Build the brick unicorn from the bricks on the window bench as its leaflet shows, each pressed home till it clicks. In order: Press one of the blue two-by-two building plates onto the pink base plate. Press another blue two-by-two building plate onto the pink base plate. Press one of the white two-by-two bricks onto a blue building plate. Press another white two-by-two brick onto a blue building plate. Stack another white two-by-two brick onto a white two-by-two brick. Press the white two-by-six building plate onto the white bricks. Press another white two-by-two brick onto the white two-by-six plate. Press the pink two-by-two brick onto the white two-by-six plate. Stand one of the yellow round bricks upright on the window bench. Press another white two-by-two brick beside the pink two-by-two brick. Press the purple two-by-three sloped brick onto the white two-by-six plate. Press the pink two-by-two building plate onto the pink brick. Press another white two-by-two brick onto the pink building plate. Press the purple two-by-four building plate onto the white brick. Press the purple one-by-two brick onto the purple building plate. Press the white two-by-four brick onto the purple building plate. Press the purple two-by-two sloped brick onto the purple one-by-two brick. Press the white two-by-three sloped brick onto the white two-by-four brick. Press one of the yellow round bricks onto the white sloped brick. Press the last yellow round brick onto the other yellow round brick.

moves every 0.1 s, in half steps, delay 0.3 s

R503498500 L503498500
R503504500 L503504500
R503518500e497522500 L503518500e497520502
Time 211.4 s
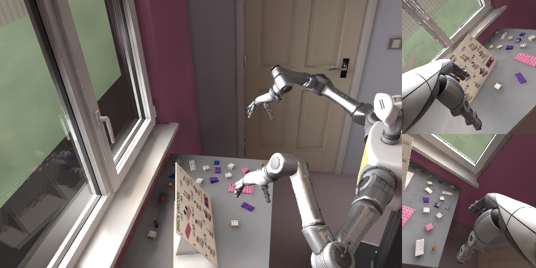C535 R568744636500600500409500541104t509490633i525612635m507613635r489613631e655723678 L542748499500600500591500458104t509510633i525388635m507387635r489387631e594741416

R504536502e500538500 L503534500e497538502
R503548500e500548500 L503546500e497548502
R501546502e497548500 L503546500e497550502
R503540500e497544500 L503540500e497542502
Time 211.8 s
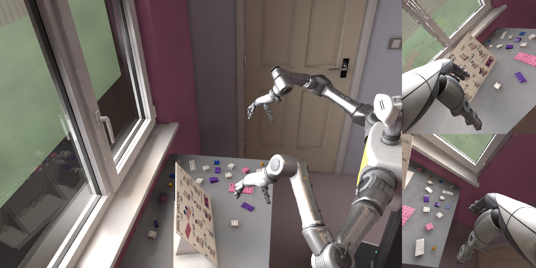C535 R569748636500600500409500541104t509490633i525612635m507613635r489613631e655726678 L542753499500600500591500458104t509510633i525388635m507387635r489387631e595745415

R503526500e498534497 L503524500e495532504
Re498516497 L504508499e492518503
hold
hold
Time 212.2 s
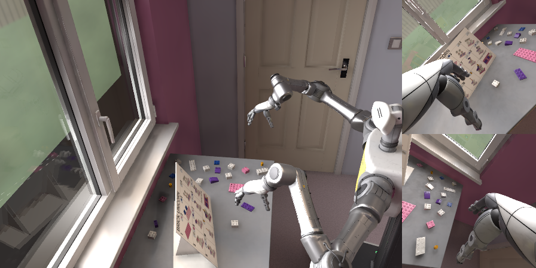C535 R568757636500600500409500541104t509490633i525612635m507613635r489613631e655735678 L542761499500600500591500458104t509510633i525388635m507387635r489387631e595753415

hold
hold
B501499501
B506494503
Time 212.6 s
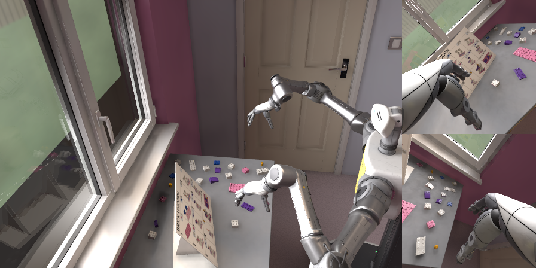C535 R568757636500600500409500541104t509490633i525612635m507613635r489613631e655735678 L542761499500600500591500458104t509510633i525388635m507387635r489387631e594754416

B513485506
B521476510
B529468514
B535462516
R503498500 B540456519
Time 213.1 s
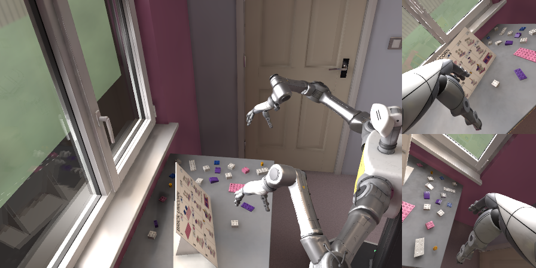C535 R566756639500600501408500540104t509490633i525612635m507613635r489613631e651735685 L541761501500600501591500460104t509510633i525388635m507387635r489387631e594754421

B543453521
B545451522
B545451521
B545451521
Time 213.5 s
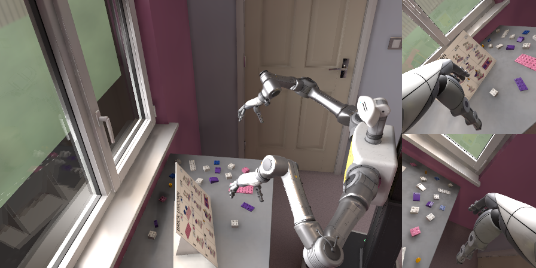C535 R553757654500600500406500535104t509490633i525612635m507613635r489613631e635735705 L536761516500600500593500464104t509510633i525388635m507387635r489387631e593754438

B542454520
B537459518
L504498499 B531466515
B525473511
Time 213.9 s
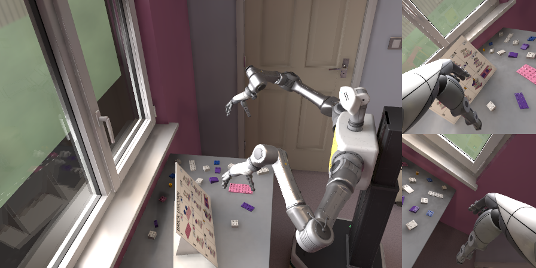C535 R537757672500600500404500530104t509490633i525612635m507613635r489613631e616735726 L528761532500600500595500470104t509510633i525388635m507387635r489387631e590754458

B517481508
B509490504
hold
hold
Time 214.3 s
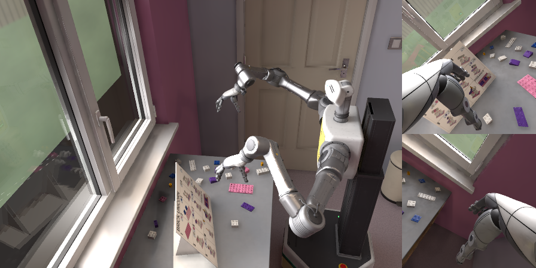C535 R526757683500600500403500526104t509490633i525612635m507613635r489613631e604735738 L523761543500600500597500474104t509510633i525388635m507387635r489387631e588754469

hold
hold
hold
hold
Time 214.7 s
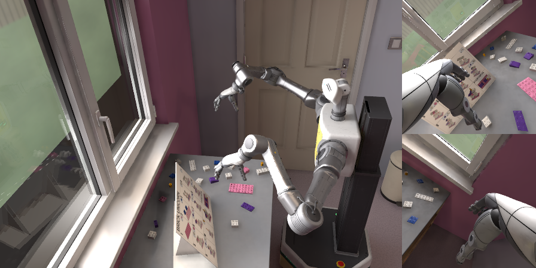C535 R525757683500600500403500525104t509490633i525612635m507613635r489613631e603735739 L522761543500600500597500474104t509510633i525388635m507387635r489387631e588754470

hold
hold
Li499500500m500502500
Li497500500m499521498r499511501
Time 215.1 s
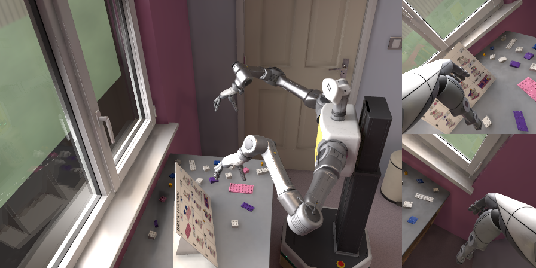C535 R525757683500600500403500525104t509490633i525612635m507613635r489613631e603735739 L522761544500600500597500474104t509510633i525388635m507387635r489387631e588754470

Li494500500m498547484r499545493
Li493500500m500558458r500563468
Lm501542454r501554444
Li497500500m502518467r502525449
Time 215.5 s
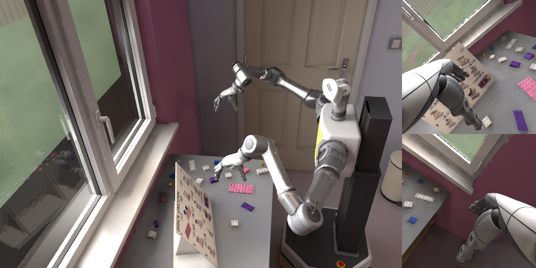C535 R525757683500600500403500525104t509490633i525612635m507613635r489613631e603735739 L522761543500600500597500474100t509510633i523387635m506401634r488394632e588754470

hold
Lm500502493
Lt500498501i500503501m500500495
L512496506500498500500t501494501i500507501m500500496
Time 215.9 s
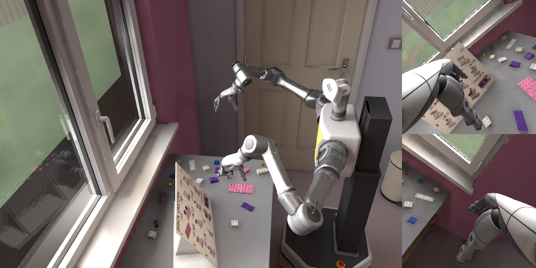C535 R525757683500600500403500525104t509490633i525612635m507613635r489613631e603735739 L522761543500600500597500474074t509510633i517388634m506453587r489457576e588754470

L529490516502496499500t501491501i500510501
L525492541504490499500t502490500i500510500
L503500575507484500500t501493500i500510500
L474512593509480499500i500510497
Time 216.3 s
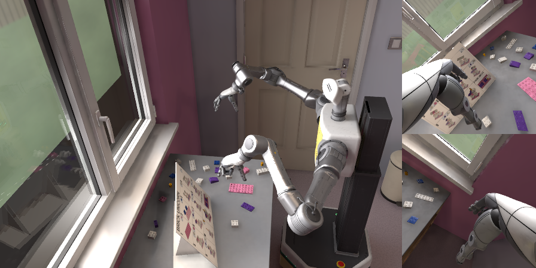C535 R525757683500600500403500525104t509490633i525612635m507613635r489613631e603735739 L523761544500600500597500475068t509507634i516394636m507453581r489457572e588753470

L452520597509478499500t501498498i500511493e406510574
L438526592510474500500t501494499i500510490e413514578
L434528586511472502500t502491496i500509491e420522583
L432532580511472502500t502490493i500504495e434516576
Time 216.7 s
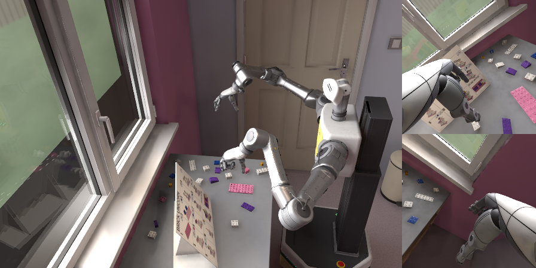C535 R525757683500600500403500525104t509490633i525612635m507613635r489613631e603735739 L522762560501600506599500487052t511498634i516408634m507453580r489457572e572754481

L429536576512470503500t502490490i500504498e443520574
L426538574514468505500t502490492
L424542573514468505500t500495500i500505499m500500499r500500499
L422544569514466505500t500490501i502512496m500500497r500500497
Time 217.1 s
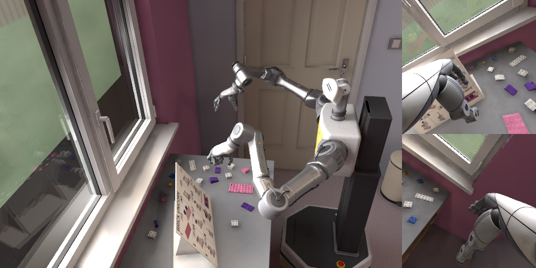C535 R525757683500600500403500525104t509490633i525612635m507613635r489613631e603735739 L507769577500599513600499508035t513487629i517418624m507453580r489457572e557756498

L422546567515466507500t500502499i500499500m500499500r500500499
L424548563513466508500t500500496m500500501
L422552559511468509500t499503499i499495502
L420556556511468509500t500499499i499498501r500500501e480532584
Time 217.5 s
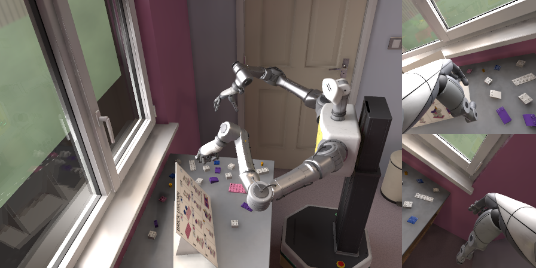C535 R525757683500600500403500525104t509490633i525612635m507613635r489613631e603735739 L490777593494598521595499531021t515477626i518427621m507453579r489457570e548764516

L420558553511468509500i500499500e484528583
L421562548511468509500i500499500e488528585
L420566543510470510500e495536591
L423570537510472510500e500540592
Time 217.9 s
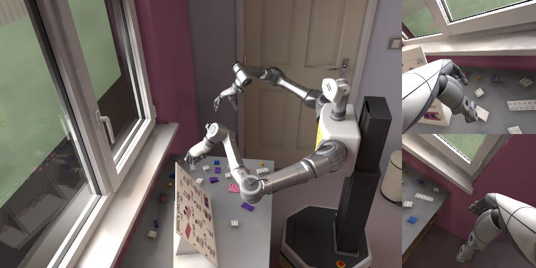C535 R525757683500600500403500525104t509490633i525612635m507613635r489613631e603735739 L473788606484595526586500552026t515479623i517421624m507453580r489457571e543770534

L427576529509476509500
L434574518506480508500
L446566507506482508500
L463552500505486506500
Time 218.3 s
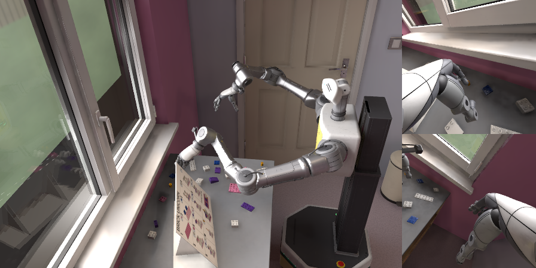C535 R525757684500600500403500525104t509490633i525612635m507613635r489613631e604735739 L456802616474592529573499568026t515478622i517420624m507453580r489457571e542776552

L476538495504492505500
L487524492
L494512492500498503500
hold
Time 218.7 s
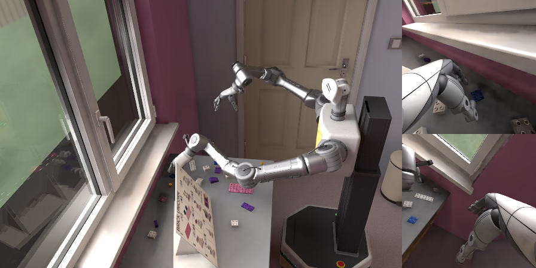C535 R525757684500600500403500525104t509490633i525612635m507613635r489613631e604735739 L445814619468591528566500575026t515478622i517420624m507453580r489457571e543779563

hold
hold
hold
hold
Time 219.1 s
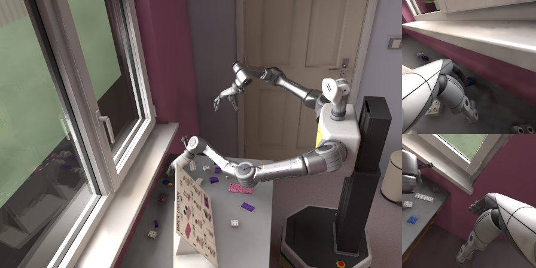C535 R525757684500600500403500525104t509490633i525612635m507613635r489613631e604735739 L443816618467590528565501576026t515478622i517420624m507453580r489457571e543780564

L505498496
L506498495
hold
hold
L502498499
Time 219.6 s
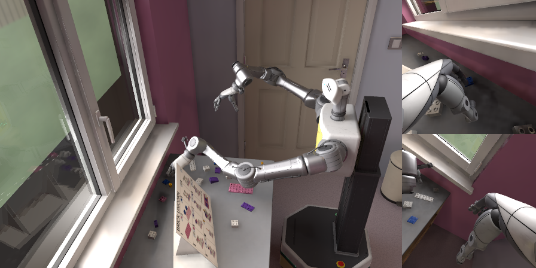C535 R525757684500600500403500525104t509490633i525612635m507613635r489613631e604735739 L444816618466590528565501576026t515478622i517420624m507453580r489457571e544780563

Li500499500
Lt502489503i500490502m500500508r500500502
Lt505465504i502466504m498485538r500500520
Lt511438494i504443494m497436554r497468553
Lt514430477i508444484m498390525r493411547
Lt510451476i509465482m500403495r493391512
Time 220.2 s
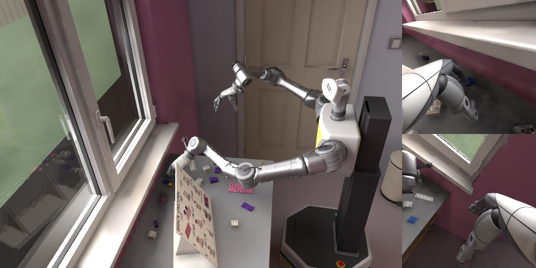C535 R525757684500600500403500525104t509490633i525612635m507613635r489613631e604735739 L444816618466590528565501576023t516473624i517414625m507454585r489457573e544780563

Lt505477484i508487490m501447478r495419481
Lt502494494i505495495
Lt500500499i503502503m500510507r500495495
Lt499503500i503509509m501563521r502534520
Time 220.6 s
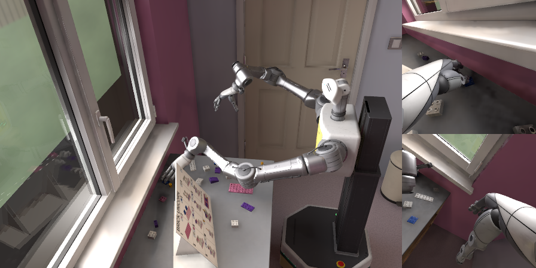C535 R525757684500600500403500525104t509490633i525612635m507613635r489613631e604735739 L444816618466590528565501576036t529401607i525352612m504346621r482362620e544780563

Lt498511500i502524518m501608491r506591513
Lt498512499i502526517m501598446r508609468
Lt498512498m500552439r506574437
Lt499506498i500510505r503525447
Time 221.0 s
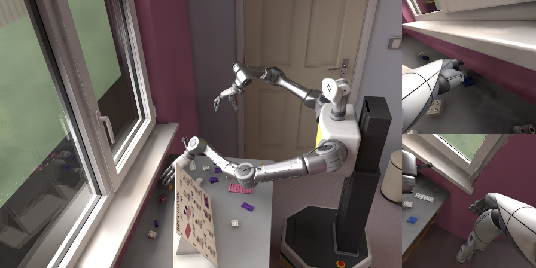C535 R525757684500600500403500525104t509490633i525612635m507613635r489613631e604735739 L444816618466590528565501576016t529400604i530356616m505380635r482366622e544780563

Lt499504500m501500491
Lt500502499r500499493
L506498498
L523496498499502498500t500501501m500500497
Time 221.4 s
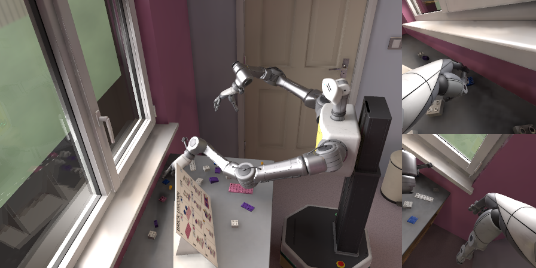C535 R525757684500600500403500525104t509490633i525612635m507613635r489613631e604735739 L444816618466590528565501576000t528412602i531380631m505457576r489460568e544780563

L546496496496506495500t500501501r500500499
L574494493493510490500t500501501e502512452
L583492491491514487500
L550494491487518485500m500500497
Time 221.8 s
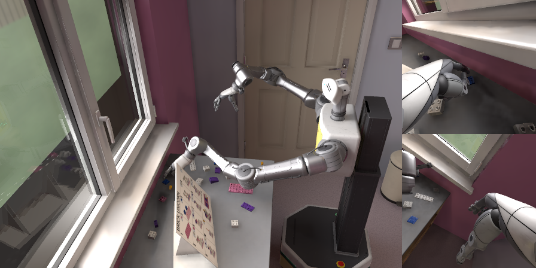C535 R525757684500600500403500525104t509490633i525612635m507613635r489613631e604735739 L447816618467590527566501575000t527414601i531381631m506457575r489459564e544782559

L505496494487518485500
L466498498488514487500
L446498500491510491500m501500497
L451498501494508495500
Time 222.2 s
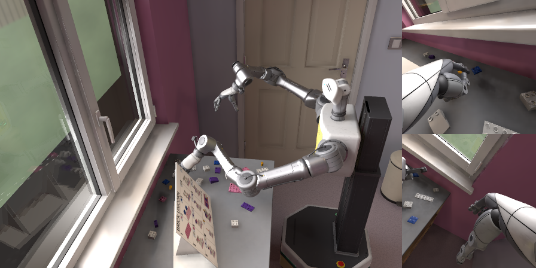C535 R525757683500600500403500525104t509490633i525612635m507613635r489613631e604735739 L459815616478595523573501568000t527414602i531381631m505457574r489459564e543781552

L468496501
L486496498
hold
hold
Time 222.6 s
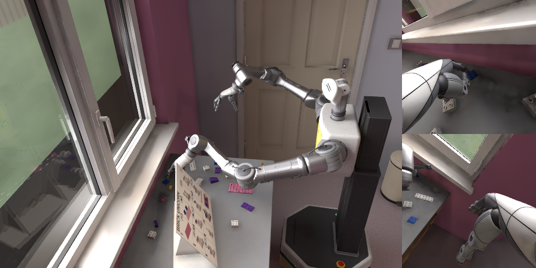C535 R525757684500600500403500525104t509490633i525612635m507613635r489613631e604735739 L449816616486597519578499563000t527414602i531381631m506457572r489459564e542776561

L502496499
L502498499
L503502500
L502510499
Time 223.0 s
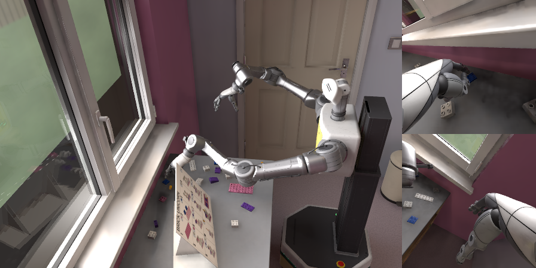C535 R525757684500600500403500525104t509490633i525612635m507613635r489613631e604735739 L448815616485597519578500563000t527414602i531381631m506457572r489459564e542775562

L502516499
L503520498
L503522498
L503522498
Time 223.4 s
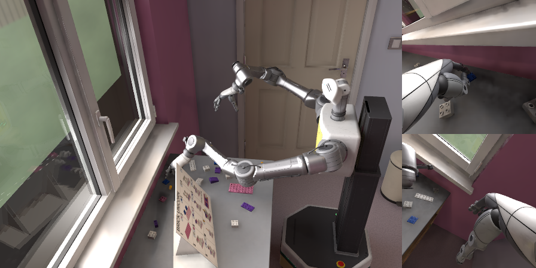C535 R525757684500600500403500525104t509490633i525612635m507613635r489613631e604735739 L448818616485597519578500563000t527414602i531381631m506457572r489459564e542776562

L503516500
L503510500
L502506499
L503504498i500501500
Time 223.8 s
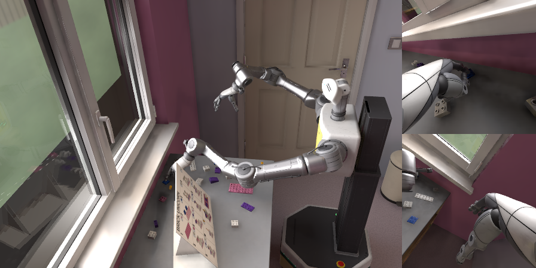C535 R525757684500600500403500525104t509490633i525612635m507613635r489613631e604735739 L448822616485597519578500563000t527414602i531381631m506457572r489459564e543779563

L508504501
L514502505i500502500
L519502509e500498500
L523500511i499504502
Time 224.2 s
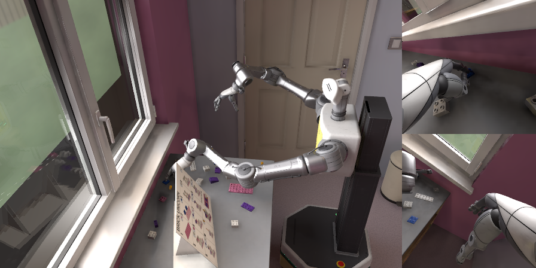C535 R525757684500600500403500525104t509490633i525612635m507613635r489613631e604735739 L448823616484597518578501563000t527414602i532379630m506457572r489459564e543780562

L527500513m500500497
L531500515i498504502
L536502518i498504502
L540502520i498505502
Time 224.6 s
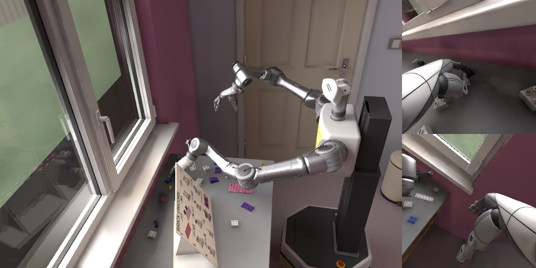C535 R525757684500600500403500525104t509490633i525612635m507613635r489613631e604735739 L452823619484597518578501563000t527414602i532379630m506456572r489459564e543780561

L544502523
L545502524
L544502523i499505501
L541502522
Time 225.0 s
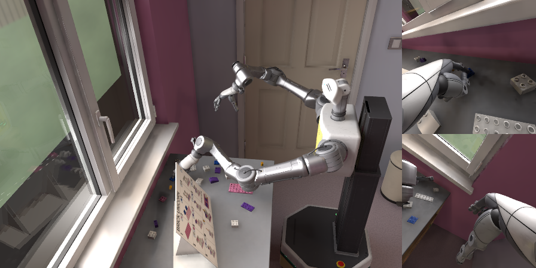C535 R525757684500600500403500525104t509490633i525612635m507613635r489613631e604735739 L460822623484597519578501563000t527414602i531380631m506456571r489459564e544783560

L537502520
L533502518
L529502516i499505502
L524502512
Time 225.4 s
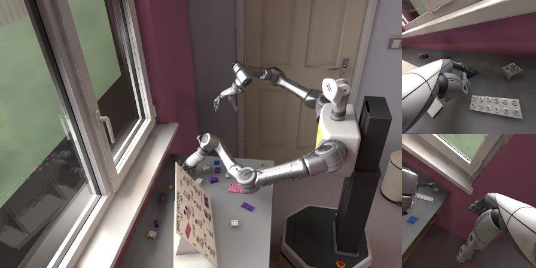C535 R525757684500600500403500525104t509490633i525612635m507613635r489613631e604735739 L468822628484597518578501563000t527414602i531382631m506456571r489459564e545785560

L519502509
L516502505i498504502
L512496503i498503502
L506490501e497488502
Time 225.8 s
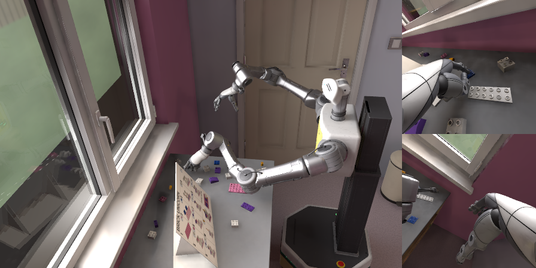C535 R525757684500600500403500525104t509490633i525612635m507613635r489613631e603735739 L473822631484597518578501563000t527414602i531382631m506456571r489459564e546787561

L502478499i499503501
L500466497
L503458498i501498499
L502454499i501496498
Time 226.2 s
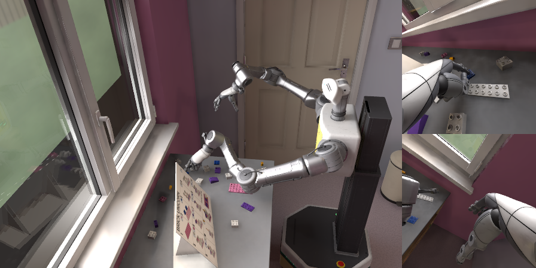C535 R525757684500600500403500525104t509490633i525612635m507613635r489613631e604735739 L474821631485597519578500563000t527414602i530385633m506456571r489459564e545785561

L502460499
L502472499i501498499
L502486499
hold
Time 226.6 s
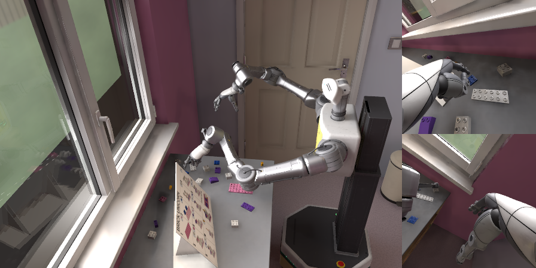C535 R525757684500600500403500525104t509490633i525612635m507613635r489613631e604735739 L474812631485597519578500563000t527414602i530382631m506456571r489459564e544781561

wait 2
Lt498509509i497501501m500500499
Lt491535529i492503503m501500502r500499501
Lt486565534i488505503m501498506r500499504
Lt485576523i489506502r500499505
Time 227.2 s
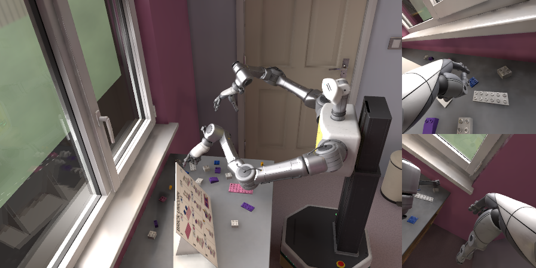C535 R525757684500600500403500525104t509490633i525612635m507613635r489613631e604735739 L474811631485597519578500563000t527414602i531381631m506456571r489459564e544781561

Lt490558506i493505501m500497507r500499505
Lt494537497m500498505r500498504
Lt497518496
Lt499509498r500499502
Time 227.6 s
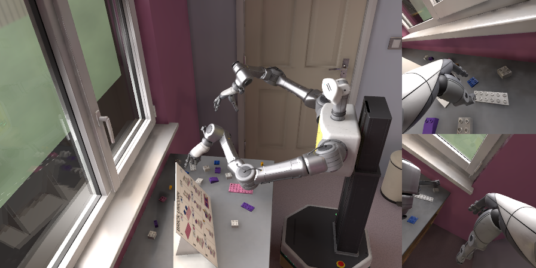C535 R525757684500600500403500525104t509490633i525612635m507613635r489613631e604735739 L474811631485597519578500563046t513483637i518388635m507455576r489458568e544781561

L502496499500502500500t500499500i499500500
L498492497499508498500t501494501i500503500
L494490495496516498500t502490501i500506500
L489492491495526496500t502490500i500509500
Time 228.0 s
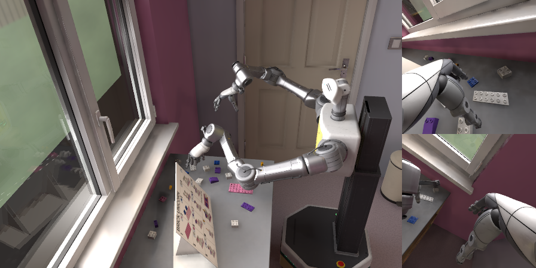C535 R525757684500600500403500525104t509490633i525612635m507613635r489613631e604735739 L474811631485597519578500562071t509509633i517392636m507453580r489457571e544781561

L485494489492532496500t502491499i500510499
L482496489492536496500t502491497i500510496
L483498490492538496500t502491494i500510493e493480478
L484500492492538496500t502491492i500509491e495480479
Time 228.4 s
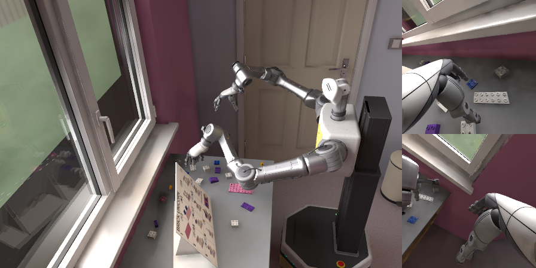C535 R525757684500600500403500525104t509490633i525612635m507613635r489613631e604735739 L472809630490598517586500551055t511498634i516400636m507453580r489457572e543778558

L484500492492538499500t502491491i500509492
L485500493492538499500t501496495i500504495
L487502492492538499500t501497497i500504498
L487502492492538499500i500502499
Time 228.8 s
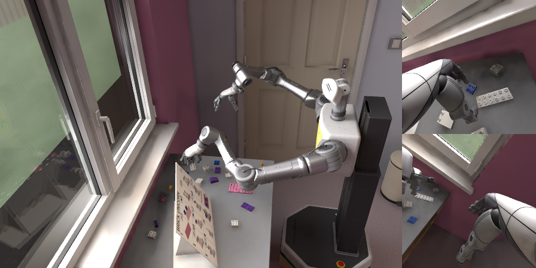C535 R525757684500600500403500525104t509490633i525612635m507613635r489613631e604735739 L468810629497599512597500526036t513486627i516414627m507453580r489457572e542774553

L487504492493538500500t500498499
L488504494491538501500t500498499
L490504493491538501500t499500501i500502499
L488504494492538503500t500496501i501506499m500500498r500500498
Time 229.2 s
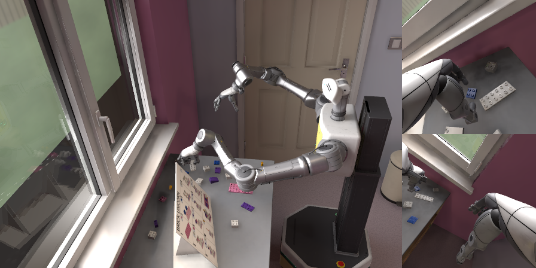C535 R525757684500600500403500525104t509490633i525612635m507613635r489613631e604735739 L465811627501600505600500498029t514482623i517419624m507453580r489457572e541772550

L488506494492538503500t500498500i500499500m500500499r499500500
L490508493491536504500t500497499i500502500r500500499e499490496
L490510493492534506500t500500499i499497501m500500501r500500501e498490497
L492510493494530505500
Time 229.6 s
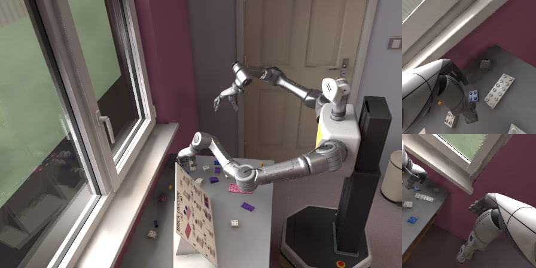C535 R525757684500600500403500525104t509490633i525612635m507613635r489613631e604735739 L462812626500600498595500470025t515479623i517423623m507453580r489457571e541771548

L498512497497526502500
L499510498498518501500i500499500
L500506497498512501500
hold
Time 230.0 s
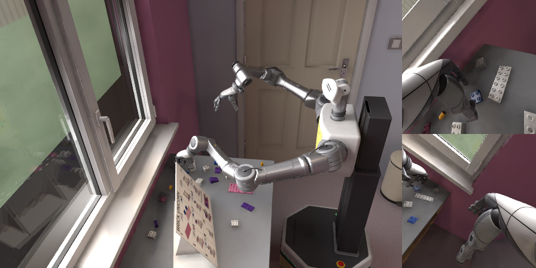C535 R525757684500600500403500525104t509490633i525612635m507613635r489613631e604735739 L460815625496600492586500448025t515478622i517421624m507453580r489457571e541769546

hold
hold
L502498499
L502502499
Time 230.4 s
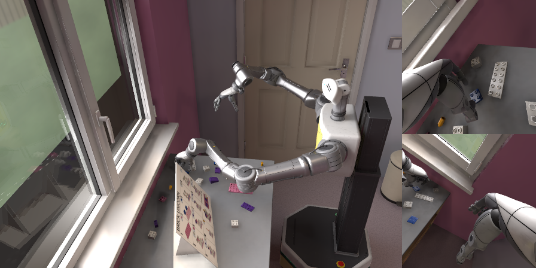C535 R525757684500600500403500525104t509490633i525612635m507613635r489613631e604735739 L459816625494600492581500442026t515479622i517420624m507453580r489457571e541769546

L500512497
L499522496
L499530496
L500530497
L500524497
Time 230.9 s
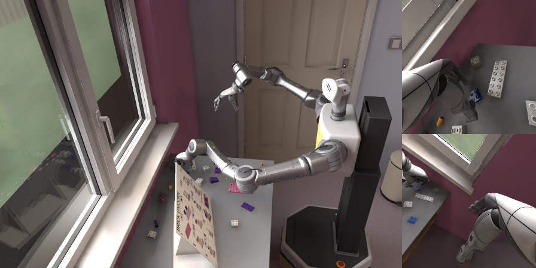C535 R525757684500600500403500525104t509490633i525612635m507613635r489613631e604735739 L459819624495600492582500442026t515479622i517420624m507453580r489457571e541771546

L500514497
L502510499
L503510498
hold
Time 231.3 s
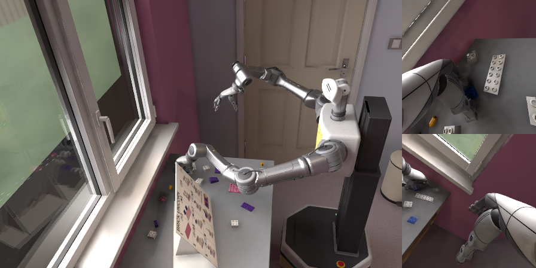C535 R525757684500600500403500525104t509490633i525612635m507613635r489613631e604735739 L459824624495600492582500442026t515479622i517420623m507453580r489457571e542774547

hold
L504502499t500498500i500501501
L504498499t501495500i501504501
L504496499
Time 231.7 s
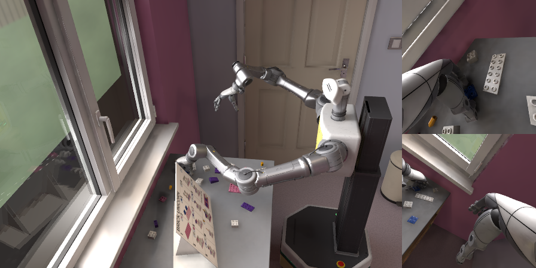C535 R525757684500600500403500525104t509490633i525612635m507613635r489613631e603735739 L459824624494600492582501442026t515478622i517420623m507453580r489457571e542774547

Lt501496500i501505500
Lt500496500i500505500
Lt501496500i500505500
Lt500496500i500505500
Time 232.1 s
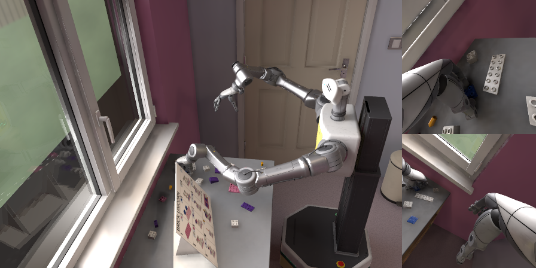C535 R525757684500600500403500525104t509490633i525612635m507613635r489613631e604735739 L459824624494600492582500442019t516474622i518424624m507453580r489457571e542774547

Lt501496500i501505500
Lt500499500i500502499
L502496499t500496499i501504498m500500498r500500498
L503480498500502500500t500496499m500500497r500500497
L509458496500506500500t501495499i501505499m500500496r500500497
L526432488500514500500t500494499m500500497r500500497
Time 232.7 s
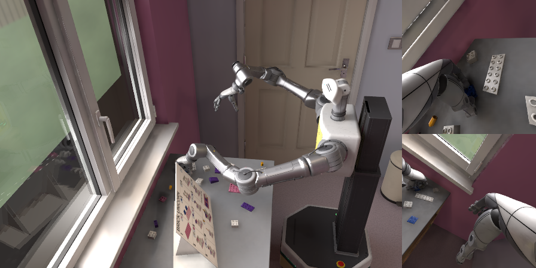C535 R525757684500600500403500525104t509490633i525612635m507613635r489613631e604735739 L459824624494600492582500442014t516470622i518428624m507453580r489457571e542774547

L548420477502522499500i500506498m500500497r500500497e500458443
L573430464503530498500t501493498i501507497m500500497r500500497
L591448455502534496500t501492498i501509497m500500497r500499497
L599468452502538496500t501491497m500500497
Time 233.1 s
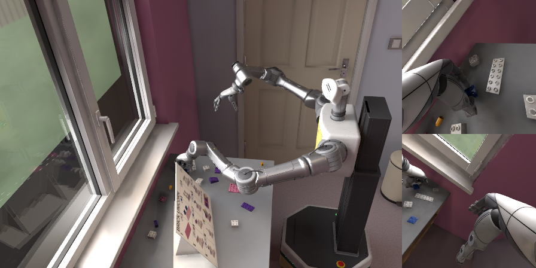C535 R525757684500600500403500525104t509490633i525612635m507613635r489613631e604735739 L462814622493599492577500437012t516469622i518429624m507453576r489457567e541768539

L600480454502540493500t501490497i502510497m500500497r500499498
L602492453502540493500t501489497i502511496m500500497r500499497
L600498454502540493500
L599504455501542494500t501489497m500499498r500499498
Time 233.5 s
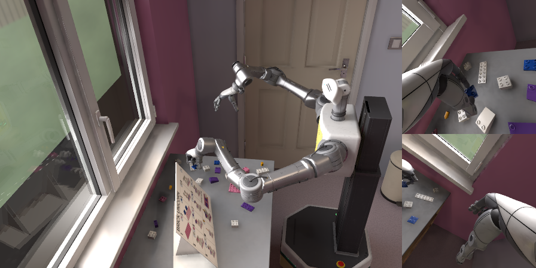C535 R525757683500600500403500525104t509490633i525612635m507613635r489613631e604735739 L481804614492600496559501419012t516470622i518429624m507453572r489456564e547764519

L597506456500542493500e534486438
L599510455500540493500e535486442
L599514455500540493500e537488443
L600520454500540493500
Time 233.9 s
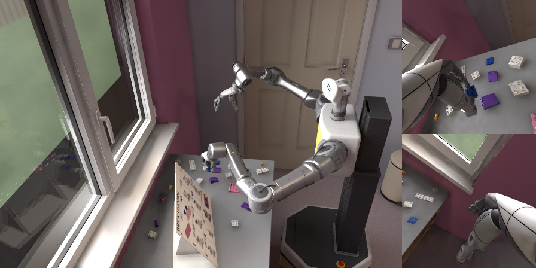C535 R525757683500600500403500525104t509490633i525612635m507613635r489613631e604735739 L501804605493600499533501406013t516469623i518429624m507452569r489454561e554762503

L603520454500538493500
L603524454500536493500
L597526456500532493500
L584528463499526496500
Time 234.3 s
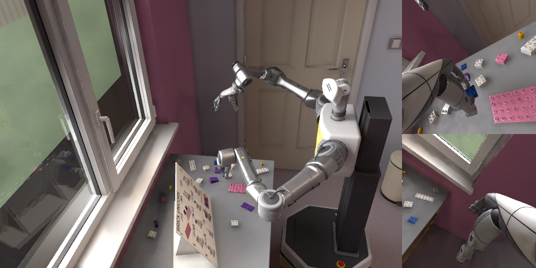C535 R525757683500600500403500525104t509490633i525612635m507613635r489613631e603735739 L522808595496600500505500400013t516469623i518429624m507452569r489454561e563760490

L568528470499520496500
L543526481499512496500
L523524491499506496500
L510516497
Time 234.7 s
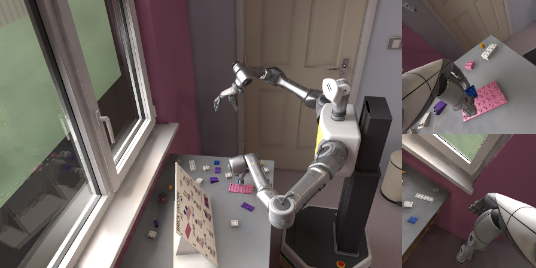C535 R525757683500600500403500525104t509490633i525612635m507613635r489613631e603735739 L541813587498600500484500401013t516469623i518429624m507452569r489454561e571759482

L503510500
hold
L503500500
hold
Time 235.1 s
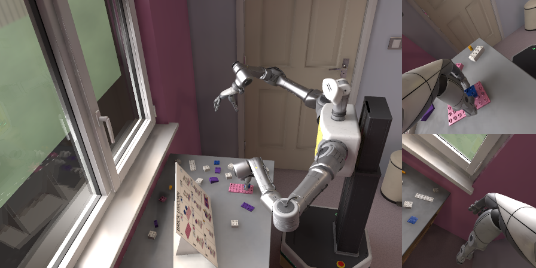C535 R525757683500600500403500525104t509490633i525612635m507613635r489613631e603735739 L545818585500600500480500402013t516469623i518429624m507452569r489454561e572761481

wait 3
L501498502
L502496503
hold
L501498502
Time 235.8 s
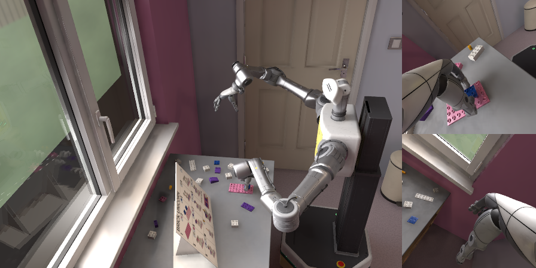C535 R525757683500600500403500525104t509490633i525612635m507613635r489613631e603735739 L545818585500600500480500402013t516469623i518429624m507452569r489454561e572761481

hold
hold
L502506499506498501500
L500514497510498500500
L500512497507498500500
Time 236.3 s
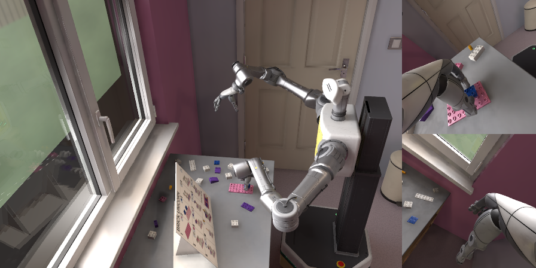C535 R525757683500600500403500525104t509490633i525612635m507613635r489613631e603735739 L545818585500600500480500402013t516469623i518429624m507452569r489454561e572761482

L500508500
L501506502
L503506500
L503506500
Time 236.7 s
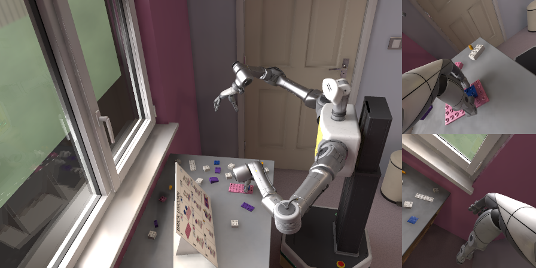C535 R525757683500600500403500525104t509490633i525612635m507613635r489613631e603735739 L544821585500600504482504402013t516469623i518429624m507452569r489454561e574762480

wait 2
L503500500
L503494500
hold
L503494500
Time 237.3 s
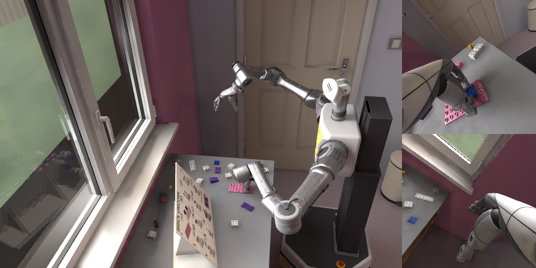C535 R525757683500600500403500525104t509490633i525612635m507613635r489613631e603735739 L544821585500600505482505402013t516470622i518429624m507452569r489454561e574763480

L503494500
hold
hold
hold
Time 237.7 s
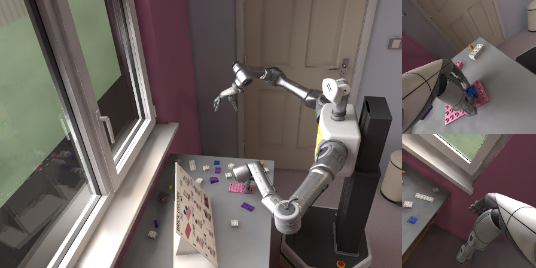C535 R525757683500600500403500525104t509490633i525612635m507613635r489613631e603735739 L544820585500600504482504402013t516470623i518429624m507452569r489454561e574762480

L502500499
hold
hold
L503500500
L503504500
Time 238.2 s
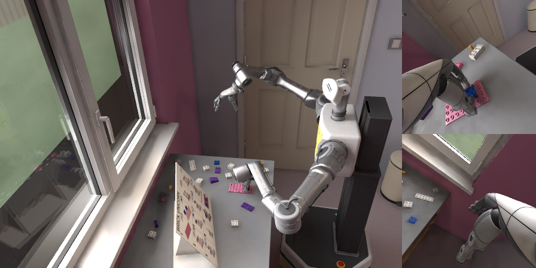C535 R525757683500600500403500525104t509490633i525612635m507613635r489613631e603735739 L544820585500600504482504402013t516470623i518429624m507452569r489454561e574762480

L503508500
hold
hold
L503500500t502492497i501508497m500500499r500499499
L503498500t500497499i500503499m500500499r500499500
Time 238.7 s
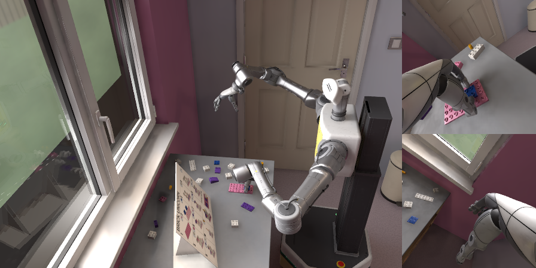C535 R525757683500600500403500525104t509490633i525612635m507613635r489613631e603735739 L544821585500600505482505402013t516470623i518429624m507452569r489454561e574763480

Lt500501500i500499500m500500501r500501500
L503496500m500500501r500501501
L503490500496500501500t500501500i500498500
L501484502491500501500t500503500i500497500m500501502r500501502
L500484503t499505500i499495500m500501506r500501505
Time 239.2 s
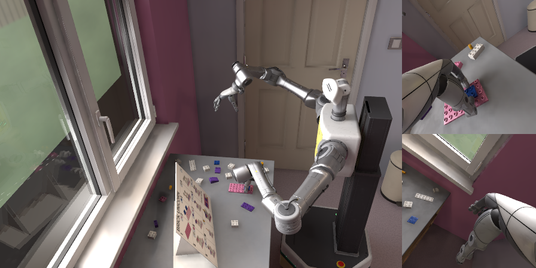C535 R525757683500600500403500525104t509490633i525612635m507613635r489613631e603735739 L544821585500600504482504402014t516470622i518429624m507452569r489454561e574763480

L500488503496500501500t501497500i500503500m500501511r500502510
L501494502t501495500i500505500
hold
L503500500t501495500i501506500
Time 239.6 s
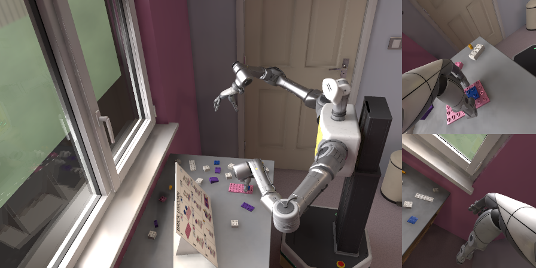C535 R525757683500600500403500525104t509490633i525612635m507613635r489613631e603735739 L544818585500600500482500402018t516473622i517425624m507453575r489456566e572761481

Lt500498499i500502499
L503500500t501495499i501505498m500500499r500500498
L503500500t500497500i500502500m500500501r500500499
Lt500497500i500503500m500499500
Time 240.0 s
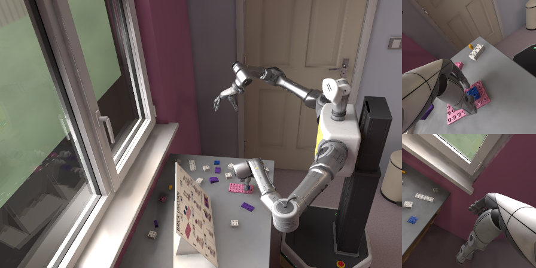C535 R525757683500600500403500525104t509490633i525612635m507613635r489613631e603735739 L544819585500600500482500402007t517466622i518432624m507453580r489457572e572761482

L502502499t500500501i500500501m500500501r500500501
L502506499i500501500
L501510502
L503514500
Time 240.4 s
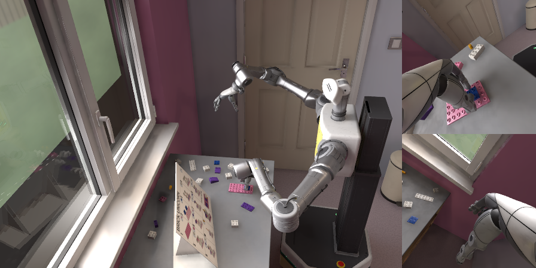C535 R525757683500600500403500525104t509490633i525612635m507613635r489613631e603735739 L544819585500600500482500402003t517463622i519435624m507453580r489457571e572761481

L502520499e498508501
L503522500e496510505
L503524500t500502501e496510505
L503522500t500499501i501504498m500500499r500500499e498514504
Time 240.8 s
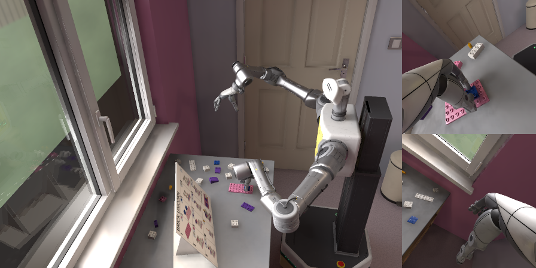C535 R525757683500600500403500525104t509490633i525612635m507613635r489613631e603735739 L544821585500600500482500402003t518463621i519435624m507453580r489457571e572762482

Lt500497501i501505498m500500497r500500497
Lm500500496
Lt500496502i501505499r500500497
Lt500496502i501506499m500500497r500500497
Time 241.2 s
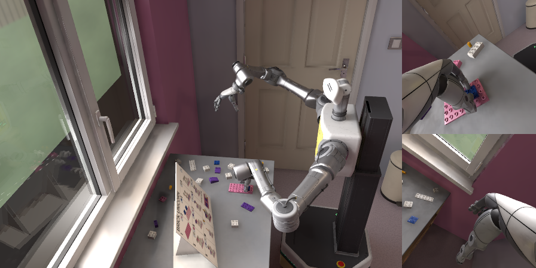C535 R525757683500600500403500525104t509490633i525612635m507613635r489613631e603735739 L544821585500600500482500402003t518463619i519435623m507453579r489457570e572762482

Ri499500500m500493500r500499500 Lt500496502i501507498m500500497r500500497
Ri496500500m499472494r499479500
Ri493500500m499446474r499445485 Lt500496501i501507497m500500497r500499497
Ri493500499m500445451r500436458
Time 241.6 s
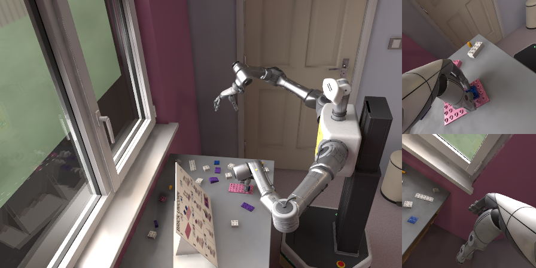C535 R525757683500600500403500525104t509490633i525612635m507611635r489613631e603735739 L544822586500600500482499402000t518461618i519436622m507453575r489457566e572762482

Rm501466457r501455444 Lt500495501i501508497m500500497r500499497
Rm501489476r502484457
Rm501497492 Lt499497501m500499497r500499498
Rm500499494r501500494
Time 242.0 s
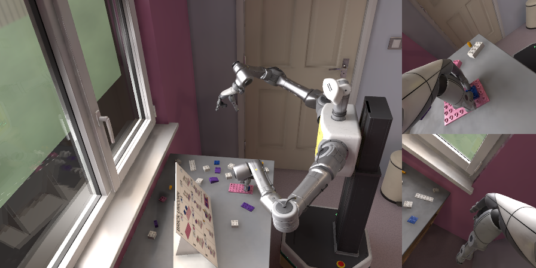C535 R525757684500600500403500525073t509490633i517609635m506549591r488545592e603735739 L544822586500600499482499402000t518460618i519437622m507453572r489456563e572763482

Rr500500498
R499500496497500500500 Lt499498502m500499499r500499499
R499504488493502500500
R498512477486502501500e496506498
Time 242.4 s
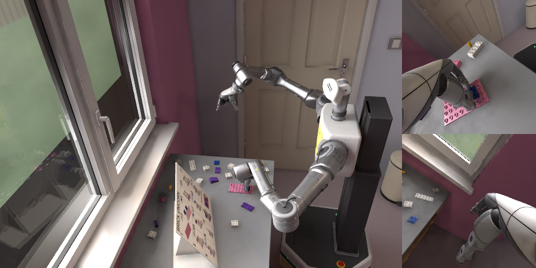C535 R525757684500600500403500525071t509490633i517608636m507547581r490543572e603735739 L544822586500600499482499402000t519459618i519437622m507452569r489455561e572763482

R498518464477504499500e500502500
R499520451468508496500e497510500
R499522441458510493500e498512501
R499524431450514492500e500514503
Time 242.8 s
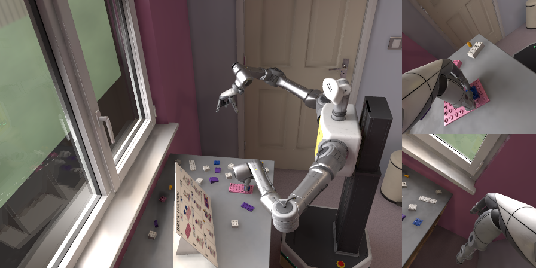C535 R525759679500600490404503527071t509490633i517608636m506547580r489543572e603736739 L544822586500600499482499402000t519458618i519437622m507451568r489454560e572763482

R501522423440520489500e500518503
R502518414431524484500e496526501
R501510413423530477500e496526501
R497502415416538470500e500524503 Lt499499502i501506498
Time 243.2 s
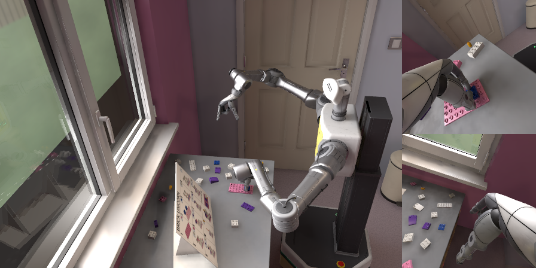C535 R525764663503590457408519533071t509490633i517608636m506547580r489543572e603738739 L544822586500600499482499402000t519458618i519437622m507451568r489454560e572763482

R491496420409546460500e498526501
R480488433403552449500e498530501
R466484450399560440500e500532503
R453486473396566432500e502532503
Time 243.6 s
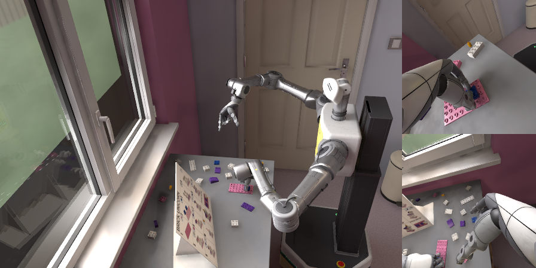C535 R524763644500550414426558534071t509490633i517608636m506547580r489543572e602743739 L544822586500600499482499402000t519458618i519437622m507451568r489454560e572763482

R438492496393572425500e501536502
R425496510391574419500e496540501
R430486496390564427500e485538489
R447474472399552443500e476540478
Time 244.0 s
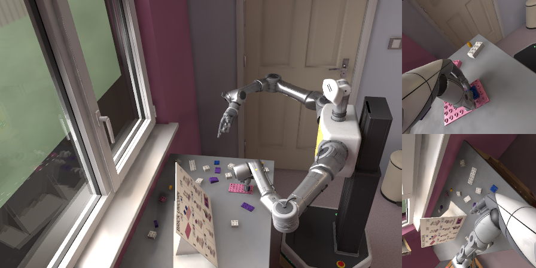C535 R513758637464488407474597498071t509490633i517608636m506547580r489543572e602748740 L544822586500600499482499402000t519458618i519437622m507451568r489454560e572763482

R459474461409548453500e466538468 Lt499500502
R464484467415548455500e467540465 Lt499500502
R466494478421548453500e468540464 Lt499500502i501505498
R473514490432550451500e465534459 Lt499500502
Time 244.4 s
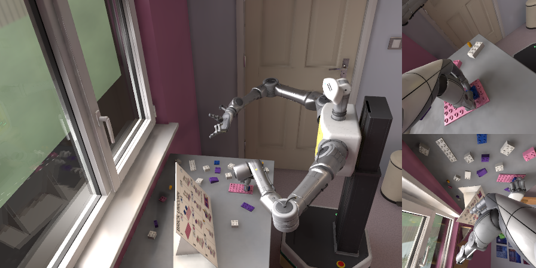C535 R499752634421462451503576435071t509490633i517608636m506547580r489543572e598755736 L544822586500600499482499402000t519458618i519437622m507451568r489454560e572762482

R484536495441550446500e467532458
R493560510443552435500e472528461
R495572541431558422500e485522476 Lt499499502i501507498
R498570568418562419500e497510492 Lt499498502
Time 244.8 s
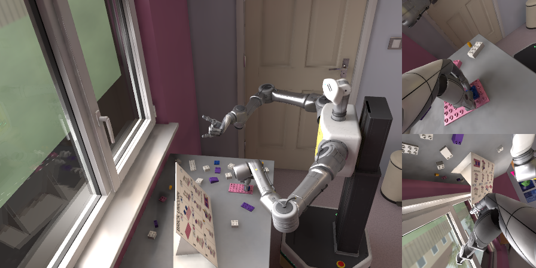C535 R491755634402482499494534406071t509490633i517608636m506547580r489543572e591761728 L544822586500600499482499402000t519458618i519437622m507451568r489454560e572763482

R503558575414564427500e504498505 Lt499498502
R512552568419564433500e502490506 Lt499499502
R520548555425562438500e502490506
R527540544434560444500e504494505 Lt499500502i501506498
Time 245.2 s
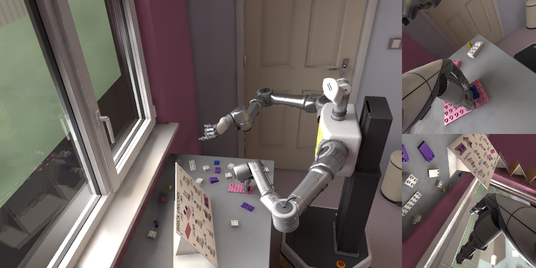C535 R491772647416545531461492408071t509490633i517608636m506547580r489543572e590763726 L544822586500600500482500402000t519458618i519437622m507451568r489454560e572762482

R533534535442558451500e504492505 Lt499500502i501505498
R536528528450554455500e504494505 Lt499501502
R535524521458548459500e504496505 Lt499501502
R533520515466544463500e502494503 Lt499501502
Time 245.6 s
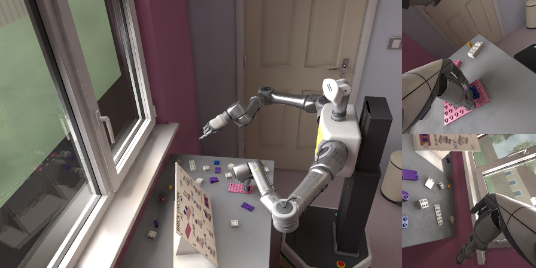C535 R498783657458587526421478442071t509490633i517608636m506547580r489543572e591762728 L544822586500600500482499402000t519458618i519437622m507451568r489454560e572762482

R529516513473538470500e502494503 Lt499499502i501506498
R526512508479532475500e502494503 Lt499499502
R522508506483524480500 Lt499498502i501507498
R515504504488518487500 Lt499498502
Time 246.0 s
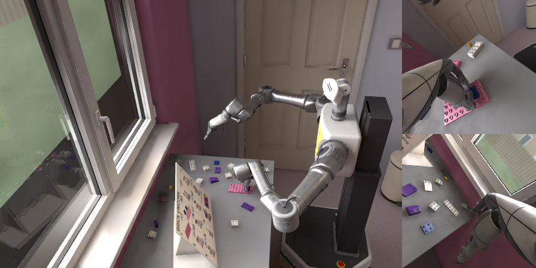C535 R506789660488599509403491476071t509490633i517608636m506547580r489543572e592761729 L544822586500600500482499402000t519458618i519437622m507451568r489454560e572762482

R510502503494512492500 Lt499498502
hold
R502498499499500498500 Lt499500502i501506498
Lt499500502i500505498
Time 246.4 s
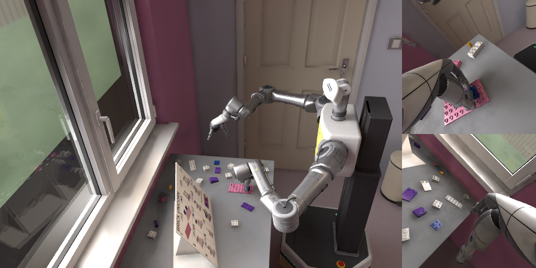C535 R510790661499600500400499490071t509490633i517608636m506547580r489543572e592761729 L544822586500600500482500402000t519458618i519437622m507451568r489454560e572762482

Lt499501502
R500500500t500502500i499502499 Lt499501502i500504499
R499502491502502499500t501506501i500499500 L502512496t499503502i501502499m500500501r500500501
R493504478503504500500t502509501i500496500 L502502496t498509503i499495501m500501505r500502505
R489520458506508501500t502510500i500495499 L502496496t497516504i498487501m500501509r500503508
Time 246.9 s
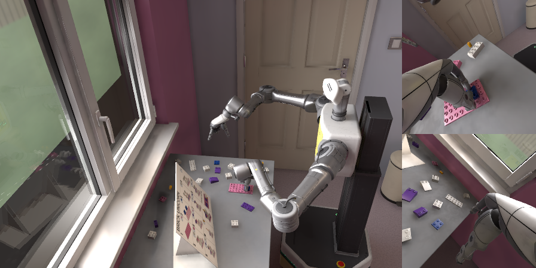C535 R510790661500600500400500491071t509490633i517608636m506547580r489543572e592761729 L544822586500600499481499402000t519458618i519437622m507451568r489454560e572763482

R486544441507512500500t502510500i500496498 L503492498t497517504i498486501m500499508r500501506
R487564438508516501500t502510498 L504492499t497516503m500500507r500501506
R487576445508518501500t502510495i500496499e467538438 L503490500t499507501r500500504
R493576460508516501500t503511492i500493497e475532449 L501478502501498502500t500502500
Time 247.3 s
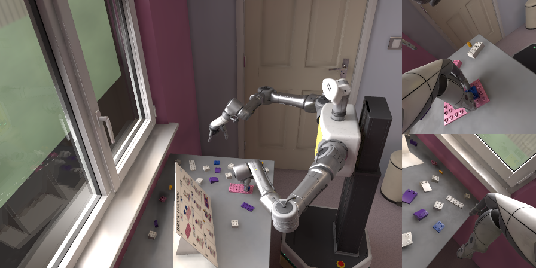C535 R508793655501600502400501495056t510501634i516600637m506547580r489543572e587763722 L544821585500600499482499402010t517467620i518429623m507453575r489456566e572762482

R498568477508512501500t503510490i500490493e484530462 L501462502500496500500t500499500
R500554490506508501500t502507494i500490490e494532475 L501440502500486500500
R502538496503504500500t501502496i500491491e498526484 L496418501500474500500t500499500
R502522499t500500499i500496495e500514493 L490408497500466500500
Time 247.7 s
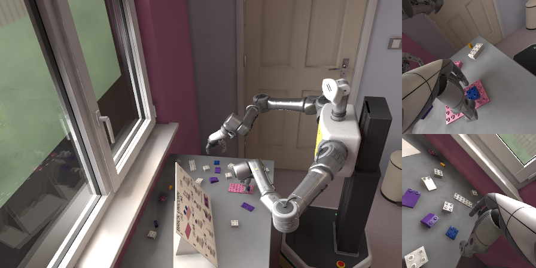C535 R506809644501600508400501507038t513515628i516592634m506547580r489543572e581769711 L544818585500600500483500402024t515477622i517423623m507453580r489456571e572759481

R503508500i500496498 L485410496500462500500
Rt500501500i500498500 L479418495500460500500
Rt500502500 L476424495500460500500
Rt500501501i500498500 L472428493500460500500
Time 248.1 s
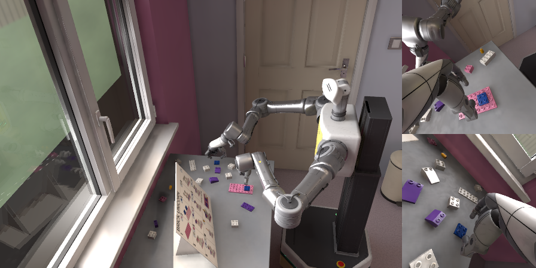C535 R505816643502599510400501510030t514518622i517582624m506547580r489543572e581773710 L542801584500600500502500400023t515477622i517423623m507453580r489456571e575749479

Rt500505500i501494498m500500498r500500498 L468432494500462500500
Rt500502500i500501500m501500500r500500499 L464436492500462500500
Ri500502500m500500501 L461438491501460502500
Rm500500501r500500501 L459440491501460502500
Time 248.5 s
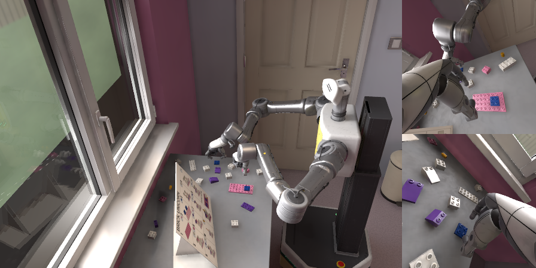C535 R505816643501599510400500509027t515520623i517579624m506547580r489543572e581773710 L537785583500600500531500405023t515476622i517423623m507453580r489456571e577742478

L455440489498460501500
L449442488498462501500
L443444487498462501500
L441452486498466501500
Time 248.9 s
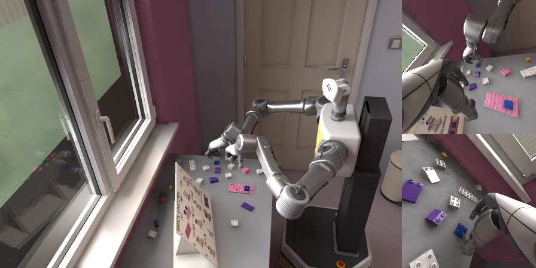C535 R505816643501599510400500509025t515522623i517580623m507547580r489543571e581773710 L528773581500600501557500418023t515476622i517423623m507453580r489456571e576738480

L442460485498470501500
L452474488498478501500
L467490492500486503500
L482500496
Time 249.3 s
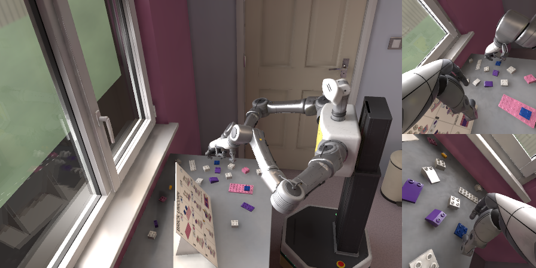C535 R505816643501599510400500509026t515522623i517580623m507547580r489543571e581773710 L515762577501600500576500435023t515476622i517423623m507453580r489456571e571736484

L494502499498498501500
L501500502
hold
hold
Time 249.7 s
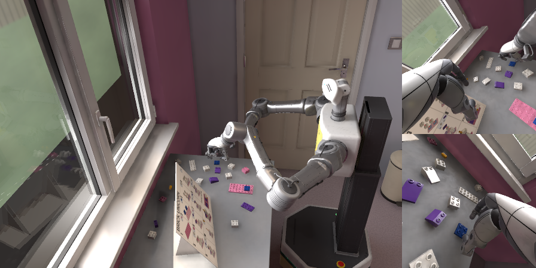C535 R505816643501599510400500509026t515522623i517580623m507547580r489543571e581773710 L508760576500600500582500443023t515476622i517423623m507453580r489456571e569736486

hold
hold
R504496502 L504498502
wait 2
R501500502
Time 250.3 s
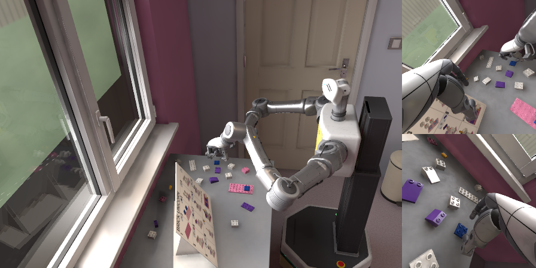C535 R505816643501599510400500509026t515522623i517580623m507547580r489543571e581773710 L508760576500600500582500443023t515476622i517423623m507453580r489456571e569736486

R502510503
R502522503500502500500
R502530503
R502532503
R504524505
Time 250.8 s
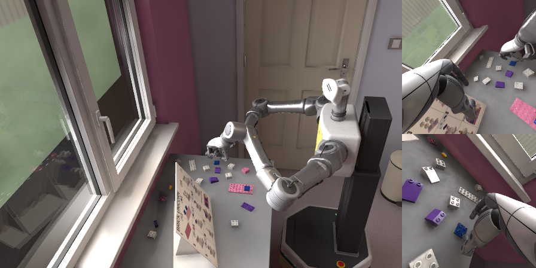C535 R506817644501599510400500510026t515522623i517580623m507547580r489543571e582774710 L508760576500600500582500443023t515476622i517423623m507453580r489456571e569736486

R502514503
R504510502
R503508500
hold
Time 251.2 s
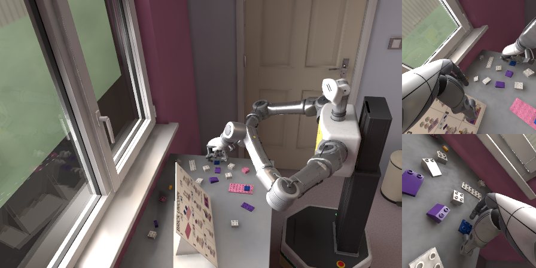C535 R506823644502599510401500510026t515522623i517580623m507547580r489543571e583777710 L508760576500600500582500443023t515476622i517423623m507453580r489456571e569736486

hold
Rt500502500i500499501
R503498500t501505500i500496501
hold
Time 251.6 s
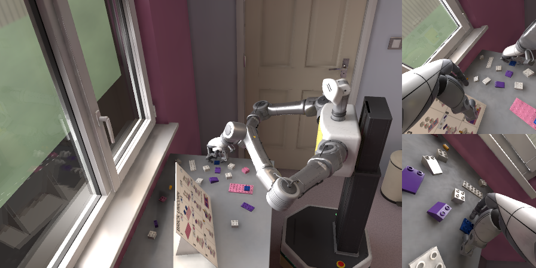C535 R506824644501599510401500510026t515521622i517580623m507547580r489543571e583778710 L509760576500600500582500443023t515476622i517423623m507453580r489456571e569736486

Rt501505500i501495500
Rt501505500i501495500
Rt501505500i501495500
Rt501505500i501495500
Rt500501500i500499500
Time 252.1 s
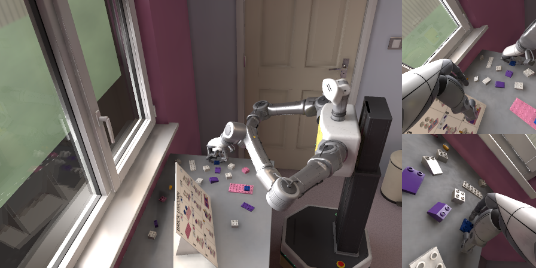C535 R506824644501599510401500510018t516527622i517576624m507547580r489543571e583778710 L508760576500600500582500443023t515476622i517423623m507453580r489456571e569736486

Rt500504499i500496499m500500499r500500499
R501496502t500505498i500495498m500500497r500500497
R503482500498496501500t501506498i501494498m500500496
R503466498498490501500r500500497
R509450486498482501500t500506499m500500497r500501497
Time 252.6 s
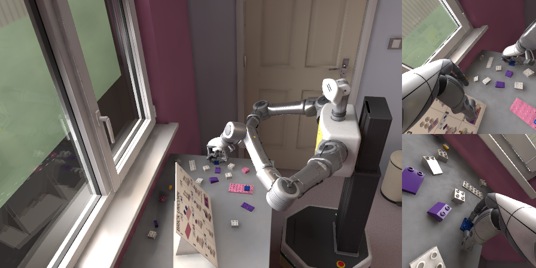C535 R506824644501599510401500510013t516530622i518572623m507547579r489543570e583778710 L508760576500600500582500443023t515476622i517423623m507453580r489456571e569736486

R514442472498472501500i500494498m500500497
R519448461497466500500t501507498i501493498m500500497r500501497e494466505
R523460453497464500500t500508498i501492498m500500497r500501497 Le500496500
R523470451497462500500t501509497i502491497m500500497
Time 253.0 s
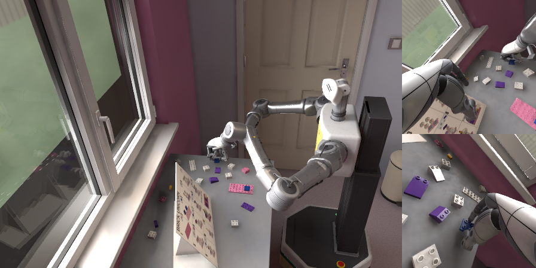C535 R507815641499600509400500497012t516531622i518572623m507547575r489544566e583773712 L508760576500600500582500443023t515476622i517423623m507453580r489456571e569736486

R523478451496462498500t501510497i502490496m500500497r500501497
R522484452496464498500t501511497m500501497
R522486452497464500500
R522488452497462500500t501511497m500501498r500501498
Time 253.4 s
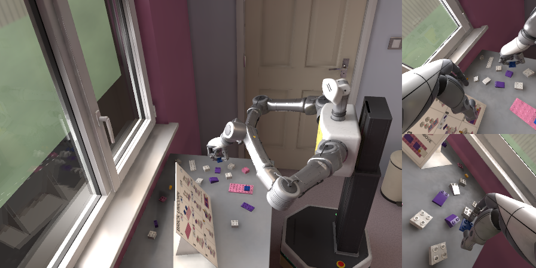C535 R511809631498600508404500471012t516531622i518572624m507547571r489545563e582768712 L509760576500600500582500443023t515476622i517423623m507453580r489456571e569735486

R523490453496464498500
R521494455496464498500
R521496455496464498500
R521498455496462498500
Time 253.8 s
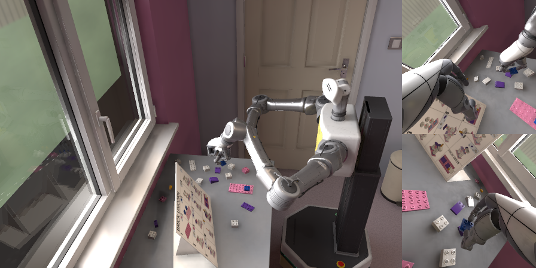C535 R515807620497600505416500446012t516531622i518572624m507548568r489546560e580767710 L508760576500600500582500443023t515476622i517423623m507453580r489456571e569735486

R522498452496462498500
R523500451496464498500
R523504451498464497500
R523508451499464498500
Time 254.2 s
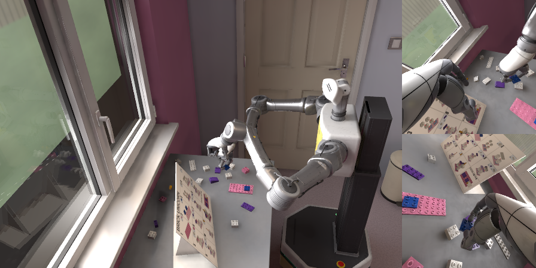C535 R520807610497600503433500425012t516531622i518572624m507548568r489546560e578766706 L508760576500600500582500443023t515476622i517423623m507453580r489456571e569735486

R524510448499464498500
R524514445498464497500
R524518448498466497500
R520526456499472498500
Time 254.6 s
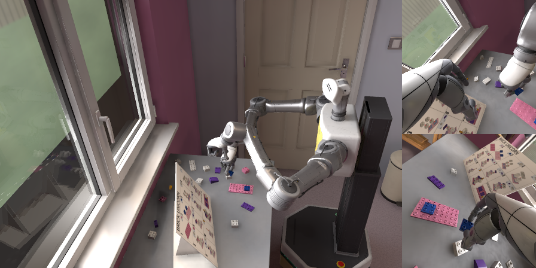C535 R524808599498600501455501411012t516531622i518572624m507548568r489546560e576766700 L508760576500600500582500443023t515476622i517423623m507453580r489456571e569735486

R516530468499478498500e493510470
R511530482499486498500
R505524494498492501500
R503516500
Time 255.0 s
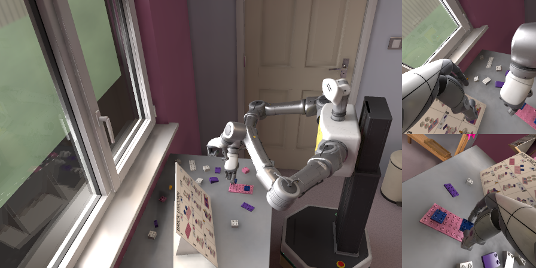C535 R528814589500600501476501403012t516531622i518572624m507548568r489546560e573767692 L508760576500600500582500443023t515476622i517423623m507453580r489456571e569735486

R501508502
hold
R503498500
hold
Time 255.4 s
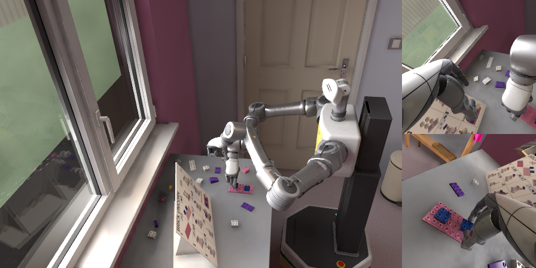C535 R528818588500600500479500402012t516531622i518572624m507548568r489546560e573769691 L508760576500600500582500443023t515476622i517423623m507453580r489456571e569735486

hold
R502506503497506500500
R502512503493508500500
R502512503494506502500
R504508502
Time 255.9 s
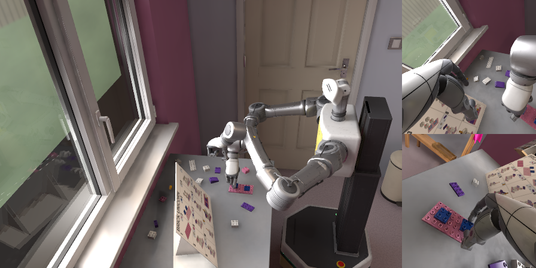C535 R528818588500600500479500402012t516531622i518572624m507548568r489546560e574770691 L508760576500600500582500443023t515476622i517423623m507453580r489456571e569735486

R503506500
R503506500
R501504502
hold
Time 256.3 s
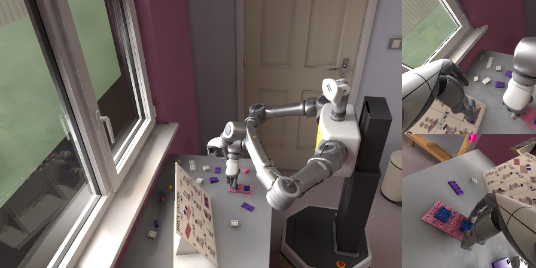C535 R529821588499600497475497403012t516531622i518572624m507548568r489546560e575773692 L508760576500600500582500443023t515476622i517423623m507453580r489456571e569735486

hold
R503500500t501505499i500495498
R503498500t500500501i500499500
Rt500499500i500501500
R501496502
R501490502504500499500t500498499i500502500
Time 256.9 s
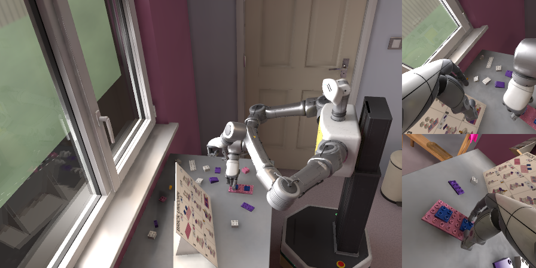C535 R529821588499600497475497403013t516531623i518571624m507548568r489546560e575773692 L508760576500600500582500443023t515476622i517423623m507453580r489456571e569735486

R503482500506500498500t500497500i500503500m500500502r500499502
R503482498504500499500t499494500i499506500m500499506r500498505
R503488498t500502500i499498500m500499512r500497511
Rt501505500i500495500
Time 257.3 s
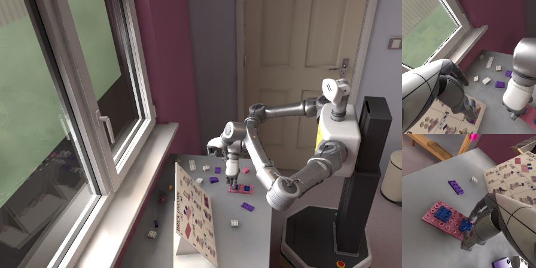C535 R528820588500600499475499403015t516529622i518573624m507548568r489546560e574771691 L508760576500600500582500443023t515476622i517423623m507453580r489456571e569735486

R503498500i501490500
Rt501505500i501495500
R503500500t501505500i500495500
Rt500504499i500497499
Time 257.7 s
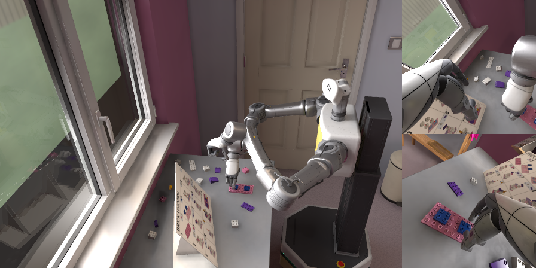C535 R528818588500600500475500403011t517531622i518570624m507547580r489543571e574770691 L508760576500600500582500443023t515476622i517423623m507453580r489456571e569735486

R503500500t500501500i500499500
Rt500502499i500498499
R501500502t501505499i501495498m500500498r500500498
R501504502t500501500i500499500m499500500r500501500
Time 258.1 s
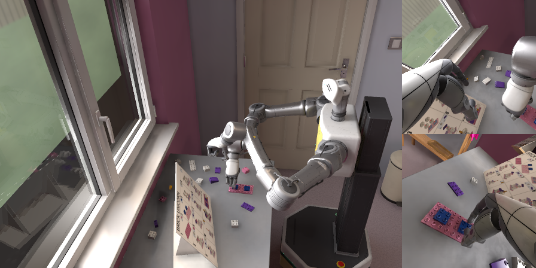C535 R529819588500600500475500403005t517536622i519566624m507547580r489543571e574770691 L508760576500600500582500443023t515476622i517423623m507453580r489456571e569735486

R504510502t500502499i500497499m500500499r500500499
R504514502t499497501i499502501m500500501r500500501
R504518502
R502522503m500500501
R502524503i499502502
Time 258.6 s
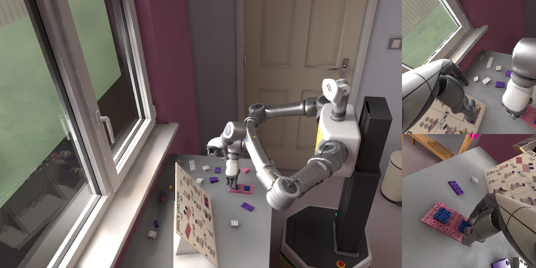C535 R529820588500600500475500403001t518538621i519564622m507547579r489544571e574771691 L509760576500600500582500443023t515476622i517423623m507453580r489456571e569735486

R504522502502500499500t500499501i500500501
R504522502t500503501i501497500m500500498r500500498
Rt500506500i501494499m500500496r500500497
Rt500507500i501493499r500500497
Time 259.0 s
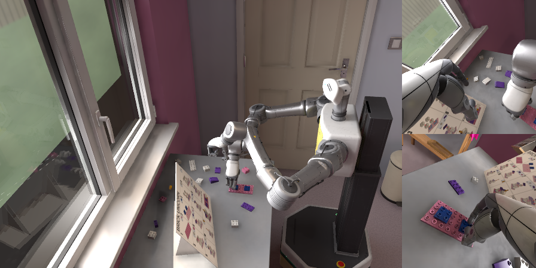C535 R528821588499600499475499403001t518538620i519564622m507547580r489543571e574772690 L509760576500600500582500443023t515476622i517423623m507453580r489456571e569735486

Rt500505500i501494499m500500497r500500497 Li500499501
Rt500503500m500500497r500500497 Lt499502503i500495505m500500505
Rt500503500i501495499m500500497r500500497 Lt497511510i502484511m499496524
Lt495524512i504474511m498472546
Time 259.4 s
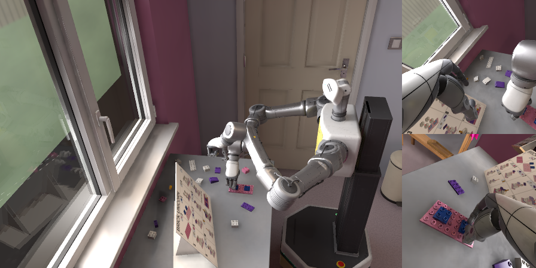C535 R528821587500600500475499403000t519543619i519562621m507547576r489544568e574772690 L509760576500600500582500443023t515476622i517423623m507453580r489456571e569735486

Rt499502501i500497501m500500497r500501497 Lt495528507i505476506m498446547
Rt499502501m500500497r500501497 Lt496522501i506483501m501442530
Rt499502501m500500497r500501497 Li505492499m502464508
Rt499502501m500501497r500501498 Lt499505499m502482501
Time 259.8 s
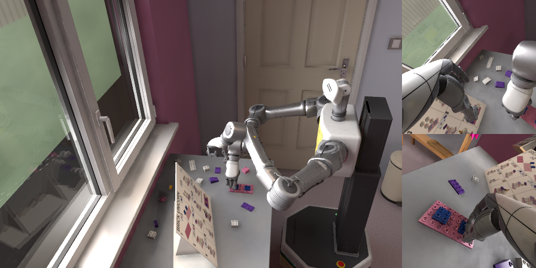C535 R528822587500600500475499403000t519544618i520559619m507547573r489544564e574773690 L509760576500600500582500443070t511498635i520396636m504428626r489456571e569735486

Lm501493500
R504516505t499502501r500501499 L501498502
R504506505t498496502i499502502m500500502r500500502 Li500499500
R505498506t497487503i498511504m500497505r500499506
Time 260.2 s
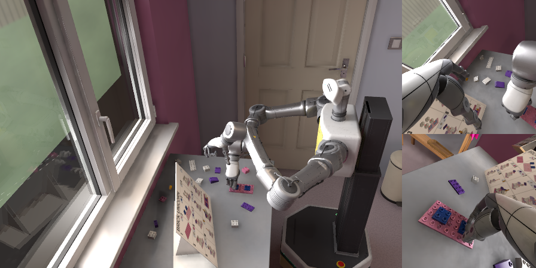C535 R528822587500600499475499403000t519544619i520559619m507548569r489545561e574772690 L509760576500600500582500443104t509510633i525388635m507388636r489456571e569735486

R504494505t496480503i497518504m500499506r500498509
R502492503t496480502i497518503m500500509r500498507
R501490502t498484501m500501507r500499505
R501486502t499493500i500503500r500500502 L502496503t501496501i500502501m500502500
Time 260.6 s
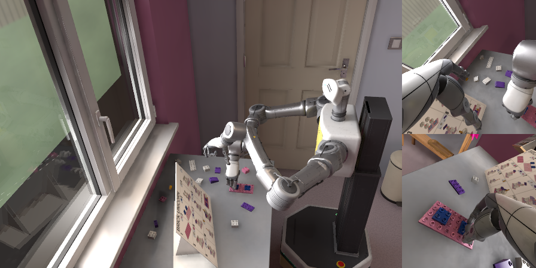C535 R529821588500600500475500403006t517535621i518569623m507546573r489544567e574772691 L508760576500600500582500443104t509510633i525387635m507387636r489456571e569735486

R502472503500502500500t500499500 L490492510500494500500t501493501i500505501m500505500
R502456506500506500500t500502500 L473492517500488500500t502490501i500508501m500508500
R498438524500516500500 L451506531500478500500t502490500i500510500m500510500
R490426544500526500500t500502500 L434520538500468500500t502490500i500510500m500511500
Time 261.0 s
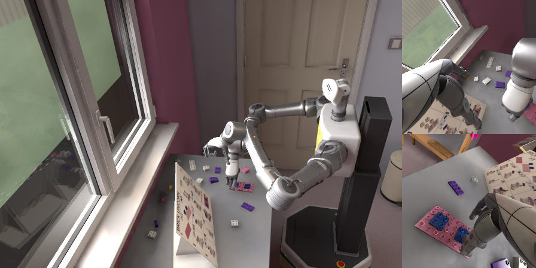C535 R529818588500600500474500403025t515521622i517578624m507547580r489543571e574770691 L507759576500600500583500444101t509506634i525390636m507389636r489456571e568735487

R484428563500534500500 L430532544500464503500t502491500i500509500m500511500
R484442573500538500500e515464554 L435536540500462503500t502491500i500509500m500511500
R484454576500538500500 L442538535500462503500t502490500i500510500m500511500
R485464575500538500500 L445540533500460503500t502490500i500509500m500511500
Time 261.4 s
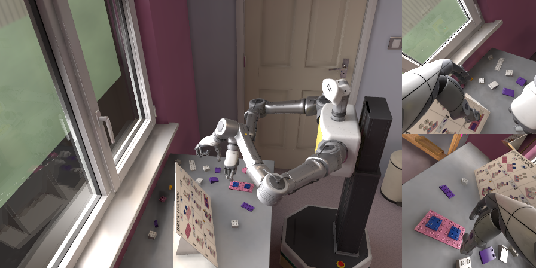C535 R526805596500600500458500409023t515523622i517578624m507547580r489543571e575763698 L495763583501600500592499462075t511494634i525403636m507402636r489456571e558739498

R484470573500538500500 L448544531500460503500t502491500i500510500m500507500
R484474573500538500500 L450544529500462503500t500498500i500504500m500505500
R484476573502538499500 L453546527500462503500t500498500i500505500m500504500
R484478573502538499500 L457548526500460503500t500501500m500502500
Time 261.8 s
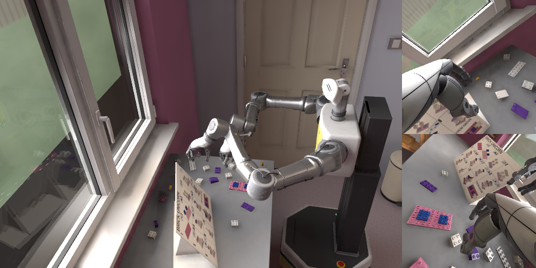C535 R522796612500600500434500425022t515524622i517578624m507547580r489543571e579758710 L482772590501600500599499489051t513482634i525414636m507416636r489456571e549744511

R484480573501538502500 L459554525498460501500t500494499i500505499m500503499r500500499e474526569
R484484576501538502500 L461556524498462501500t500498500i500501500m500501500r500501500e476526569
R483484579502538499500 L462560523500462503500t500497500i500502500m500503500r500501500e479528570
R482486580502538499500 L465566523500462503500t500501500i500499500m500500501r500500501
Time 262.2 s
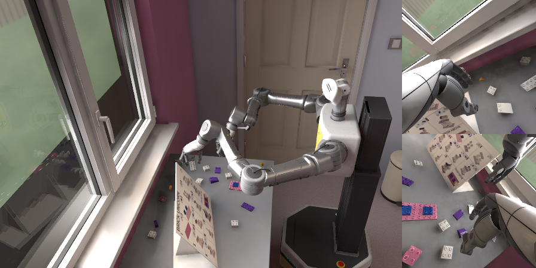C535 R518792627500600499416500446022t515524622i517578624m507547580r489543571e583756718 L472782595501600501599499517045t513480634i525420636m507419636r489456571e544749524

R480486584500536500500 L469570518498462504500m500499500
R481490586500536500500 L475576516498464501500m500499500
R483496579503530500500e522490526 L482572513498470501500
R485500568503524500500 L490566507500474503500
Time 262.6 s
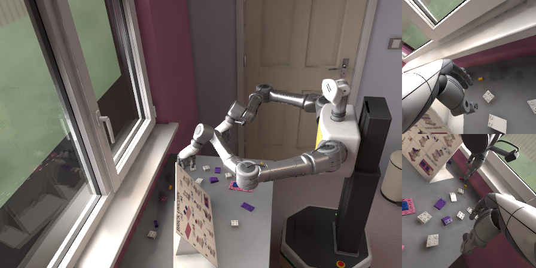C535 R514789644500600499404500471022t515524622i517578624m507547580r489543571e588755725 L464796600501600500590499543042t514479634i525420635m507420636r489457572e540755538

R490502547501516502500 L496552501500482503500
R494506529500510500500 L499534498500490503500
R498504514 L502516499
L503504498500498500500
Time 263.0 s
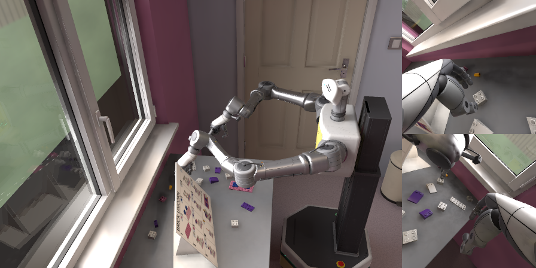C535 R511789658500600500401500489022t515524622i517578624m507547580r489543571e592754730 L461810602500600500580500559043t514479634i525420635m507420636r489457572e540763547

hold
hold
hold
hold
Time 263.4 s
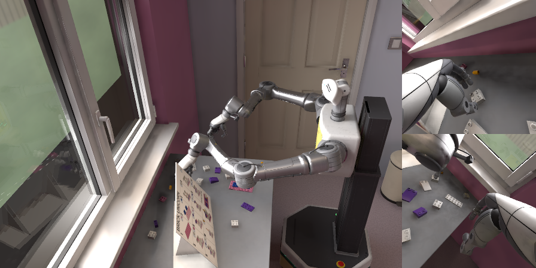C535 R510790660500600500400500491022t515524622i517578624m507547580r489543571e593754731 L461812602500600500579500561043t514479634i525420635m507420636r489457572e540764548

L502498499
hold
L502498499
R502498499
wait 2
L502510499
L502522499
R502498499 L503532498
L503532500t500499501i500502500m500502500e501514512
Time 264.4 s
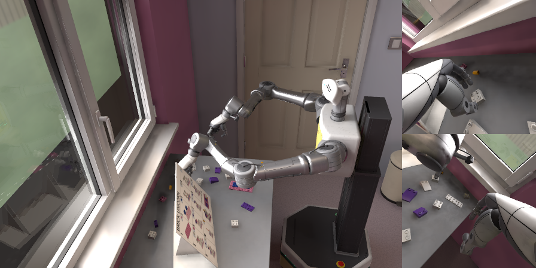C535 R510790660500600500400500491022t515524622i517578624m507547580r489543571e593754730 L461813601500600500579500561043t514479634i525420635m507420636r489457572e540765548

L503526500t501496501i500505500m500506500
L502516499t501495500
Lt501494500i500505500m500506500
L502500499t501495500i500505500m500506500
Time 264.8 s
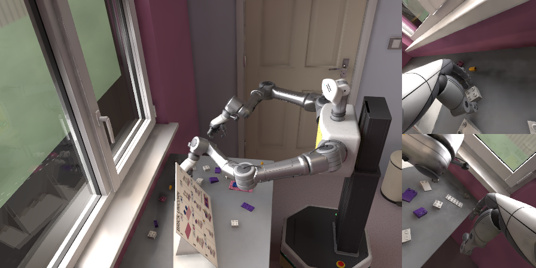C535 R510790660500600500400500491022t515524622i517578624m507547580r489543571e593754730 L461819602500600500579500561040t514478634i525422635m507422636r489457572e540768549

Lt501496500i500505500m500506500
Lt500500499i500505500m500501500
Lt501492498i500503499m500504498r500500499
Lt502478494i499508498m499510496r500500497
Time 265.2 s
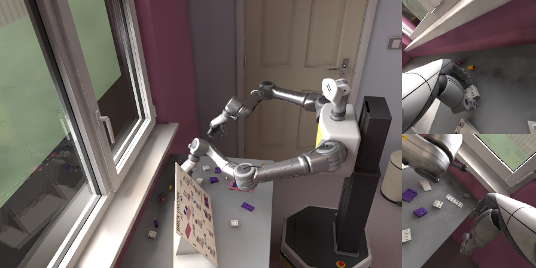C535 R510790660500600500400500491022t515524622i517578624m507547580r489543571e593754730 L461821601500600500579500561029t515473635i525427636m507428636r489457572e541768549

Lt504465488i498514495m499516493
L504494499t504463486i498517494m499518492r500500497
L504482499500504500500t504464486i498518494m499519492r500500497
L506466498500508500500t504464486r500500497
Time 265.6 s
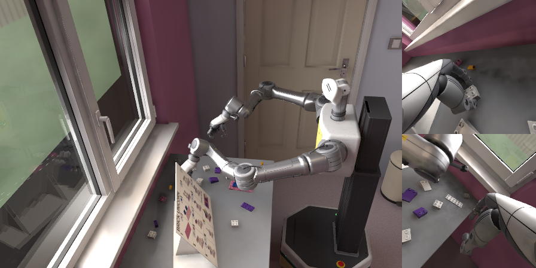C535 R510790660500600500400500491022t515524622i517578624m507547580r489543571e593754730 L461821601500600500579500561026t515471634i525429635m506429636r489457569e541768549

L519456496500520500500t504464486r500500497
L532454494500530500500t504464486r500499497
L543460488500536500500t504464486r500499497
L549468489502538499500t504464486r500499497e511482430
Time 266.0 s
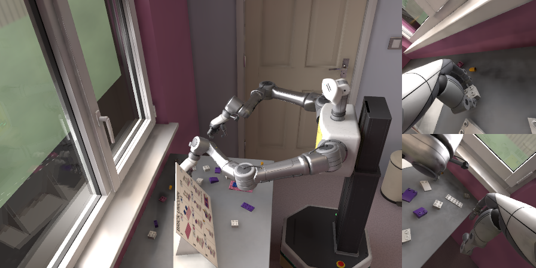C535 R510790660500600500400500491022t515524622i517578624m507547580r489543571e593754730 L462815601500600500583500555025t515471634i526429635m506430635r489457566e540766545

L549478489502538499500t504464486r500499497
L549484489500538497500t504464486m500518492
L550488491500540497500t504464486r500499498
L549490492502540499500t503464486r500499499
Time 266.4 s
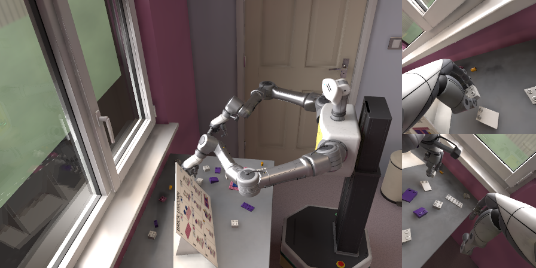C535 R510790660500600500400500491022t515524622i517578624m507547580r489543571e593754730 L471808599499600500595501531025t515471634i526429635m506430635r489455562e543762530

L547492490502538499500t503464486
L546494489500538497500t503464486r500499500
L546494491499540498500t503464486e520486453
L544496493500540500500t503464486
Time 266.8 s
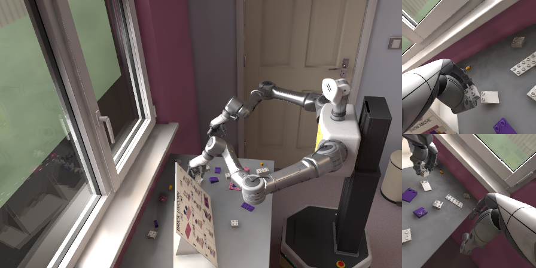C535 R510790660500600500400500491022t515524622i517578624m507547580r489543571e593754730 L481806597499600500600501503025t515471634i526429635m507429635r489454560e547761517

L543496491502538499500t503464486
L543496491500538497500t503464486
L543496491500540497500t503464486
L542498494502540499500t503464486
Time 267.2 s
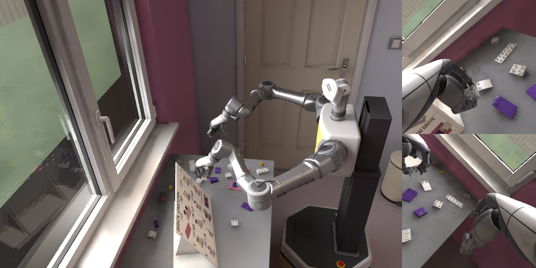C535 R510790660500600500400500491022t515524622i517578624m507547580r489543571e593754730 L490805595499600500597501475025t515471634i526429635m507429635r489453560e552759507

L541498492502538499500t503464486
R503498500 L541498492502538499500t503464486
L541500492502538499500t503464486
L541500492500538500500t503464486
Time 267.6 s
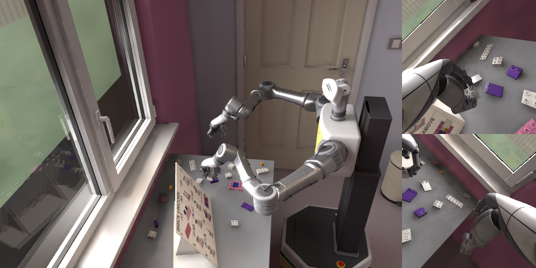C535 R510790660500600500400500491022t515524622i517578624m507547580r489543571e593754730 L499805593499600500586500449025t515471634i526429635m507429635r489453560e557756498

L541500492499538498500t503464486
L543500491500538497500t503464486
Re496502498 L543500491502540499500t503464486e516478481
L544500493502540499500t503464486
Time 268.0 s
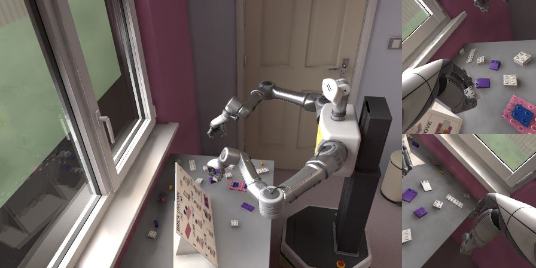C535 R510790660500600500400500491022t515524622i517578624m507547580r489543571e593754730 L507805592499600500569500427025t515471634i526429635m507429635r489453560e561754492

L544500493499538498500t503464486
L544502493499538498500t503464486
L544502493500538497500t503464486
L546502491502538499500t503464486
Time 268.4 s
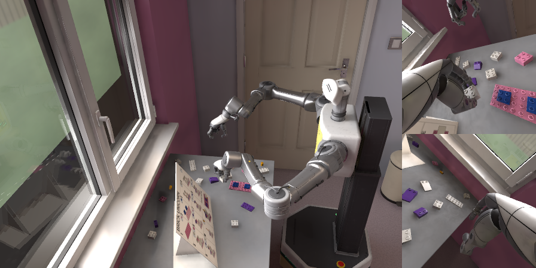C535 R510790660500600500400500491022t515524622i517578624m507547580r489543571e593754730 L516806590499600500546500411025t515471634i526429635m507429635r489453560e565749488

L547504490500538500500t503464486
L550504491499540498500t503464486
L551504492499540498500t503464486
L553506491500538497500t503464486
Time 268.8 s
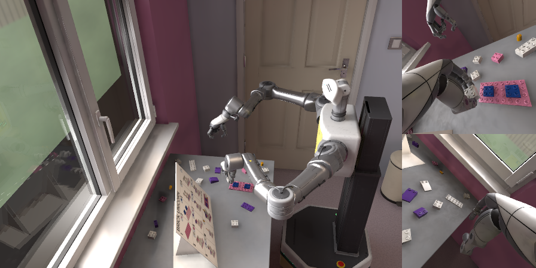C535 R510790660500600500400500491022t515524622i517578624m507547580r489543571e593754730 L525807588499600500519500402025t515471634i526429635m507429635r489453560e568747485

L555510490500536497500t503464486
L555510490499536498500t503464486
L550512491499532498500t503464486
L542514494499526498500t503464486e497504502
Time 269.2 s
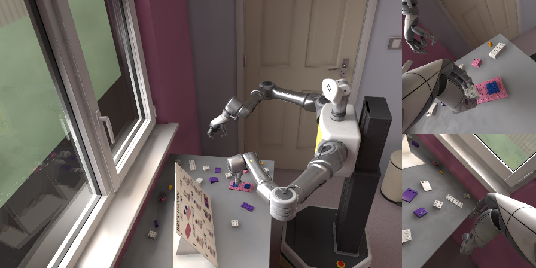C535 R510790660500600500400500491022t515524622i517578624m507547580r489543571e593754730 L536808586499600501492501400025t515471634i526429635m507429635r489453560e570747483

L529516496499516498500t503464486e497502502
L516518498499508498500t503464486
L507514500t503464486
L501506502t503464486
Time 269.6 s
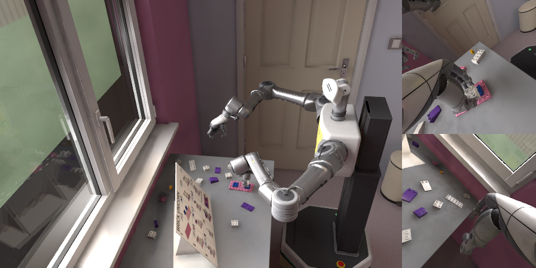C535 R510790660500600500400500491022t515524622i517578624m507547580r489543571e593754730 L544812584499600500473500404025t515471634i526429635m507429635r489453560e571747483

L501502502t503464486
Lt503464486
Lt503464486
Lt503464486
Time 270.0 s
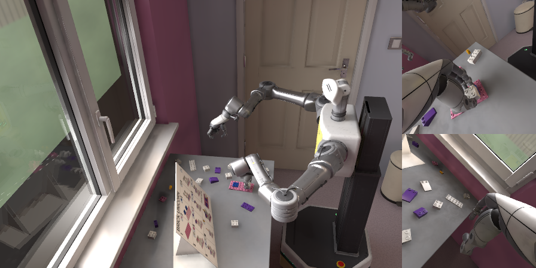C535 R510790660500600500400500491022t515524622i517578624m507547580r489543571e593754730 L545814584500600500472500404025t515471634i526429635m507429635r489453560e571748483

L502498503t503464486i497518494
L504490512500502500500t503464486
L507484522t503464486
L505492524503502500500t503464486
L503504518t503464486
L503508508t503464486
L502506503t503464486
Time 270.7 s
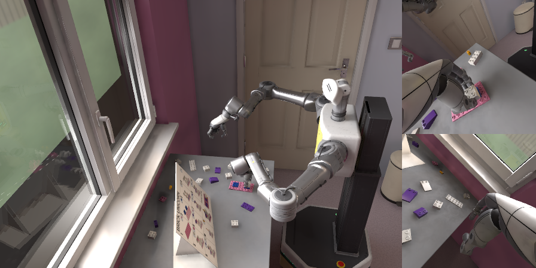C535 R510790660500600500400500491022t515524622i517578624m507547580r489543571e593754730 L545812587500600500471500404025t515471634i525429635m507430635r489453560e569748485

Lt503464486
Lt503464486
Lt503464486
Lt503464486
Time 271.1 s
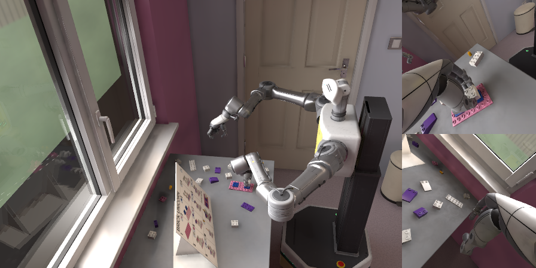C535 R510790660500600500400500491022t515524622i517578624m507547580r489543571e593754730 L545814589500600501471501404025t515471634i525429635m507430635r489453560e568750485

L503500500t503464486
L503504500t503464486
L503510500t503464486
L501510502497502500500t503464486
L501506502t503464486
L504504502500500500500t503464486
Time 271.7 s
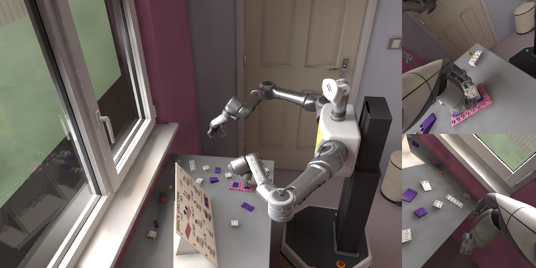C535 R510790660500600500400500491022t515524622i517578624m507547580r489543571e593754730 L545815589500600501471501404025t515471634i525429635m507430635r489453560e568750485

L506506501t502464486
L503508500t502464486
L503512500t502464486
L503516500t502464486
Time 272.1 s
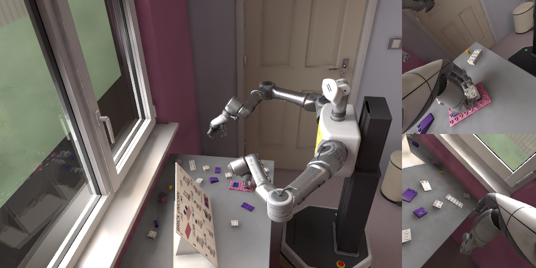C535 R510790660500600500400500491022t515524622i517578624m507547580r489543571e593754730 L545817589500600501470501405025t515471634i525429635m507430635r489453560e567751486

L503516500t502464486m499517493
L503512500t502464486
Lt502464486
Lt502464486
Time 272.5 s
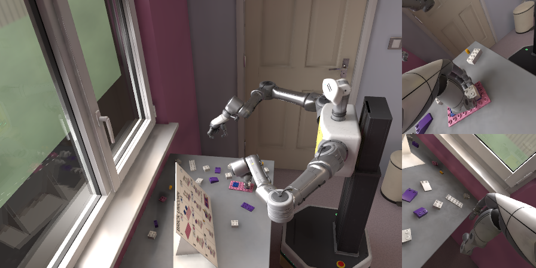C535 R510790660500600500400500491022t515524622i517578624m507547580r489543571e593754730 L545818589500600501470501405025t515471634i525429635m507430635r489453560e567752486

Lt502464486
Lt501472491i499513496m500513495
L503504500t500490498i500505499m500505499
L503498500t500501500i500499500m499500500
L503496500m499500500
L502496499i499499500m500499500
L503494500t500500499
L503490500t500502500i500497500m500497500
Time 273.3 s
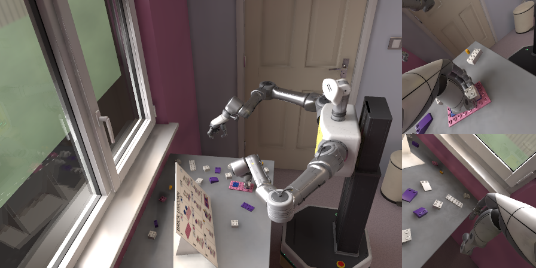C535 R510790660500600500400500491022t515524622i517578624m507547580r489543571e593754730 L545818589500600501470501405029t515473634i526428635m506429636r489453560e567752486

L501476502t499506500i500493500m500493499r500501503
L499462506t499506500i500492500m500492499r500501505
L491452529500506500500t499504500i500495500r500501506
L479448555500512500500t500501500m500498500r500501506
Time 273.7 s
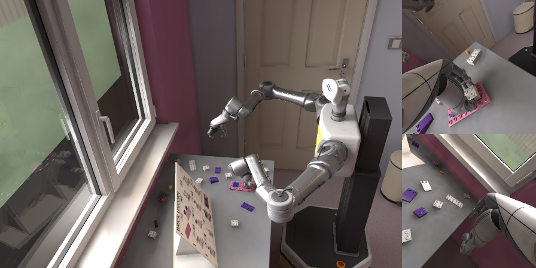C535 R510790660500600500400500491022t515524622i517578624m507547580r489543571e593754730 L545816589500600501470501405032t514475634i525426635m506426636r489453560e568751486

L469458580498516501500t500499500r500501505e435504577
L464472593498518501500r500502504e428508598
L462484600500520500500r500501503
L462494600500522500500
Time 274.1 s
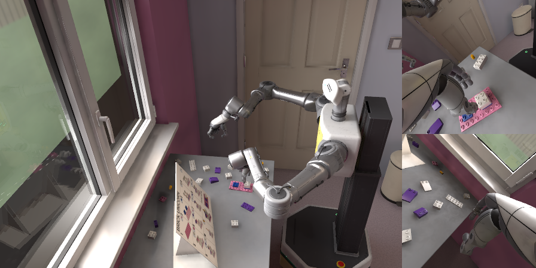C535 R510790660500600500400500491022t515524622i517578624m507547580r489543571e593754730 L542807596500600501465501406044t514480634i525420635m507420635r489455568e559750495

L462502594501522502500r500500501
L465512588500520503500
L472522573500514503500
L480528554500510503500
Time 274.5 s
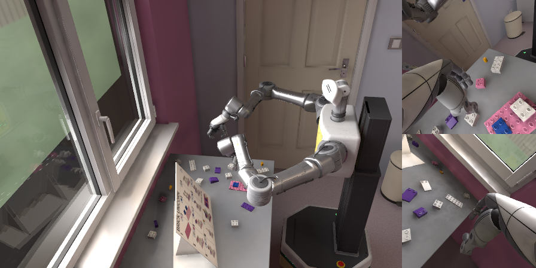C535 R510790660500600500400500491022t515524622i517578624m507547580r489543571e593754730 L533804617501600500451501413043t514479634i525420635m507420635r489456571e546754517

L490530530501506502500e491518541
L497524512501504502500
L500514503
hold
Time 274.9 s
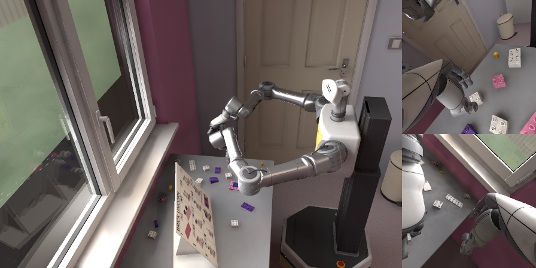C535 R510790660500600500400500491022t515524622i517578624m507547580r489543571e593754730 L527809631501600499442500418043t514479634i525420635m507420635r489456571e542758532

hold
hold
L502510499
L499524498
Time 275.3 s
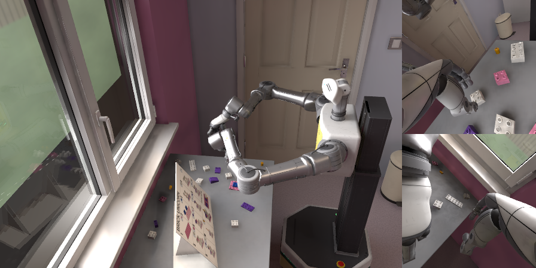C535 R510790660500600500400500491022t515524622i517578624m507547580r489543571e593754730 L527812632500600500441500419043t514479634i525420635m507420635r489456571e542759533

L499532498
L500532500t500499500i501501500m500501500
L503524500t501495500i501505500m500504500
L503516500
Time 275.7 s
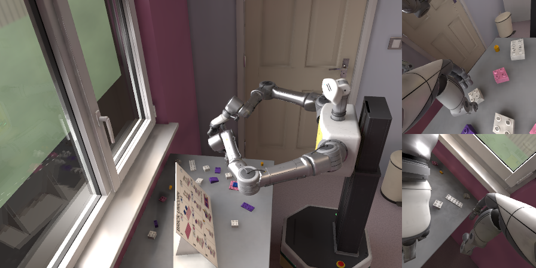C535 R510790660500600500400500491022t515524622i517578624m507547580r489543571e593754730 L526816631500600500441500419043t514479634i525420635m507420635r489456571e542761533

L503508500i500505500m500504500
Lt501497500i500505500m500504500
Lt501497500i500505500m500504500
Lt501497500i500505500m500504500
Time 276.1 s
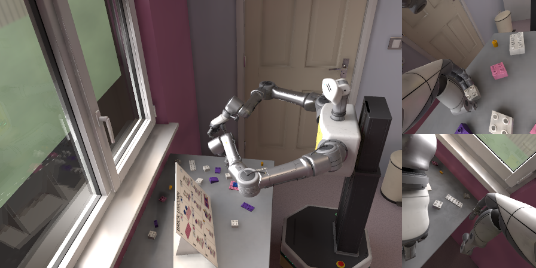C535 R510790660500600500400500491022t515524622i517578624m507547580r489543571e593754730 L526821632500600500441500419034t515474634i526425635m507424635r489456571e542764533

Lt500501500i499500500m500504500
L502498499t500499500i499501500m501500500
Lt501485497i499507498m500505498r500500498
L503496498t503471491i498514496m500511496r500500497
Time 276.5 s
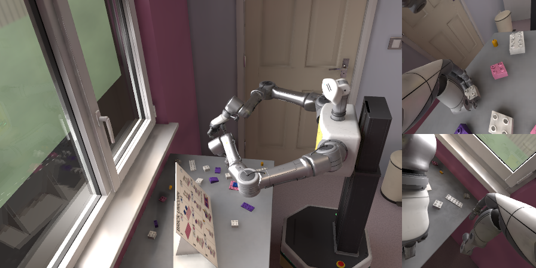C535 R510790660500600500400500491022t515524622i517578624m507547580r489543571e593754730 L526821632500600500441500419029t515474634i526428636m507428635r489456571e542764533

L504480495500498500500t504463486i498519494m499516493r500500497
L503460488500496500500t504465486i498519493m499516493r500500497
L503444460501488502500t504465486i498520493m499518493r500500497e509466454
L504440428501482502500t504466486i497520493r500500497e519458424
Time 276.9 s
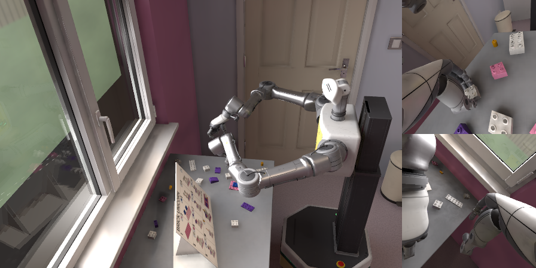C535 R510790660500600500400500491022t515524622i517578624m507547580r489543571e593754730 L526819631500600500442500419026t515470634i525429636m507428635r489456569e542763533

L508448402500476500500t504466486r500500497e532460402
L510464391499474498500t504465486r500499497e544472394
L507482388500474497500t504465486r500499497e552478395
L506498394500476497500t504465486r500499497e556480404
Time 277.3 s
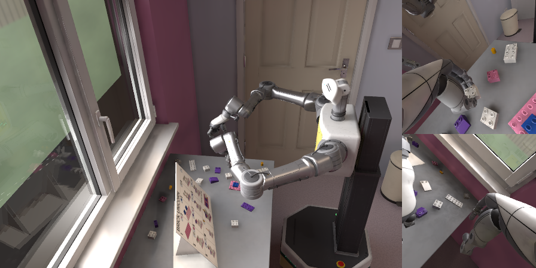C535 R510790660500600500400500491022t515524622i517578624m507547580r489543571e593754730 L527808618499600500452500412025t515470634i526429635m508428635r489456565e546755517

Re499502498 L507516411499480498500t504465486e549492425
L507530435499484498500t504465486r500499498
L504534465t504465486
L502530486498496501500t504465486r500498499
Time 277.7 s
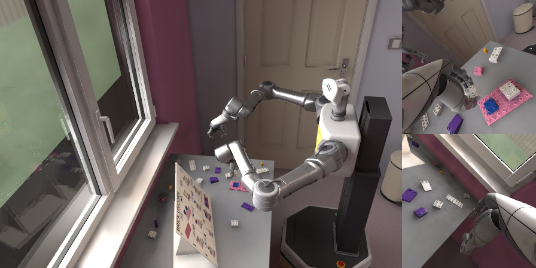C535 R510790660500600500400500491022t515524622i517578624m507547580r489543571e593754730 L529807596500600500468500405025t515470634i526429635m508428635r489455561e558750497

L502520499t504465486
Lt504465486
L502500503t504465486
Lt504465486
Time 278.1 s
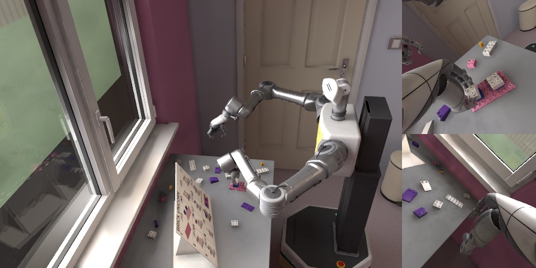C535 R510790660500600500400500491022t515524622i517578624m507547580r489543571e593754730 L529814592500600500472500404025t515470634i526429635m508428635r489453560e561753493

Lt504465486
L503498500t504465486
Lt504465486
Lt504465486
L502500503502498499500t504465486
L506502508502494499500t504465486m498518492
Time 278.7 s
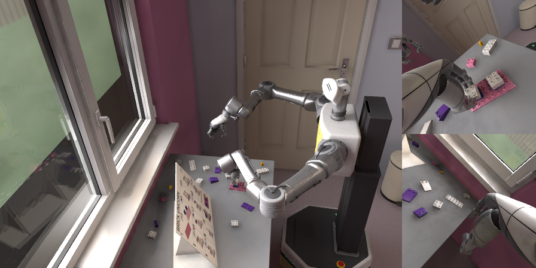C535 R510790660500600500400500491022t515524622i517578624m507547580r489543571e593754730 L529814592499600500472500404025t515470634i526429635m508428635r489453560e561753493

L506504508503494500500t504465486
L505506504t504465486
L504506502t504465486
L503504500t504465486
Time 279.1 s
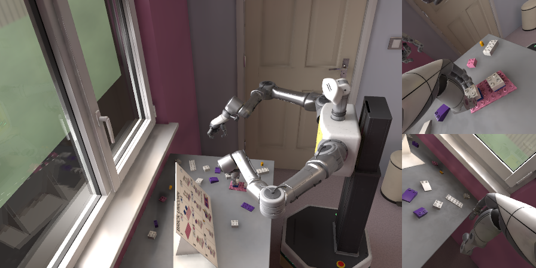C535 R510790660500600500400500491022t515524622i517578624m507547580r489543571e593754730 L529815593500600501475501403025t515470634i526429635m507428635r489453560e561753492

L501504502t504465486
L501506502t504465486
L503508500t504465486
L503510500t504465486
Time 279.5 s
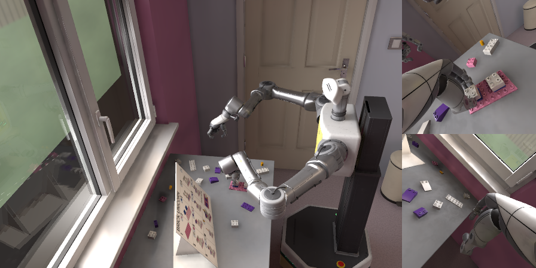C535 R510790660500600500400500491022t515524622i517578624m507547580r489543571e593754730 L529816593500600502475501403025t515470634i526429635m506429635r489453560e561754492

L503514500t504465486
L503516500t504465486
L503512500t504465486
L503512500t504465486m500517493
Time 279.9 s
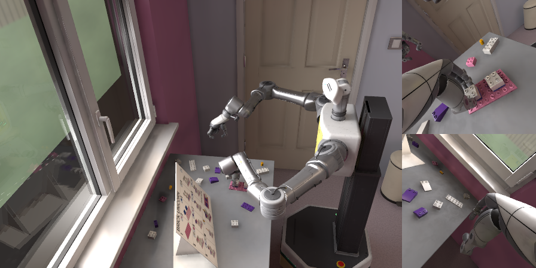C535 R510790660500600500400500491022t515524622i517578624m507547580r489543571e593754730 L529818593499600502475502403025t515470634i526429635m506429635r489453560e561755492

Lt504465486
Lt504465486
Lt504465486
L502508499t502481495i499510498m499509497
L502500499t500500501i499500500m499500500
L503496500t500501500i500499500m500499500
L503496500
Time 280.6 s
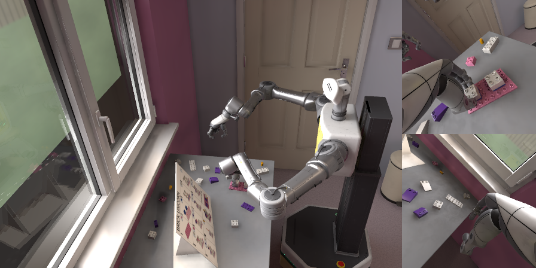C535 R510790660500600500400500491022t515524622i517578624m507547580r489543571e593754730 L529818593499600502475501403026t515471634i526429635m508429635r489453560e561755493

L502494499t500500499i500499500m500499500
Lm500499500
L503484500t499504500i500495500m500495500
L503466500t499507500i500493500m500493500r500502505
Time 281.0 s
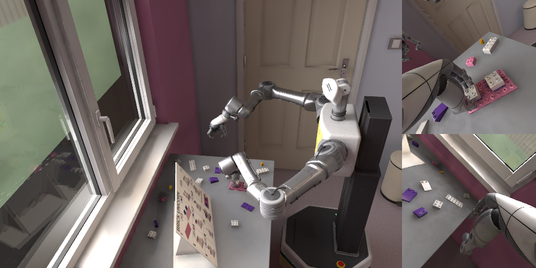C535 R510790660500600500400500491022t515524622i517578624m507547580r489543571e593754730 L529817593500600502475501403030t515473634i526428635m508427635r489453560e561755492

L489454515500494500500t499506500
Re500502500 L464454539499486498500t500503500r500501506e472484536
L440464561497476500500r500501506e456488559
L427478573498470501500t500499500r500501505
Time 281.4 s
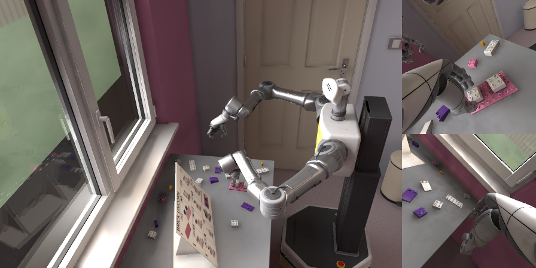C535 R510790660500600500400500491022t515524622i517578624m507547580r489543571e593754730 L528811594500600502477502403042t514479634i526421636m507420635r489455564e561753493

L422492579498464501500r500502504
L421498578500462500500r500501502
L422504577501462502500
L422508577501462504500
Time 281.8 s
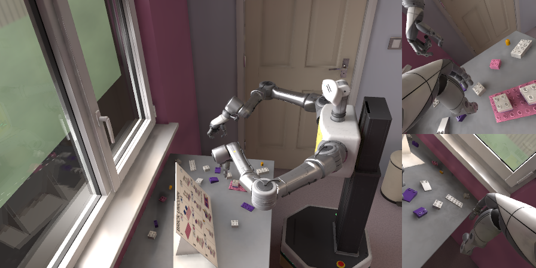C535 R510790660500600500400500491022t515524622i517578624m507547580r489543571e593754730 L514807608501600500497500400043t514479634i526420636m507420635r489456570e552752506

L430512571500468503500
L444514559500476503500e476512572
L459516542501482504500e483508555
L473516527501488504500e492514536
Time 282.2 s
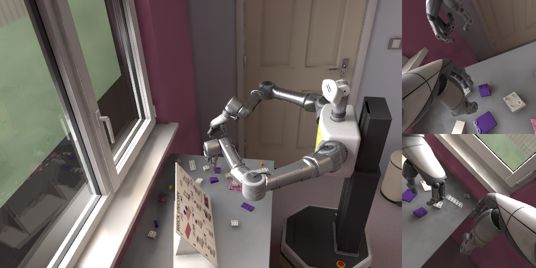C535 R510790660500600500400500491022t515524622i517578624m507547580r489543571e593754730 L497808623502600500522500403043t514479634i526420636m507419635r489457571e544755522

Re498510497 L487516512e493516525
hold
hold
hold
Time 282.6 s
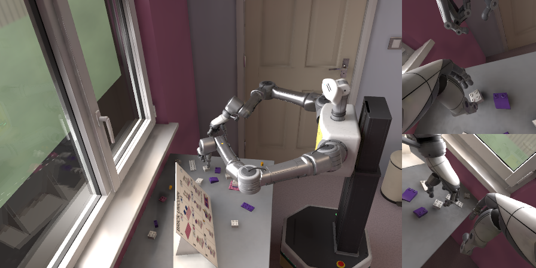C535 R510790660500600500400500491022t515524622i517578624m507547580r489543571e593753730 L490811630501600500531500405043t514479634i526420636m507419635r489457571e542756530

L503498500
L500506500
L500518500
L500526500
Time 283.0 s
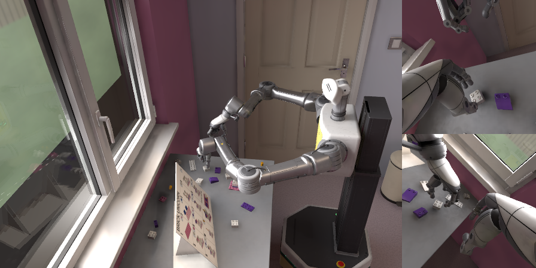C535 R510790660500600500400500491022t515524622i517578624m507547580r489543571e593754730 L490812630500600500531500405043t514479634i526420636m507419635r489457571e542756530

L502532499
L502528499t500497500i500504500m499503500
L502520499t501496500i500506500m499505500
L503512500t501496500
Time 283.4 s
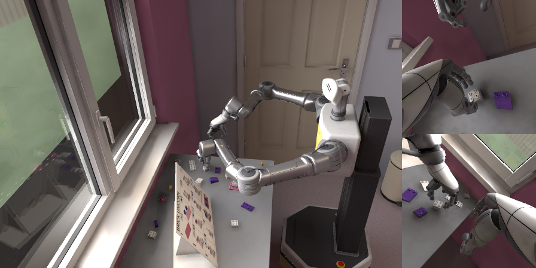C535 R510790660500600500400500491022t515524622i517578624m507547580r489543571e593754730 L490817630500600500531500405043t514479634i526420636m507419635r489457571e542759531

Lt501496500i500506500m500505500
Li500506500m500505500
Lt500497500i500506500
Lt500501500i500501499m500505500
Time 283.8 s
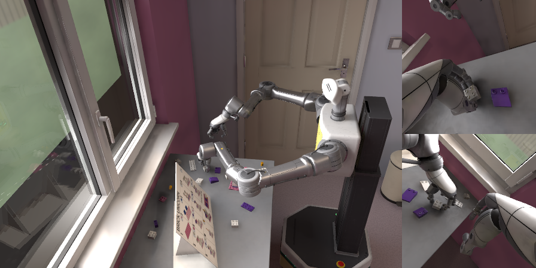C535 R510790660500600500400500491022t515524622i517578624m507547580r489543571e593754730 L490821630500600500531500405033t514474634i526427636m506425635r489457571e542761531

Lm500505500
L502498499t500498500i499503500m501500500
Lt502483497i499509499m500504498r500500499
L503488498t503469491i498516496m500510495r500500497
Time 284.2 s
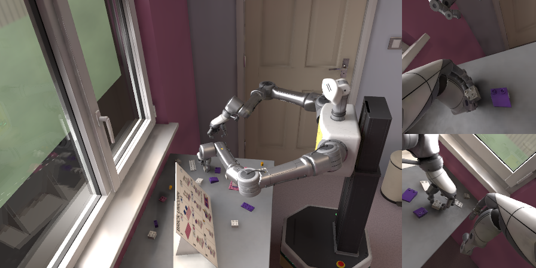C535 R510790660500600500400500491022t515524622i517578624m507547580r489543571e593754730 L490820630500600500531500405030t514476634i526429635m507430636r489457571e542761531

L506472498t504462486i497519493m499516493
L521456487500506500500t504464486i497520492r500500497
L542446469500514500500t504464486i497522492m499518492r500500497
L561444451500518500500t504464486r500500497
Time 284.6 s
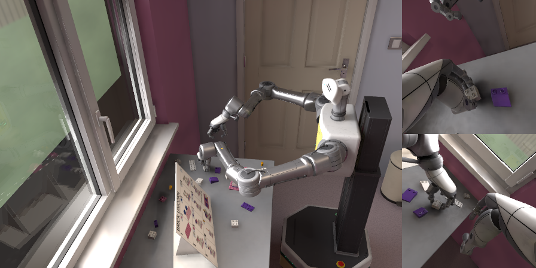C535 R510790660500600500400500491022t515524622i517578624m507547580r489543571e593754730 L490818630500600500531500405026t515472634i526431636m507430635r489457569e542760530

L574452441500522500500t504464486i496521492r500500497e522466432
L581462438499526498500t504463486r500499497
L583470437499528498500t504463486r500499497
L584474436500530497500t504463486m498517493r500499497
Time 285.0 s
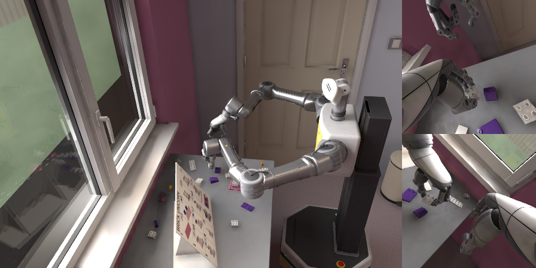C535 R510790660500600500400500491022t515524622i517578624m507547580r489543571e593754730 L501808621499600500519500402025t515472634i527432636m508430635r489457565e546753518

L586480435500530497500t504463486r500499498
L588486433499530496500t505463485
L586490432498530497500t505463485r500498499e540478443
L586496435498528497500t505463485
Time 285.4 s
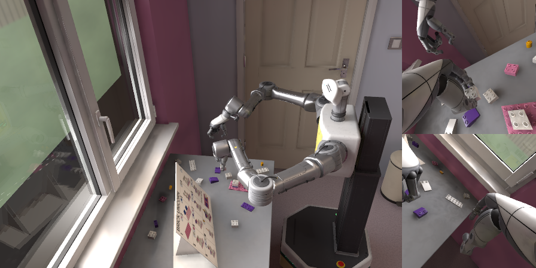C535 R510790660500600500400500491022t515524622i517578624m507547580r489543571e593755730 L519802608498600501499501400025t515472634i526431636m507430635r489455561e554749503

L583502437499524498500t505463485
L573514447500520497500t505463485
L558522457499516496500t505464485
L539528472498510497500t505464486
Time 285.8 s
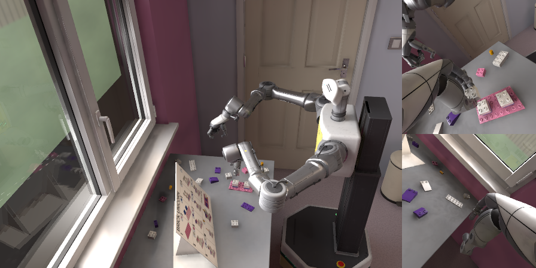C535 R510790660500600500400500491022t515524622i517578624m507547580r489543571e593754730 L536802594498600500480500402025t515472634i526431636m507430635r489453560e564745490

L519528486499506498500t505464486
L508522497t505464486
L503514500t505463486
Lt505463486
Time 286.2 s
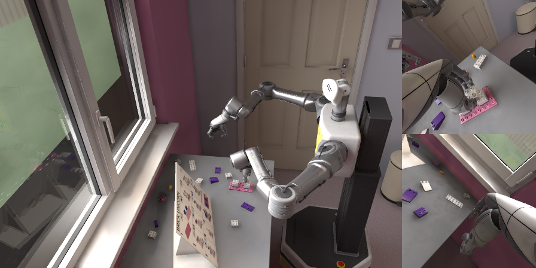C535 R510790660500600500400500491022t515524622i517578624m507547580r489543571e593755730 L544807588499600500471500404025t515472634i526431636m507430635r489453560e569746485

Lt505463486
Lt505463486
Lt505463486
Lt505463486
L504500505499496498500t505463486
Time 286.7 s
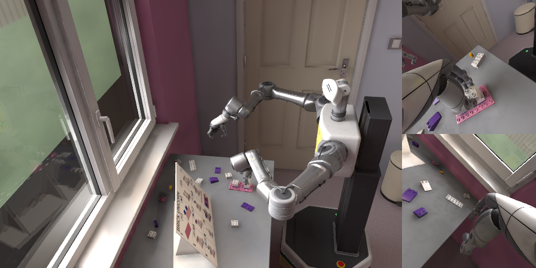C535 R510790660500600500400500491022t515524622i517578624m507547580r489543571e593754730 L545809587500600500471500404025t515472634i526431636m507430635r489453560e569747485

L506504508500492497500t505463486
L504504509500490497500t505463486
L504504505t505463486
L504504502t505464486
L503504500t505464486
L501504502t505463486
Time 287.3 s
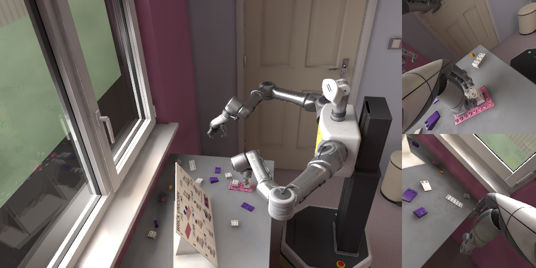C535 R510790660500600500400500491022t515524622i517578624m507547580r489543571e593754730 L545810589502600500476501403025t515472634i526431636m507430635r489453560e568748485

L501506502t505463486
L503508500t505463486
L503510500t505464486
L503514500t505464486
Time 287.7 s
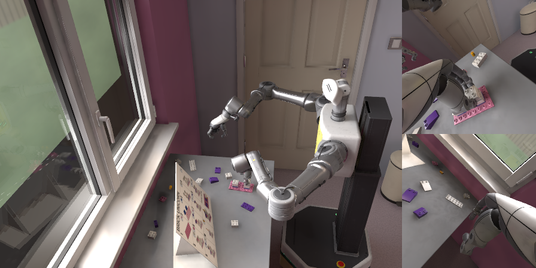C535 R510790660500600500400500491022t515524622i517578624m507547580r489543571e593754730 L545811589502600500476501403025t515472634i526431636m507430635r489453560e568748485

L503516500t505463486
L503514500t505463486
Lt505463486
Lt505463485
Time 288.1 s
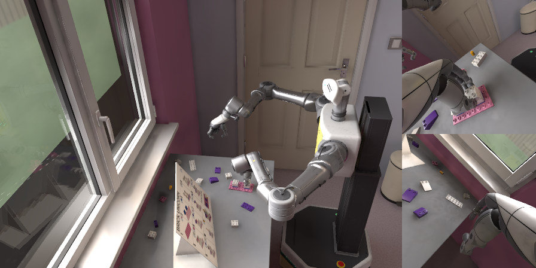C535 R510790660500600500400500491022t515524622i517578624m507547580r489543571e593754730 L545813589501600500476501403025t515472634i526432636m507430635r489453560e568749485

Lt504463486i497520493
Lt504463486
L502508499t502480495i498510497m499509497
L502500499t500499500i499500500m500501500
L503496500t500501500m500499500
L503496500i500499500
L502494499t500500499m500499500
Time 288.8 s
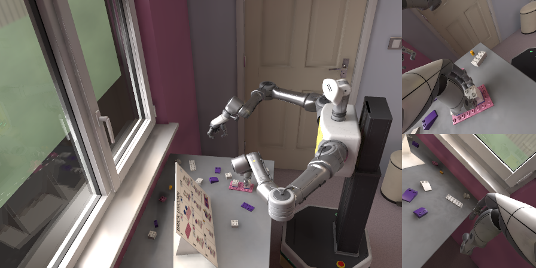C535 R510790660500600500400500491022t515524622i517578624m507547580r489543571e593755730 L545813589502600500476501403027t515473634i526431636m507430635r489453560e568749485

Li500499500
L503484500t499503500i500495500m500495500
L504470502t499506500i500490499m500492500r500502505
L492456513500494500500m500492500r500503507e491476511
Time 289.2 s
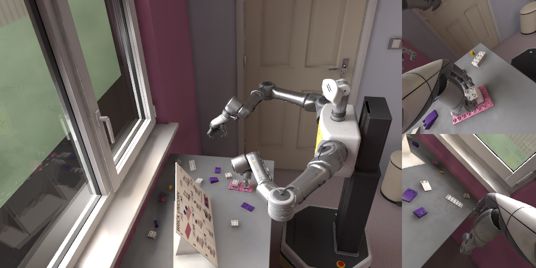C535 R510790660500600500400500491022t515524622i517578624m507547580r489543571e593754730 L545812589502600500476501403030t514475634i526429636m507428635r489453560e568749485

L471450531500486500500t500502500i500495500m500496500r500503507e478482524
L449456552498478501500t500499500r500501506e461496541
L435474567500470503500e452510553
L430496571500464503500r500500503e451516558
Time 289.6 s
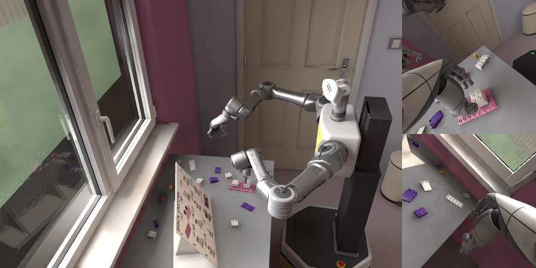C535 R510790660500600500400500491022t515524622i517578624m507547580r489543571e593754730 L542804591502600500481501402044t513481634i526420635m507420635r489456567e567745487

L434514568500464503500
L445530557500468503500
L461540541501476504500
L476542525501482504500
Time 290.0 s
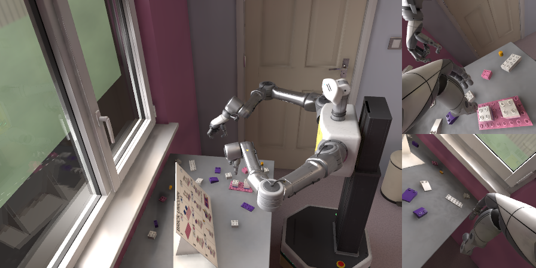C535 R510790660500600500400500491022t515524622i517578624m507547580r489543571e593754730 L528803605502600499504499400043t514479634i526420636m507420635r489457571e557747498

L491536511502490503500
L500524503501494502500
L503512500
hold
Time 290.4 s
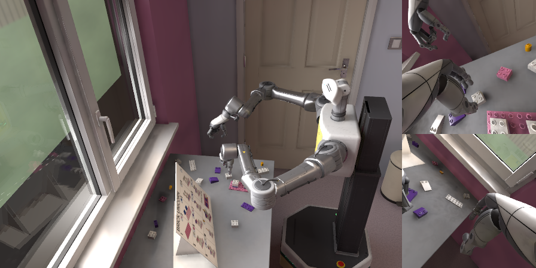C535 R510790660500600500400500491022t515524622i517578624m507547580r489543571e593754730 L521810611501600500518500402043t514479634i526420636m507420635r489457571e553754504

hold
hold
L502510499
L500524500
L501532502
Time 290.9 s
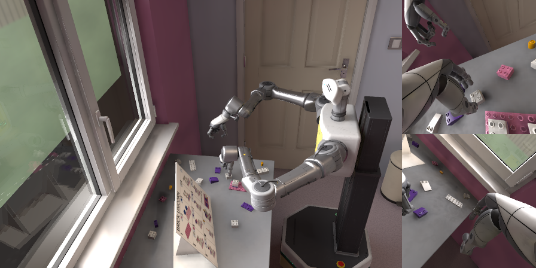C535 R510790660500600500400500491022t515524622i517578624m507547580r489543571e593754730 L522812612500600500519500402043t514479634i526420636m507420635r489457571e553755504

L503532500t500499500i500503500m500502500
L503524500t501495500i500506500m500505500
L502516499i500506500
L503508500i500506500m500505500
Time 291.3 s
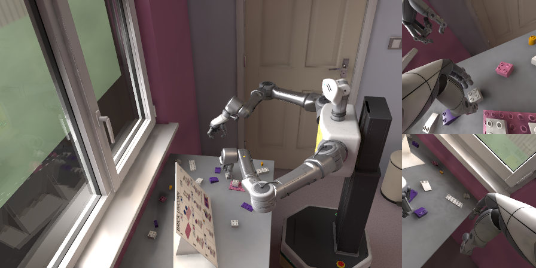C535 R510790660500600500400500491022t515524622i517578624m507547580r489543571e593754730 L521817612500600500519500402043t514479634i526420636m507420635r489457571e553758504

L503502500t501497500i500506500m500505500
Lt500497500i500506500m500505500
Lt501497500i500507499m500505500
Lt500499500i499502499m499501500
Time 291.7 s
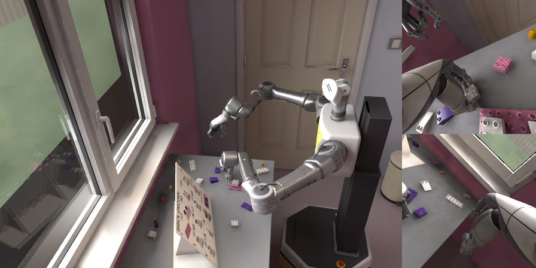C535 R510790660500600500400500491022t515524622i517578624m507547580r489543571e593754730 L521821611500600500519500402032t514474634i526427636m507426635r489457571e553760504

Lt501486497i498507498m499506498r500500499
Lt503471492i498513496m499511495r500500497
L503496500t504462486i498518494m499516493
L503482500501504502500t504464486i497519493m499516492r500500497
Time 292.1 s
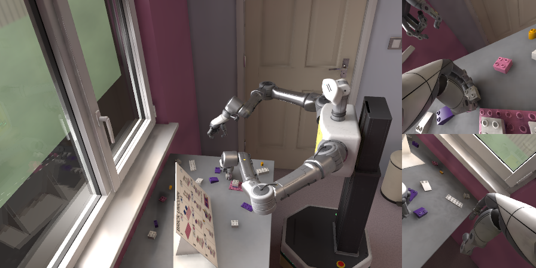C535 R510790660500600500400500491022t515524622i517578624m507547580r489543571e593754730 L521821611500600500519500402029t514475634i526431636m507429636r489457571e553760504

L505466496501508502500t504464486i497521493m499518492r500500497
L509454486500516500500t504464486r500500497
L514450472499526498500t504464486r500500497
L517456463499534498500t504464486r500499497
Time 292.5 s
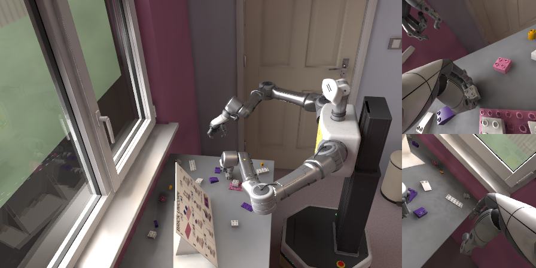C535 R510790660500600500400500491022t515524622i517578624m507547580r489543571e593754730 L521818611500600500517501401025t515472634i525431636m506430635r489457568e554758503

L520466456500536500500t504464486r500499497
L523474453500534500500t504464485r500499497e515478479
L523480453499532498500t504463486e513482483
L521488455499528498500t503464486r500499498
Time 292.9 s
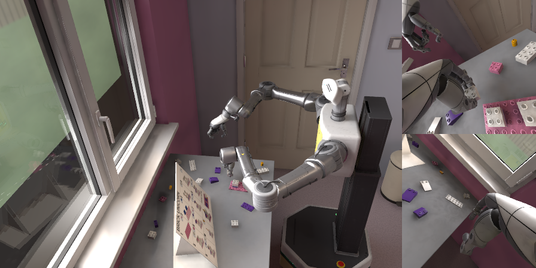C535 R510790660500600500400500491022t515524622i517578624m507547580r489543571e593754730 L524810605500600500497500400025t515472634i527431636m506430635r489456564e556751499

L520496460499522498500t503464486
L514506472499514498500t503463486r500498499
L509516486499508498500t503463486
L504514495t503463486
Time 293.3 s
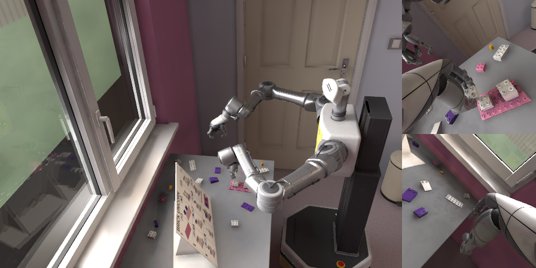C535 R510790660500600500400500491022t515524622i517578624m507547580r489543571e593754730 L528806596499600501476500403025t515472634i527432636m506430635r489455561e560748494

L502506499t503463486
L503502500t503463486
Lt503463486
Lt503463486m500517493
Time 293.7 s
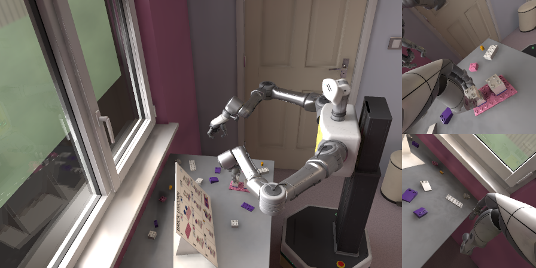C535 R510790660500600500400500491022t515524622i517578624m507547580r489543571e593754730 L530809593500600500471500404025t515472634i527431636m506430635r489453560e561749493

Lt503463486
Lt503463486
L502504503498494497500t503463485
L502510506496490495500t503463485
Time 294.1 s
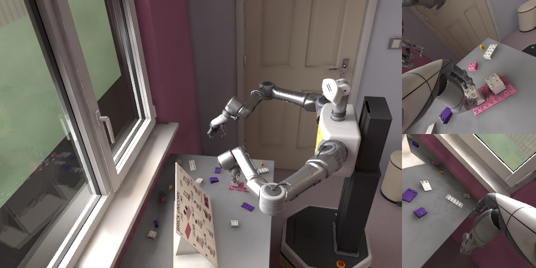C535 R510790660500600500400500491022t515524622i517578624m507547580r489543571e593754730 L530809593500600500471500404025t515472634i527432636m507430635r489453560e561749493

L501510504498492497500t503463485
L501506502t503464485
L501504502t503464486i495521492
L503504500t503464486
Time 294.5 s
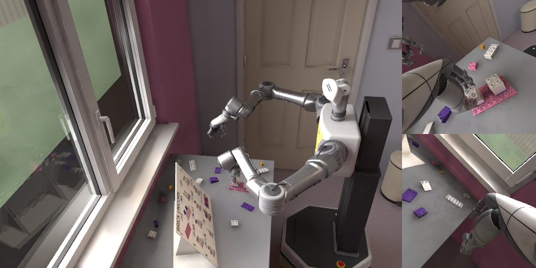C535 R510790660500600500400500491022t515524622i517578624m507547580r489543571e593754730 L530811593502600499475499403025t515472634i527432636m508430635r489453560e560750494

L503508500t504464486
L503512500t504464486
L503514500t504464486
L503516500t504464486
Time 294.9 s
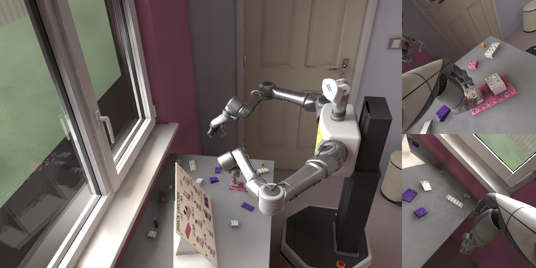C535 R510790660500600500400500491022t515524622i517578624m507547580r489543571e593754730 L530812593502600499476499403025t515472634i526431636m508430635r489453560e560751494

Lt504463486
Lt504463486i497520492
Lt504463485
Lt504463486
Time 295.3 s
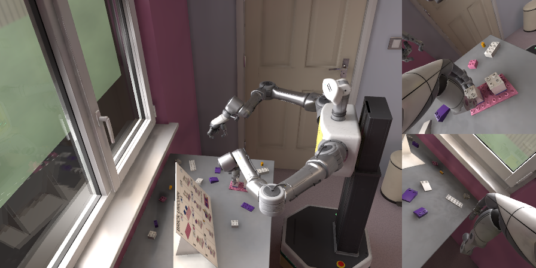C535 R510790660500600500400500491022t515524622i517578624m507547580r489543571e593754730 L530813593502600499476499403025t515472634i526432636m508430635r489453560e560751494

R499498498t500498500i500502500 Lt502472491i497515495m498513495
R488490494i499502500 L502504499t501490498i499505499m499504499
R473484487503500500500 L502496499t500501500i500499500m501500500
R448492473t500499500 L500496500m501499500
R426506460504498502500 L503496500i500499500
R414520454506498501500 L503494500t500500499m500499500
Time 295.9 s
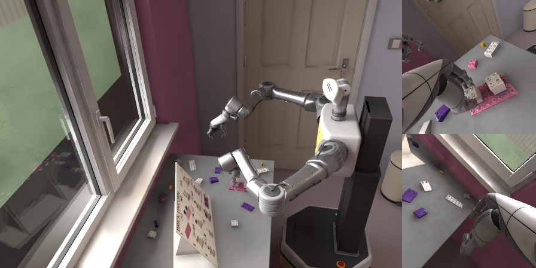C535 R508789659500600500400500491025t515522622i517580624m507547580r489543571e590753728 L530813593502600499476499403027t515473634i526431636m507430635r489453560e560751494

R413532455507498502500 L503490500t500502500i500497500m500497500
R415542455508498504500 L503476500t499505500i500492500m499493500r500501503
R419552457506496505500 L502462496t499506500i499490500m499492500r500501506
R428560463505496504500 L499454471500498500500t500503500i499493500r500501506e514474485
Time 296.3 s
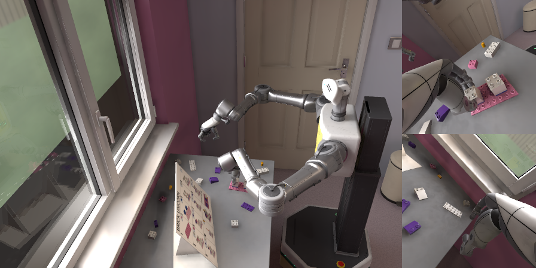C535 R492791651502600503401502490025t515522622i517580624m507547580r489543571e580754712 L530812593502600499476499403031t514475634i526429636m508428635r489453560e560751494

R438566469505498504500 L497454442500496500500r500501506e534468462
R455562476 L496464416501494502500t500498500r500502505e547466453
R474558484504500505500 L495478402500492500500r500502504
R488546494 L492486397500492500500
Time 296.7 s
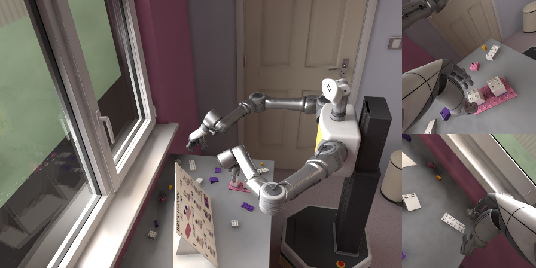C535 R475803643501600508401502487025t515522622i517580624m507547580r489543571e572759692 L529805589502600499477499403044t514480634i526420636m507420635r489455566e564745489

R496532498501498504500 L492492397500492500500
R501516502 L490498395500490500500
R502504503501500502500 L490500395498490501500
Re496492491 L493506396498490501500
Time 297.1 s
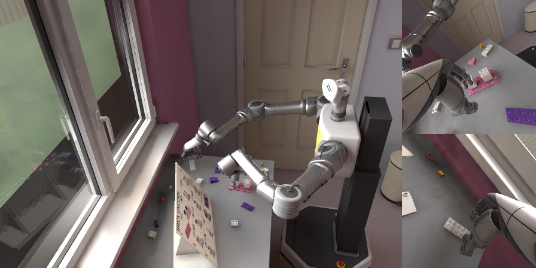C535 R470814640500600510401501487025t515522622i517580624m507547580r489543571e571764686 L527801568501600500482500402043t514479634i525420636m507420635r489457571e578740478

R503498500 L493512399498490501500
L492518402498492501500
L494524410500492500500
L494530428500494500500
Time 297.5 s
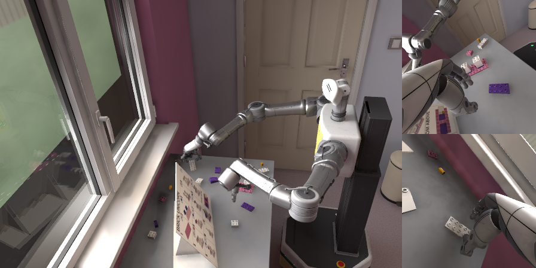C535 R469816640499599510401500486025t515522622i517580624m507547580r489543571e571763686 L525802546500600500490500401043t514479634i525420636m507420635r489457571e590735471

L495534446498496501500
L498530470
L501524487497498500500
L503514498
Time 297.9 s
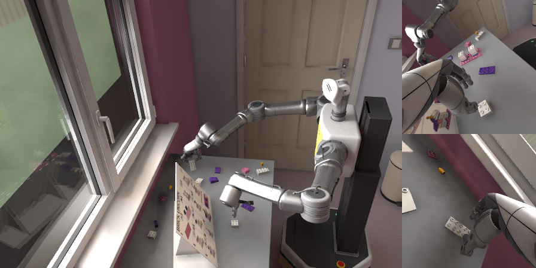C535 R469816640499599510401500486025t515522622i517580624m507547580r489543571e571764686 L524807528500600501495501400043t514479634i525420636m507420635r489457571e595734468

hold
hold
hold
hold
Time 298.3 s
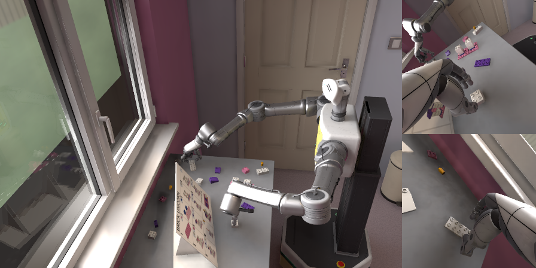C535 R469816640499599510401500486025t515522622i517580624m507547580r489543571e571764686 L523812525500600500496500400043t514479634i525420636m507420635r489457571e595735468

hold
R504498502 L502496503
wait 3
R502510503
R504522505
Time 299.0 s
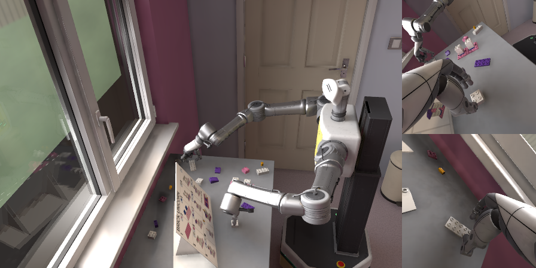C535 R469816640499599510401500486025t515522622i517580624m507547580r489543571e571764686 L523812526500600500496500400043t514479634i525420636m507420635r489457571e595735468

R504532505
R504532505t500501500i500498500
R504524505t501505500i501495500
R502516503
Ri501495500
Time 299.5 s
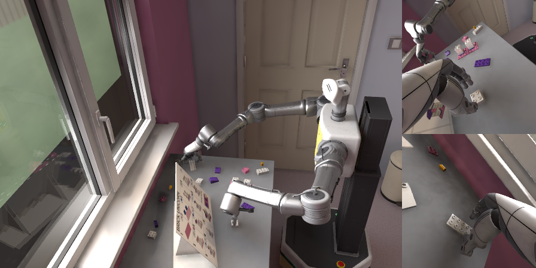C535 R469821640499599510401500486025t515522622i517580624m507547580r489543571e572767686 L523812526500600500496500400043t514479634i525420636m507420635r489457571e595735468

Rt500504500i500495500
R504498502t500504500i500495500
Rt500504500i500495500
Rt500499500i500499500
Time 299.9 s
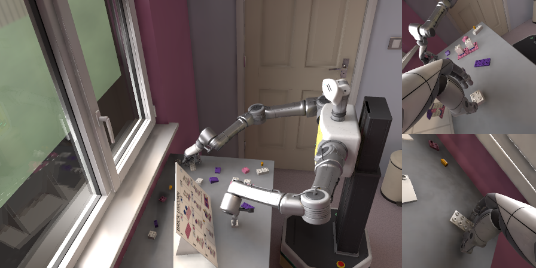C535 R469824641499599510401500486018t516526622i518574624m507547580r489543571e572769685 L523812526500600500496500400043t514479634i525420636m507420635r489457571e595735468

Rt500503499i501496498m500500499r500500499
Rt500504499i501495498m500500497r500500497
R503496500t500505499
R504480499498498501500t500505499m500500497r500500497
R509462496498494501500t500505499m500500497r500501497
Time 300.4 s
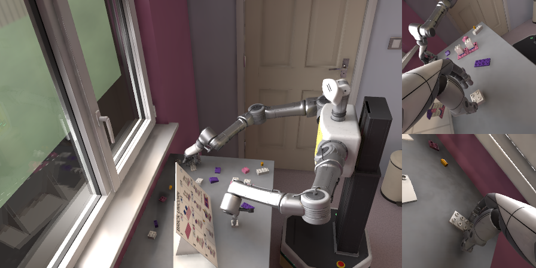C535 R469824641499599510401500486014t516528622i518571623m507547579r489543571e572769685 L523812526500600500496500400043t514479634i525420636m507420635r489457571e595735468

R530446483498486501500t500506499i500495499m500500497
R551438465499476498500i501494498m500500497r500501498
R567444453499470498500t500507499i501493498m500500497r500501497e510474540
R577454446496466498500t500508498i501492497e508478539
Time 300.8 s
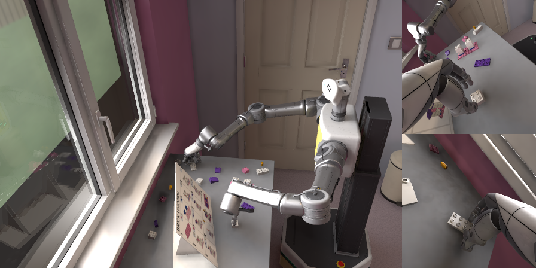C535 R471819640498600509401500483013t516529622i518570623m507547575r489544567e573766689 L523812526500600500496500400043t514479634i525420636m507420635r489457571e595735468

R579466445495464496500t501509498i502491497m500501498r500501497
R577474446496462495500t501510497i502490496m500501498
R573478447496462495500t501511497m500501497r500501498
R573480447496462495500
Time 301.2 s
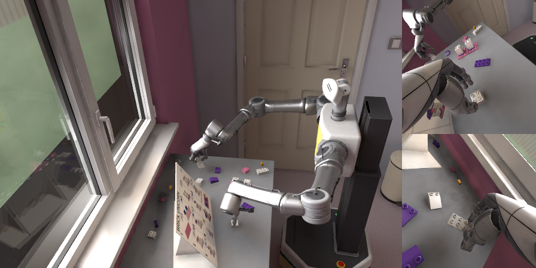C535 R484809630496600508407499462013t516529622i518570624m507547572r489545564e575762699 L523812526500600500496500400043t514479634i525420636m507420635r489457571e595735468

R574484448496462495500
R574486448495462496500e502494506
R574488448495462496500e498488501
R573488447496462495500e498492494 Le495498504
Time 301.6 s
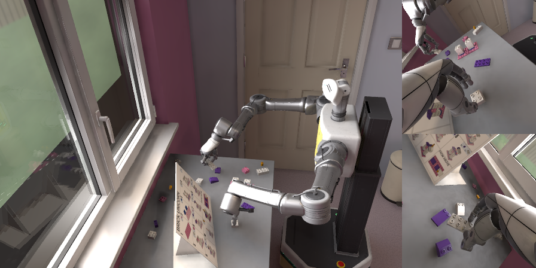C535 R499804618496600505421500439013t516530622i518570624m507548569r489546561e576760702 L523812526500600500496500400043t514479634i525420636m507420635r489457571e595735468

R577490443498462494500
R581490441498462497500
R582496440498464497500
R579498442499468496500
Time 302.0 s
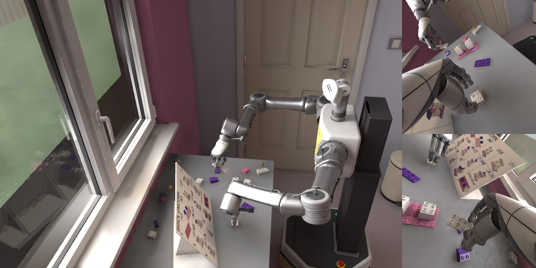C535 R514802607497600502440500420013t516530622i518570624m507548569r489546561e576759702 L523812526500600500496500400043t514479634i525420636m507420635r489457571e595734468

R569502449499474496500
R557506459498480497500
R537512476498488497500
R519516489499494498500
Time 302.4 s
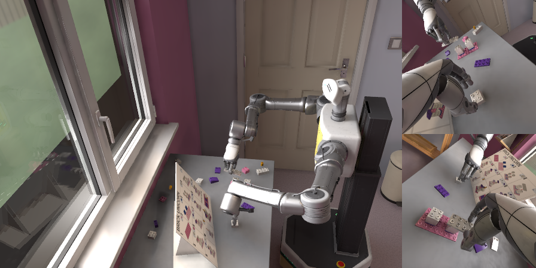C535 R531801595499600501462500408013t516530622i518570624m507548569r489546561e574759699 L523812526500600500496500400043t514479634i525420636m507420635r489457571e595734469

R508514497
R504508499
hold
hold
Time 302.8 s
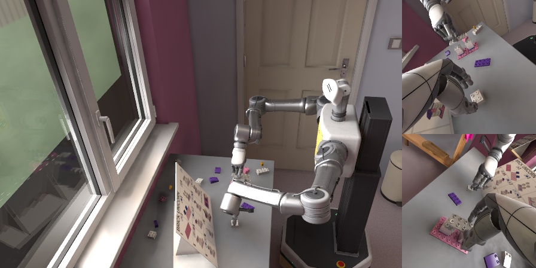C535 R537804590500600500469500405013t516530622i518570624m507548569r489546561e574762697 L523812526500600500496500400043t514479634i525420636m507420635r489457571e595734469

hold
R502506503498504501500
R502512503496506501500
R503516500497506500500
R503514500
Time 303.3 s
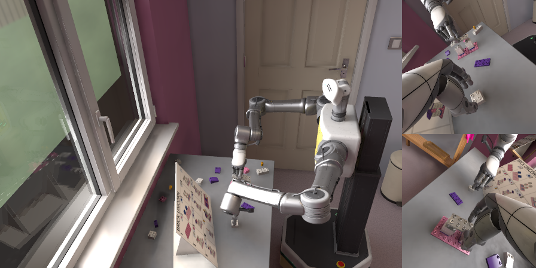C535 R537805590500600500469500405013t516530622i518570624m507548569r489546561e574763697 L523812526500600500496500400043t514479634i525420636m507420635r489457571e595734469

R503510500
R501506502
R501506502
R503508500
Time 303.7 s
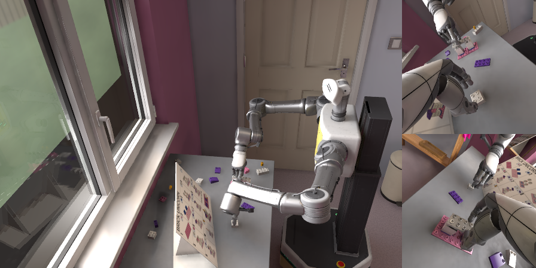C535 R537809590500600499466499406013t516530622i518570624m507548569r489546561e575766698 L523812526500600500496500400043t514479634i525420636m507420635r489457571e595734469

hold
hold
hold
R502500503t501506498i500495498
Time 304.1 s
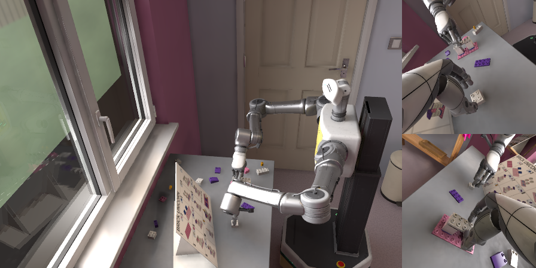C535 R537810590500600498466498406013t516530622i518570624m507548569r489546561e575767697 L523812526500600500496500400043t514479634i525420636m507420635r489457571e595734469

R502498503t500501500i500499500
Rt500499500i500501500
R503496500
R503490500501500502500t500498500i500502500
R503482500503500500500t500498500i500502500m500500501
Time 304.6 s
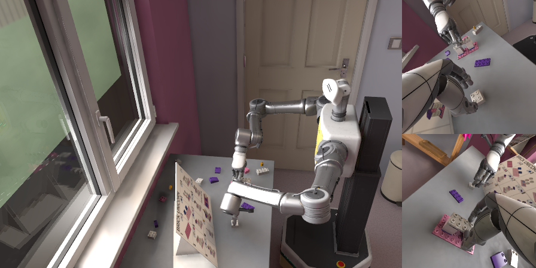C535 R537810590500600498466499406013t516529622i518570624m507548569r489546561e575766698 L523812526500600500496500400043t514479634i525420636m507420635r489457571e595735469

R503482500t499495500i499506500m500499505r500498505
R503488500t501502500i500498500m499499511r500497510
R504494502t501505500i500495500
Ri500495500
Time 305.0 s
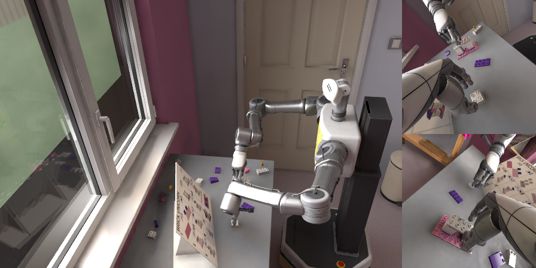C535 R537808590500600500466500406017t516527622i518573624m507548570r489546562e574764697 L523812526500600500496500400043t514479634i525420636m507420635r489457571e595734469

Rt501505500i500495500m500500502
R503500500t501505500i501495500
Rt500502499i500497499
R503500500t501506498i501494497m500500498r500500498
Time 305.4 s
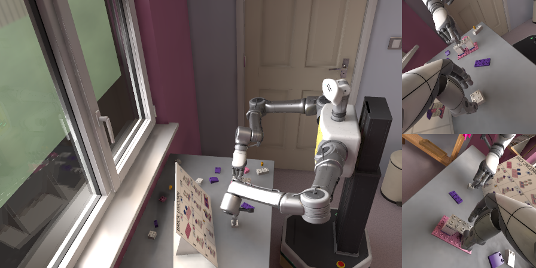C535 R537807590500600500466500406010t517532622i518570624m506547579r489543571e574764697 L523812526500600500496500400043t514479634i525420636m507420635r489457571e595734469

R501500502t500501500i500499500m500500501r500500501
R501502502t500503499i500497499m500501500r500500499
R503504500t500505499i501495498m500501498r500501497
R503508500t500499500i499500500m500500501r500500501e498500494
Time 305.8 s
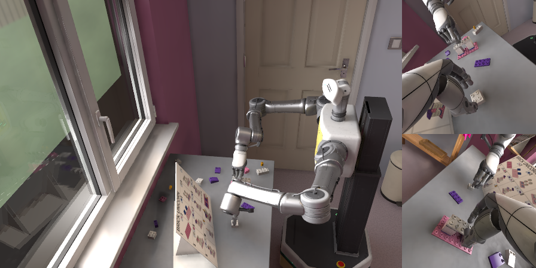C535 R537808590500600500466500406002t518537621i519564622m507547579r489543570e574764697 L523812526500600500496500400043t514479634i525420636m507420635r489457571e595734469

R504516502t500501500i500498500m500500501r500500501
R502522503t499497501i499503502m500500502r500500502
R502528503t499497502i499504503
R502534503
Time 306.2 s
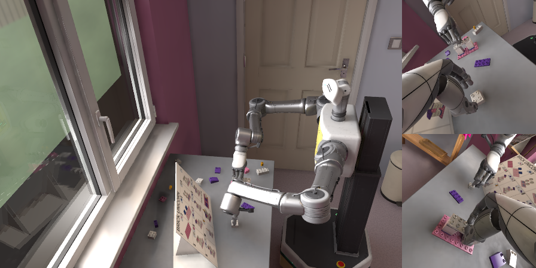C535 R537809590500600500466500406000t518539621i519562621m507547579r489543571e575765697 L523812526500600500496500400043t514479634i525420636m507420635r489457571e595734469

R502532503t499498502i499502503
Rt500502501i500499501m500500498r500500498
Rt500505500i501496500m500500496r500500497
Rt500506500i501495500r500500497
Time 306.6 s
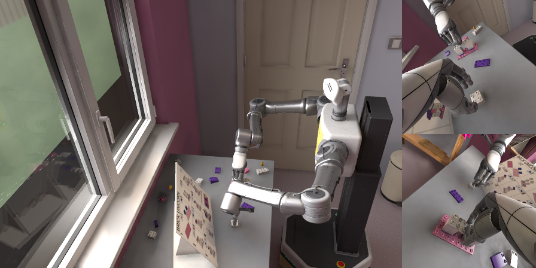C535 R537810590499600499466499406000t518538620i519561620m507547580r489544571e575766697 L524812526500600500496500400043t514479634i525420636m507420635r489457571e594734469

R502526503t500506500i500497501r500500498 L500500500
R503510500t499500501i499505502 L500512500
R503498500t497490503i497515504m500500502r500500502 L499524498
R503492500t497483504i497521505r500500504 L502530499
R504490502t497482504i497520505m500500502 L503530500t500499500i500503500m499502500
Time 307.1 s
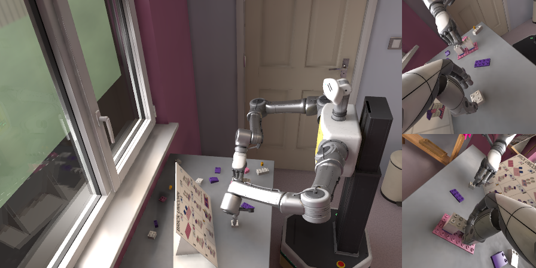C535 R537810590500600500466500406000t519541618i520556619m507547576r489544568e575766697 L523812526500600500496500400043t514479634i525420636m507420635r489457571e594735469

R504490502t498487502i498513502m500500502 L504522502t501496501i500506500m499505500
R504486502t499496501i499503500m500500503 L504514502i500507500m500505500
R504476502 L504506502t501496500i500507500m500505500
R506462508t500502500i500498500 Lt501494500i500507500m500505500
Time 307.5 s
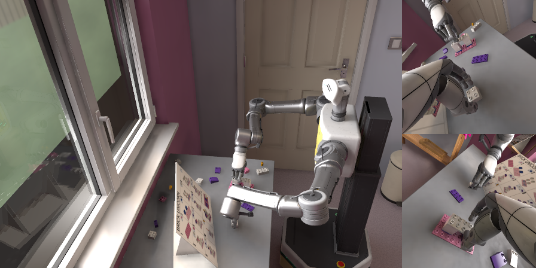C535 R537809590500600500466500406021t515525622i517577624m507547578r489544571e574765697 L523819525500600500496500400041t514478634i525421636m507421635r489457571e593737469

R516454533 Lt501494500i500507500m500505500
R529454560 Lt500500499i500502500m500505500
R539464583 Lt501493498i499506498m500503499
R543474593 Lt502478493i498512496m500509496r500499498
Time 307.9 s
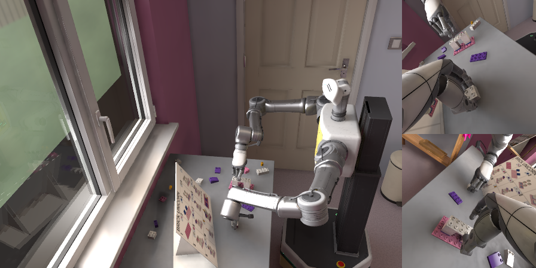C535 R538803591500600500466500406023t515523622i517578624m507547580r489544571e575761700 L523821525500600500496500400029t515473635i526429636m507427636r489457571e593738469

R546486597 Lt504464488i498517494m499513494r500500497
R546492597e555484589 L503496500t505461485i497519493m499515493r500500497
R546500593e557488582 L501482502t504463486r500500497e498498501
R543502590 L503464508500502500500t504463486i497520493m499516493r500500497
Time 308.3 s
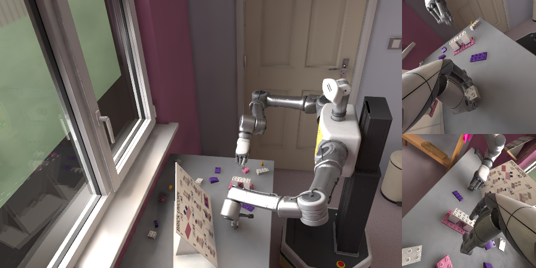C535 R546797608499600499466499406022t515524622i517578624m507547580r489544571e584758718 L523821525500600500496500400027t515473634i526431636m507430635r489456570e593738469

R537504577 L504444529500504500500t504463486r500500497
R530512562 L509440556500508500500t504463485r500499497
R521514542 L509442577500510500500t504463485r500499497
R513514528 L509452590500512500500t504463485r500499497
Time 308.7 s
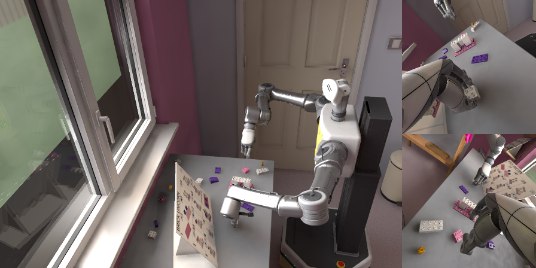C535 R554797627499600499466499406022t515524622i517578624m507547580r489544571e596757734 L523816526500600500495500400025t515472634i525431636m506430635r489456566e593736469

R508510514502500499500 L510462599500512500500t504463486
R504502505 L512470601500512500500t504463486r500499498
L513476602500514500500t504463485e443514534
L514478604503514500500t504463485r500499499
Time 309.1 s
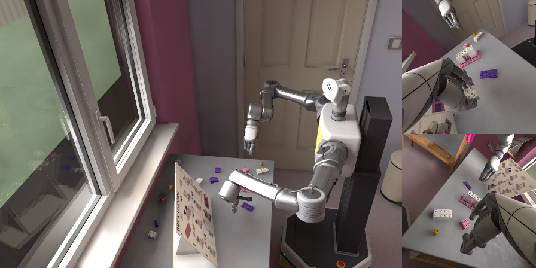C535 R558800635500600500466500406022t515524622i517578624m507547580r489544571e602758739 L525805543500600500488499401025t515472634i526431636m506430635r489455562e587737472

L514482607503514500500t504463485
L514488604500512500500t504463485
L512492601500512500500t503463485
L511496596501510502500t503463485
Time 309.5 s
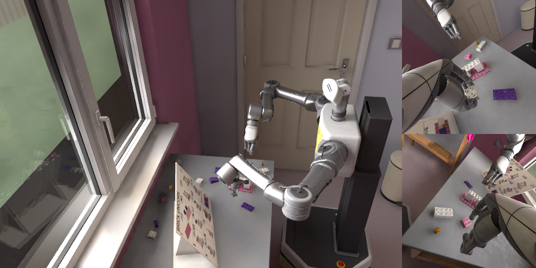C535 R558800635500600500466500406022t515524622i517578624m507547580r489544571e601757739 L527800565500600500478500402025t515472634i526431636m506430635r489454561e576740479

L510500582501508502500t503463485e453516547
L510504565t503463485e460512544
L508512539503502500500t503464485e476514528
L506518518503502500500t503464485e488512514
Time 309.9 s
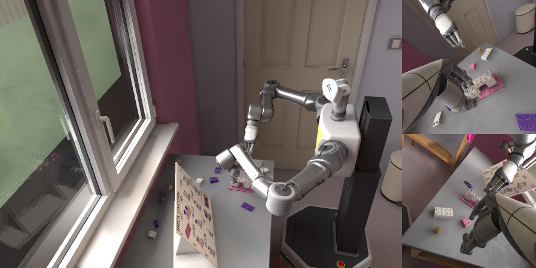C535 R558800635500600500466500406022t515524622i517578624m507547580r489544571e601757739 L529799585500600499470499405025t515472634i526431636m506430635r489454560e564744490

L504514505t503464485e493510508
L501508502t503464486
Lt503464486
Lt503464486
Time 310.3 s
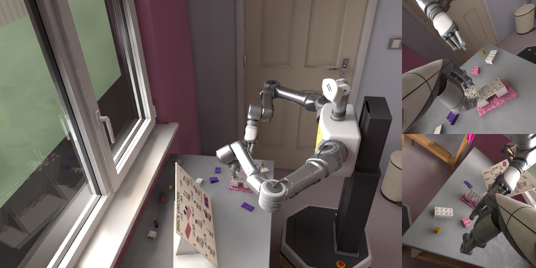C535 R558800635500600500466500406022t515524622i517578624m507547580r489544571e601757739 L530802593500600500468500405025t515472634i526431636m506430635r489454560e560746494

Lt503464486
Lt503464486
Lt503464486
L503498500t503464486
L504498499t503464486
Lt503464486
Lt503464486
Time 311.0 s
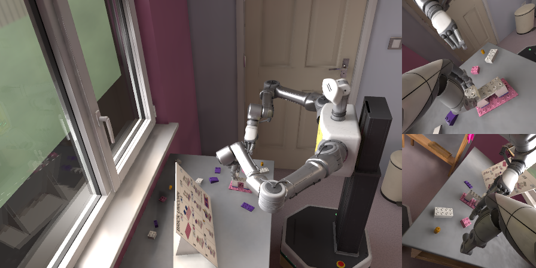C535 R558800635500600500466500406022t515524622i517578624m507547580r489544571e601757739 L530803593500600500468500405025t515472634i526431636m506430635r489454560e561746494

Lt503464486
Lt503464486
Lt502464486
L501502502500498500500t502464486
L501508502500494497500t502464486
L502512503502494496500t502464486
L502508503t502464486
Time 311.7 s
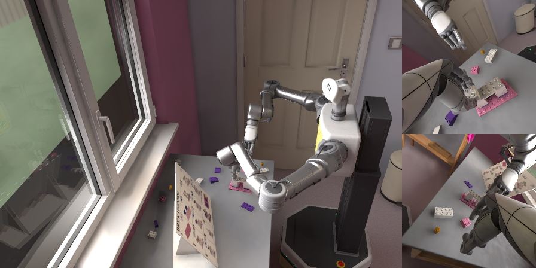C535 R558800635500600500466500406022t515524622i517578624m507547580r489544571e601757739 L530803592500600500469500405025t515472634i526431636m506430635r489454560e561746493

L501506502t502464486
L503506500t502464486
L503508500t502464486
L503510500t502464486
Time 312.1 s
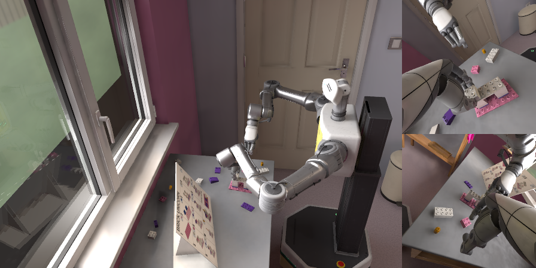C535 R558800635500600500466500406022t515524622i517578624m507547580r489544571e601757739 L530805593502600501471502404025t515472634i526431636m506430635r489454560e561748493

L503514500t502464486
L503516500t502464486m500515493
L503514500t502464486
Lt502464486
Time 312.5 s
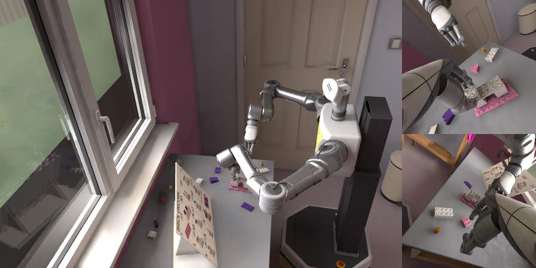C535 R558800635500600500466500406022t515524622i517578624m507547580r489544571e601757739 L530807593502600501471502404025t515472634i526431636m506430635r489454560e561749493

Lt502464486
Lt502464486m499515494
Lt502464486
Rt500499501i500502502 Lt502464486
Rt498494506i501509508m499501512 Lt502464486
Rt496483512i504521512m498511534 Lt502464486
Rt495472510i504528508m499541550 Lt502464486
Rt495474504i507523502m500556541 Lt502464486
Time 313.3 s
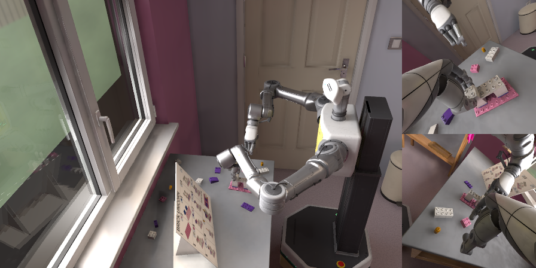C535 R558800635500600500466500406023t515523623i517579625m507547581r489544571e601757739 L530807593501600501471502404025t515472634i526431636m507430634r489454560e560749493

Ri506512499m502548519 Lt502464486
Rt499492498i504505499m502530503 Lt502464486
Ri502502500m501514500 Lt502464486
Lt502464486i497521492
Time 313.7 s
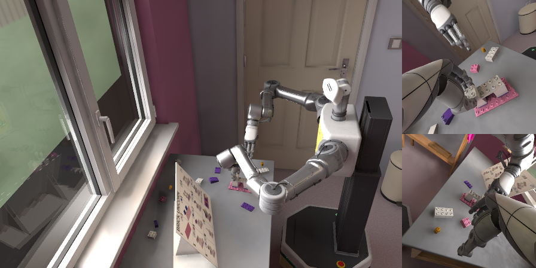C535 R558800635500600500466500406090t509495634i523609635m505592635r489544571e601757739 L530807593501600501471502404025t515472634i526431636m507430634r489454560e560749493

Lt502464486
Rm500501500 Lt501464486
L503508500t500481495i498510497m500508498
L502500499t500499500i499500500m500500501
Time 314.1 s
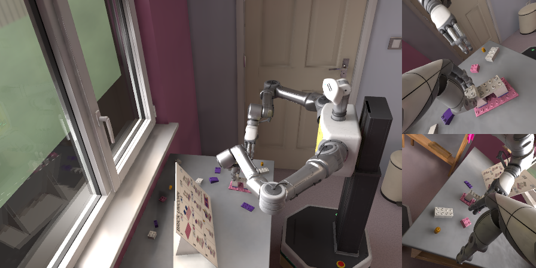C535 R558800635500600500466500406104t509490633i526613635m507612635r489544571e601757739 L530807593501600501471502404025t515472634i526431636m507430634r489454560e560749493

L502496499t500501500i500499500m500499500
hold
L503496500i500499500m500500499
L503494500t500500499m500499500
R499496496500504500500t501507501i500495501m500497500 L503484500t499504500i500495500m500495500r500500501
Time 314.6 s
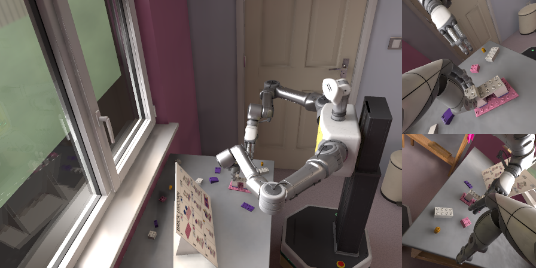C535 R558800635500600500466500406104t509490633i526613635m507613635r489544571e601757739 L529806593502600501471502404029t515474634i526429636m507428635r489454560e561749493

R492494489500510500500t502510501i500491501m500493500 L503466500t499507500i500491500m500490500r500502505
R483498477500520500500t502512501i500489500m500490500 L500444497500496500500t499506500m500492500r500503507
R476506471500530500500t502511500i500489500m500489500 L492418493498492501500t500502500m500496500r500502507
R474514464500536500500t502511500i500490500m500489500 L481404484498486501500t500499500m500501500r500500506e509454496
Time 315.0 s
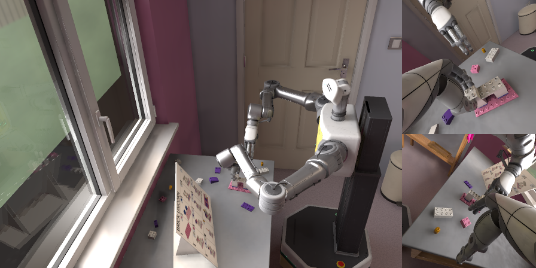C535 R557799634500600500464500407101t509493633i526609636m507611635r489544571e600757738 L530804593502600501471502404034t514476634i526426636m507425635r489454561e561747493

R474520467500538503500t502511500i500490500m500489500 L466404473500482500500i500500499m500501500r500500504e512454493
R478524469500538503500t502511500i500490500m500489500 L453412463500480500500e512464493
R480528473500538503500t502511500i500489500m500489500 L441420454500478500500e509474496
R483532477501534502500t501509500i500490500m500489500 L433430450498478501500e504476502
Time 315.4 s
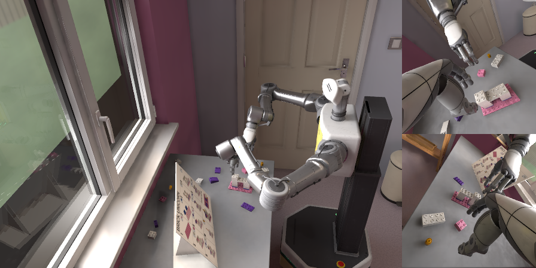C535 R552801628501600500444501417072t512508634i526595636m507597635r489544571e594762731 L526787590501600501478501402044t514479634i526419636m507419635r489456570e563738491

R488534484500530500500t500502500i500495500m500495500 L428438446498476501500
R493532490498524501500t500502500i500497500m500495500 L426446443498476501500
R496526495500516503500i500497500m500498500 L422450441498476501500
R500516497501510502500t500509499i499494499m500495499r500500498 L422458441497478502500
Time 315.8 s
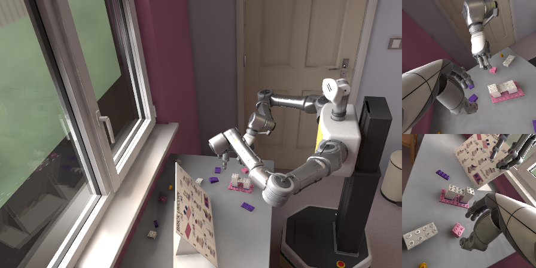C535 R548807623500600500425501434047t514520634i526582636m507584635r489544571e590770724 L513771580501600501494501400043t514479634i526420635m507420635r489457571e566733490

R502506499t500501500i500499500m500499500r500499500 L422466441497480502500
L430476445498482501500
Ri500503500r500500501 L439486453498486501500e482496523
L454494464497490502500
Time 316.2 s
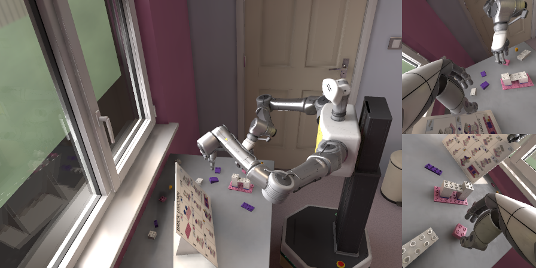C535 R547812621500600500418500443038t514524634i525577635m507579635r489544570e589774722 L496762567501600501511501401043t514479634i526420635m507420635r489457571e564731493

L471502477497494502500
L485506489
hold
hold
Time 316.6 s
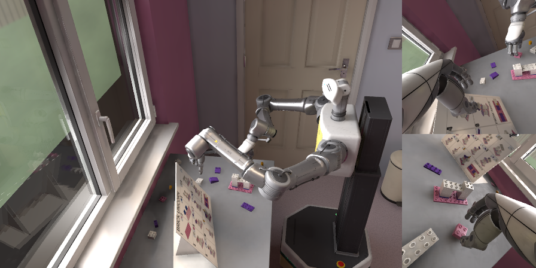C535 R546812621500600500418500443042t514521634i525580635m507580635r489544571e589774722 L484759557501600500520500402043t514479634i526420635m507420635r489457571e562730496

L503498500
hold
R502506503
R502518503
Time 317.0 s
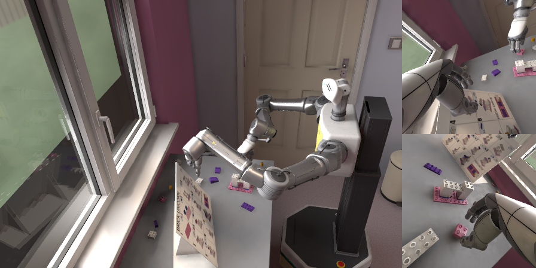C535 R546812621500600500418500443042t514521634i525580635m507580635r489544571e589774722 L483760556500600500521500402043t514479634i526420635m507420635r489457571e561731496

R502528503
R503532500
R503530500t501503500i500497500m500496500
R503522500t501505500i500496500m500495500
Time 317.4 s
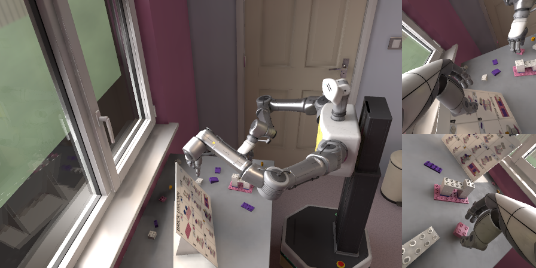C535 R546815622500600500418500443042t514521634i525580635m507580635r489544571e590776722 L482760556500600500521500402043t514479634i526420635m507420635r489457571e561731496

R503512500i500496500m500495500
Rt501504500i500496500m500495500
Rt501503500i500496500m500495500
Rt500503500i500496500m500495500
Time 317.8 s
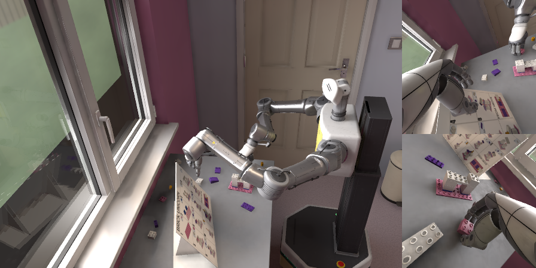C535 R547820621500600500418500443034t514525634i525577635m507575635r489544571e591780722 L482760556500600500521500402043t514479634i526420635m507420635r489457571e561731496

Rt500499500i500496500m500499500
Ri500496500
Rt500502500i500501500m500498499
Rt502517496i499495498m500492497r500500498
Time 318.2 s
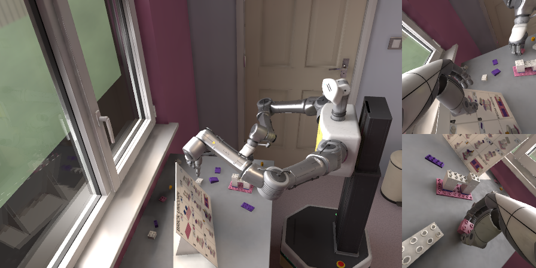C535 R547821621500600500418500443029t515526634i525572635m507572636r489544571e591780722 L482760556500600500521500402043t514479634i526420635m507420635r489457571e561731496

R501490502500498500500t503530491i499489496m499486494r500500497
R501472502500496500500t504537486i498483494m499482492r500500497
R501446494500490500500t504535487i498483495m499481492r500500497
R499422486500478500500t504534487r500500497
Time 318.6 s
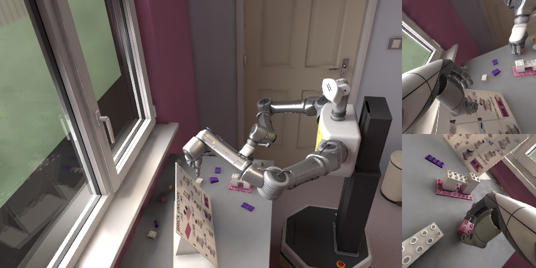C535 R547820621500600500418500442026t515529634i525571635m507571635r489544570e591780722 L482760556500600500521500402043t514479634i526420635m507420635r489457571e561731496

R493410470500470500500t503534487r500500497
R488414457500466500500t504535486r500500497
R485430439499464498500t504535486r500501497
R482446429497462500500t503534486r500501497e460448442
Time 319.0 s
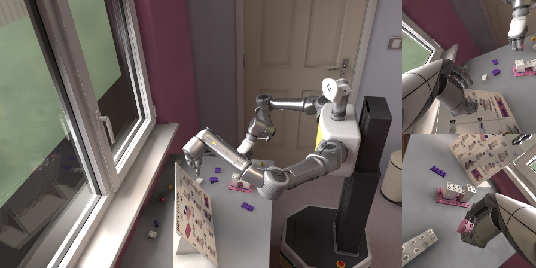C535 R546806618500600501427500431025t515529634i525571635m507571635r489544566e587768721 L483760556500600500521500402043t514479634i526420635m507420635r489457571e561731496

R479466421498462501500t503534486r500501497
R477484415498464501500t503534487r500501498
R479508421498470501500t503534487
R485528439498476501500t503534487r500502499
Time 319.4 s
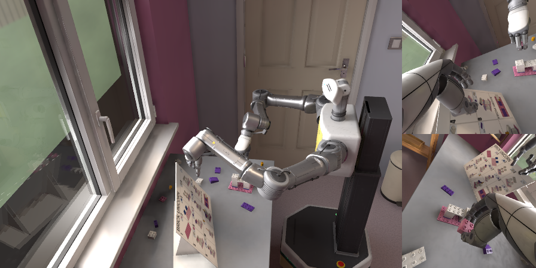C535 R542795604500600501448501414025t515529634i525571635m507571635r489545562e579757710 L482760556500600500521500402043t514479634i526420635m507420635r489457571e561731496

R492538466498484501500t503534487
R498536487498492501500t503534487
R502524499t503534487
R503514500t503534487
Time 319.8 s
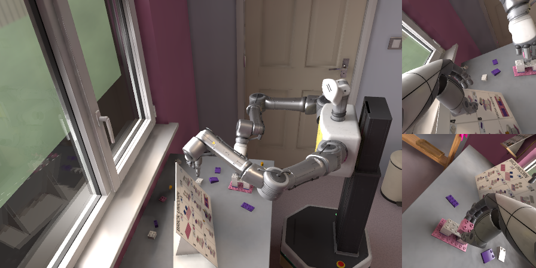C535 R538799590500600501465501406025t515529634i525571635m507571635r489547560e574758697 L482760556500600500521500402043t514479634i526420635m507420635r489457571e561731496

Rt503534487
Rt503534487
Rt503534487
Rt503534487
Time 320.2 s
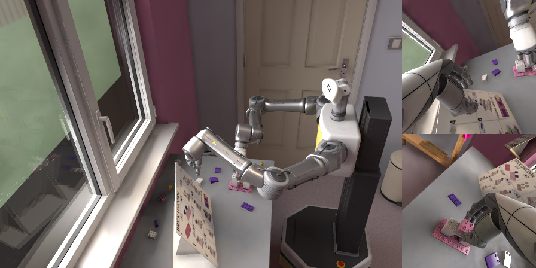C535 R538803590500600500466500406025t515529634i525571635m507571635r489547560e574761697 L483760556500600500521500402043t514479634i526420635m507420635r489457571e561731496

Rt503534487
R502500503500498500500t503534487
R500504503498496501500t503534487
R497506502498496501500t503534487
R498506501t503534487
R501504502t503534487
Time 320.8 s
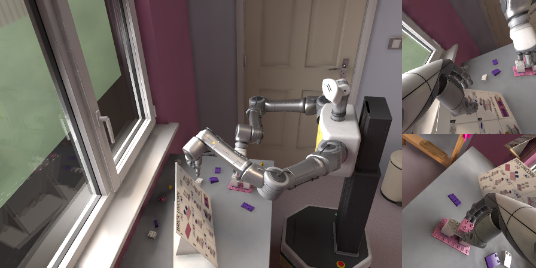C535 R538803590500600500467500406025t515529634i525571635m507571635r489547560e574762697 L482760556500600500521500402043t514479634i526420635m507420635r489457571e561731496

R504504502t503534487
R502504503t503534487
R501506502t503534487
R501508502t503534487
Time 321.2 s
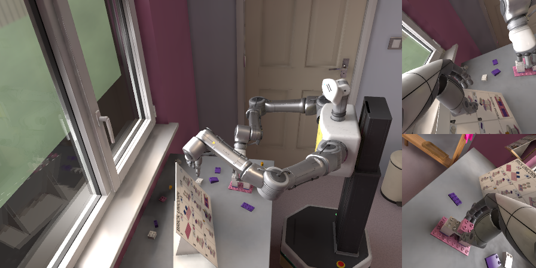C535 R537805590500600499468499405025t515529634i525571635m507571635r489547560e574763697 L482760556500600500521500402043t514479634i526420635m507420635r489457571e561731496

R503512500t503534486
R503516500t503534486
R503518500t503534486
R504520502t503534487
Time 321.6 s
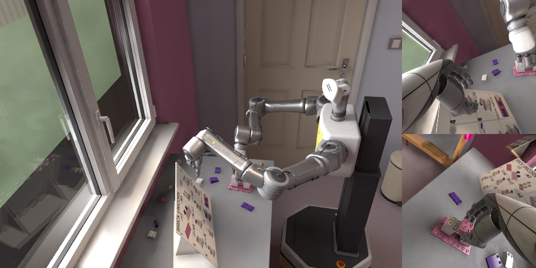C535 R537805590499600499468499405025t515529634i525571635m507571635r489547560e574763697 L483760556500600500521500402043t514479634i526420635m507420635r489457571e561731496

Rt504535487
Rt504535487 L501498502
Rt504535487
Rt504535487
R503512500t504535487
R503500500502500499500t504535487
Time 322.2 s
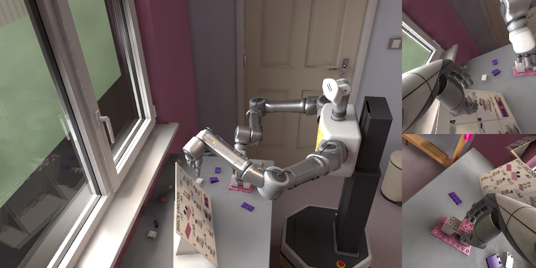C535 R537806590499600499468499405025t515529633i525570635m507570635r489547560e574764697 L483760556500600500521500402043t514479634i526420635m507420635r489457571e561731496

R503494500t504535487m499483493
R503494500501500502500t504535487
Rt504535487
R504498502t504535486m498482492
R504502502t504535486
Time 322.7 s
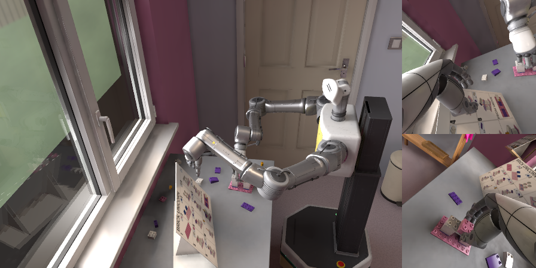C535 R537805590499600500468500405025t515529633i525571635m507570635r489547560e574763697 L482760556500600500521500402043t514479634i526420635m507420635r489457571e561731496

R503504500t504535486
R503508500t504535486
R503512500t504535486
R503516500t504535487
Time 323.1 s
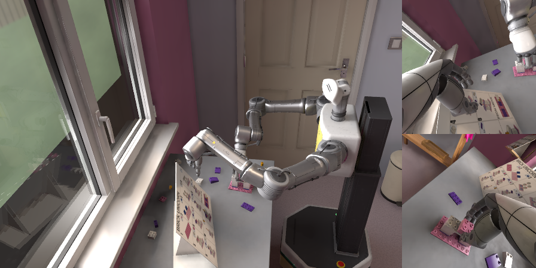C535 R537805590499600500468500405025t515529633i525571635m506570635r489547560e574763697 L483760556500600500521500402043t514479634i526420635m507420635r489457571e561731496

R501518502t504535487
R501516502t504535487
Rt504535487
Rt504535487
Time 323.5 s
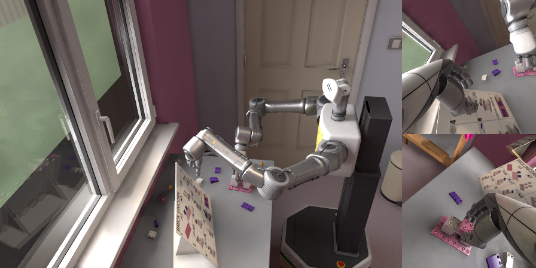C535 R537807590498600500468499405025t515529634i525571635m506570635r489547560e574764697 L483760556500600500521500402043t514479634i526420635m507420635r489457571e561731496

Rt504535487
Rt504535487
R502510503t502518495i499492498m500491497
R502502503t500501500i500499500m500499500
R501500502t500499500i500501500m500501500 L511496505500496500500t500497500i500503500m500503500
R502498503 L529490509501492502500t501496500i500504500m500504500
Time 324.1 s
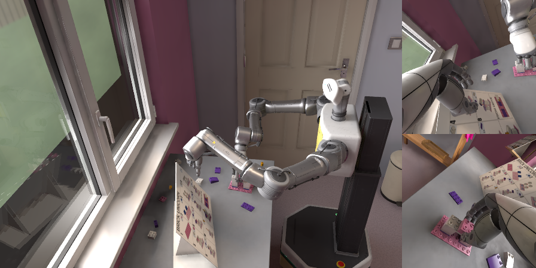C535 R537807590498600500468499405025t515529634i525571635m506570635r489547560e574764697 L483760556500600500521500402043t514479634i526420635m507420635r489457571e561731496

R504496502t500500499i500501500m500501500 L539492526502484503500t501496500i500504500m500504500
R504494502i500501500 L538502552501476504500t501496500i500504500m500504500
R503484500t499496500i500505500m500505500 L520520572501470504500i500504500m500504500
R501466502t499493500i500508500m500508500r500498505 L493534575504466505500t500497500i500504500e488504511
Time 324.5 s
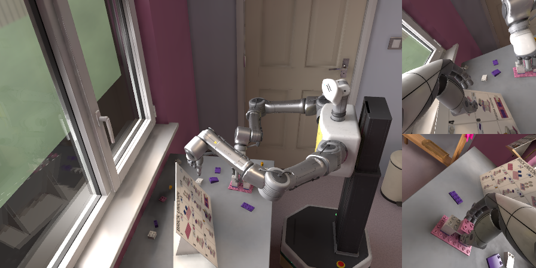C535 R537807590499600500468500405030t515526634i525572635m506572635r489547560e574764697 L486759557499600500525500403037t514476634i526423635m507423635r489457571e565730492

R500442507500502500500t499495501 L470544567505462506500i499500500m500501500
R496418515500506500500i500503500r500499506 L460546557503462508500t501489497i499504499m500505498r500500498
R491404531500510500500r500499506 L459546550500464507500t500499500i500501500m500501500r500500501
R482404553499512498500t500501500r500499505 L459546545500464507500t500496500i500502500m500502500r500499500
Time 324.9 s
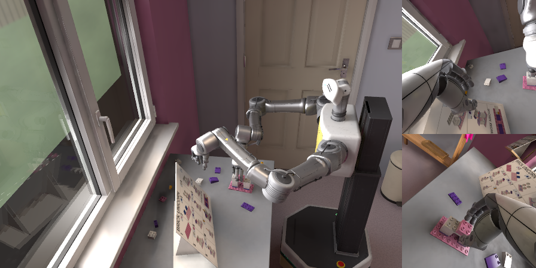C535 R537802590499600500468500405040t514521633i525579635m506578635r489546563e574760697 L487764571496600501546502411029t515473634i526427635m507427635r489457571e564730493

R476414572499514498500r500499504e517446544 L456546542501462509500t500491498i499505499m500504499r500499498
R471426583500514500500r500499502 L454548539501462509500t500501500i500499500m500500501r500500501
R471436588502516499500 L453548534499462508500t499505501i500498501m500498501r500501501
R468444592502516499500 L454550531499462508500
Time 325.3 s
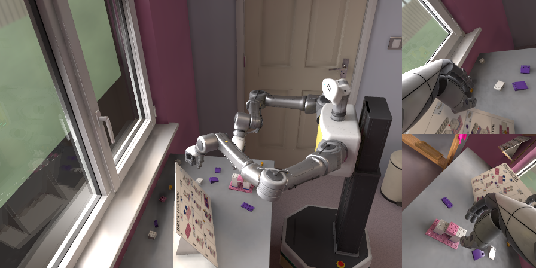C535 R534783598499600499461499408043t514521634i525580635m506580635r489544570e576748704 L477774581493600500568505427023t516468633i525429635m507429635r489456571e558735499

R465450598502516499500 L453552527499462508500
R464454600500516500500 L452556525497462510500m500499500
R464460600500518500500 L451556524496462508500
R466466602500516500500 L448562521496462508500
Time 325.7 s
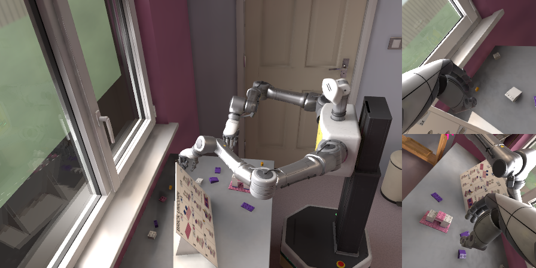C535 R527770617499600500451500413043t514521634i525580635m506580635r489543571e582741715 L467785588488599498585509448026t515470634i525428636m507429635r489457571e551742509

R464470603502516499500 L446564517496462508500e468544575
R464474600502514499500 L447570512496464508500
R468480592500512500500e521490525 L451564508495468506500
R473488579500510500500 L458560503496474505500
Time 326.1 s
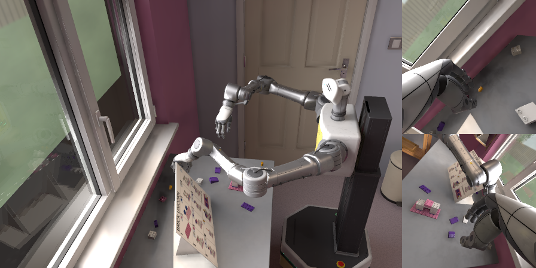C535 R518762638500600500441499419043t514521634i525580635m506580635r489543571e588738724 L456797593486599492595512472027t515471634i525428636m507428635r489457571e545750522

R480494561 L467546499496482505500
R488504538503504500500 L478534497498488504500
R494504522 L488520497500492503500
L496508498498496501500
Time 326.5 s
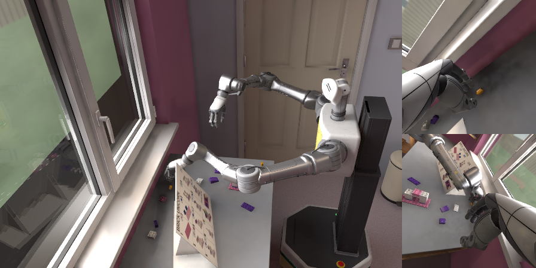C535 R512759656500600499434500425043t514521634i525580635m506580635r489543571e592737728 L446810594485598487599514492027t515471634i525428636m507428635r489457571e541758534

L500500497
hold
hold
hold
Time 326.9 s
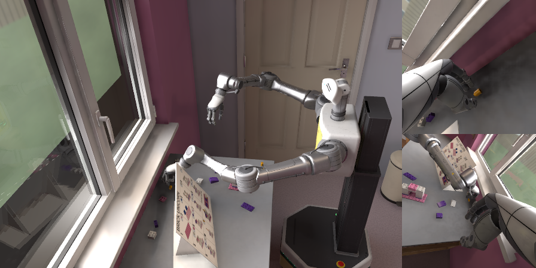C535 R510760661500600500433500425043t514521634i525580635m506580635r489543571e593737729 L443814594485598486599515497027t515471634i525428636m507428635r489457571e541760537

hold
R502498499
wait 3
Lt500501500i500498500m500501500
Lt498509502i499488502m499509494
Lt496523502i497474502m499520476
Lt495531500i496467500m499522459
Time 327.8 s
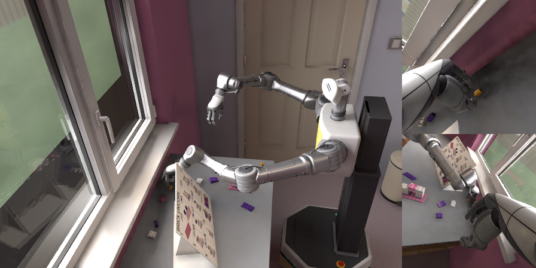C535 R510760660500600500433500425043t514521634i525580635m506580635r489543571e593737729 L443814594485598485599515497027t515471634i525428636m507428635r489457571e541760537

Lt495529497i493475497m499515458
Lt497519497i494484496
Li496494498
Li498494498m501500494
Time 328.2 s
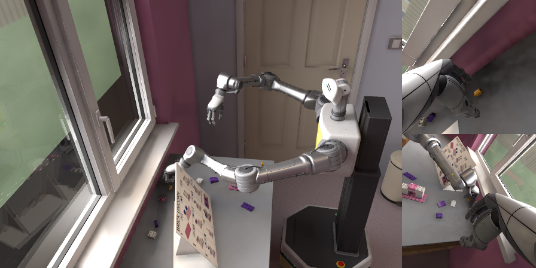C535 R510760660500600500433500425043t514521634i525580635m506580635r489543571e593737729 L443814594485598485599515497062t510501635i521394637m505452595r489457571e541760537

Lm501500495
L502498499t501494501i499504501
L502500499t501491501i499509501
L500502500t502488501i500511501
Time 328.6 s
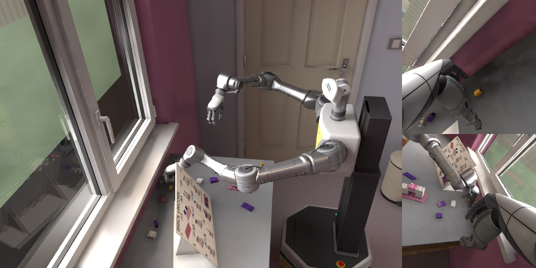C535 R510760660500600500433500425043t514521634i525580635m506580635r489543571e593737729 L443814594485598485599515497074t509510633i517388634m507453582r489457571e541760537

L500502500t502489500i500510500
L500502500t502490499i500509499
Lt502491495i500510495
L500500500t502491492i500510492
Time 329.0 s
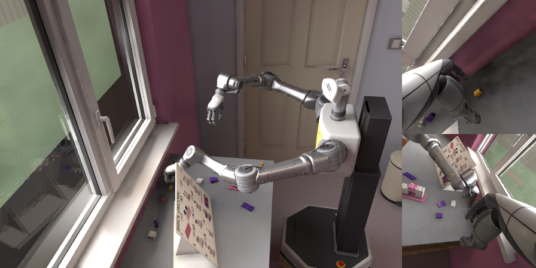C535 R510760660500600500433500425043t514521634i525580635m506580635r489543571e593737729 L443815594485598485599515497055t511497634i516400636m507453580r489457571e541761537

L500502500t503490490i500510490
L500502500t502490492i500510492
L500502500t502490496i501510496
L500500500i501510499
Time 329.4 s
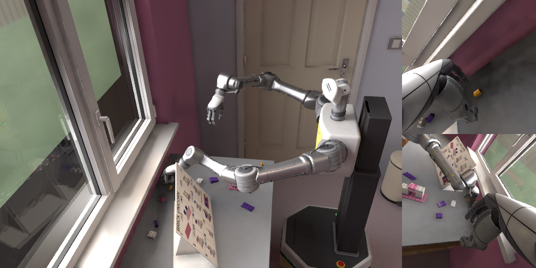C535 R510760660500600500433500425043t514521634i525580635m506580635r489543571e593737729 L442815594485598485599515497035t513485626i516414628m507453580r489457571e541761538

L500500500t501496500i501505500
L500500500t500497500i500505500
L500502500t500497500
Lt500499500i500501500
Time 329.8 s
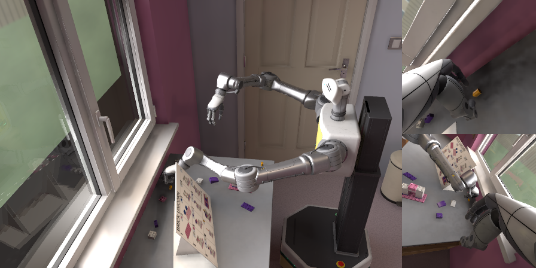C535 R510760660500600500433500425043t514521634i525580635m506580635r489543571e593737729 L442816594485598485599515497020t515475622i517426624m507453580r489457571e541762539

L500502497t500500499i501504499m500500499r500500499
L499502498t500498500i500501500m500499500r500499500
Lt500497499i500502499
L498502501t500494499i500504499m500500499r500500499
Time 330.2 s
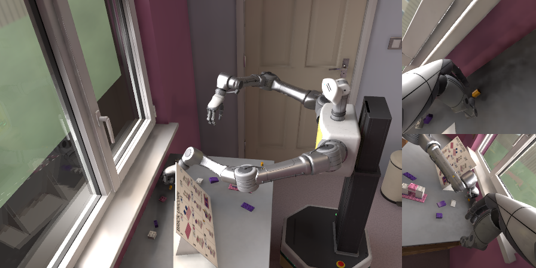C535 R510760660500600500433500425043t514521634i525580635m506580635r489543571e593737729 L441817594485598485599515497017t516473622i518428624m507453580r489457571e541762539

L497508502t500498500i500499500m500500501r500501500
L497514502
L498514501m500500501r500500501
L500514500
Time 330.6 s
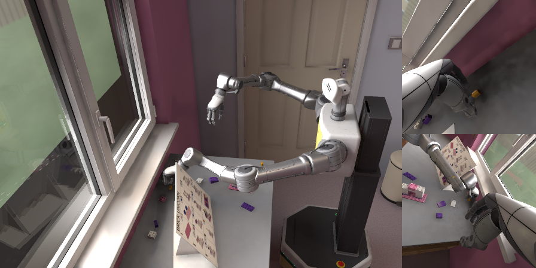C535 R510760660500600501433500425043t514521634i525580635m506580635r489543571e593737729 L440818594485598485599515497011t516469621i518431623m507453579r489457570e541763540

L499512498
L502510499
L503506500
L503504500
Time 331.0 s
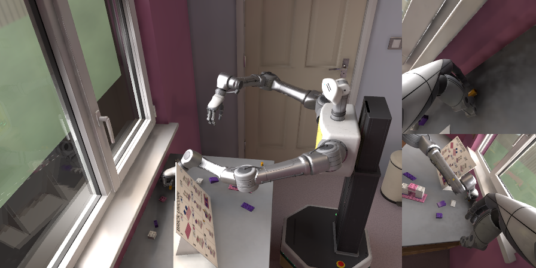C535 R510760660500600500433500425043t514521634i525580635m506580635r489543571e593737729 L440822594485598485599515497013t516470622i518428623m507453580r489457571e541765542

hold
hold
Lt500498500i500501500
Lt501495500i500504500
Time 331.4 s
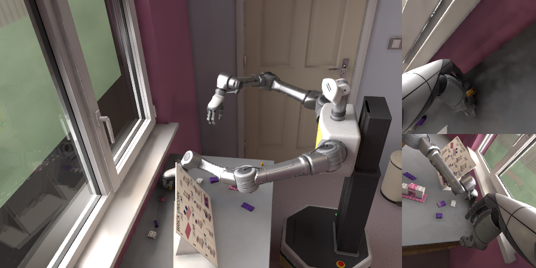C535 R510760660500600500433500425043t514521634i525580635m506580635r489543571e593737729 L439823594485598485599515497013t516470622i518428623m507453580r489457571e541766542

hold
Lt501495500i501504500
Lt501495500i501504500
Lt501495500i501504500
Lt501495500i500504500
Lt500499500i499500500
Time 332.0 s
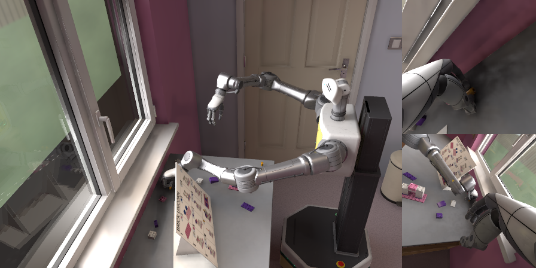C535 R510760660500600500433500425043t514521634i525580635m506580635r489543571e593737729 L439823594485598485599515497005t517464622i518433623m507453580r489457571e541766542

Lt500497498i500504498m500500499r500500499
Lt500493497i501507496m500500497r500500497
Lt501491496i502510495m500500496
Lt501491497i502508496r500500497
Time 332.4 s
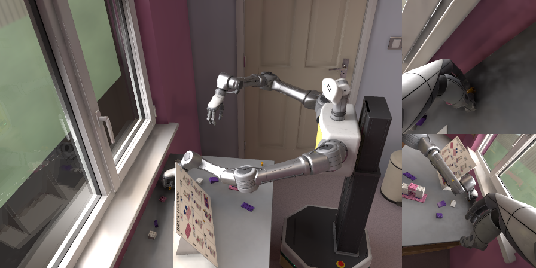C535 R510760660500600500433500425043t514521634i525580635m506580635r489543571e593737729 L439823594485598485599515497002t518462623i518434624m507453580r489457571e541766542

Lt501491497i502509497m500500497r500500497
Lt500491497m500500497r500500497
Lt501491497m500500497r500500497
Lt501491497i501509496m500500497r500499497
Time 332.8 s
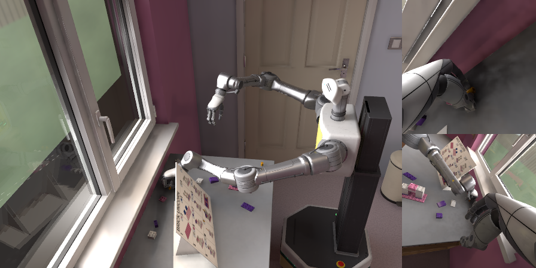C535 R510760660500600500433500425043t514521634i525580635m506580635r489543571e593737729 L439823594485598485599515497001t518461622i519435623m507453576r489457568e541766542

hold
L504494499t501491497m500500497r500499497
L504488499
L507480500t500491497m500500497r500499498
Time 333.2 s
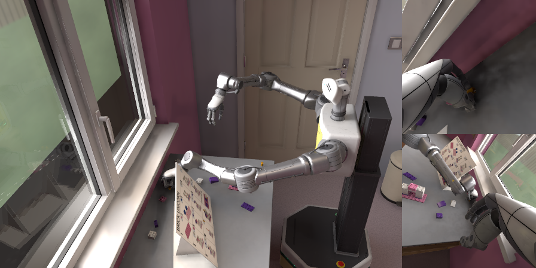C535 R510760660500600500433500425043t514521634i525580635m506580635r489543571e593737729 L439823594485598485599515497000t518461622i519435624m507453573r489456564e541766542

L513476498t500491497m500499498e500486493
L519472496t500491497m500499498r500499499e501480484
L525472494t500491496m500499499r499499499
R502498499 L535474497500502500500
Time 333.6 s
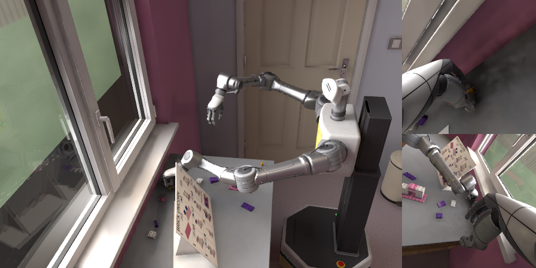C535 R510760660500600500433500425043t514521634i525580635m506580635r489543571e593737729 L440821594485598485599515497000t518461622i519436624m507453569r489455561e541764540

L548478502500506497500
L570474508500512497500
L590468518499518496500
L602462527499522496500e511476455
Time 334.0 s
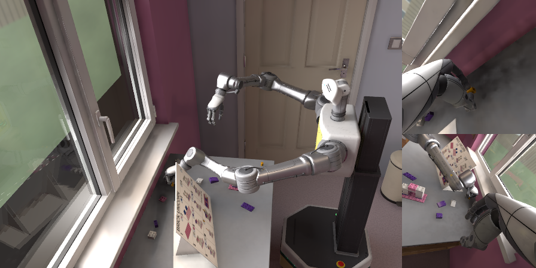C535 R510760660500600500433500425043t514521634i525580635m506580635r489543571e593737729 L446816593484598486599516495001t518461622i519436624m507452568r489454560e542760533

L604462533498524494500e513472461
L604462538498526494500e509472471
R503500500 L603466543500528493500e506474478
L603466546500530493500
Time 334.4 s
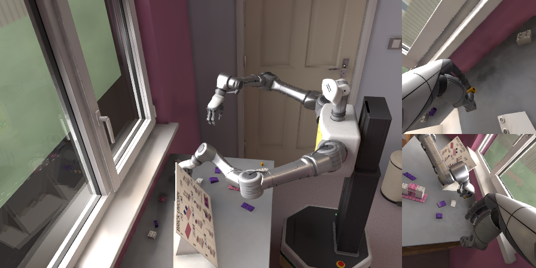C535 R510760660500600500433500425043t514521634i525580635m506580635r489543571e593737729 L465809598484598488597514482001t518461622i519436624m507452568r488454560e545755521

L603468549497532492500
L602468552497532492500t500491497
L600472556497532492500t500491497
L600478558498532494500t500491497e494478522
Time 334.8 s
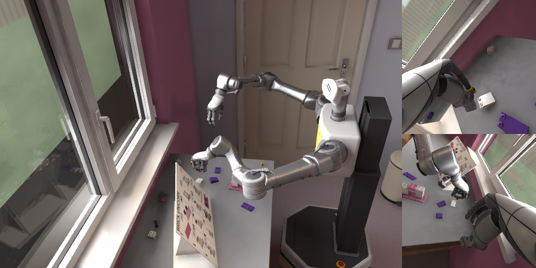C535 R510760660500600500433500425043t514521634i525580635m506580635r489543571e593737729 L486802607484598490592511463001t518461622i519436624m507452568r488454560e546750517

L599482561498532494500t500491496e491480529
L599490564496530495500t500491496
L595502569495530494500t500491496
L585520572496528495500t500491497
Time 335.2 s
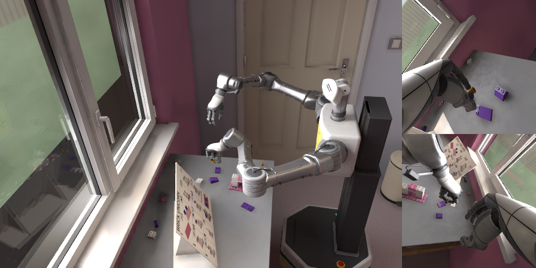C535 R510760660500600500433500425043t514521634i525580635m506580635r489543571e593737729 L507797618485599491582507443001t518461623i519436624m507452568r488454560e546746520

L569544571496526495500t500491497
L537570557498524497500t500491497
L506586542499522496500t500491496e494558532
L487584522500518497500t500491496e499550516
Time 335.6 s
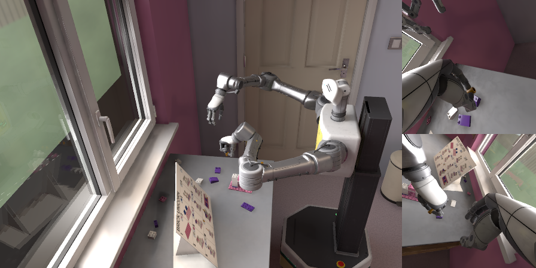C535 R510760660500600500433500425043t514521634i525580635m506580635r489543571e592738729 L525800633486599491568503427001t518461622i519436624m507452568r488454560e542749531

L478570511500514500500t500491496
L484552502t500491497
L493534500502502499500t500493497i501507497
L499518498t500498499i500502499
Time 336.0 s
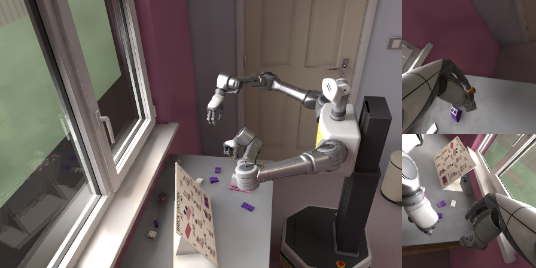C535 R510760660500600501433500425043t514521634i525580635m506580635r489543571e593737729 L526816641487599491557500418001t518461622i519436624m507452568r488454560e541759535

Lt500501500i500499500
hold
Lt500501500i500499500
Lt500501500i500499500
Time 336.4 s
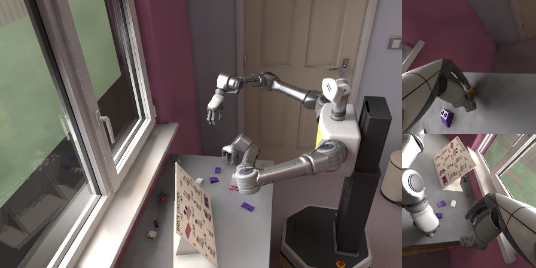C535 R510760660500600500433500425043t514521634i525580635m506580635r489543571e593737729 L524823641488599492555500417001t518461622i519436623m507452568r488454560e541763535

Lt500504500i500496500
Lt499508500i499493500m500501504r500501503
Lm500501506r501502506
Li499497500m500500506r501503507
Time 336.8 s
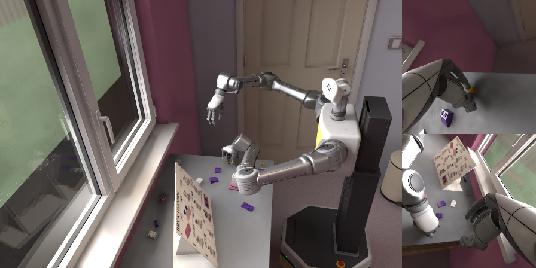C535 R510760660500600500433500425043t514521634i525580635m506580635r489543571e593737729 L524823641488599492555500417004t517463622i519434624m507452568r488454560e541763535

Lm500500507r501502507
L502498499505500494500m500500506
L500500497511500485500r500500503
L498500497515500477500
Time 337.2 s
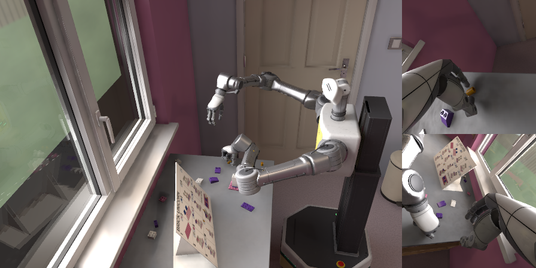C535 R510760660500600500433500425043t514521634i525580635m506580635r489543571e593737729 L524823641488599492555500417014t516470622i518428624m507453574r489457567e541763535

L498500497519500471500m499500501
L498500497520500470500r500500501
L499502496522500469500m500500501
L498500497522500469500
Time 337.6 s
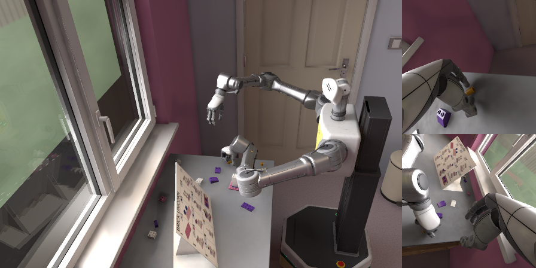C535 R510760660500600500433500425043t514521634i525580635m506580635r489543571e593737729 L524823641500600500555500417014t516470622i518428624m507453579r490457571e543764530

L498500497522500466500
L498500497522500466500
L498502497521500467500
L499502498520500470500
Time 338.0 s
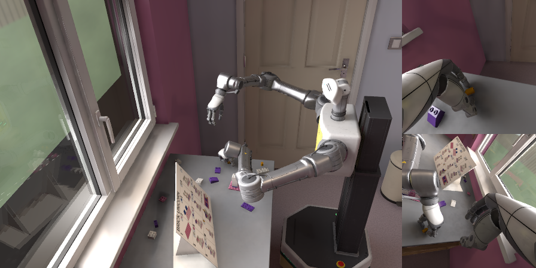C535 R510760660500600500433500425043t514521634i525580635m506580635r489543571e593737729 L525824641522596515555500416014t516470622i518428624m507453580r490457571e544765525

L502502499519500471500
L502500499515500477500
L502500499510500483500e501514504
L502500499506500491500
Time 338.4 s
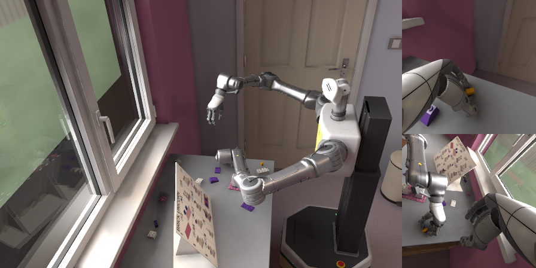C535 R510760660500600500433500425043t514521634i525580635m506580635r489543571e593737729 L525824641544585529555500416014t516470622i518428624m507453580r490457571e546768523

hold
hold
hold
R505488511 Lt500496500i500503500
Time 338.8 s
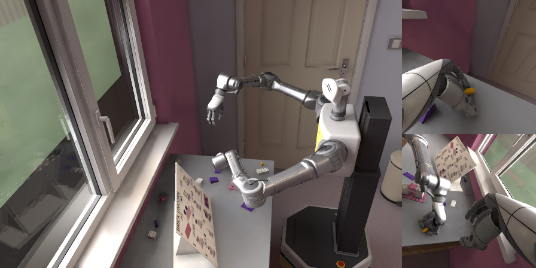C535 R510760660500600500433500425043t514521634i525580635m506580635r489543571e593737729 L525824641552578535555500416014t516470622i518428624m507453580r490457571e546769522

R510478527 Lt501495500i500505500
R516478553 Lt501495500
R521486576 Lt501495500i501505500
R523496589 Lt501495500i501505500
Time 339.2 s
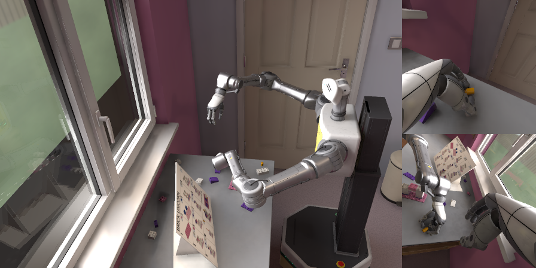C535 R510758663500600501433500425043t514521634i525580635m506580635r489543571e594736730 L525824641552578534555500416010t517467622i518430624m507453580r490457571e546769522

R523502589e540504538 Lt501495500i501505500
R521508576 Lt500499500i500501500
R518512559 Lt500496498i500504498m500500499r500500499
R513514538 L503494500t501492497i501507496m500500496r500500497
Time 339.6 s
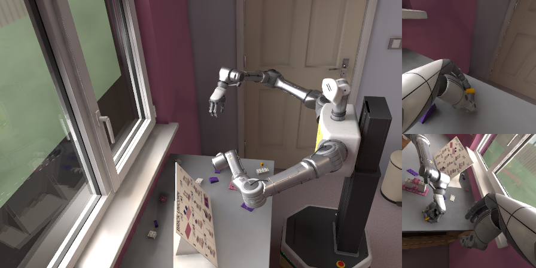C535 R514757680500600500433500425043t514521634i525580635m506580635r489543571e602737739 L525824641552578534555500416003t517463623i519435624m507453580r490457571e546769522

R508514521 L502490499t501490496i502510495
R504508509500500500500 L500486500496500508500t501491497m500500496r500500497
L500486500491500514500t501491497m500500497r500500497
R502498499 L501488502485500521500t501491497m500500497r500500497
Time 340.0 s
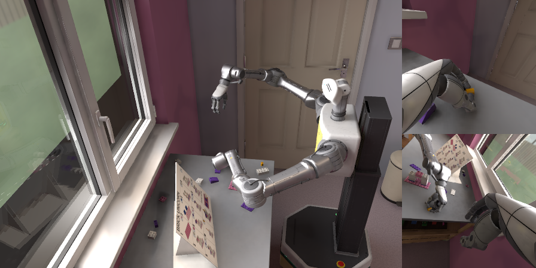C535 R517760689500600500433500425043t514521634i525580635m506580635r489543571e607739743 L525823641552578534555500416001t518462622i519435623m507453577r490457569e546769522

L501488502483500525500t501491497m500500497r500500497
L501488502481500529500t501491497m500500497r500500497
L498490501481500531500
L500492503481500531500t501491497m500500497r500499497
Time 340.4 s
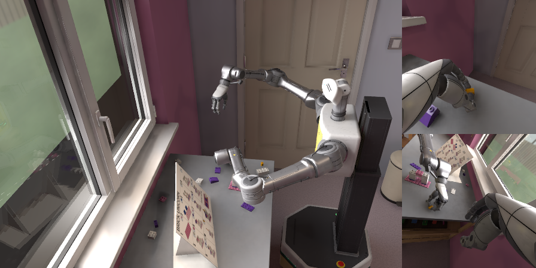C535 R517761690500600500433500425043t514521634i525580635m506580635r489543571e608739743 L524821642541587527555500416001t518462622i519436623m507453573r490457565e545763523

L500494503481500531500
L500496503481500531500
L500498503480500530500t501491497m500499498r500499499
L501498502480500530500
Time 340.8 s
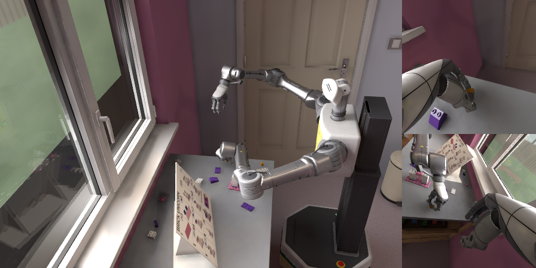C535 R517761690500600500433500425043t514521634i525580635m506580635r489543571e608739743 L523820642520597513555500416001t518462622i519435623m507453570r490456562e543759527

L501498502481500531500
L500498503481500531500t501491497r499498499e492490536
L500500503480500530500
L500498503480500530500
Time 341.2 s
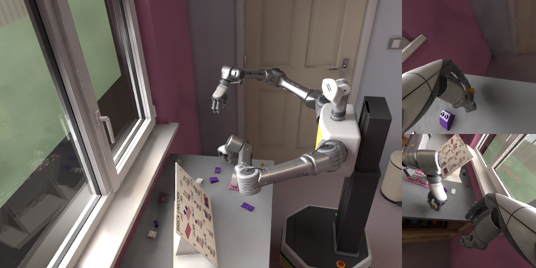C535 R517761690500600500433500425043t514521634i525580635m506580635r489543571e608739743 L521820642499600499555500417002t518462622i519435623m507452568r489455561e542758532

L501500502480500530500
L500498503481500531500
L500498503481500531500
L500500503478500531500
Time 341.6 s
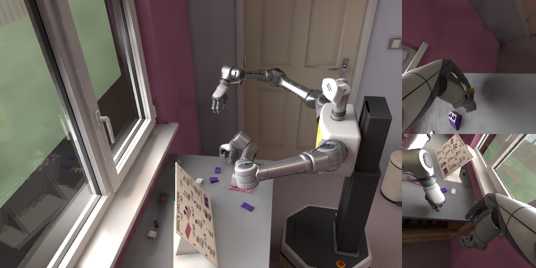C535 R517761690500600500433500425043t514521634i525580635m506580635r489543571e608739743 L520820642477596485555500417002t518462622i519435623m507452568r489453560e540756540

L501500502478500531500
L501504502478500531500
L500504503480500530500e499498550
L498506501481500529500
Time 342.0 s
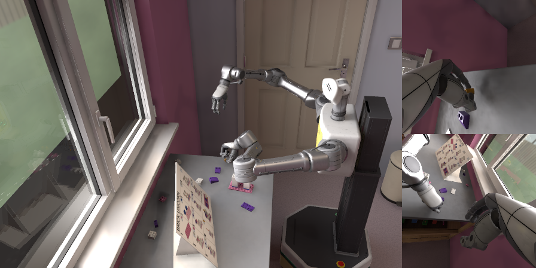C535 R517761690500600500433500425043t514521634i525580635m506580635r489543571e608739743 L519820642457586471555500417002t518462622i519435623m507452568r489453560e539756549

L500506500483500527500
L500508500487500522500
L500508500490500517500
L500508500493500510500
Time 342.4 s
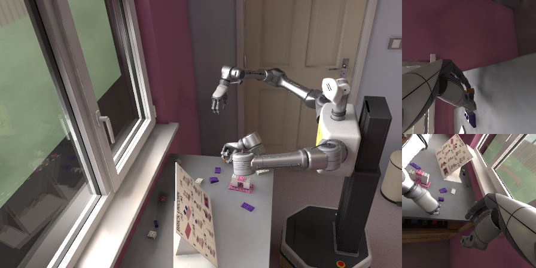C535 R517761690500600500433500425043t514521634i525580635m506580635r489543571e608739743 L517821642441570461555500417002t518462622i519435623m507452568r489453560e539756559

L502506499t501493498i501507497
Lt500498499i500502499
Lt500501500i500499500
hold
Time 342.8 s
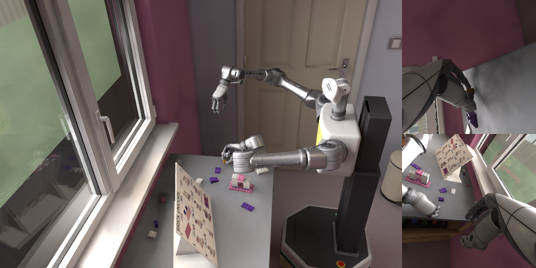C535 R517761690500600500433500425043t514521634i525580635m506580635r489543571e608739743 L517822642435563457555500417002t518462622i519435623m507452568r489453560e540758563

Lt500501500i500499500
Lt500501500
Lt500503500i500497500
Lt499507500i499494500m500501504r500501503
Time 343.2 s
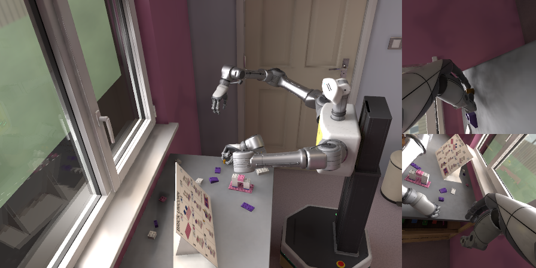C535 R517761690500600500433500425043t514521634i525580635m506580635r489543571e608739743 L517822642435563457555500417004t517463622i519434624m507452568r489453560e540758563

Lt498510500i498491500m500501507r501503506
Lt498511500i498490500m500502508r501503507
Li499494500m500500507r500502507
Lm500500505r500500505
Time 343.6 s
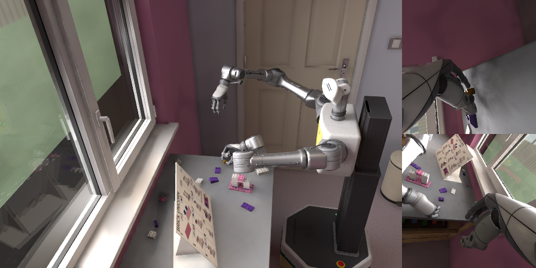C535 R517761690500600500433500425043t514521634i525580635m506580635r489543571e608739743 L517822642435563457555500417013t516470622i518428624m507453572r489455563e540758563

hold
Lm500500502r500500502
hold
hold
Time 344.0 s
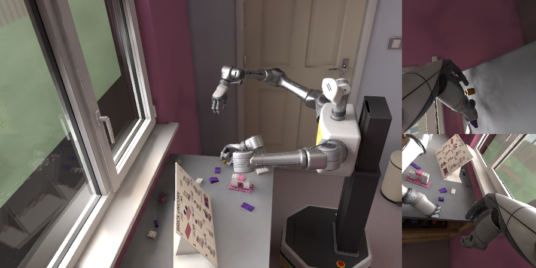C535 R517761690500600500433500425043t514521634i525580635m506580635r489543571e608739743 L517822642435563457555500417023t515477622i517422624m507453579r489456571e540758563

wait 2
L502496499
L504486499
L507476500
L508466501e499476506
L506462501
L503464500504496495500
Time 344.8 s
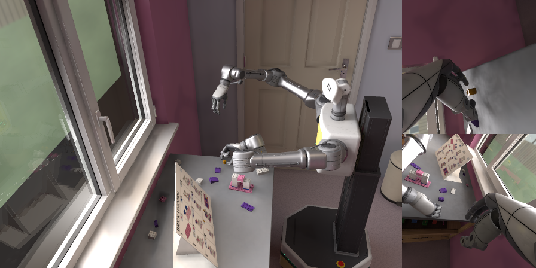C535 R517761690500600500433500425043t514521634i525580635m506580635r489543571e608739743 L518820642435563457555500417023t515477622i517422624m507453580r489457571e540757563

L499472498506492491500
L490470497511488487500
L482464496514484482500
L476464495517482480500
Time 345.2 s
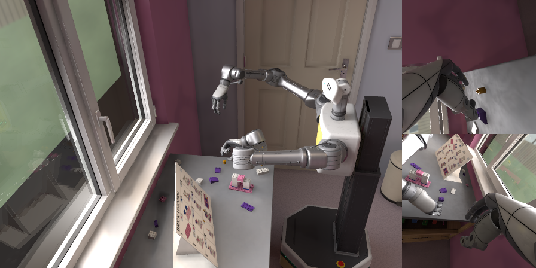C535 R517761690500600500433500425043t514521634i525580635m506580635r489543571e608739743 L518813643438566457557500418023t515477622i517422624m507453580r489457571e539752563

L474468492519482479500
Re495504496 L471474491519480479500e499492476
L469478491522480479500e498496474
Re498498497 L469480491523480481500e499500476
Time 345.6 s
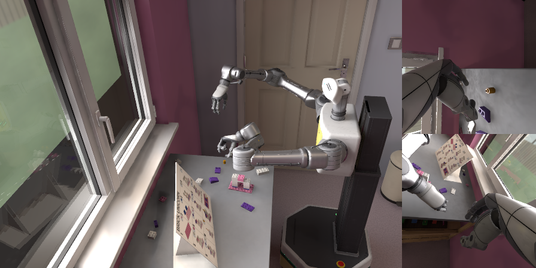C535 R517761690500600500433500425043t514521634i525580635m506580635r489543571e608739743 L514807642454578459567500426023t515477622i517422624m507453580r489457571e539750558

L467482489521480482500
L469486491520482483500
L466486490521484485500
L469492491519486489500
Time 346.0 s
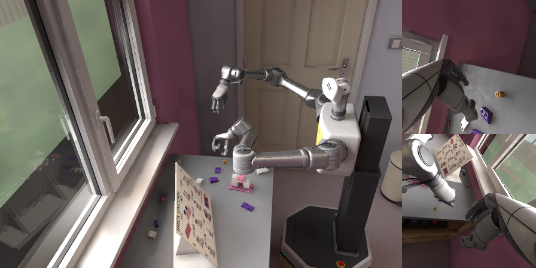C535 R517761690500600500433500425043t514521634i525580635m506580635r489543571e608739743 L508804641472590466577500437023t515477622i517422624m507453580r489457571e539749553

L473496490516488491500
L480500493511490495500
L486502495508494497500
hold
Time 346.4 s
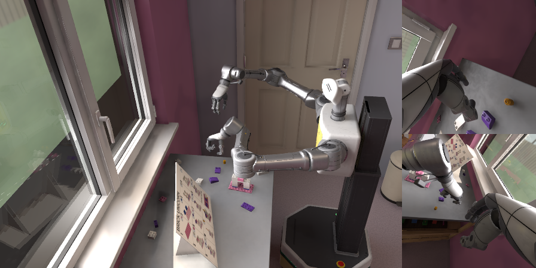C535 R517761690500600500433500425043t514521634i525580635m506580635r489543571e608738743 L501803640485596476584500445023t515477622i517422624m507453580r489457571e539751548

hold
hold
Lt500498501i499496501m499500501
Lt502483504i500480504m499501516r500501507
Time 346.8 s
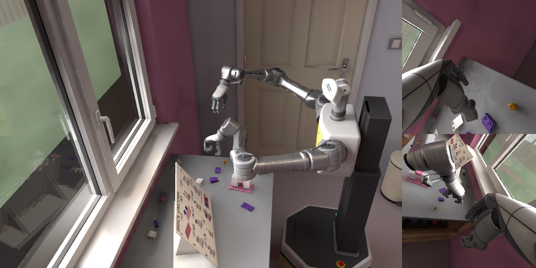C535 R517761690500600500433500425043t514521634i525580635m506580635r489543571e608738743 L500803640487597479585500448023t515477622i517422624m507453580r489457571e539752548

Lt508453501i502454501m497469549r498491536
Lt513431486i506438487m497413548r495446557
Lt513437476i508450481m499390516r492399534
Li509474485m501416486r492398496
Li507490491m501464480r498437475
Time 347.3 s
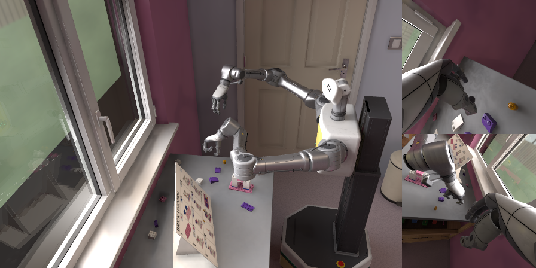C535 R517761690500600500433500425043t514521634i525580635m506580635r489543571e608738743 L500803640487597479585500448017t519448627i517388628m505442617r489456595e539752548

Li504498498m500493494r500480485
Lt500501500i503507506m500527515r501506505
Lt499506501i503515513m501586513r503553524
Lt498514500i502527519m501611470r507602502
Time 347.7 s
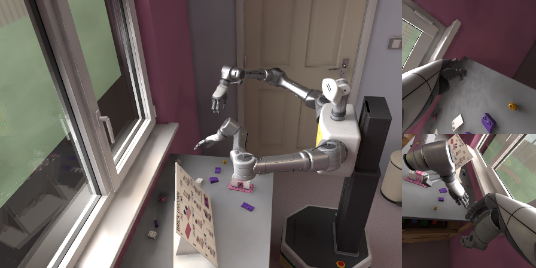C535 R517761690500600500433500425043t514521634i525580635m506580635r489543571e608738743 L500803640486597479585500448036t530398604i528349609m505341617r480346608e539752548

Lt497516501i502521514m501583440r508600451
Lt498511499r505558434
Lt499506500i500508504
Lm500500494
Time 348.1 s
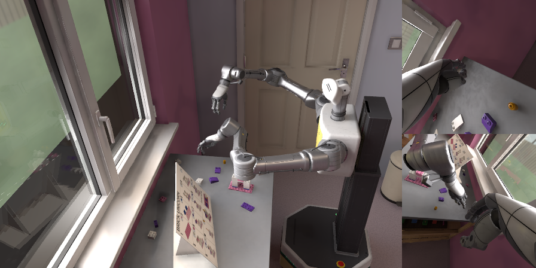C535 R517761690500600500433500425043t514521634i525580635m506580635r489543571e608738743 L500803640486597479585500448000t529405603i531370625m505445613r487426625e539752548

Lm500500496r500500496
L494492499502498499500t500501501
L483482500503494498500t500501500r500500499
L462480503508488497500
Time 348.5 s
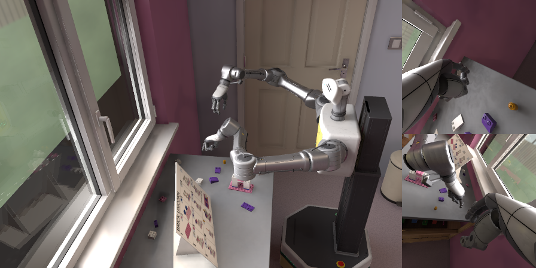C535 R517761690500600500433500425043t514521634i525580635m506580635r489543571e608738743 L500803640486597479585500448000t527414602i531381631m505458576r489459564e539752548

L436486504511480495500m501500497
L418496506514472495500e497504537
L414504508516470495500
L418512506516470495500m500500497
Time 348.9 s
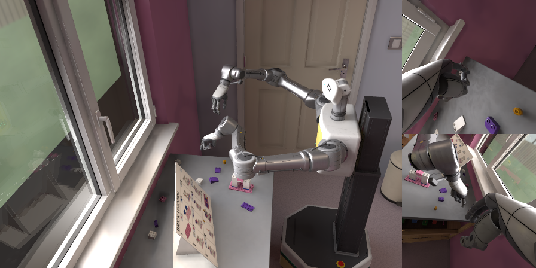C535 R517760690500600500433500425043t514521634i525580635m506580635r489543571e608738743 L494801640490598481588500453000t527414602i531381631m505458575r489459563e539752550

L422518505518470497500
L429524505516474498500
L441530504513478501500
L458532501510484503500m500500497
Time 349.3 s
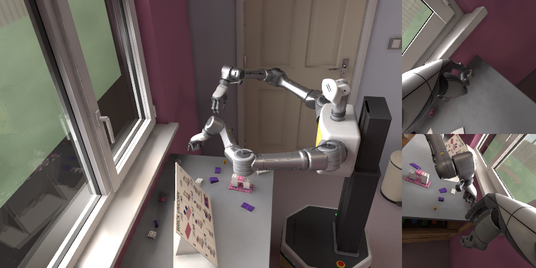C535 R517761690500600500433500425043t514521634i525580635m506580635r489543571e608739743 L476802642499600491596499473000t527414602i531381631m506457574r489459563e539755559

L477528499507490502500
L492518499
L500506497502498503500m501500497
hold
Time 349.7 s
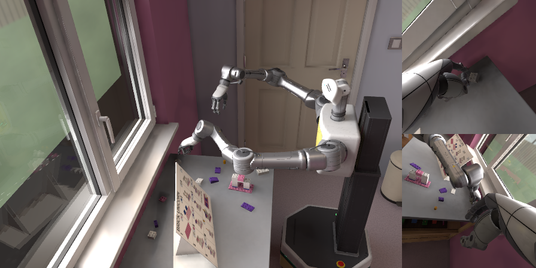C535 R517761690500600500433500425043t514521634i525580635m506580635r489543571e608739743 L465809644501600499599499487000t527414602i531381631m505457572r489459563e540760566

hold
L500498497500500500500
Lm500500498
hold
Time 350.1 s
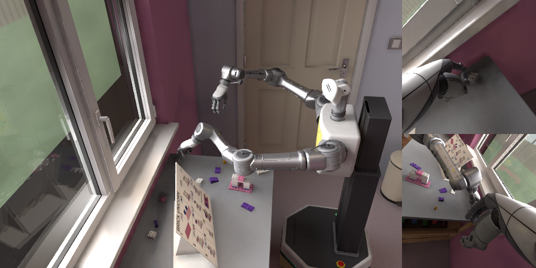C535 R517761690500600500433500425043t514521634i525580635m506580635r489543571e608739743 L464811644499600500599501488000t527414602i531381631m506457571r489459563e540761565

hold
hold
L502498496
hold
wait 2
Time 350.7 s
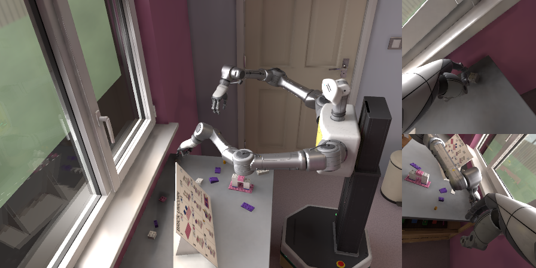C535 R517761690500600500433500425043t514521634i525580635m506580635r489543571e608739743 L464811644500600500599500488000t527414602i531381631m506457571r489459563e540761565

L500502497
L500508497
L502516496
L503520498e501508509
L502522499
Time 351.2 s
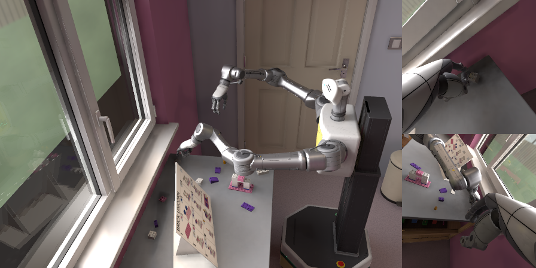C535 R517761690500600500433500425043t514521634i525580635m506580635r489543571e608739743 L464812644500600500599500488000t527414602i531381631m506457571r489459563e540761565

L502520499
L503518498
L503512498
L503506498
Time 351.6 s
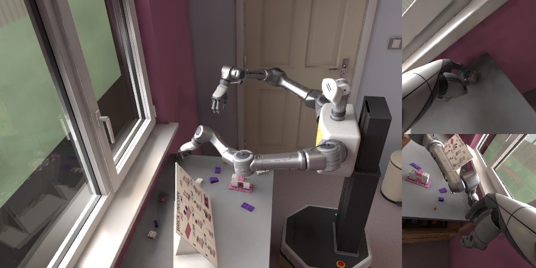C535 R517761690500600500433500425043t514521634i525580635m506580635r489543571e608738743 L464816644500600500599500489000t527414602i531381631m506457571r489459563e540763566

hold
L508500497
L514498495
L518498494
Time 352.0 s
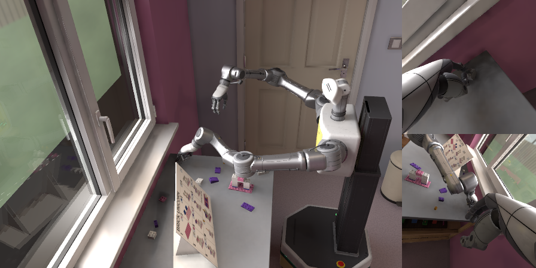C535 R517761690500600500433500425043t514521634i525580635m506580635r489543571e608738743 L464818644499600500599501488000t527414602i531380631m506457571r489459563e540764565

L522498493i500502501
L527498493
L531500492
L537500490i500502500
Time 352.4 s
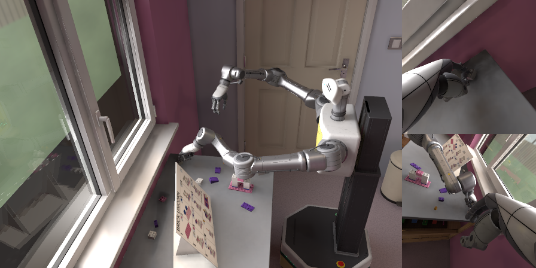C535 R517761690500600500433500425043t514521634i525580635m506580635r489543571e608738743 L467818643499600500599501488000t527414602i531381631m506457571r489459563e540765562

L542500489
L545500490e499500478
L545498490
L545498490
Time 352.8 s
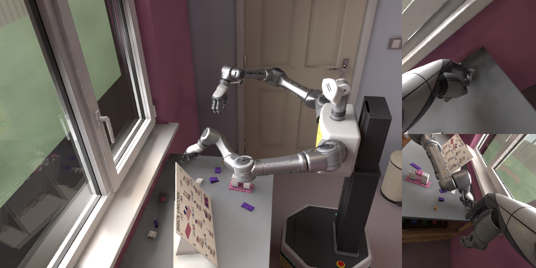C535 R517761690500600500433500425043t514521634i525580635m506580635r489543571e608738743 L475818641499600500599501489000t527414602i531382631m506457571r489459563e540766557

L542498489
L540500490i500501501
L534500492
L529498492i500501501
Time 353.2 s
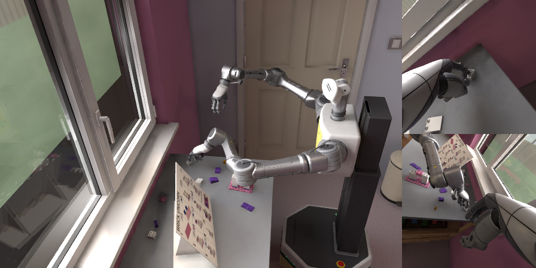C535 R517761690500600500433500425043t514521634i525580635m506580635r489543571e608738743 L483818640499600500599501489000t527414602i531382631m506457571r489459563e540766551

L525498494i500501500
L519500496
L515500497
L510494497
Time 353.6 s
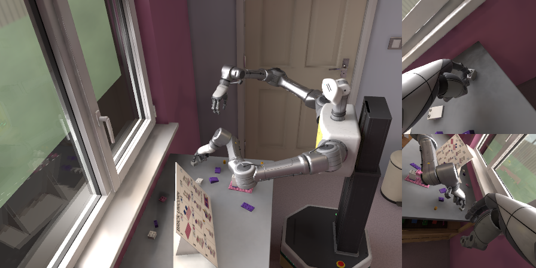C535 R517761690500600500433500425043t514521634i525580635m506580635r489543571e608738743 L490818638499600500599501489000t527414602i531382631m506457571r489459563e540767548

L506486498i499500500
L502476499e498484504
L502466499i500499500e496476505
L502458499
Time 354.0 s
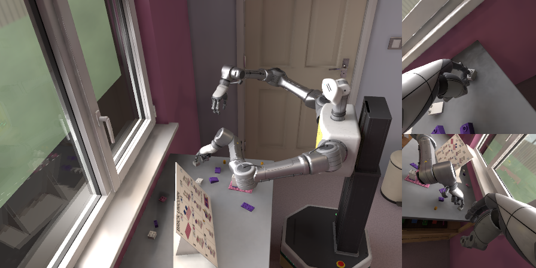C535 R517761690500600500433500425043t514521634i525580635m506580635r489543571e608738743 L492817638499600500599501488000t527414602i531382631m506457571r489459563e540766548

L502456496
L500460497
L502470499
L502484499
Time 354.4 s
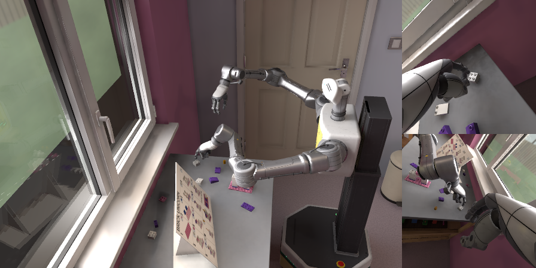C535 R517761690500600500433500425043t514521634i525580635m506580635r489543571e608738743 L492810638500600500599500489000t527414602i531381631m506457571r489459563e540761547

hold
hold
hold
L495488489498498501500
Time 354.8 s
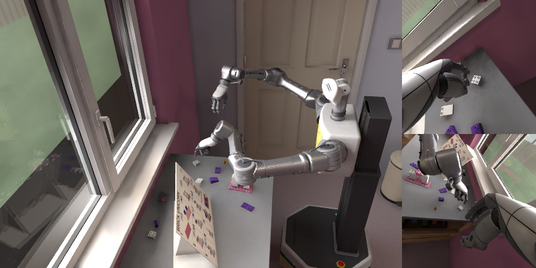C535 R517761690500600500433500425043t514521634i525580635m506580635r489543571e608738743 L492806638500600500599500489000t527414602i531381631m506457571r489459563e539759547

L484480475497496500500
L469480451494492499500
L455486431491488501500e501480477
L444492420488484501500
L441494416486482501500
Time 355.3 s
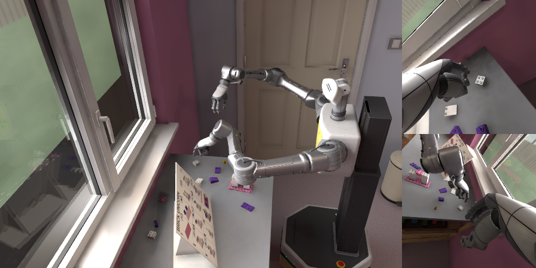C535 R517761690500600500433500425043t514521634i525580635m506580635r489543571e608738743 L488803633500600498600500492000t527414602i531381631m506457571r489459563e539757545

L443500415483482500500
L443502415483482500500
L440506415483480500500e501496502
L440508415484480499500e497496510
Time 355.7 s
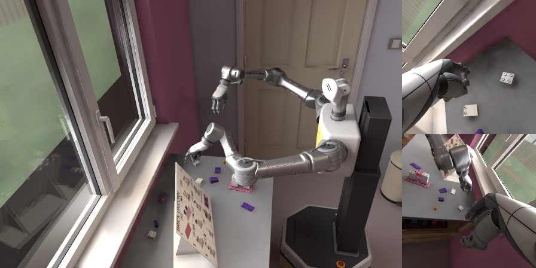C535 R517761690500600500433500425043t514521634i525580635m506580635r489543571e608738743 L476802616501599488600500504000t527414602i531381631m506457571r489459563e540754541

L441510416484480499500e498498514
L443514418484482499500
L443516423484484499500
L447518427487486499500
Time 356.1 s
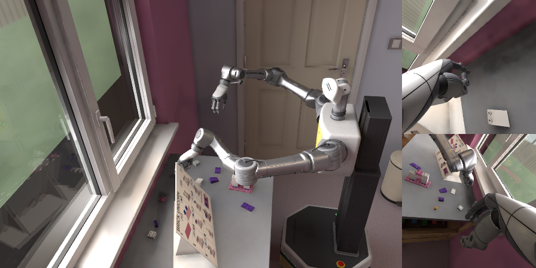C535 R517761690500600500433500425043t514521634i525580635m506580635r489543571e608738743 L463804597505597477598499518000t527414602i531381631m506457571r489459563e540753541

L457522437490488500500
L469524451493492500500
L479522468496494501500
L490518483496496501500
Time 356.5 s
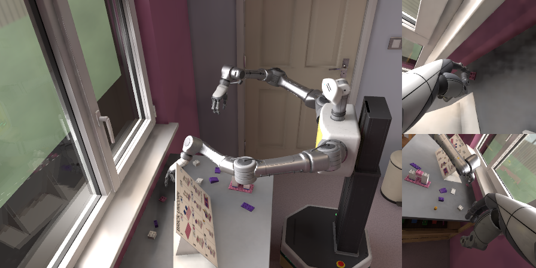C535 R517761690500600500433500425043t514521634i525580635m506580635r489543571e608738743 L452809582510595469596499529000t527414602i531381631m506457571r489459563e539755545

L498510494
hold
hold
hold
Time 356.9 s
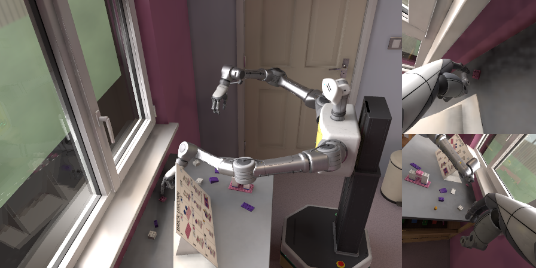C535 R517761690500600500433500425043t514521634i525580635m506580635r489543571e608738743 L449813577512594467595500532000t527414602i531381631m506457571r489459563e539758548

hold
L502500499
hold
hold
hold
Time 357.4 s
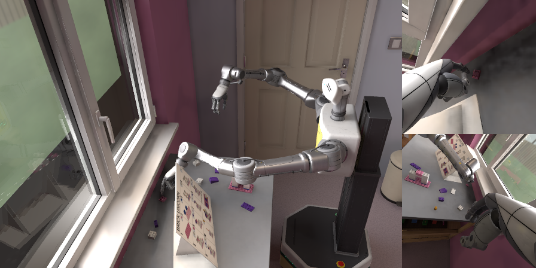C535 R517761690500600500433500425043t514521634i525580635m506580635r489543571e608738743 L448813577511594467595500532000t527414602i531381631m506457571r489459563e539758548

L504502499
L504508499
L503516500
L503522500
L503524500
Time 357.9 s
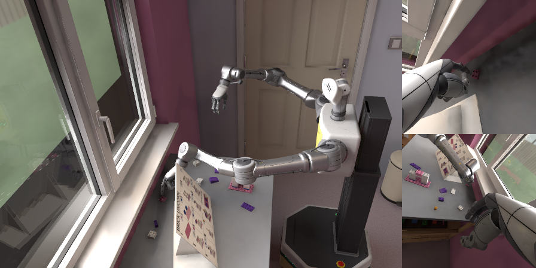C535 R517761690500600500433500425043t514521634i525580635m506580635r489543571e608738743 L449814577511594467595500532000t527414602i531381631m506457571r489459563e539759548

L504522499e501510512
L504516499
L503510498
hold
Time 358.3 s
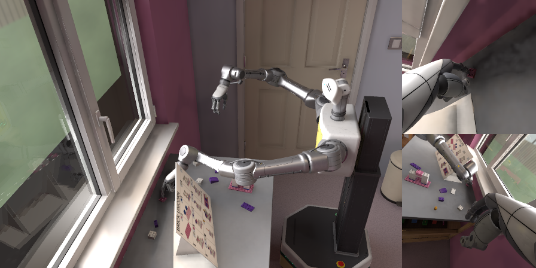C535 R517761690500600500433500425043t514521634i525580635m506580635r489543571e608738743 L449819577511593466595500532000t527414602i531381631m506457571r489459563e540761548

L504504499
L507502502i500503501
L512502506i501503501
L515500511i501504501
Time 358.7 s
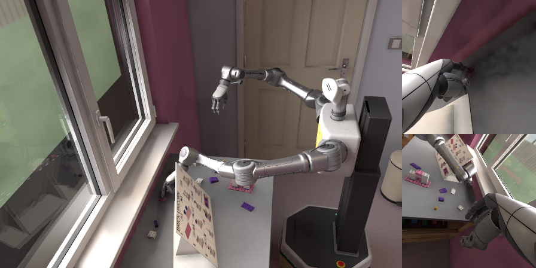C535 R517761690500600500433500425043t514521634i525580635m506580635r489543571e608738743 L449820577511594466595501532000t527414602i530379630m506457571r489459563e540761548

L518500511i501504502
L521500515
L525502517i501504502
L529502523
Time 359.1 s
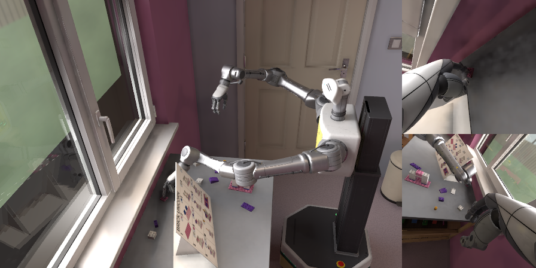C535 R517761690500600500433500425043t514521634i525580635m506580635r489543571e608738743 L451820579510594466595501532000t527414602i530380630m506457571r489459563e540761547

L531502525i502503501
L533502528
L537502530
L539502533
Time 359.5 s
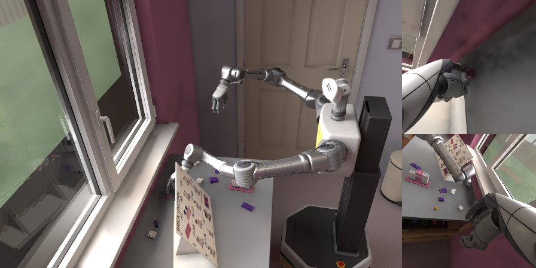C535 R517761690500600500433500425043t514521634i525580635m506580635r489543571e608738743 L456820584510594466595501532000t527414602i531381631m506457571r489459563e540762546

L539502533e499498513
L539502533
L538500532i501504501
L534500530
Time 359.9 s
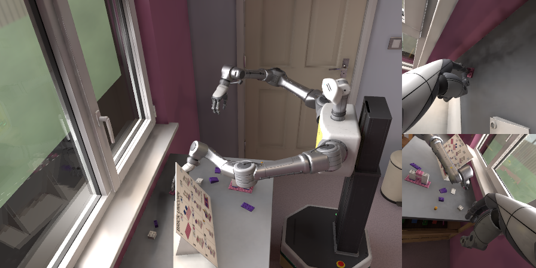C535 R517761690500600500433500425043t514521634i525580635m506580635r489543571e608738743 L463820591510594466595502532000t527414602i531380631m506457571r489459563e540762547

L532502526i501504501
L529502523i501504501
L525502521
L523502518
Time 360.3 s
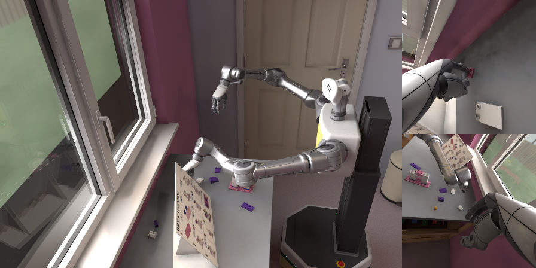C535 R517761690500600500433500425043t514521634i525580635m506580635r489543571e608738743 L470820597510594467595501532000t527414602i531381631m506457571r489459563e540762548

L521502515
L515502511
L513502508
L509496506
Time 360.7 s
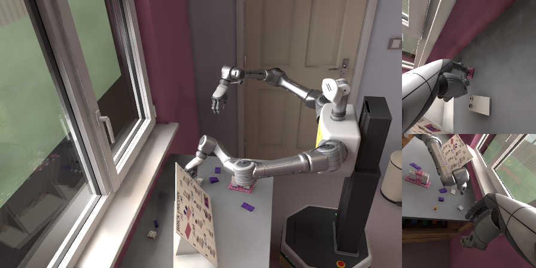C535 R517761690500600500433500425043t514521634i525580635m506580635r489543571e608738743 L474820601510594467595501532000t527414602i531381631m506457571r489459563e540762549

L507490502
L504478499
L502466499i499499500
L502458499i499497499
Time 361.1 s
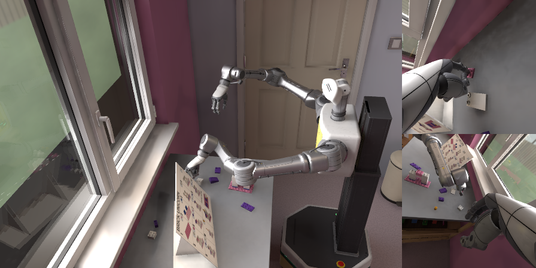C535 R517761690500600500433500425043t514521634i525580635m506580635r489543571e608738743 L475820602511594467595501532000t527414602i532384632m506457571r489459563e540762550

L502454499i499497499e500474503
L502460499e498474507
L500470497
L503484498
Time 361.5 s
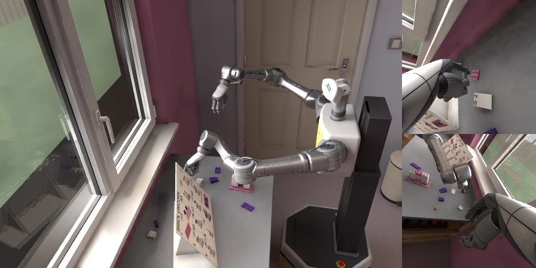C535 R517761690500600500433500425043t514521634i525580635m506580635r489543571e608738743 L476812603511594467595500532000t527414602i531382631m506457571r489459563e539758549

hold
hold
hold
R493492488 L502478499501506502500
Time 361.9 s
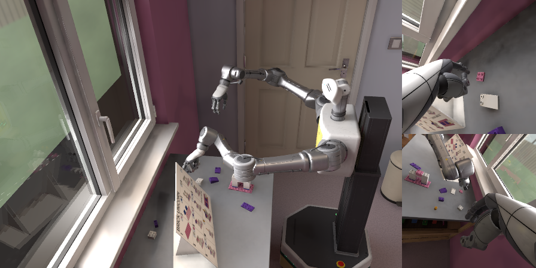C535 R517761690500600500433500425043t514521634i525580635m506580635r489543571e608738743 L476808602511594467595500532000t527414602i531382631m506457571r489459563e539755549

R481490474500502500500 L503454498504512502500
R463500453500504500500 L506424498508520501500
R450514438500506500500 L509404499511526502500
R441528429500506500500 L512392499514532502500e509444449
R437536427501506502500 L516394498516536501500
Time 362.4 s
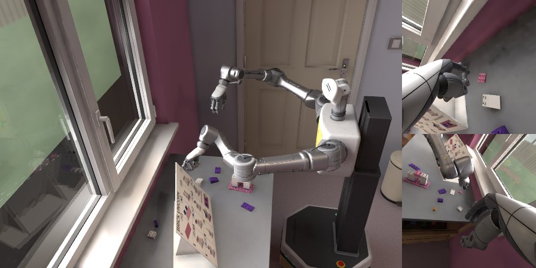C535 R514760687500600500433500426043t514521634i525580635m506580635r489543571e603738739 L476802602508594468596500526000t527414602i531382631m506457571r489459563e539751545

R438544429501508502500 L519398499514538499500
R441548429500510503500 L520402500514538499500
R443556433500510503500 L521406502515536497500
R444560434500508503500 L525408504515536497500
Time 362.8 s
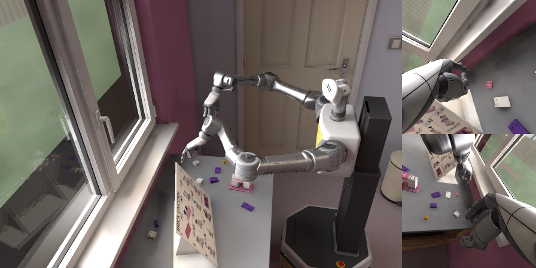C535 R501766672501600500430501429043t514521634i525580635m506580635r489543571e591741727 L478781603500597476600501502000t527414602i531382631m506457571r489459563e542740533

R448564439501508502500 L529406506515538497500e515464469
R450568442501510502500 L532406506515538494500e516462474
R454574447501510504500 L538404507515536494500
R460582452500508503500 L539404509512534493500
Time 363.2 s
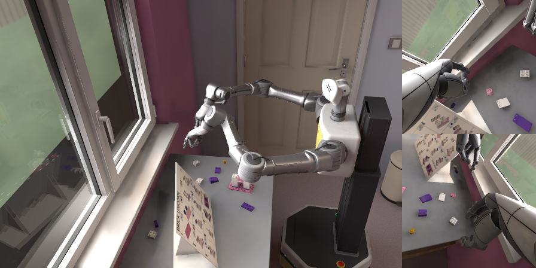C535 R489778658501600500425501434043t514521634i525580635m506580635r489543571e581747714 L482761604496599486597501475000t527414602i531382631m506457571r489459563e545733524

R467586462500508503500e479542448 L540414510510528493500
R474586472500508503500 L537430510508522494500
R484574482 L531454509505514496500
R495562489500504503500 L523470508503508498500
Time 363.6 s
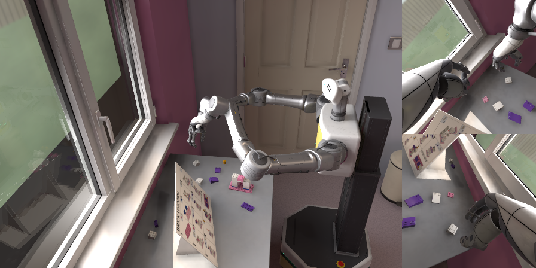C535 R479794647501600500421501438043t514521634i525580635m506580635r489543571e575754702 L489742606497600496587500451000t527414602i531382631m506457571r489459563e548725521

R499546496 L515484507502504499500
R500530500
R503514500
hold
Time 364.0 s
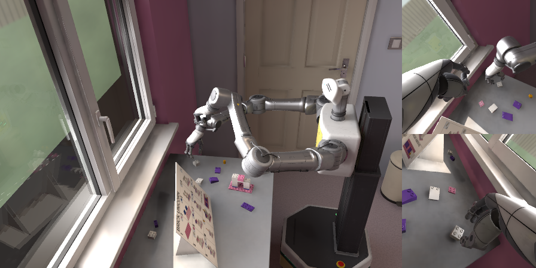C535 R475809644501600500419500441043t514521634i525580635m506580635r489543571e575762698 L495733607499600500582500443000t527414602i531382631m506457571r489459563e549723521

R504498502
hold
hold
hold
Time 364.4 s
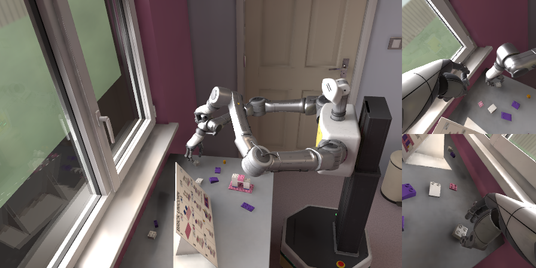C535 R475812644500600500419500442043t514521634i525580635m506580635r489543571e575763698 L495733608499600500582500443000t527414602i531382631m506457571r489459563e549723521

hold
R504496502 L502498503
hold
R504498502
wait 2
R503510500
R504522502
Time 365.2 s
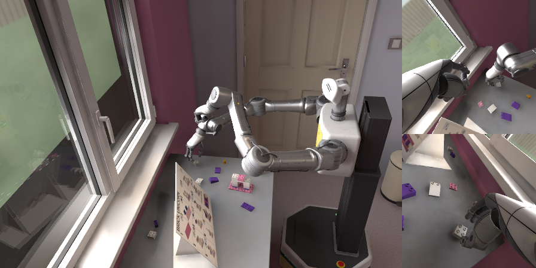C535 R475812644500600500419500442043t514521634i525580635m506580635r489543571e575763698 L495733608500600500582500443000t527414602i531382631m506457571r489459563e549723521

R504532502
R503532500t500502500i500499500m501499500 L504498502
R503526500t501505500i500496500m501496500
R504516502m500495500
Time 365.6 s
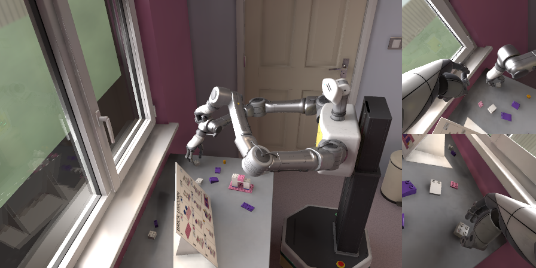C535 R475816644500600500419500441043t514521634i525580635m506580635r489543571e575765698 L495733608499600500582500443000t527414602i531382631m506457571r489459563e549723521

Rt501504500i500496500m500495500
Rt501504500i500496500m500495500
R503498500i500496500m500495500
Rt501504500i500496500m500495500
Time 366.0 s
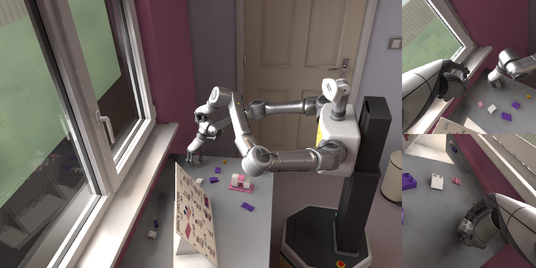C535 R475821644500600500419500441034t514526634i525576635m507576635r489543571e575768697 L495733608500600500582500443000t527414602i531382631m506457571r489459563e549723521

Rt500499500i500496500m500501500
Rt500507499i500498500m500497499
Rt502521494i499492497m499491496r500500497
R504496499t504534488i498486495m499484494
R504480499t504535486i498483494m499483493r500500497
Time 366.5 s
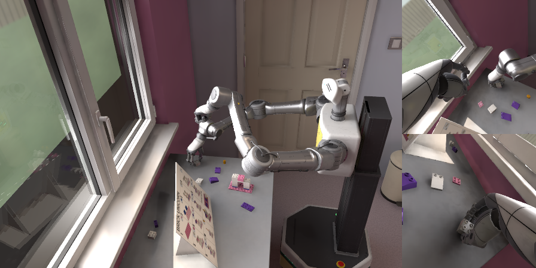C535 R475821644500600500419500442030t515526634i525572636m507573635r489543571e575768697 L495733608499600500582500443000t527414602i531382631m506457571r489459563e549723521

R508458497500498500500t504534487i498482495m499482493r500500497
R522436486500492500500t503534487r500500497e497464510
R539424472500488500500t503534487r500500497
R558426457500484500500t503534486r500501497
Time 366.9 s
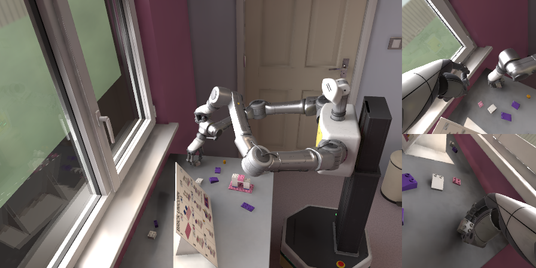C535 R476818644500600500419500441025t515530634i525572635m507572635r489543568e575766698 L495733608500600500582500443000t527414602i531382631m506457571r489459563e549723521

R571436445500482500500t503535486i498483494r500501497
R580450439500482497500t503535486m500483493r500501497
R582460435500480497500t503534486r500501497
R585468433499478498500t503534486e503488508
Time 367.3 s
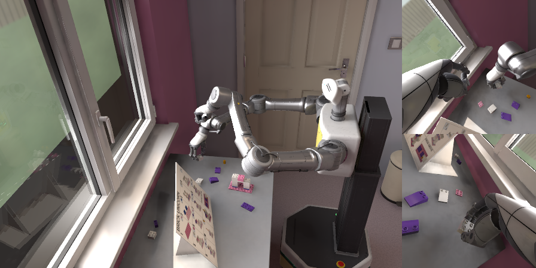C535 R484804637499600500425499434025t515530634i525572635m506571635r489544564e577759704 L495733608500600500582500443000t527414602i531382631m506457571r489459563e549723521

R586474432499476498500t503534486r500501499e498486501
R586480432499476498500t503534486r500502499
R588484431500478497500t503534486
R588488431500478497500t503534486
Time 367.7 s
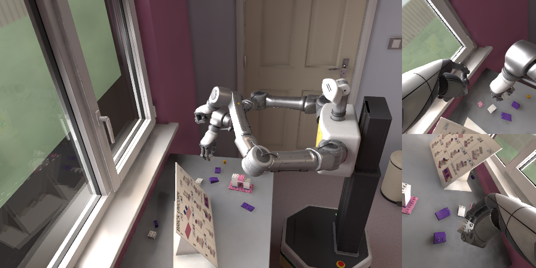C535 R501796623499600500435499424025t515530634i525572635m507571635r489545561e577756707 L495733608500600500582500443000t527414602i531382631m506457571r489459563e549723521

R590494429499478498500t503534486
R588498431499478498500t503534486
R587502429499480498500t503534486
R585508433499482498500t503534486
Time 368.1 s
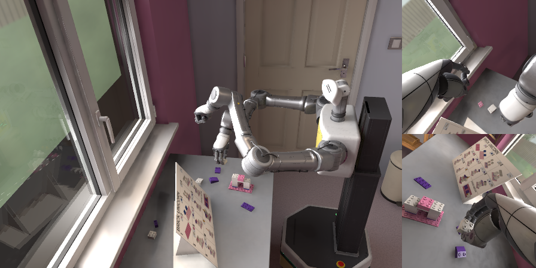C535 R519794609499600501448500415025t515530634i525572635m507571635r489547560e577756705 L495733608500600500582500443000t527414602i531382631m506457571r489459563e549723522

R578514438499484498500t503534486
R567524449500486500500t502534486
R552530462500490500500t502534486
R530528480499494498500t502534486
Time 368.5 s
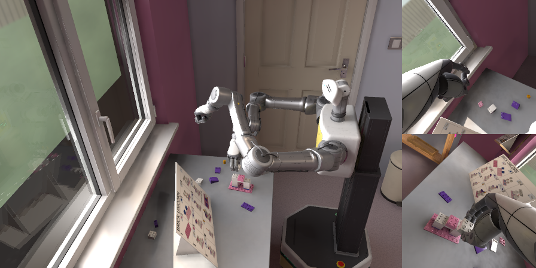C535 R537795594500600500460500408025t515530634i525572635m507571635r489547560e574758699 L495733608500600500582500443000t527414602i531382631m506457571r489459563e549723522

R514526492t502534486
R504518499t502534486
R503508500t502534486
Rt502534486
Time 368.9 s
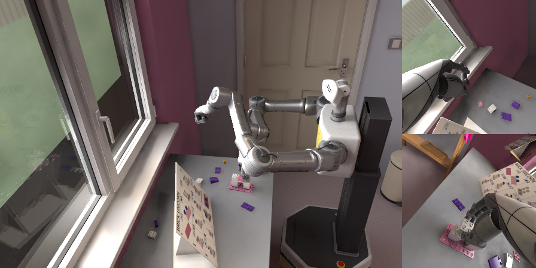C535 R545801587500600500466500406025t515530634i525572635m507571635r489547560e574762696 L495733608500600500582500443000t527414602i531382631m506457571r489459563e549723522

Rt502534486
Rt502534486
Rt502534486
R501500502t502534486
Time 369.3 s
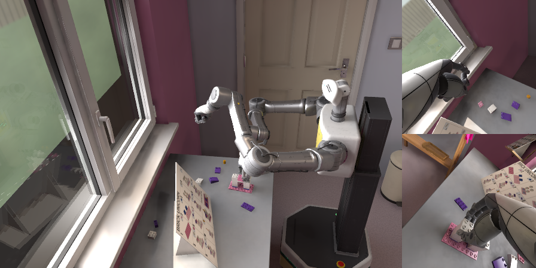C535 R546803587500600500466500406025t515530634i525572635m507571635r489547560e574763696 L495733608500600500582500443000t527414602i531382631m506457571r489459563e549723522

R500502503498498501500t502534486
R498504504498496504500t502534486
R498504504t502534486
R500504503498498501500t502534486
R501504502t502534486
R501504502t502534486
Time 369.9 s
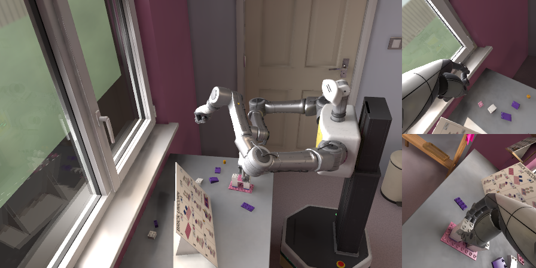C535 R545804587499600499468499405025t515530634i525572635m507571635r489547560e574764697 L495733608500600500582500443000t527414602i531382631m506457571r489459563e549723522

R503506500t502534486
R503506500t502534486
R504508502t501534486
R502512503t501534486
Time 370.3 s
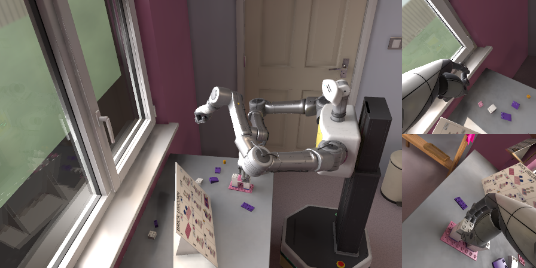C535 R544805587499600499469498405025t515530634i525572635m507571635r489547560e574766697 L495733608500600500582500443000t527414602i531382631m506457571r489459563e549723522

R502516503t501534487
R501516502t501533487
R501512502t501533487
Rt501534487
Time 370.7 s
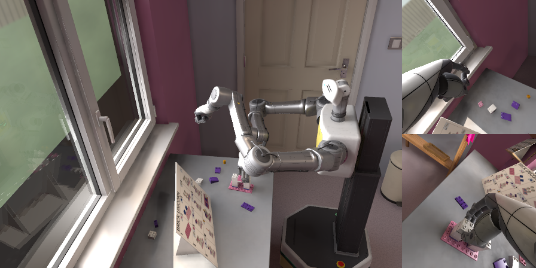C535 R545806587498600498469498405025t515530634i525572635m507571635r489547560e575767697 L495733608499600500582500443000t527414602i531382631m506457571r489459563e549723522

Rt501534487
Rt501534487
Rt500526491i499487496m500487495
R502504503t500509498i500495499m500495499
R502498503t500499500i500501500m499500500
R504496502m499500500
R504496502i499501500m500501500
R503494500t500500499i500501500
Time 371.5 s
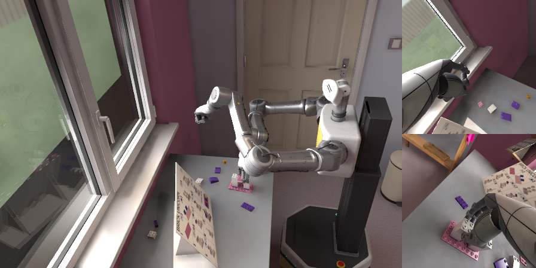C535 R544806587499600499469498405027t515529634i526572635m507572635r489547560e575767697 L495733608500600500582500443000t527414602i531382631m506457571r489459563e549724522

R501490502t500498500i500503500m500503500
R503476500t499494500i500507500m500507499r500498503e498478501
R501460502500502500500t499493500r500497507
R498452504500514500500t499496500i500504500m500504500r500497507
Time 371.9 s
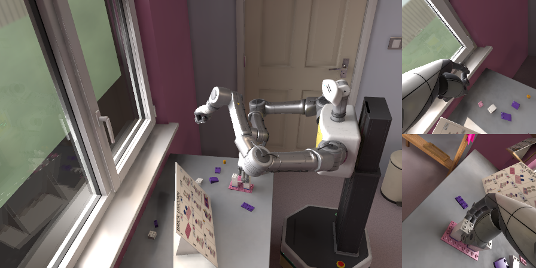C535 R545806587499600499469498405030t515527633i525574635m507574636r489547560e575766697 L495733608500600500582500443000t527414602i531382631m506457571r489459563e549723522

R494454505500526500500r500498507
R483458507500534500500
R477468509500538500500r500500503
R474478512500540500500
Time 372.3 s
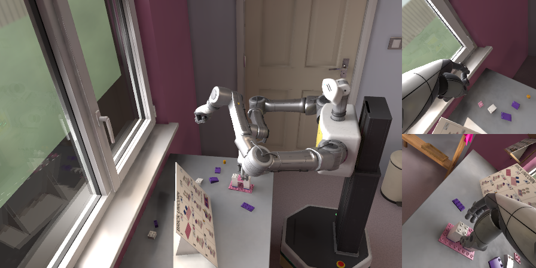C535 R544798588499600499462498407043t514521634i525580635m507580635r489544567e574760697 L495733608499600500582500443000t527414602i531382631m506457571r489459563e549723521

R472484513501538502500r500500501
R471488514501538502500r500500501
R472492513500538500500
R475496513500538500500
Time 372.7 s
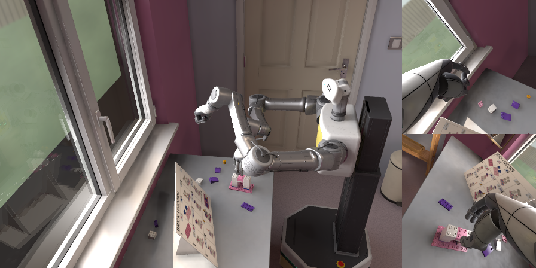C535 R539792590499600499438499421043t514521634i525580635m507580635r489543570e573757696 L495733608500600500582500443000t527414602i531382631m506457571r489459563e549723521

R475498513501538502500
R474498512501538502500
R474498512500538500500
R475500511500540500500
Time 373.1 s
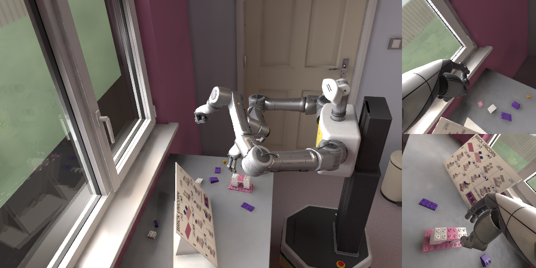C535 R532791592499600499419499441043t514521634i525580635m507580635r489543571e573756693 L495733608500600500582500443000t527414602i531382631m506457571r489459563e549723521

R477502512501538502500
R477502509501538502500
R477502512501538502500e494492475
R477504512501538502500
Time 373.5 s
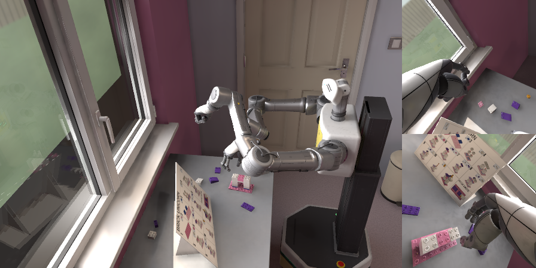C535 R526791595499600500406499467043t514521634i525580635m507580635r489543571e571756689 L495733608500600500582500443000t527414602i531382631m506457571r489459563e549723521

R478504511500538500500
R478506511500538500500
R477506509500538500500
R478508511501538502500e494494465
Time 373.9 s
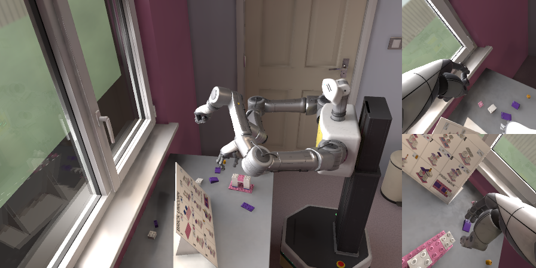C535 R521792597499600500400499494043t514521634i525580635m507580635r489543571e570756683 L495733608499600500582500443000t527414602i531382631m506457571r489459563e549723521

R480508510501538502500e494470468
R478508511501538502500e496450471
R478508511500538500500e498442467
R478508511500538500500e499456461 Le498502504
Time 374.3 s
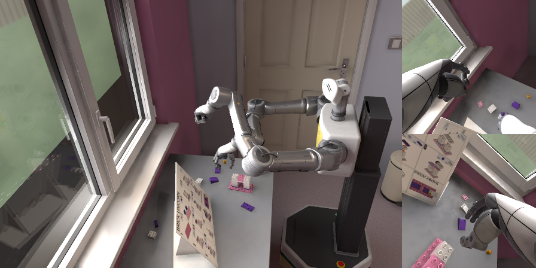C535 R515794599500600500403499522043t514521634i525580635m507580635r489543571e569753677 L495733608500600500582500443000t527414602i531382631m506457571r489459563e549723521

R478510511500538500500e498480457
R478510511500540500500e500480456
R478516511500540500500e501490454
R478514511501538502500e501504454
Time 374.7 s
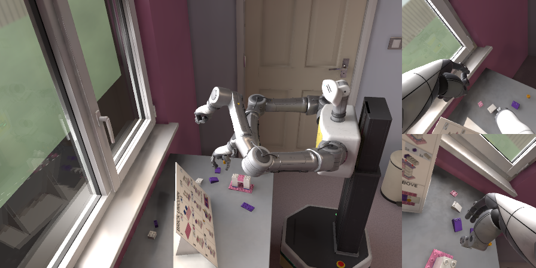C535 R510797601500600500413500549043t514521634i525580635m507580635r489543571e569744670 L495733608500600500582500443000t527414602i531382631m506457571r489459563e549723521

R480518510501538502500e502506449
R480520510500538500500e504500445
R481522511501538502500e505508442
R483526510501536502500e507522445
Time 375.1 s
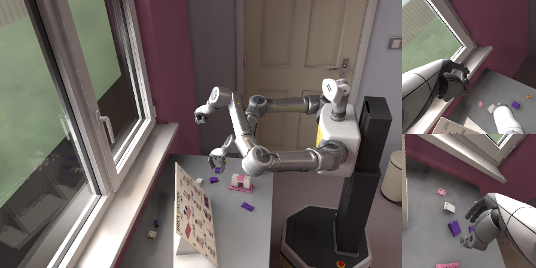C535 R505800603500600500430500572043t514521634i525580635m507580635r489543571e569743660 L495733608500600500582500443000t527414602i531382631m506457571r489459563e549723521

R486530508501534502500e509524441
R490530507500530500500e511516445
R494524505500526503500e510512446
R500518503500518503500
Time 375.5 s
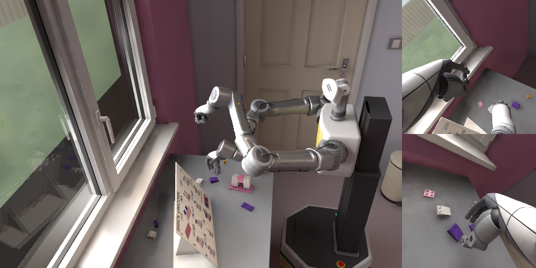C535 R501806605501600500452500588043t514521634i525580635m507580635r489543571e570746649 L495733608500600500582500443000t527414602i531382631m506457571r489459563e549723521

R501512502500512500500
R504508502500506500500
R504502502
hold
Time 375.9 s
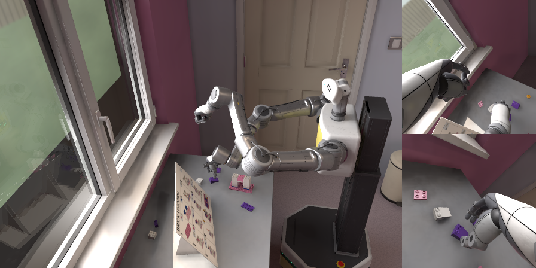C535 R499811605500600500468500595043t514521634i525580635m507580635r489543571e572748642 L495733608499600500582500443000t527414602i531382631m506457571r489459563e549723521

hold
R506510501
R506524501
R506530501
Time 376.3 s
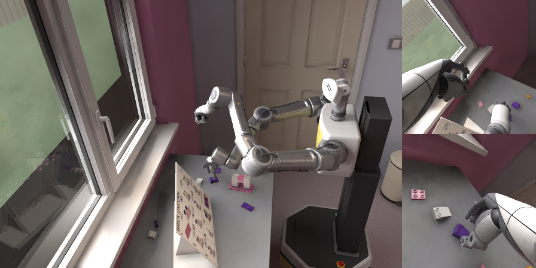C535 R499812605500600500469500595043t514521634i525580635m507580635r489543571e572748641 L495733608500600500582500443000t527414602i531382631m506457571r489459563e549723521

R504530502t500501500i500499500m500498500
R504524502t501504500i500496500m500495500
R504516502
R504506502i500496500m500495500
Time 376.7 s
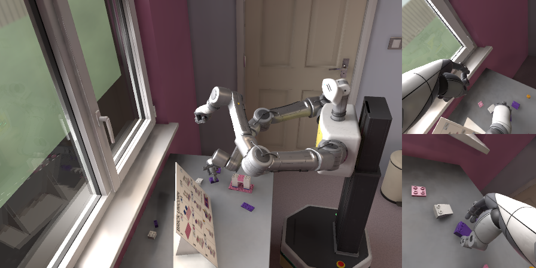C535 R499817605500600500469500595043t514521634i525580635m507580635r489543571e572752641 L495733608500600500582500443000t527414602i531382631m506457571r489459563e549723521

Rt500503500i500496500m500495500
Ri500496500m500495500
Rt500503500i500496500m500495500
Rt500498500i500496500m501500500
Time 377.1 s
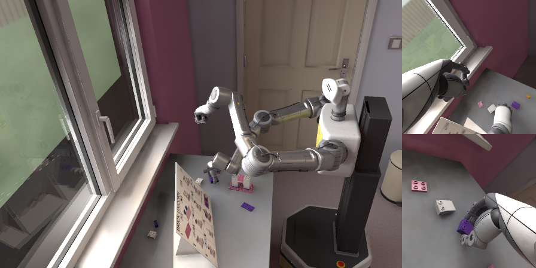C535 R499821605500600500469500595034t514525634i525576635m507574635r489543571e572754641 L495733608500600500582500443000t527414602i531382631m506457571r489459563e549723521

Ri500496500
Ri500495500m500501499
R503496500i501500500m499499500
R504486502500496500500t501515498i499495499m499493498r500500499
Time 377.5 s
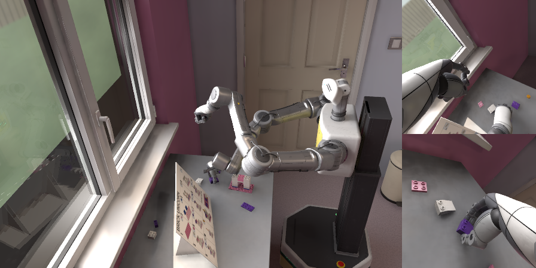C535 R499821605500600500469500595030t514525634i525571635m507571636r489543571e572754641 L495733608500600500582500443000t527414602i531382631m506457571r489459563e549723521

R504476502500490500500t503529492i498489496m499487495r500500497
R504468502500480500500t504536487i497483493m499483492
R507468500500470500500t503534487i498482493r500500497
R510470500500466500500t503534487i498480493m499482492r500500497
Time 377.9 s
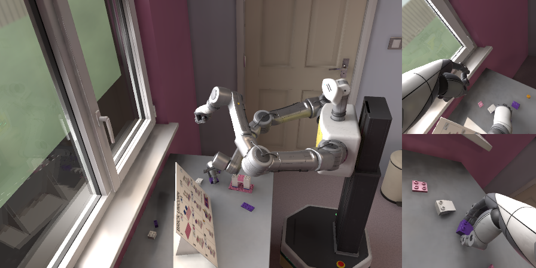C535 R499819605500600500467500595027t515526634i526570636m507570635r489543571e572752642 L495733608500600500582500443000t527414602i531382631m506457571r489459563e549723521

R512472499500464500500t503534488r500500497
R510472497499462498500t503534488r500500497
R512474496497462500500t503535487i496482494m500482493r500501497
R515476497498462501500t503535487m500483493r500501497
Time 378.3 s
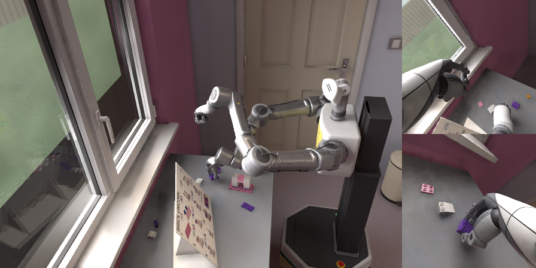C535 R500813605500600501448499585025t515528634i526569635m506569635r489543567e570746652 L495733608500600500582500443000t527414602i531382631m506457571r489459563e549723521

R516478498500462500500t503535487r500501497e500474540
R515480497499462498500t503535487i498481493
R515480497499462498500t503535487r500501498
R515482497500462500500t503535486
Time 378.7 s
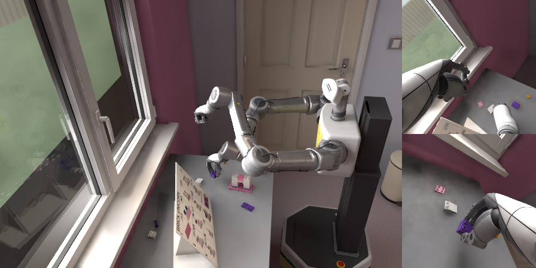C535 R502808604499600500426499567025t515527634i525569635m506569635r489544563e569740662 L495733608500600500582500443000t527414602i531382631m506457571r489459563e549723521

R515484497500464500500t502535486r500502499
R516484495497464500500t502535487
R516484495497462500500t502535487i497482493
R516486495499462498500t502535487e505490534
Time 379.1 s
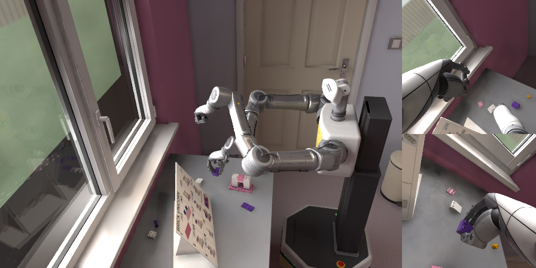C535 R505805603500600501410499544025t515527634i526569635m506569635r489545561e570736671 L495733608500600500582500443000t527414602i531382631m506457571r489459563e549723521

R518486494500462500500t502535487e505490531
R518486494500462500500t502535487e505492531
R518486497499462498500t502535487
R516488495497462500500t502535487
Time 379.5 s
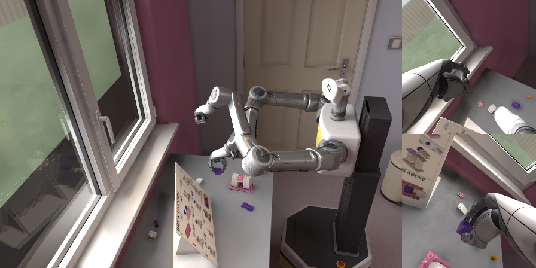C535 R508802601500600501402500518025t515527634i525569635m506569635r489547560e571734678 L495733608500600500582500443000t527414602i531382631m506457571r489459563e549723521

R518488494498462501500t502535487
R519490496500462500500t501535487
R519490496499464498500t501535487
R518490494499464498500t501535487e507496522
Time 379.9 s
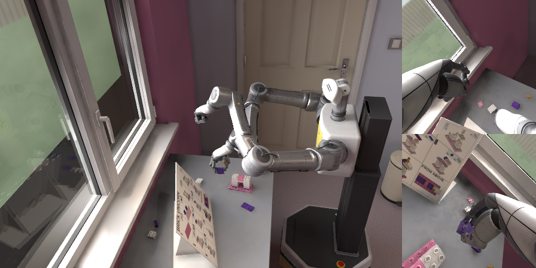C535 R511800600500600500400500490025t515527634i525569635m506569635r489547560e572733685 L495733608499600500582500443000t527414602i531382631m506457571r489459563e549723521

R520488493499462498500t501535487e506494518
R520488493498462501500t501535487e506494518
R521490495498462501500t501535487
R521490495500462500500t501535487
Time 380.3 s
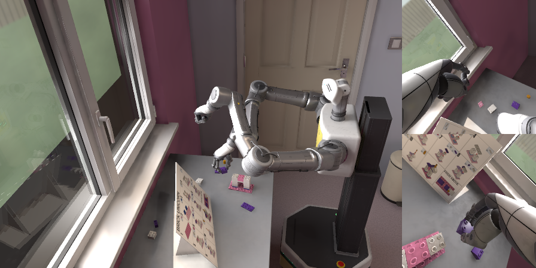C535 R515798598500600501407500464025t515527634i525569635m506569635r489547560e573732690 L495733608500600500582500443000t527414602i531382631m506457571r489459563e549723521

R521490495499462498500t501535487
R521492492499462498500t500535487
R524494492499464498500t500535487
R526492491500464500500t500535487i498482494
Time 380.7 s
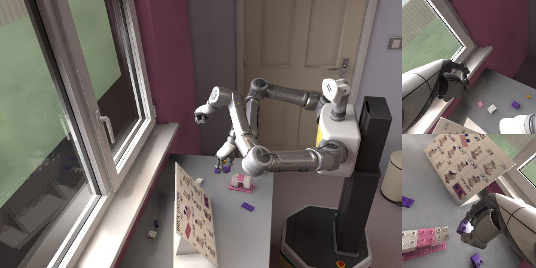C535 R519796597499600501421500439025t515527634i525569635m506569635r489547560e575730694 L495733608500600500582500443000t527414602i531382631m506457571r489459563e549723521

R526492491500462500500t500535487
R526494491499462498500t500535487
R526498491499466498500t500535487e499502498
R524500492500470500500t500535487e498504497
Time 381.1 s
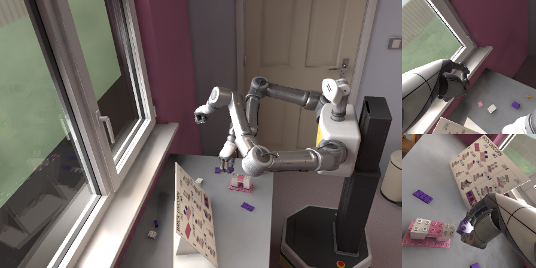C535 R523795595499600500440500420025t515527634i525569635m506569635r489547560e575729695 L495733608500600500582500443000t527414602i531382631m506457571r489459563e549723521

R522504493500476500500t500535487e496510495
R515510497500484500500t500535487
R507514500500492500500t499535487
R503510500t499535487
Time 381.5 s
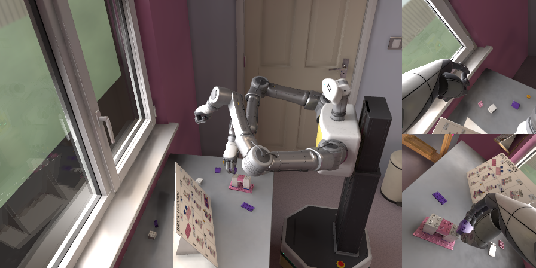C535 R528795593500600500461500408025t515527634i525569635m506569635r489547560e575729695 L495733608500600500582500443000t527414602i531382631m506457571r489459563e549723521

R504508502t499535487
Rt499535487
Rt499535487
Rt499535487
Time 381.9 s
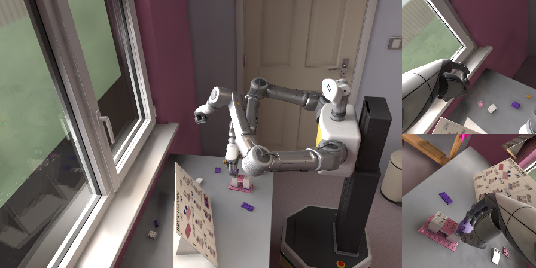C535 R529798592500600500466500406025t515527634i525569635m506569635r489547560e575731694 L495733608500600500582500443000t527414602i531382631m506457571r489459563e549723521

Rt499535487
Rt499535487
R503504500500500503500t499535487
R503508500499500506500t499535487
R503508500t498535487
R503504500t498535487
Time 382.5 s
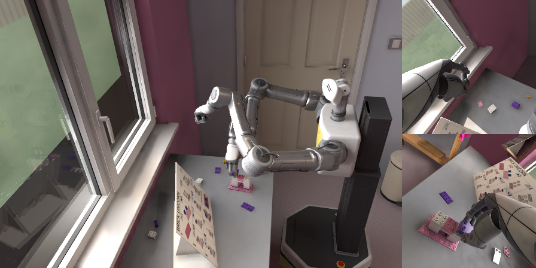C535 R529798592499600500466500406025t515527634i525569635m506569635r489547560e575732695 L495733608500600500582500443000t527414602i531382631m506457571r489459563e549723521

R503504500t498535487
R503506500t498535487
R503510500t498535487
R504512502t498535487
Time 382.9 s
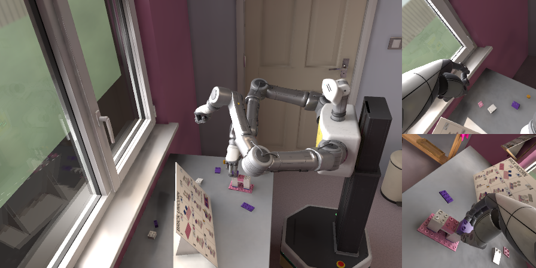C535 R529800592497600500466499406025t515527634i525569635m506569635r489547560e575733695 L495733608500600500582500443000t527414602i531382631m506457571r489459563e549723521

R504514502t498535487i498483494
R504516502t498535487
R504514502t498535487
R504512502t498535487
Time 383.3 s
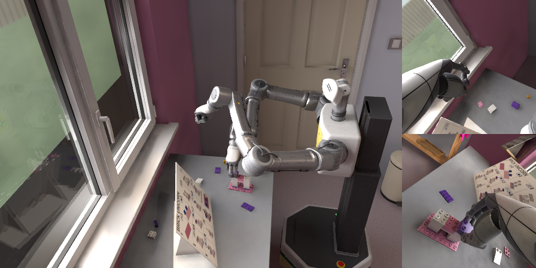C535 R529801592497600500466499406025t515527634i526569635m506569635r489547560e574734695 L495733608499600500582500443000t527414602i531382631m506457571r489459563e549723521

Rt498535487
Rt497535487
Rt497535487
Rt497535487 Lt498507508i498500501m500500499
Rt497535487 Lt493528524i493502502m501499502r500500502
Rt497535487 Lt486568534i490505503m501498506r500499504
Rt497535487 Lt485580525i491506503r500499505
Rt497535487 Lt489561509i492505501m500497508r500499505
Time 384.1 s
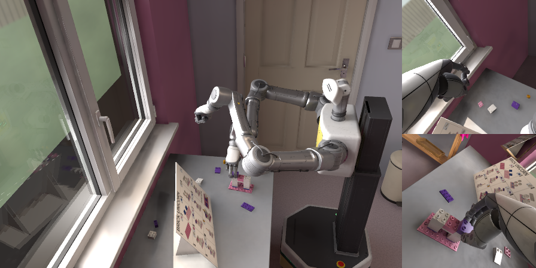C535 R529802592497600500466499406025t515527634i526569635m506569635r489547560e574734695 L495733608499600500582500443000t526417606i530381631m505457570r489459563e549723521

Rt497535487 Lt494538496r500498504
Rt497535487 Li497501500r500498503
Rt497535487
Rt497535487
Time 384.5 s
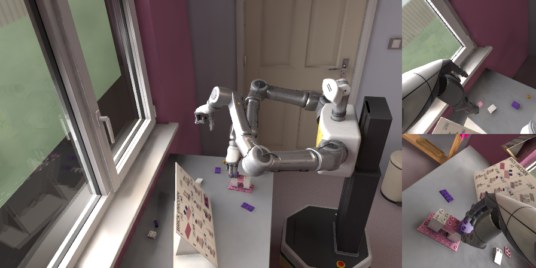C535 R529802592497600500466499406025t515527634i526569635m506569635r489547560e574734695 L495733608499600500582500443060t511497636i518388634m506454578r489458569e549723521

Rt497535487
Rt497535487
Rt497535487
Rt497535487
Rt497535487
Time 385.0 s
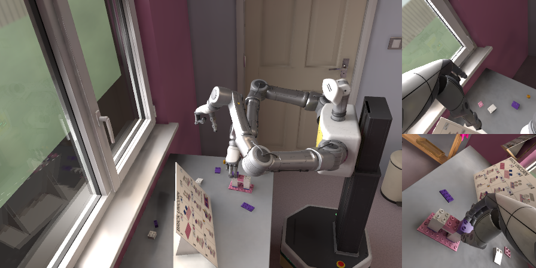C535 R529802592497600500466499406025t515527634i526569635m506569635r489547560e574734695 L495733608499600500582500443073t509510633i516388634m506453580r489456571e549723521

Rt498530490i498485495m500486494 Lt501496501i500505501
R504506502t498513497i499494498m500494498 L490500500t501493501i500509501
R504498502t500499500i499500500m499500500 L475506496t502490501i500511501
R504496502i500501500m499500500 L455528493500498500500t502489500i500510500
R504496502m500501500 L443554490498498501500t502490500i500510498
R503494500t500500499i500501500 L439576490497496502500t502490497i500511495
R503492500t500499500i500502500m500502500 L440586489t502490493i499510491
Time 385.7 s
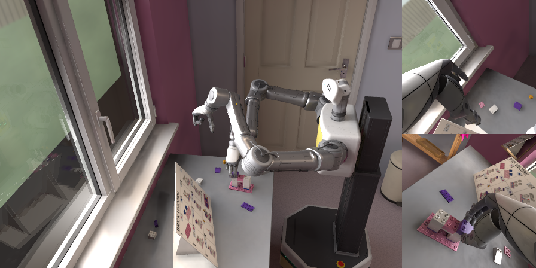C535 R529801592497600500466499406029t514525634i526570636m506570635r489547560e574734695 L490736607500600500582500443057t510500634i517400635m506453580r489456571e548725523

R503480500t499496500i500507500m500506500r500499502 L444590491498496504500t503490490i500510490e488546504
R504466502t499494500i500509500m500509500r500498505 L450594492498496504500t503490491i500504495e488548507
R507444510t499497500r500499506 L455598493496496505500t501496495i500504497e491550504
R513426521r500499506 L461602494495496504500t500498498i500503499
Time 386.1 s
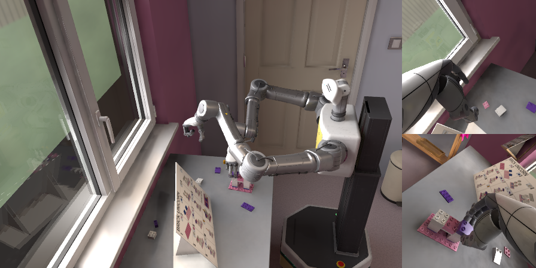C535 R529800592497600500466499406033t514523634i526573636m506573635r489547561e575733695 L476753604499600498584500445036t513486628i516415626m506453580r489456571e546734523

R521422542t500501500r500499505 L464602494497496502500
R530430562500500497500t500501500r500498505e535458554 L468604496498496504500t500499500
R537444577r500499503 L473606497498496504500t500498500
R540454585 L479606498496496505500t500499501i501503499m500500499
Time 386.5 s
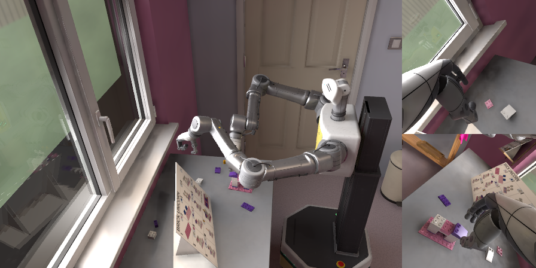C535 R531786596497600500466499406044t514520634i526580636m507580635r489545568e578725700 L467774603498600495585499448029t514481622i517419624m506453580r489456571e544744524

R543464590500500497500 L482606499498496504500t500501500i500501500m501500500
R543472593 L487602499497496502500t500501500e499552513
R542480591 L494590499t500497499i500502500m500500499r500500499e501542509
R542486588502500496500 L498574501500498503500t500499499i500499500m499500500r499500500
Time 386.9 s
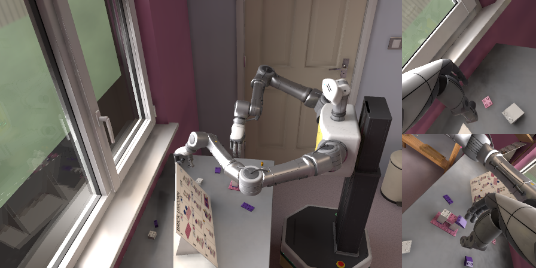C535 R539776613498600499466499406043t514521634i526580636m507580635r489543571e588719716 L461797602496600493587500450027t515480623i517421623m507453580r489456571e543756526

R537494574e550500555 L500554500500498503500t500498500r500500501
R530500562e541502542 L502538499m500500501r500500501
R522506543e527506530 L502520499
R514510527
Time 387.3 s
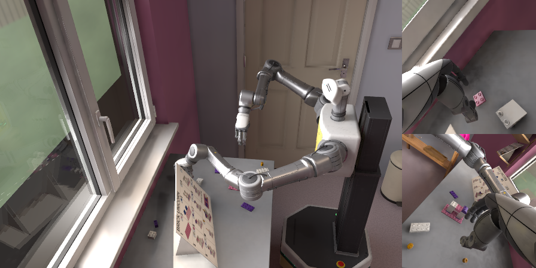C535 R547773631499600500466499406043t514521634i526580636m507580635r489544571e600718730 L460813602495600492587500451026t515479622i517421623m506453580r489457571e544764527

R508508514
hold
R503500500
hold
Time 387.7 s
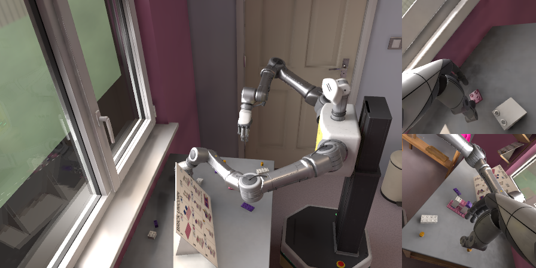C535 R550775638499600500466500406043t514521634i526580636m507580635r489544571e605719735 L460816602495600491587500452026t515479623i517420623m507453581r489456572e544765527

hold
hold
hold
R502500499 L502496499
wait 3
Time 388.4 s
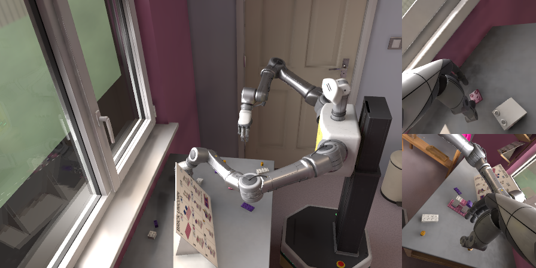C535 R550775638500600500466500406043t514521634i526580636m507580635r489544571e605719735 L460816602495600491587500452026t515479623i517420623m507453581r489456572e544765527

L502510499
L500524497
L502532496
L501532494t500498500i500502500
L500526497t501495499i501505500
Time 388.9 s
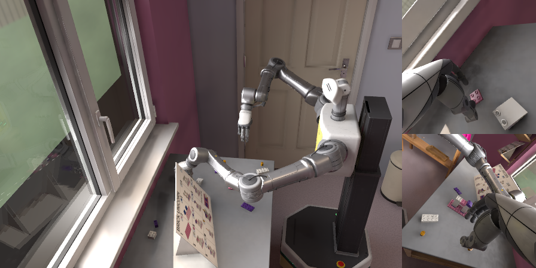C535 R550775638500600500466500406043t514521634i526580636m507580635r489544571e605719735 L459817601495600491587500452026t515479623i517420623m507453581r489456572e544766527

L502516499
Lt501495500i501505500
Lt500496500i500505500
Lt501496500
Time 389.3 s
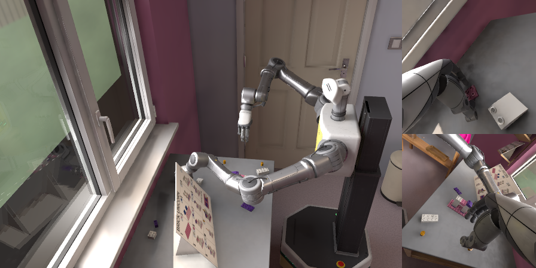C535 R550775637500600500466500406043t514521634i526580636m507580635r489544571e605719735 L459823601495600491587500451021t515476622i517423623m507453581r489456572e544770527

Lt501496500i500505500
Lt500499500i500501500
Lt500497499i501504498m500500499r500500498
Lt500496499i501504498m500500497r500500497
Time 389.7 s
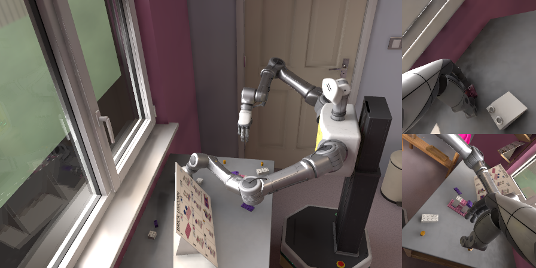C535 R550775638500600500466500406043t514521634i526580636m507580635r489544571e605719735 L459824600495600491587500452014t516471622i518428624m507453580r489456572e545770527

L503496500t500495499i501505498m500500496r500500497
L508482501500502500500t500495499i500504499r500500497
L518460501500508500500t500495499m500500497r500500497
L539436499502518499500t500494499i500505499m500500497
L560420498502528499500t500494498i501506498m500500497r500499497
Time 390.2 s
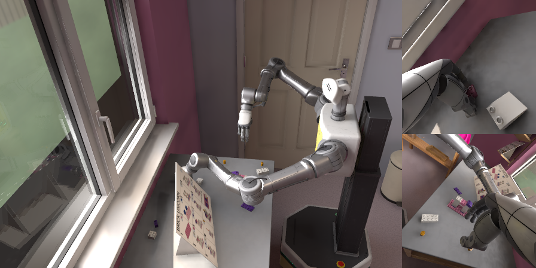C535 R550775638500600500466500406043t514521634i526580636m507580635r489544571e605719735 L460823601495600491587500451013t516470622i518429623m507453577r489456568e545769527

L575420497502536499500t500493498i501508498m500500497
L582426497502540496500t500492498i501509497m500500497r500499497
L584438496502540496500t501491498i502510497m500500497e517454453
Re496506498 L582444494502540496500t501490497i502511496m500499497r500499498e521458455
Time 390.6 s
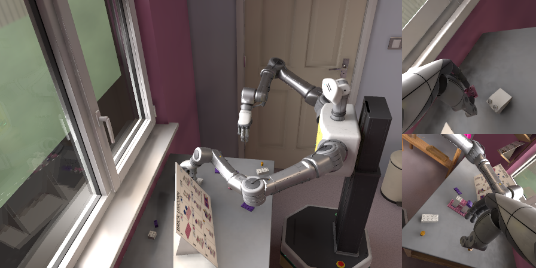C535 R550775637500600500466500406043t514521634i526580636m507580635r489544571e605719735 L470809600493600493577501436013t516470622i518429624m507453573r489456565e547762517

L584454493501540494500t501489497r500499498
L584458493502542493500t501489497m500499498r500499498
L584464493502542493500
L586470492501540494500
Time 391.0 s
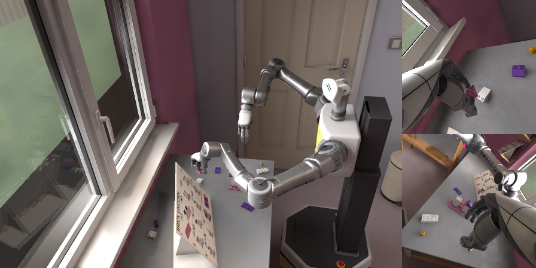C535 R550775637500600500466500406043t514521634i526580636m507580635r489544571e605719735 L487797599493600496556501417013t516470622i518430624m507452569r489454562e552753506

L586476492501540494500
L586478489501540494500
L589482489501542494500
L591486488501542494500
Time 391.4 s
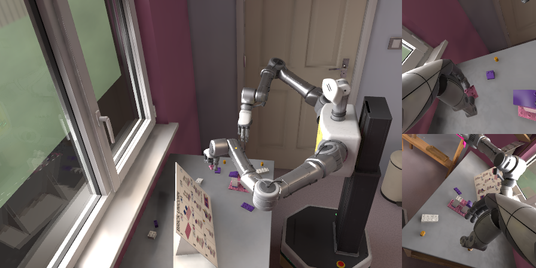C535 R550775637500600500466500406043t514521634i526580636m507580635r489544571e605719735 L505791598494600499530500404013t516470622i518429624m507452568r489454561e557749498

L595492488501540494500e517488480
L598498485499540496500e519488479
L601510483498540494500e519494479
L593524479498538494500
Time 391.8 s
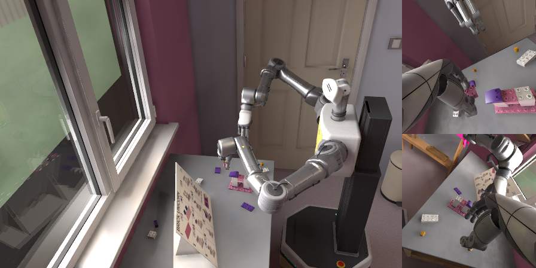C535 R550775637500600500466500406043t514521634i526580636m507580635r489544571e605719735 L523789595496600500501500400013t516470622i518429624m507452568r489454561e562746492

L553538481499532496500
L508546484499524496500
L487540492499514496500
L486528498500508497500
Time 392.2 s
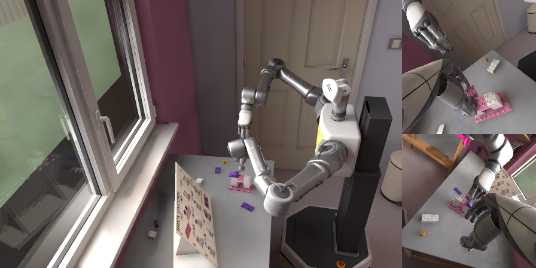C535 R550775637500600500466500406043t514521634i526580636m507580635r489544571e605719735 L541793591498600500475500403013t516470622i518429624m507452568r489454561e566747487

L493514500
L500506500
L503500500498500501500
R501498502
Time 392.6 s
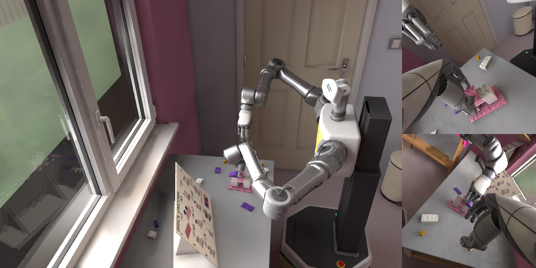C535 R550775637500600500466500406043t514521634i526580636m507580635r489544571e605719735 L538800590500600501467501405013t516470622i518429624m507452568r489454561e565751489

L501498502
hold
hold
L501502502503496500500
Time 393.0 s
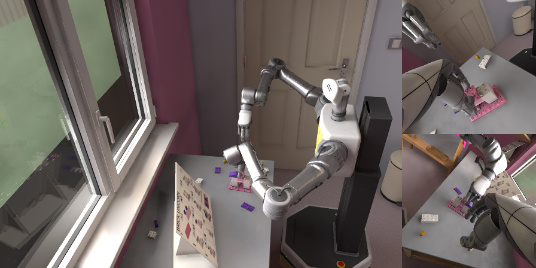C535 R550775638500600500466500406043t514521634i526580636m507580635r489544571e605719735 L538801590500600500467500405013t516470622i518429624m507452568r489454561e564751489

L497506502506494498500
L498508501
L501508502
L501506502
L501504502
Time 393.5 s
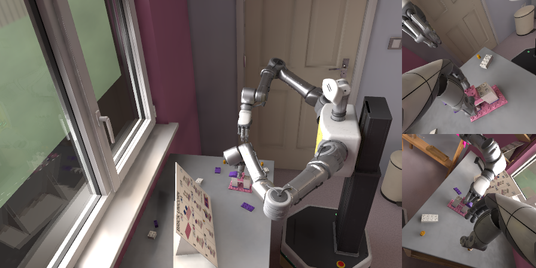C535 R550775637500600500466500406043t514521634i526580636m507580635r489544571e605719735 L537802590501600502470503405013t516470622i518429624m507452568r489454561e565752488

L503506500
L503506500
L503504500
hold
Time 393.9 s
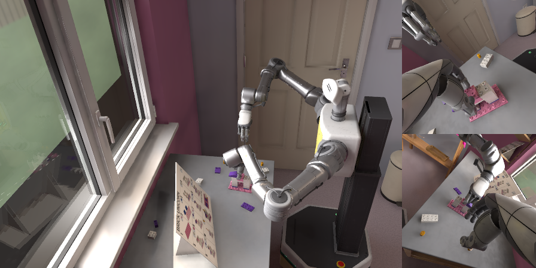C535 R550775638500600500466500406043t514521634i526580636m507580635r489544571e605719735 L537803590501600503470503405013t516470622i518430624m507452568r489454561e565753488

hold
L503508500t502485495i503515493
L503514500t502482494i503518492
L503518500t502482494
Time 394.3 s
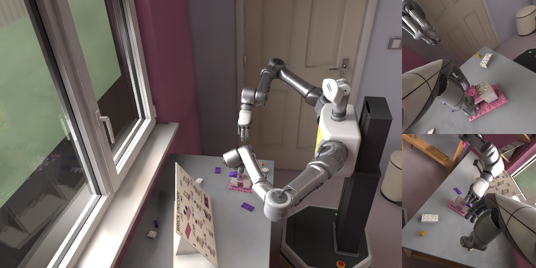C535 R550775638500600500466500406043t514521634i526580636m507580635r489544571e605719735 L537804590501600503470503405013t516470622i518430624m507452568r489454561e565753488

L503516500t502482494r500499499
L502516499t502481494
L502516499t502481494
Lt502481495
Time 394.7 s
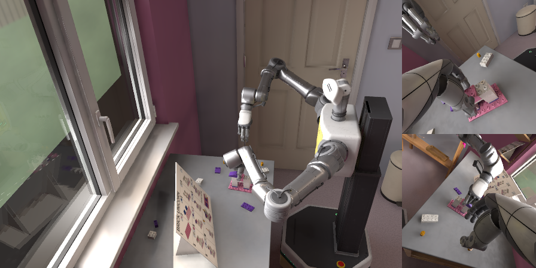C535 R550775637500600500466500406043t514521634i526580636m507580635r489544571e605719735 L537805590500600503470503405014t516471622i518430623m507452568r489454561e565754488

Lt502481495
L502514499t501485496i502513495
L502506499t500495499i500505499
L502498499t500501500i500499500
L502494499
Lt500502500
L503494500i500498500
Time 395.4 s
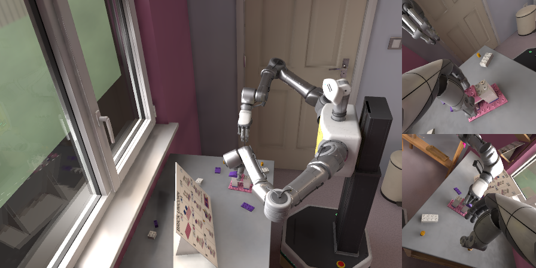C535 R549775638500600500466500406043t514521634i526580636m507580635r489544571e605720735 L537805590501600503470503405014t516471622i518430623m507452568r489453560e565754488

L503490500t499504500i499495500m500501504r500502504
L503478500t499507500i499492500m500501507r500501505
L502464496500496500500t499506500i499493500m500502508r500501506
L497448475500490500500m500500507r500501506
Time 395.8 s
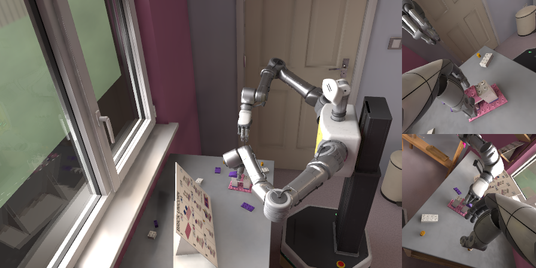C535 R550775637500600500466500406043t514521634i526580636m507580635r489544571e605719735 L537803590501600503470503405017t516473622i518427623m507452569r489454561e565753488

L491440450500482500500t500501500i499498500m500500505r500501505
L486448426498474501500r500502504e556450451
L481460410497468500500r500501503e568450448
L478474402497466500500e573452451
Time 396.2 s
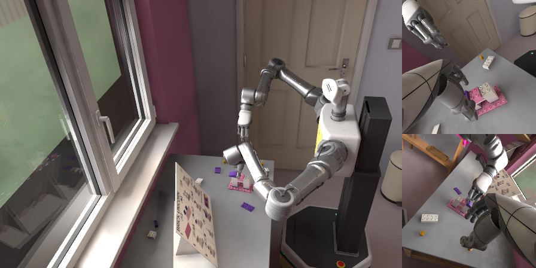C535 R549775638500600500466500406043t514521634i526580636m507580635r489544571e605719735 L536794585500600503477503403026t515479622i517420623m507453578r489455569e569747484

L479484404497466500500
L478490405497468500500
L481494410497472500500
L483500423497476500500
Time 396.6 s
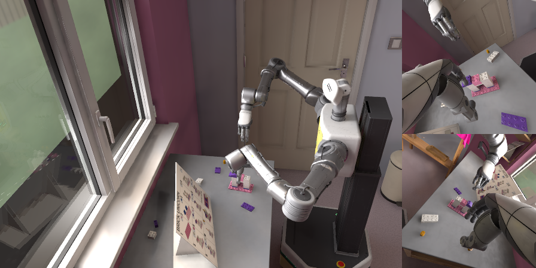C535 R550775637500600500466500406043t514521634i526580636m507580635r489544571e605719735 L531788565500600502501502400026t515479622i517420623m507453580r489456571e586736473

L488506439497482500500
L490510460498490501500
L497512475498494501500
L500506490
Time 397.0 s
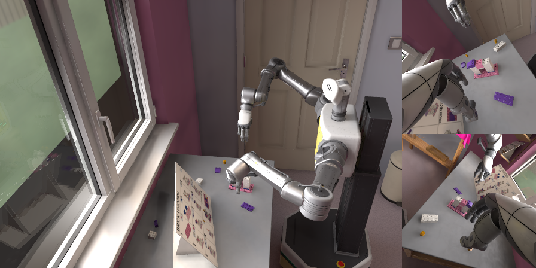C535 R550775637500600500466500406043t514521634i526580636m507580635r489544571e605720735 L527788548500600501518501402026t515479622i517420623m507453580r489456571e597731469

hold
hold
hold
hold
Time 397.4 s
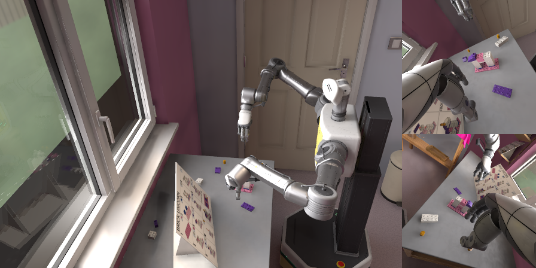C535 R550775637500600500466500406043t514521634i526580636m507580635r489544571e605720735 L526790545500600500521500402026t515479622i517420623m507453580r489456571e599730468

hold
L502500503
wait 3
R503496500 L503494500
R503490500e498490497 L503488500e496492501
R503480500e499480498 L503478500e494482502
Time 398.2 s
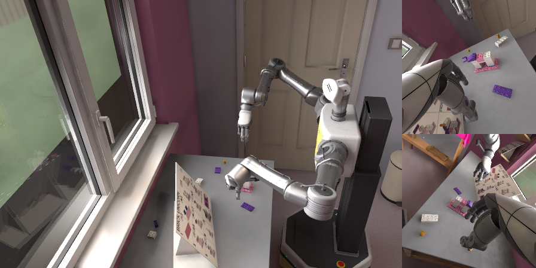C535 R550775637500600500466500406043t514521634i526580636m507580635r489544571e605719735 L526790545500600500521500402026t515479622i517420623m507453580r489456571e598730468

R504468502e497470500 L503468500e494472502
R504460502e497464500 L504458502e494464502
R501452502e497458500 L502450503e494460502
R501444502e498454497 L501444502e494458502
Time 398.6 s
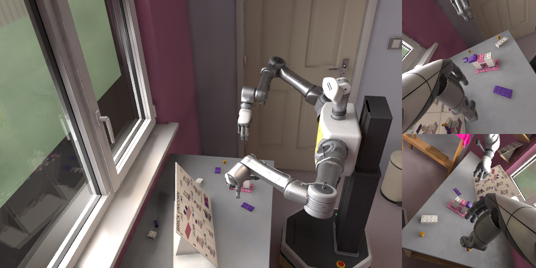C535 R550771637500600500466500406043t514521634i526580636m507580635r489544571e605715735 L526786545500600500521500402026t515479622i517420623m507453580r489456571e599726468

R503444500e499454498 L503446500e496458501
R504452502e499456498 L503450500e496458501
R504458502e497460500 L504456502e494460502
R503456500e496460498 L501454502e494460502
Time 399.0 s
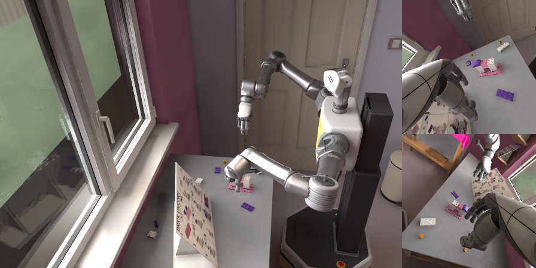C535 R549760637500600500466500406043t514521634i526580636m507580635r489544571e605705735 L526775545499600500521500402026t515479622i517420623m507453580r489456571e599716468

R503454500e496460498 L503454500e494462502
R503456500e496460498 L503456500e494462502
R504456502e497458500 L504456502e494462502
R504454502e497458500 L502452503e494460502
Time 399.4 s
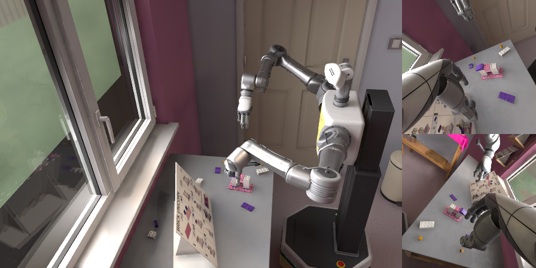C535 R549751637500600500466500406043t514521634i526580636m507580635r489544571e605696735 L526766545500600500521500402026t515479622i517420623m507453580r489456571e599707468

R501452502e496458498 L504452502e494458502
R501454502e496458498 L503452500e494458502
R503454500e496456498 L503454500e494460502
R504454502e497456500 L503454500e494460502
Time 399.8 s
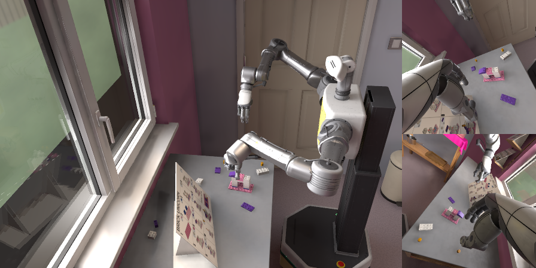C535 R549742637500600500466500406043t514521634i526580636m507580635r489544571e605687735 L526757545500600500521500402026t515479622i517420623m507453580r489456571e599698468

R504454502e497456500 L504454502e494458502
R504454502e497456500 L502452503e494456502
R504452502e496456498 L501450502e494458502
R503450500e496456498 L503450500e494458502
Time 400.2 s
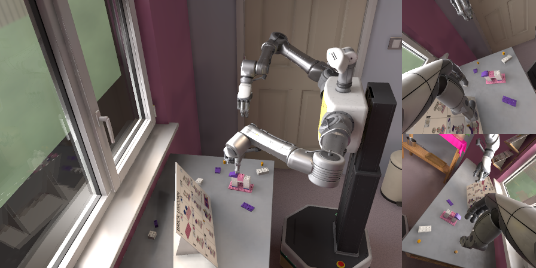C535 R549732637500600500466500406043t514521634i526580636m507580635r489544571e605677735 L526747545500600500521500402026t515479622i517420623m507453580r489456571e599688468

R503452500e496456498 L503452500e494458502
R503456500e496458498 L504456502e494458502
R502464503e497462500 L504464502e494462502
R502476503e497472500 L504474502e493472500
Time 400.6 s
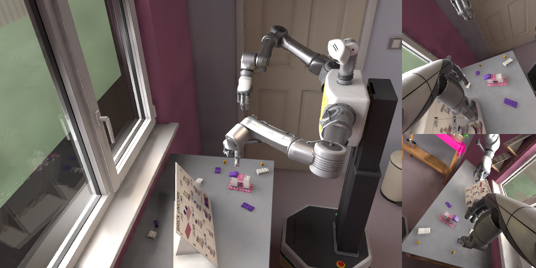C535 R549722637500600500466500406043t514521634i526580636m507580635r489544571e605667735 L526737545500600500521500402026t515479622i517420623m507453580r489456571e599678468

R504486502 L501484502e491490501
Le496498501
hold
L504496502500500500500
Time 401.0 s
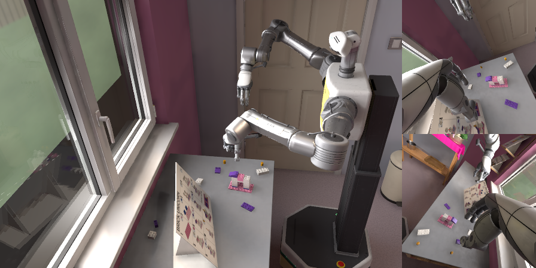C535 R550717637500600500466500406043t514521634i526580636m507580635r489544571e605661735 L526732545500600500521500402026t515479622i517420623m507453580r489456571e598672468

hold
hold
B499502498
B497507493
R503498500 B494514485
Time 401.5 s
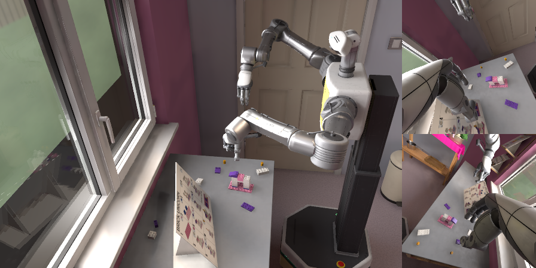C535 R550717637500600500466500406043t514521634i526580636m507580635r489544571e605661735 L526732545500600500521500402026t515479622i517420623m507453580r489456571e598671468

R503498498 B490522477
L504498495 B487531470
B484538463
B482544456
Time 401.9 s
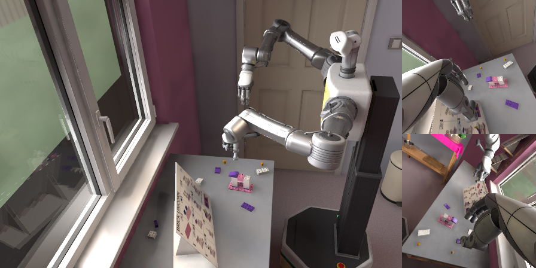C535 R552717637500600500462500407043t514521634i526580636m507580635r489544571e611661732 L525732546500600500517500401026t515479622i517420623m507453580r489456571e594671465

B480550450
B478556444
B477560440
B476563437
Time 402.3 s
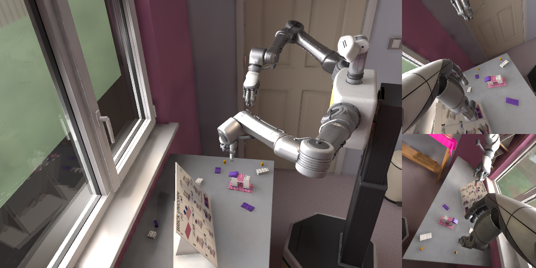C535 R559717632500600500451500413043t514521634i526580636m507580635r489544571e629661719 L521732545500600500505500400026t515479622i517420623m507453580r489456571e579671457

B474566434
B473568433
B474568433
B475568433
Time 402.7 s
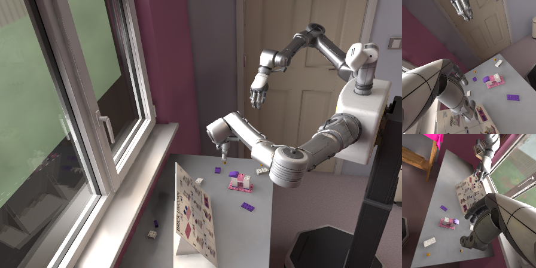C535 R568717624500600500436500423043t514521634i526580636m507580635r489544571e653661697 L515732545500600500486500401026t515479622i517420623m507453580r489456571e556671448

B475566434
B475564436
B476560440
B478556445
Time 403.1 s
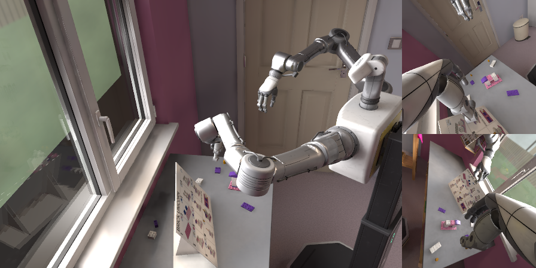C535 R575717613500600500422500437043t514521634i526580636m507580635r489544571e673661668 L508732547500600500467500406026t515479622i517420623m507453580r489456571e529672444

B480550450
B482544456
B485538462
B487531469
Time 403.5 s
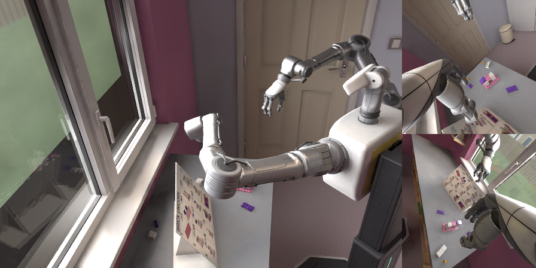C535 R580717603500600501413500451043t514521634i526580636m507580635r489544571e686661642 L503732548500600500452500412026t515479622i517420623m507453580r489456571e507671444

B490523477
B494515485
B497507492
hold
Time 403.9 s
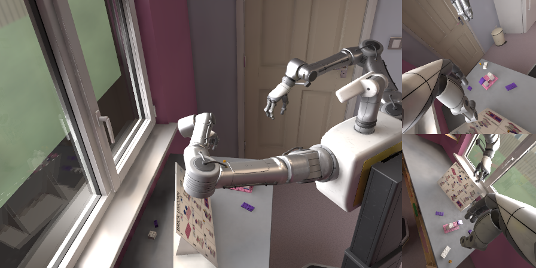C535 R582717598500600500409500459043t514521634i526580636m507580635r489544571e691661626 L499732550500600500444500417026t515479622i517420623m507453580r489456571e494672446

hold
hold
hold
hold
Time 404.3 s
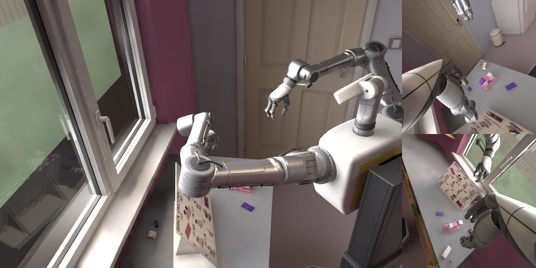C535 R583717598500600500408500461043t514521634i526580636m507580635r489544571e692661623 L500732551500600500443500418026t515479622i517420623m507453580r489456571e492671446

hold
hold
hold
Lt500500501i500499501m500500501
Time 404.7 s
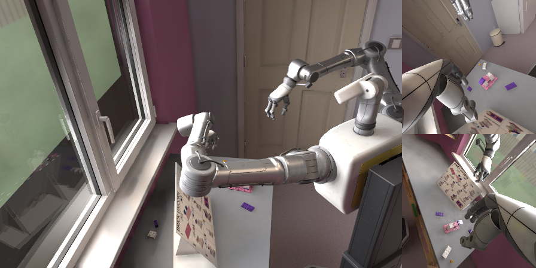C535 R583717597500600500408500461043t514521634i526580636m507580635r489544571e692661624 L499732551500600500443500418026t515479622i517420623m507453580r489456571e493671446

Lt499504505i500493507m500500509
Lt497514511i502482512m499490532
Lt495525511i504474510m499461550
Lt495525506i507477504m500444543
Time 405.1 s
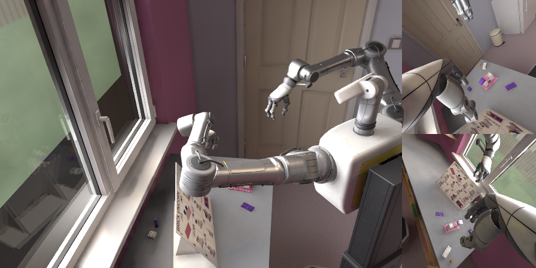C535 R583717597500600500408500461043t514521634i526580636m507580635r489544571e692661624 L500732551500600500443500418028t515480624i516418626m507454582r489456571e493671446

Li505491501m501451522
Lt499508498i505496499m501471504
Lm501485500
hold
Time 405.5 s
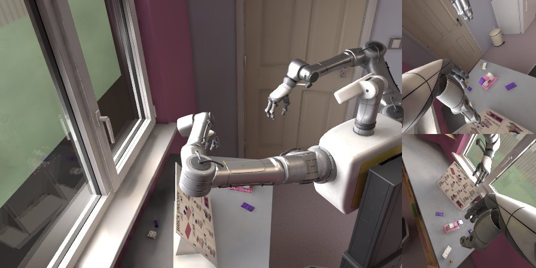C535 R583717597500600500408500461043t514521634i526580636m507580635r489544571e692661624 L500732551500600500443500418095t509507634i523389635m506403635r489456571e493671446

hold
L483504500t501495501i500498499m500505500
L461510501t501491501i500501499m500510500
L432516502500498500500t502489501i500504499m500512500
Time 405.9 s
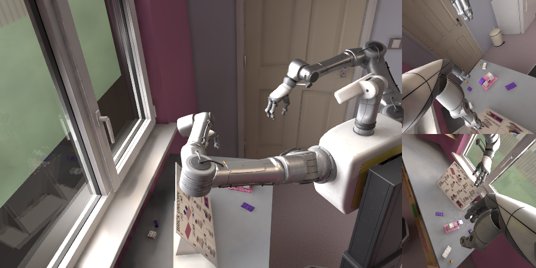C535 R583717597500600500408500461043t514521634i526580636m507580635r489544571e692661624 L500732551500600500443500418104t509510633i525392636m507388635r489456571e493671446

L411518501501498502500t502489500i501504498m500511500
L396518497502498503500t502490500m500511500
L394518491501496504500t502490500i501505499m500511500
L394518484501496504500t502490500i500507500m500511500
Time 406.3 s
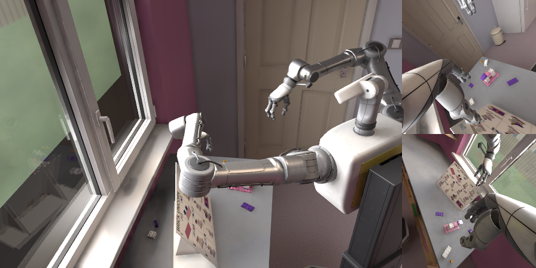C535 R583717597500600500408500461043t514521634i526580636m507580635r489544571e692661624 L486735552500600501444501417082t511498634i525398636m507400635r489456571e491675448

L395522478501496504500t502490500i500510500m500511500
L397528474501494504500t502490500i500511500m500505500
L400534469502494506500t500498500i500511500m500505500e491528524
L407544464503492508500t500498500i500510500m500503500e491526521
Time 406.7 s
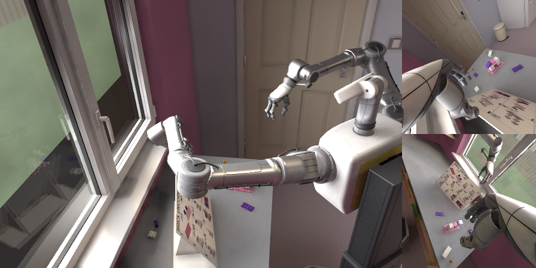C535 R583717597500600500408500461043t514521634i526580636m507580635r489544571e692661624 L463740549499600502446501416059t513486634i526406635m507414635r489456571e489680453

L414554461503492508500t500498500i500505500e491532521
L424564457503492508500i500504500e493536518
L434574454503490508500t500495500m500503500r500500499
L446584450501490509500t500499500i500501500m500500501r500501500
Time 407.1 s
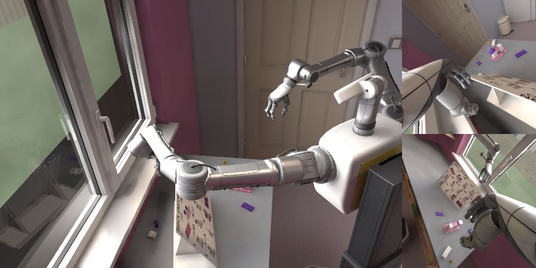C535 R583717597500600500408500461043t514521634i526580636m507580635r489544571e692661624 L442750542496600504450501413046t513481634i526418635m507419635r489456571e487686456

L459590451501490509500t500497500i500502500m500502500r500500499
L469594454503490510500t500501500i499500500m500499500r500500501
L479598454504490509500i500499500
L487600455504488509500i500499500
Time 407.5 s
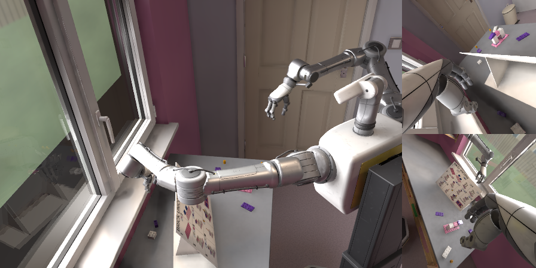C535 R583717597500600500408500461043t514521634i526580636m507580635r489544571e692661624 L430767532491599505456500410041t514478634i526420635m507421636r489457571e486694457

L493604456501488509500e504544495
L498602460501490509500e505548496
L502596462503492508500e506548498
L506582468502494506500e508548497
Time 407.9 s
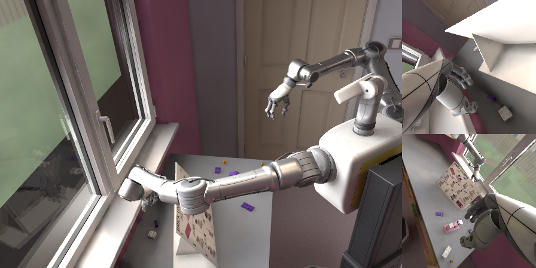C535 R583717597500600500408500461043t514521634i526580636m507580635r489544571e692661624 L425789523485599506463500407043t514479634i526420635m507420635r489457572e487703454

L508566474502494506500e504542499
R503498498 L509548481501496504500
L508534487
L504516492
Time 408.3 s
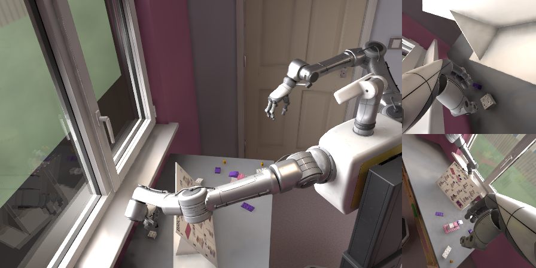C535 R583717597500600500408500461043t514521634i526580636m507580635r489544571e692661624 L425807516480598507468500405043t514479634i526420635m507420635r489457572e488712453

hold
hold
hold
hold
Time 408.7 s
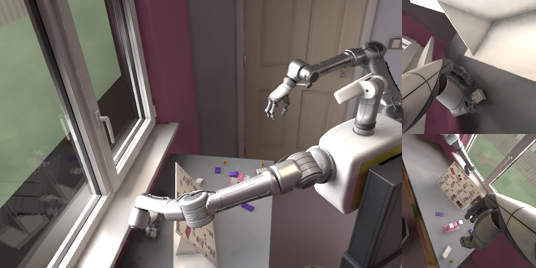C535 R583717597500600500408500461043t514521634i526580636m507580635r489544571e692661624 L426812514480598507468500405043t514479634i526420635m507420635r489457572e489715453

hold
hold
L503496500
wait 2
L503496498
hold
L502502499500498500500t500499500
L500514497t500494499i500502499m500503499r500500499
L499524498501498502500t500498500i500501500m500501500
L497530500t500497500i500501500m500501500
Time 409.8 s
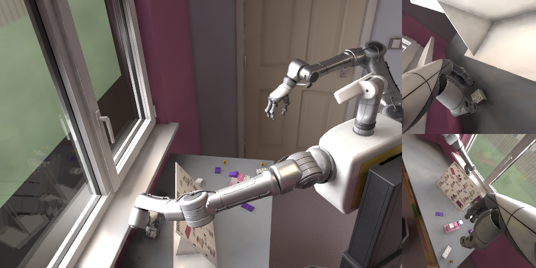C535 R583717597500600500408500461043t514521634i526580636m507580635r489544571e692661624 L426812514480598507469500405043t514479634i526420635m507420635r489457572e489715453

L497526502t501490498i499505500m500505499r500500498
L498518501t500498500i500502500m500503500r500500501
L500508500t500497500i500504500m500504500r500500501
L502502499t499505501i501503500m500498501
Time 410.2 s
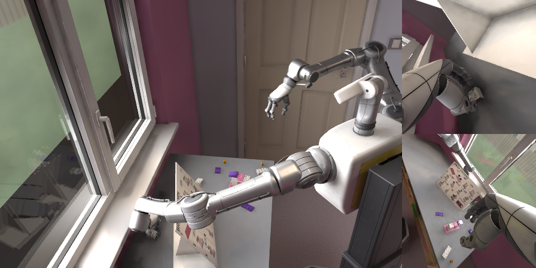C535 R583717597500600500408500461043t514521634i526580636m507580635r489544571e692661624 L425818514479598507470500405038t514475634i526421635m507422635r489457571e490721456

Li500504500
Li500504500
Lt500501500i500504500
Li500504500
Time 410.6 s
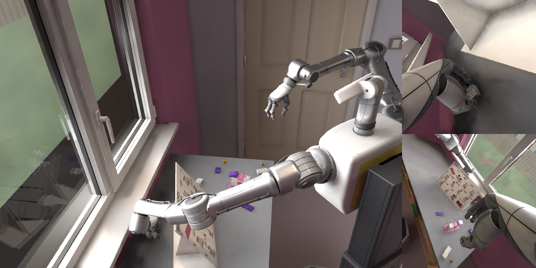C535 R583717597500600500408500461043t514521634i526580636m507580635r489544571e692661624 L424820514479598507470500405032t515473634i526426635m507424635r489457571e490723457

Li500504500
Lt501490498i499503499m500505498r500500499
L504484502t502476494i498509497m500511496r500500497
L505464506t504464487i498515494m499516494
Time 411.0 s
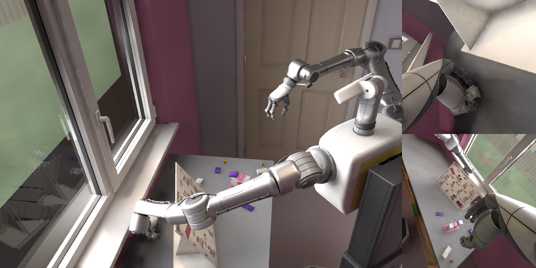C535 R583717597500600500408500461043t514521634i526580636m507580635r489544571e692661624 L424820514479598507470500405033t514476634i526430635m507423635r489457572e490723457

L509440516t503467488i498519493m499513495r500500497
L512418526t503467488i497521493m499514495r500500497e489436488
L515402534t503468488r500500497
L517392540t503467487r500500497
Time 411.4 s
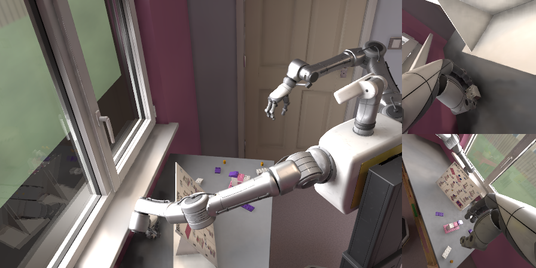C535 R583717597500600500408500461043t514521634i526580636m507580635r489544571e692661624 L424816515479598507470500405026t515470633i526429635m507428634r489457569e489717454

L521392542t503467487r500499497
L521392542t503467487r500499497
L522392543t503467487r500499497
L525394544t502467487r500499497
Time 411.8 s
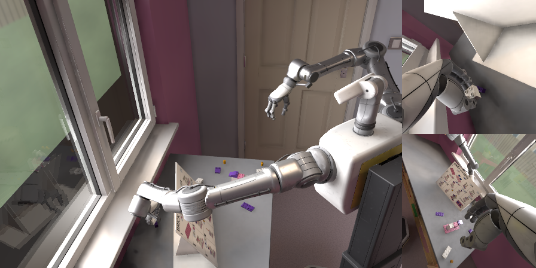C535 R583717597500600500408500461043t514521634i526580636m507580635r489544571e692661624 L427796523478597507470500405026t515471634i525430635m506429634r489456565e488701451

L527396544t502467487e501450504
L530394545t502467487r500499499
L533396545t502467487r500498499
L537398547t502467487
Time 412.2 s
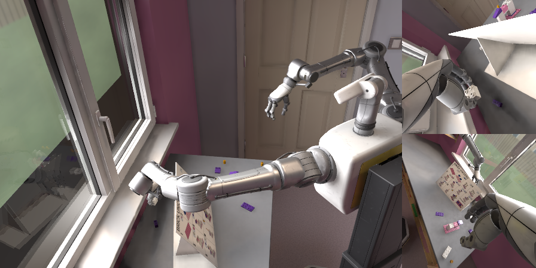C535 R583717597500600500408500461043t514521634i526580636m507580635r489544571e692661624 L432774532479597507470500405025t515471634i525429635m506428634r489455561e489688449

L543402548t502467487
L551406549500502500500t502467487
L561414552t502467487
L572426554t501467488
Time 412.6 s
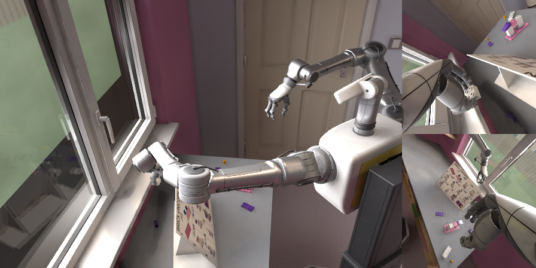C535 R583717597500600500408500461043t514521634i526580636m507580635r489544571e692661624 L438753542479597507470500405025t515471634i525429635m506429634r489453560e490680448

L585446555t501467488
L595470552t501467487
L603496549t501467487e495502516
L605520542t501467487e493508518
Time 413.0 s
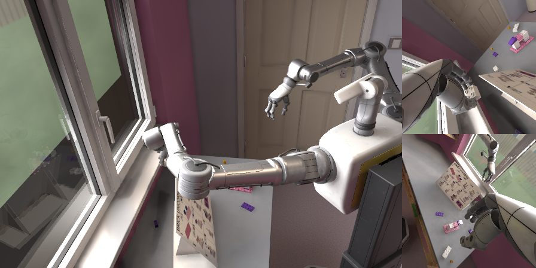C535 R583717597500600500408500461043t514521634i526580636m507580635r489544571e692661624 L451736554479597507469500405026t515471634i525430635m506429634r489453560e490676449

L603536536t501467488e491516521
L600550531t501467488
L596558529t501467488
L593564526t500467488
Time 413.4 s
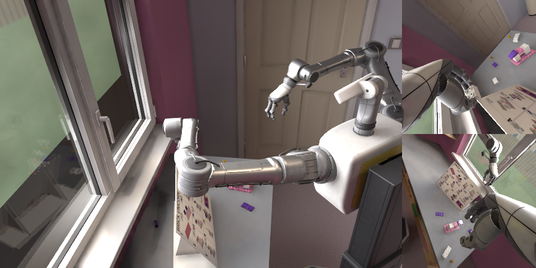C535 R583717597500600500408500461043t514521634i526580636m507580635r489544571e692661624 L472737564479597507469500405026t515471634i525430635m506429634r489453560e489677452

L592566524t500467488i498520493
L592570524t500467487
L591572525t500467487m500512496
L589572524t500467487
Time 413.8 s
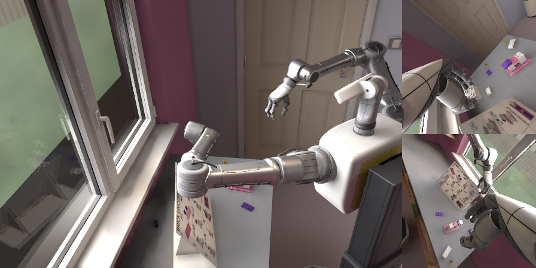C535 R583717597500600500408500461043t514521634i526580636m507580635r489544571e692661624 L491750570479598507469500405026t515471634i525430635m506429634r489453560e487686457

L588570525t500467487
L588570525500502500500t500467487m499513495
L586572526t500467488
L588574525t500467488
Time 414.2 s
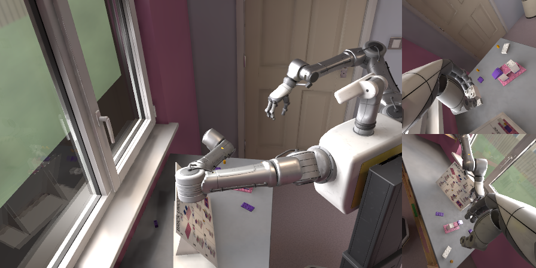C535 R583717597500600500408500461043t514521634i526580636m507580635r489544571e692661624 L510765575479598507469500405026t515471634i526430635m507428634r489453560e485703467

L586570526t500467488
L584568527t500467487
L578560525t499467487
L565548522t499467487
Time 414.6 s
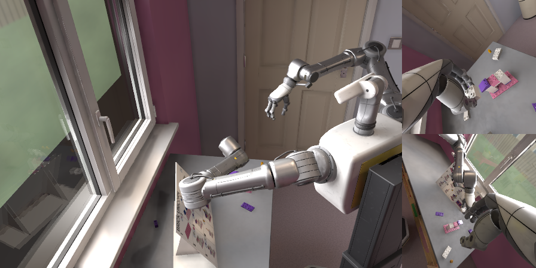C535 R583717597500600500408500461043t514521634i526580636m507580635r489544571e692661624 L528781581480598506468500405026t515471634i526430635m507428634r489453560e488724479

L549538516t499467487
L530530508t499467487
L517522503t499467488e510516510
L507512500t499467488
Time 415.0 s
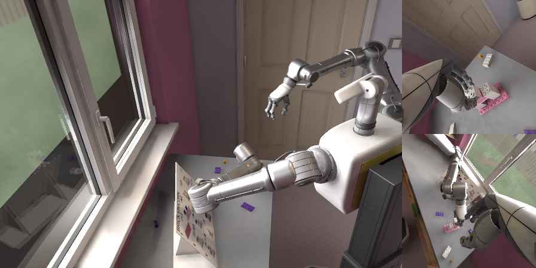C535 R583717597500600500408500461043t514521634i526580636m507580635r489544571e692661624 L542793587479598506468500405026t515471634i526430635m507428634r489453560e495739488

L503504500t499467488
Lt499467487
Lt499467487
Lt499467487
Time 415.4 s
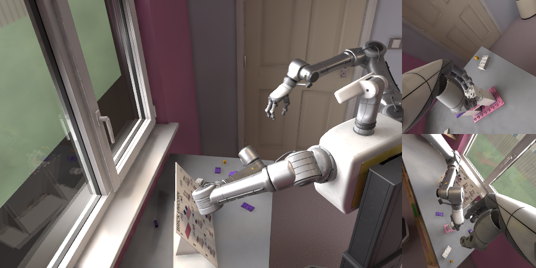C535 R583717597500600500408500461043t514521634i526580636m507580635r489544571e692661624 L545797588479598507468500405026t515471634i526430635m507428634r489453560e496741489

Lt499467488
Lt499467488
Lt499467488
L500500497t499467488
Lt498467488
Lt498467487
Lt498467487
Lt498467488
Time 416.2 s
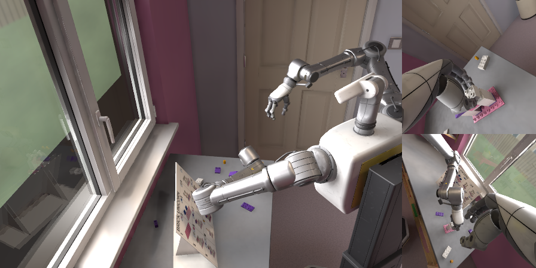C535 R583717597500600500408500461043t514521634i526580636m507580635r489544571e692661624 L545797587479598507468500405026t515471634i526430635m507428634r489453560e496741488

Lt498467488
L500500500504496499500t498467488
L500504500508492497500t498467488
L500506497t498467488
L502504499t498467488
L502504499t498467488
L502506499t498467488
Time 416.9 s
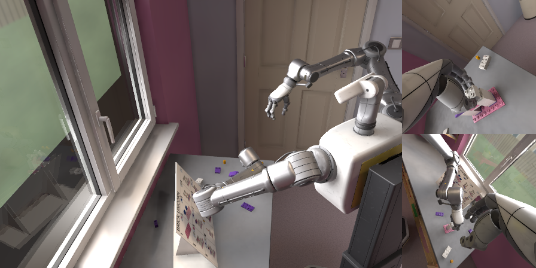C535 R583717597500600500408500461043t514521634i526580636m507580635r489544571e692661624 L545798588481598509471503404026t515471634i526430635m507428634r489453560e497744486

L502506499t498467488
L502506499t498467488
L502508499t498467488
L502512499t497467488
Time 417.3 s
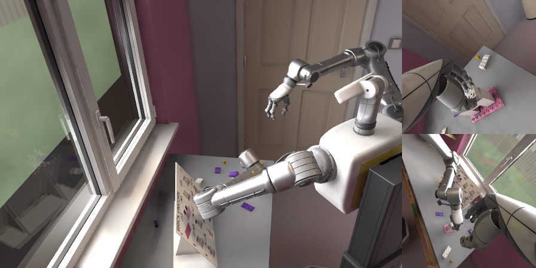C535 R583717597500600500408500461043t514521634i526580636m507580635r489544571e692661624 L545800588481598509472503404026t515471634i526430635m507428634r489453560e498745486

L500514497t497467487
L499516498t497467487
Lt497467488
Lt497467488
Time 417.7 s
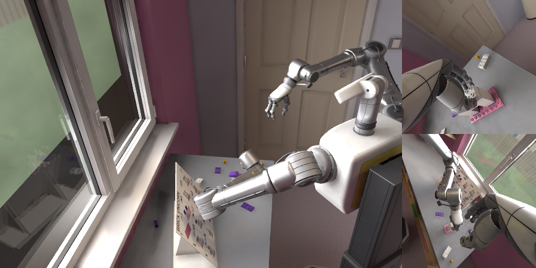C535 R583717597500600500408500461043t514521634i526580636m507580635r489544571e692661624 L545801588480598510471504404025t515471634i526430635m507429634r489453560e498746486

Lt497467488
Lt497467488
Lt497467488
Rt500497501i499505501m500495498 Lt497467488
Rt498488502i496515502m499481486 Lt497467488
Rt496478501i493525500m499468465 Lt497467488
Rt496476499i493523498m500474455 Lt497467488
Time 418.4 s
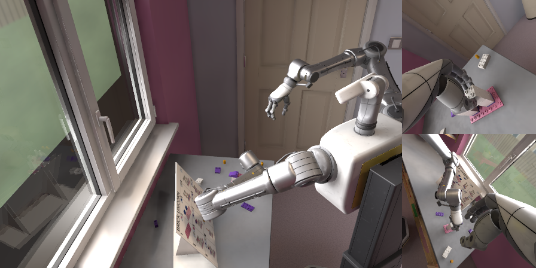C535 R583717597500600500408500461044t514520634i526581636m507579635r489544571e692661624 L545801588480598510471504404025t515471634i526430635m507429634r489453560e499746486

Rt497481497i494517497m501487462 Lt497467488
Lt497467488
Rm501500492 Lt497467488
Lt496467488
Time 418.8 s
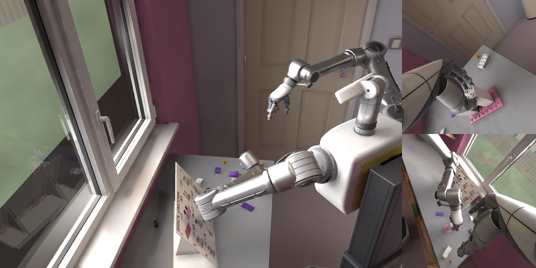C535 R583717597500600500408500461067t509494634i518609635m506547588r489544571e692661624 L545801588480598510471504404025t515471634i526430635m507429634r489453560e498746486

Lt496467488
Lt496467488
Lt496467488
L500508497t497478493i498513496m500508497
L500502497t499495499i500503499m500502499
L500496497t500501500i500499500m500499500
L500494497
Lt500501500
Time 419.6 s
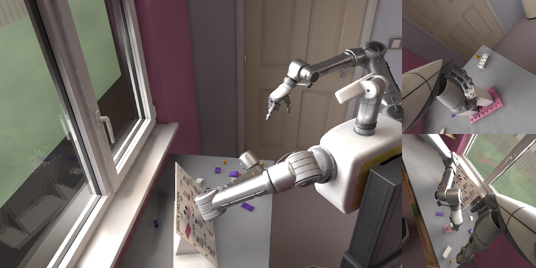C535 R583717597500600500408500461073t509490633i517612634m507547581r489544571e692661624 L545801588480598510471504404026t515471634i526430635m507429634r489453560e498746486

L502494499i500499500m500499500
L502486499t500503500i500496500m500496500
L502470499t499506500i500491500m500491501r500502504
R499500496t501506501i500494501 L499452498i500493500m500493501r500501505
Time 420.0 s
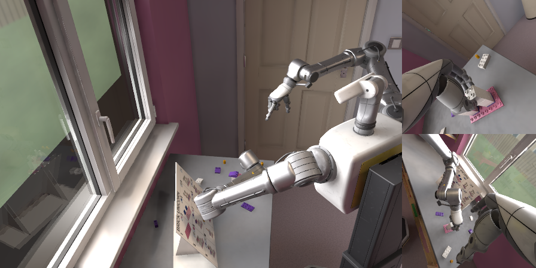C535 R583717597500600500408500461073t509490633i517612634m507547581r489544571e692661624 L545801588481598509472503404030t515474634i526428635m507427634r489453560e498745486

R488500484500498500500t502509501i500490501 L489426495498498501500t500503500r500501506
R474508467500496500500t502511501i500488501 L476406491m500500501r500501506
R458528449501494502500t502511500i500489500 L457402485498498501500t500499500r500501505e461412491
R447552437503492500500t502511498i500490497 L439408480496496501500m500501500r500502504
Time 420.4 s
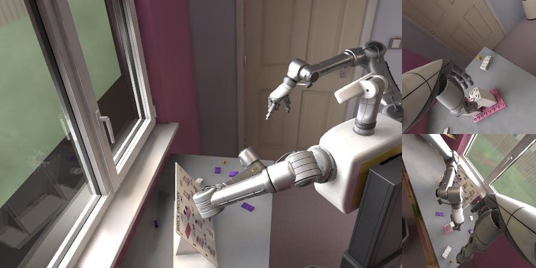C535 R582717597500600500408500460068t509493633i517608635m507547581r489544571e690661624 L544793588480598509472503404043t514479634i526420635m507419635r489454564e495740487

R443566433504488502500t502511495i499490494 L423418477496496501500r500501503
R444574434502488503500t503510492i500490491 L417426474497496502500
R448580436502486503500t502510490i500490491e417546501 L413432472497496502500
R452584438502486503500t501507496i500499500 L410438472497496502500
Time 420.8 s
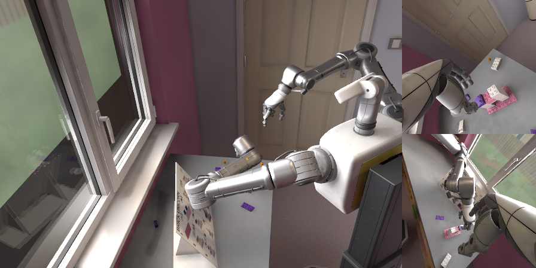C535 R573725586500600501410501456046t512508633i517593634m507547581r489544571e676664625 L534774584479598507474502403043t514479634i526420635m507420635r489456570e488721481

R456586443502486503500t500508500i501492499m500500498r500500499 L407444471497494502500
R458590446502486503500t499497501i500499498m499500500r500500501 L406448470495494504500
R459594451502484506500t500499497 L403452469495494504500
R463598453502484506500t500499497i499501498m500500501r500500501 L403456469497496502500
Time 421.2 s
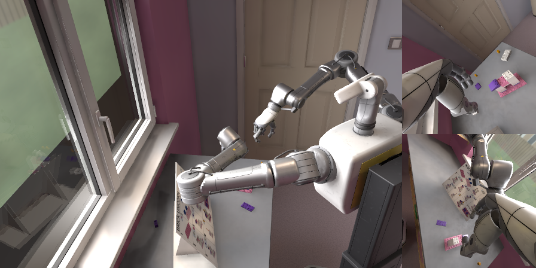C535 R561742573499600503415501447030t514519624i516585627m507547581r489544571e658675624 L515761579478597505476499403042t514479634i526420635m507420635r489456571e485703469

R465600456502484503500t501503497i500499499 L402460470497496502500
R468602459502486503500t500507501i502489498m500500498r500500498e442576475 L400462469497496502500
R473604463504486505500t500498501i500499500m500500499r500500499e451576474 L399464467497494502500
R476606468504486505500t500499500i500502500m500499500 L399468467495494504500
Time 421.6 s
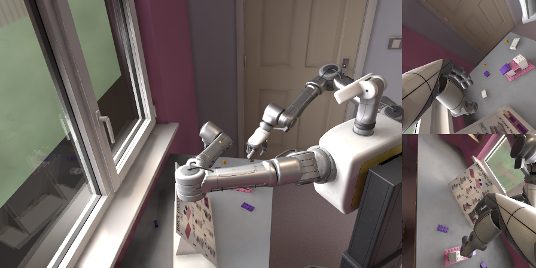C535 R552762563497600504422501438029t515519623i516581624m506547580r489543572e644691621 L493751572476597501480496402042t514479634i526420635m507420635r489456571e486690459

R480608473502486503500t500498499m500500501r500500501 L399472470495496504500
R483608477501486504500t500501499 L398476468497496502500
R487608482501488504500 L398482468497496502500
R492604486502490503500 L405488468497496502500
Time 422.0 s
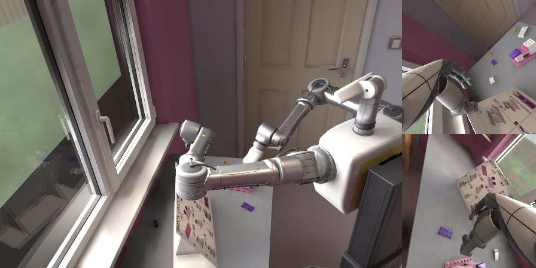C535 R546784556495600506429501430026t515520623i517579623m507547580r489543571e635706615 L471745565475597498484493402042t514479634i526420635m507420635r489456571e488683455

R496590491502492503500 L419496475
R499570496502494503500 L439506480497498502500
R503550498 L462514486
R504530499501498502500 L481514491
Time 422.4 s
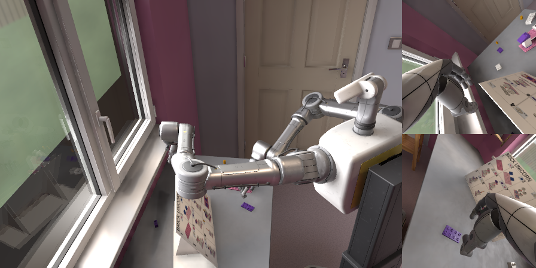C535 R543806553494600506435500424026t515521622i517580623m506547580r489544571e630720609 L450742559474597495486491401042t514479634i526420635m507420635r489456571e488682455

R504514499 L495506496
hold
hold
hold
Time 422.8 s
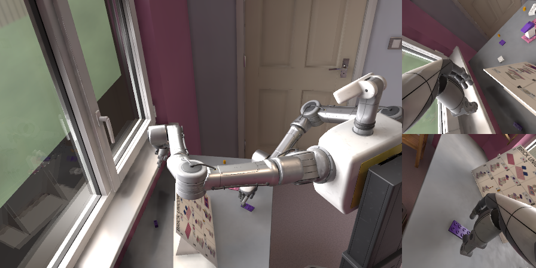C535 R542816553493600507437500422026t515521622i517580623m506547580r489544571e630725607 L442745556474596494487490401042t514479634i526420635m507420635r489456571e487684456

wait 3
L504496499
hold
hold
L504498499
Lt501495501i500493500m500498501
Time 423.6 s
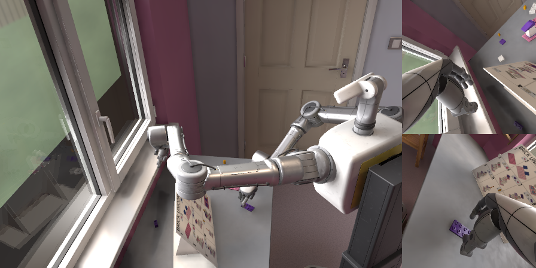C535 R542816552492599507437500423026t515521622i517580623m506547580r489544571e630725607 L442745556473596494487490401042t514479634i526420635m507420635r489456571e487684456

Lt505472499i501475499m500484504r500501511
Lt510444488i502449488m500459501r498487541
Lt514429471i502441476m498428482r494438557
Lt513442466i502453473m498439478r492394526
Lt507470478r494407497
Lt502491492i500491491m499489491r498451480
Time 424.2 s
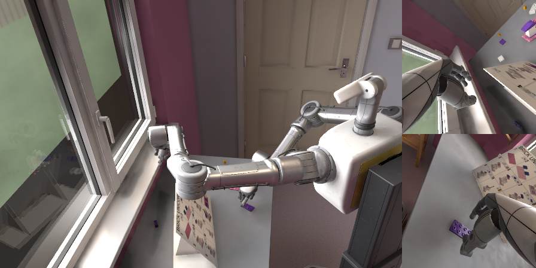C535 R542816552492599507437500423026t515521622i517580623m506547580r489544571e630725607 L442745556473596494487490401038t520441630i528382631m507391639r488454600e487684456

Lt500500501i500500499m500501500
Lt499503501i501510509m500538519r501515510
Lt499507501i502520517m500595506r504570516
Lt498512499i502526519m501608459r507605481
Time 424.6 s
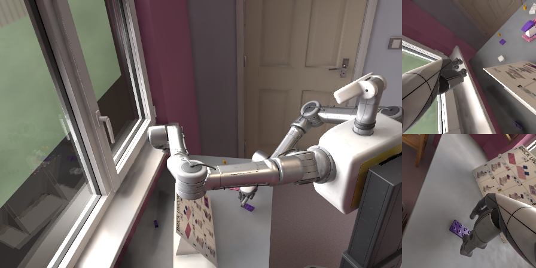C535 R542816552492599507437500423026t515521622i517580623m506547580r489544571e630725607 L442745556473596494487490401038t530399604i529347607m505341617r481351613e487684456

Lt498512498i502519512m501571437r507587445
Lt499510498m501523451r504540441
Li500508504m500502484
Lt500502498m500500495
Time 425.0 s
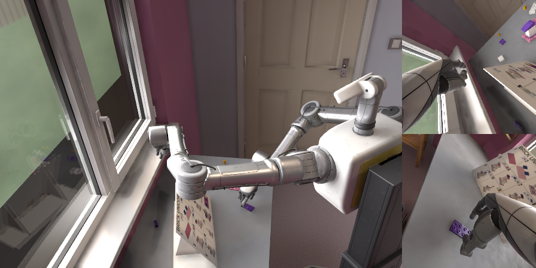C535 R542816552492599507437500423026t515521622i517580623m506547580r489544571e630725607 L442745556473596494487490401000t528407604i531370626m506450605r487442615e487684456

Lt500502500m500500497r500499494
L499496488r500498495
L490494473m500500497
L478508449
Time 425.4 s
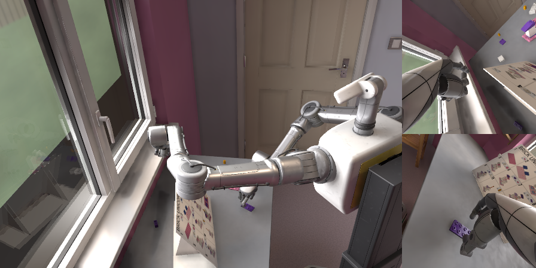C535 R542816552492599507437500423026t515521622i517580623m506547580r489544571e630725607 L442745556473596494487490401000t528413601i531380631m505457575r490461568e487684456

L468532429
L464554420m501500497e510490473
Re492492499 L464566420e506498478
R503500500 L466572426
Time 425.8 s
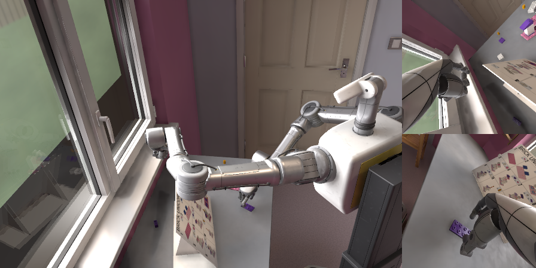C535 R542816552492599507437500423026t515521622i517580623m506547580r489544571e630725607 L438747549473596494487490401000t527414601i531381631m505456573r490459563e489682451

L468580429
L470584435m500500498
L472588438
L477594445
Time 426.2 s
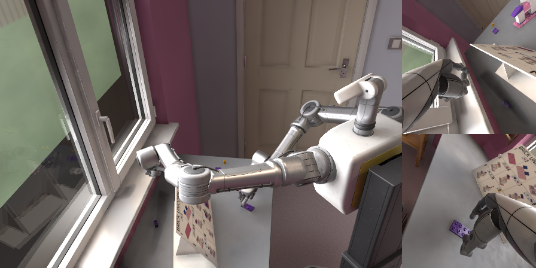C535 R542816553492599507437500423026t515521622i517580623m506547580r489544571e629724607 L430761533473596494487490401000t527414601i531381631m506456572r490459563e490682446

L481598454m500500498
L484600462
L489602468
L495590479e493570525
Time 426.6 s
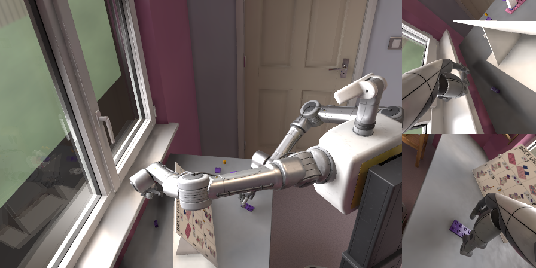C535 R542816553492599507437500423026t515521622i517580623m506547580r489544571e629724607 L424781521474596494487490401000t527414601i531381631m506456571r490459563e489692447

L498576487e496562525
L501554494e498548521
L503540498e500540517
L503520498e499524513
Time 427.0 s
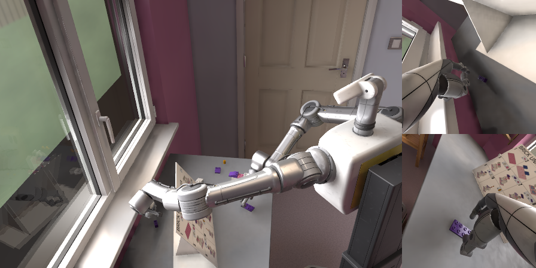C535 R542816553492599507437500423026t515521622i517580623m506547580r489544571e629724607 L421802515474596494487490401000t527415601i531381631m506456571r490459563e488705450

L503506498
hold
hold
hold
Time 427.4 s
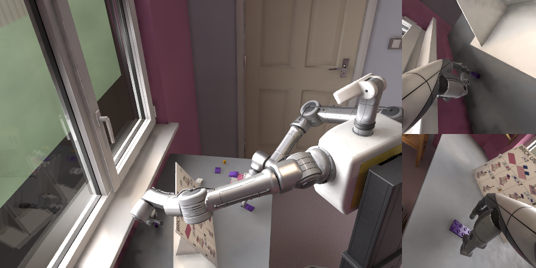C535 R542816553492599507437500423026t515521622i517580623m506547580r489544571e629724607 L421810514473596494487490401000t527415601i531381631m506456571r490459563e488709451

hold
L504500502
L504506505
L504514505
L502520503
L503518500
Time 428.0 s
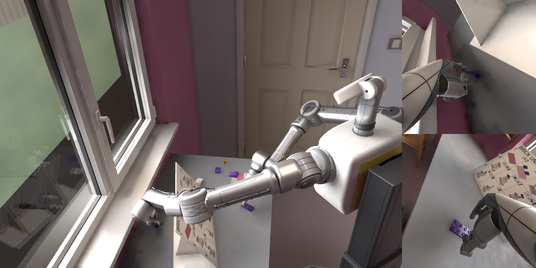C535 R542816553492599507437500423026t515521622i517580623m506547580r489544571e629724607 L421810515473596494487490401000t527415601i531381631m506456571r490459563e488710452

L504512499
L503504498
hold
L505500494500500500500
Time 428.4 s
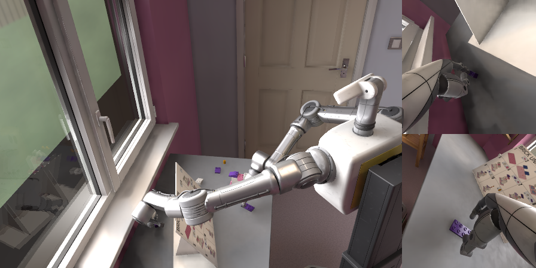C535 R542816553492599507437500423026t515521622i517580623m506547580r489544571e629724607 L421814516473596494487490401000t527415601i531381631m506456571r490459563e488713453

L506500488
L505500484498502501500i500502501
L504498482498504501500
L505498479i501504501
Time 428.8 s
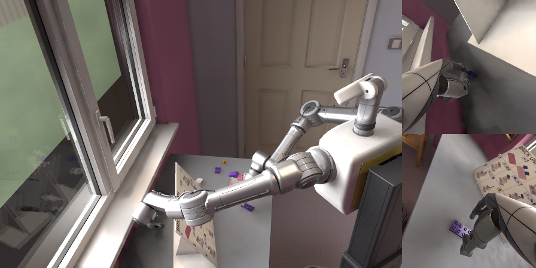C535 R542816553492599507437500423026t515521622i517580623m506547580r489544571e629724607 L421815515474596494487491401000t527415601i531380630m506456571r490459563e489714452

L505498476500504500500
L507498475
L507498472498504501500
L507498472498504501500
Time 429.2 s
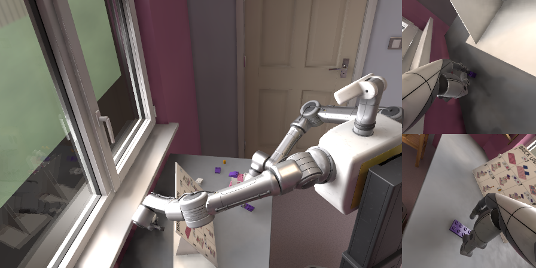C535 R542816553492599507437500423026t515521622i517580623m506547580r489544571e629724607 L422815511473596495485490402000t527415601i531381631m506456571r490459563e489713450

L506498468500506500500i500502501
L507498462500506500500
L508498460498506501500
L507498458498506501500
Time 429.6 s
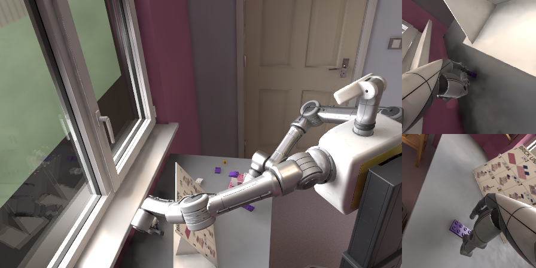C535 R542816553492599507437500423026t515521622i517580623m506547580r489544571e629724607 L423815506473596496482491402000t527415601i531382631m506456571r490459563e490713446

L507500455499506498500
L506500454499508498500i501501501e506506491
L505500452500508500500e502506493
L502498449498508501500
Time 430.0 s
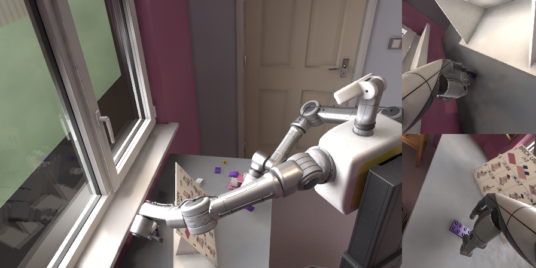C535 R542816552492599507437500423026t515521622i517580623m506547580r489544571e629724607 L424815498472596497477491403000t527415601i531382631m506456571r490459563e492712442

L501498447498508501500i501501500
L501498447498508501500i501502500
L502500449500508500500i500501500
L502498449499508498500
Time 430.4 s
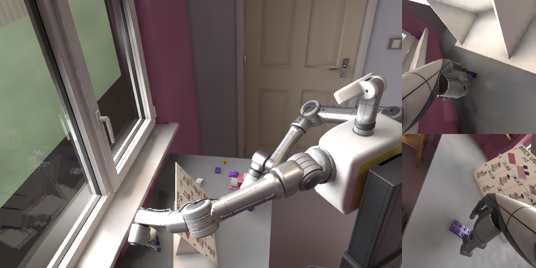C535 R542816553492599507437500423026t515521622i517580623m506547580r489544571e629724607 L424815488472596499472491405000t527415601i531381631m506456571r490459563e493712438

L502498452499508498500
L502498452498508501500
L503498456498506501500
L504498458500506500500i500499500
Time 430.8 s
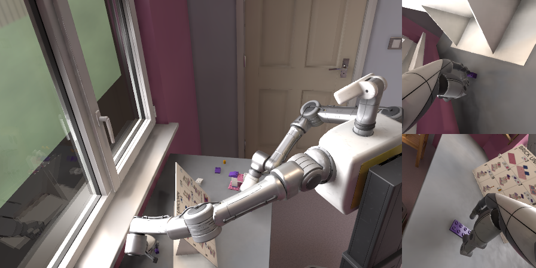C535 R542816552492599507437500423026t515521622i517580623m506547580r489544571e629724607 L424815477473596500466491406000t527415601i531382631m506456571r490459563e494713435

L503496460500506500500
L503498463500506500500
L501496467500504500500
L503496470
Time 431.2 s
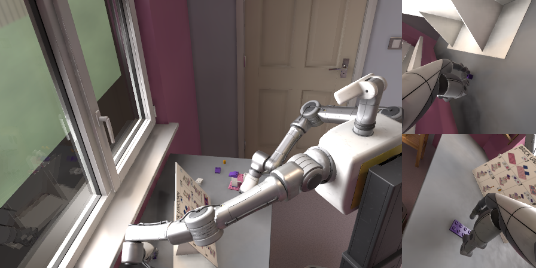C535 R542816552492599507437500423026t515521622i517580623m506547580r489544571e629724607 L424815468473596502461491408000t527415601i532382631m506456571r490459563e496715434

L504496472
L506498474
L508498477
L505496479
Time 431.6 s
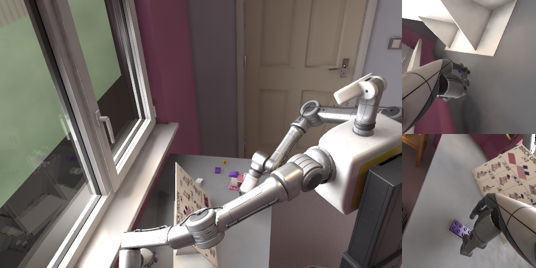C535 R542816553492599507437500423026t515521622i517580623m506547580r489544571e629724607 L424815461473596502459491409000t527415601i532381631m506456571r490459563e496716433

L504496482
L505498484
L507498485
L505496489
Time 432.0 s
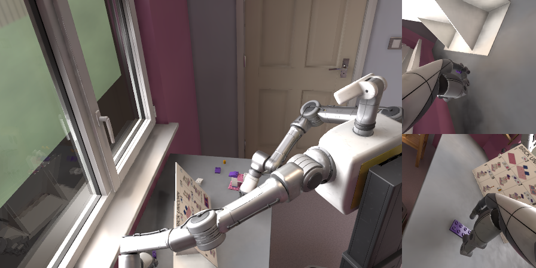C535 R542816552492599507437500423026t515521622i517580623m506547580r489544571e629724607 L424815456473596502459490409000t527415601i532381631m506456571r490459563e497716432

hold
L503490500
L503482500
L504472499
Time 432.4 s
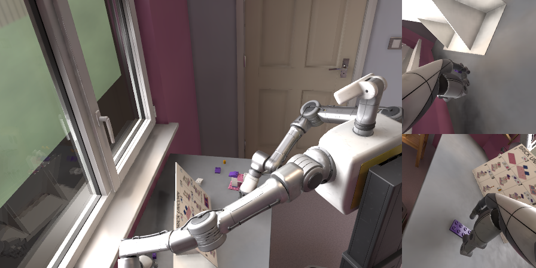C535 R542816552492599507437500423026t515521622i517580623m506547580r489544571e629724607 L424815454473596502459491409000t527415601i532381631m506456571r490459563e497717431

L504468499
L506466501499498498500e503484490
L508468507499494496500e505488489
L515474517500488490500
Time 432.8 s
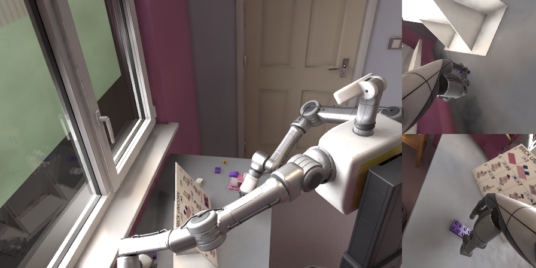C535 R542816553492599507437500423026t515521622i517580623m506547580r489544571e629724607 L424812454473596502459490409000t527415601i532381631m506456571r490459563e497712429

L522480526501480484500
L524488529501476482500e504498495
L524490532501474482500
L524496529503474480500
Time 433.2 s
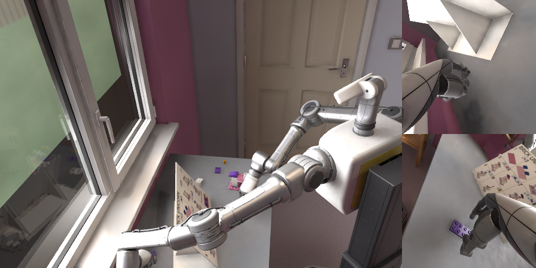C535 R542816552492599507437500423026t515521622i517580623m506547580r489544571e629724607 L426806456478597500465492407000t527415601i532381631m506456571r490459563e498708427

L521496529504476482500e505514496
L521502525505480486500e503514498
L517502520503484490500e500512500
L513502515502488493500e498510504
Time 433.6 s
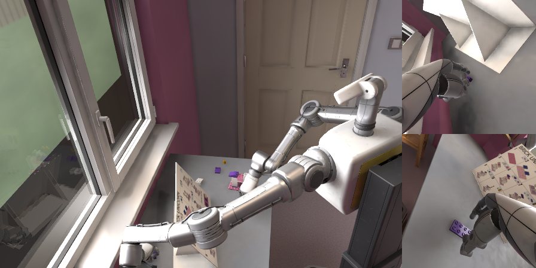C535 R542816553492599507437500423026t515521622i517580623m506547580r489544571e629724607 L431805463492600498482497402000t527415601i532381631m506456571r490459563e499707425

L513506511502492493500
hold
hold
hold
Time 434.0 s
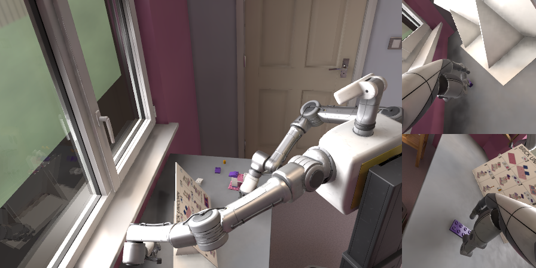C535 R542816553492599507437500423026t515521622i517580623m506547580r489544571e629724607 L434807467499600500493500400000t527415601i532381631m506456571r490459563e499708425

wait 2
Lt500502503i499500500
Lt496514516i495502501m501500500
Lt489549533i490504502m501499504r500500503
Lt484578531i490506503r500499505
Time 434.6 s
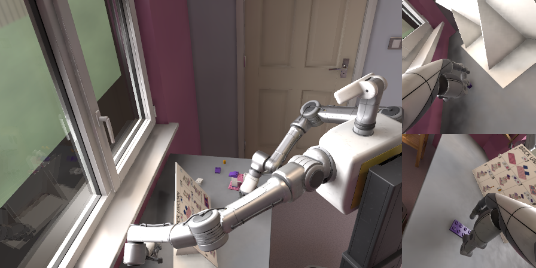C535 R542816552492599507437500423026t515521622i517580623m506547580r489544571e629724607 L434807468500600500494500400000t527415602i531381631m506456571r490459563e499708425

Lt487572517i492505502m500497507r500499505
Lt492552500i494503501m500498506r500498504
Lt496526495m500498505r500498504
Lt498513497
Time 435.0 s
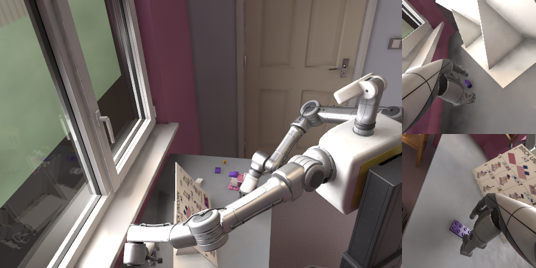C535 R542816553492599507437500423026t515521622i517580623m506547580r489544571e629724607 L434807468500600500493500400047t513484637i520386634m506455575r490458568e499708425

hold
Re503512498
Re518536497
Re525552494
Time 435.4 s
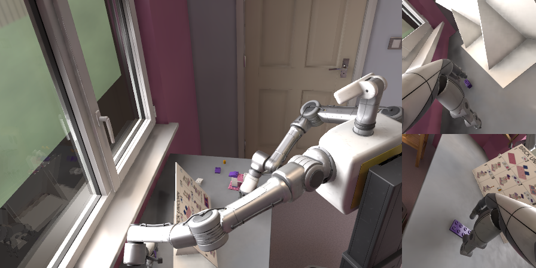C535 R542816553492599507437500423026t515521622i517580623m506547580r489544571e629724607 L434807468500600500493500400074t509510633i516387634m506453580r490456572e499708425

Re529562489
Re521550487
hold
hold
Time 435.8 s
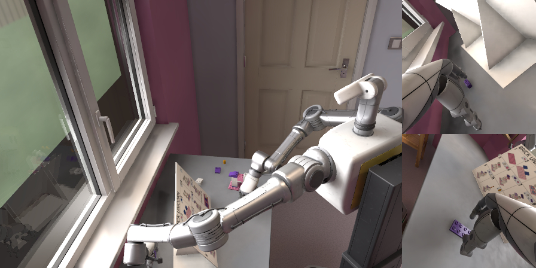C535 R542816552492599506437500422026t515521622i517580623m506547580r489544571e635734606 L434807468500600500493500400074t509510633i516387634m506453580r490456572e499708425

L503498500
hold
hold
R503510500 L501490514500496500500t501494501i500504501
R503524500 L496486532500492500500t502491501i500507501
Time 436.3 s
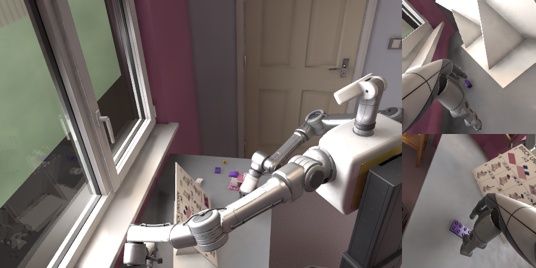C535 R542816552492599507437500423026t515521622i517580623m506547580r489544571e636737605 L434807468500600500493500400074t509510633i516387634m506453580r490456572e499708425

R501532502 L491494556500484500500t502489501i500509501
R500530500t500502500i500499500 L489508573498478501500t502489500i500510500
R500524500t501505500i500495500 L489520570501480502500t502490498i500510500
R500516500 L491526559501484502500t502490495i500510497
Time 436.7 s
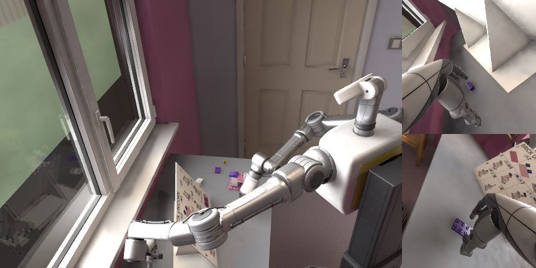C535 R542820553492599507437500423026t515521622i517580623m506547580r489544571e636739604 L433806474501600500500500400062t510502634i517395635m506453580r490456572e498708427

Rt501505500i501496500 L496528535501488502500t502491492i499510493
R503500498t501504500i501496500 L499522518500492503500t503490490i500510490
Rt501504500i501496501 L502510506t502492493i500510491
Rt501505500i500496501 L504502502t501497496i500504495
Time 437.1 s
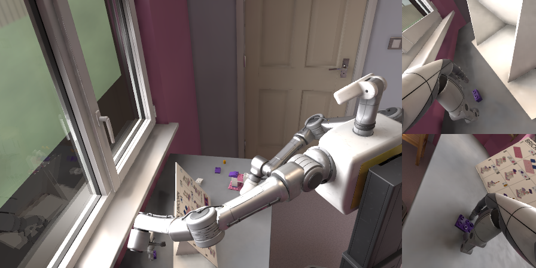C535 R542824553493600506437500423019t516526622i517576623m506547580r489544571e635741602 L430812486501600500512500401041t513488629i516409632m506453580r490456572e496713431

Rt501505500i500496500 Lt500499499i500504498
R503500500t500501499i500498499
Rt500504499i501495498m500500498r500500498 Lt500499500
R503496500t500503499m500500497r500500497 Lt500498500
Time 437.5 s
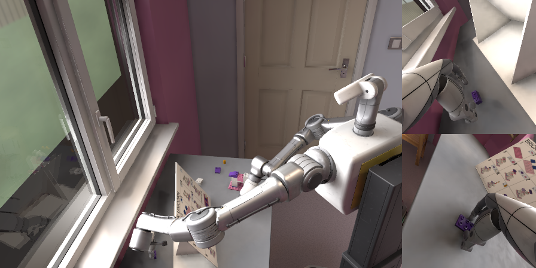C535 R542824553492599507437500423013t516530622i518573624m506547580r489544571e635741602 L430814487500600500513500401030t514481622i516418624m506453580r490456572e496714432

R503480500500498500500t500505499i501494498m500500496r500500497 Lt500499501i501503499r500500499
R503456500500496500500t500505499i500495499m500500497r500500497 Lt500496501i501506499m500500498r500500497
R503426508499492498500t500505499m500500497r500501497 Lt500499499i500499500m501500500r499500500
R503404518498486497500t500506498i500494498m500500497 Lt500498499i500501500m500500499r499500500
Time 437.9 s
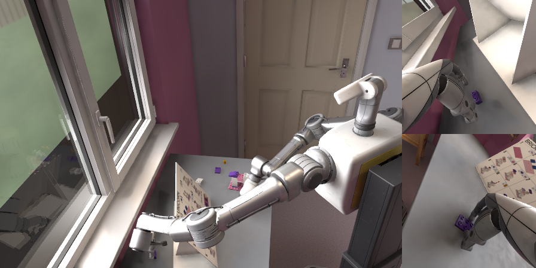C535 R542823553492599507437500422013t516530622i518571623m507547577r489544569e635740603 L430814487500600500513500401028t515480623i517420623m506453580r490456572e496714432

R503396535496482495500t500507498i501493498m500500497r500501497 Lt500500499i499496501m500500501r500500501
R505398551495478494500t500508498i501492497m500500497
R508408569495476494500t500509498i501491497m500501497r500501497
R509420580495476494500t501510497i502490496
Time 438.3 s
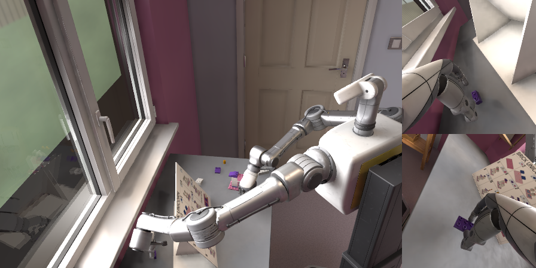C535 R542805557493600505444500417012t516531622i518571624m507547573r489545566e634727609 L430814487500600500513500401025t515478622i517422623m507453579r489456571e496714432

R508442593497478492500t501510497m500501498r500501498
R509466597497480492500t501511497i502489496m500500498r500501498
R510498585497484492500t500511497
R507522564498488494500t500510497m500500498
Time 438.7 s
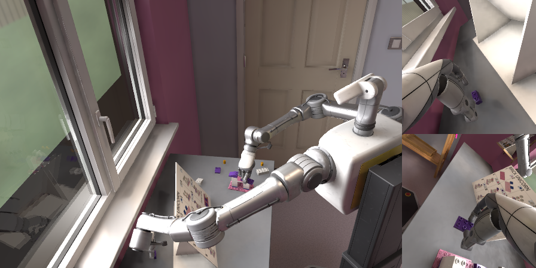C535 R543789573496600502459500409013t516531622i518571624m507548570r489546563e636717614 L430814487500600500513500401026t515478622i517420624m507453580r489456571e496714432

R506532535t500511497r500500499
R504528512t500511497
R504518502502498499500t500511497
R503508500t500511497
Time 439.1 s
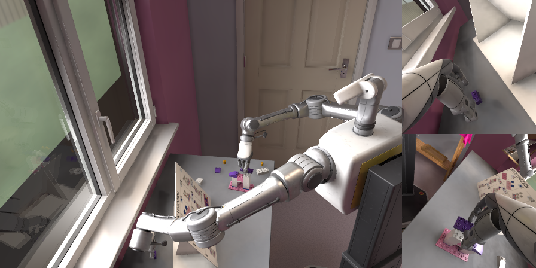C535 R544792587500600500467500406013t516531623i518571624m507548568r489546561e634720612 L430814487500600500513500401026t515478622i517420624m507453580r489456571e496714432

R502502499t500511497
R503500498t500511496
Rt500511496
Rt500511496
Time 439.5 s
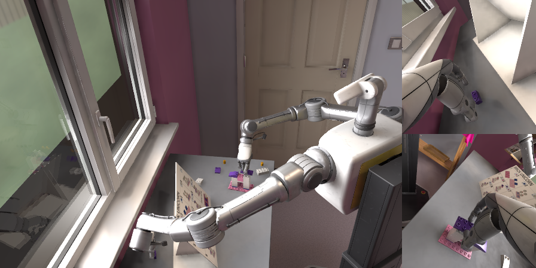C535 R544795588500600500468500405013t516531623i518571624m507548568r489546560e633721610 L430814487500600500513500401026t515478622i517420624m507453580r489456571e496714432

Rt500511497
Rt500511497
R502500499498502501500t500511497e495496496
R502504496498506501500t500511496
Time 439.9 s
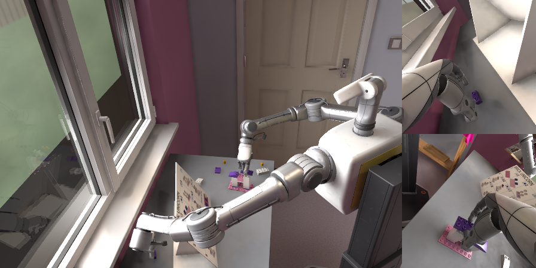C535 R544795588501600500468500405013t516531623i518571624m507548568r489546560e633721611 L430814487500600500513500401026t515478622i517420624m507453580r489456571e496714432

R503508498500508503500t500511496
R503510498t500511496
R503508500t500511497
R502506499t500511497
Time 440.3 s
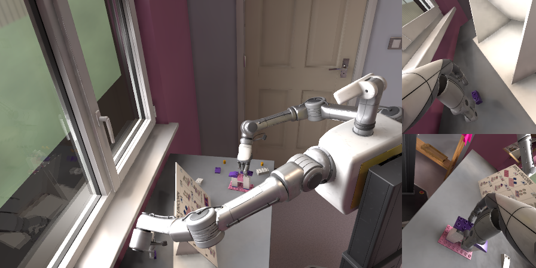C535 R544796587500600499465499406013t516531623i518571624m507548568r489546560e634721611 L430814487500600500513500401026t515478622i517420624m507453580r489456571e496714432

R503506498t500511497
R503508498t500511496
R504506499t500511496
Rt500511497
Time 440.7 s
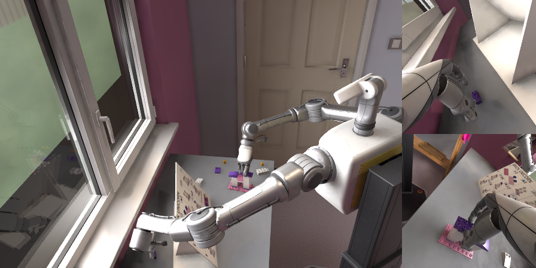C535 R544798587499600499464499407013t516531623i518571624m507548568r489546560e634722611 L430814487500600500513500401026t515478622i517420624m507453580r489456571e496714432

Rt500511497
Rt500511497
Rt500511497
R503504498t501515495i502485494
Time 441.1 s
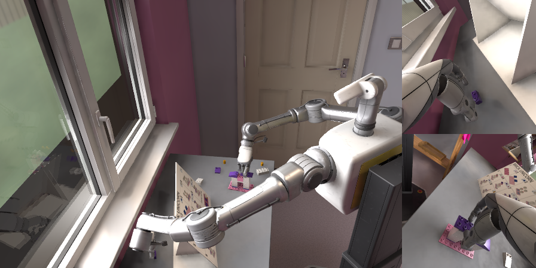C535 R544799587499600499464499407013t516531622i518571624m507548568r489546560e634723610 L430814487500600500513500401026t515478622i517420624m507453580r489456571e496714432

R503510498t501518494i503482492
R504516499t501519494
R504520499t501519494
R503518500t501519494
Rt502519494
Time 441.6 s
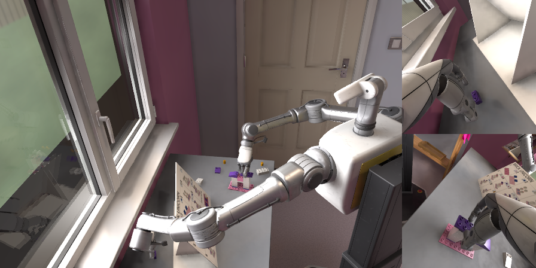C535 R544800587499600499464499407013t516531622i518571624m507548568r489546560e634724610 L430813487500600500513500401026t515478622i517420624m507453580r489456571e496714432

Rt502519494
Rt502519494
Rt502519494
R504510499t501510497i501491497 L502504499
R504500499t500501500i500500501 L502516499
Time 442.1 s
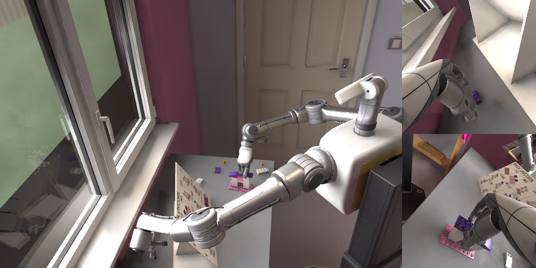C535 R544800587499600499464499407013t516530622i518571623m507548568r489546560e634724610 L430813487500600500513500401026t515478622i517420624m507453580r489456571e496714432

R503496500t500499500i500501500 L502526499e497524517
R503494500 L503530500e499530518
R504494499t500498500i500502500 L504526499t501497500i501504500
R506492498t499497500i499503500m500499503r500499502 L506518498t501495500i501505500
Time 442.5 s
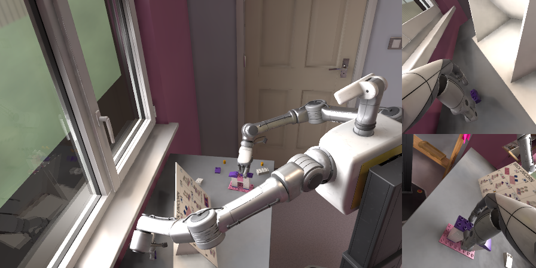C535 R544800587499600499464499407014t516530622i518571623m507548568r489546560e634724610 L430817487500600500513500401026t515478622i517420624m507453580r489456571e496717433

R504482499500500500500t499494500i499507500m500499506r500499505 L503508498500500500500i501505500
R504468499t499493500i499507500m500500506r500497507 Lt501496500i501505500
R517458517500508500500m500500507r500498507 Lt500496500i500505500
R539456546500520500500m500500506r500499506e550468538 Lt501496500i500505500
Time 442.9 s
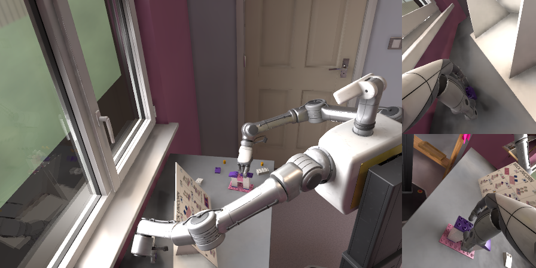C535 R544798587499600499464499407018t516526622i518575623m507547570r489545562e634723611 L430822487500600500513500401020t516474622i517424624m507453580r489456571e496721435

R557462567500530500500m500499505e571466547 L504496499t499500500i500501499
R565474576498534501500m500500503 Lt500495499i501506498m500500499r500500499
R567482575498536501500r500500501 L504498499t501490497i502511495m500500496r500500497
R563488573499538498500 Lt501486496i502513495
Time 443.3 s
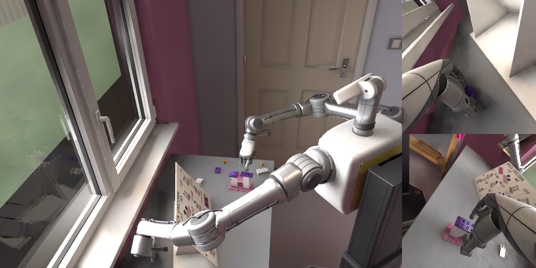C535 R551790596499600500453500412026t515521622i517580623m507547578r489544570e645716618 L430822487500600500513500401016t516472622i518427624m507453580r489456571e496721435

R560492568499538498500e574482523 L500486500t501487496m500500497r500500497
R557494567500538500500 L495466504t501486497i502513496m500500497r500500497
R556492566500538500500 L489440513t501487497m500500497r500500497
R557496565500538500500 L484420522t501487497i502513495m500500497r500500497
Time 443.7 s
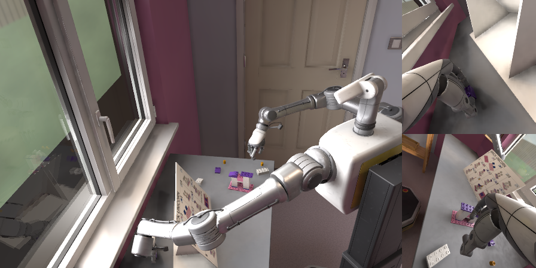C535 R564787611500600499431499428026t515521622i517580623m507547580r489544571e663713625 L430821487500600500513500401014t516471622i518429623m507453576r489456568e496721435

R557498565500538500500 L478404531500502500500t500487497m500500497r500499497
R557498565500538500500e558482505 L479396535t500487497m500500497r500499497e485444513
R557498565500538500500 L482394540500502500500t500487496m500500497r500499497e487440517
R558500569500538500500 L485392541500502500500t500487496m500500497r500499498e487448519
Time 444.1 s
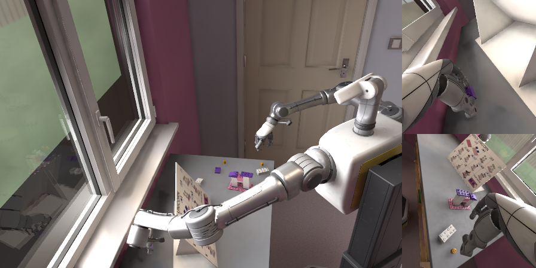C535 R575787625499600500413499450026t515521622i517580623m507547580r489544571e679710628 L426806492500600500513500401014t516471622i518429623m507453572r489456564e494711435

R561502570500536500500 L491392546502504499500t500487496m500499498e490452517
R563504573502536499500 L497392550t500487497m500499498r500498499
R561506570502532499500 L506396552500504500500t500487497
R552506561501524502500 L513398555500504500500t500487497
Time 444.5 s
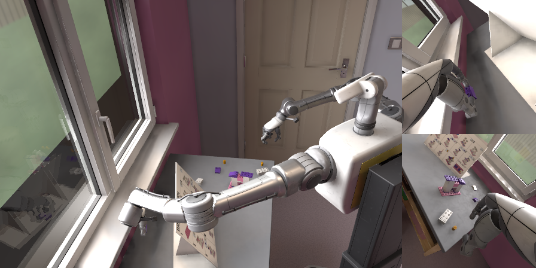C535 R586787640500600499403499476026t515521622i517580623m507547580r489544571e691706628 L422784501500600500511500401014t516471622i518429623m507452569r489455561e492698437

R540508545501518502500 L524404559500506500500t500487496
R527510530502512499500 L533408565t500487496
R516510515502506499500 L542416568502506499500t500487496
R509504506 L551424569502506499500t500487496
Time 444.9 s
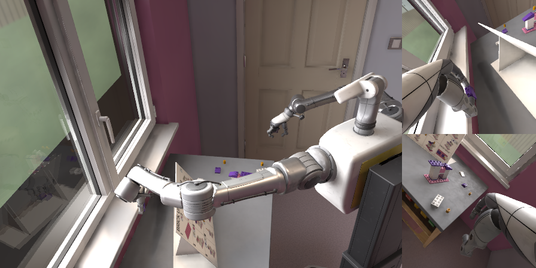C535 R597788653499600499400499495026t515521622i517580623m507547580r489544571e699706627 L424763513500600500508500400015t516471622i518429623m507452568r489453560e492688439

L562434571501506502500t500487497
L573444573501506502500t500487497
L580456573502508499500t500487497
L585466572502508499500t500487496
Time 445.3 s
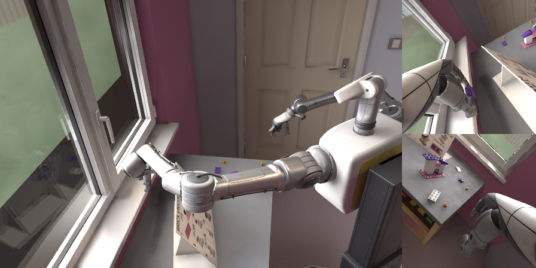C535 R599790655500600500400500497026t515521622i517580623m507547580r489544571e700707627 L434748528500600500504500400014t516471622i518429623m507452568r489453560e493681440

L588478569502508499500t500487496
L591488567502508499500t500487496
L597496565502510499500t500487496
L599504564500510500500t500487496e485530531
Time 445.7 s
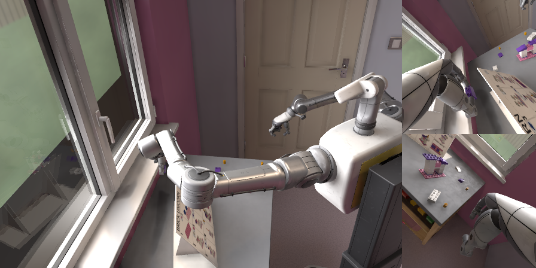C535 R599790655500600500400500497026t515521622i517580623m507547580r489544571e700706627 L451741543500600500499500400015t516471622i518429623m507452568r489453560e492680442

L598512560500510500500t500487497e484532536
L599518557502510499500t500487497
L597524555503510500500t500487497
L598530552503510500500t500487496
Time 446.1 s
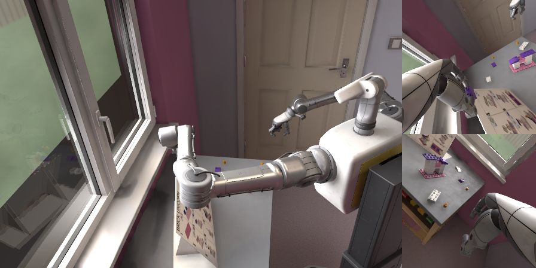C535 R599790655500600500400500497026t515521622i517580623m507547580r489544571e700707627 L471742557500600499492499400014t516471622i518429623m507452568r489453560e489685447

L598536550502510499500t500487496
L598540550502510499500t500487496
L597546548500510500500t500487496
L595550545500510500500t500487496
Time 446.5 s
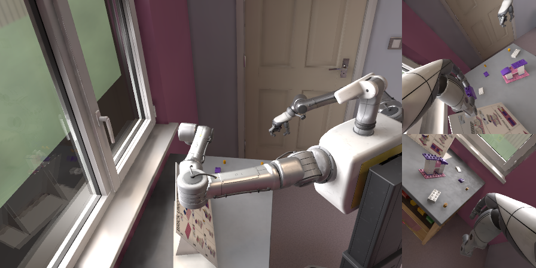C535 R599790655500600500400500497026t515521622i517580623m507547580r489544571e700707627 L491748569500600500485500401014t516471622i518429623m507452568r489453560e487695456

L591556540500510500500t500487497
L590560538503510500500t500487497
L588564535503510500500t500487497
L585570532502508499500t500487496
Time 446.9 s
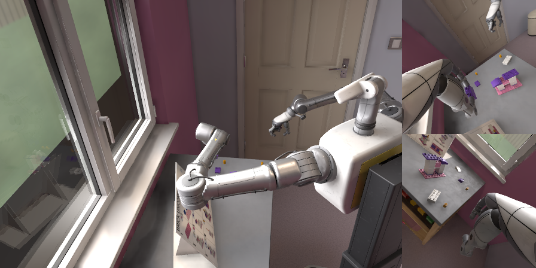C535 R599790655500600500400500497026t515521622i517580623m507547580r489544571e700707627 L511759578500600499478499403014t516471622i518429623m507452568r489453560e486710468

L578576529500508500500t500487496
L571580525500508500500t500487496
L560578518501508502500t499487496
L545570511503506500500t499487496
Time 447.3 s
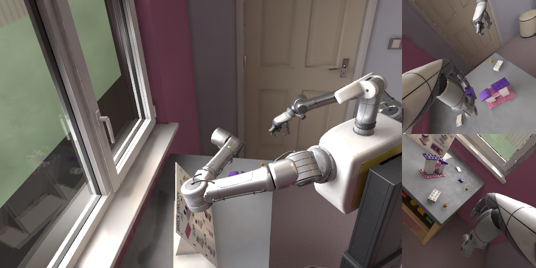C535 R599790655500600500400500497026t515521622i517580623m507547580r489544571e700707627 L528774586500600500471500404014t516471622i518429623m507452568r489453560e489726479

L531556505t499487497
L516542501t499487497
L509526499t499487497
L503514498500502500500t499487496
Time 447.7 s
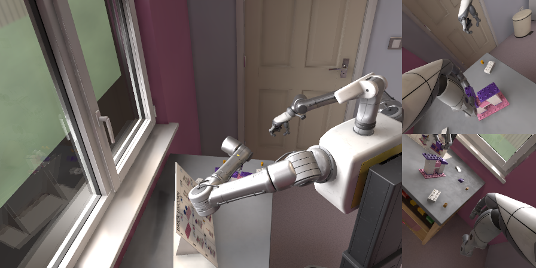C535 R599790655500600500400500497026t515521622i517580623m507547580r489544571e700707627 L538789589500600500467500405014t516471622i518429623m507452568r489453560e495739484

Lt499487496
L499500498t499487496
Lt499487496
Lt499487496
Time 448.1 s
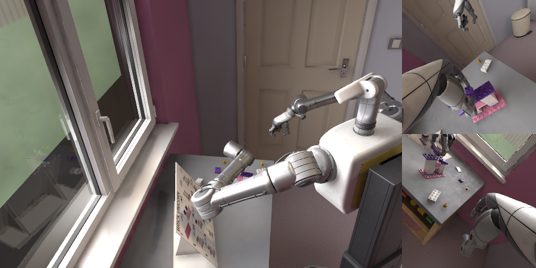C535 R599790655500600500400500497026t515521622i517580623m507547580r489544571e700707627 L539793589500600500466500406015t516471622i518429623m507452568r489453560e496741484

Lt499487496
L502498499t499487496
Lt499487496
R500498497 L500498497t499487497
Lt499487497
Lt499487496
Lt499487496
R500498497 Lt499487496
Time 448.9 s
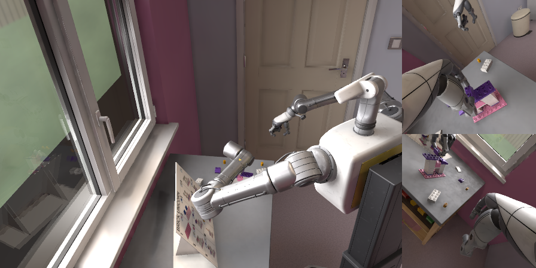C535 R599790655500600500400500497026t515521622i517580623m507547580r489544571e700707627 L539793589500600500466500406015t516471622i518429623m507452568r489453560e496741484

L500500500t499487496
L500504500500498500500t499487496
L501508502500496500500t499487496
L503508500t499487496
L502506499t499487497
L502506499t499487497
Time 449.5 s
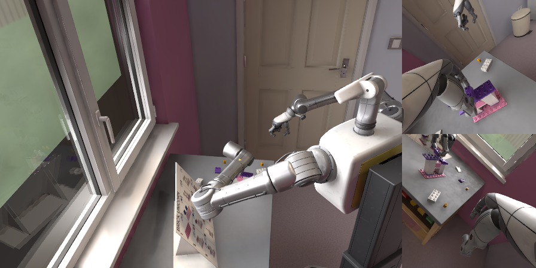C535 R599790655500600500400500497026t515521622i517580623m507547580r489544571e700707627 L538794589500600500467500405015t516471622i518429623m507452568r489453560e496742484

L502506499t499487496
L500510497t499487496
L500512497t499487496
L500514497t499487497
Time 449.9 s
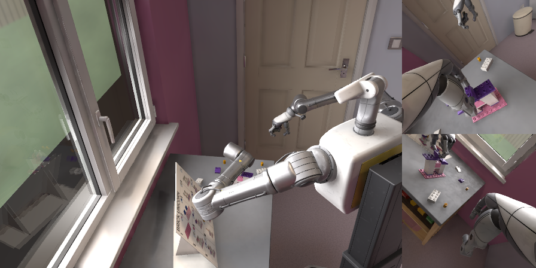C535 R599790655500600500400500497026t515521622i517580623m507547580r489544571e700707627 L539796590500600500468500405015t516471622i518429623m507452568r489453560e497743484

L500514497t499487497
L500512497t499487497i502512496
L500512497500500500500t499487497
Lt499487497
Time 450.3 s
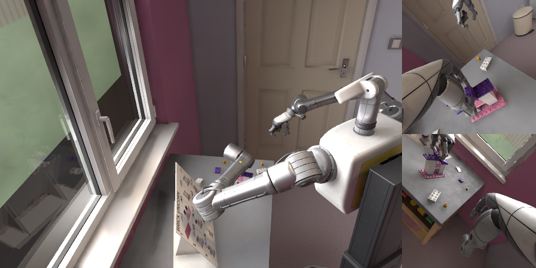C535 R599790655500600500400500497026t515521622i517580623m507547580r489544571e700707627 L538797590500600500468500405015t516471621i518429623m507452568r489453560e497744484

Lt499486497
L502508496t499490498i502509497
L502502496t500497499i501503499
L502494496t500501500i499500500
L502492496i499500500
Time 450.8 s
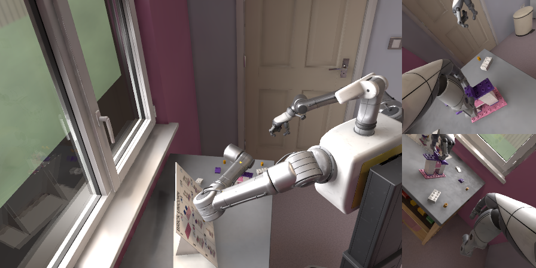C535 R599790655500600500400500497026t515521622i517580623m507547580r489544571e700707627 L538797590500600501468500405015t516472621i518429622m507452568r489453560e497744484

Lt500501500i500499500
L502492499i500499500
L502490499t500502500i500497500
L502480499t499506500i499493500m500501504r500501503
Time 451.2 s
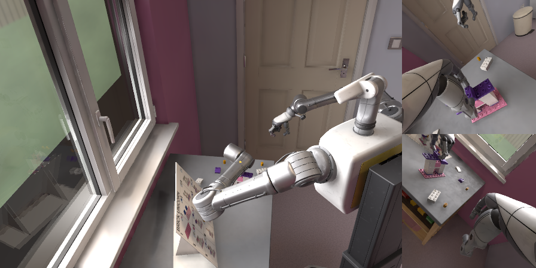C535 R599790655500600500400500497026t515521622i517580623m507547580r489544571e700707627 L538797590500600500468500405018t516474621i518428623m507452568r489453560e497744484

L500468497m500501506r500503506
L500448497t499503501m500500507r500503507
L502438499i500498501m500500507r500502507
L502454499m500500506r500501505
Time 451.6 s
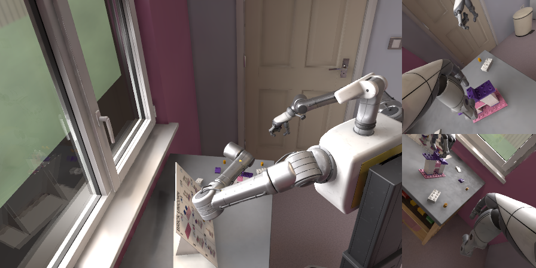C535 R599790655500600500400500497026t515521622i517580623m507547580r489544571e700707627 L539793590500600500468500405025t515478621i517422623m507453571r489454563e496742484

hold
L500504500m500500502
L502516499m500500501r500500501
L500512497m500500501
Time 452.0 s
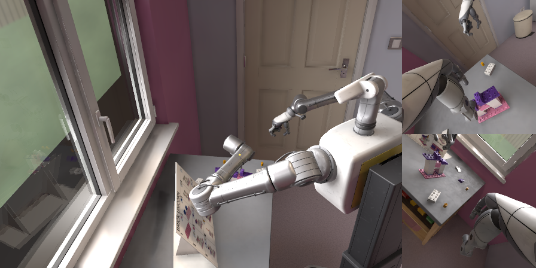C535 R599790655500600500400500497026t515521622i517580623m507547580r489544571e700707627 L539784590500600500468500405027t515479622i517420624m507453579r489457570e494737485

L500504497
hold
hold
hold
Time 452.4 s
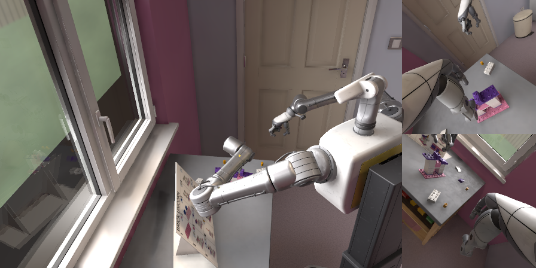C535 R599790655500600500400500497026t515521622i517580623m507547580r489544571e700707627 L538787590500600500468500405026t515479622i517420624m507453580r489457571e494738485

Lt499502503i500496504m500500505
Lt497510509i502486510m499495523
Lt495522512i503475511m498472546
Lt495526508i507475507m499446548
Lt496521501i506487502m500442530
Li505495500m502464508
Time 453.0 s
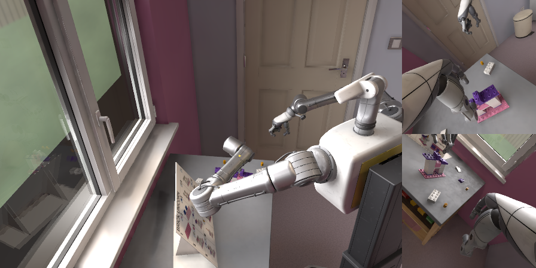C535 R599790655500600500400500497026t515521622i517580623m507547580r489544571e700707627 L538787590500600500468500405047t512489632i518404634m506448606r489457571e494739485

Li502497500m502483500
hold
hold
L510488507500496500500t501495501i501501500m500503500
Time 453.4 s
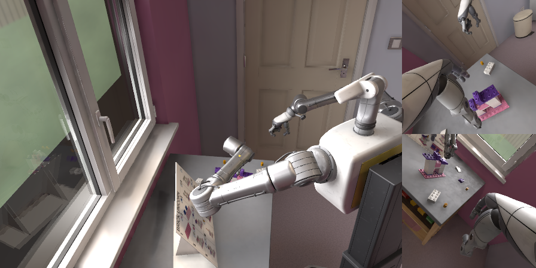C535 R599790655500600500400500497026t515521622i517580623m507547580r489544571e700707627 L538787590500600500468500405103t509510633i525389635m506391635r489457571e494739485

L523478518500492500500t501492501i501504500m500507500
L544484537500486500500t502490501i500506500m500510500
L563498553500478500500t502490500i500506499m500511500
L574514564501470502500t502489500m500511500
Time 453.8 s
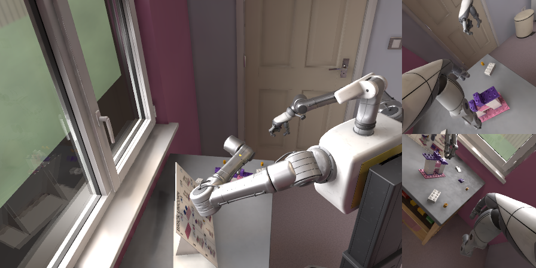C535 R599790655500600500400500497026t515521622i517580623m507547580r489544571e700707627 L540785592500600500471500404097t509505634i525393637m507392635r489457571e495739488

L577526565501466502500t502490500i500505499m500511500
L574544560501464502500t502490500i500507500m500511500
L567556555501464502500t502489500i500510500m500511500
L556568546501466502500t502490500i500511500m500511500e582556551
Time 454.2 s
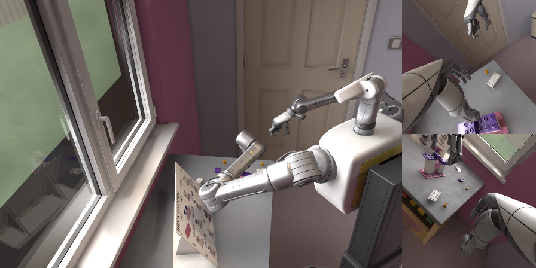C535 R599790655500600500400500497026t515521622i517580623m507547580r489544571e700707627 L554787604500600500490500400074t512492634i525400636m507405635r489457571e506751504

L543574535501470502500t501492500i500511500m500505500e573548536
L529574523501476502500t500498500i500510500m500504500e560542518
L518564511501482502500t500498500i500505500e546534506
L507548502503488500500t500501500i500501500m500501500e529522499
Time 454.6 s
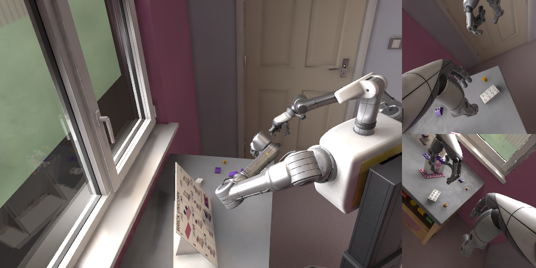C535 R599790655500600500400500497026t515521622i517580623m507547580r489544571e700707627 L566800615500600499515499401049t513480634i525413636m507418635r489457571e523763515

L502532499503494500500t500495499i500502499m500504499r500500499e516514495
L500516497t500500501i500502500m500501500r500499500
L500504497t500498500i500502500m500501500r500499500
Lt500501500m500498500r500500501
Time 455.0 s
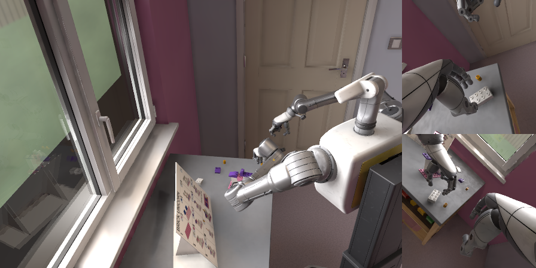C535 R599790655500600500400500497026t515521622i517580623m507547580r489544571e700707627 L568811617500600500524500403044t514479634i525418636m507420635r489457571e530768515

hold
Lt500501500m500499500
hold
L498498497500498500500
hold
L499498498500500500500
hold
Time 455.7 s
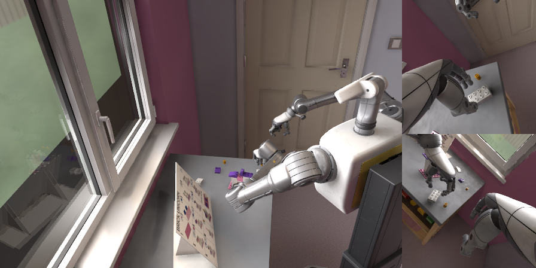C535 R599790655500600500400500497026t515521622i517580623m507547580r489544571e700707627 L568812617500600500524500403043t514479634i525420636m507420635r489456572e530769515

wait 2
L500510497
L500524497
L500532497
L500532497t500498500i500502500m500501500
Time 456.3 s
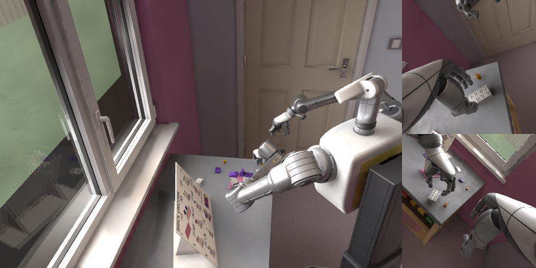C535 R599790655500600500400500497026t515521622i517580623m507547580r489544571e700707627 L568813617500600500524500403043t514479634i525420636m507420635r489456572e530769515

L500526497t501495500i500505500m500505500
L498516497i500505500
L499506498t501496500i500505500m500505500
Lt501496500i500505500m500505500
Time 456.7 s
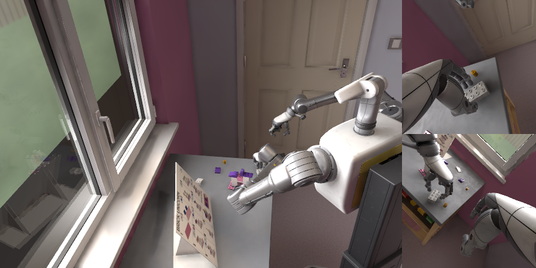C535 R599790655500600500400500497026t515521622i517580623m507547580r489544571e700707627 L568820617500600500524500403039t514477634i525422636m507421635r489456572e532771513

L500498497i500505500m500505500
Lt500499500i500506500m500505500
Lt500494499i500503499m500502499r500500499
Lt502479494i499509497m499508497r500500497
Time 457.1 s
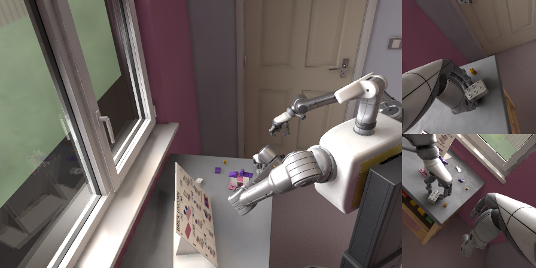C535 R599790655500600500400500497026t515521622i517580623m507547580r489544571e700707627 L568821617500600500524500403029t515473634i525428636m507427635r489456572e533771513

Lt504466488i498514495m499513494
L500494497t504464486i498517494m499515493r500500497
L500478497500502500500t504465486i497519494m499517493r500500497
L498458497500506500500t504465487r500500497
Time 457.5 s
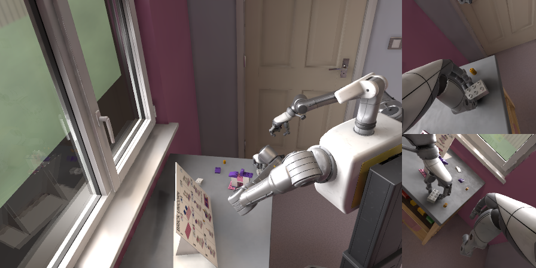C535 R599790655500600500400500497026t515521622i517580623m507547580r489544571e700707627 L568821617500600500524500403026t515471634i526429635m507429635r489456569e533771513

L494430492500516500500t504465486r500500497e460466510
L487410482500524500500t504465486r500500497e441452504
L478402467499530498500t504465486r500499497e427444492
L467406452499536498500t503465486r500499497e418438476
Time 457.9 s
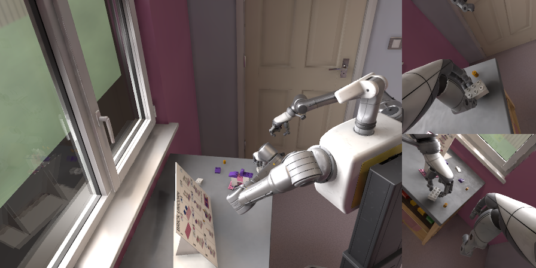C535 R599790655500600500400500497026t515521622i517580623m507547580r489544571e700707627 L568812616499600500519500402025t515471634i525429636m506429635r489456566e529768514

L458418439499538498500t503465486r500499497e414434457
L450434428499538498500t503465486r500499498e414430439
L443454418499538498500t503465486
L441472416499534498500t503465486r500498499
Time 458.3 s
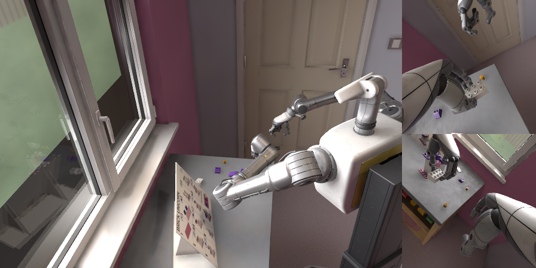C535 R599790655500600500400500497026t515521622i517580623m507547580r489544571e700707627 L561794607499600501495501400025t515471634i525429636m506429635r489455562e512756508

L447492425497526500500t503465486
L459506441497520500500t503465486
L474518462499512498500t502465486
L489520481499506498500t502465486
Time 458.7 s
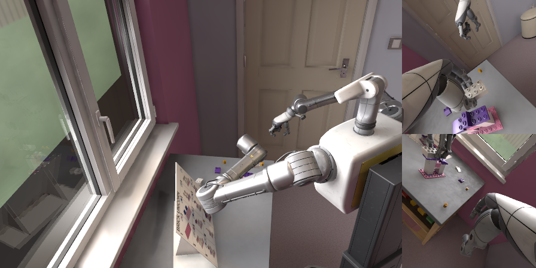C535 R599790655500600500400500497026t515521622i517580623m507547580r489544571e700707627 L550787591499600501472501404025t515471634i525429636m506429635r489453560e498743491

L497516492t502465486
L500508497t502465486
L502504499t502465486
Lt502465486
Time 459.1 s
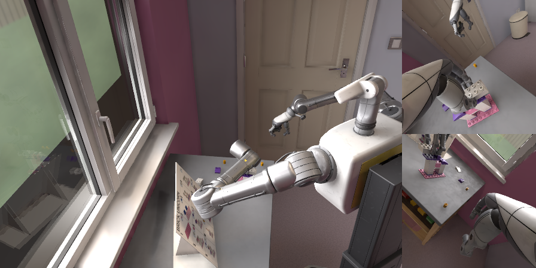C535 R599790655500600500400500497026t515521622i517580623m507547580r489544571e700707627 L546791586500600500466500406025t515471634i525429636m506429635r489453560e496741485

Lt502465486
Lt502465486
Lt501465486
Lt501465486
Lt501465486
L502498499t501465486
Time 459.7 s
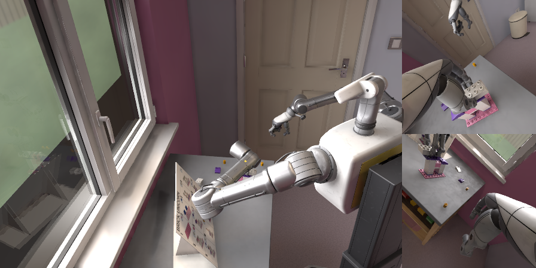C535 R599790655500600500400500497026t515521622i517580623m507547580r489544571e700707627 L547792586500600500466500406025t515471634i525429636m506429635r489453560e496742485

Lt501465486
L502498499t501465486
Lt501465486m500516493
Lt501466486
L500500500t501466486
L498502501500502497500t500466486
L498504501502502496500t500466486i498519493
L497506500t500466487
L500506497t500466487
L500504497t500466486
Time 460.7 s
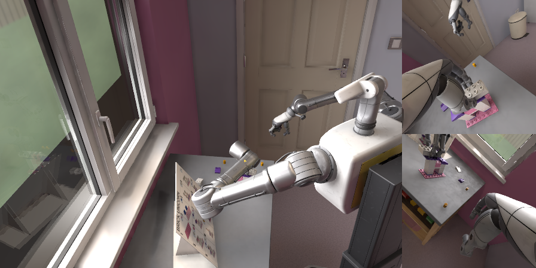C535 R599790655500600500400500497026t515521622i517580623m507547580r489544571e700707627 L546792587501600500465501406025t515470634i525429636m506429635r489453560e496742485

L502504499t500465486
L502504499t500465486
L502508499t500466486
L502512499t500466486
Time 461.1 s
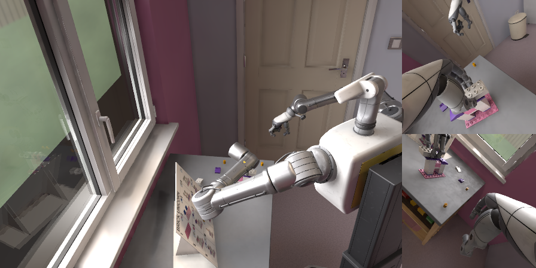C535 R599790655500600500400500497026t515521622i517580623m507547580r489544571e700707627 L546794587502600501465501406025t515471634i525429635m506429635r489453560e496742484

L500516497t500465487
L500520497t500465487
L500522497t499465487m500515494
Lt499465486
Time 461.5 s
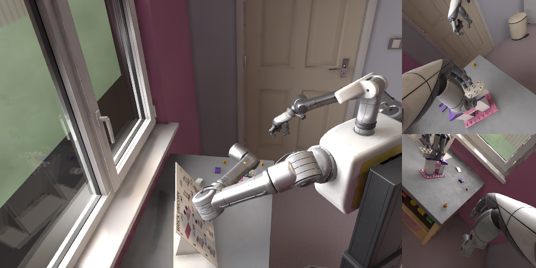C535 R599790655500600500400500497026t515521622i517580623m507547580r489544571e700707627 L546795587502600501465502406025t515471634i525430635m506429634r489453560e497743484

Lt504464486m499516494
Lt504464486m499516494
Lt504464486
L500510497t502481495i499509498m500508497
L500500497t500501500i500501500m500501500
L500496497i500499500m500499500
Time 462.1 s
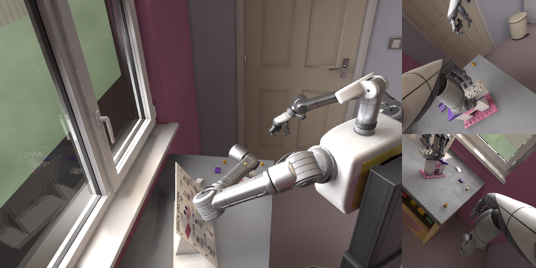C535 R599790655500600500400500497026t515521622i517580623m507547580r489544571e700707627 L546796587502600501465502406025t515471634i525430635m506430634r489453560e497744484

L500496497
L500494497t500499500i500499500m500499500
L500492497t500500499i500499500m500499500
L500484497t499504500i500495500m500495500
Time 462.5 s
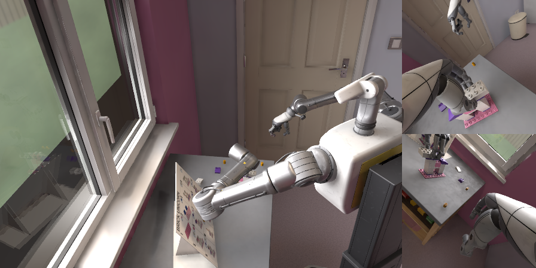C535 R599790655500600500400500497026t515521622i517580623m507547580r489544571e700707627 L546795587502600501465501406030t515474634i525428635m506428635r489453560e497743484

L502468499t499507500i500492500m500491500r500502505
L495454504500494500500t499506500i500494500m500493500
L487446512500480500500t500502500m500497500r500501506
L477452522500470500500i501499500r500501506
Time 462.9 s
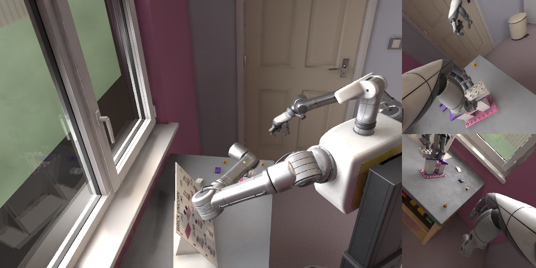C535 R599790655500600500400500497026t515521622i517580623m507547580r489544571e700707627 L546792587502600501465501406038t514477634i525423635m507423635r489454561e496741484

L469470532500464500500r500501505
L463488537498462501500m500500501r500501504
L463500537498462501500
L466504535501462502500
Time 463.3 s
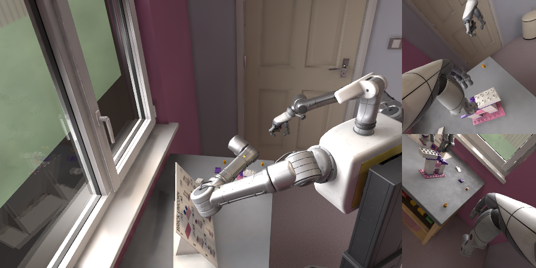C535 R599790655500600500400500497026t515521622i517580623m507547580r489544571e700707627 L541783592502600501484502401043t514479634i526420635m507420635r489456569e496740487

L466508532501462502500
L467512529500462503500
L470512530500462503500
L471514528500462503500
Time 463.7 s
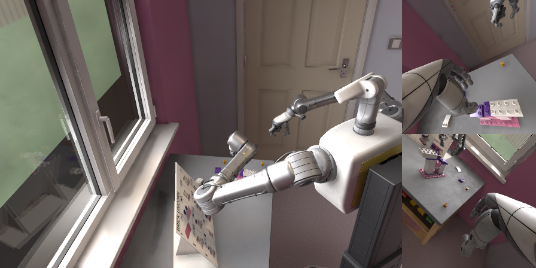C535 R599790655500600500400500497026t515521622i517580623m507547580r489544571e700707627 L533783599502600501512501401043t514479634i526420635m507420636r489456571e499745493

L473516527501462502500
L473516527501460502500e524518537
L472518526500460503500
L473518527500462503500
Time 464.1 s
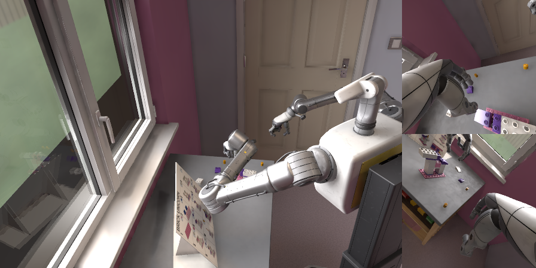C535 R599790655500600500400500497026t515521622i517580623m507547580r489544571e700707627 L527786606501600501538500408043t514479634i526420635m507420636r489456571e504750499

L474520526500462503500
L473522524500462503500
L473524524500462503500
L473524524501462502500
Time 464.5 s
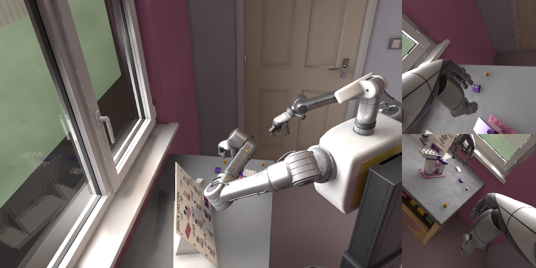C535 R599790655500600500400500497026t515521622i517580623m507547580r489544571e700707627 L521790612501600501563500422043t514479634i526420635m507420636r489456571e509753507

L474526526501462502500
L474530526498462501500
L474534526498462501500
L475536523500462503500e537498550
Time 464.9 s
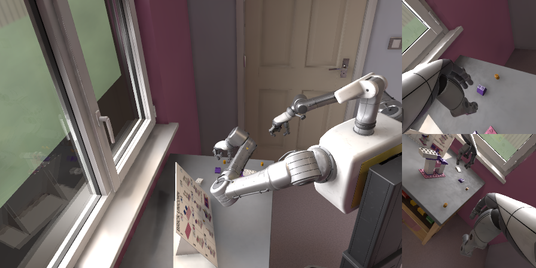C535 R599790655500600500400500497026t515521622i517580623m507547580r489544571e700707627 L515796617501600501582500442043t514479634i526420635m507420636r489456571e516756515

L477540522501464502500
L480540520501468502500
L484542512501472502500
L490534507500478503500
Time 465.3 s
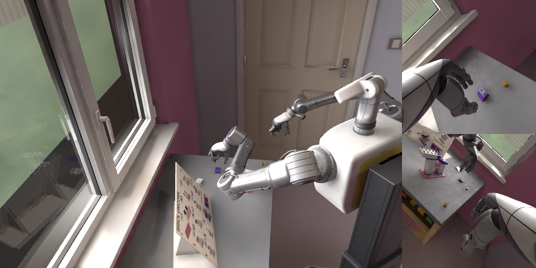C535 R599790655500600500400500497026t515521622i517580623m507547580r489544571e700706627 L509803623500600500594500467043t514479634i526420635m507420636r489456571e524757525

L497526502501486502500
L500516500501492502500
L499508496500496500500
hold
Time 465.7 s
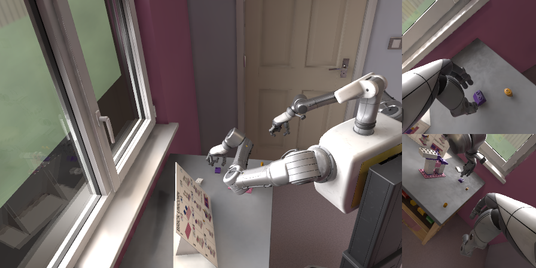C535 R599790655500600500400500497026t515521622i517580623m507547580r489544571e700706627 L507811626500600500598500483043t514479634i526420635m507420636r489456571e530757531

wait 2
Rt500500501i500502502m500500501
Rt499495506i500509508m499501512
Rt496484511i502520512m499513536
Rt495474510i505527509m499545551
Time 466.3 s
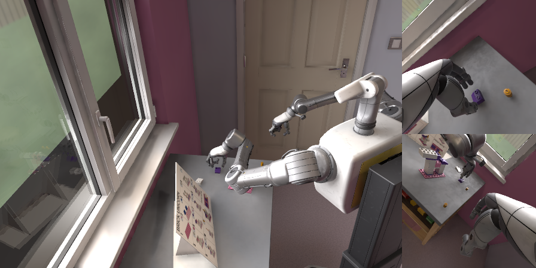C535 R599790655500600500400500497026t515521622i517580623m507547580r489544571e700706627 L507812626500600500599500484043t514479634i526420635m507420636r489456571e531757531

Rt496476505i507521504m501560541
Ri506510500m501545518
Rt499493499i504503500m501525502
Rm501511499
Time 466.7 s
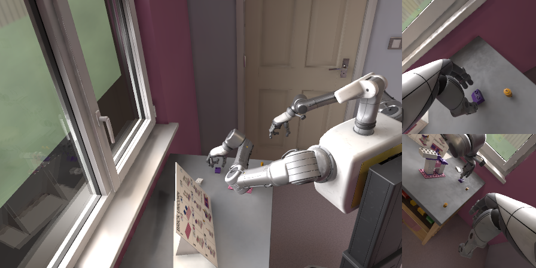C535 R599790655500600500400500497084t510497634i521609635m506586633r489544571e700706627 L507812625500600500599500484043t514479634i526420635m507420636r489456571e531757531

hold
R494492492500502500500t500503500i500498500m500493500 L499506498
R484484485t501507500i500494500m500487500 L499518498
R465488469500504500500t501509500i500491500m500487500 L502526499
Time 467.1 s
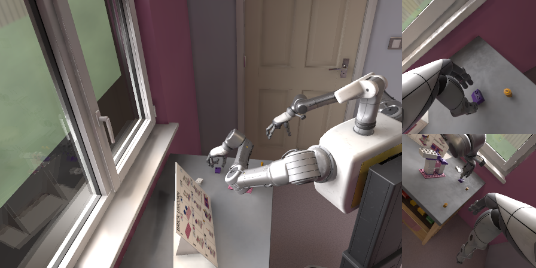C535 R599790655500600500400500497104t509490633i525612635m507612635r489544571e700706627 L507812625500600500599500484043t514479634i526420635m507420636r489456571e531757531

R442504451500506500500t502510500i500490500m500490500 L500530497
R428522439500508500500t502510500i500490500m500491500e445530503 L498528497t500497501i500504500m500504500
R423538435500510500500t502511500i500489500m500490500 L498522497t501496501i500505500m500506500
R427548437501510502500t502511500i500489500m500489500 L500512497t501496500i500505500
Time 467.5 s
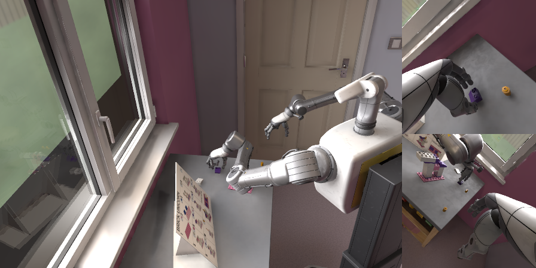C535 R592789650500600500400500500084t510500633i525602635m507598635r489544571e696707628 L507817626500600500599500484043t514479634i526420635m507420636r489456571e533758532

R437560444501510502500t502511500i500489500m500489500 Lt501495500i500505500m500506500
R451564457501508502500t502511500i500489500m500489500 Lt501495500i500505500m500506500
R466562468501506502500t502510500i500489500m500489500 Li500505500m500506500
R481552481503504500500t501510501i500489500m500495500 Lt500501500i500505500m500501499
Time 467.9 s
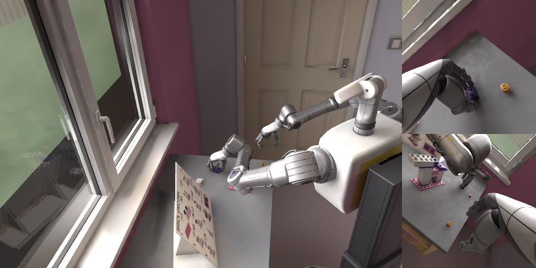C535 R577799638500600499400500507057t513513633i525588635m507584635r489544571e685719626 L506821626500600500599500484033t514474634i526425635m507426636r489456571e534759532

R493540490503504500500t501509501i500494500m500495500 Lt501486496i499506498m500507497r500500499
R498524494t500503500i500496500 Lt503472491i498511496m500512494r500500497
Rt500502500i500497500 Lt505461485i497516494m499517493
Rt500502500i500499500 L502490499500502500500t504464486r500500497
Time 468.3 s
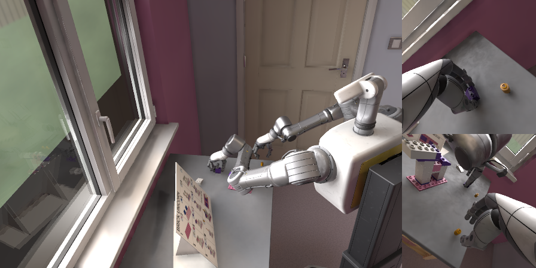C535 R572810633500600500401500511033t514525634i525575635m507575635r489544571e680730622 L506821626500600500599500484028t515474634i526430636m507429635r489456571e534759532

Rt501509498i500497499m500497499r500500498 L502476499500506500500t504464486i498517494m499518492r500500497
Rt500502500i500499500m500499500r500499500 L504458495500514500500t504465486r500500497
Rt500504499i500498500m500498500r500500499 L507448490500524500500t504465486r500500497e462490476
Rt500508498i500495499m500496499r500501498 L509444486500532500500t504465486r500499497e454488467
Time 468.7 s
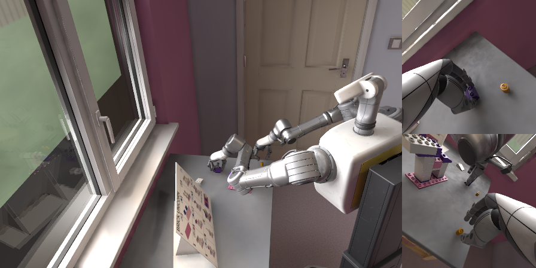C535 R572811633500600500401500511027t515530634i525573635m507572635r489544571e680732622 L507819626500600500598500482025t515471634i525429635m506429635r489456567e533759532

Rt500498500i501500500m500501500r500500501 L513446483500536500500t504465486r500499497e456488463
L516452481500538500500t504465486r500499497
Rt499493502i500503501 L518456477499538498500t504465486
R502500499 L521462475499538498500t503465486r500499498
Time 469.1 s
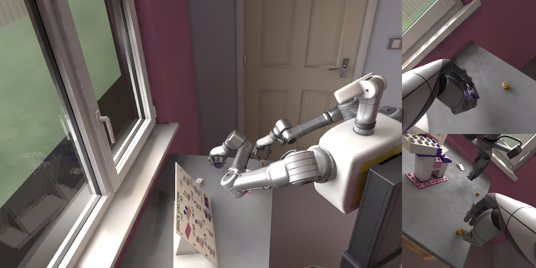C535 R572811633500600500401500511017t516536632i525569634m507569634r489544569e680731622 L509808624499600500593501462025t515471634i526429635m507429635r489455563e524758524

L523466473499538498500t503465486
L523468473500538500500t503465486r499499499
L523470473500538500500t503465486
L523472473500538497500t503465486e465480466
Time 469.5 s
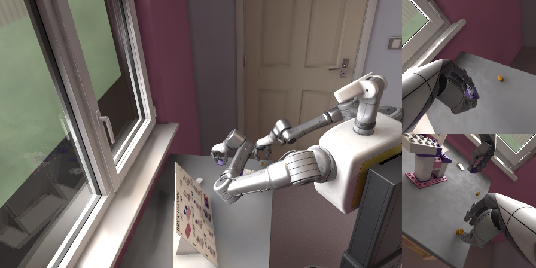C535 R572811633500600500401500511027t515529634i525572635m507572635r489543572e680732622 L513800619499600500579500438025t515471634i526429635m507429635r489454560e516756515

L524474472500538497500t503465486e464476467
L524476472499538498500t503465486
L524478472499538498500t503465486
L527478473499538498500t503465486
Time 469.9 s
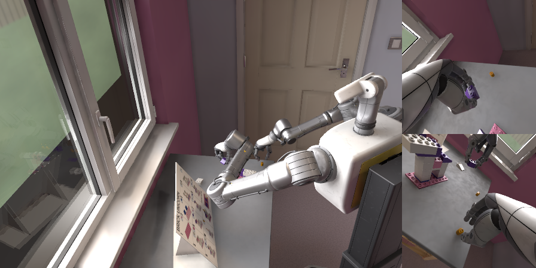C535 R572811633500600500401500511027t515529634i525572635m507572635r489543572e680732622 L518794614499600501559501419025t515471634i526429635m507429635r488454560e509753507

L526478471500538497500t503465486
L526480471500538497500t503465486
L528480470500538500500t503465486
L529482469500538500500t503465486
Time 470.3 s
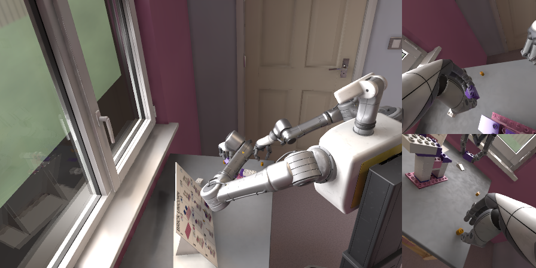C535 R572811633500600500401500511027t515529634i525572635m507572635r489543572e680732622 L523790608499600500534500406025t515471634i526429635m507429635r488454560e503748500

L530484466499538498500t503465486
L531484465499538498500t503465486
L533484464499538498500t503465486
L533486464499536498500t503465486
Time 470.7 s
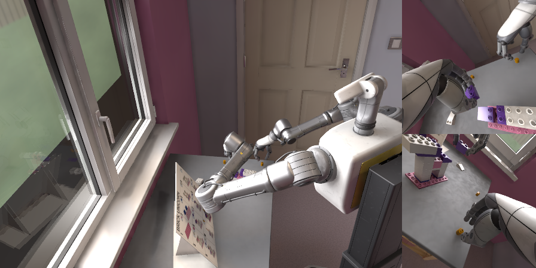C535 R572811633500600500401500511027t515529634i525572635m507572635r489543572e680732622 L529787601499600500507500400025t515471634i526429635m507429635r488454560e498743493

L536488461499536498500t503465486
L536492464499534498500t503465486
L532496466499528498500t503465486m499518493
L526504474499520498500t503465486
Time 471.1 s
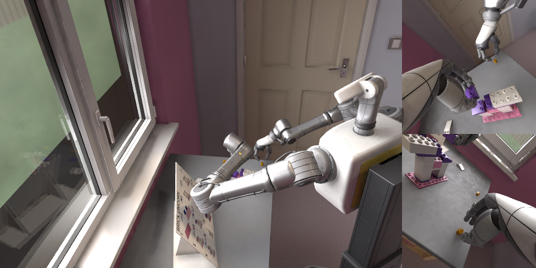C535 R572811633500600500401500511027t515529634i525572635m507572635r489543572e680732622 L536784594499600500481500402025t515471634i526429635m507429635r488454560e494737488

L515514484499512498500t503465486
L507516492t503465486e500500500
L503510498t503465486
L503504500t503465486
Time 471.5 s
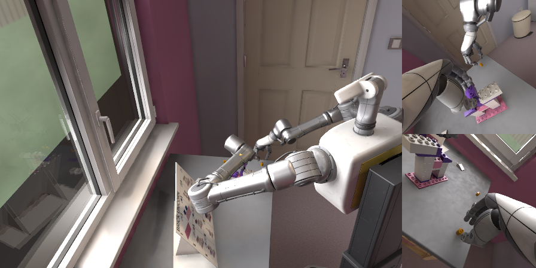C535 R572811633500600500401500511027t515529634i525572635m507572635r489543572e680732622 L541785588500600500466500406025t515471634i526429635m507429635r488454560e493735486

Lt503465486
Lt503465486
Lt503465486
Lt503465486
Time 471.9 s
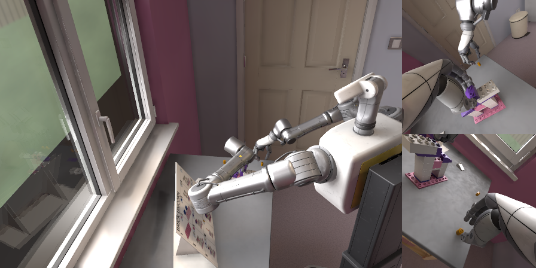C535 R571811633500600500401500511027t515529634i525572635m507572635r489543572e680732622 L541787588500600500465500406025t515471634i526429635m507429635r488454560e493735486

L502500499t503465486
L502506499504500502500t503465486
L503510500t503465486
L504508499t503465486
L502506499t503465486
L502504499t503465486
L502506499t503465486
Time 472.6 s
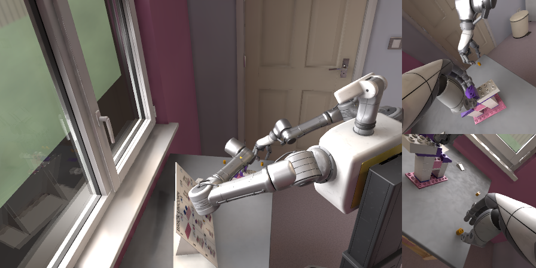C535 R572811633500600500401500511027t515529634i525572635m507572635r489543572e680732622 L541789589499600501465501406025t515471634i526429635m507429636r488454560e494737485

L502510499t503465486
L500512497t503465486
L500516497t503465486
L502516499t503465486
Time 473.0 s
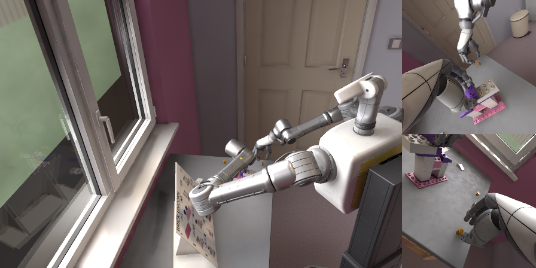C535 R572811633500600500401500511027t515529634i525572635m507572635r489543572e680731622 L541790589499600501465501406025t515471634i526429635m507429635r488454560e494738485

L502512499t503465486
Lt503465486
Lt503465486
Lt503465486
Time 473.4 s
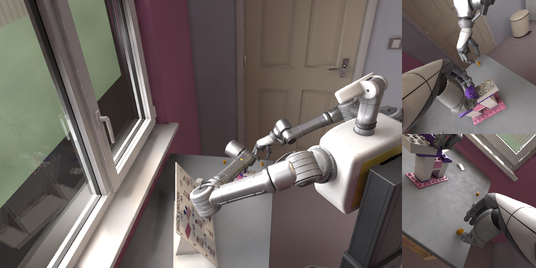C535 R572811633500600500401500511027t515529634i525572635m507572635r489543572e680732622 L541791589499600502465501406025t515471634i526430635m507430635r488454560e494738485

L500506497t501481495i498508498m499509497
L500498497t500499500i500500501m500501500
L500494497t500501500i500499500m500499500
hold
L502494499t500500499i500499499m500500499
L503492498m500499500
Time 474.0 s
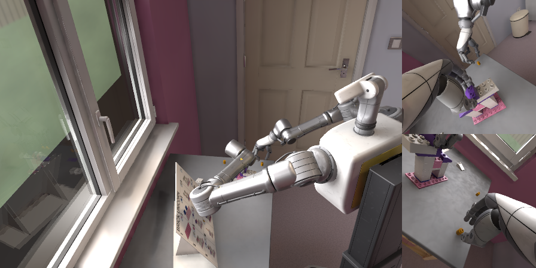C535 R572812633500600500401500511027t515529634i525572635m507572635r489543572e680732622 L541790589499600501465501406029t515473634i526428636m507428636r488454560e494738485

L503484498t499504500i500495500m500495500r500500501
L502470499t499507500i500492500m500491499r500502505
L491454501500494500500t499506501m500493500r501503507
L475444506500482500500t500502500i499497500r501503507
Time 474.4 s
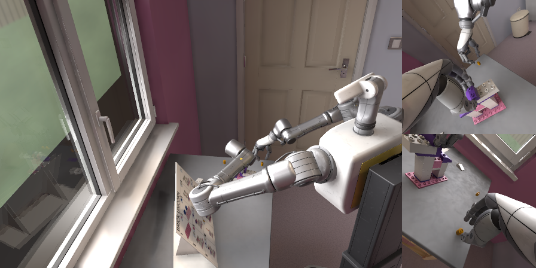C535 R572811633500600500401500511027t515529634i525572635m507572635r489543572e680732622 L541789589499600501465501406032t515474633i526426635m507426636r488454560e494737485

L455450510500472500500r501501506
L442472513498466501500t500499500m500501500r500500504
L436494514498462501500
L436504514500462500500
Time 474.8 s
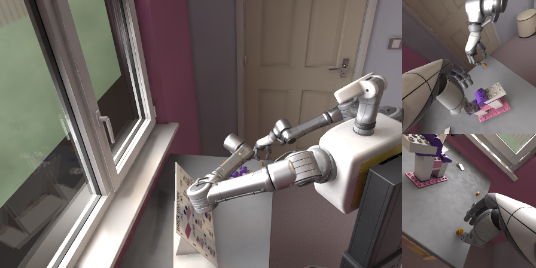C535 R572811633500600500401500511027t515529634i525572635m507572635r489543572e680732622 L535779590499600501476501403044t514479634i526420635m507419636r489457568e492733485

L442510513500462500500r500500501
L447512512501462502500
L449516512501462502500
L451518511501464502500
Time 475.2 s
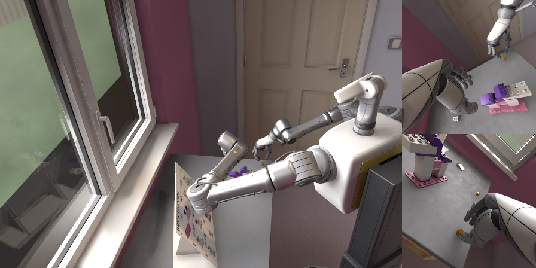C535 R571811633500600500401500511027t515529634i525572635m507572635r489543572e680732622 L522779593500600500503500400043t514479634i525420635m507420635r489457571e492734484

L451518511500464503500
L453518510500462503500
L455522510500462500500
L455524510500462500500
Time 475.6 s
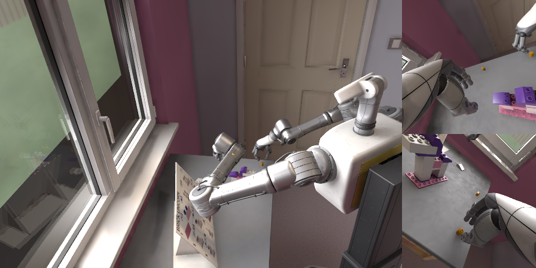C535 R571811633500600500401500511027t515529634i525572635m507572635r489543572e680732622 L511783596499600500530500405043t514479634i525420635m507420635r489457571e495739485

L455524510500462503500e516522525
L455526510500462503500e514518527
L455528510501464502500
L455532510501464502500
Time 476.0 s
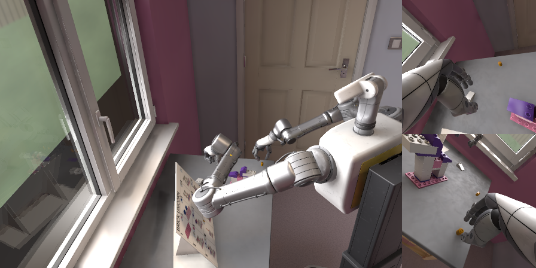C535 R571811633500600500401500511027t515529634i525572635m507572635r489543572e680732622 L501788598500600500555500417043t514479634i525420635m507420635r489457571e498744489

L457534509500462503500
L458538511500462503500
L458542511501464502500
L460546510501464502500
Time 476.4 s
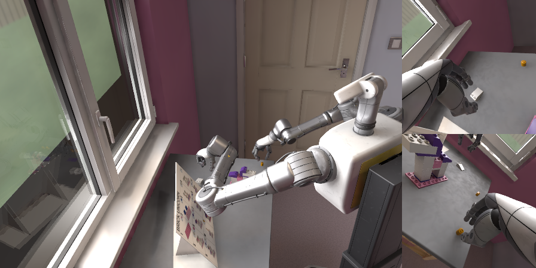C535 R571811633500600500401500511027t515529634i525572635m507572635r489543572e680732622 L491795600500600500575500434043t514479634i525420635m507420635r489457571e501748494

L466548508501468502500
L476548505500474503500
L487542502500480503500
L494532499501486502500
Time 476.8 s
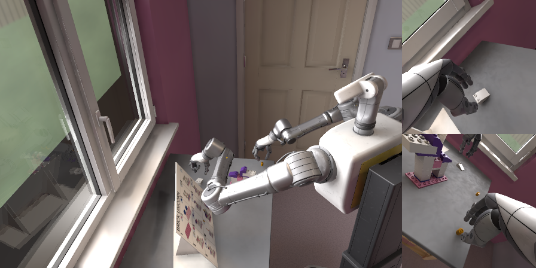C535 R571811633500600500401500511027t515529634i525572635m507572635r489543572e680732622 L482804602501600500590500456043t514479634i525420635m507420635r489457571e507753501

L499520498500492500500
L502508499
hold
L502498499501500502500
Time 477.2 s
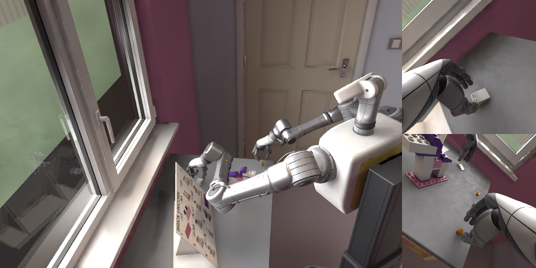C535 R572811633500600500401500511027t515529634i525572635m507572635r489543572e680732622 L479812603500600500594500466043t514479634i525420635m507420635r489457571e510756504

L502498499
hold
L503504500
L503516500e504498512
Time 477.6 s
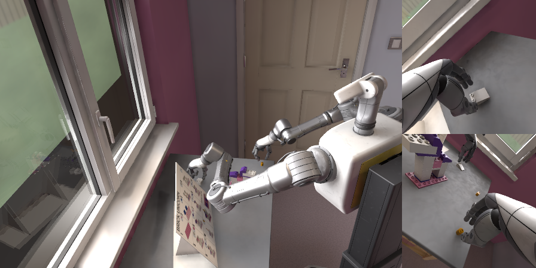C535 R572811633500600500401500511027t515529634i525572635m507572635r489543572e680732622 L479812603500600500594500466043t514479634i525420635m507420635r489457571e511756504

L503526500
L502530499
L502528499t501497500i500502501m500504500
L502520499t501495500i500504501m500505500
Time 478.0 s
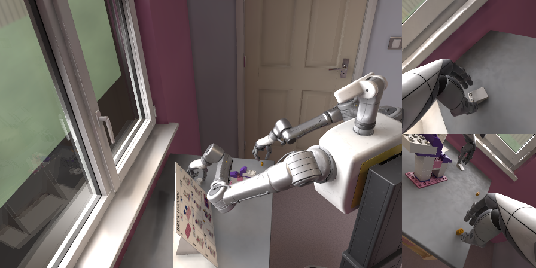C535 R572811633500600500401500511027t515529634i525572635m507572635r489543572e680731622 L479816603500600500594500466043t514479634i525420635m507420635r489457571e511756505

L503510498i500504500m500505500
L503504498t501496500i500506500m500505500
Lt501496500i500506500m500505500
Lm500505500
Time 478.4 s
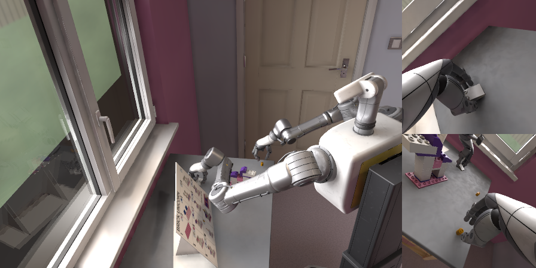C535 R571811633500600500401500511027t515529634i525572635m507572635r489543572e680731622 L479821603500600500594500466035t514475634i525423636m507425635r489457571e513758506

Lt500501500i500506500m500501500
Lt501488497i499507498m499506497r500500499
Lt503473492i499512496m499512495r500500497
Lt504462486i498516494m499516493
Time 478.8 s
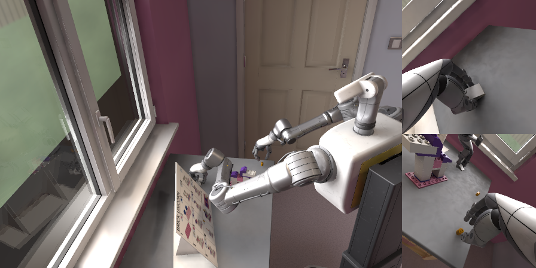C535 R572811633500600500401500511027t515529634i525572635m507572635r489543572e680731622 L479821603500600500594500466029t515474634i525428636m507428636r489457571e513758506

L502486499500502500500t504464486r500500497
L503466498500506500500t504464486i497518494m499517493r500500497
L512442496500514500500t504465486r500500497
L526424491500526500500t504465487m499518493r500500497
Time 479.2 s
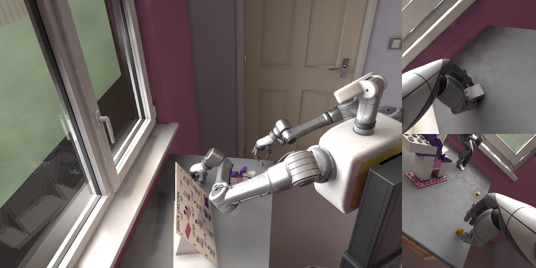C535 R572811633500600500401500511027t515529634i525572635m507572635r489543572e680731622 L479820603500600500594500466026t515471634i526430635m507429635r489457568e513758505

L538416487500534500500t504465486r500499497e461468467
L548422485500538500500t503465486r500499497e462466466
L555432484499540498500t503465486r500499497e468468469
L558442485499542498500t503465486
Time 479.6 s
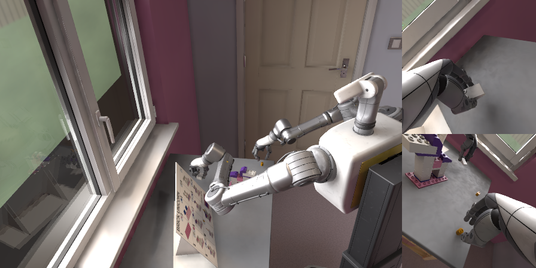C535 R572811633500600500401500511027t515529634i525572635m507572635r489543572e680732622 L484806602499600501587501451025t515471634i525429636m507429635r489456564e507754499

L558448485499542498500t503465486r500499498
L558454485499540498500t503465486
L560456484499540498500t503465486r500498499
L560460484499540498500t503465486
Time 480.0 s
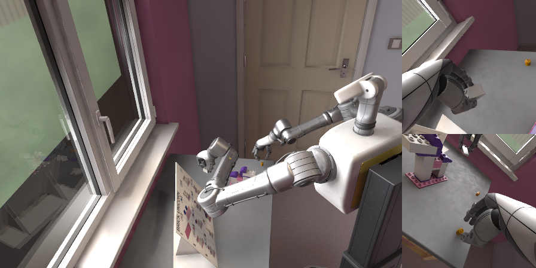C535 R572811633500600500401500511027t515529634i525572635m507572635r489543572e680732622 L495794599499600500569501427025t515471634i525429636m507429635r489455561e500748491

L561462482499542498500t503465486
L561464482500540497500t503465486
L561468482500540497500t503465486
L564470483499540498500t503465486e484468495
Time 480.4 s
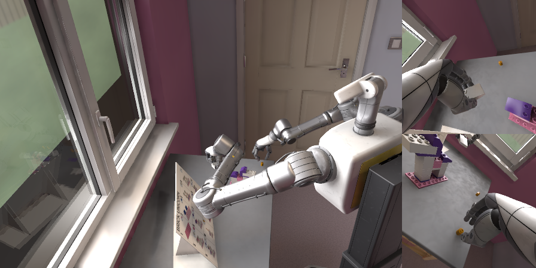C535 R571811633500600500401500511027t515529634i525572635m507572635r489543572e680732622 L508785596499600500545501411025t515471634i525429636m507429635r489453560e497742487

L567472483499542498500t503465486
L570474481499542498500t503465486
L573478481499540498500t503465486
L577482481499540498500t503465486
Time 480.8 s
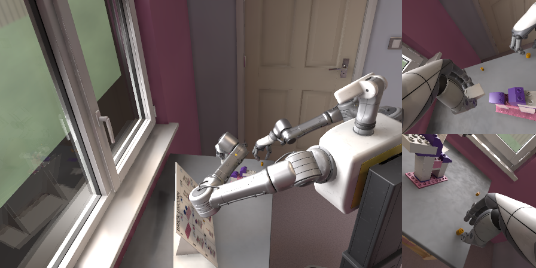C535 R571811633500600500401500511027t515529634i525572635m507572635r489543572e680731622 L521779592499600500517501402025t515471634i525429636m507429635r489453560e493736484

L581490478499540498500t503465486
L582502477499540498500t503465486
L575518480500536497500t503465486
L558538485499530498500t503465486
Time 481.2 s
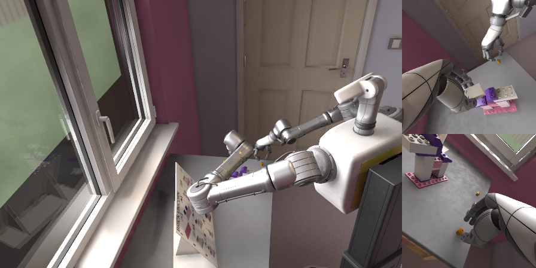C535 R571811633500600500401500511027t515529634i525572635m507572635r489543572e680732622 L536776588499600500489500401025t515471634i525429636m507429635r489453560e492734485

L537546490499522498500t502465486
L519540496499514498500t502465486
L506526498t502465486
L503514498t502465486
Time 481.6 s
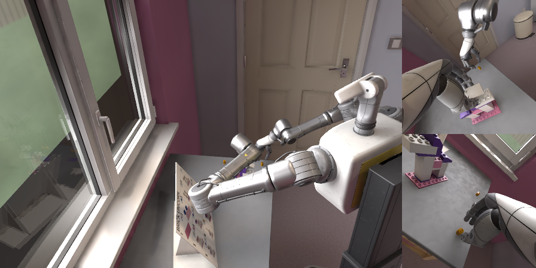C535 R572811633500600500401500511027t515529634i525572635m507572635r489543572e680732622 L548783585499600500467500406025t515471634i525429636m507429635r489453560e494737486

Lt502465486
L502500499t502465486
Lt502465486
Lt502465486
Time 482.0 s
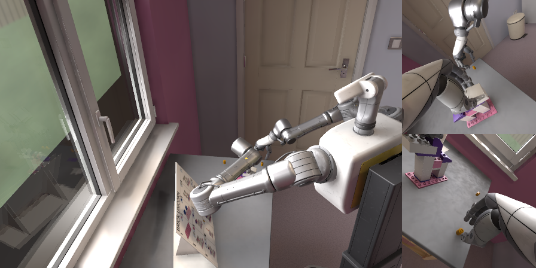C535 R571811633500600500401500511027t515529634i525572635m507572635r489543572e680732622 L549787585500600500465500407025t515471634i525429636m507429635r489453560e495739486

Lt502465486
L502500499503500500500t502465486
L500504500503502500500t502465486
L498506501t502465486
L500504503t502465486
L503504500t502465486
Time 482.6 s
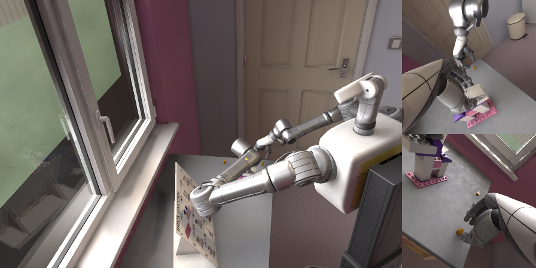C535 R572811633500600500401500511027t515529634i525572635m507572635r489543572e680732622 L548788585500600501464501407025t515471634i525429636m507429635r489453560e495739485

L502504499t502465486
L502504499t502465486
L502506499t502465486
L502508499t502465486
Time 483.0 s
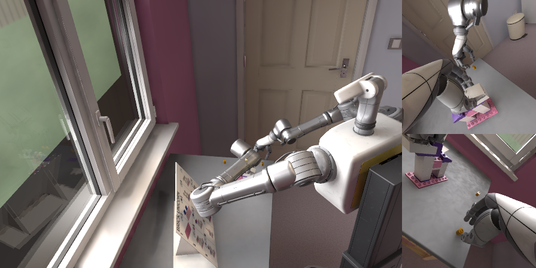C535 R572811633500600500401500511027t515529634i525572635m507572635r489543572e680732622 L548789586500600501464501407025t515471634i525429636m507429635r489453560e495740485

L502512499501500502500t501465486
L502516499t501465486
L500520497t501465487
L500520497t501465487m499517493
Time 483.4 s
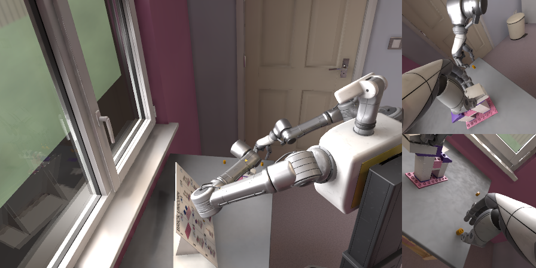C535 R572811633500600500401500511027t515529634i525572635m507572635r489543572e680731622 L548790586500600501464501407025t515471634i525430635m507430635r489453560e496741485

Lt501465487
Lt504465486m499517492
Lt504465486
Lt504465486
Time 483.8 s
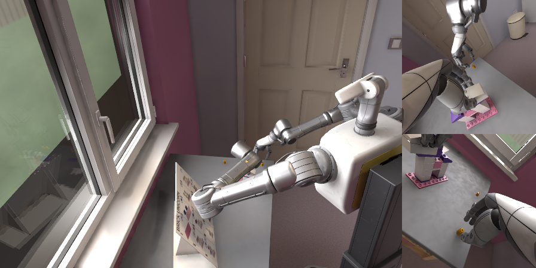C535 R572811633500600500401500511027t515529634i525572635m507572635r489543572e680732622 L548791586499600502464501407025t515471634i525430635m507430635r489453560e496741485

L500518497t504465486
L500522497t504465486
L500524497t504464486i498518494
Lt504464487
Lt504464487m499516494
Lt504464486
Lt504464486
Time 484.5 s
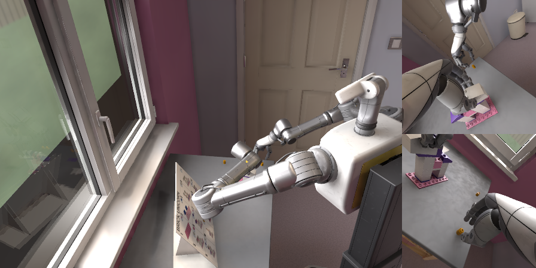C535 R572811633500600500401500511027t515529634i525572635m507572635r489543572e679732622 L548791586499600502464502407025t515472634i525431635m507431634r489453560e496742485

Lt504464486
Lt504464486
R500506500 L499514496t502481495i499509497m499508497
R500516500 L499500496t500500501i500501500m500501500
R502526499 L500494497t500501500i500499500m500499500
R503532498 L500494497
R503528498t501505500i500497500m500497501 L502494496t500499499i500499500m500499500
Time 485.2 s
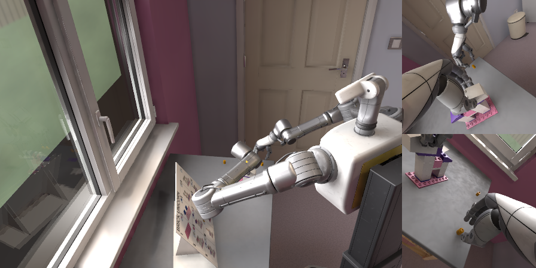C535 R572813633500600500401500511027t515529634i525572635m507572635r489543572e679733621 L548791586499600502464501407027t515473634i526430635m507430634r489453560e496741485

R503520498t501506500i500495500m500496501 L502492496t500500499i500499500m500499500
R502510496t501506500m500495500 L503482498t499503500i500495500m500496500
R502504499t501505500i500495500m500494500 L502466499t499506500i500492500m500491500r500502505
Rt501504500i500495500m500494500 L485454506500502500500t499504500r500503507
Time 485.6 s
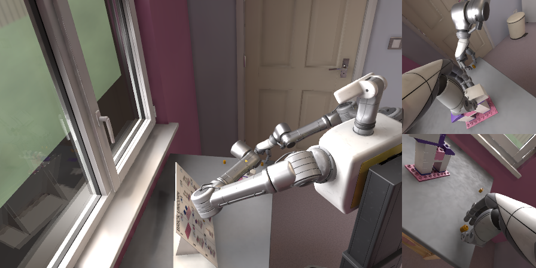C535 R572819633500600500401500511021t516532634i525570635m507570636r489543572e678736620 L548790586499600501464501407031t514475634i526428635m507428635r489453560e495741485

Rt501504500i500495500m500495500 L453450517500506500500t500502500m499495501r500503507
Rt501504500i500495500m500494500 L420458526499510498500r500501506
Rt500501499i500499499m500498499 L403472534499512498500
Rt501509497i499496498m500496497r500501499 L396486537500514500500r500500503
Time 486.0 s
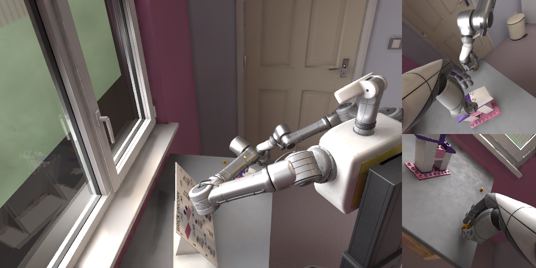C535 R572820633500600500401500511010t516537635i526564636m507563636r489543572e678737620 L544782587499600501462501407043t514479634i526421635m507420635r489456567e492734486

Rt502516494i499494497m499493496r500500497 L393496536500516500500t500499500
R503490498t501515495i499494498m499494497 L394506535500516500500
R503472498t501514495r500500497 L402516535500514500500
R500450493500502500500t501512496i498493498r500500497 L415526530498512501500
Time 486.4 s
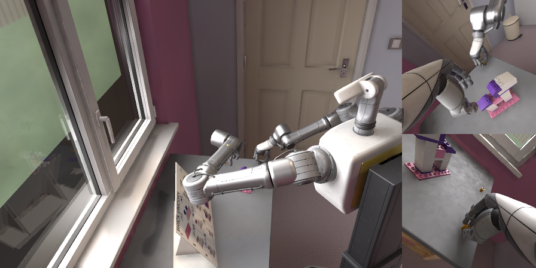C535 R572820633500600500401500511008t517538634i526563635m507562635r489544570e678737619 L522779595500600501453501412043t514479634i526420635m506419635r489457571e488721488

R493428483498506501500t501512496i498492497r500500497e502464516 L435536523500510503500
R486414468498508501500t501513496i498491497r500500497e499464516 L458538513501506502500
R479410454500510500500t501515495i498490497m500494498r500501497e490474510 L479532505
R471418440499510498500t501517494i498489496m500493497r500501497 L494522502501502502500
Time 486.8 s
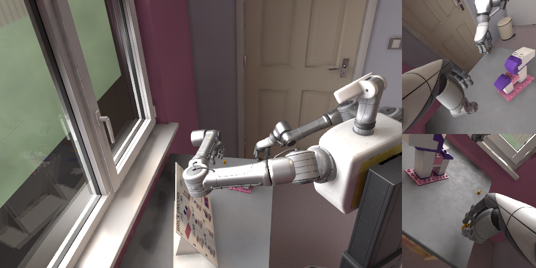C535 R571811632500600500401500513006t517540633i526564635m506561634r489543566e680732622 L503785602501600500445500417043t514479634i526420635m506419635r489457571e489721495

R465426432499510498500t501517494r500501497
R461436427500512500500t501518494 L503502498
R459444421500512500500t501518494i497489496r500501498 L503498498
R457450417500512500500t501518494
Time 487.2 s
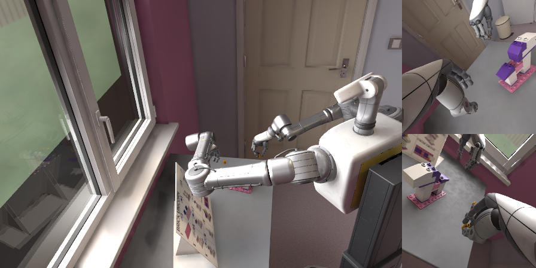C535 R565793620500600500402500521005t517540634i526563635m506560635r489544563e677728623 L500790603500600500443501418043t514479634i526420635m506419635r489457571e491724497

R456458416500510500500t501517493r500501499
R455464414500510500500t501517493r499501499e429502485
R457470415500510500500t501517493i498488496
R462478424500508500500t500517494
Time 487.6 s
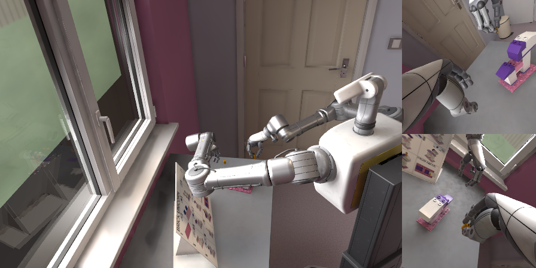C535 R555783604500600500404500529005t517540634i526563635m506560635r489545561e666730621 L500790602500600501443501418043t514479634i526420635m506419635r489457571e491724497

R467488435500506500500t500517494
R479500454t500517494
R490512473t500517494
R499516488t500517493
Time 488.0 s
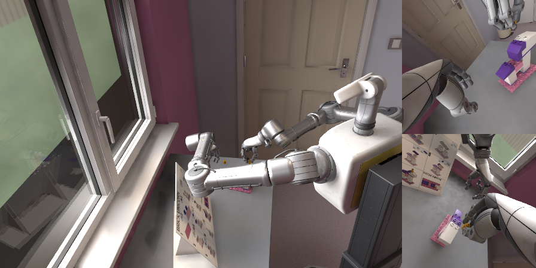C535 R547778588500600500406500535005t517540634i526563635m506560635r488546560e652731616 L500790602500600501443501418043t514479634i526420635m506419635r489457571e491724497

R502512496t500517493
Rt500517493
R503500500t500517494
Rt500517494
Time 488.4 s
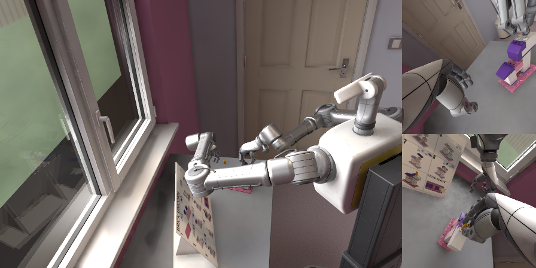C535 R545781584500600500407500536005t517540633i526563636m506560635r488546560e650734614 L500790602500600501443500418043t514479634i526420635m506419635r489457571e491724497

Rt500517494i497488495
Rt500517494
Rt500517494
Rt500518494m500494498
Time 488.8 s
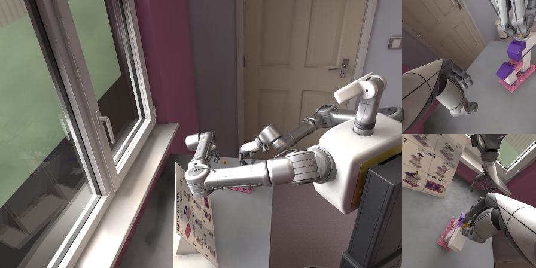C535 R545781584500600500406500535005t517540634i526563635m506560635r488546560e650734614 L500790602500600501443501418043t514479634i526420635m506419635r489457571e491724497

R504498499t500518494 L504496499
Rt499518494
Rt499518493
Rt499518494
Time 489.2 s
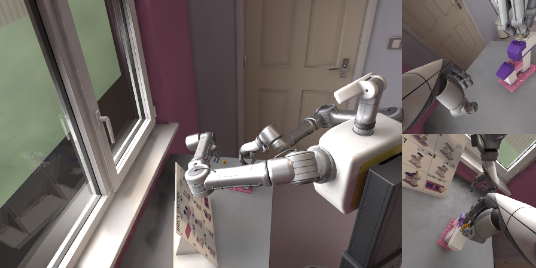C535 R545781584500600500406500535005t517540634i526563635m506560635r488546560e650734614 L500790602500600501443501418043t514479634i526420635m506419635r489457571e491724497

Rt499518494
Rt499518494
R504504499501500502500t499518493
R506510498502500503500t499518493
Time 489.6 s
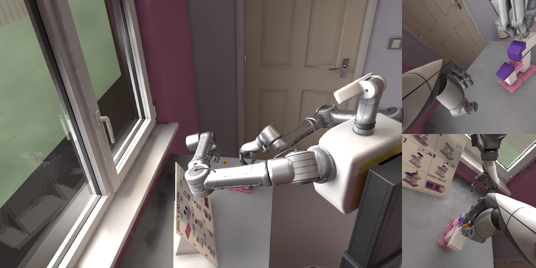C535 R545781584500600500406500535005t517540634i526563635m506560635r488546560e650734614 L500790602500600501443501418043t514479634i526420635m506419635r489457571e491724497

R505510496t499518493
R503506498t499517493
R502506499t499517493
R503506500t499517493
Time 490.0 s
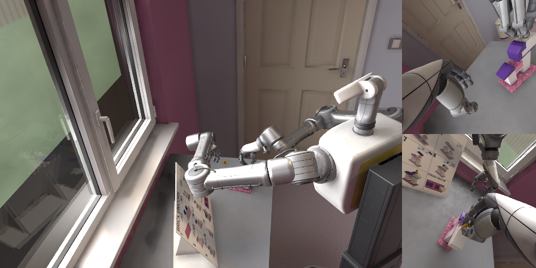C535 R546783584498600501407498535005t517540634i526563635m506560635r488546560e651736614 L500790602500600501443501418043t514479634i526420635m506419635r489457571e491724497

R503508500t498517494
R504510499t498518494
R504512499t498518494
R503512500t498518493
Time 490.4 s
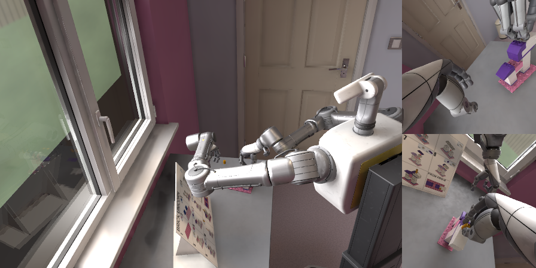C535 R545784584498600501406498535005t517540634i526563635m506560635r488546560e651737613 L500790602500600501443501418043t514479634i526420635m506419635r489457571e491724497

Rt498518493
Rt498518493m501495498
Rt498518494
Rt498518494m500496498
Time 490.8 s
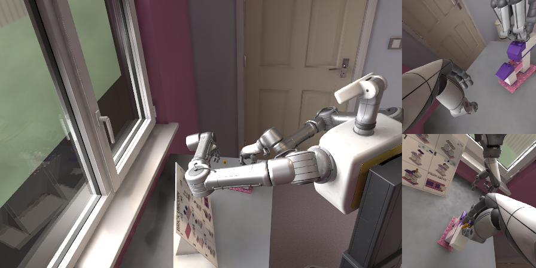C535 R545785584498600501406498535005t517540634i526562635m506559635r488546560e651737613 L500790602500600501443501418043t514479634i526420635m506419635r489457571e491724497

R504508499t498514495i498491497m500497498
R504502499t499505498i499497499m500499499
R504498499t500500499i500501500m500500501
R503496500t500499500m500501500
Ri500501500m500501500e498490504 L506496501t500499500i500502500m500502500
R503494498t500499500 L510488510498496501500t501496501i500505500m500505500
R503490498t500498500i500502500m500503500 L516482525498490501500m500505500
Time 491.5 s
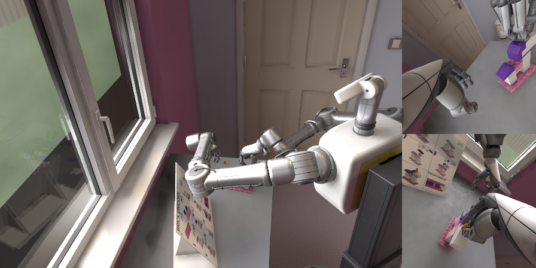C535 R545785584498600501407498535008t517538634i526564635m506560635r488546560e651737613 L500790603500600501443501418043t514479634i526420635m506419635r489457571e491724497

R503476498t499493500i499507500m500510500r500499503 L525488551500482500500t501496500i500505500m500505500
R508460501t499492500i499508500m500512500r501498506 L534502574500476500500t501495500m500504500
R530448510t499494500m500508500r501497507 L539516588501470502500t500495499m500502499
R557446523i500501500r501498507 L541524589501464502500t500499500m500501500
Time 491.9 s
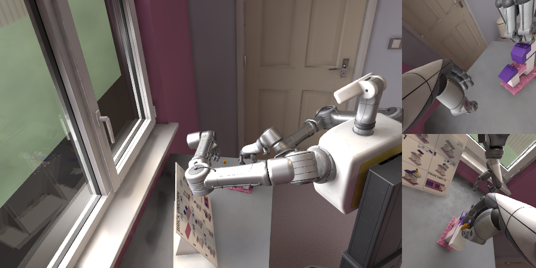C535 R545784584498600501407498536012t516536634i526566635m506562635r488546560e651735614 L502788606500600500447500415035t514475634i526425635m506424635r489457571e492724502

R582458531r500500505 L540532585501462502500t500499500m500501500
R597474538i500499500e591476533 L539540580502464503500t500494499i499504499m500504499r500500499
R603488539498500497500r500500502 L536550573502466503500t500499500i500501500m500501500r500499500
R603494539 L532556564502468503500r500500501
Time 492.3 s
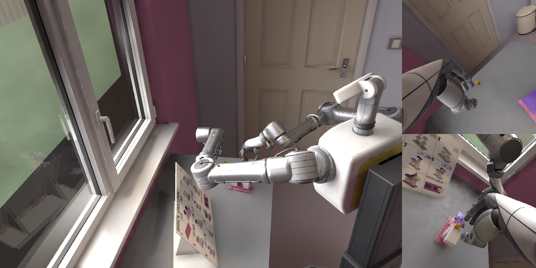C535 R553774588498600501407498535027t515529634i525572635m506572635r490543569e660730619 L509792624501600499468499405028t515471634i526427635m506427635r489457571e500730516

R600500538 L523556548504472502500r500500501
R596504536 L515554531503480500500i500499500
R584508530 L509544516501486502500
R567512523e573482498 L505530504
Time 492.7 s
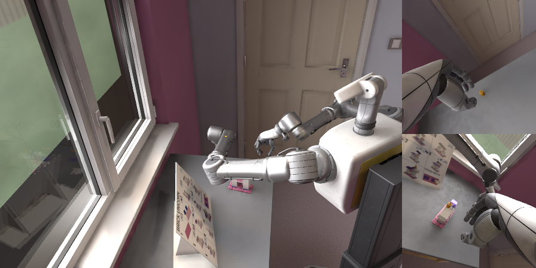C535 R574771596499600500407499535027t515529634i525572635m506572635r489543571e682727624 L516803639501600499491499400025t515470634i526429635m506429635r489456572e511739528

R543514515e548488497 L502516499502496503500
R526514508e526498496
R512508503499500498500e510502497
R504502499 L499498496500500500500
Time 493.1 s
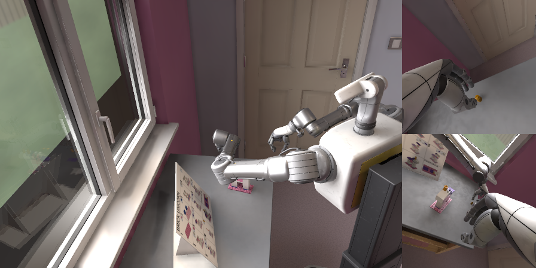C535 R590773602499600500407499535027t515529634i525572635m506572635r489543571e699725623 L517811643500600499499499400026t515470634i525428635m506428635r489457572e517743531

hold
hold
hold
hold
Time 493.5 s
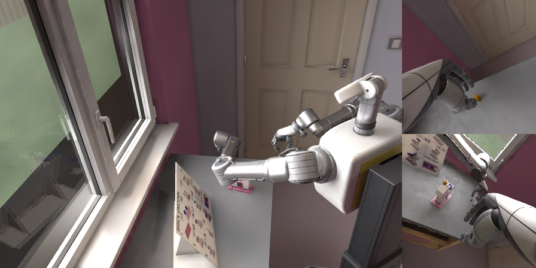C535 R592775603499600500406500535027t515529634i525572635m506572635r489543571e701725623 L517811643500600500500500400026t515470634i525428635m506428635r489457572e516743531

L499498498
R498500497
hold
hold
hold
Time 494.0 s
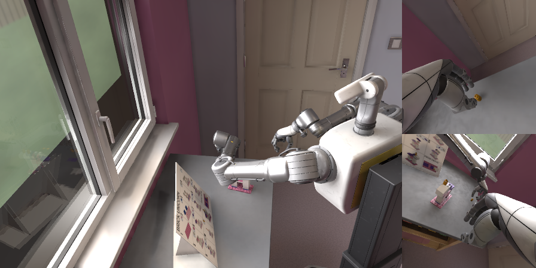C535 R592775603500600500407500535027t515529634i525572635m506572635r489543571e700725623 L517811643500600500500500400026t515470634i525428635m506428635r489457572e517743531

L502510496500496500500
L502524496500492500500
L500532497
L500530497t500499500i500501500m500501500
L500524497t501496500i500504500m500505500
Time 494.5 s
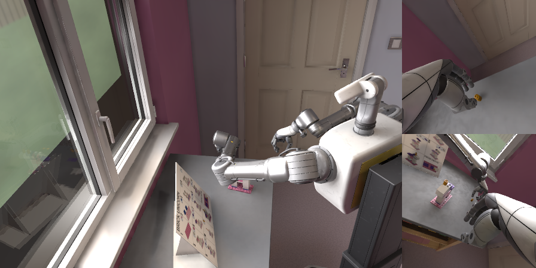C535 R592775603500600500407500535027t515529634i525572635m506572635r489543571e700725623 L517813643500600500502500400026t515470634i525428635m506428635r489457572e518745531

L500516497
Lt501496500i500504500m500505500
Lt501497500i500504500m500505500
Lt500497500i500504500m500505500
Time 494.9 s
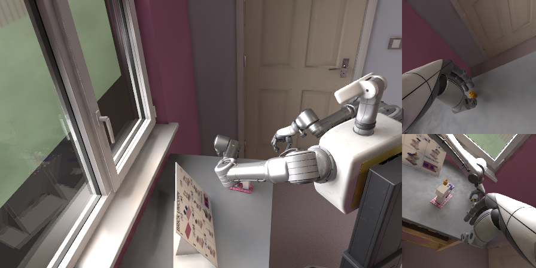C535 R592775603500600500407500535027t515529634i525572635m506572635r489543571e700725623 L517819643500600500503500400021t515468634i525430635m506431635r489457572e520747532

Lt500497500i500504500m500505500
Lt500497500i500505500m500505500
Lt501496500i500505500m500505500
Lt500499500i500501500m500501500
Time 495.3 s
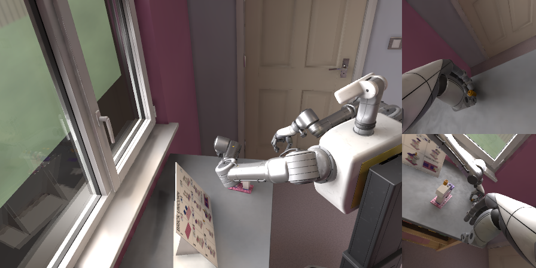C535 R592775603500600500407500535027t515529634i525572635m506572635r489543571e700725623 L517820643500600500503500400012t516464634i525435635m506437635r489457572e521747532

L502496496500498500500t501492498i499503499m500503498r500500498
L502482496t502484495i498506497m500506496r500500497e495488504
L502462496500496500500t502480492i498509496m500509495r500500497
L506434488500492500500t502481493r500500497
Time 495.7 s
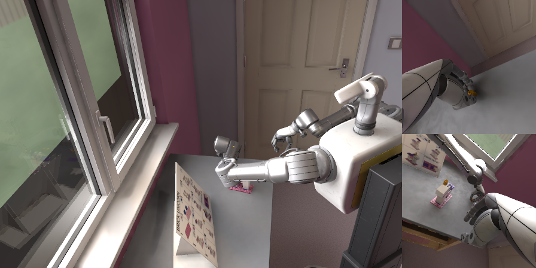C535 R592775603500600500407500535027t515529634i525572635m506572635r489543571e700725623 L517820643500600500503500400009t516464635i526437636m506440636r489457572e520747532

L512418476500488500500t502481493i498511496m499510495r500500497
L518410460500482500500t501482494r500500497
L523414446500480500500t501482494m499510496r500500497
L529422434499478498500t501482493m500508496r500499497
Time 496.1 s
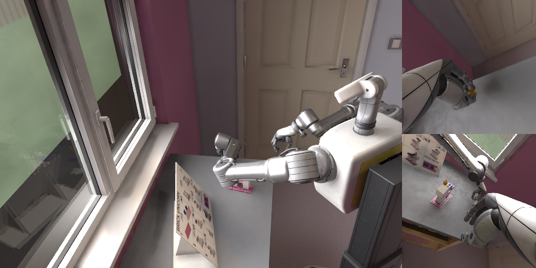C535 R592775603500600500406500535027t515529634i525572635m506572635r489543571e700725623 L518810641500600500508500400006t517461634i526437635m507440635r489456568e515744527

L534428428499476498500t501482493i498512496r500499497
R502498499 L538436423499474498500t501482493r500499497e478500459
L541444418497474500500t501482494e481500464
L542450415497474500500t501482494r500499498
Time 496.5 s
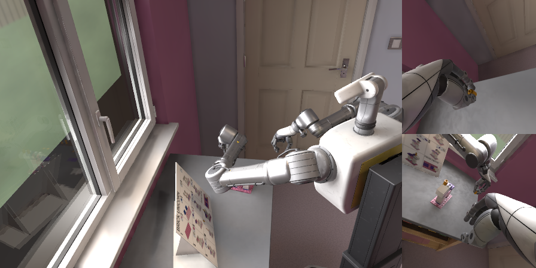C535 R592775603499600500406500535027t515529634i525572635m506572635r489543571e700725623 L523793630500600501523501403005t517461634i526437635m507442635r489456564e508744517

L542456412497474500500t501482494
L543460409497476500500t501482493r500499499
L543466409496476501500t501482493r500499499
L543472409496478501500t501482493e501512482
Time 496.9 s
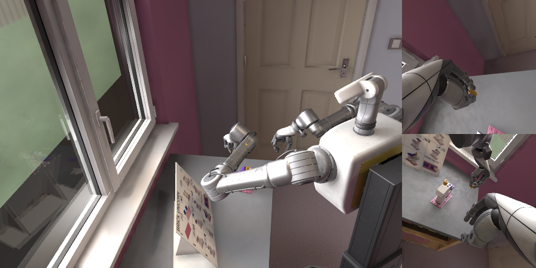C535 R592775603500600500406500535027t515529634i525572635m506572635r489543571e700725623 L531782613500600502541502409005t517461634i526437635m507441635r489455561e504746508

L542476415497482500500t501482494
L536486427497486500500t501482494
L529496442497490500500t501482494
L520508463496494501500t501482494
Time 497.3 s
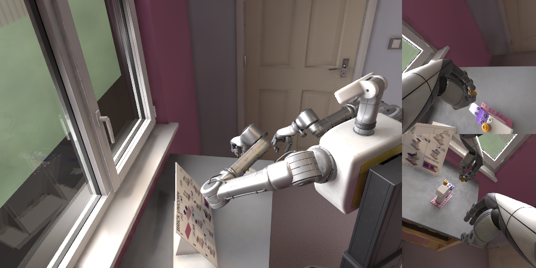C535 R592775603500600500406500535027t515529634i525572635m506572635r489543571e700725623 L540775595500600502556502417005t517461634i526437636m507441635r489454560e504749502

L510516480t501482493m499508496
L504516492t501482493
L502508496t501482493
L502502499t501482494
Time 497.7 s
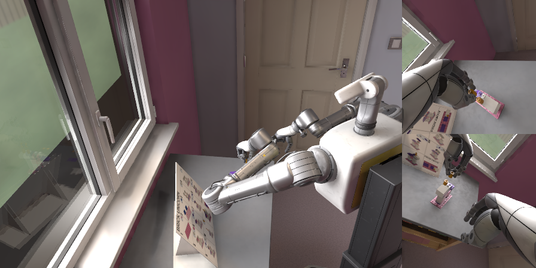C535 R592775603500600500406500535027t515529634i525572635m506572635r489543571e700725623 L545775584499600501561501421005t517461634i526437635m507441635r489454560e506753499

Lt501483494m500507497
Lt501483494
Lt501482493
Lt501482493
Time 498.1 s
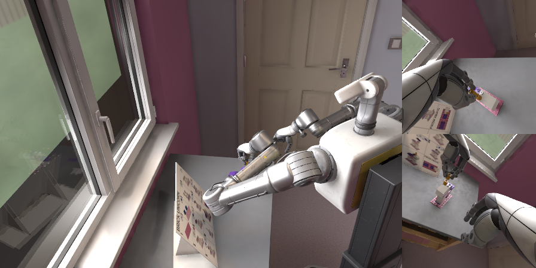C535 R592775603500600500407500535027t515529634i525572635m506572635r489543571e700725623 L545777584499600500561500421005t517461634i526437636m506442635r489454560e506753499

L502504496504500499500t501482493
L500510493508500501500t501483493
L500510493t501483493
L500508497503500500500t501483494
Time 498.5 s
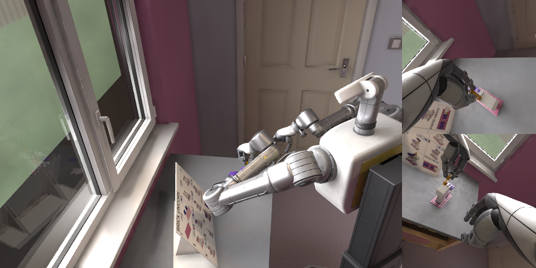C535 R592775603500600500407500535027t515529634i525572635m506572635r489543571e700725623 L545777584500600500561500421005t517460634i526437636m507442635r489454560e506754498

L502506499t501482494i497512495
L502506499t501483494
L502508499t501482494
L502510499t501482494
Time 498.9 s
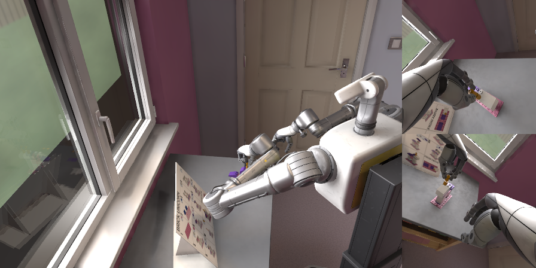C535 R592775603500600500407500535027t515529634i525572635m506572635r489543571e700725623 L545779583499600504561503421005t517461633i526437636m507442635r489454560e507755495

L500512497t501482494
L500512497t501482493m500506497
Lt501482494
Lt501482494
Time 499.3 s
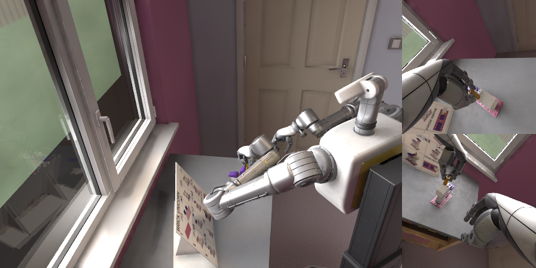C535 R592775603500600500406500535027t515529634i525572635m506572635r489543571e700725623 L545780584499600504561504421005t517461634i526438635m507442635r489454560e507755495

Lt501482494
Lt501482493
Lt501486495i498509497m500504498
L502504499t500495499i499503499m500501500e497496502
L500498497t500501500i500499500m500499500
L500496497
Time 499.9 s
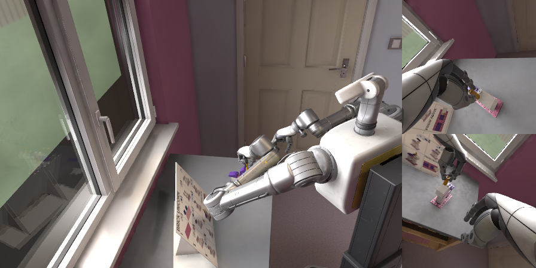C535 R592775603500600500406500535027t515529634i525572635m506572635r489543571e700725623 L545780583499600504561504421005t517461634i526438635m507442634r489454560e507756495

L503496498i500499500m500499500
L503494498t500501500m500498500
L503490498i500499500
L502478499t499505500i499496500m500493500r500501501
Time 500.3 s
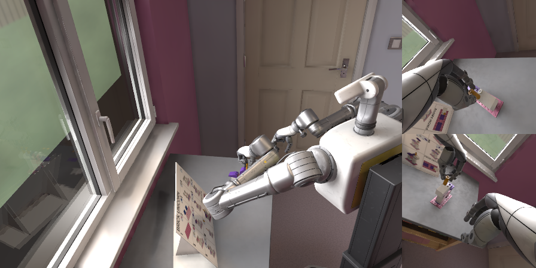C535 R592775603500600500407500535027t515529634i525572635m506572635r489543571e700725623 L545780583499600504561503421009t516463634i527436635m507441634r489454560e506755495

L499464498t499508500i500491500m500488501r500502505
L490444493t498510500i499489500m500486501r500501507
L477430485t498511500i500489500m500487501r500500507e474462504
R500498497 L453430473497500500500t498511500i500489500m500488500r500501506
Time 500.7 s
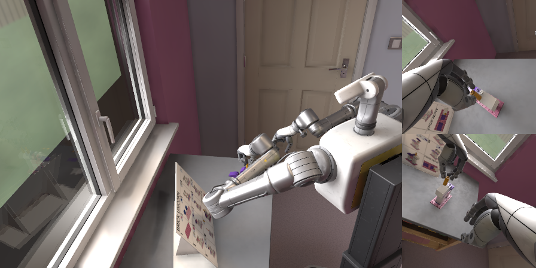C535 R592775603500600500407500535027t515529634i525572635m506572635r489543571e700725623 L545776583499600504561504421019t516468634i526431635m507434635r489455561e506754497

L431442464t498511500i500489500m500489500
L419458457497500500500t498510500i500490500m500490500r500501503
L415470455497500500500t499506500i500495500
L418480456497500500500
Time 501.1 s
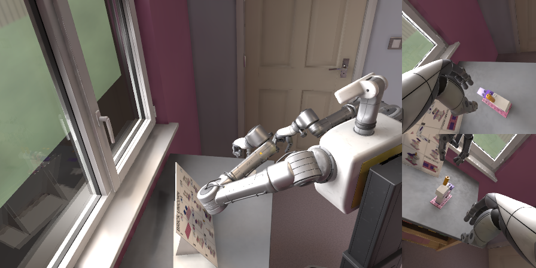C535 R592775603499600500406500535027t515529634i525572635m506572635r489543571e700725623 L535763579499600503561503421047t513481634i526417636m507418635r489456570e499745492

L423488459e476454416
L434496467498500501500m500499500
L447502472
L466508480
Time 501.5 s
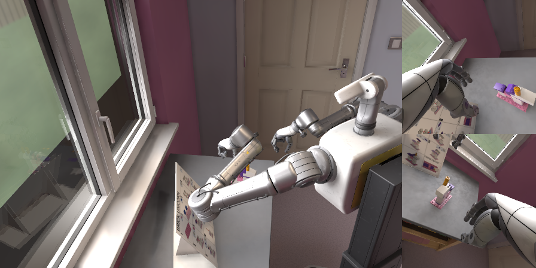C535 R591775603500600500406500535027t515529634i525572635m506572635r489543571e700725623 L518758570500600501561501421059t512487634i526412636m507412635r489456571e492735474

L481512487500498500500
L492508493
hold
hold
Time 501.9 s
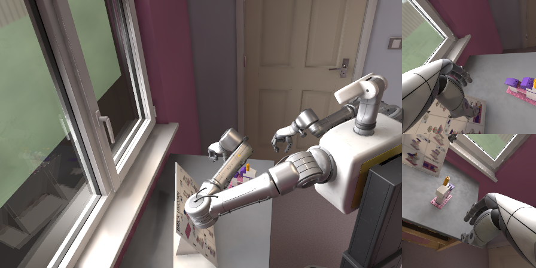C535 R591775603500600500407500535027t515529634i525572635m506572635r489543571e700725623 L509760565500600500561500421059t512487634i526412636m507411635r489456571e491731465

hold
hold
hold
L503498500
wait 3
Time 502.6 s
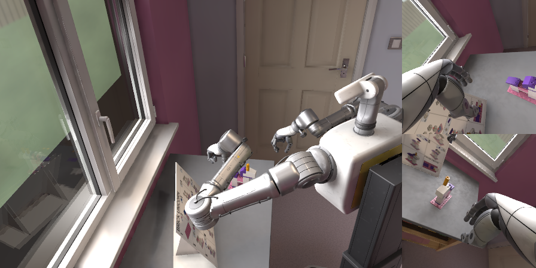C535 R591775603500600500406500535027t515529634i525572635m506572635r489543571e700725623 L509761565500600500561500421059t512487634i526412636m507411635r489456571e492732464

hold
hold
hold
hold
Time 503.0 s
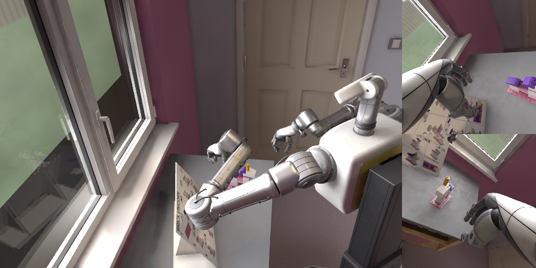C535 R591775603500600500406500535027t515529634i525572635m506572635r489543571e700725623 L509761565500600500561500421059t512487634i526412636m507411635r489456571e492732464

hold
hold
hold
hold
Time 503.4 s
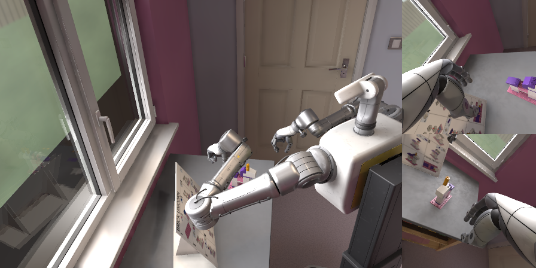C535 R591775603500600500407500535027t515529634i525572635m506572635r489543571e700725623 L509761565500600500561500421059t512487634i526412636m507411635r489456571e492732464

done
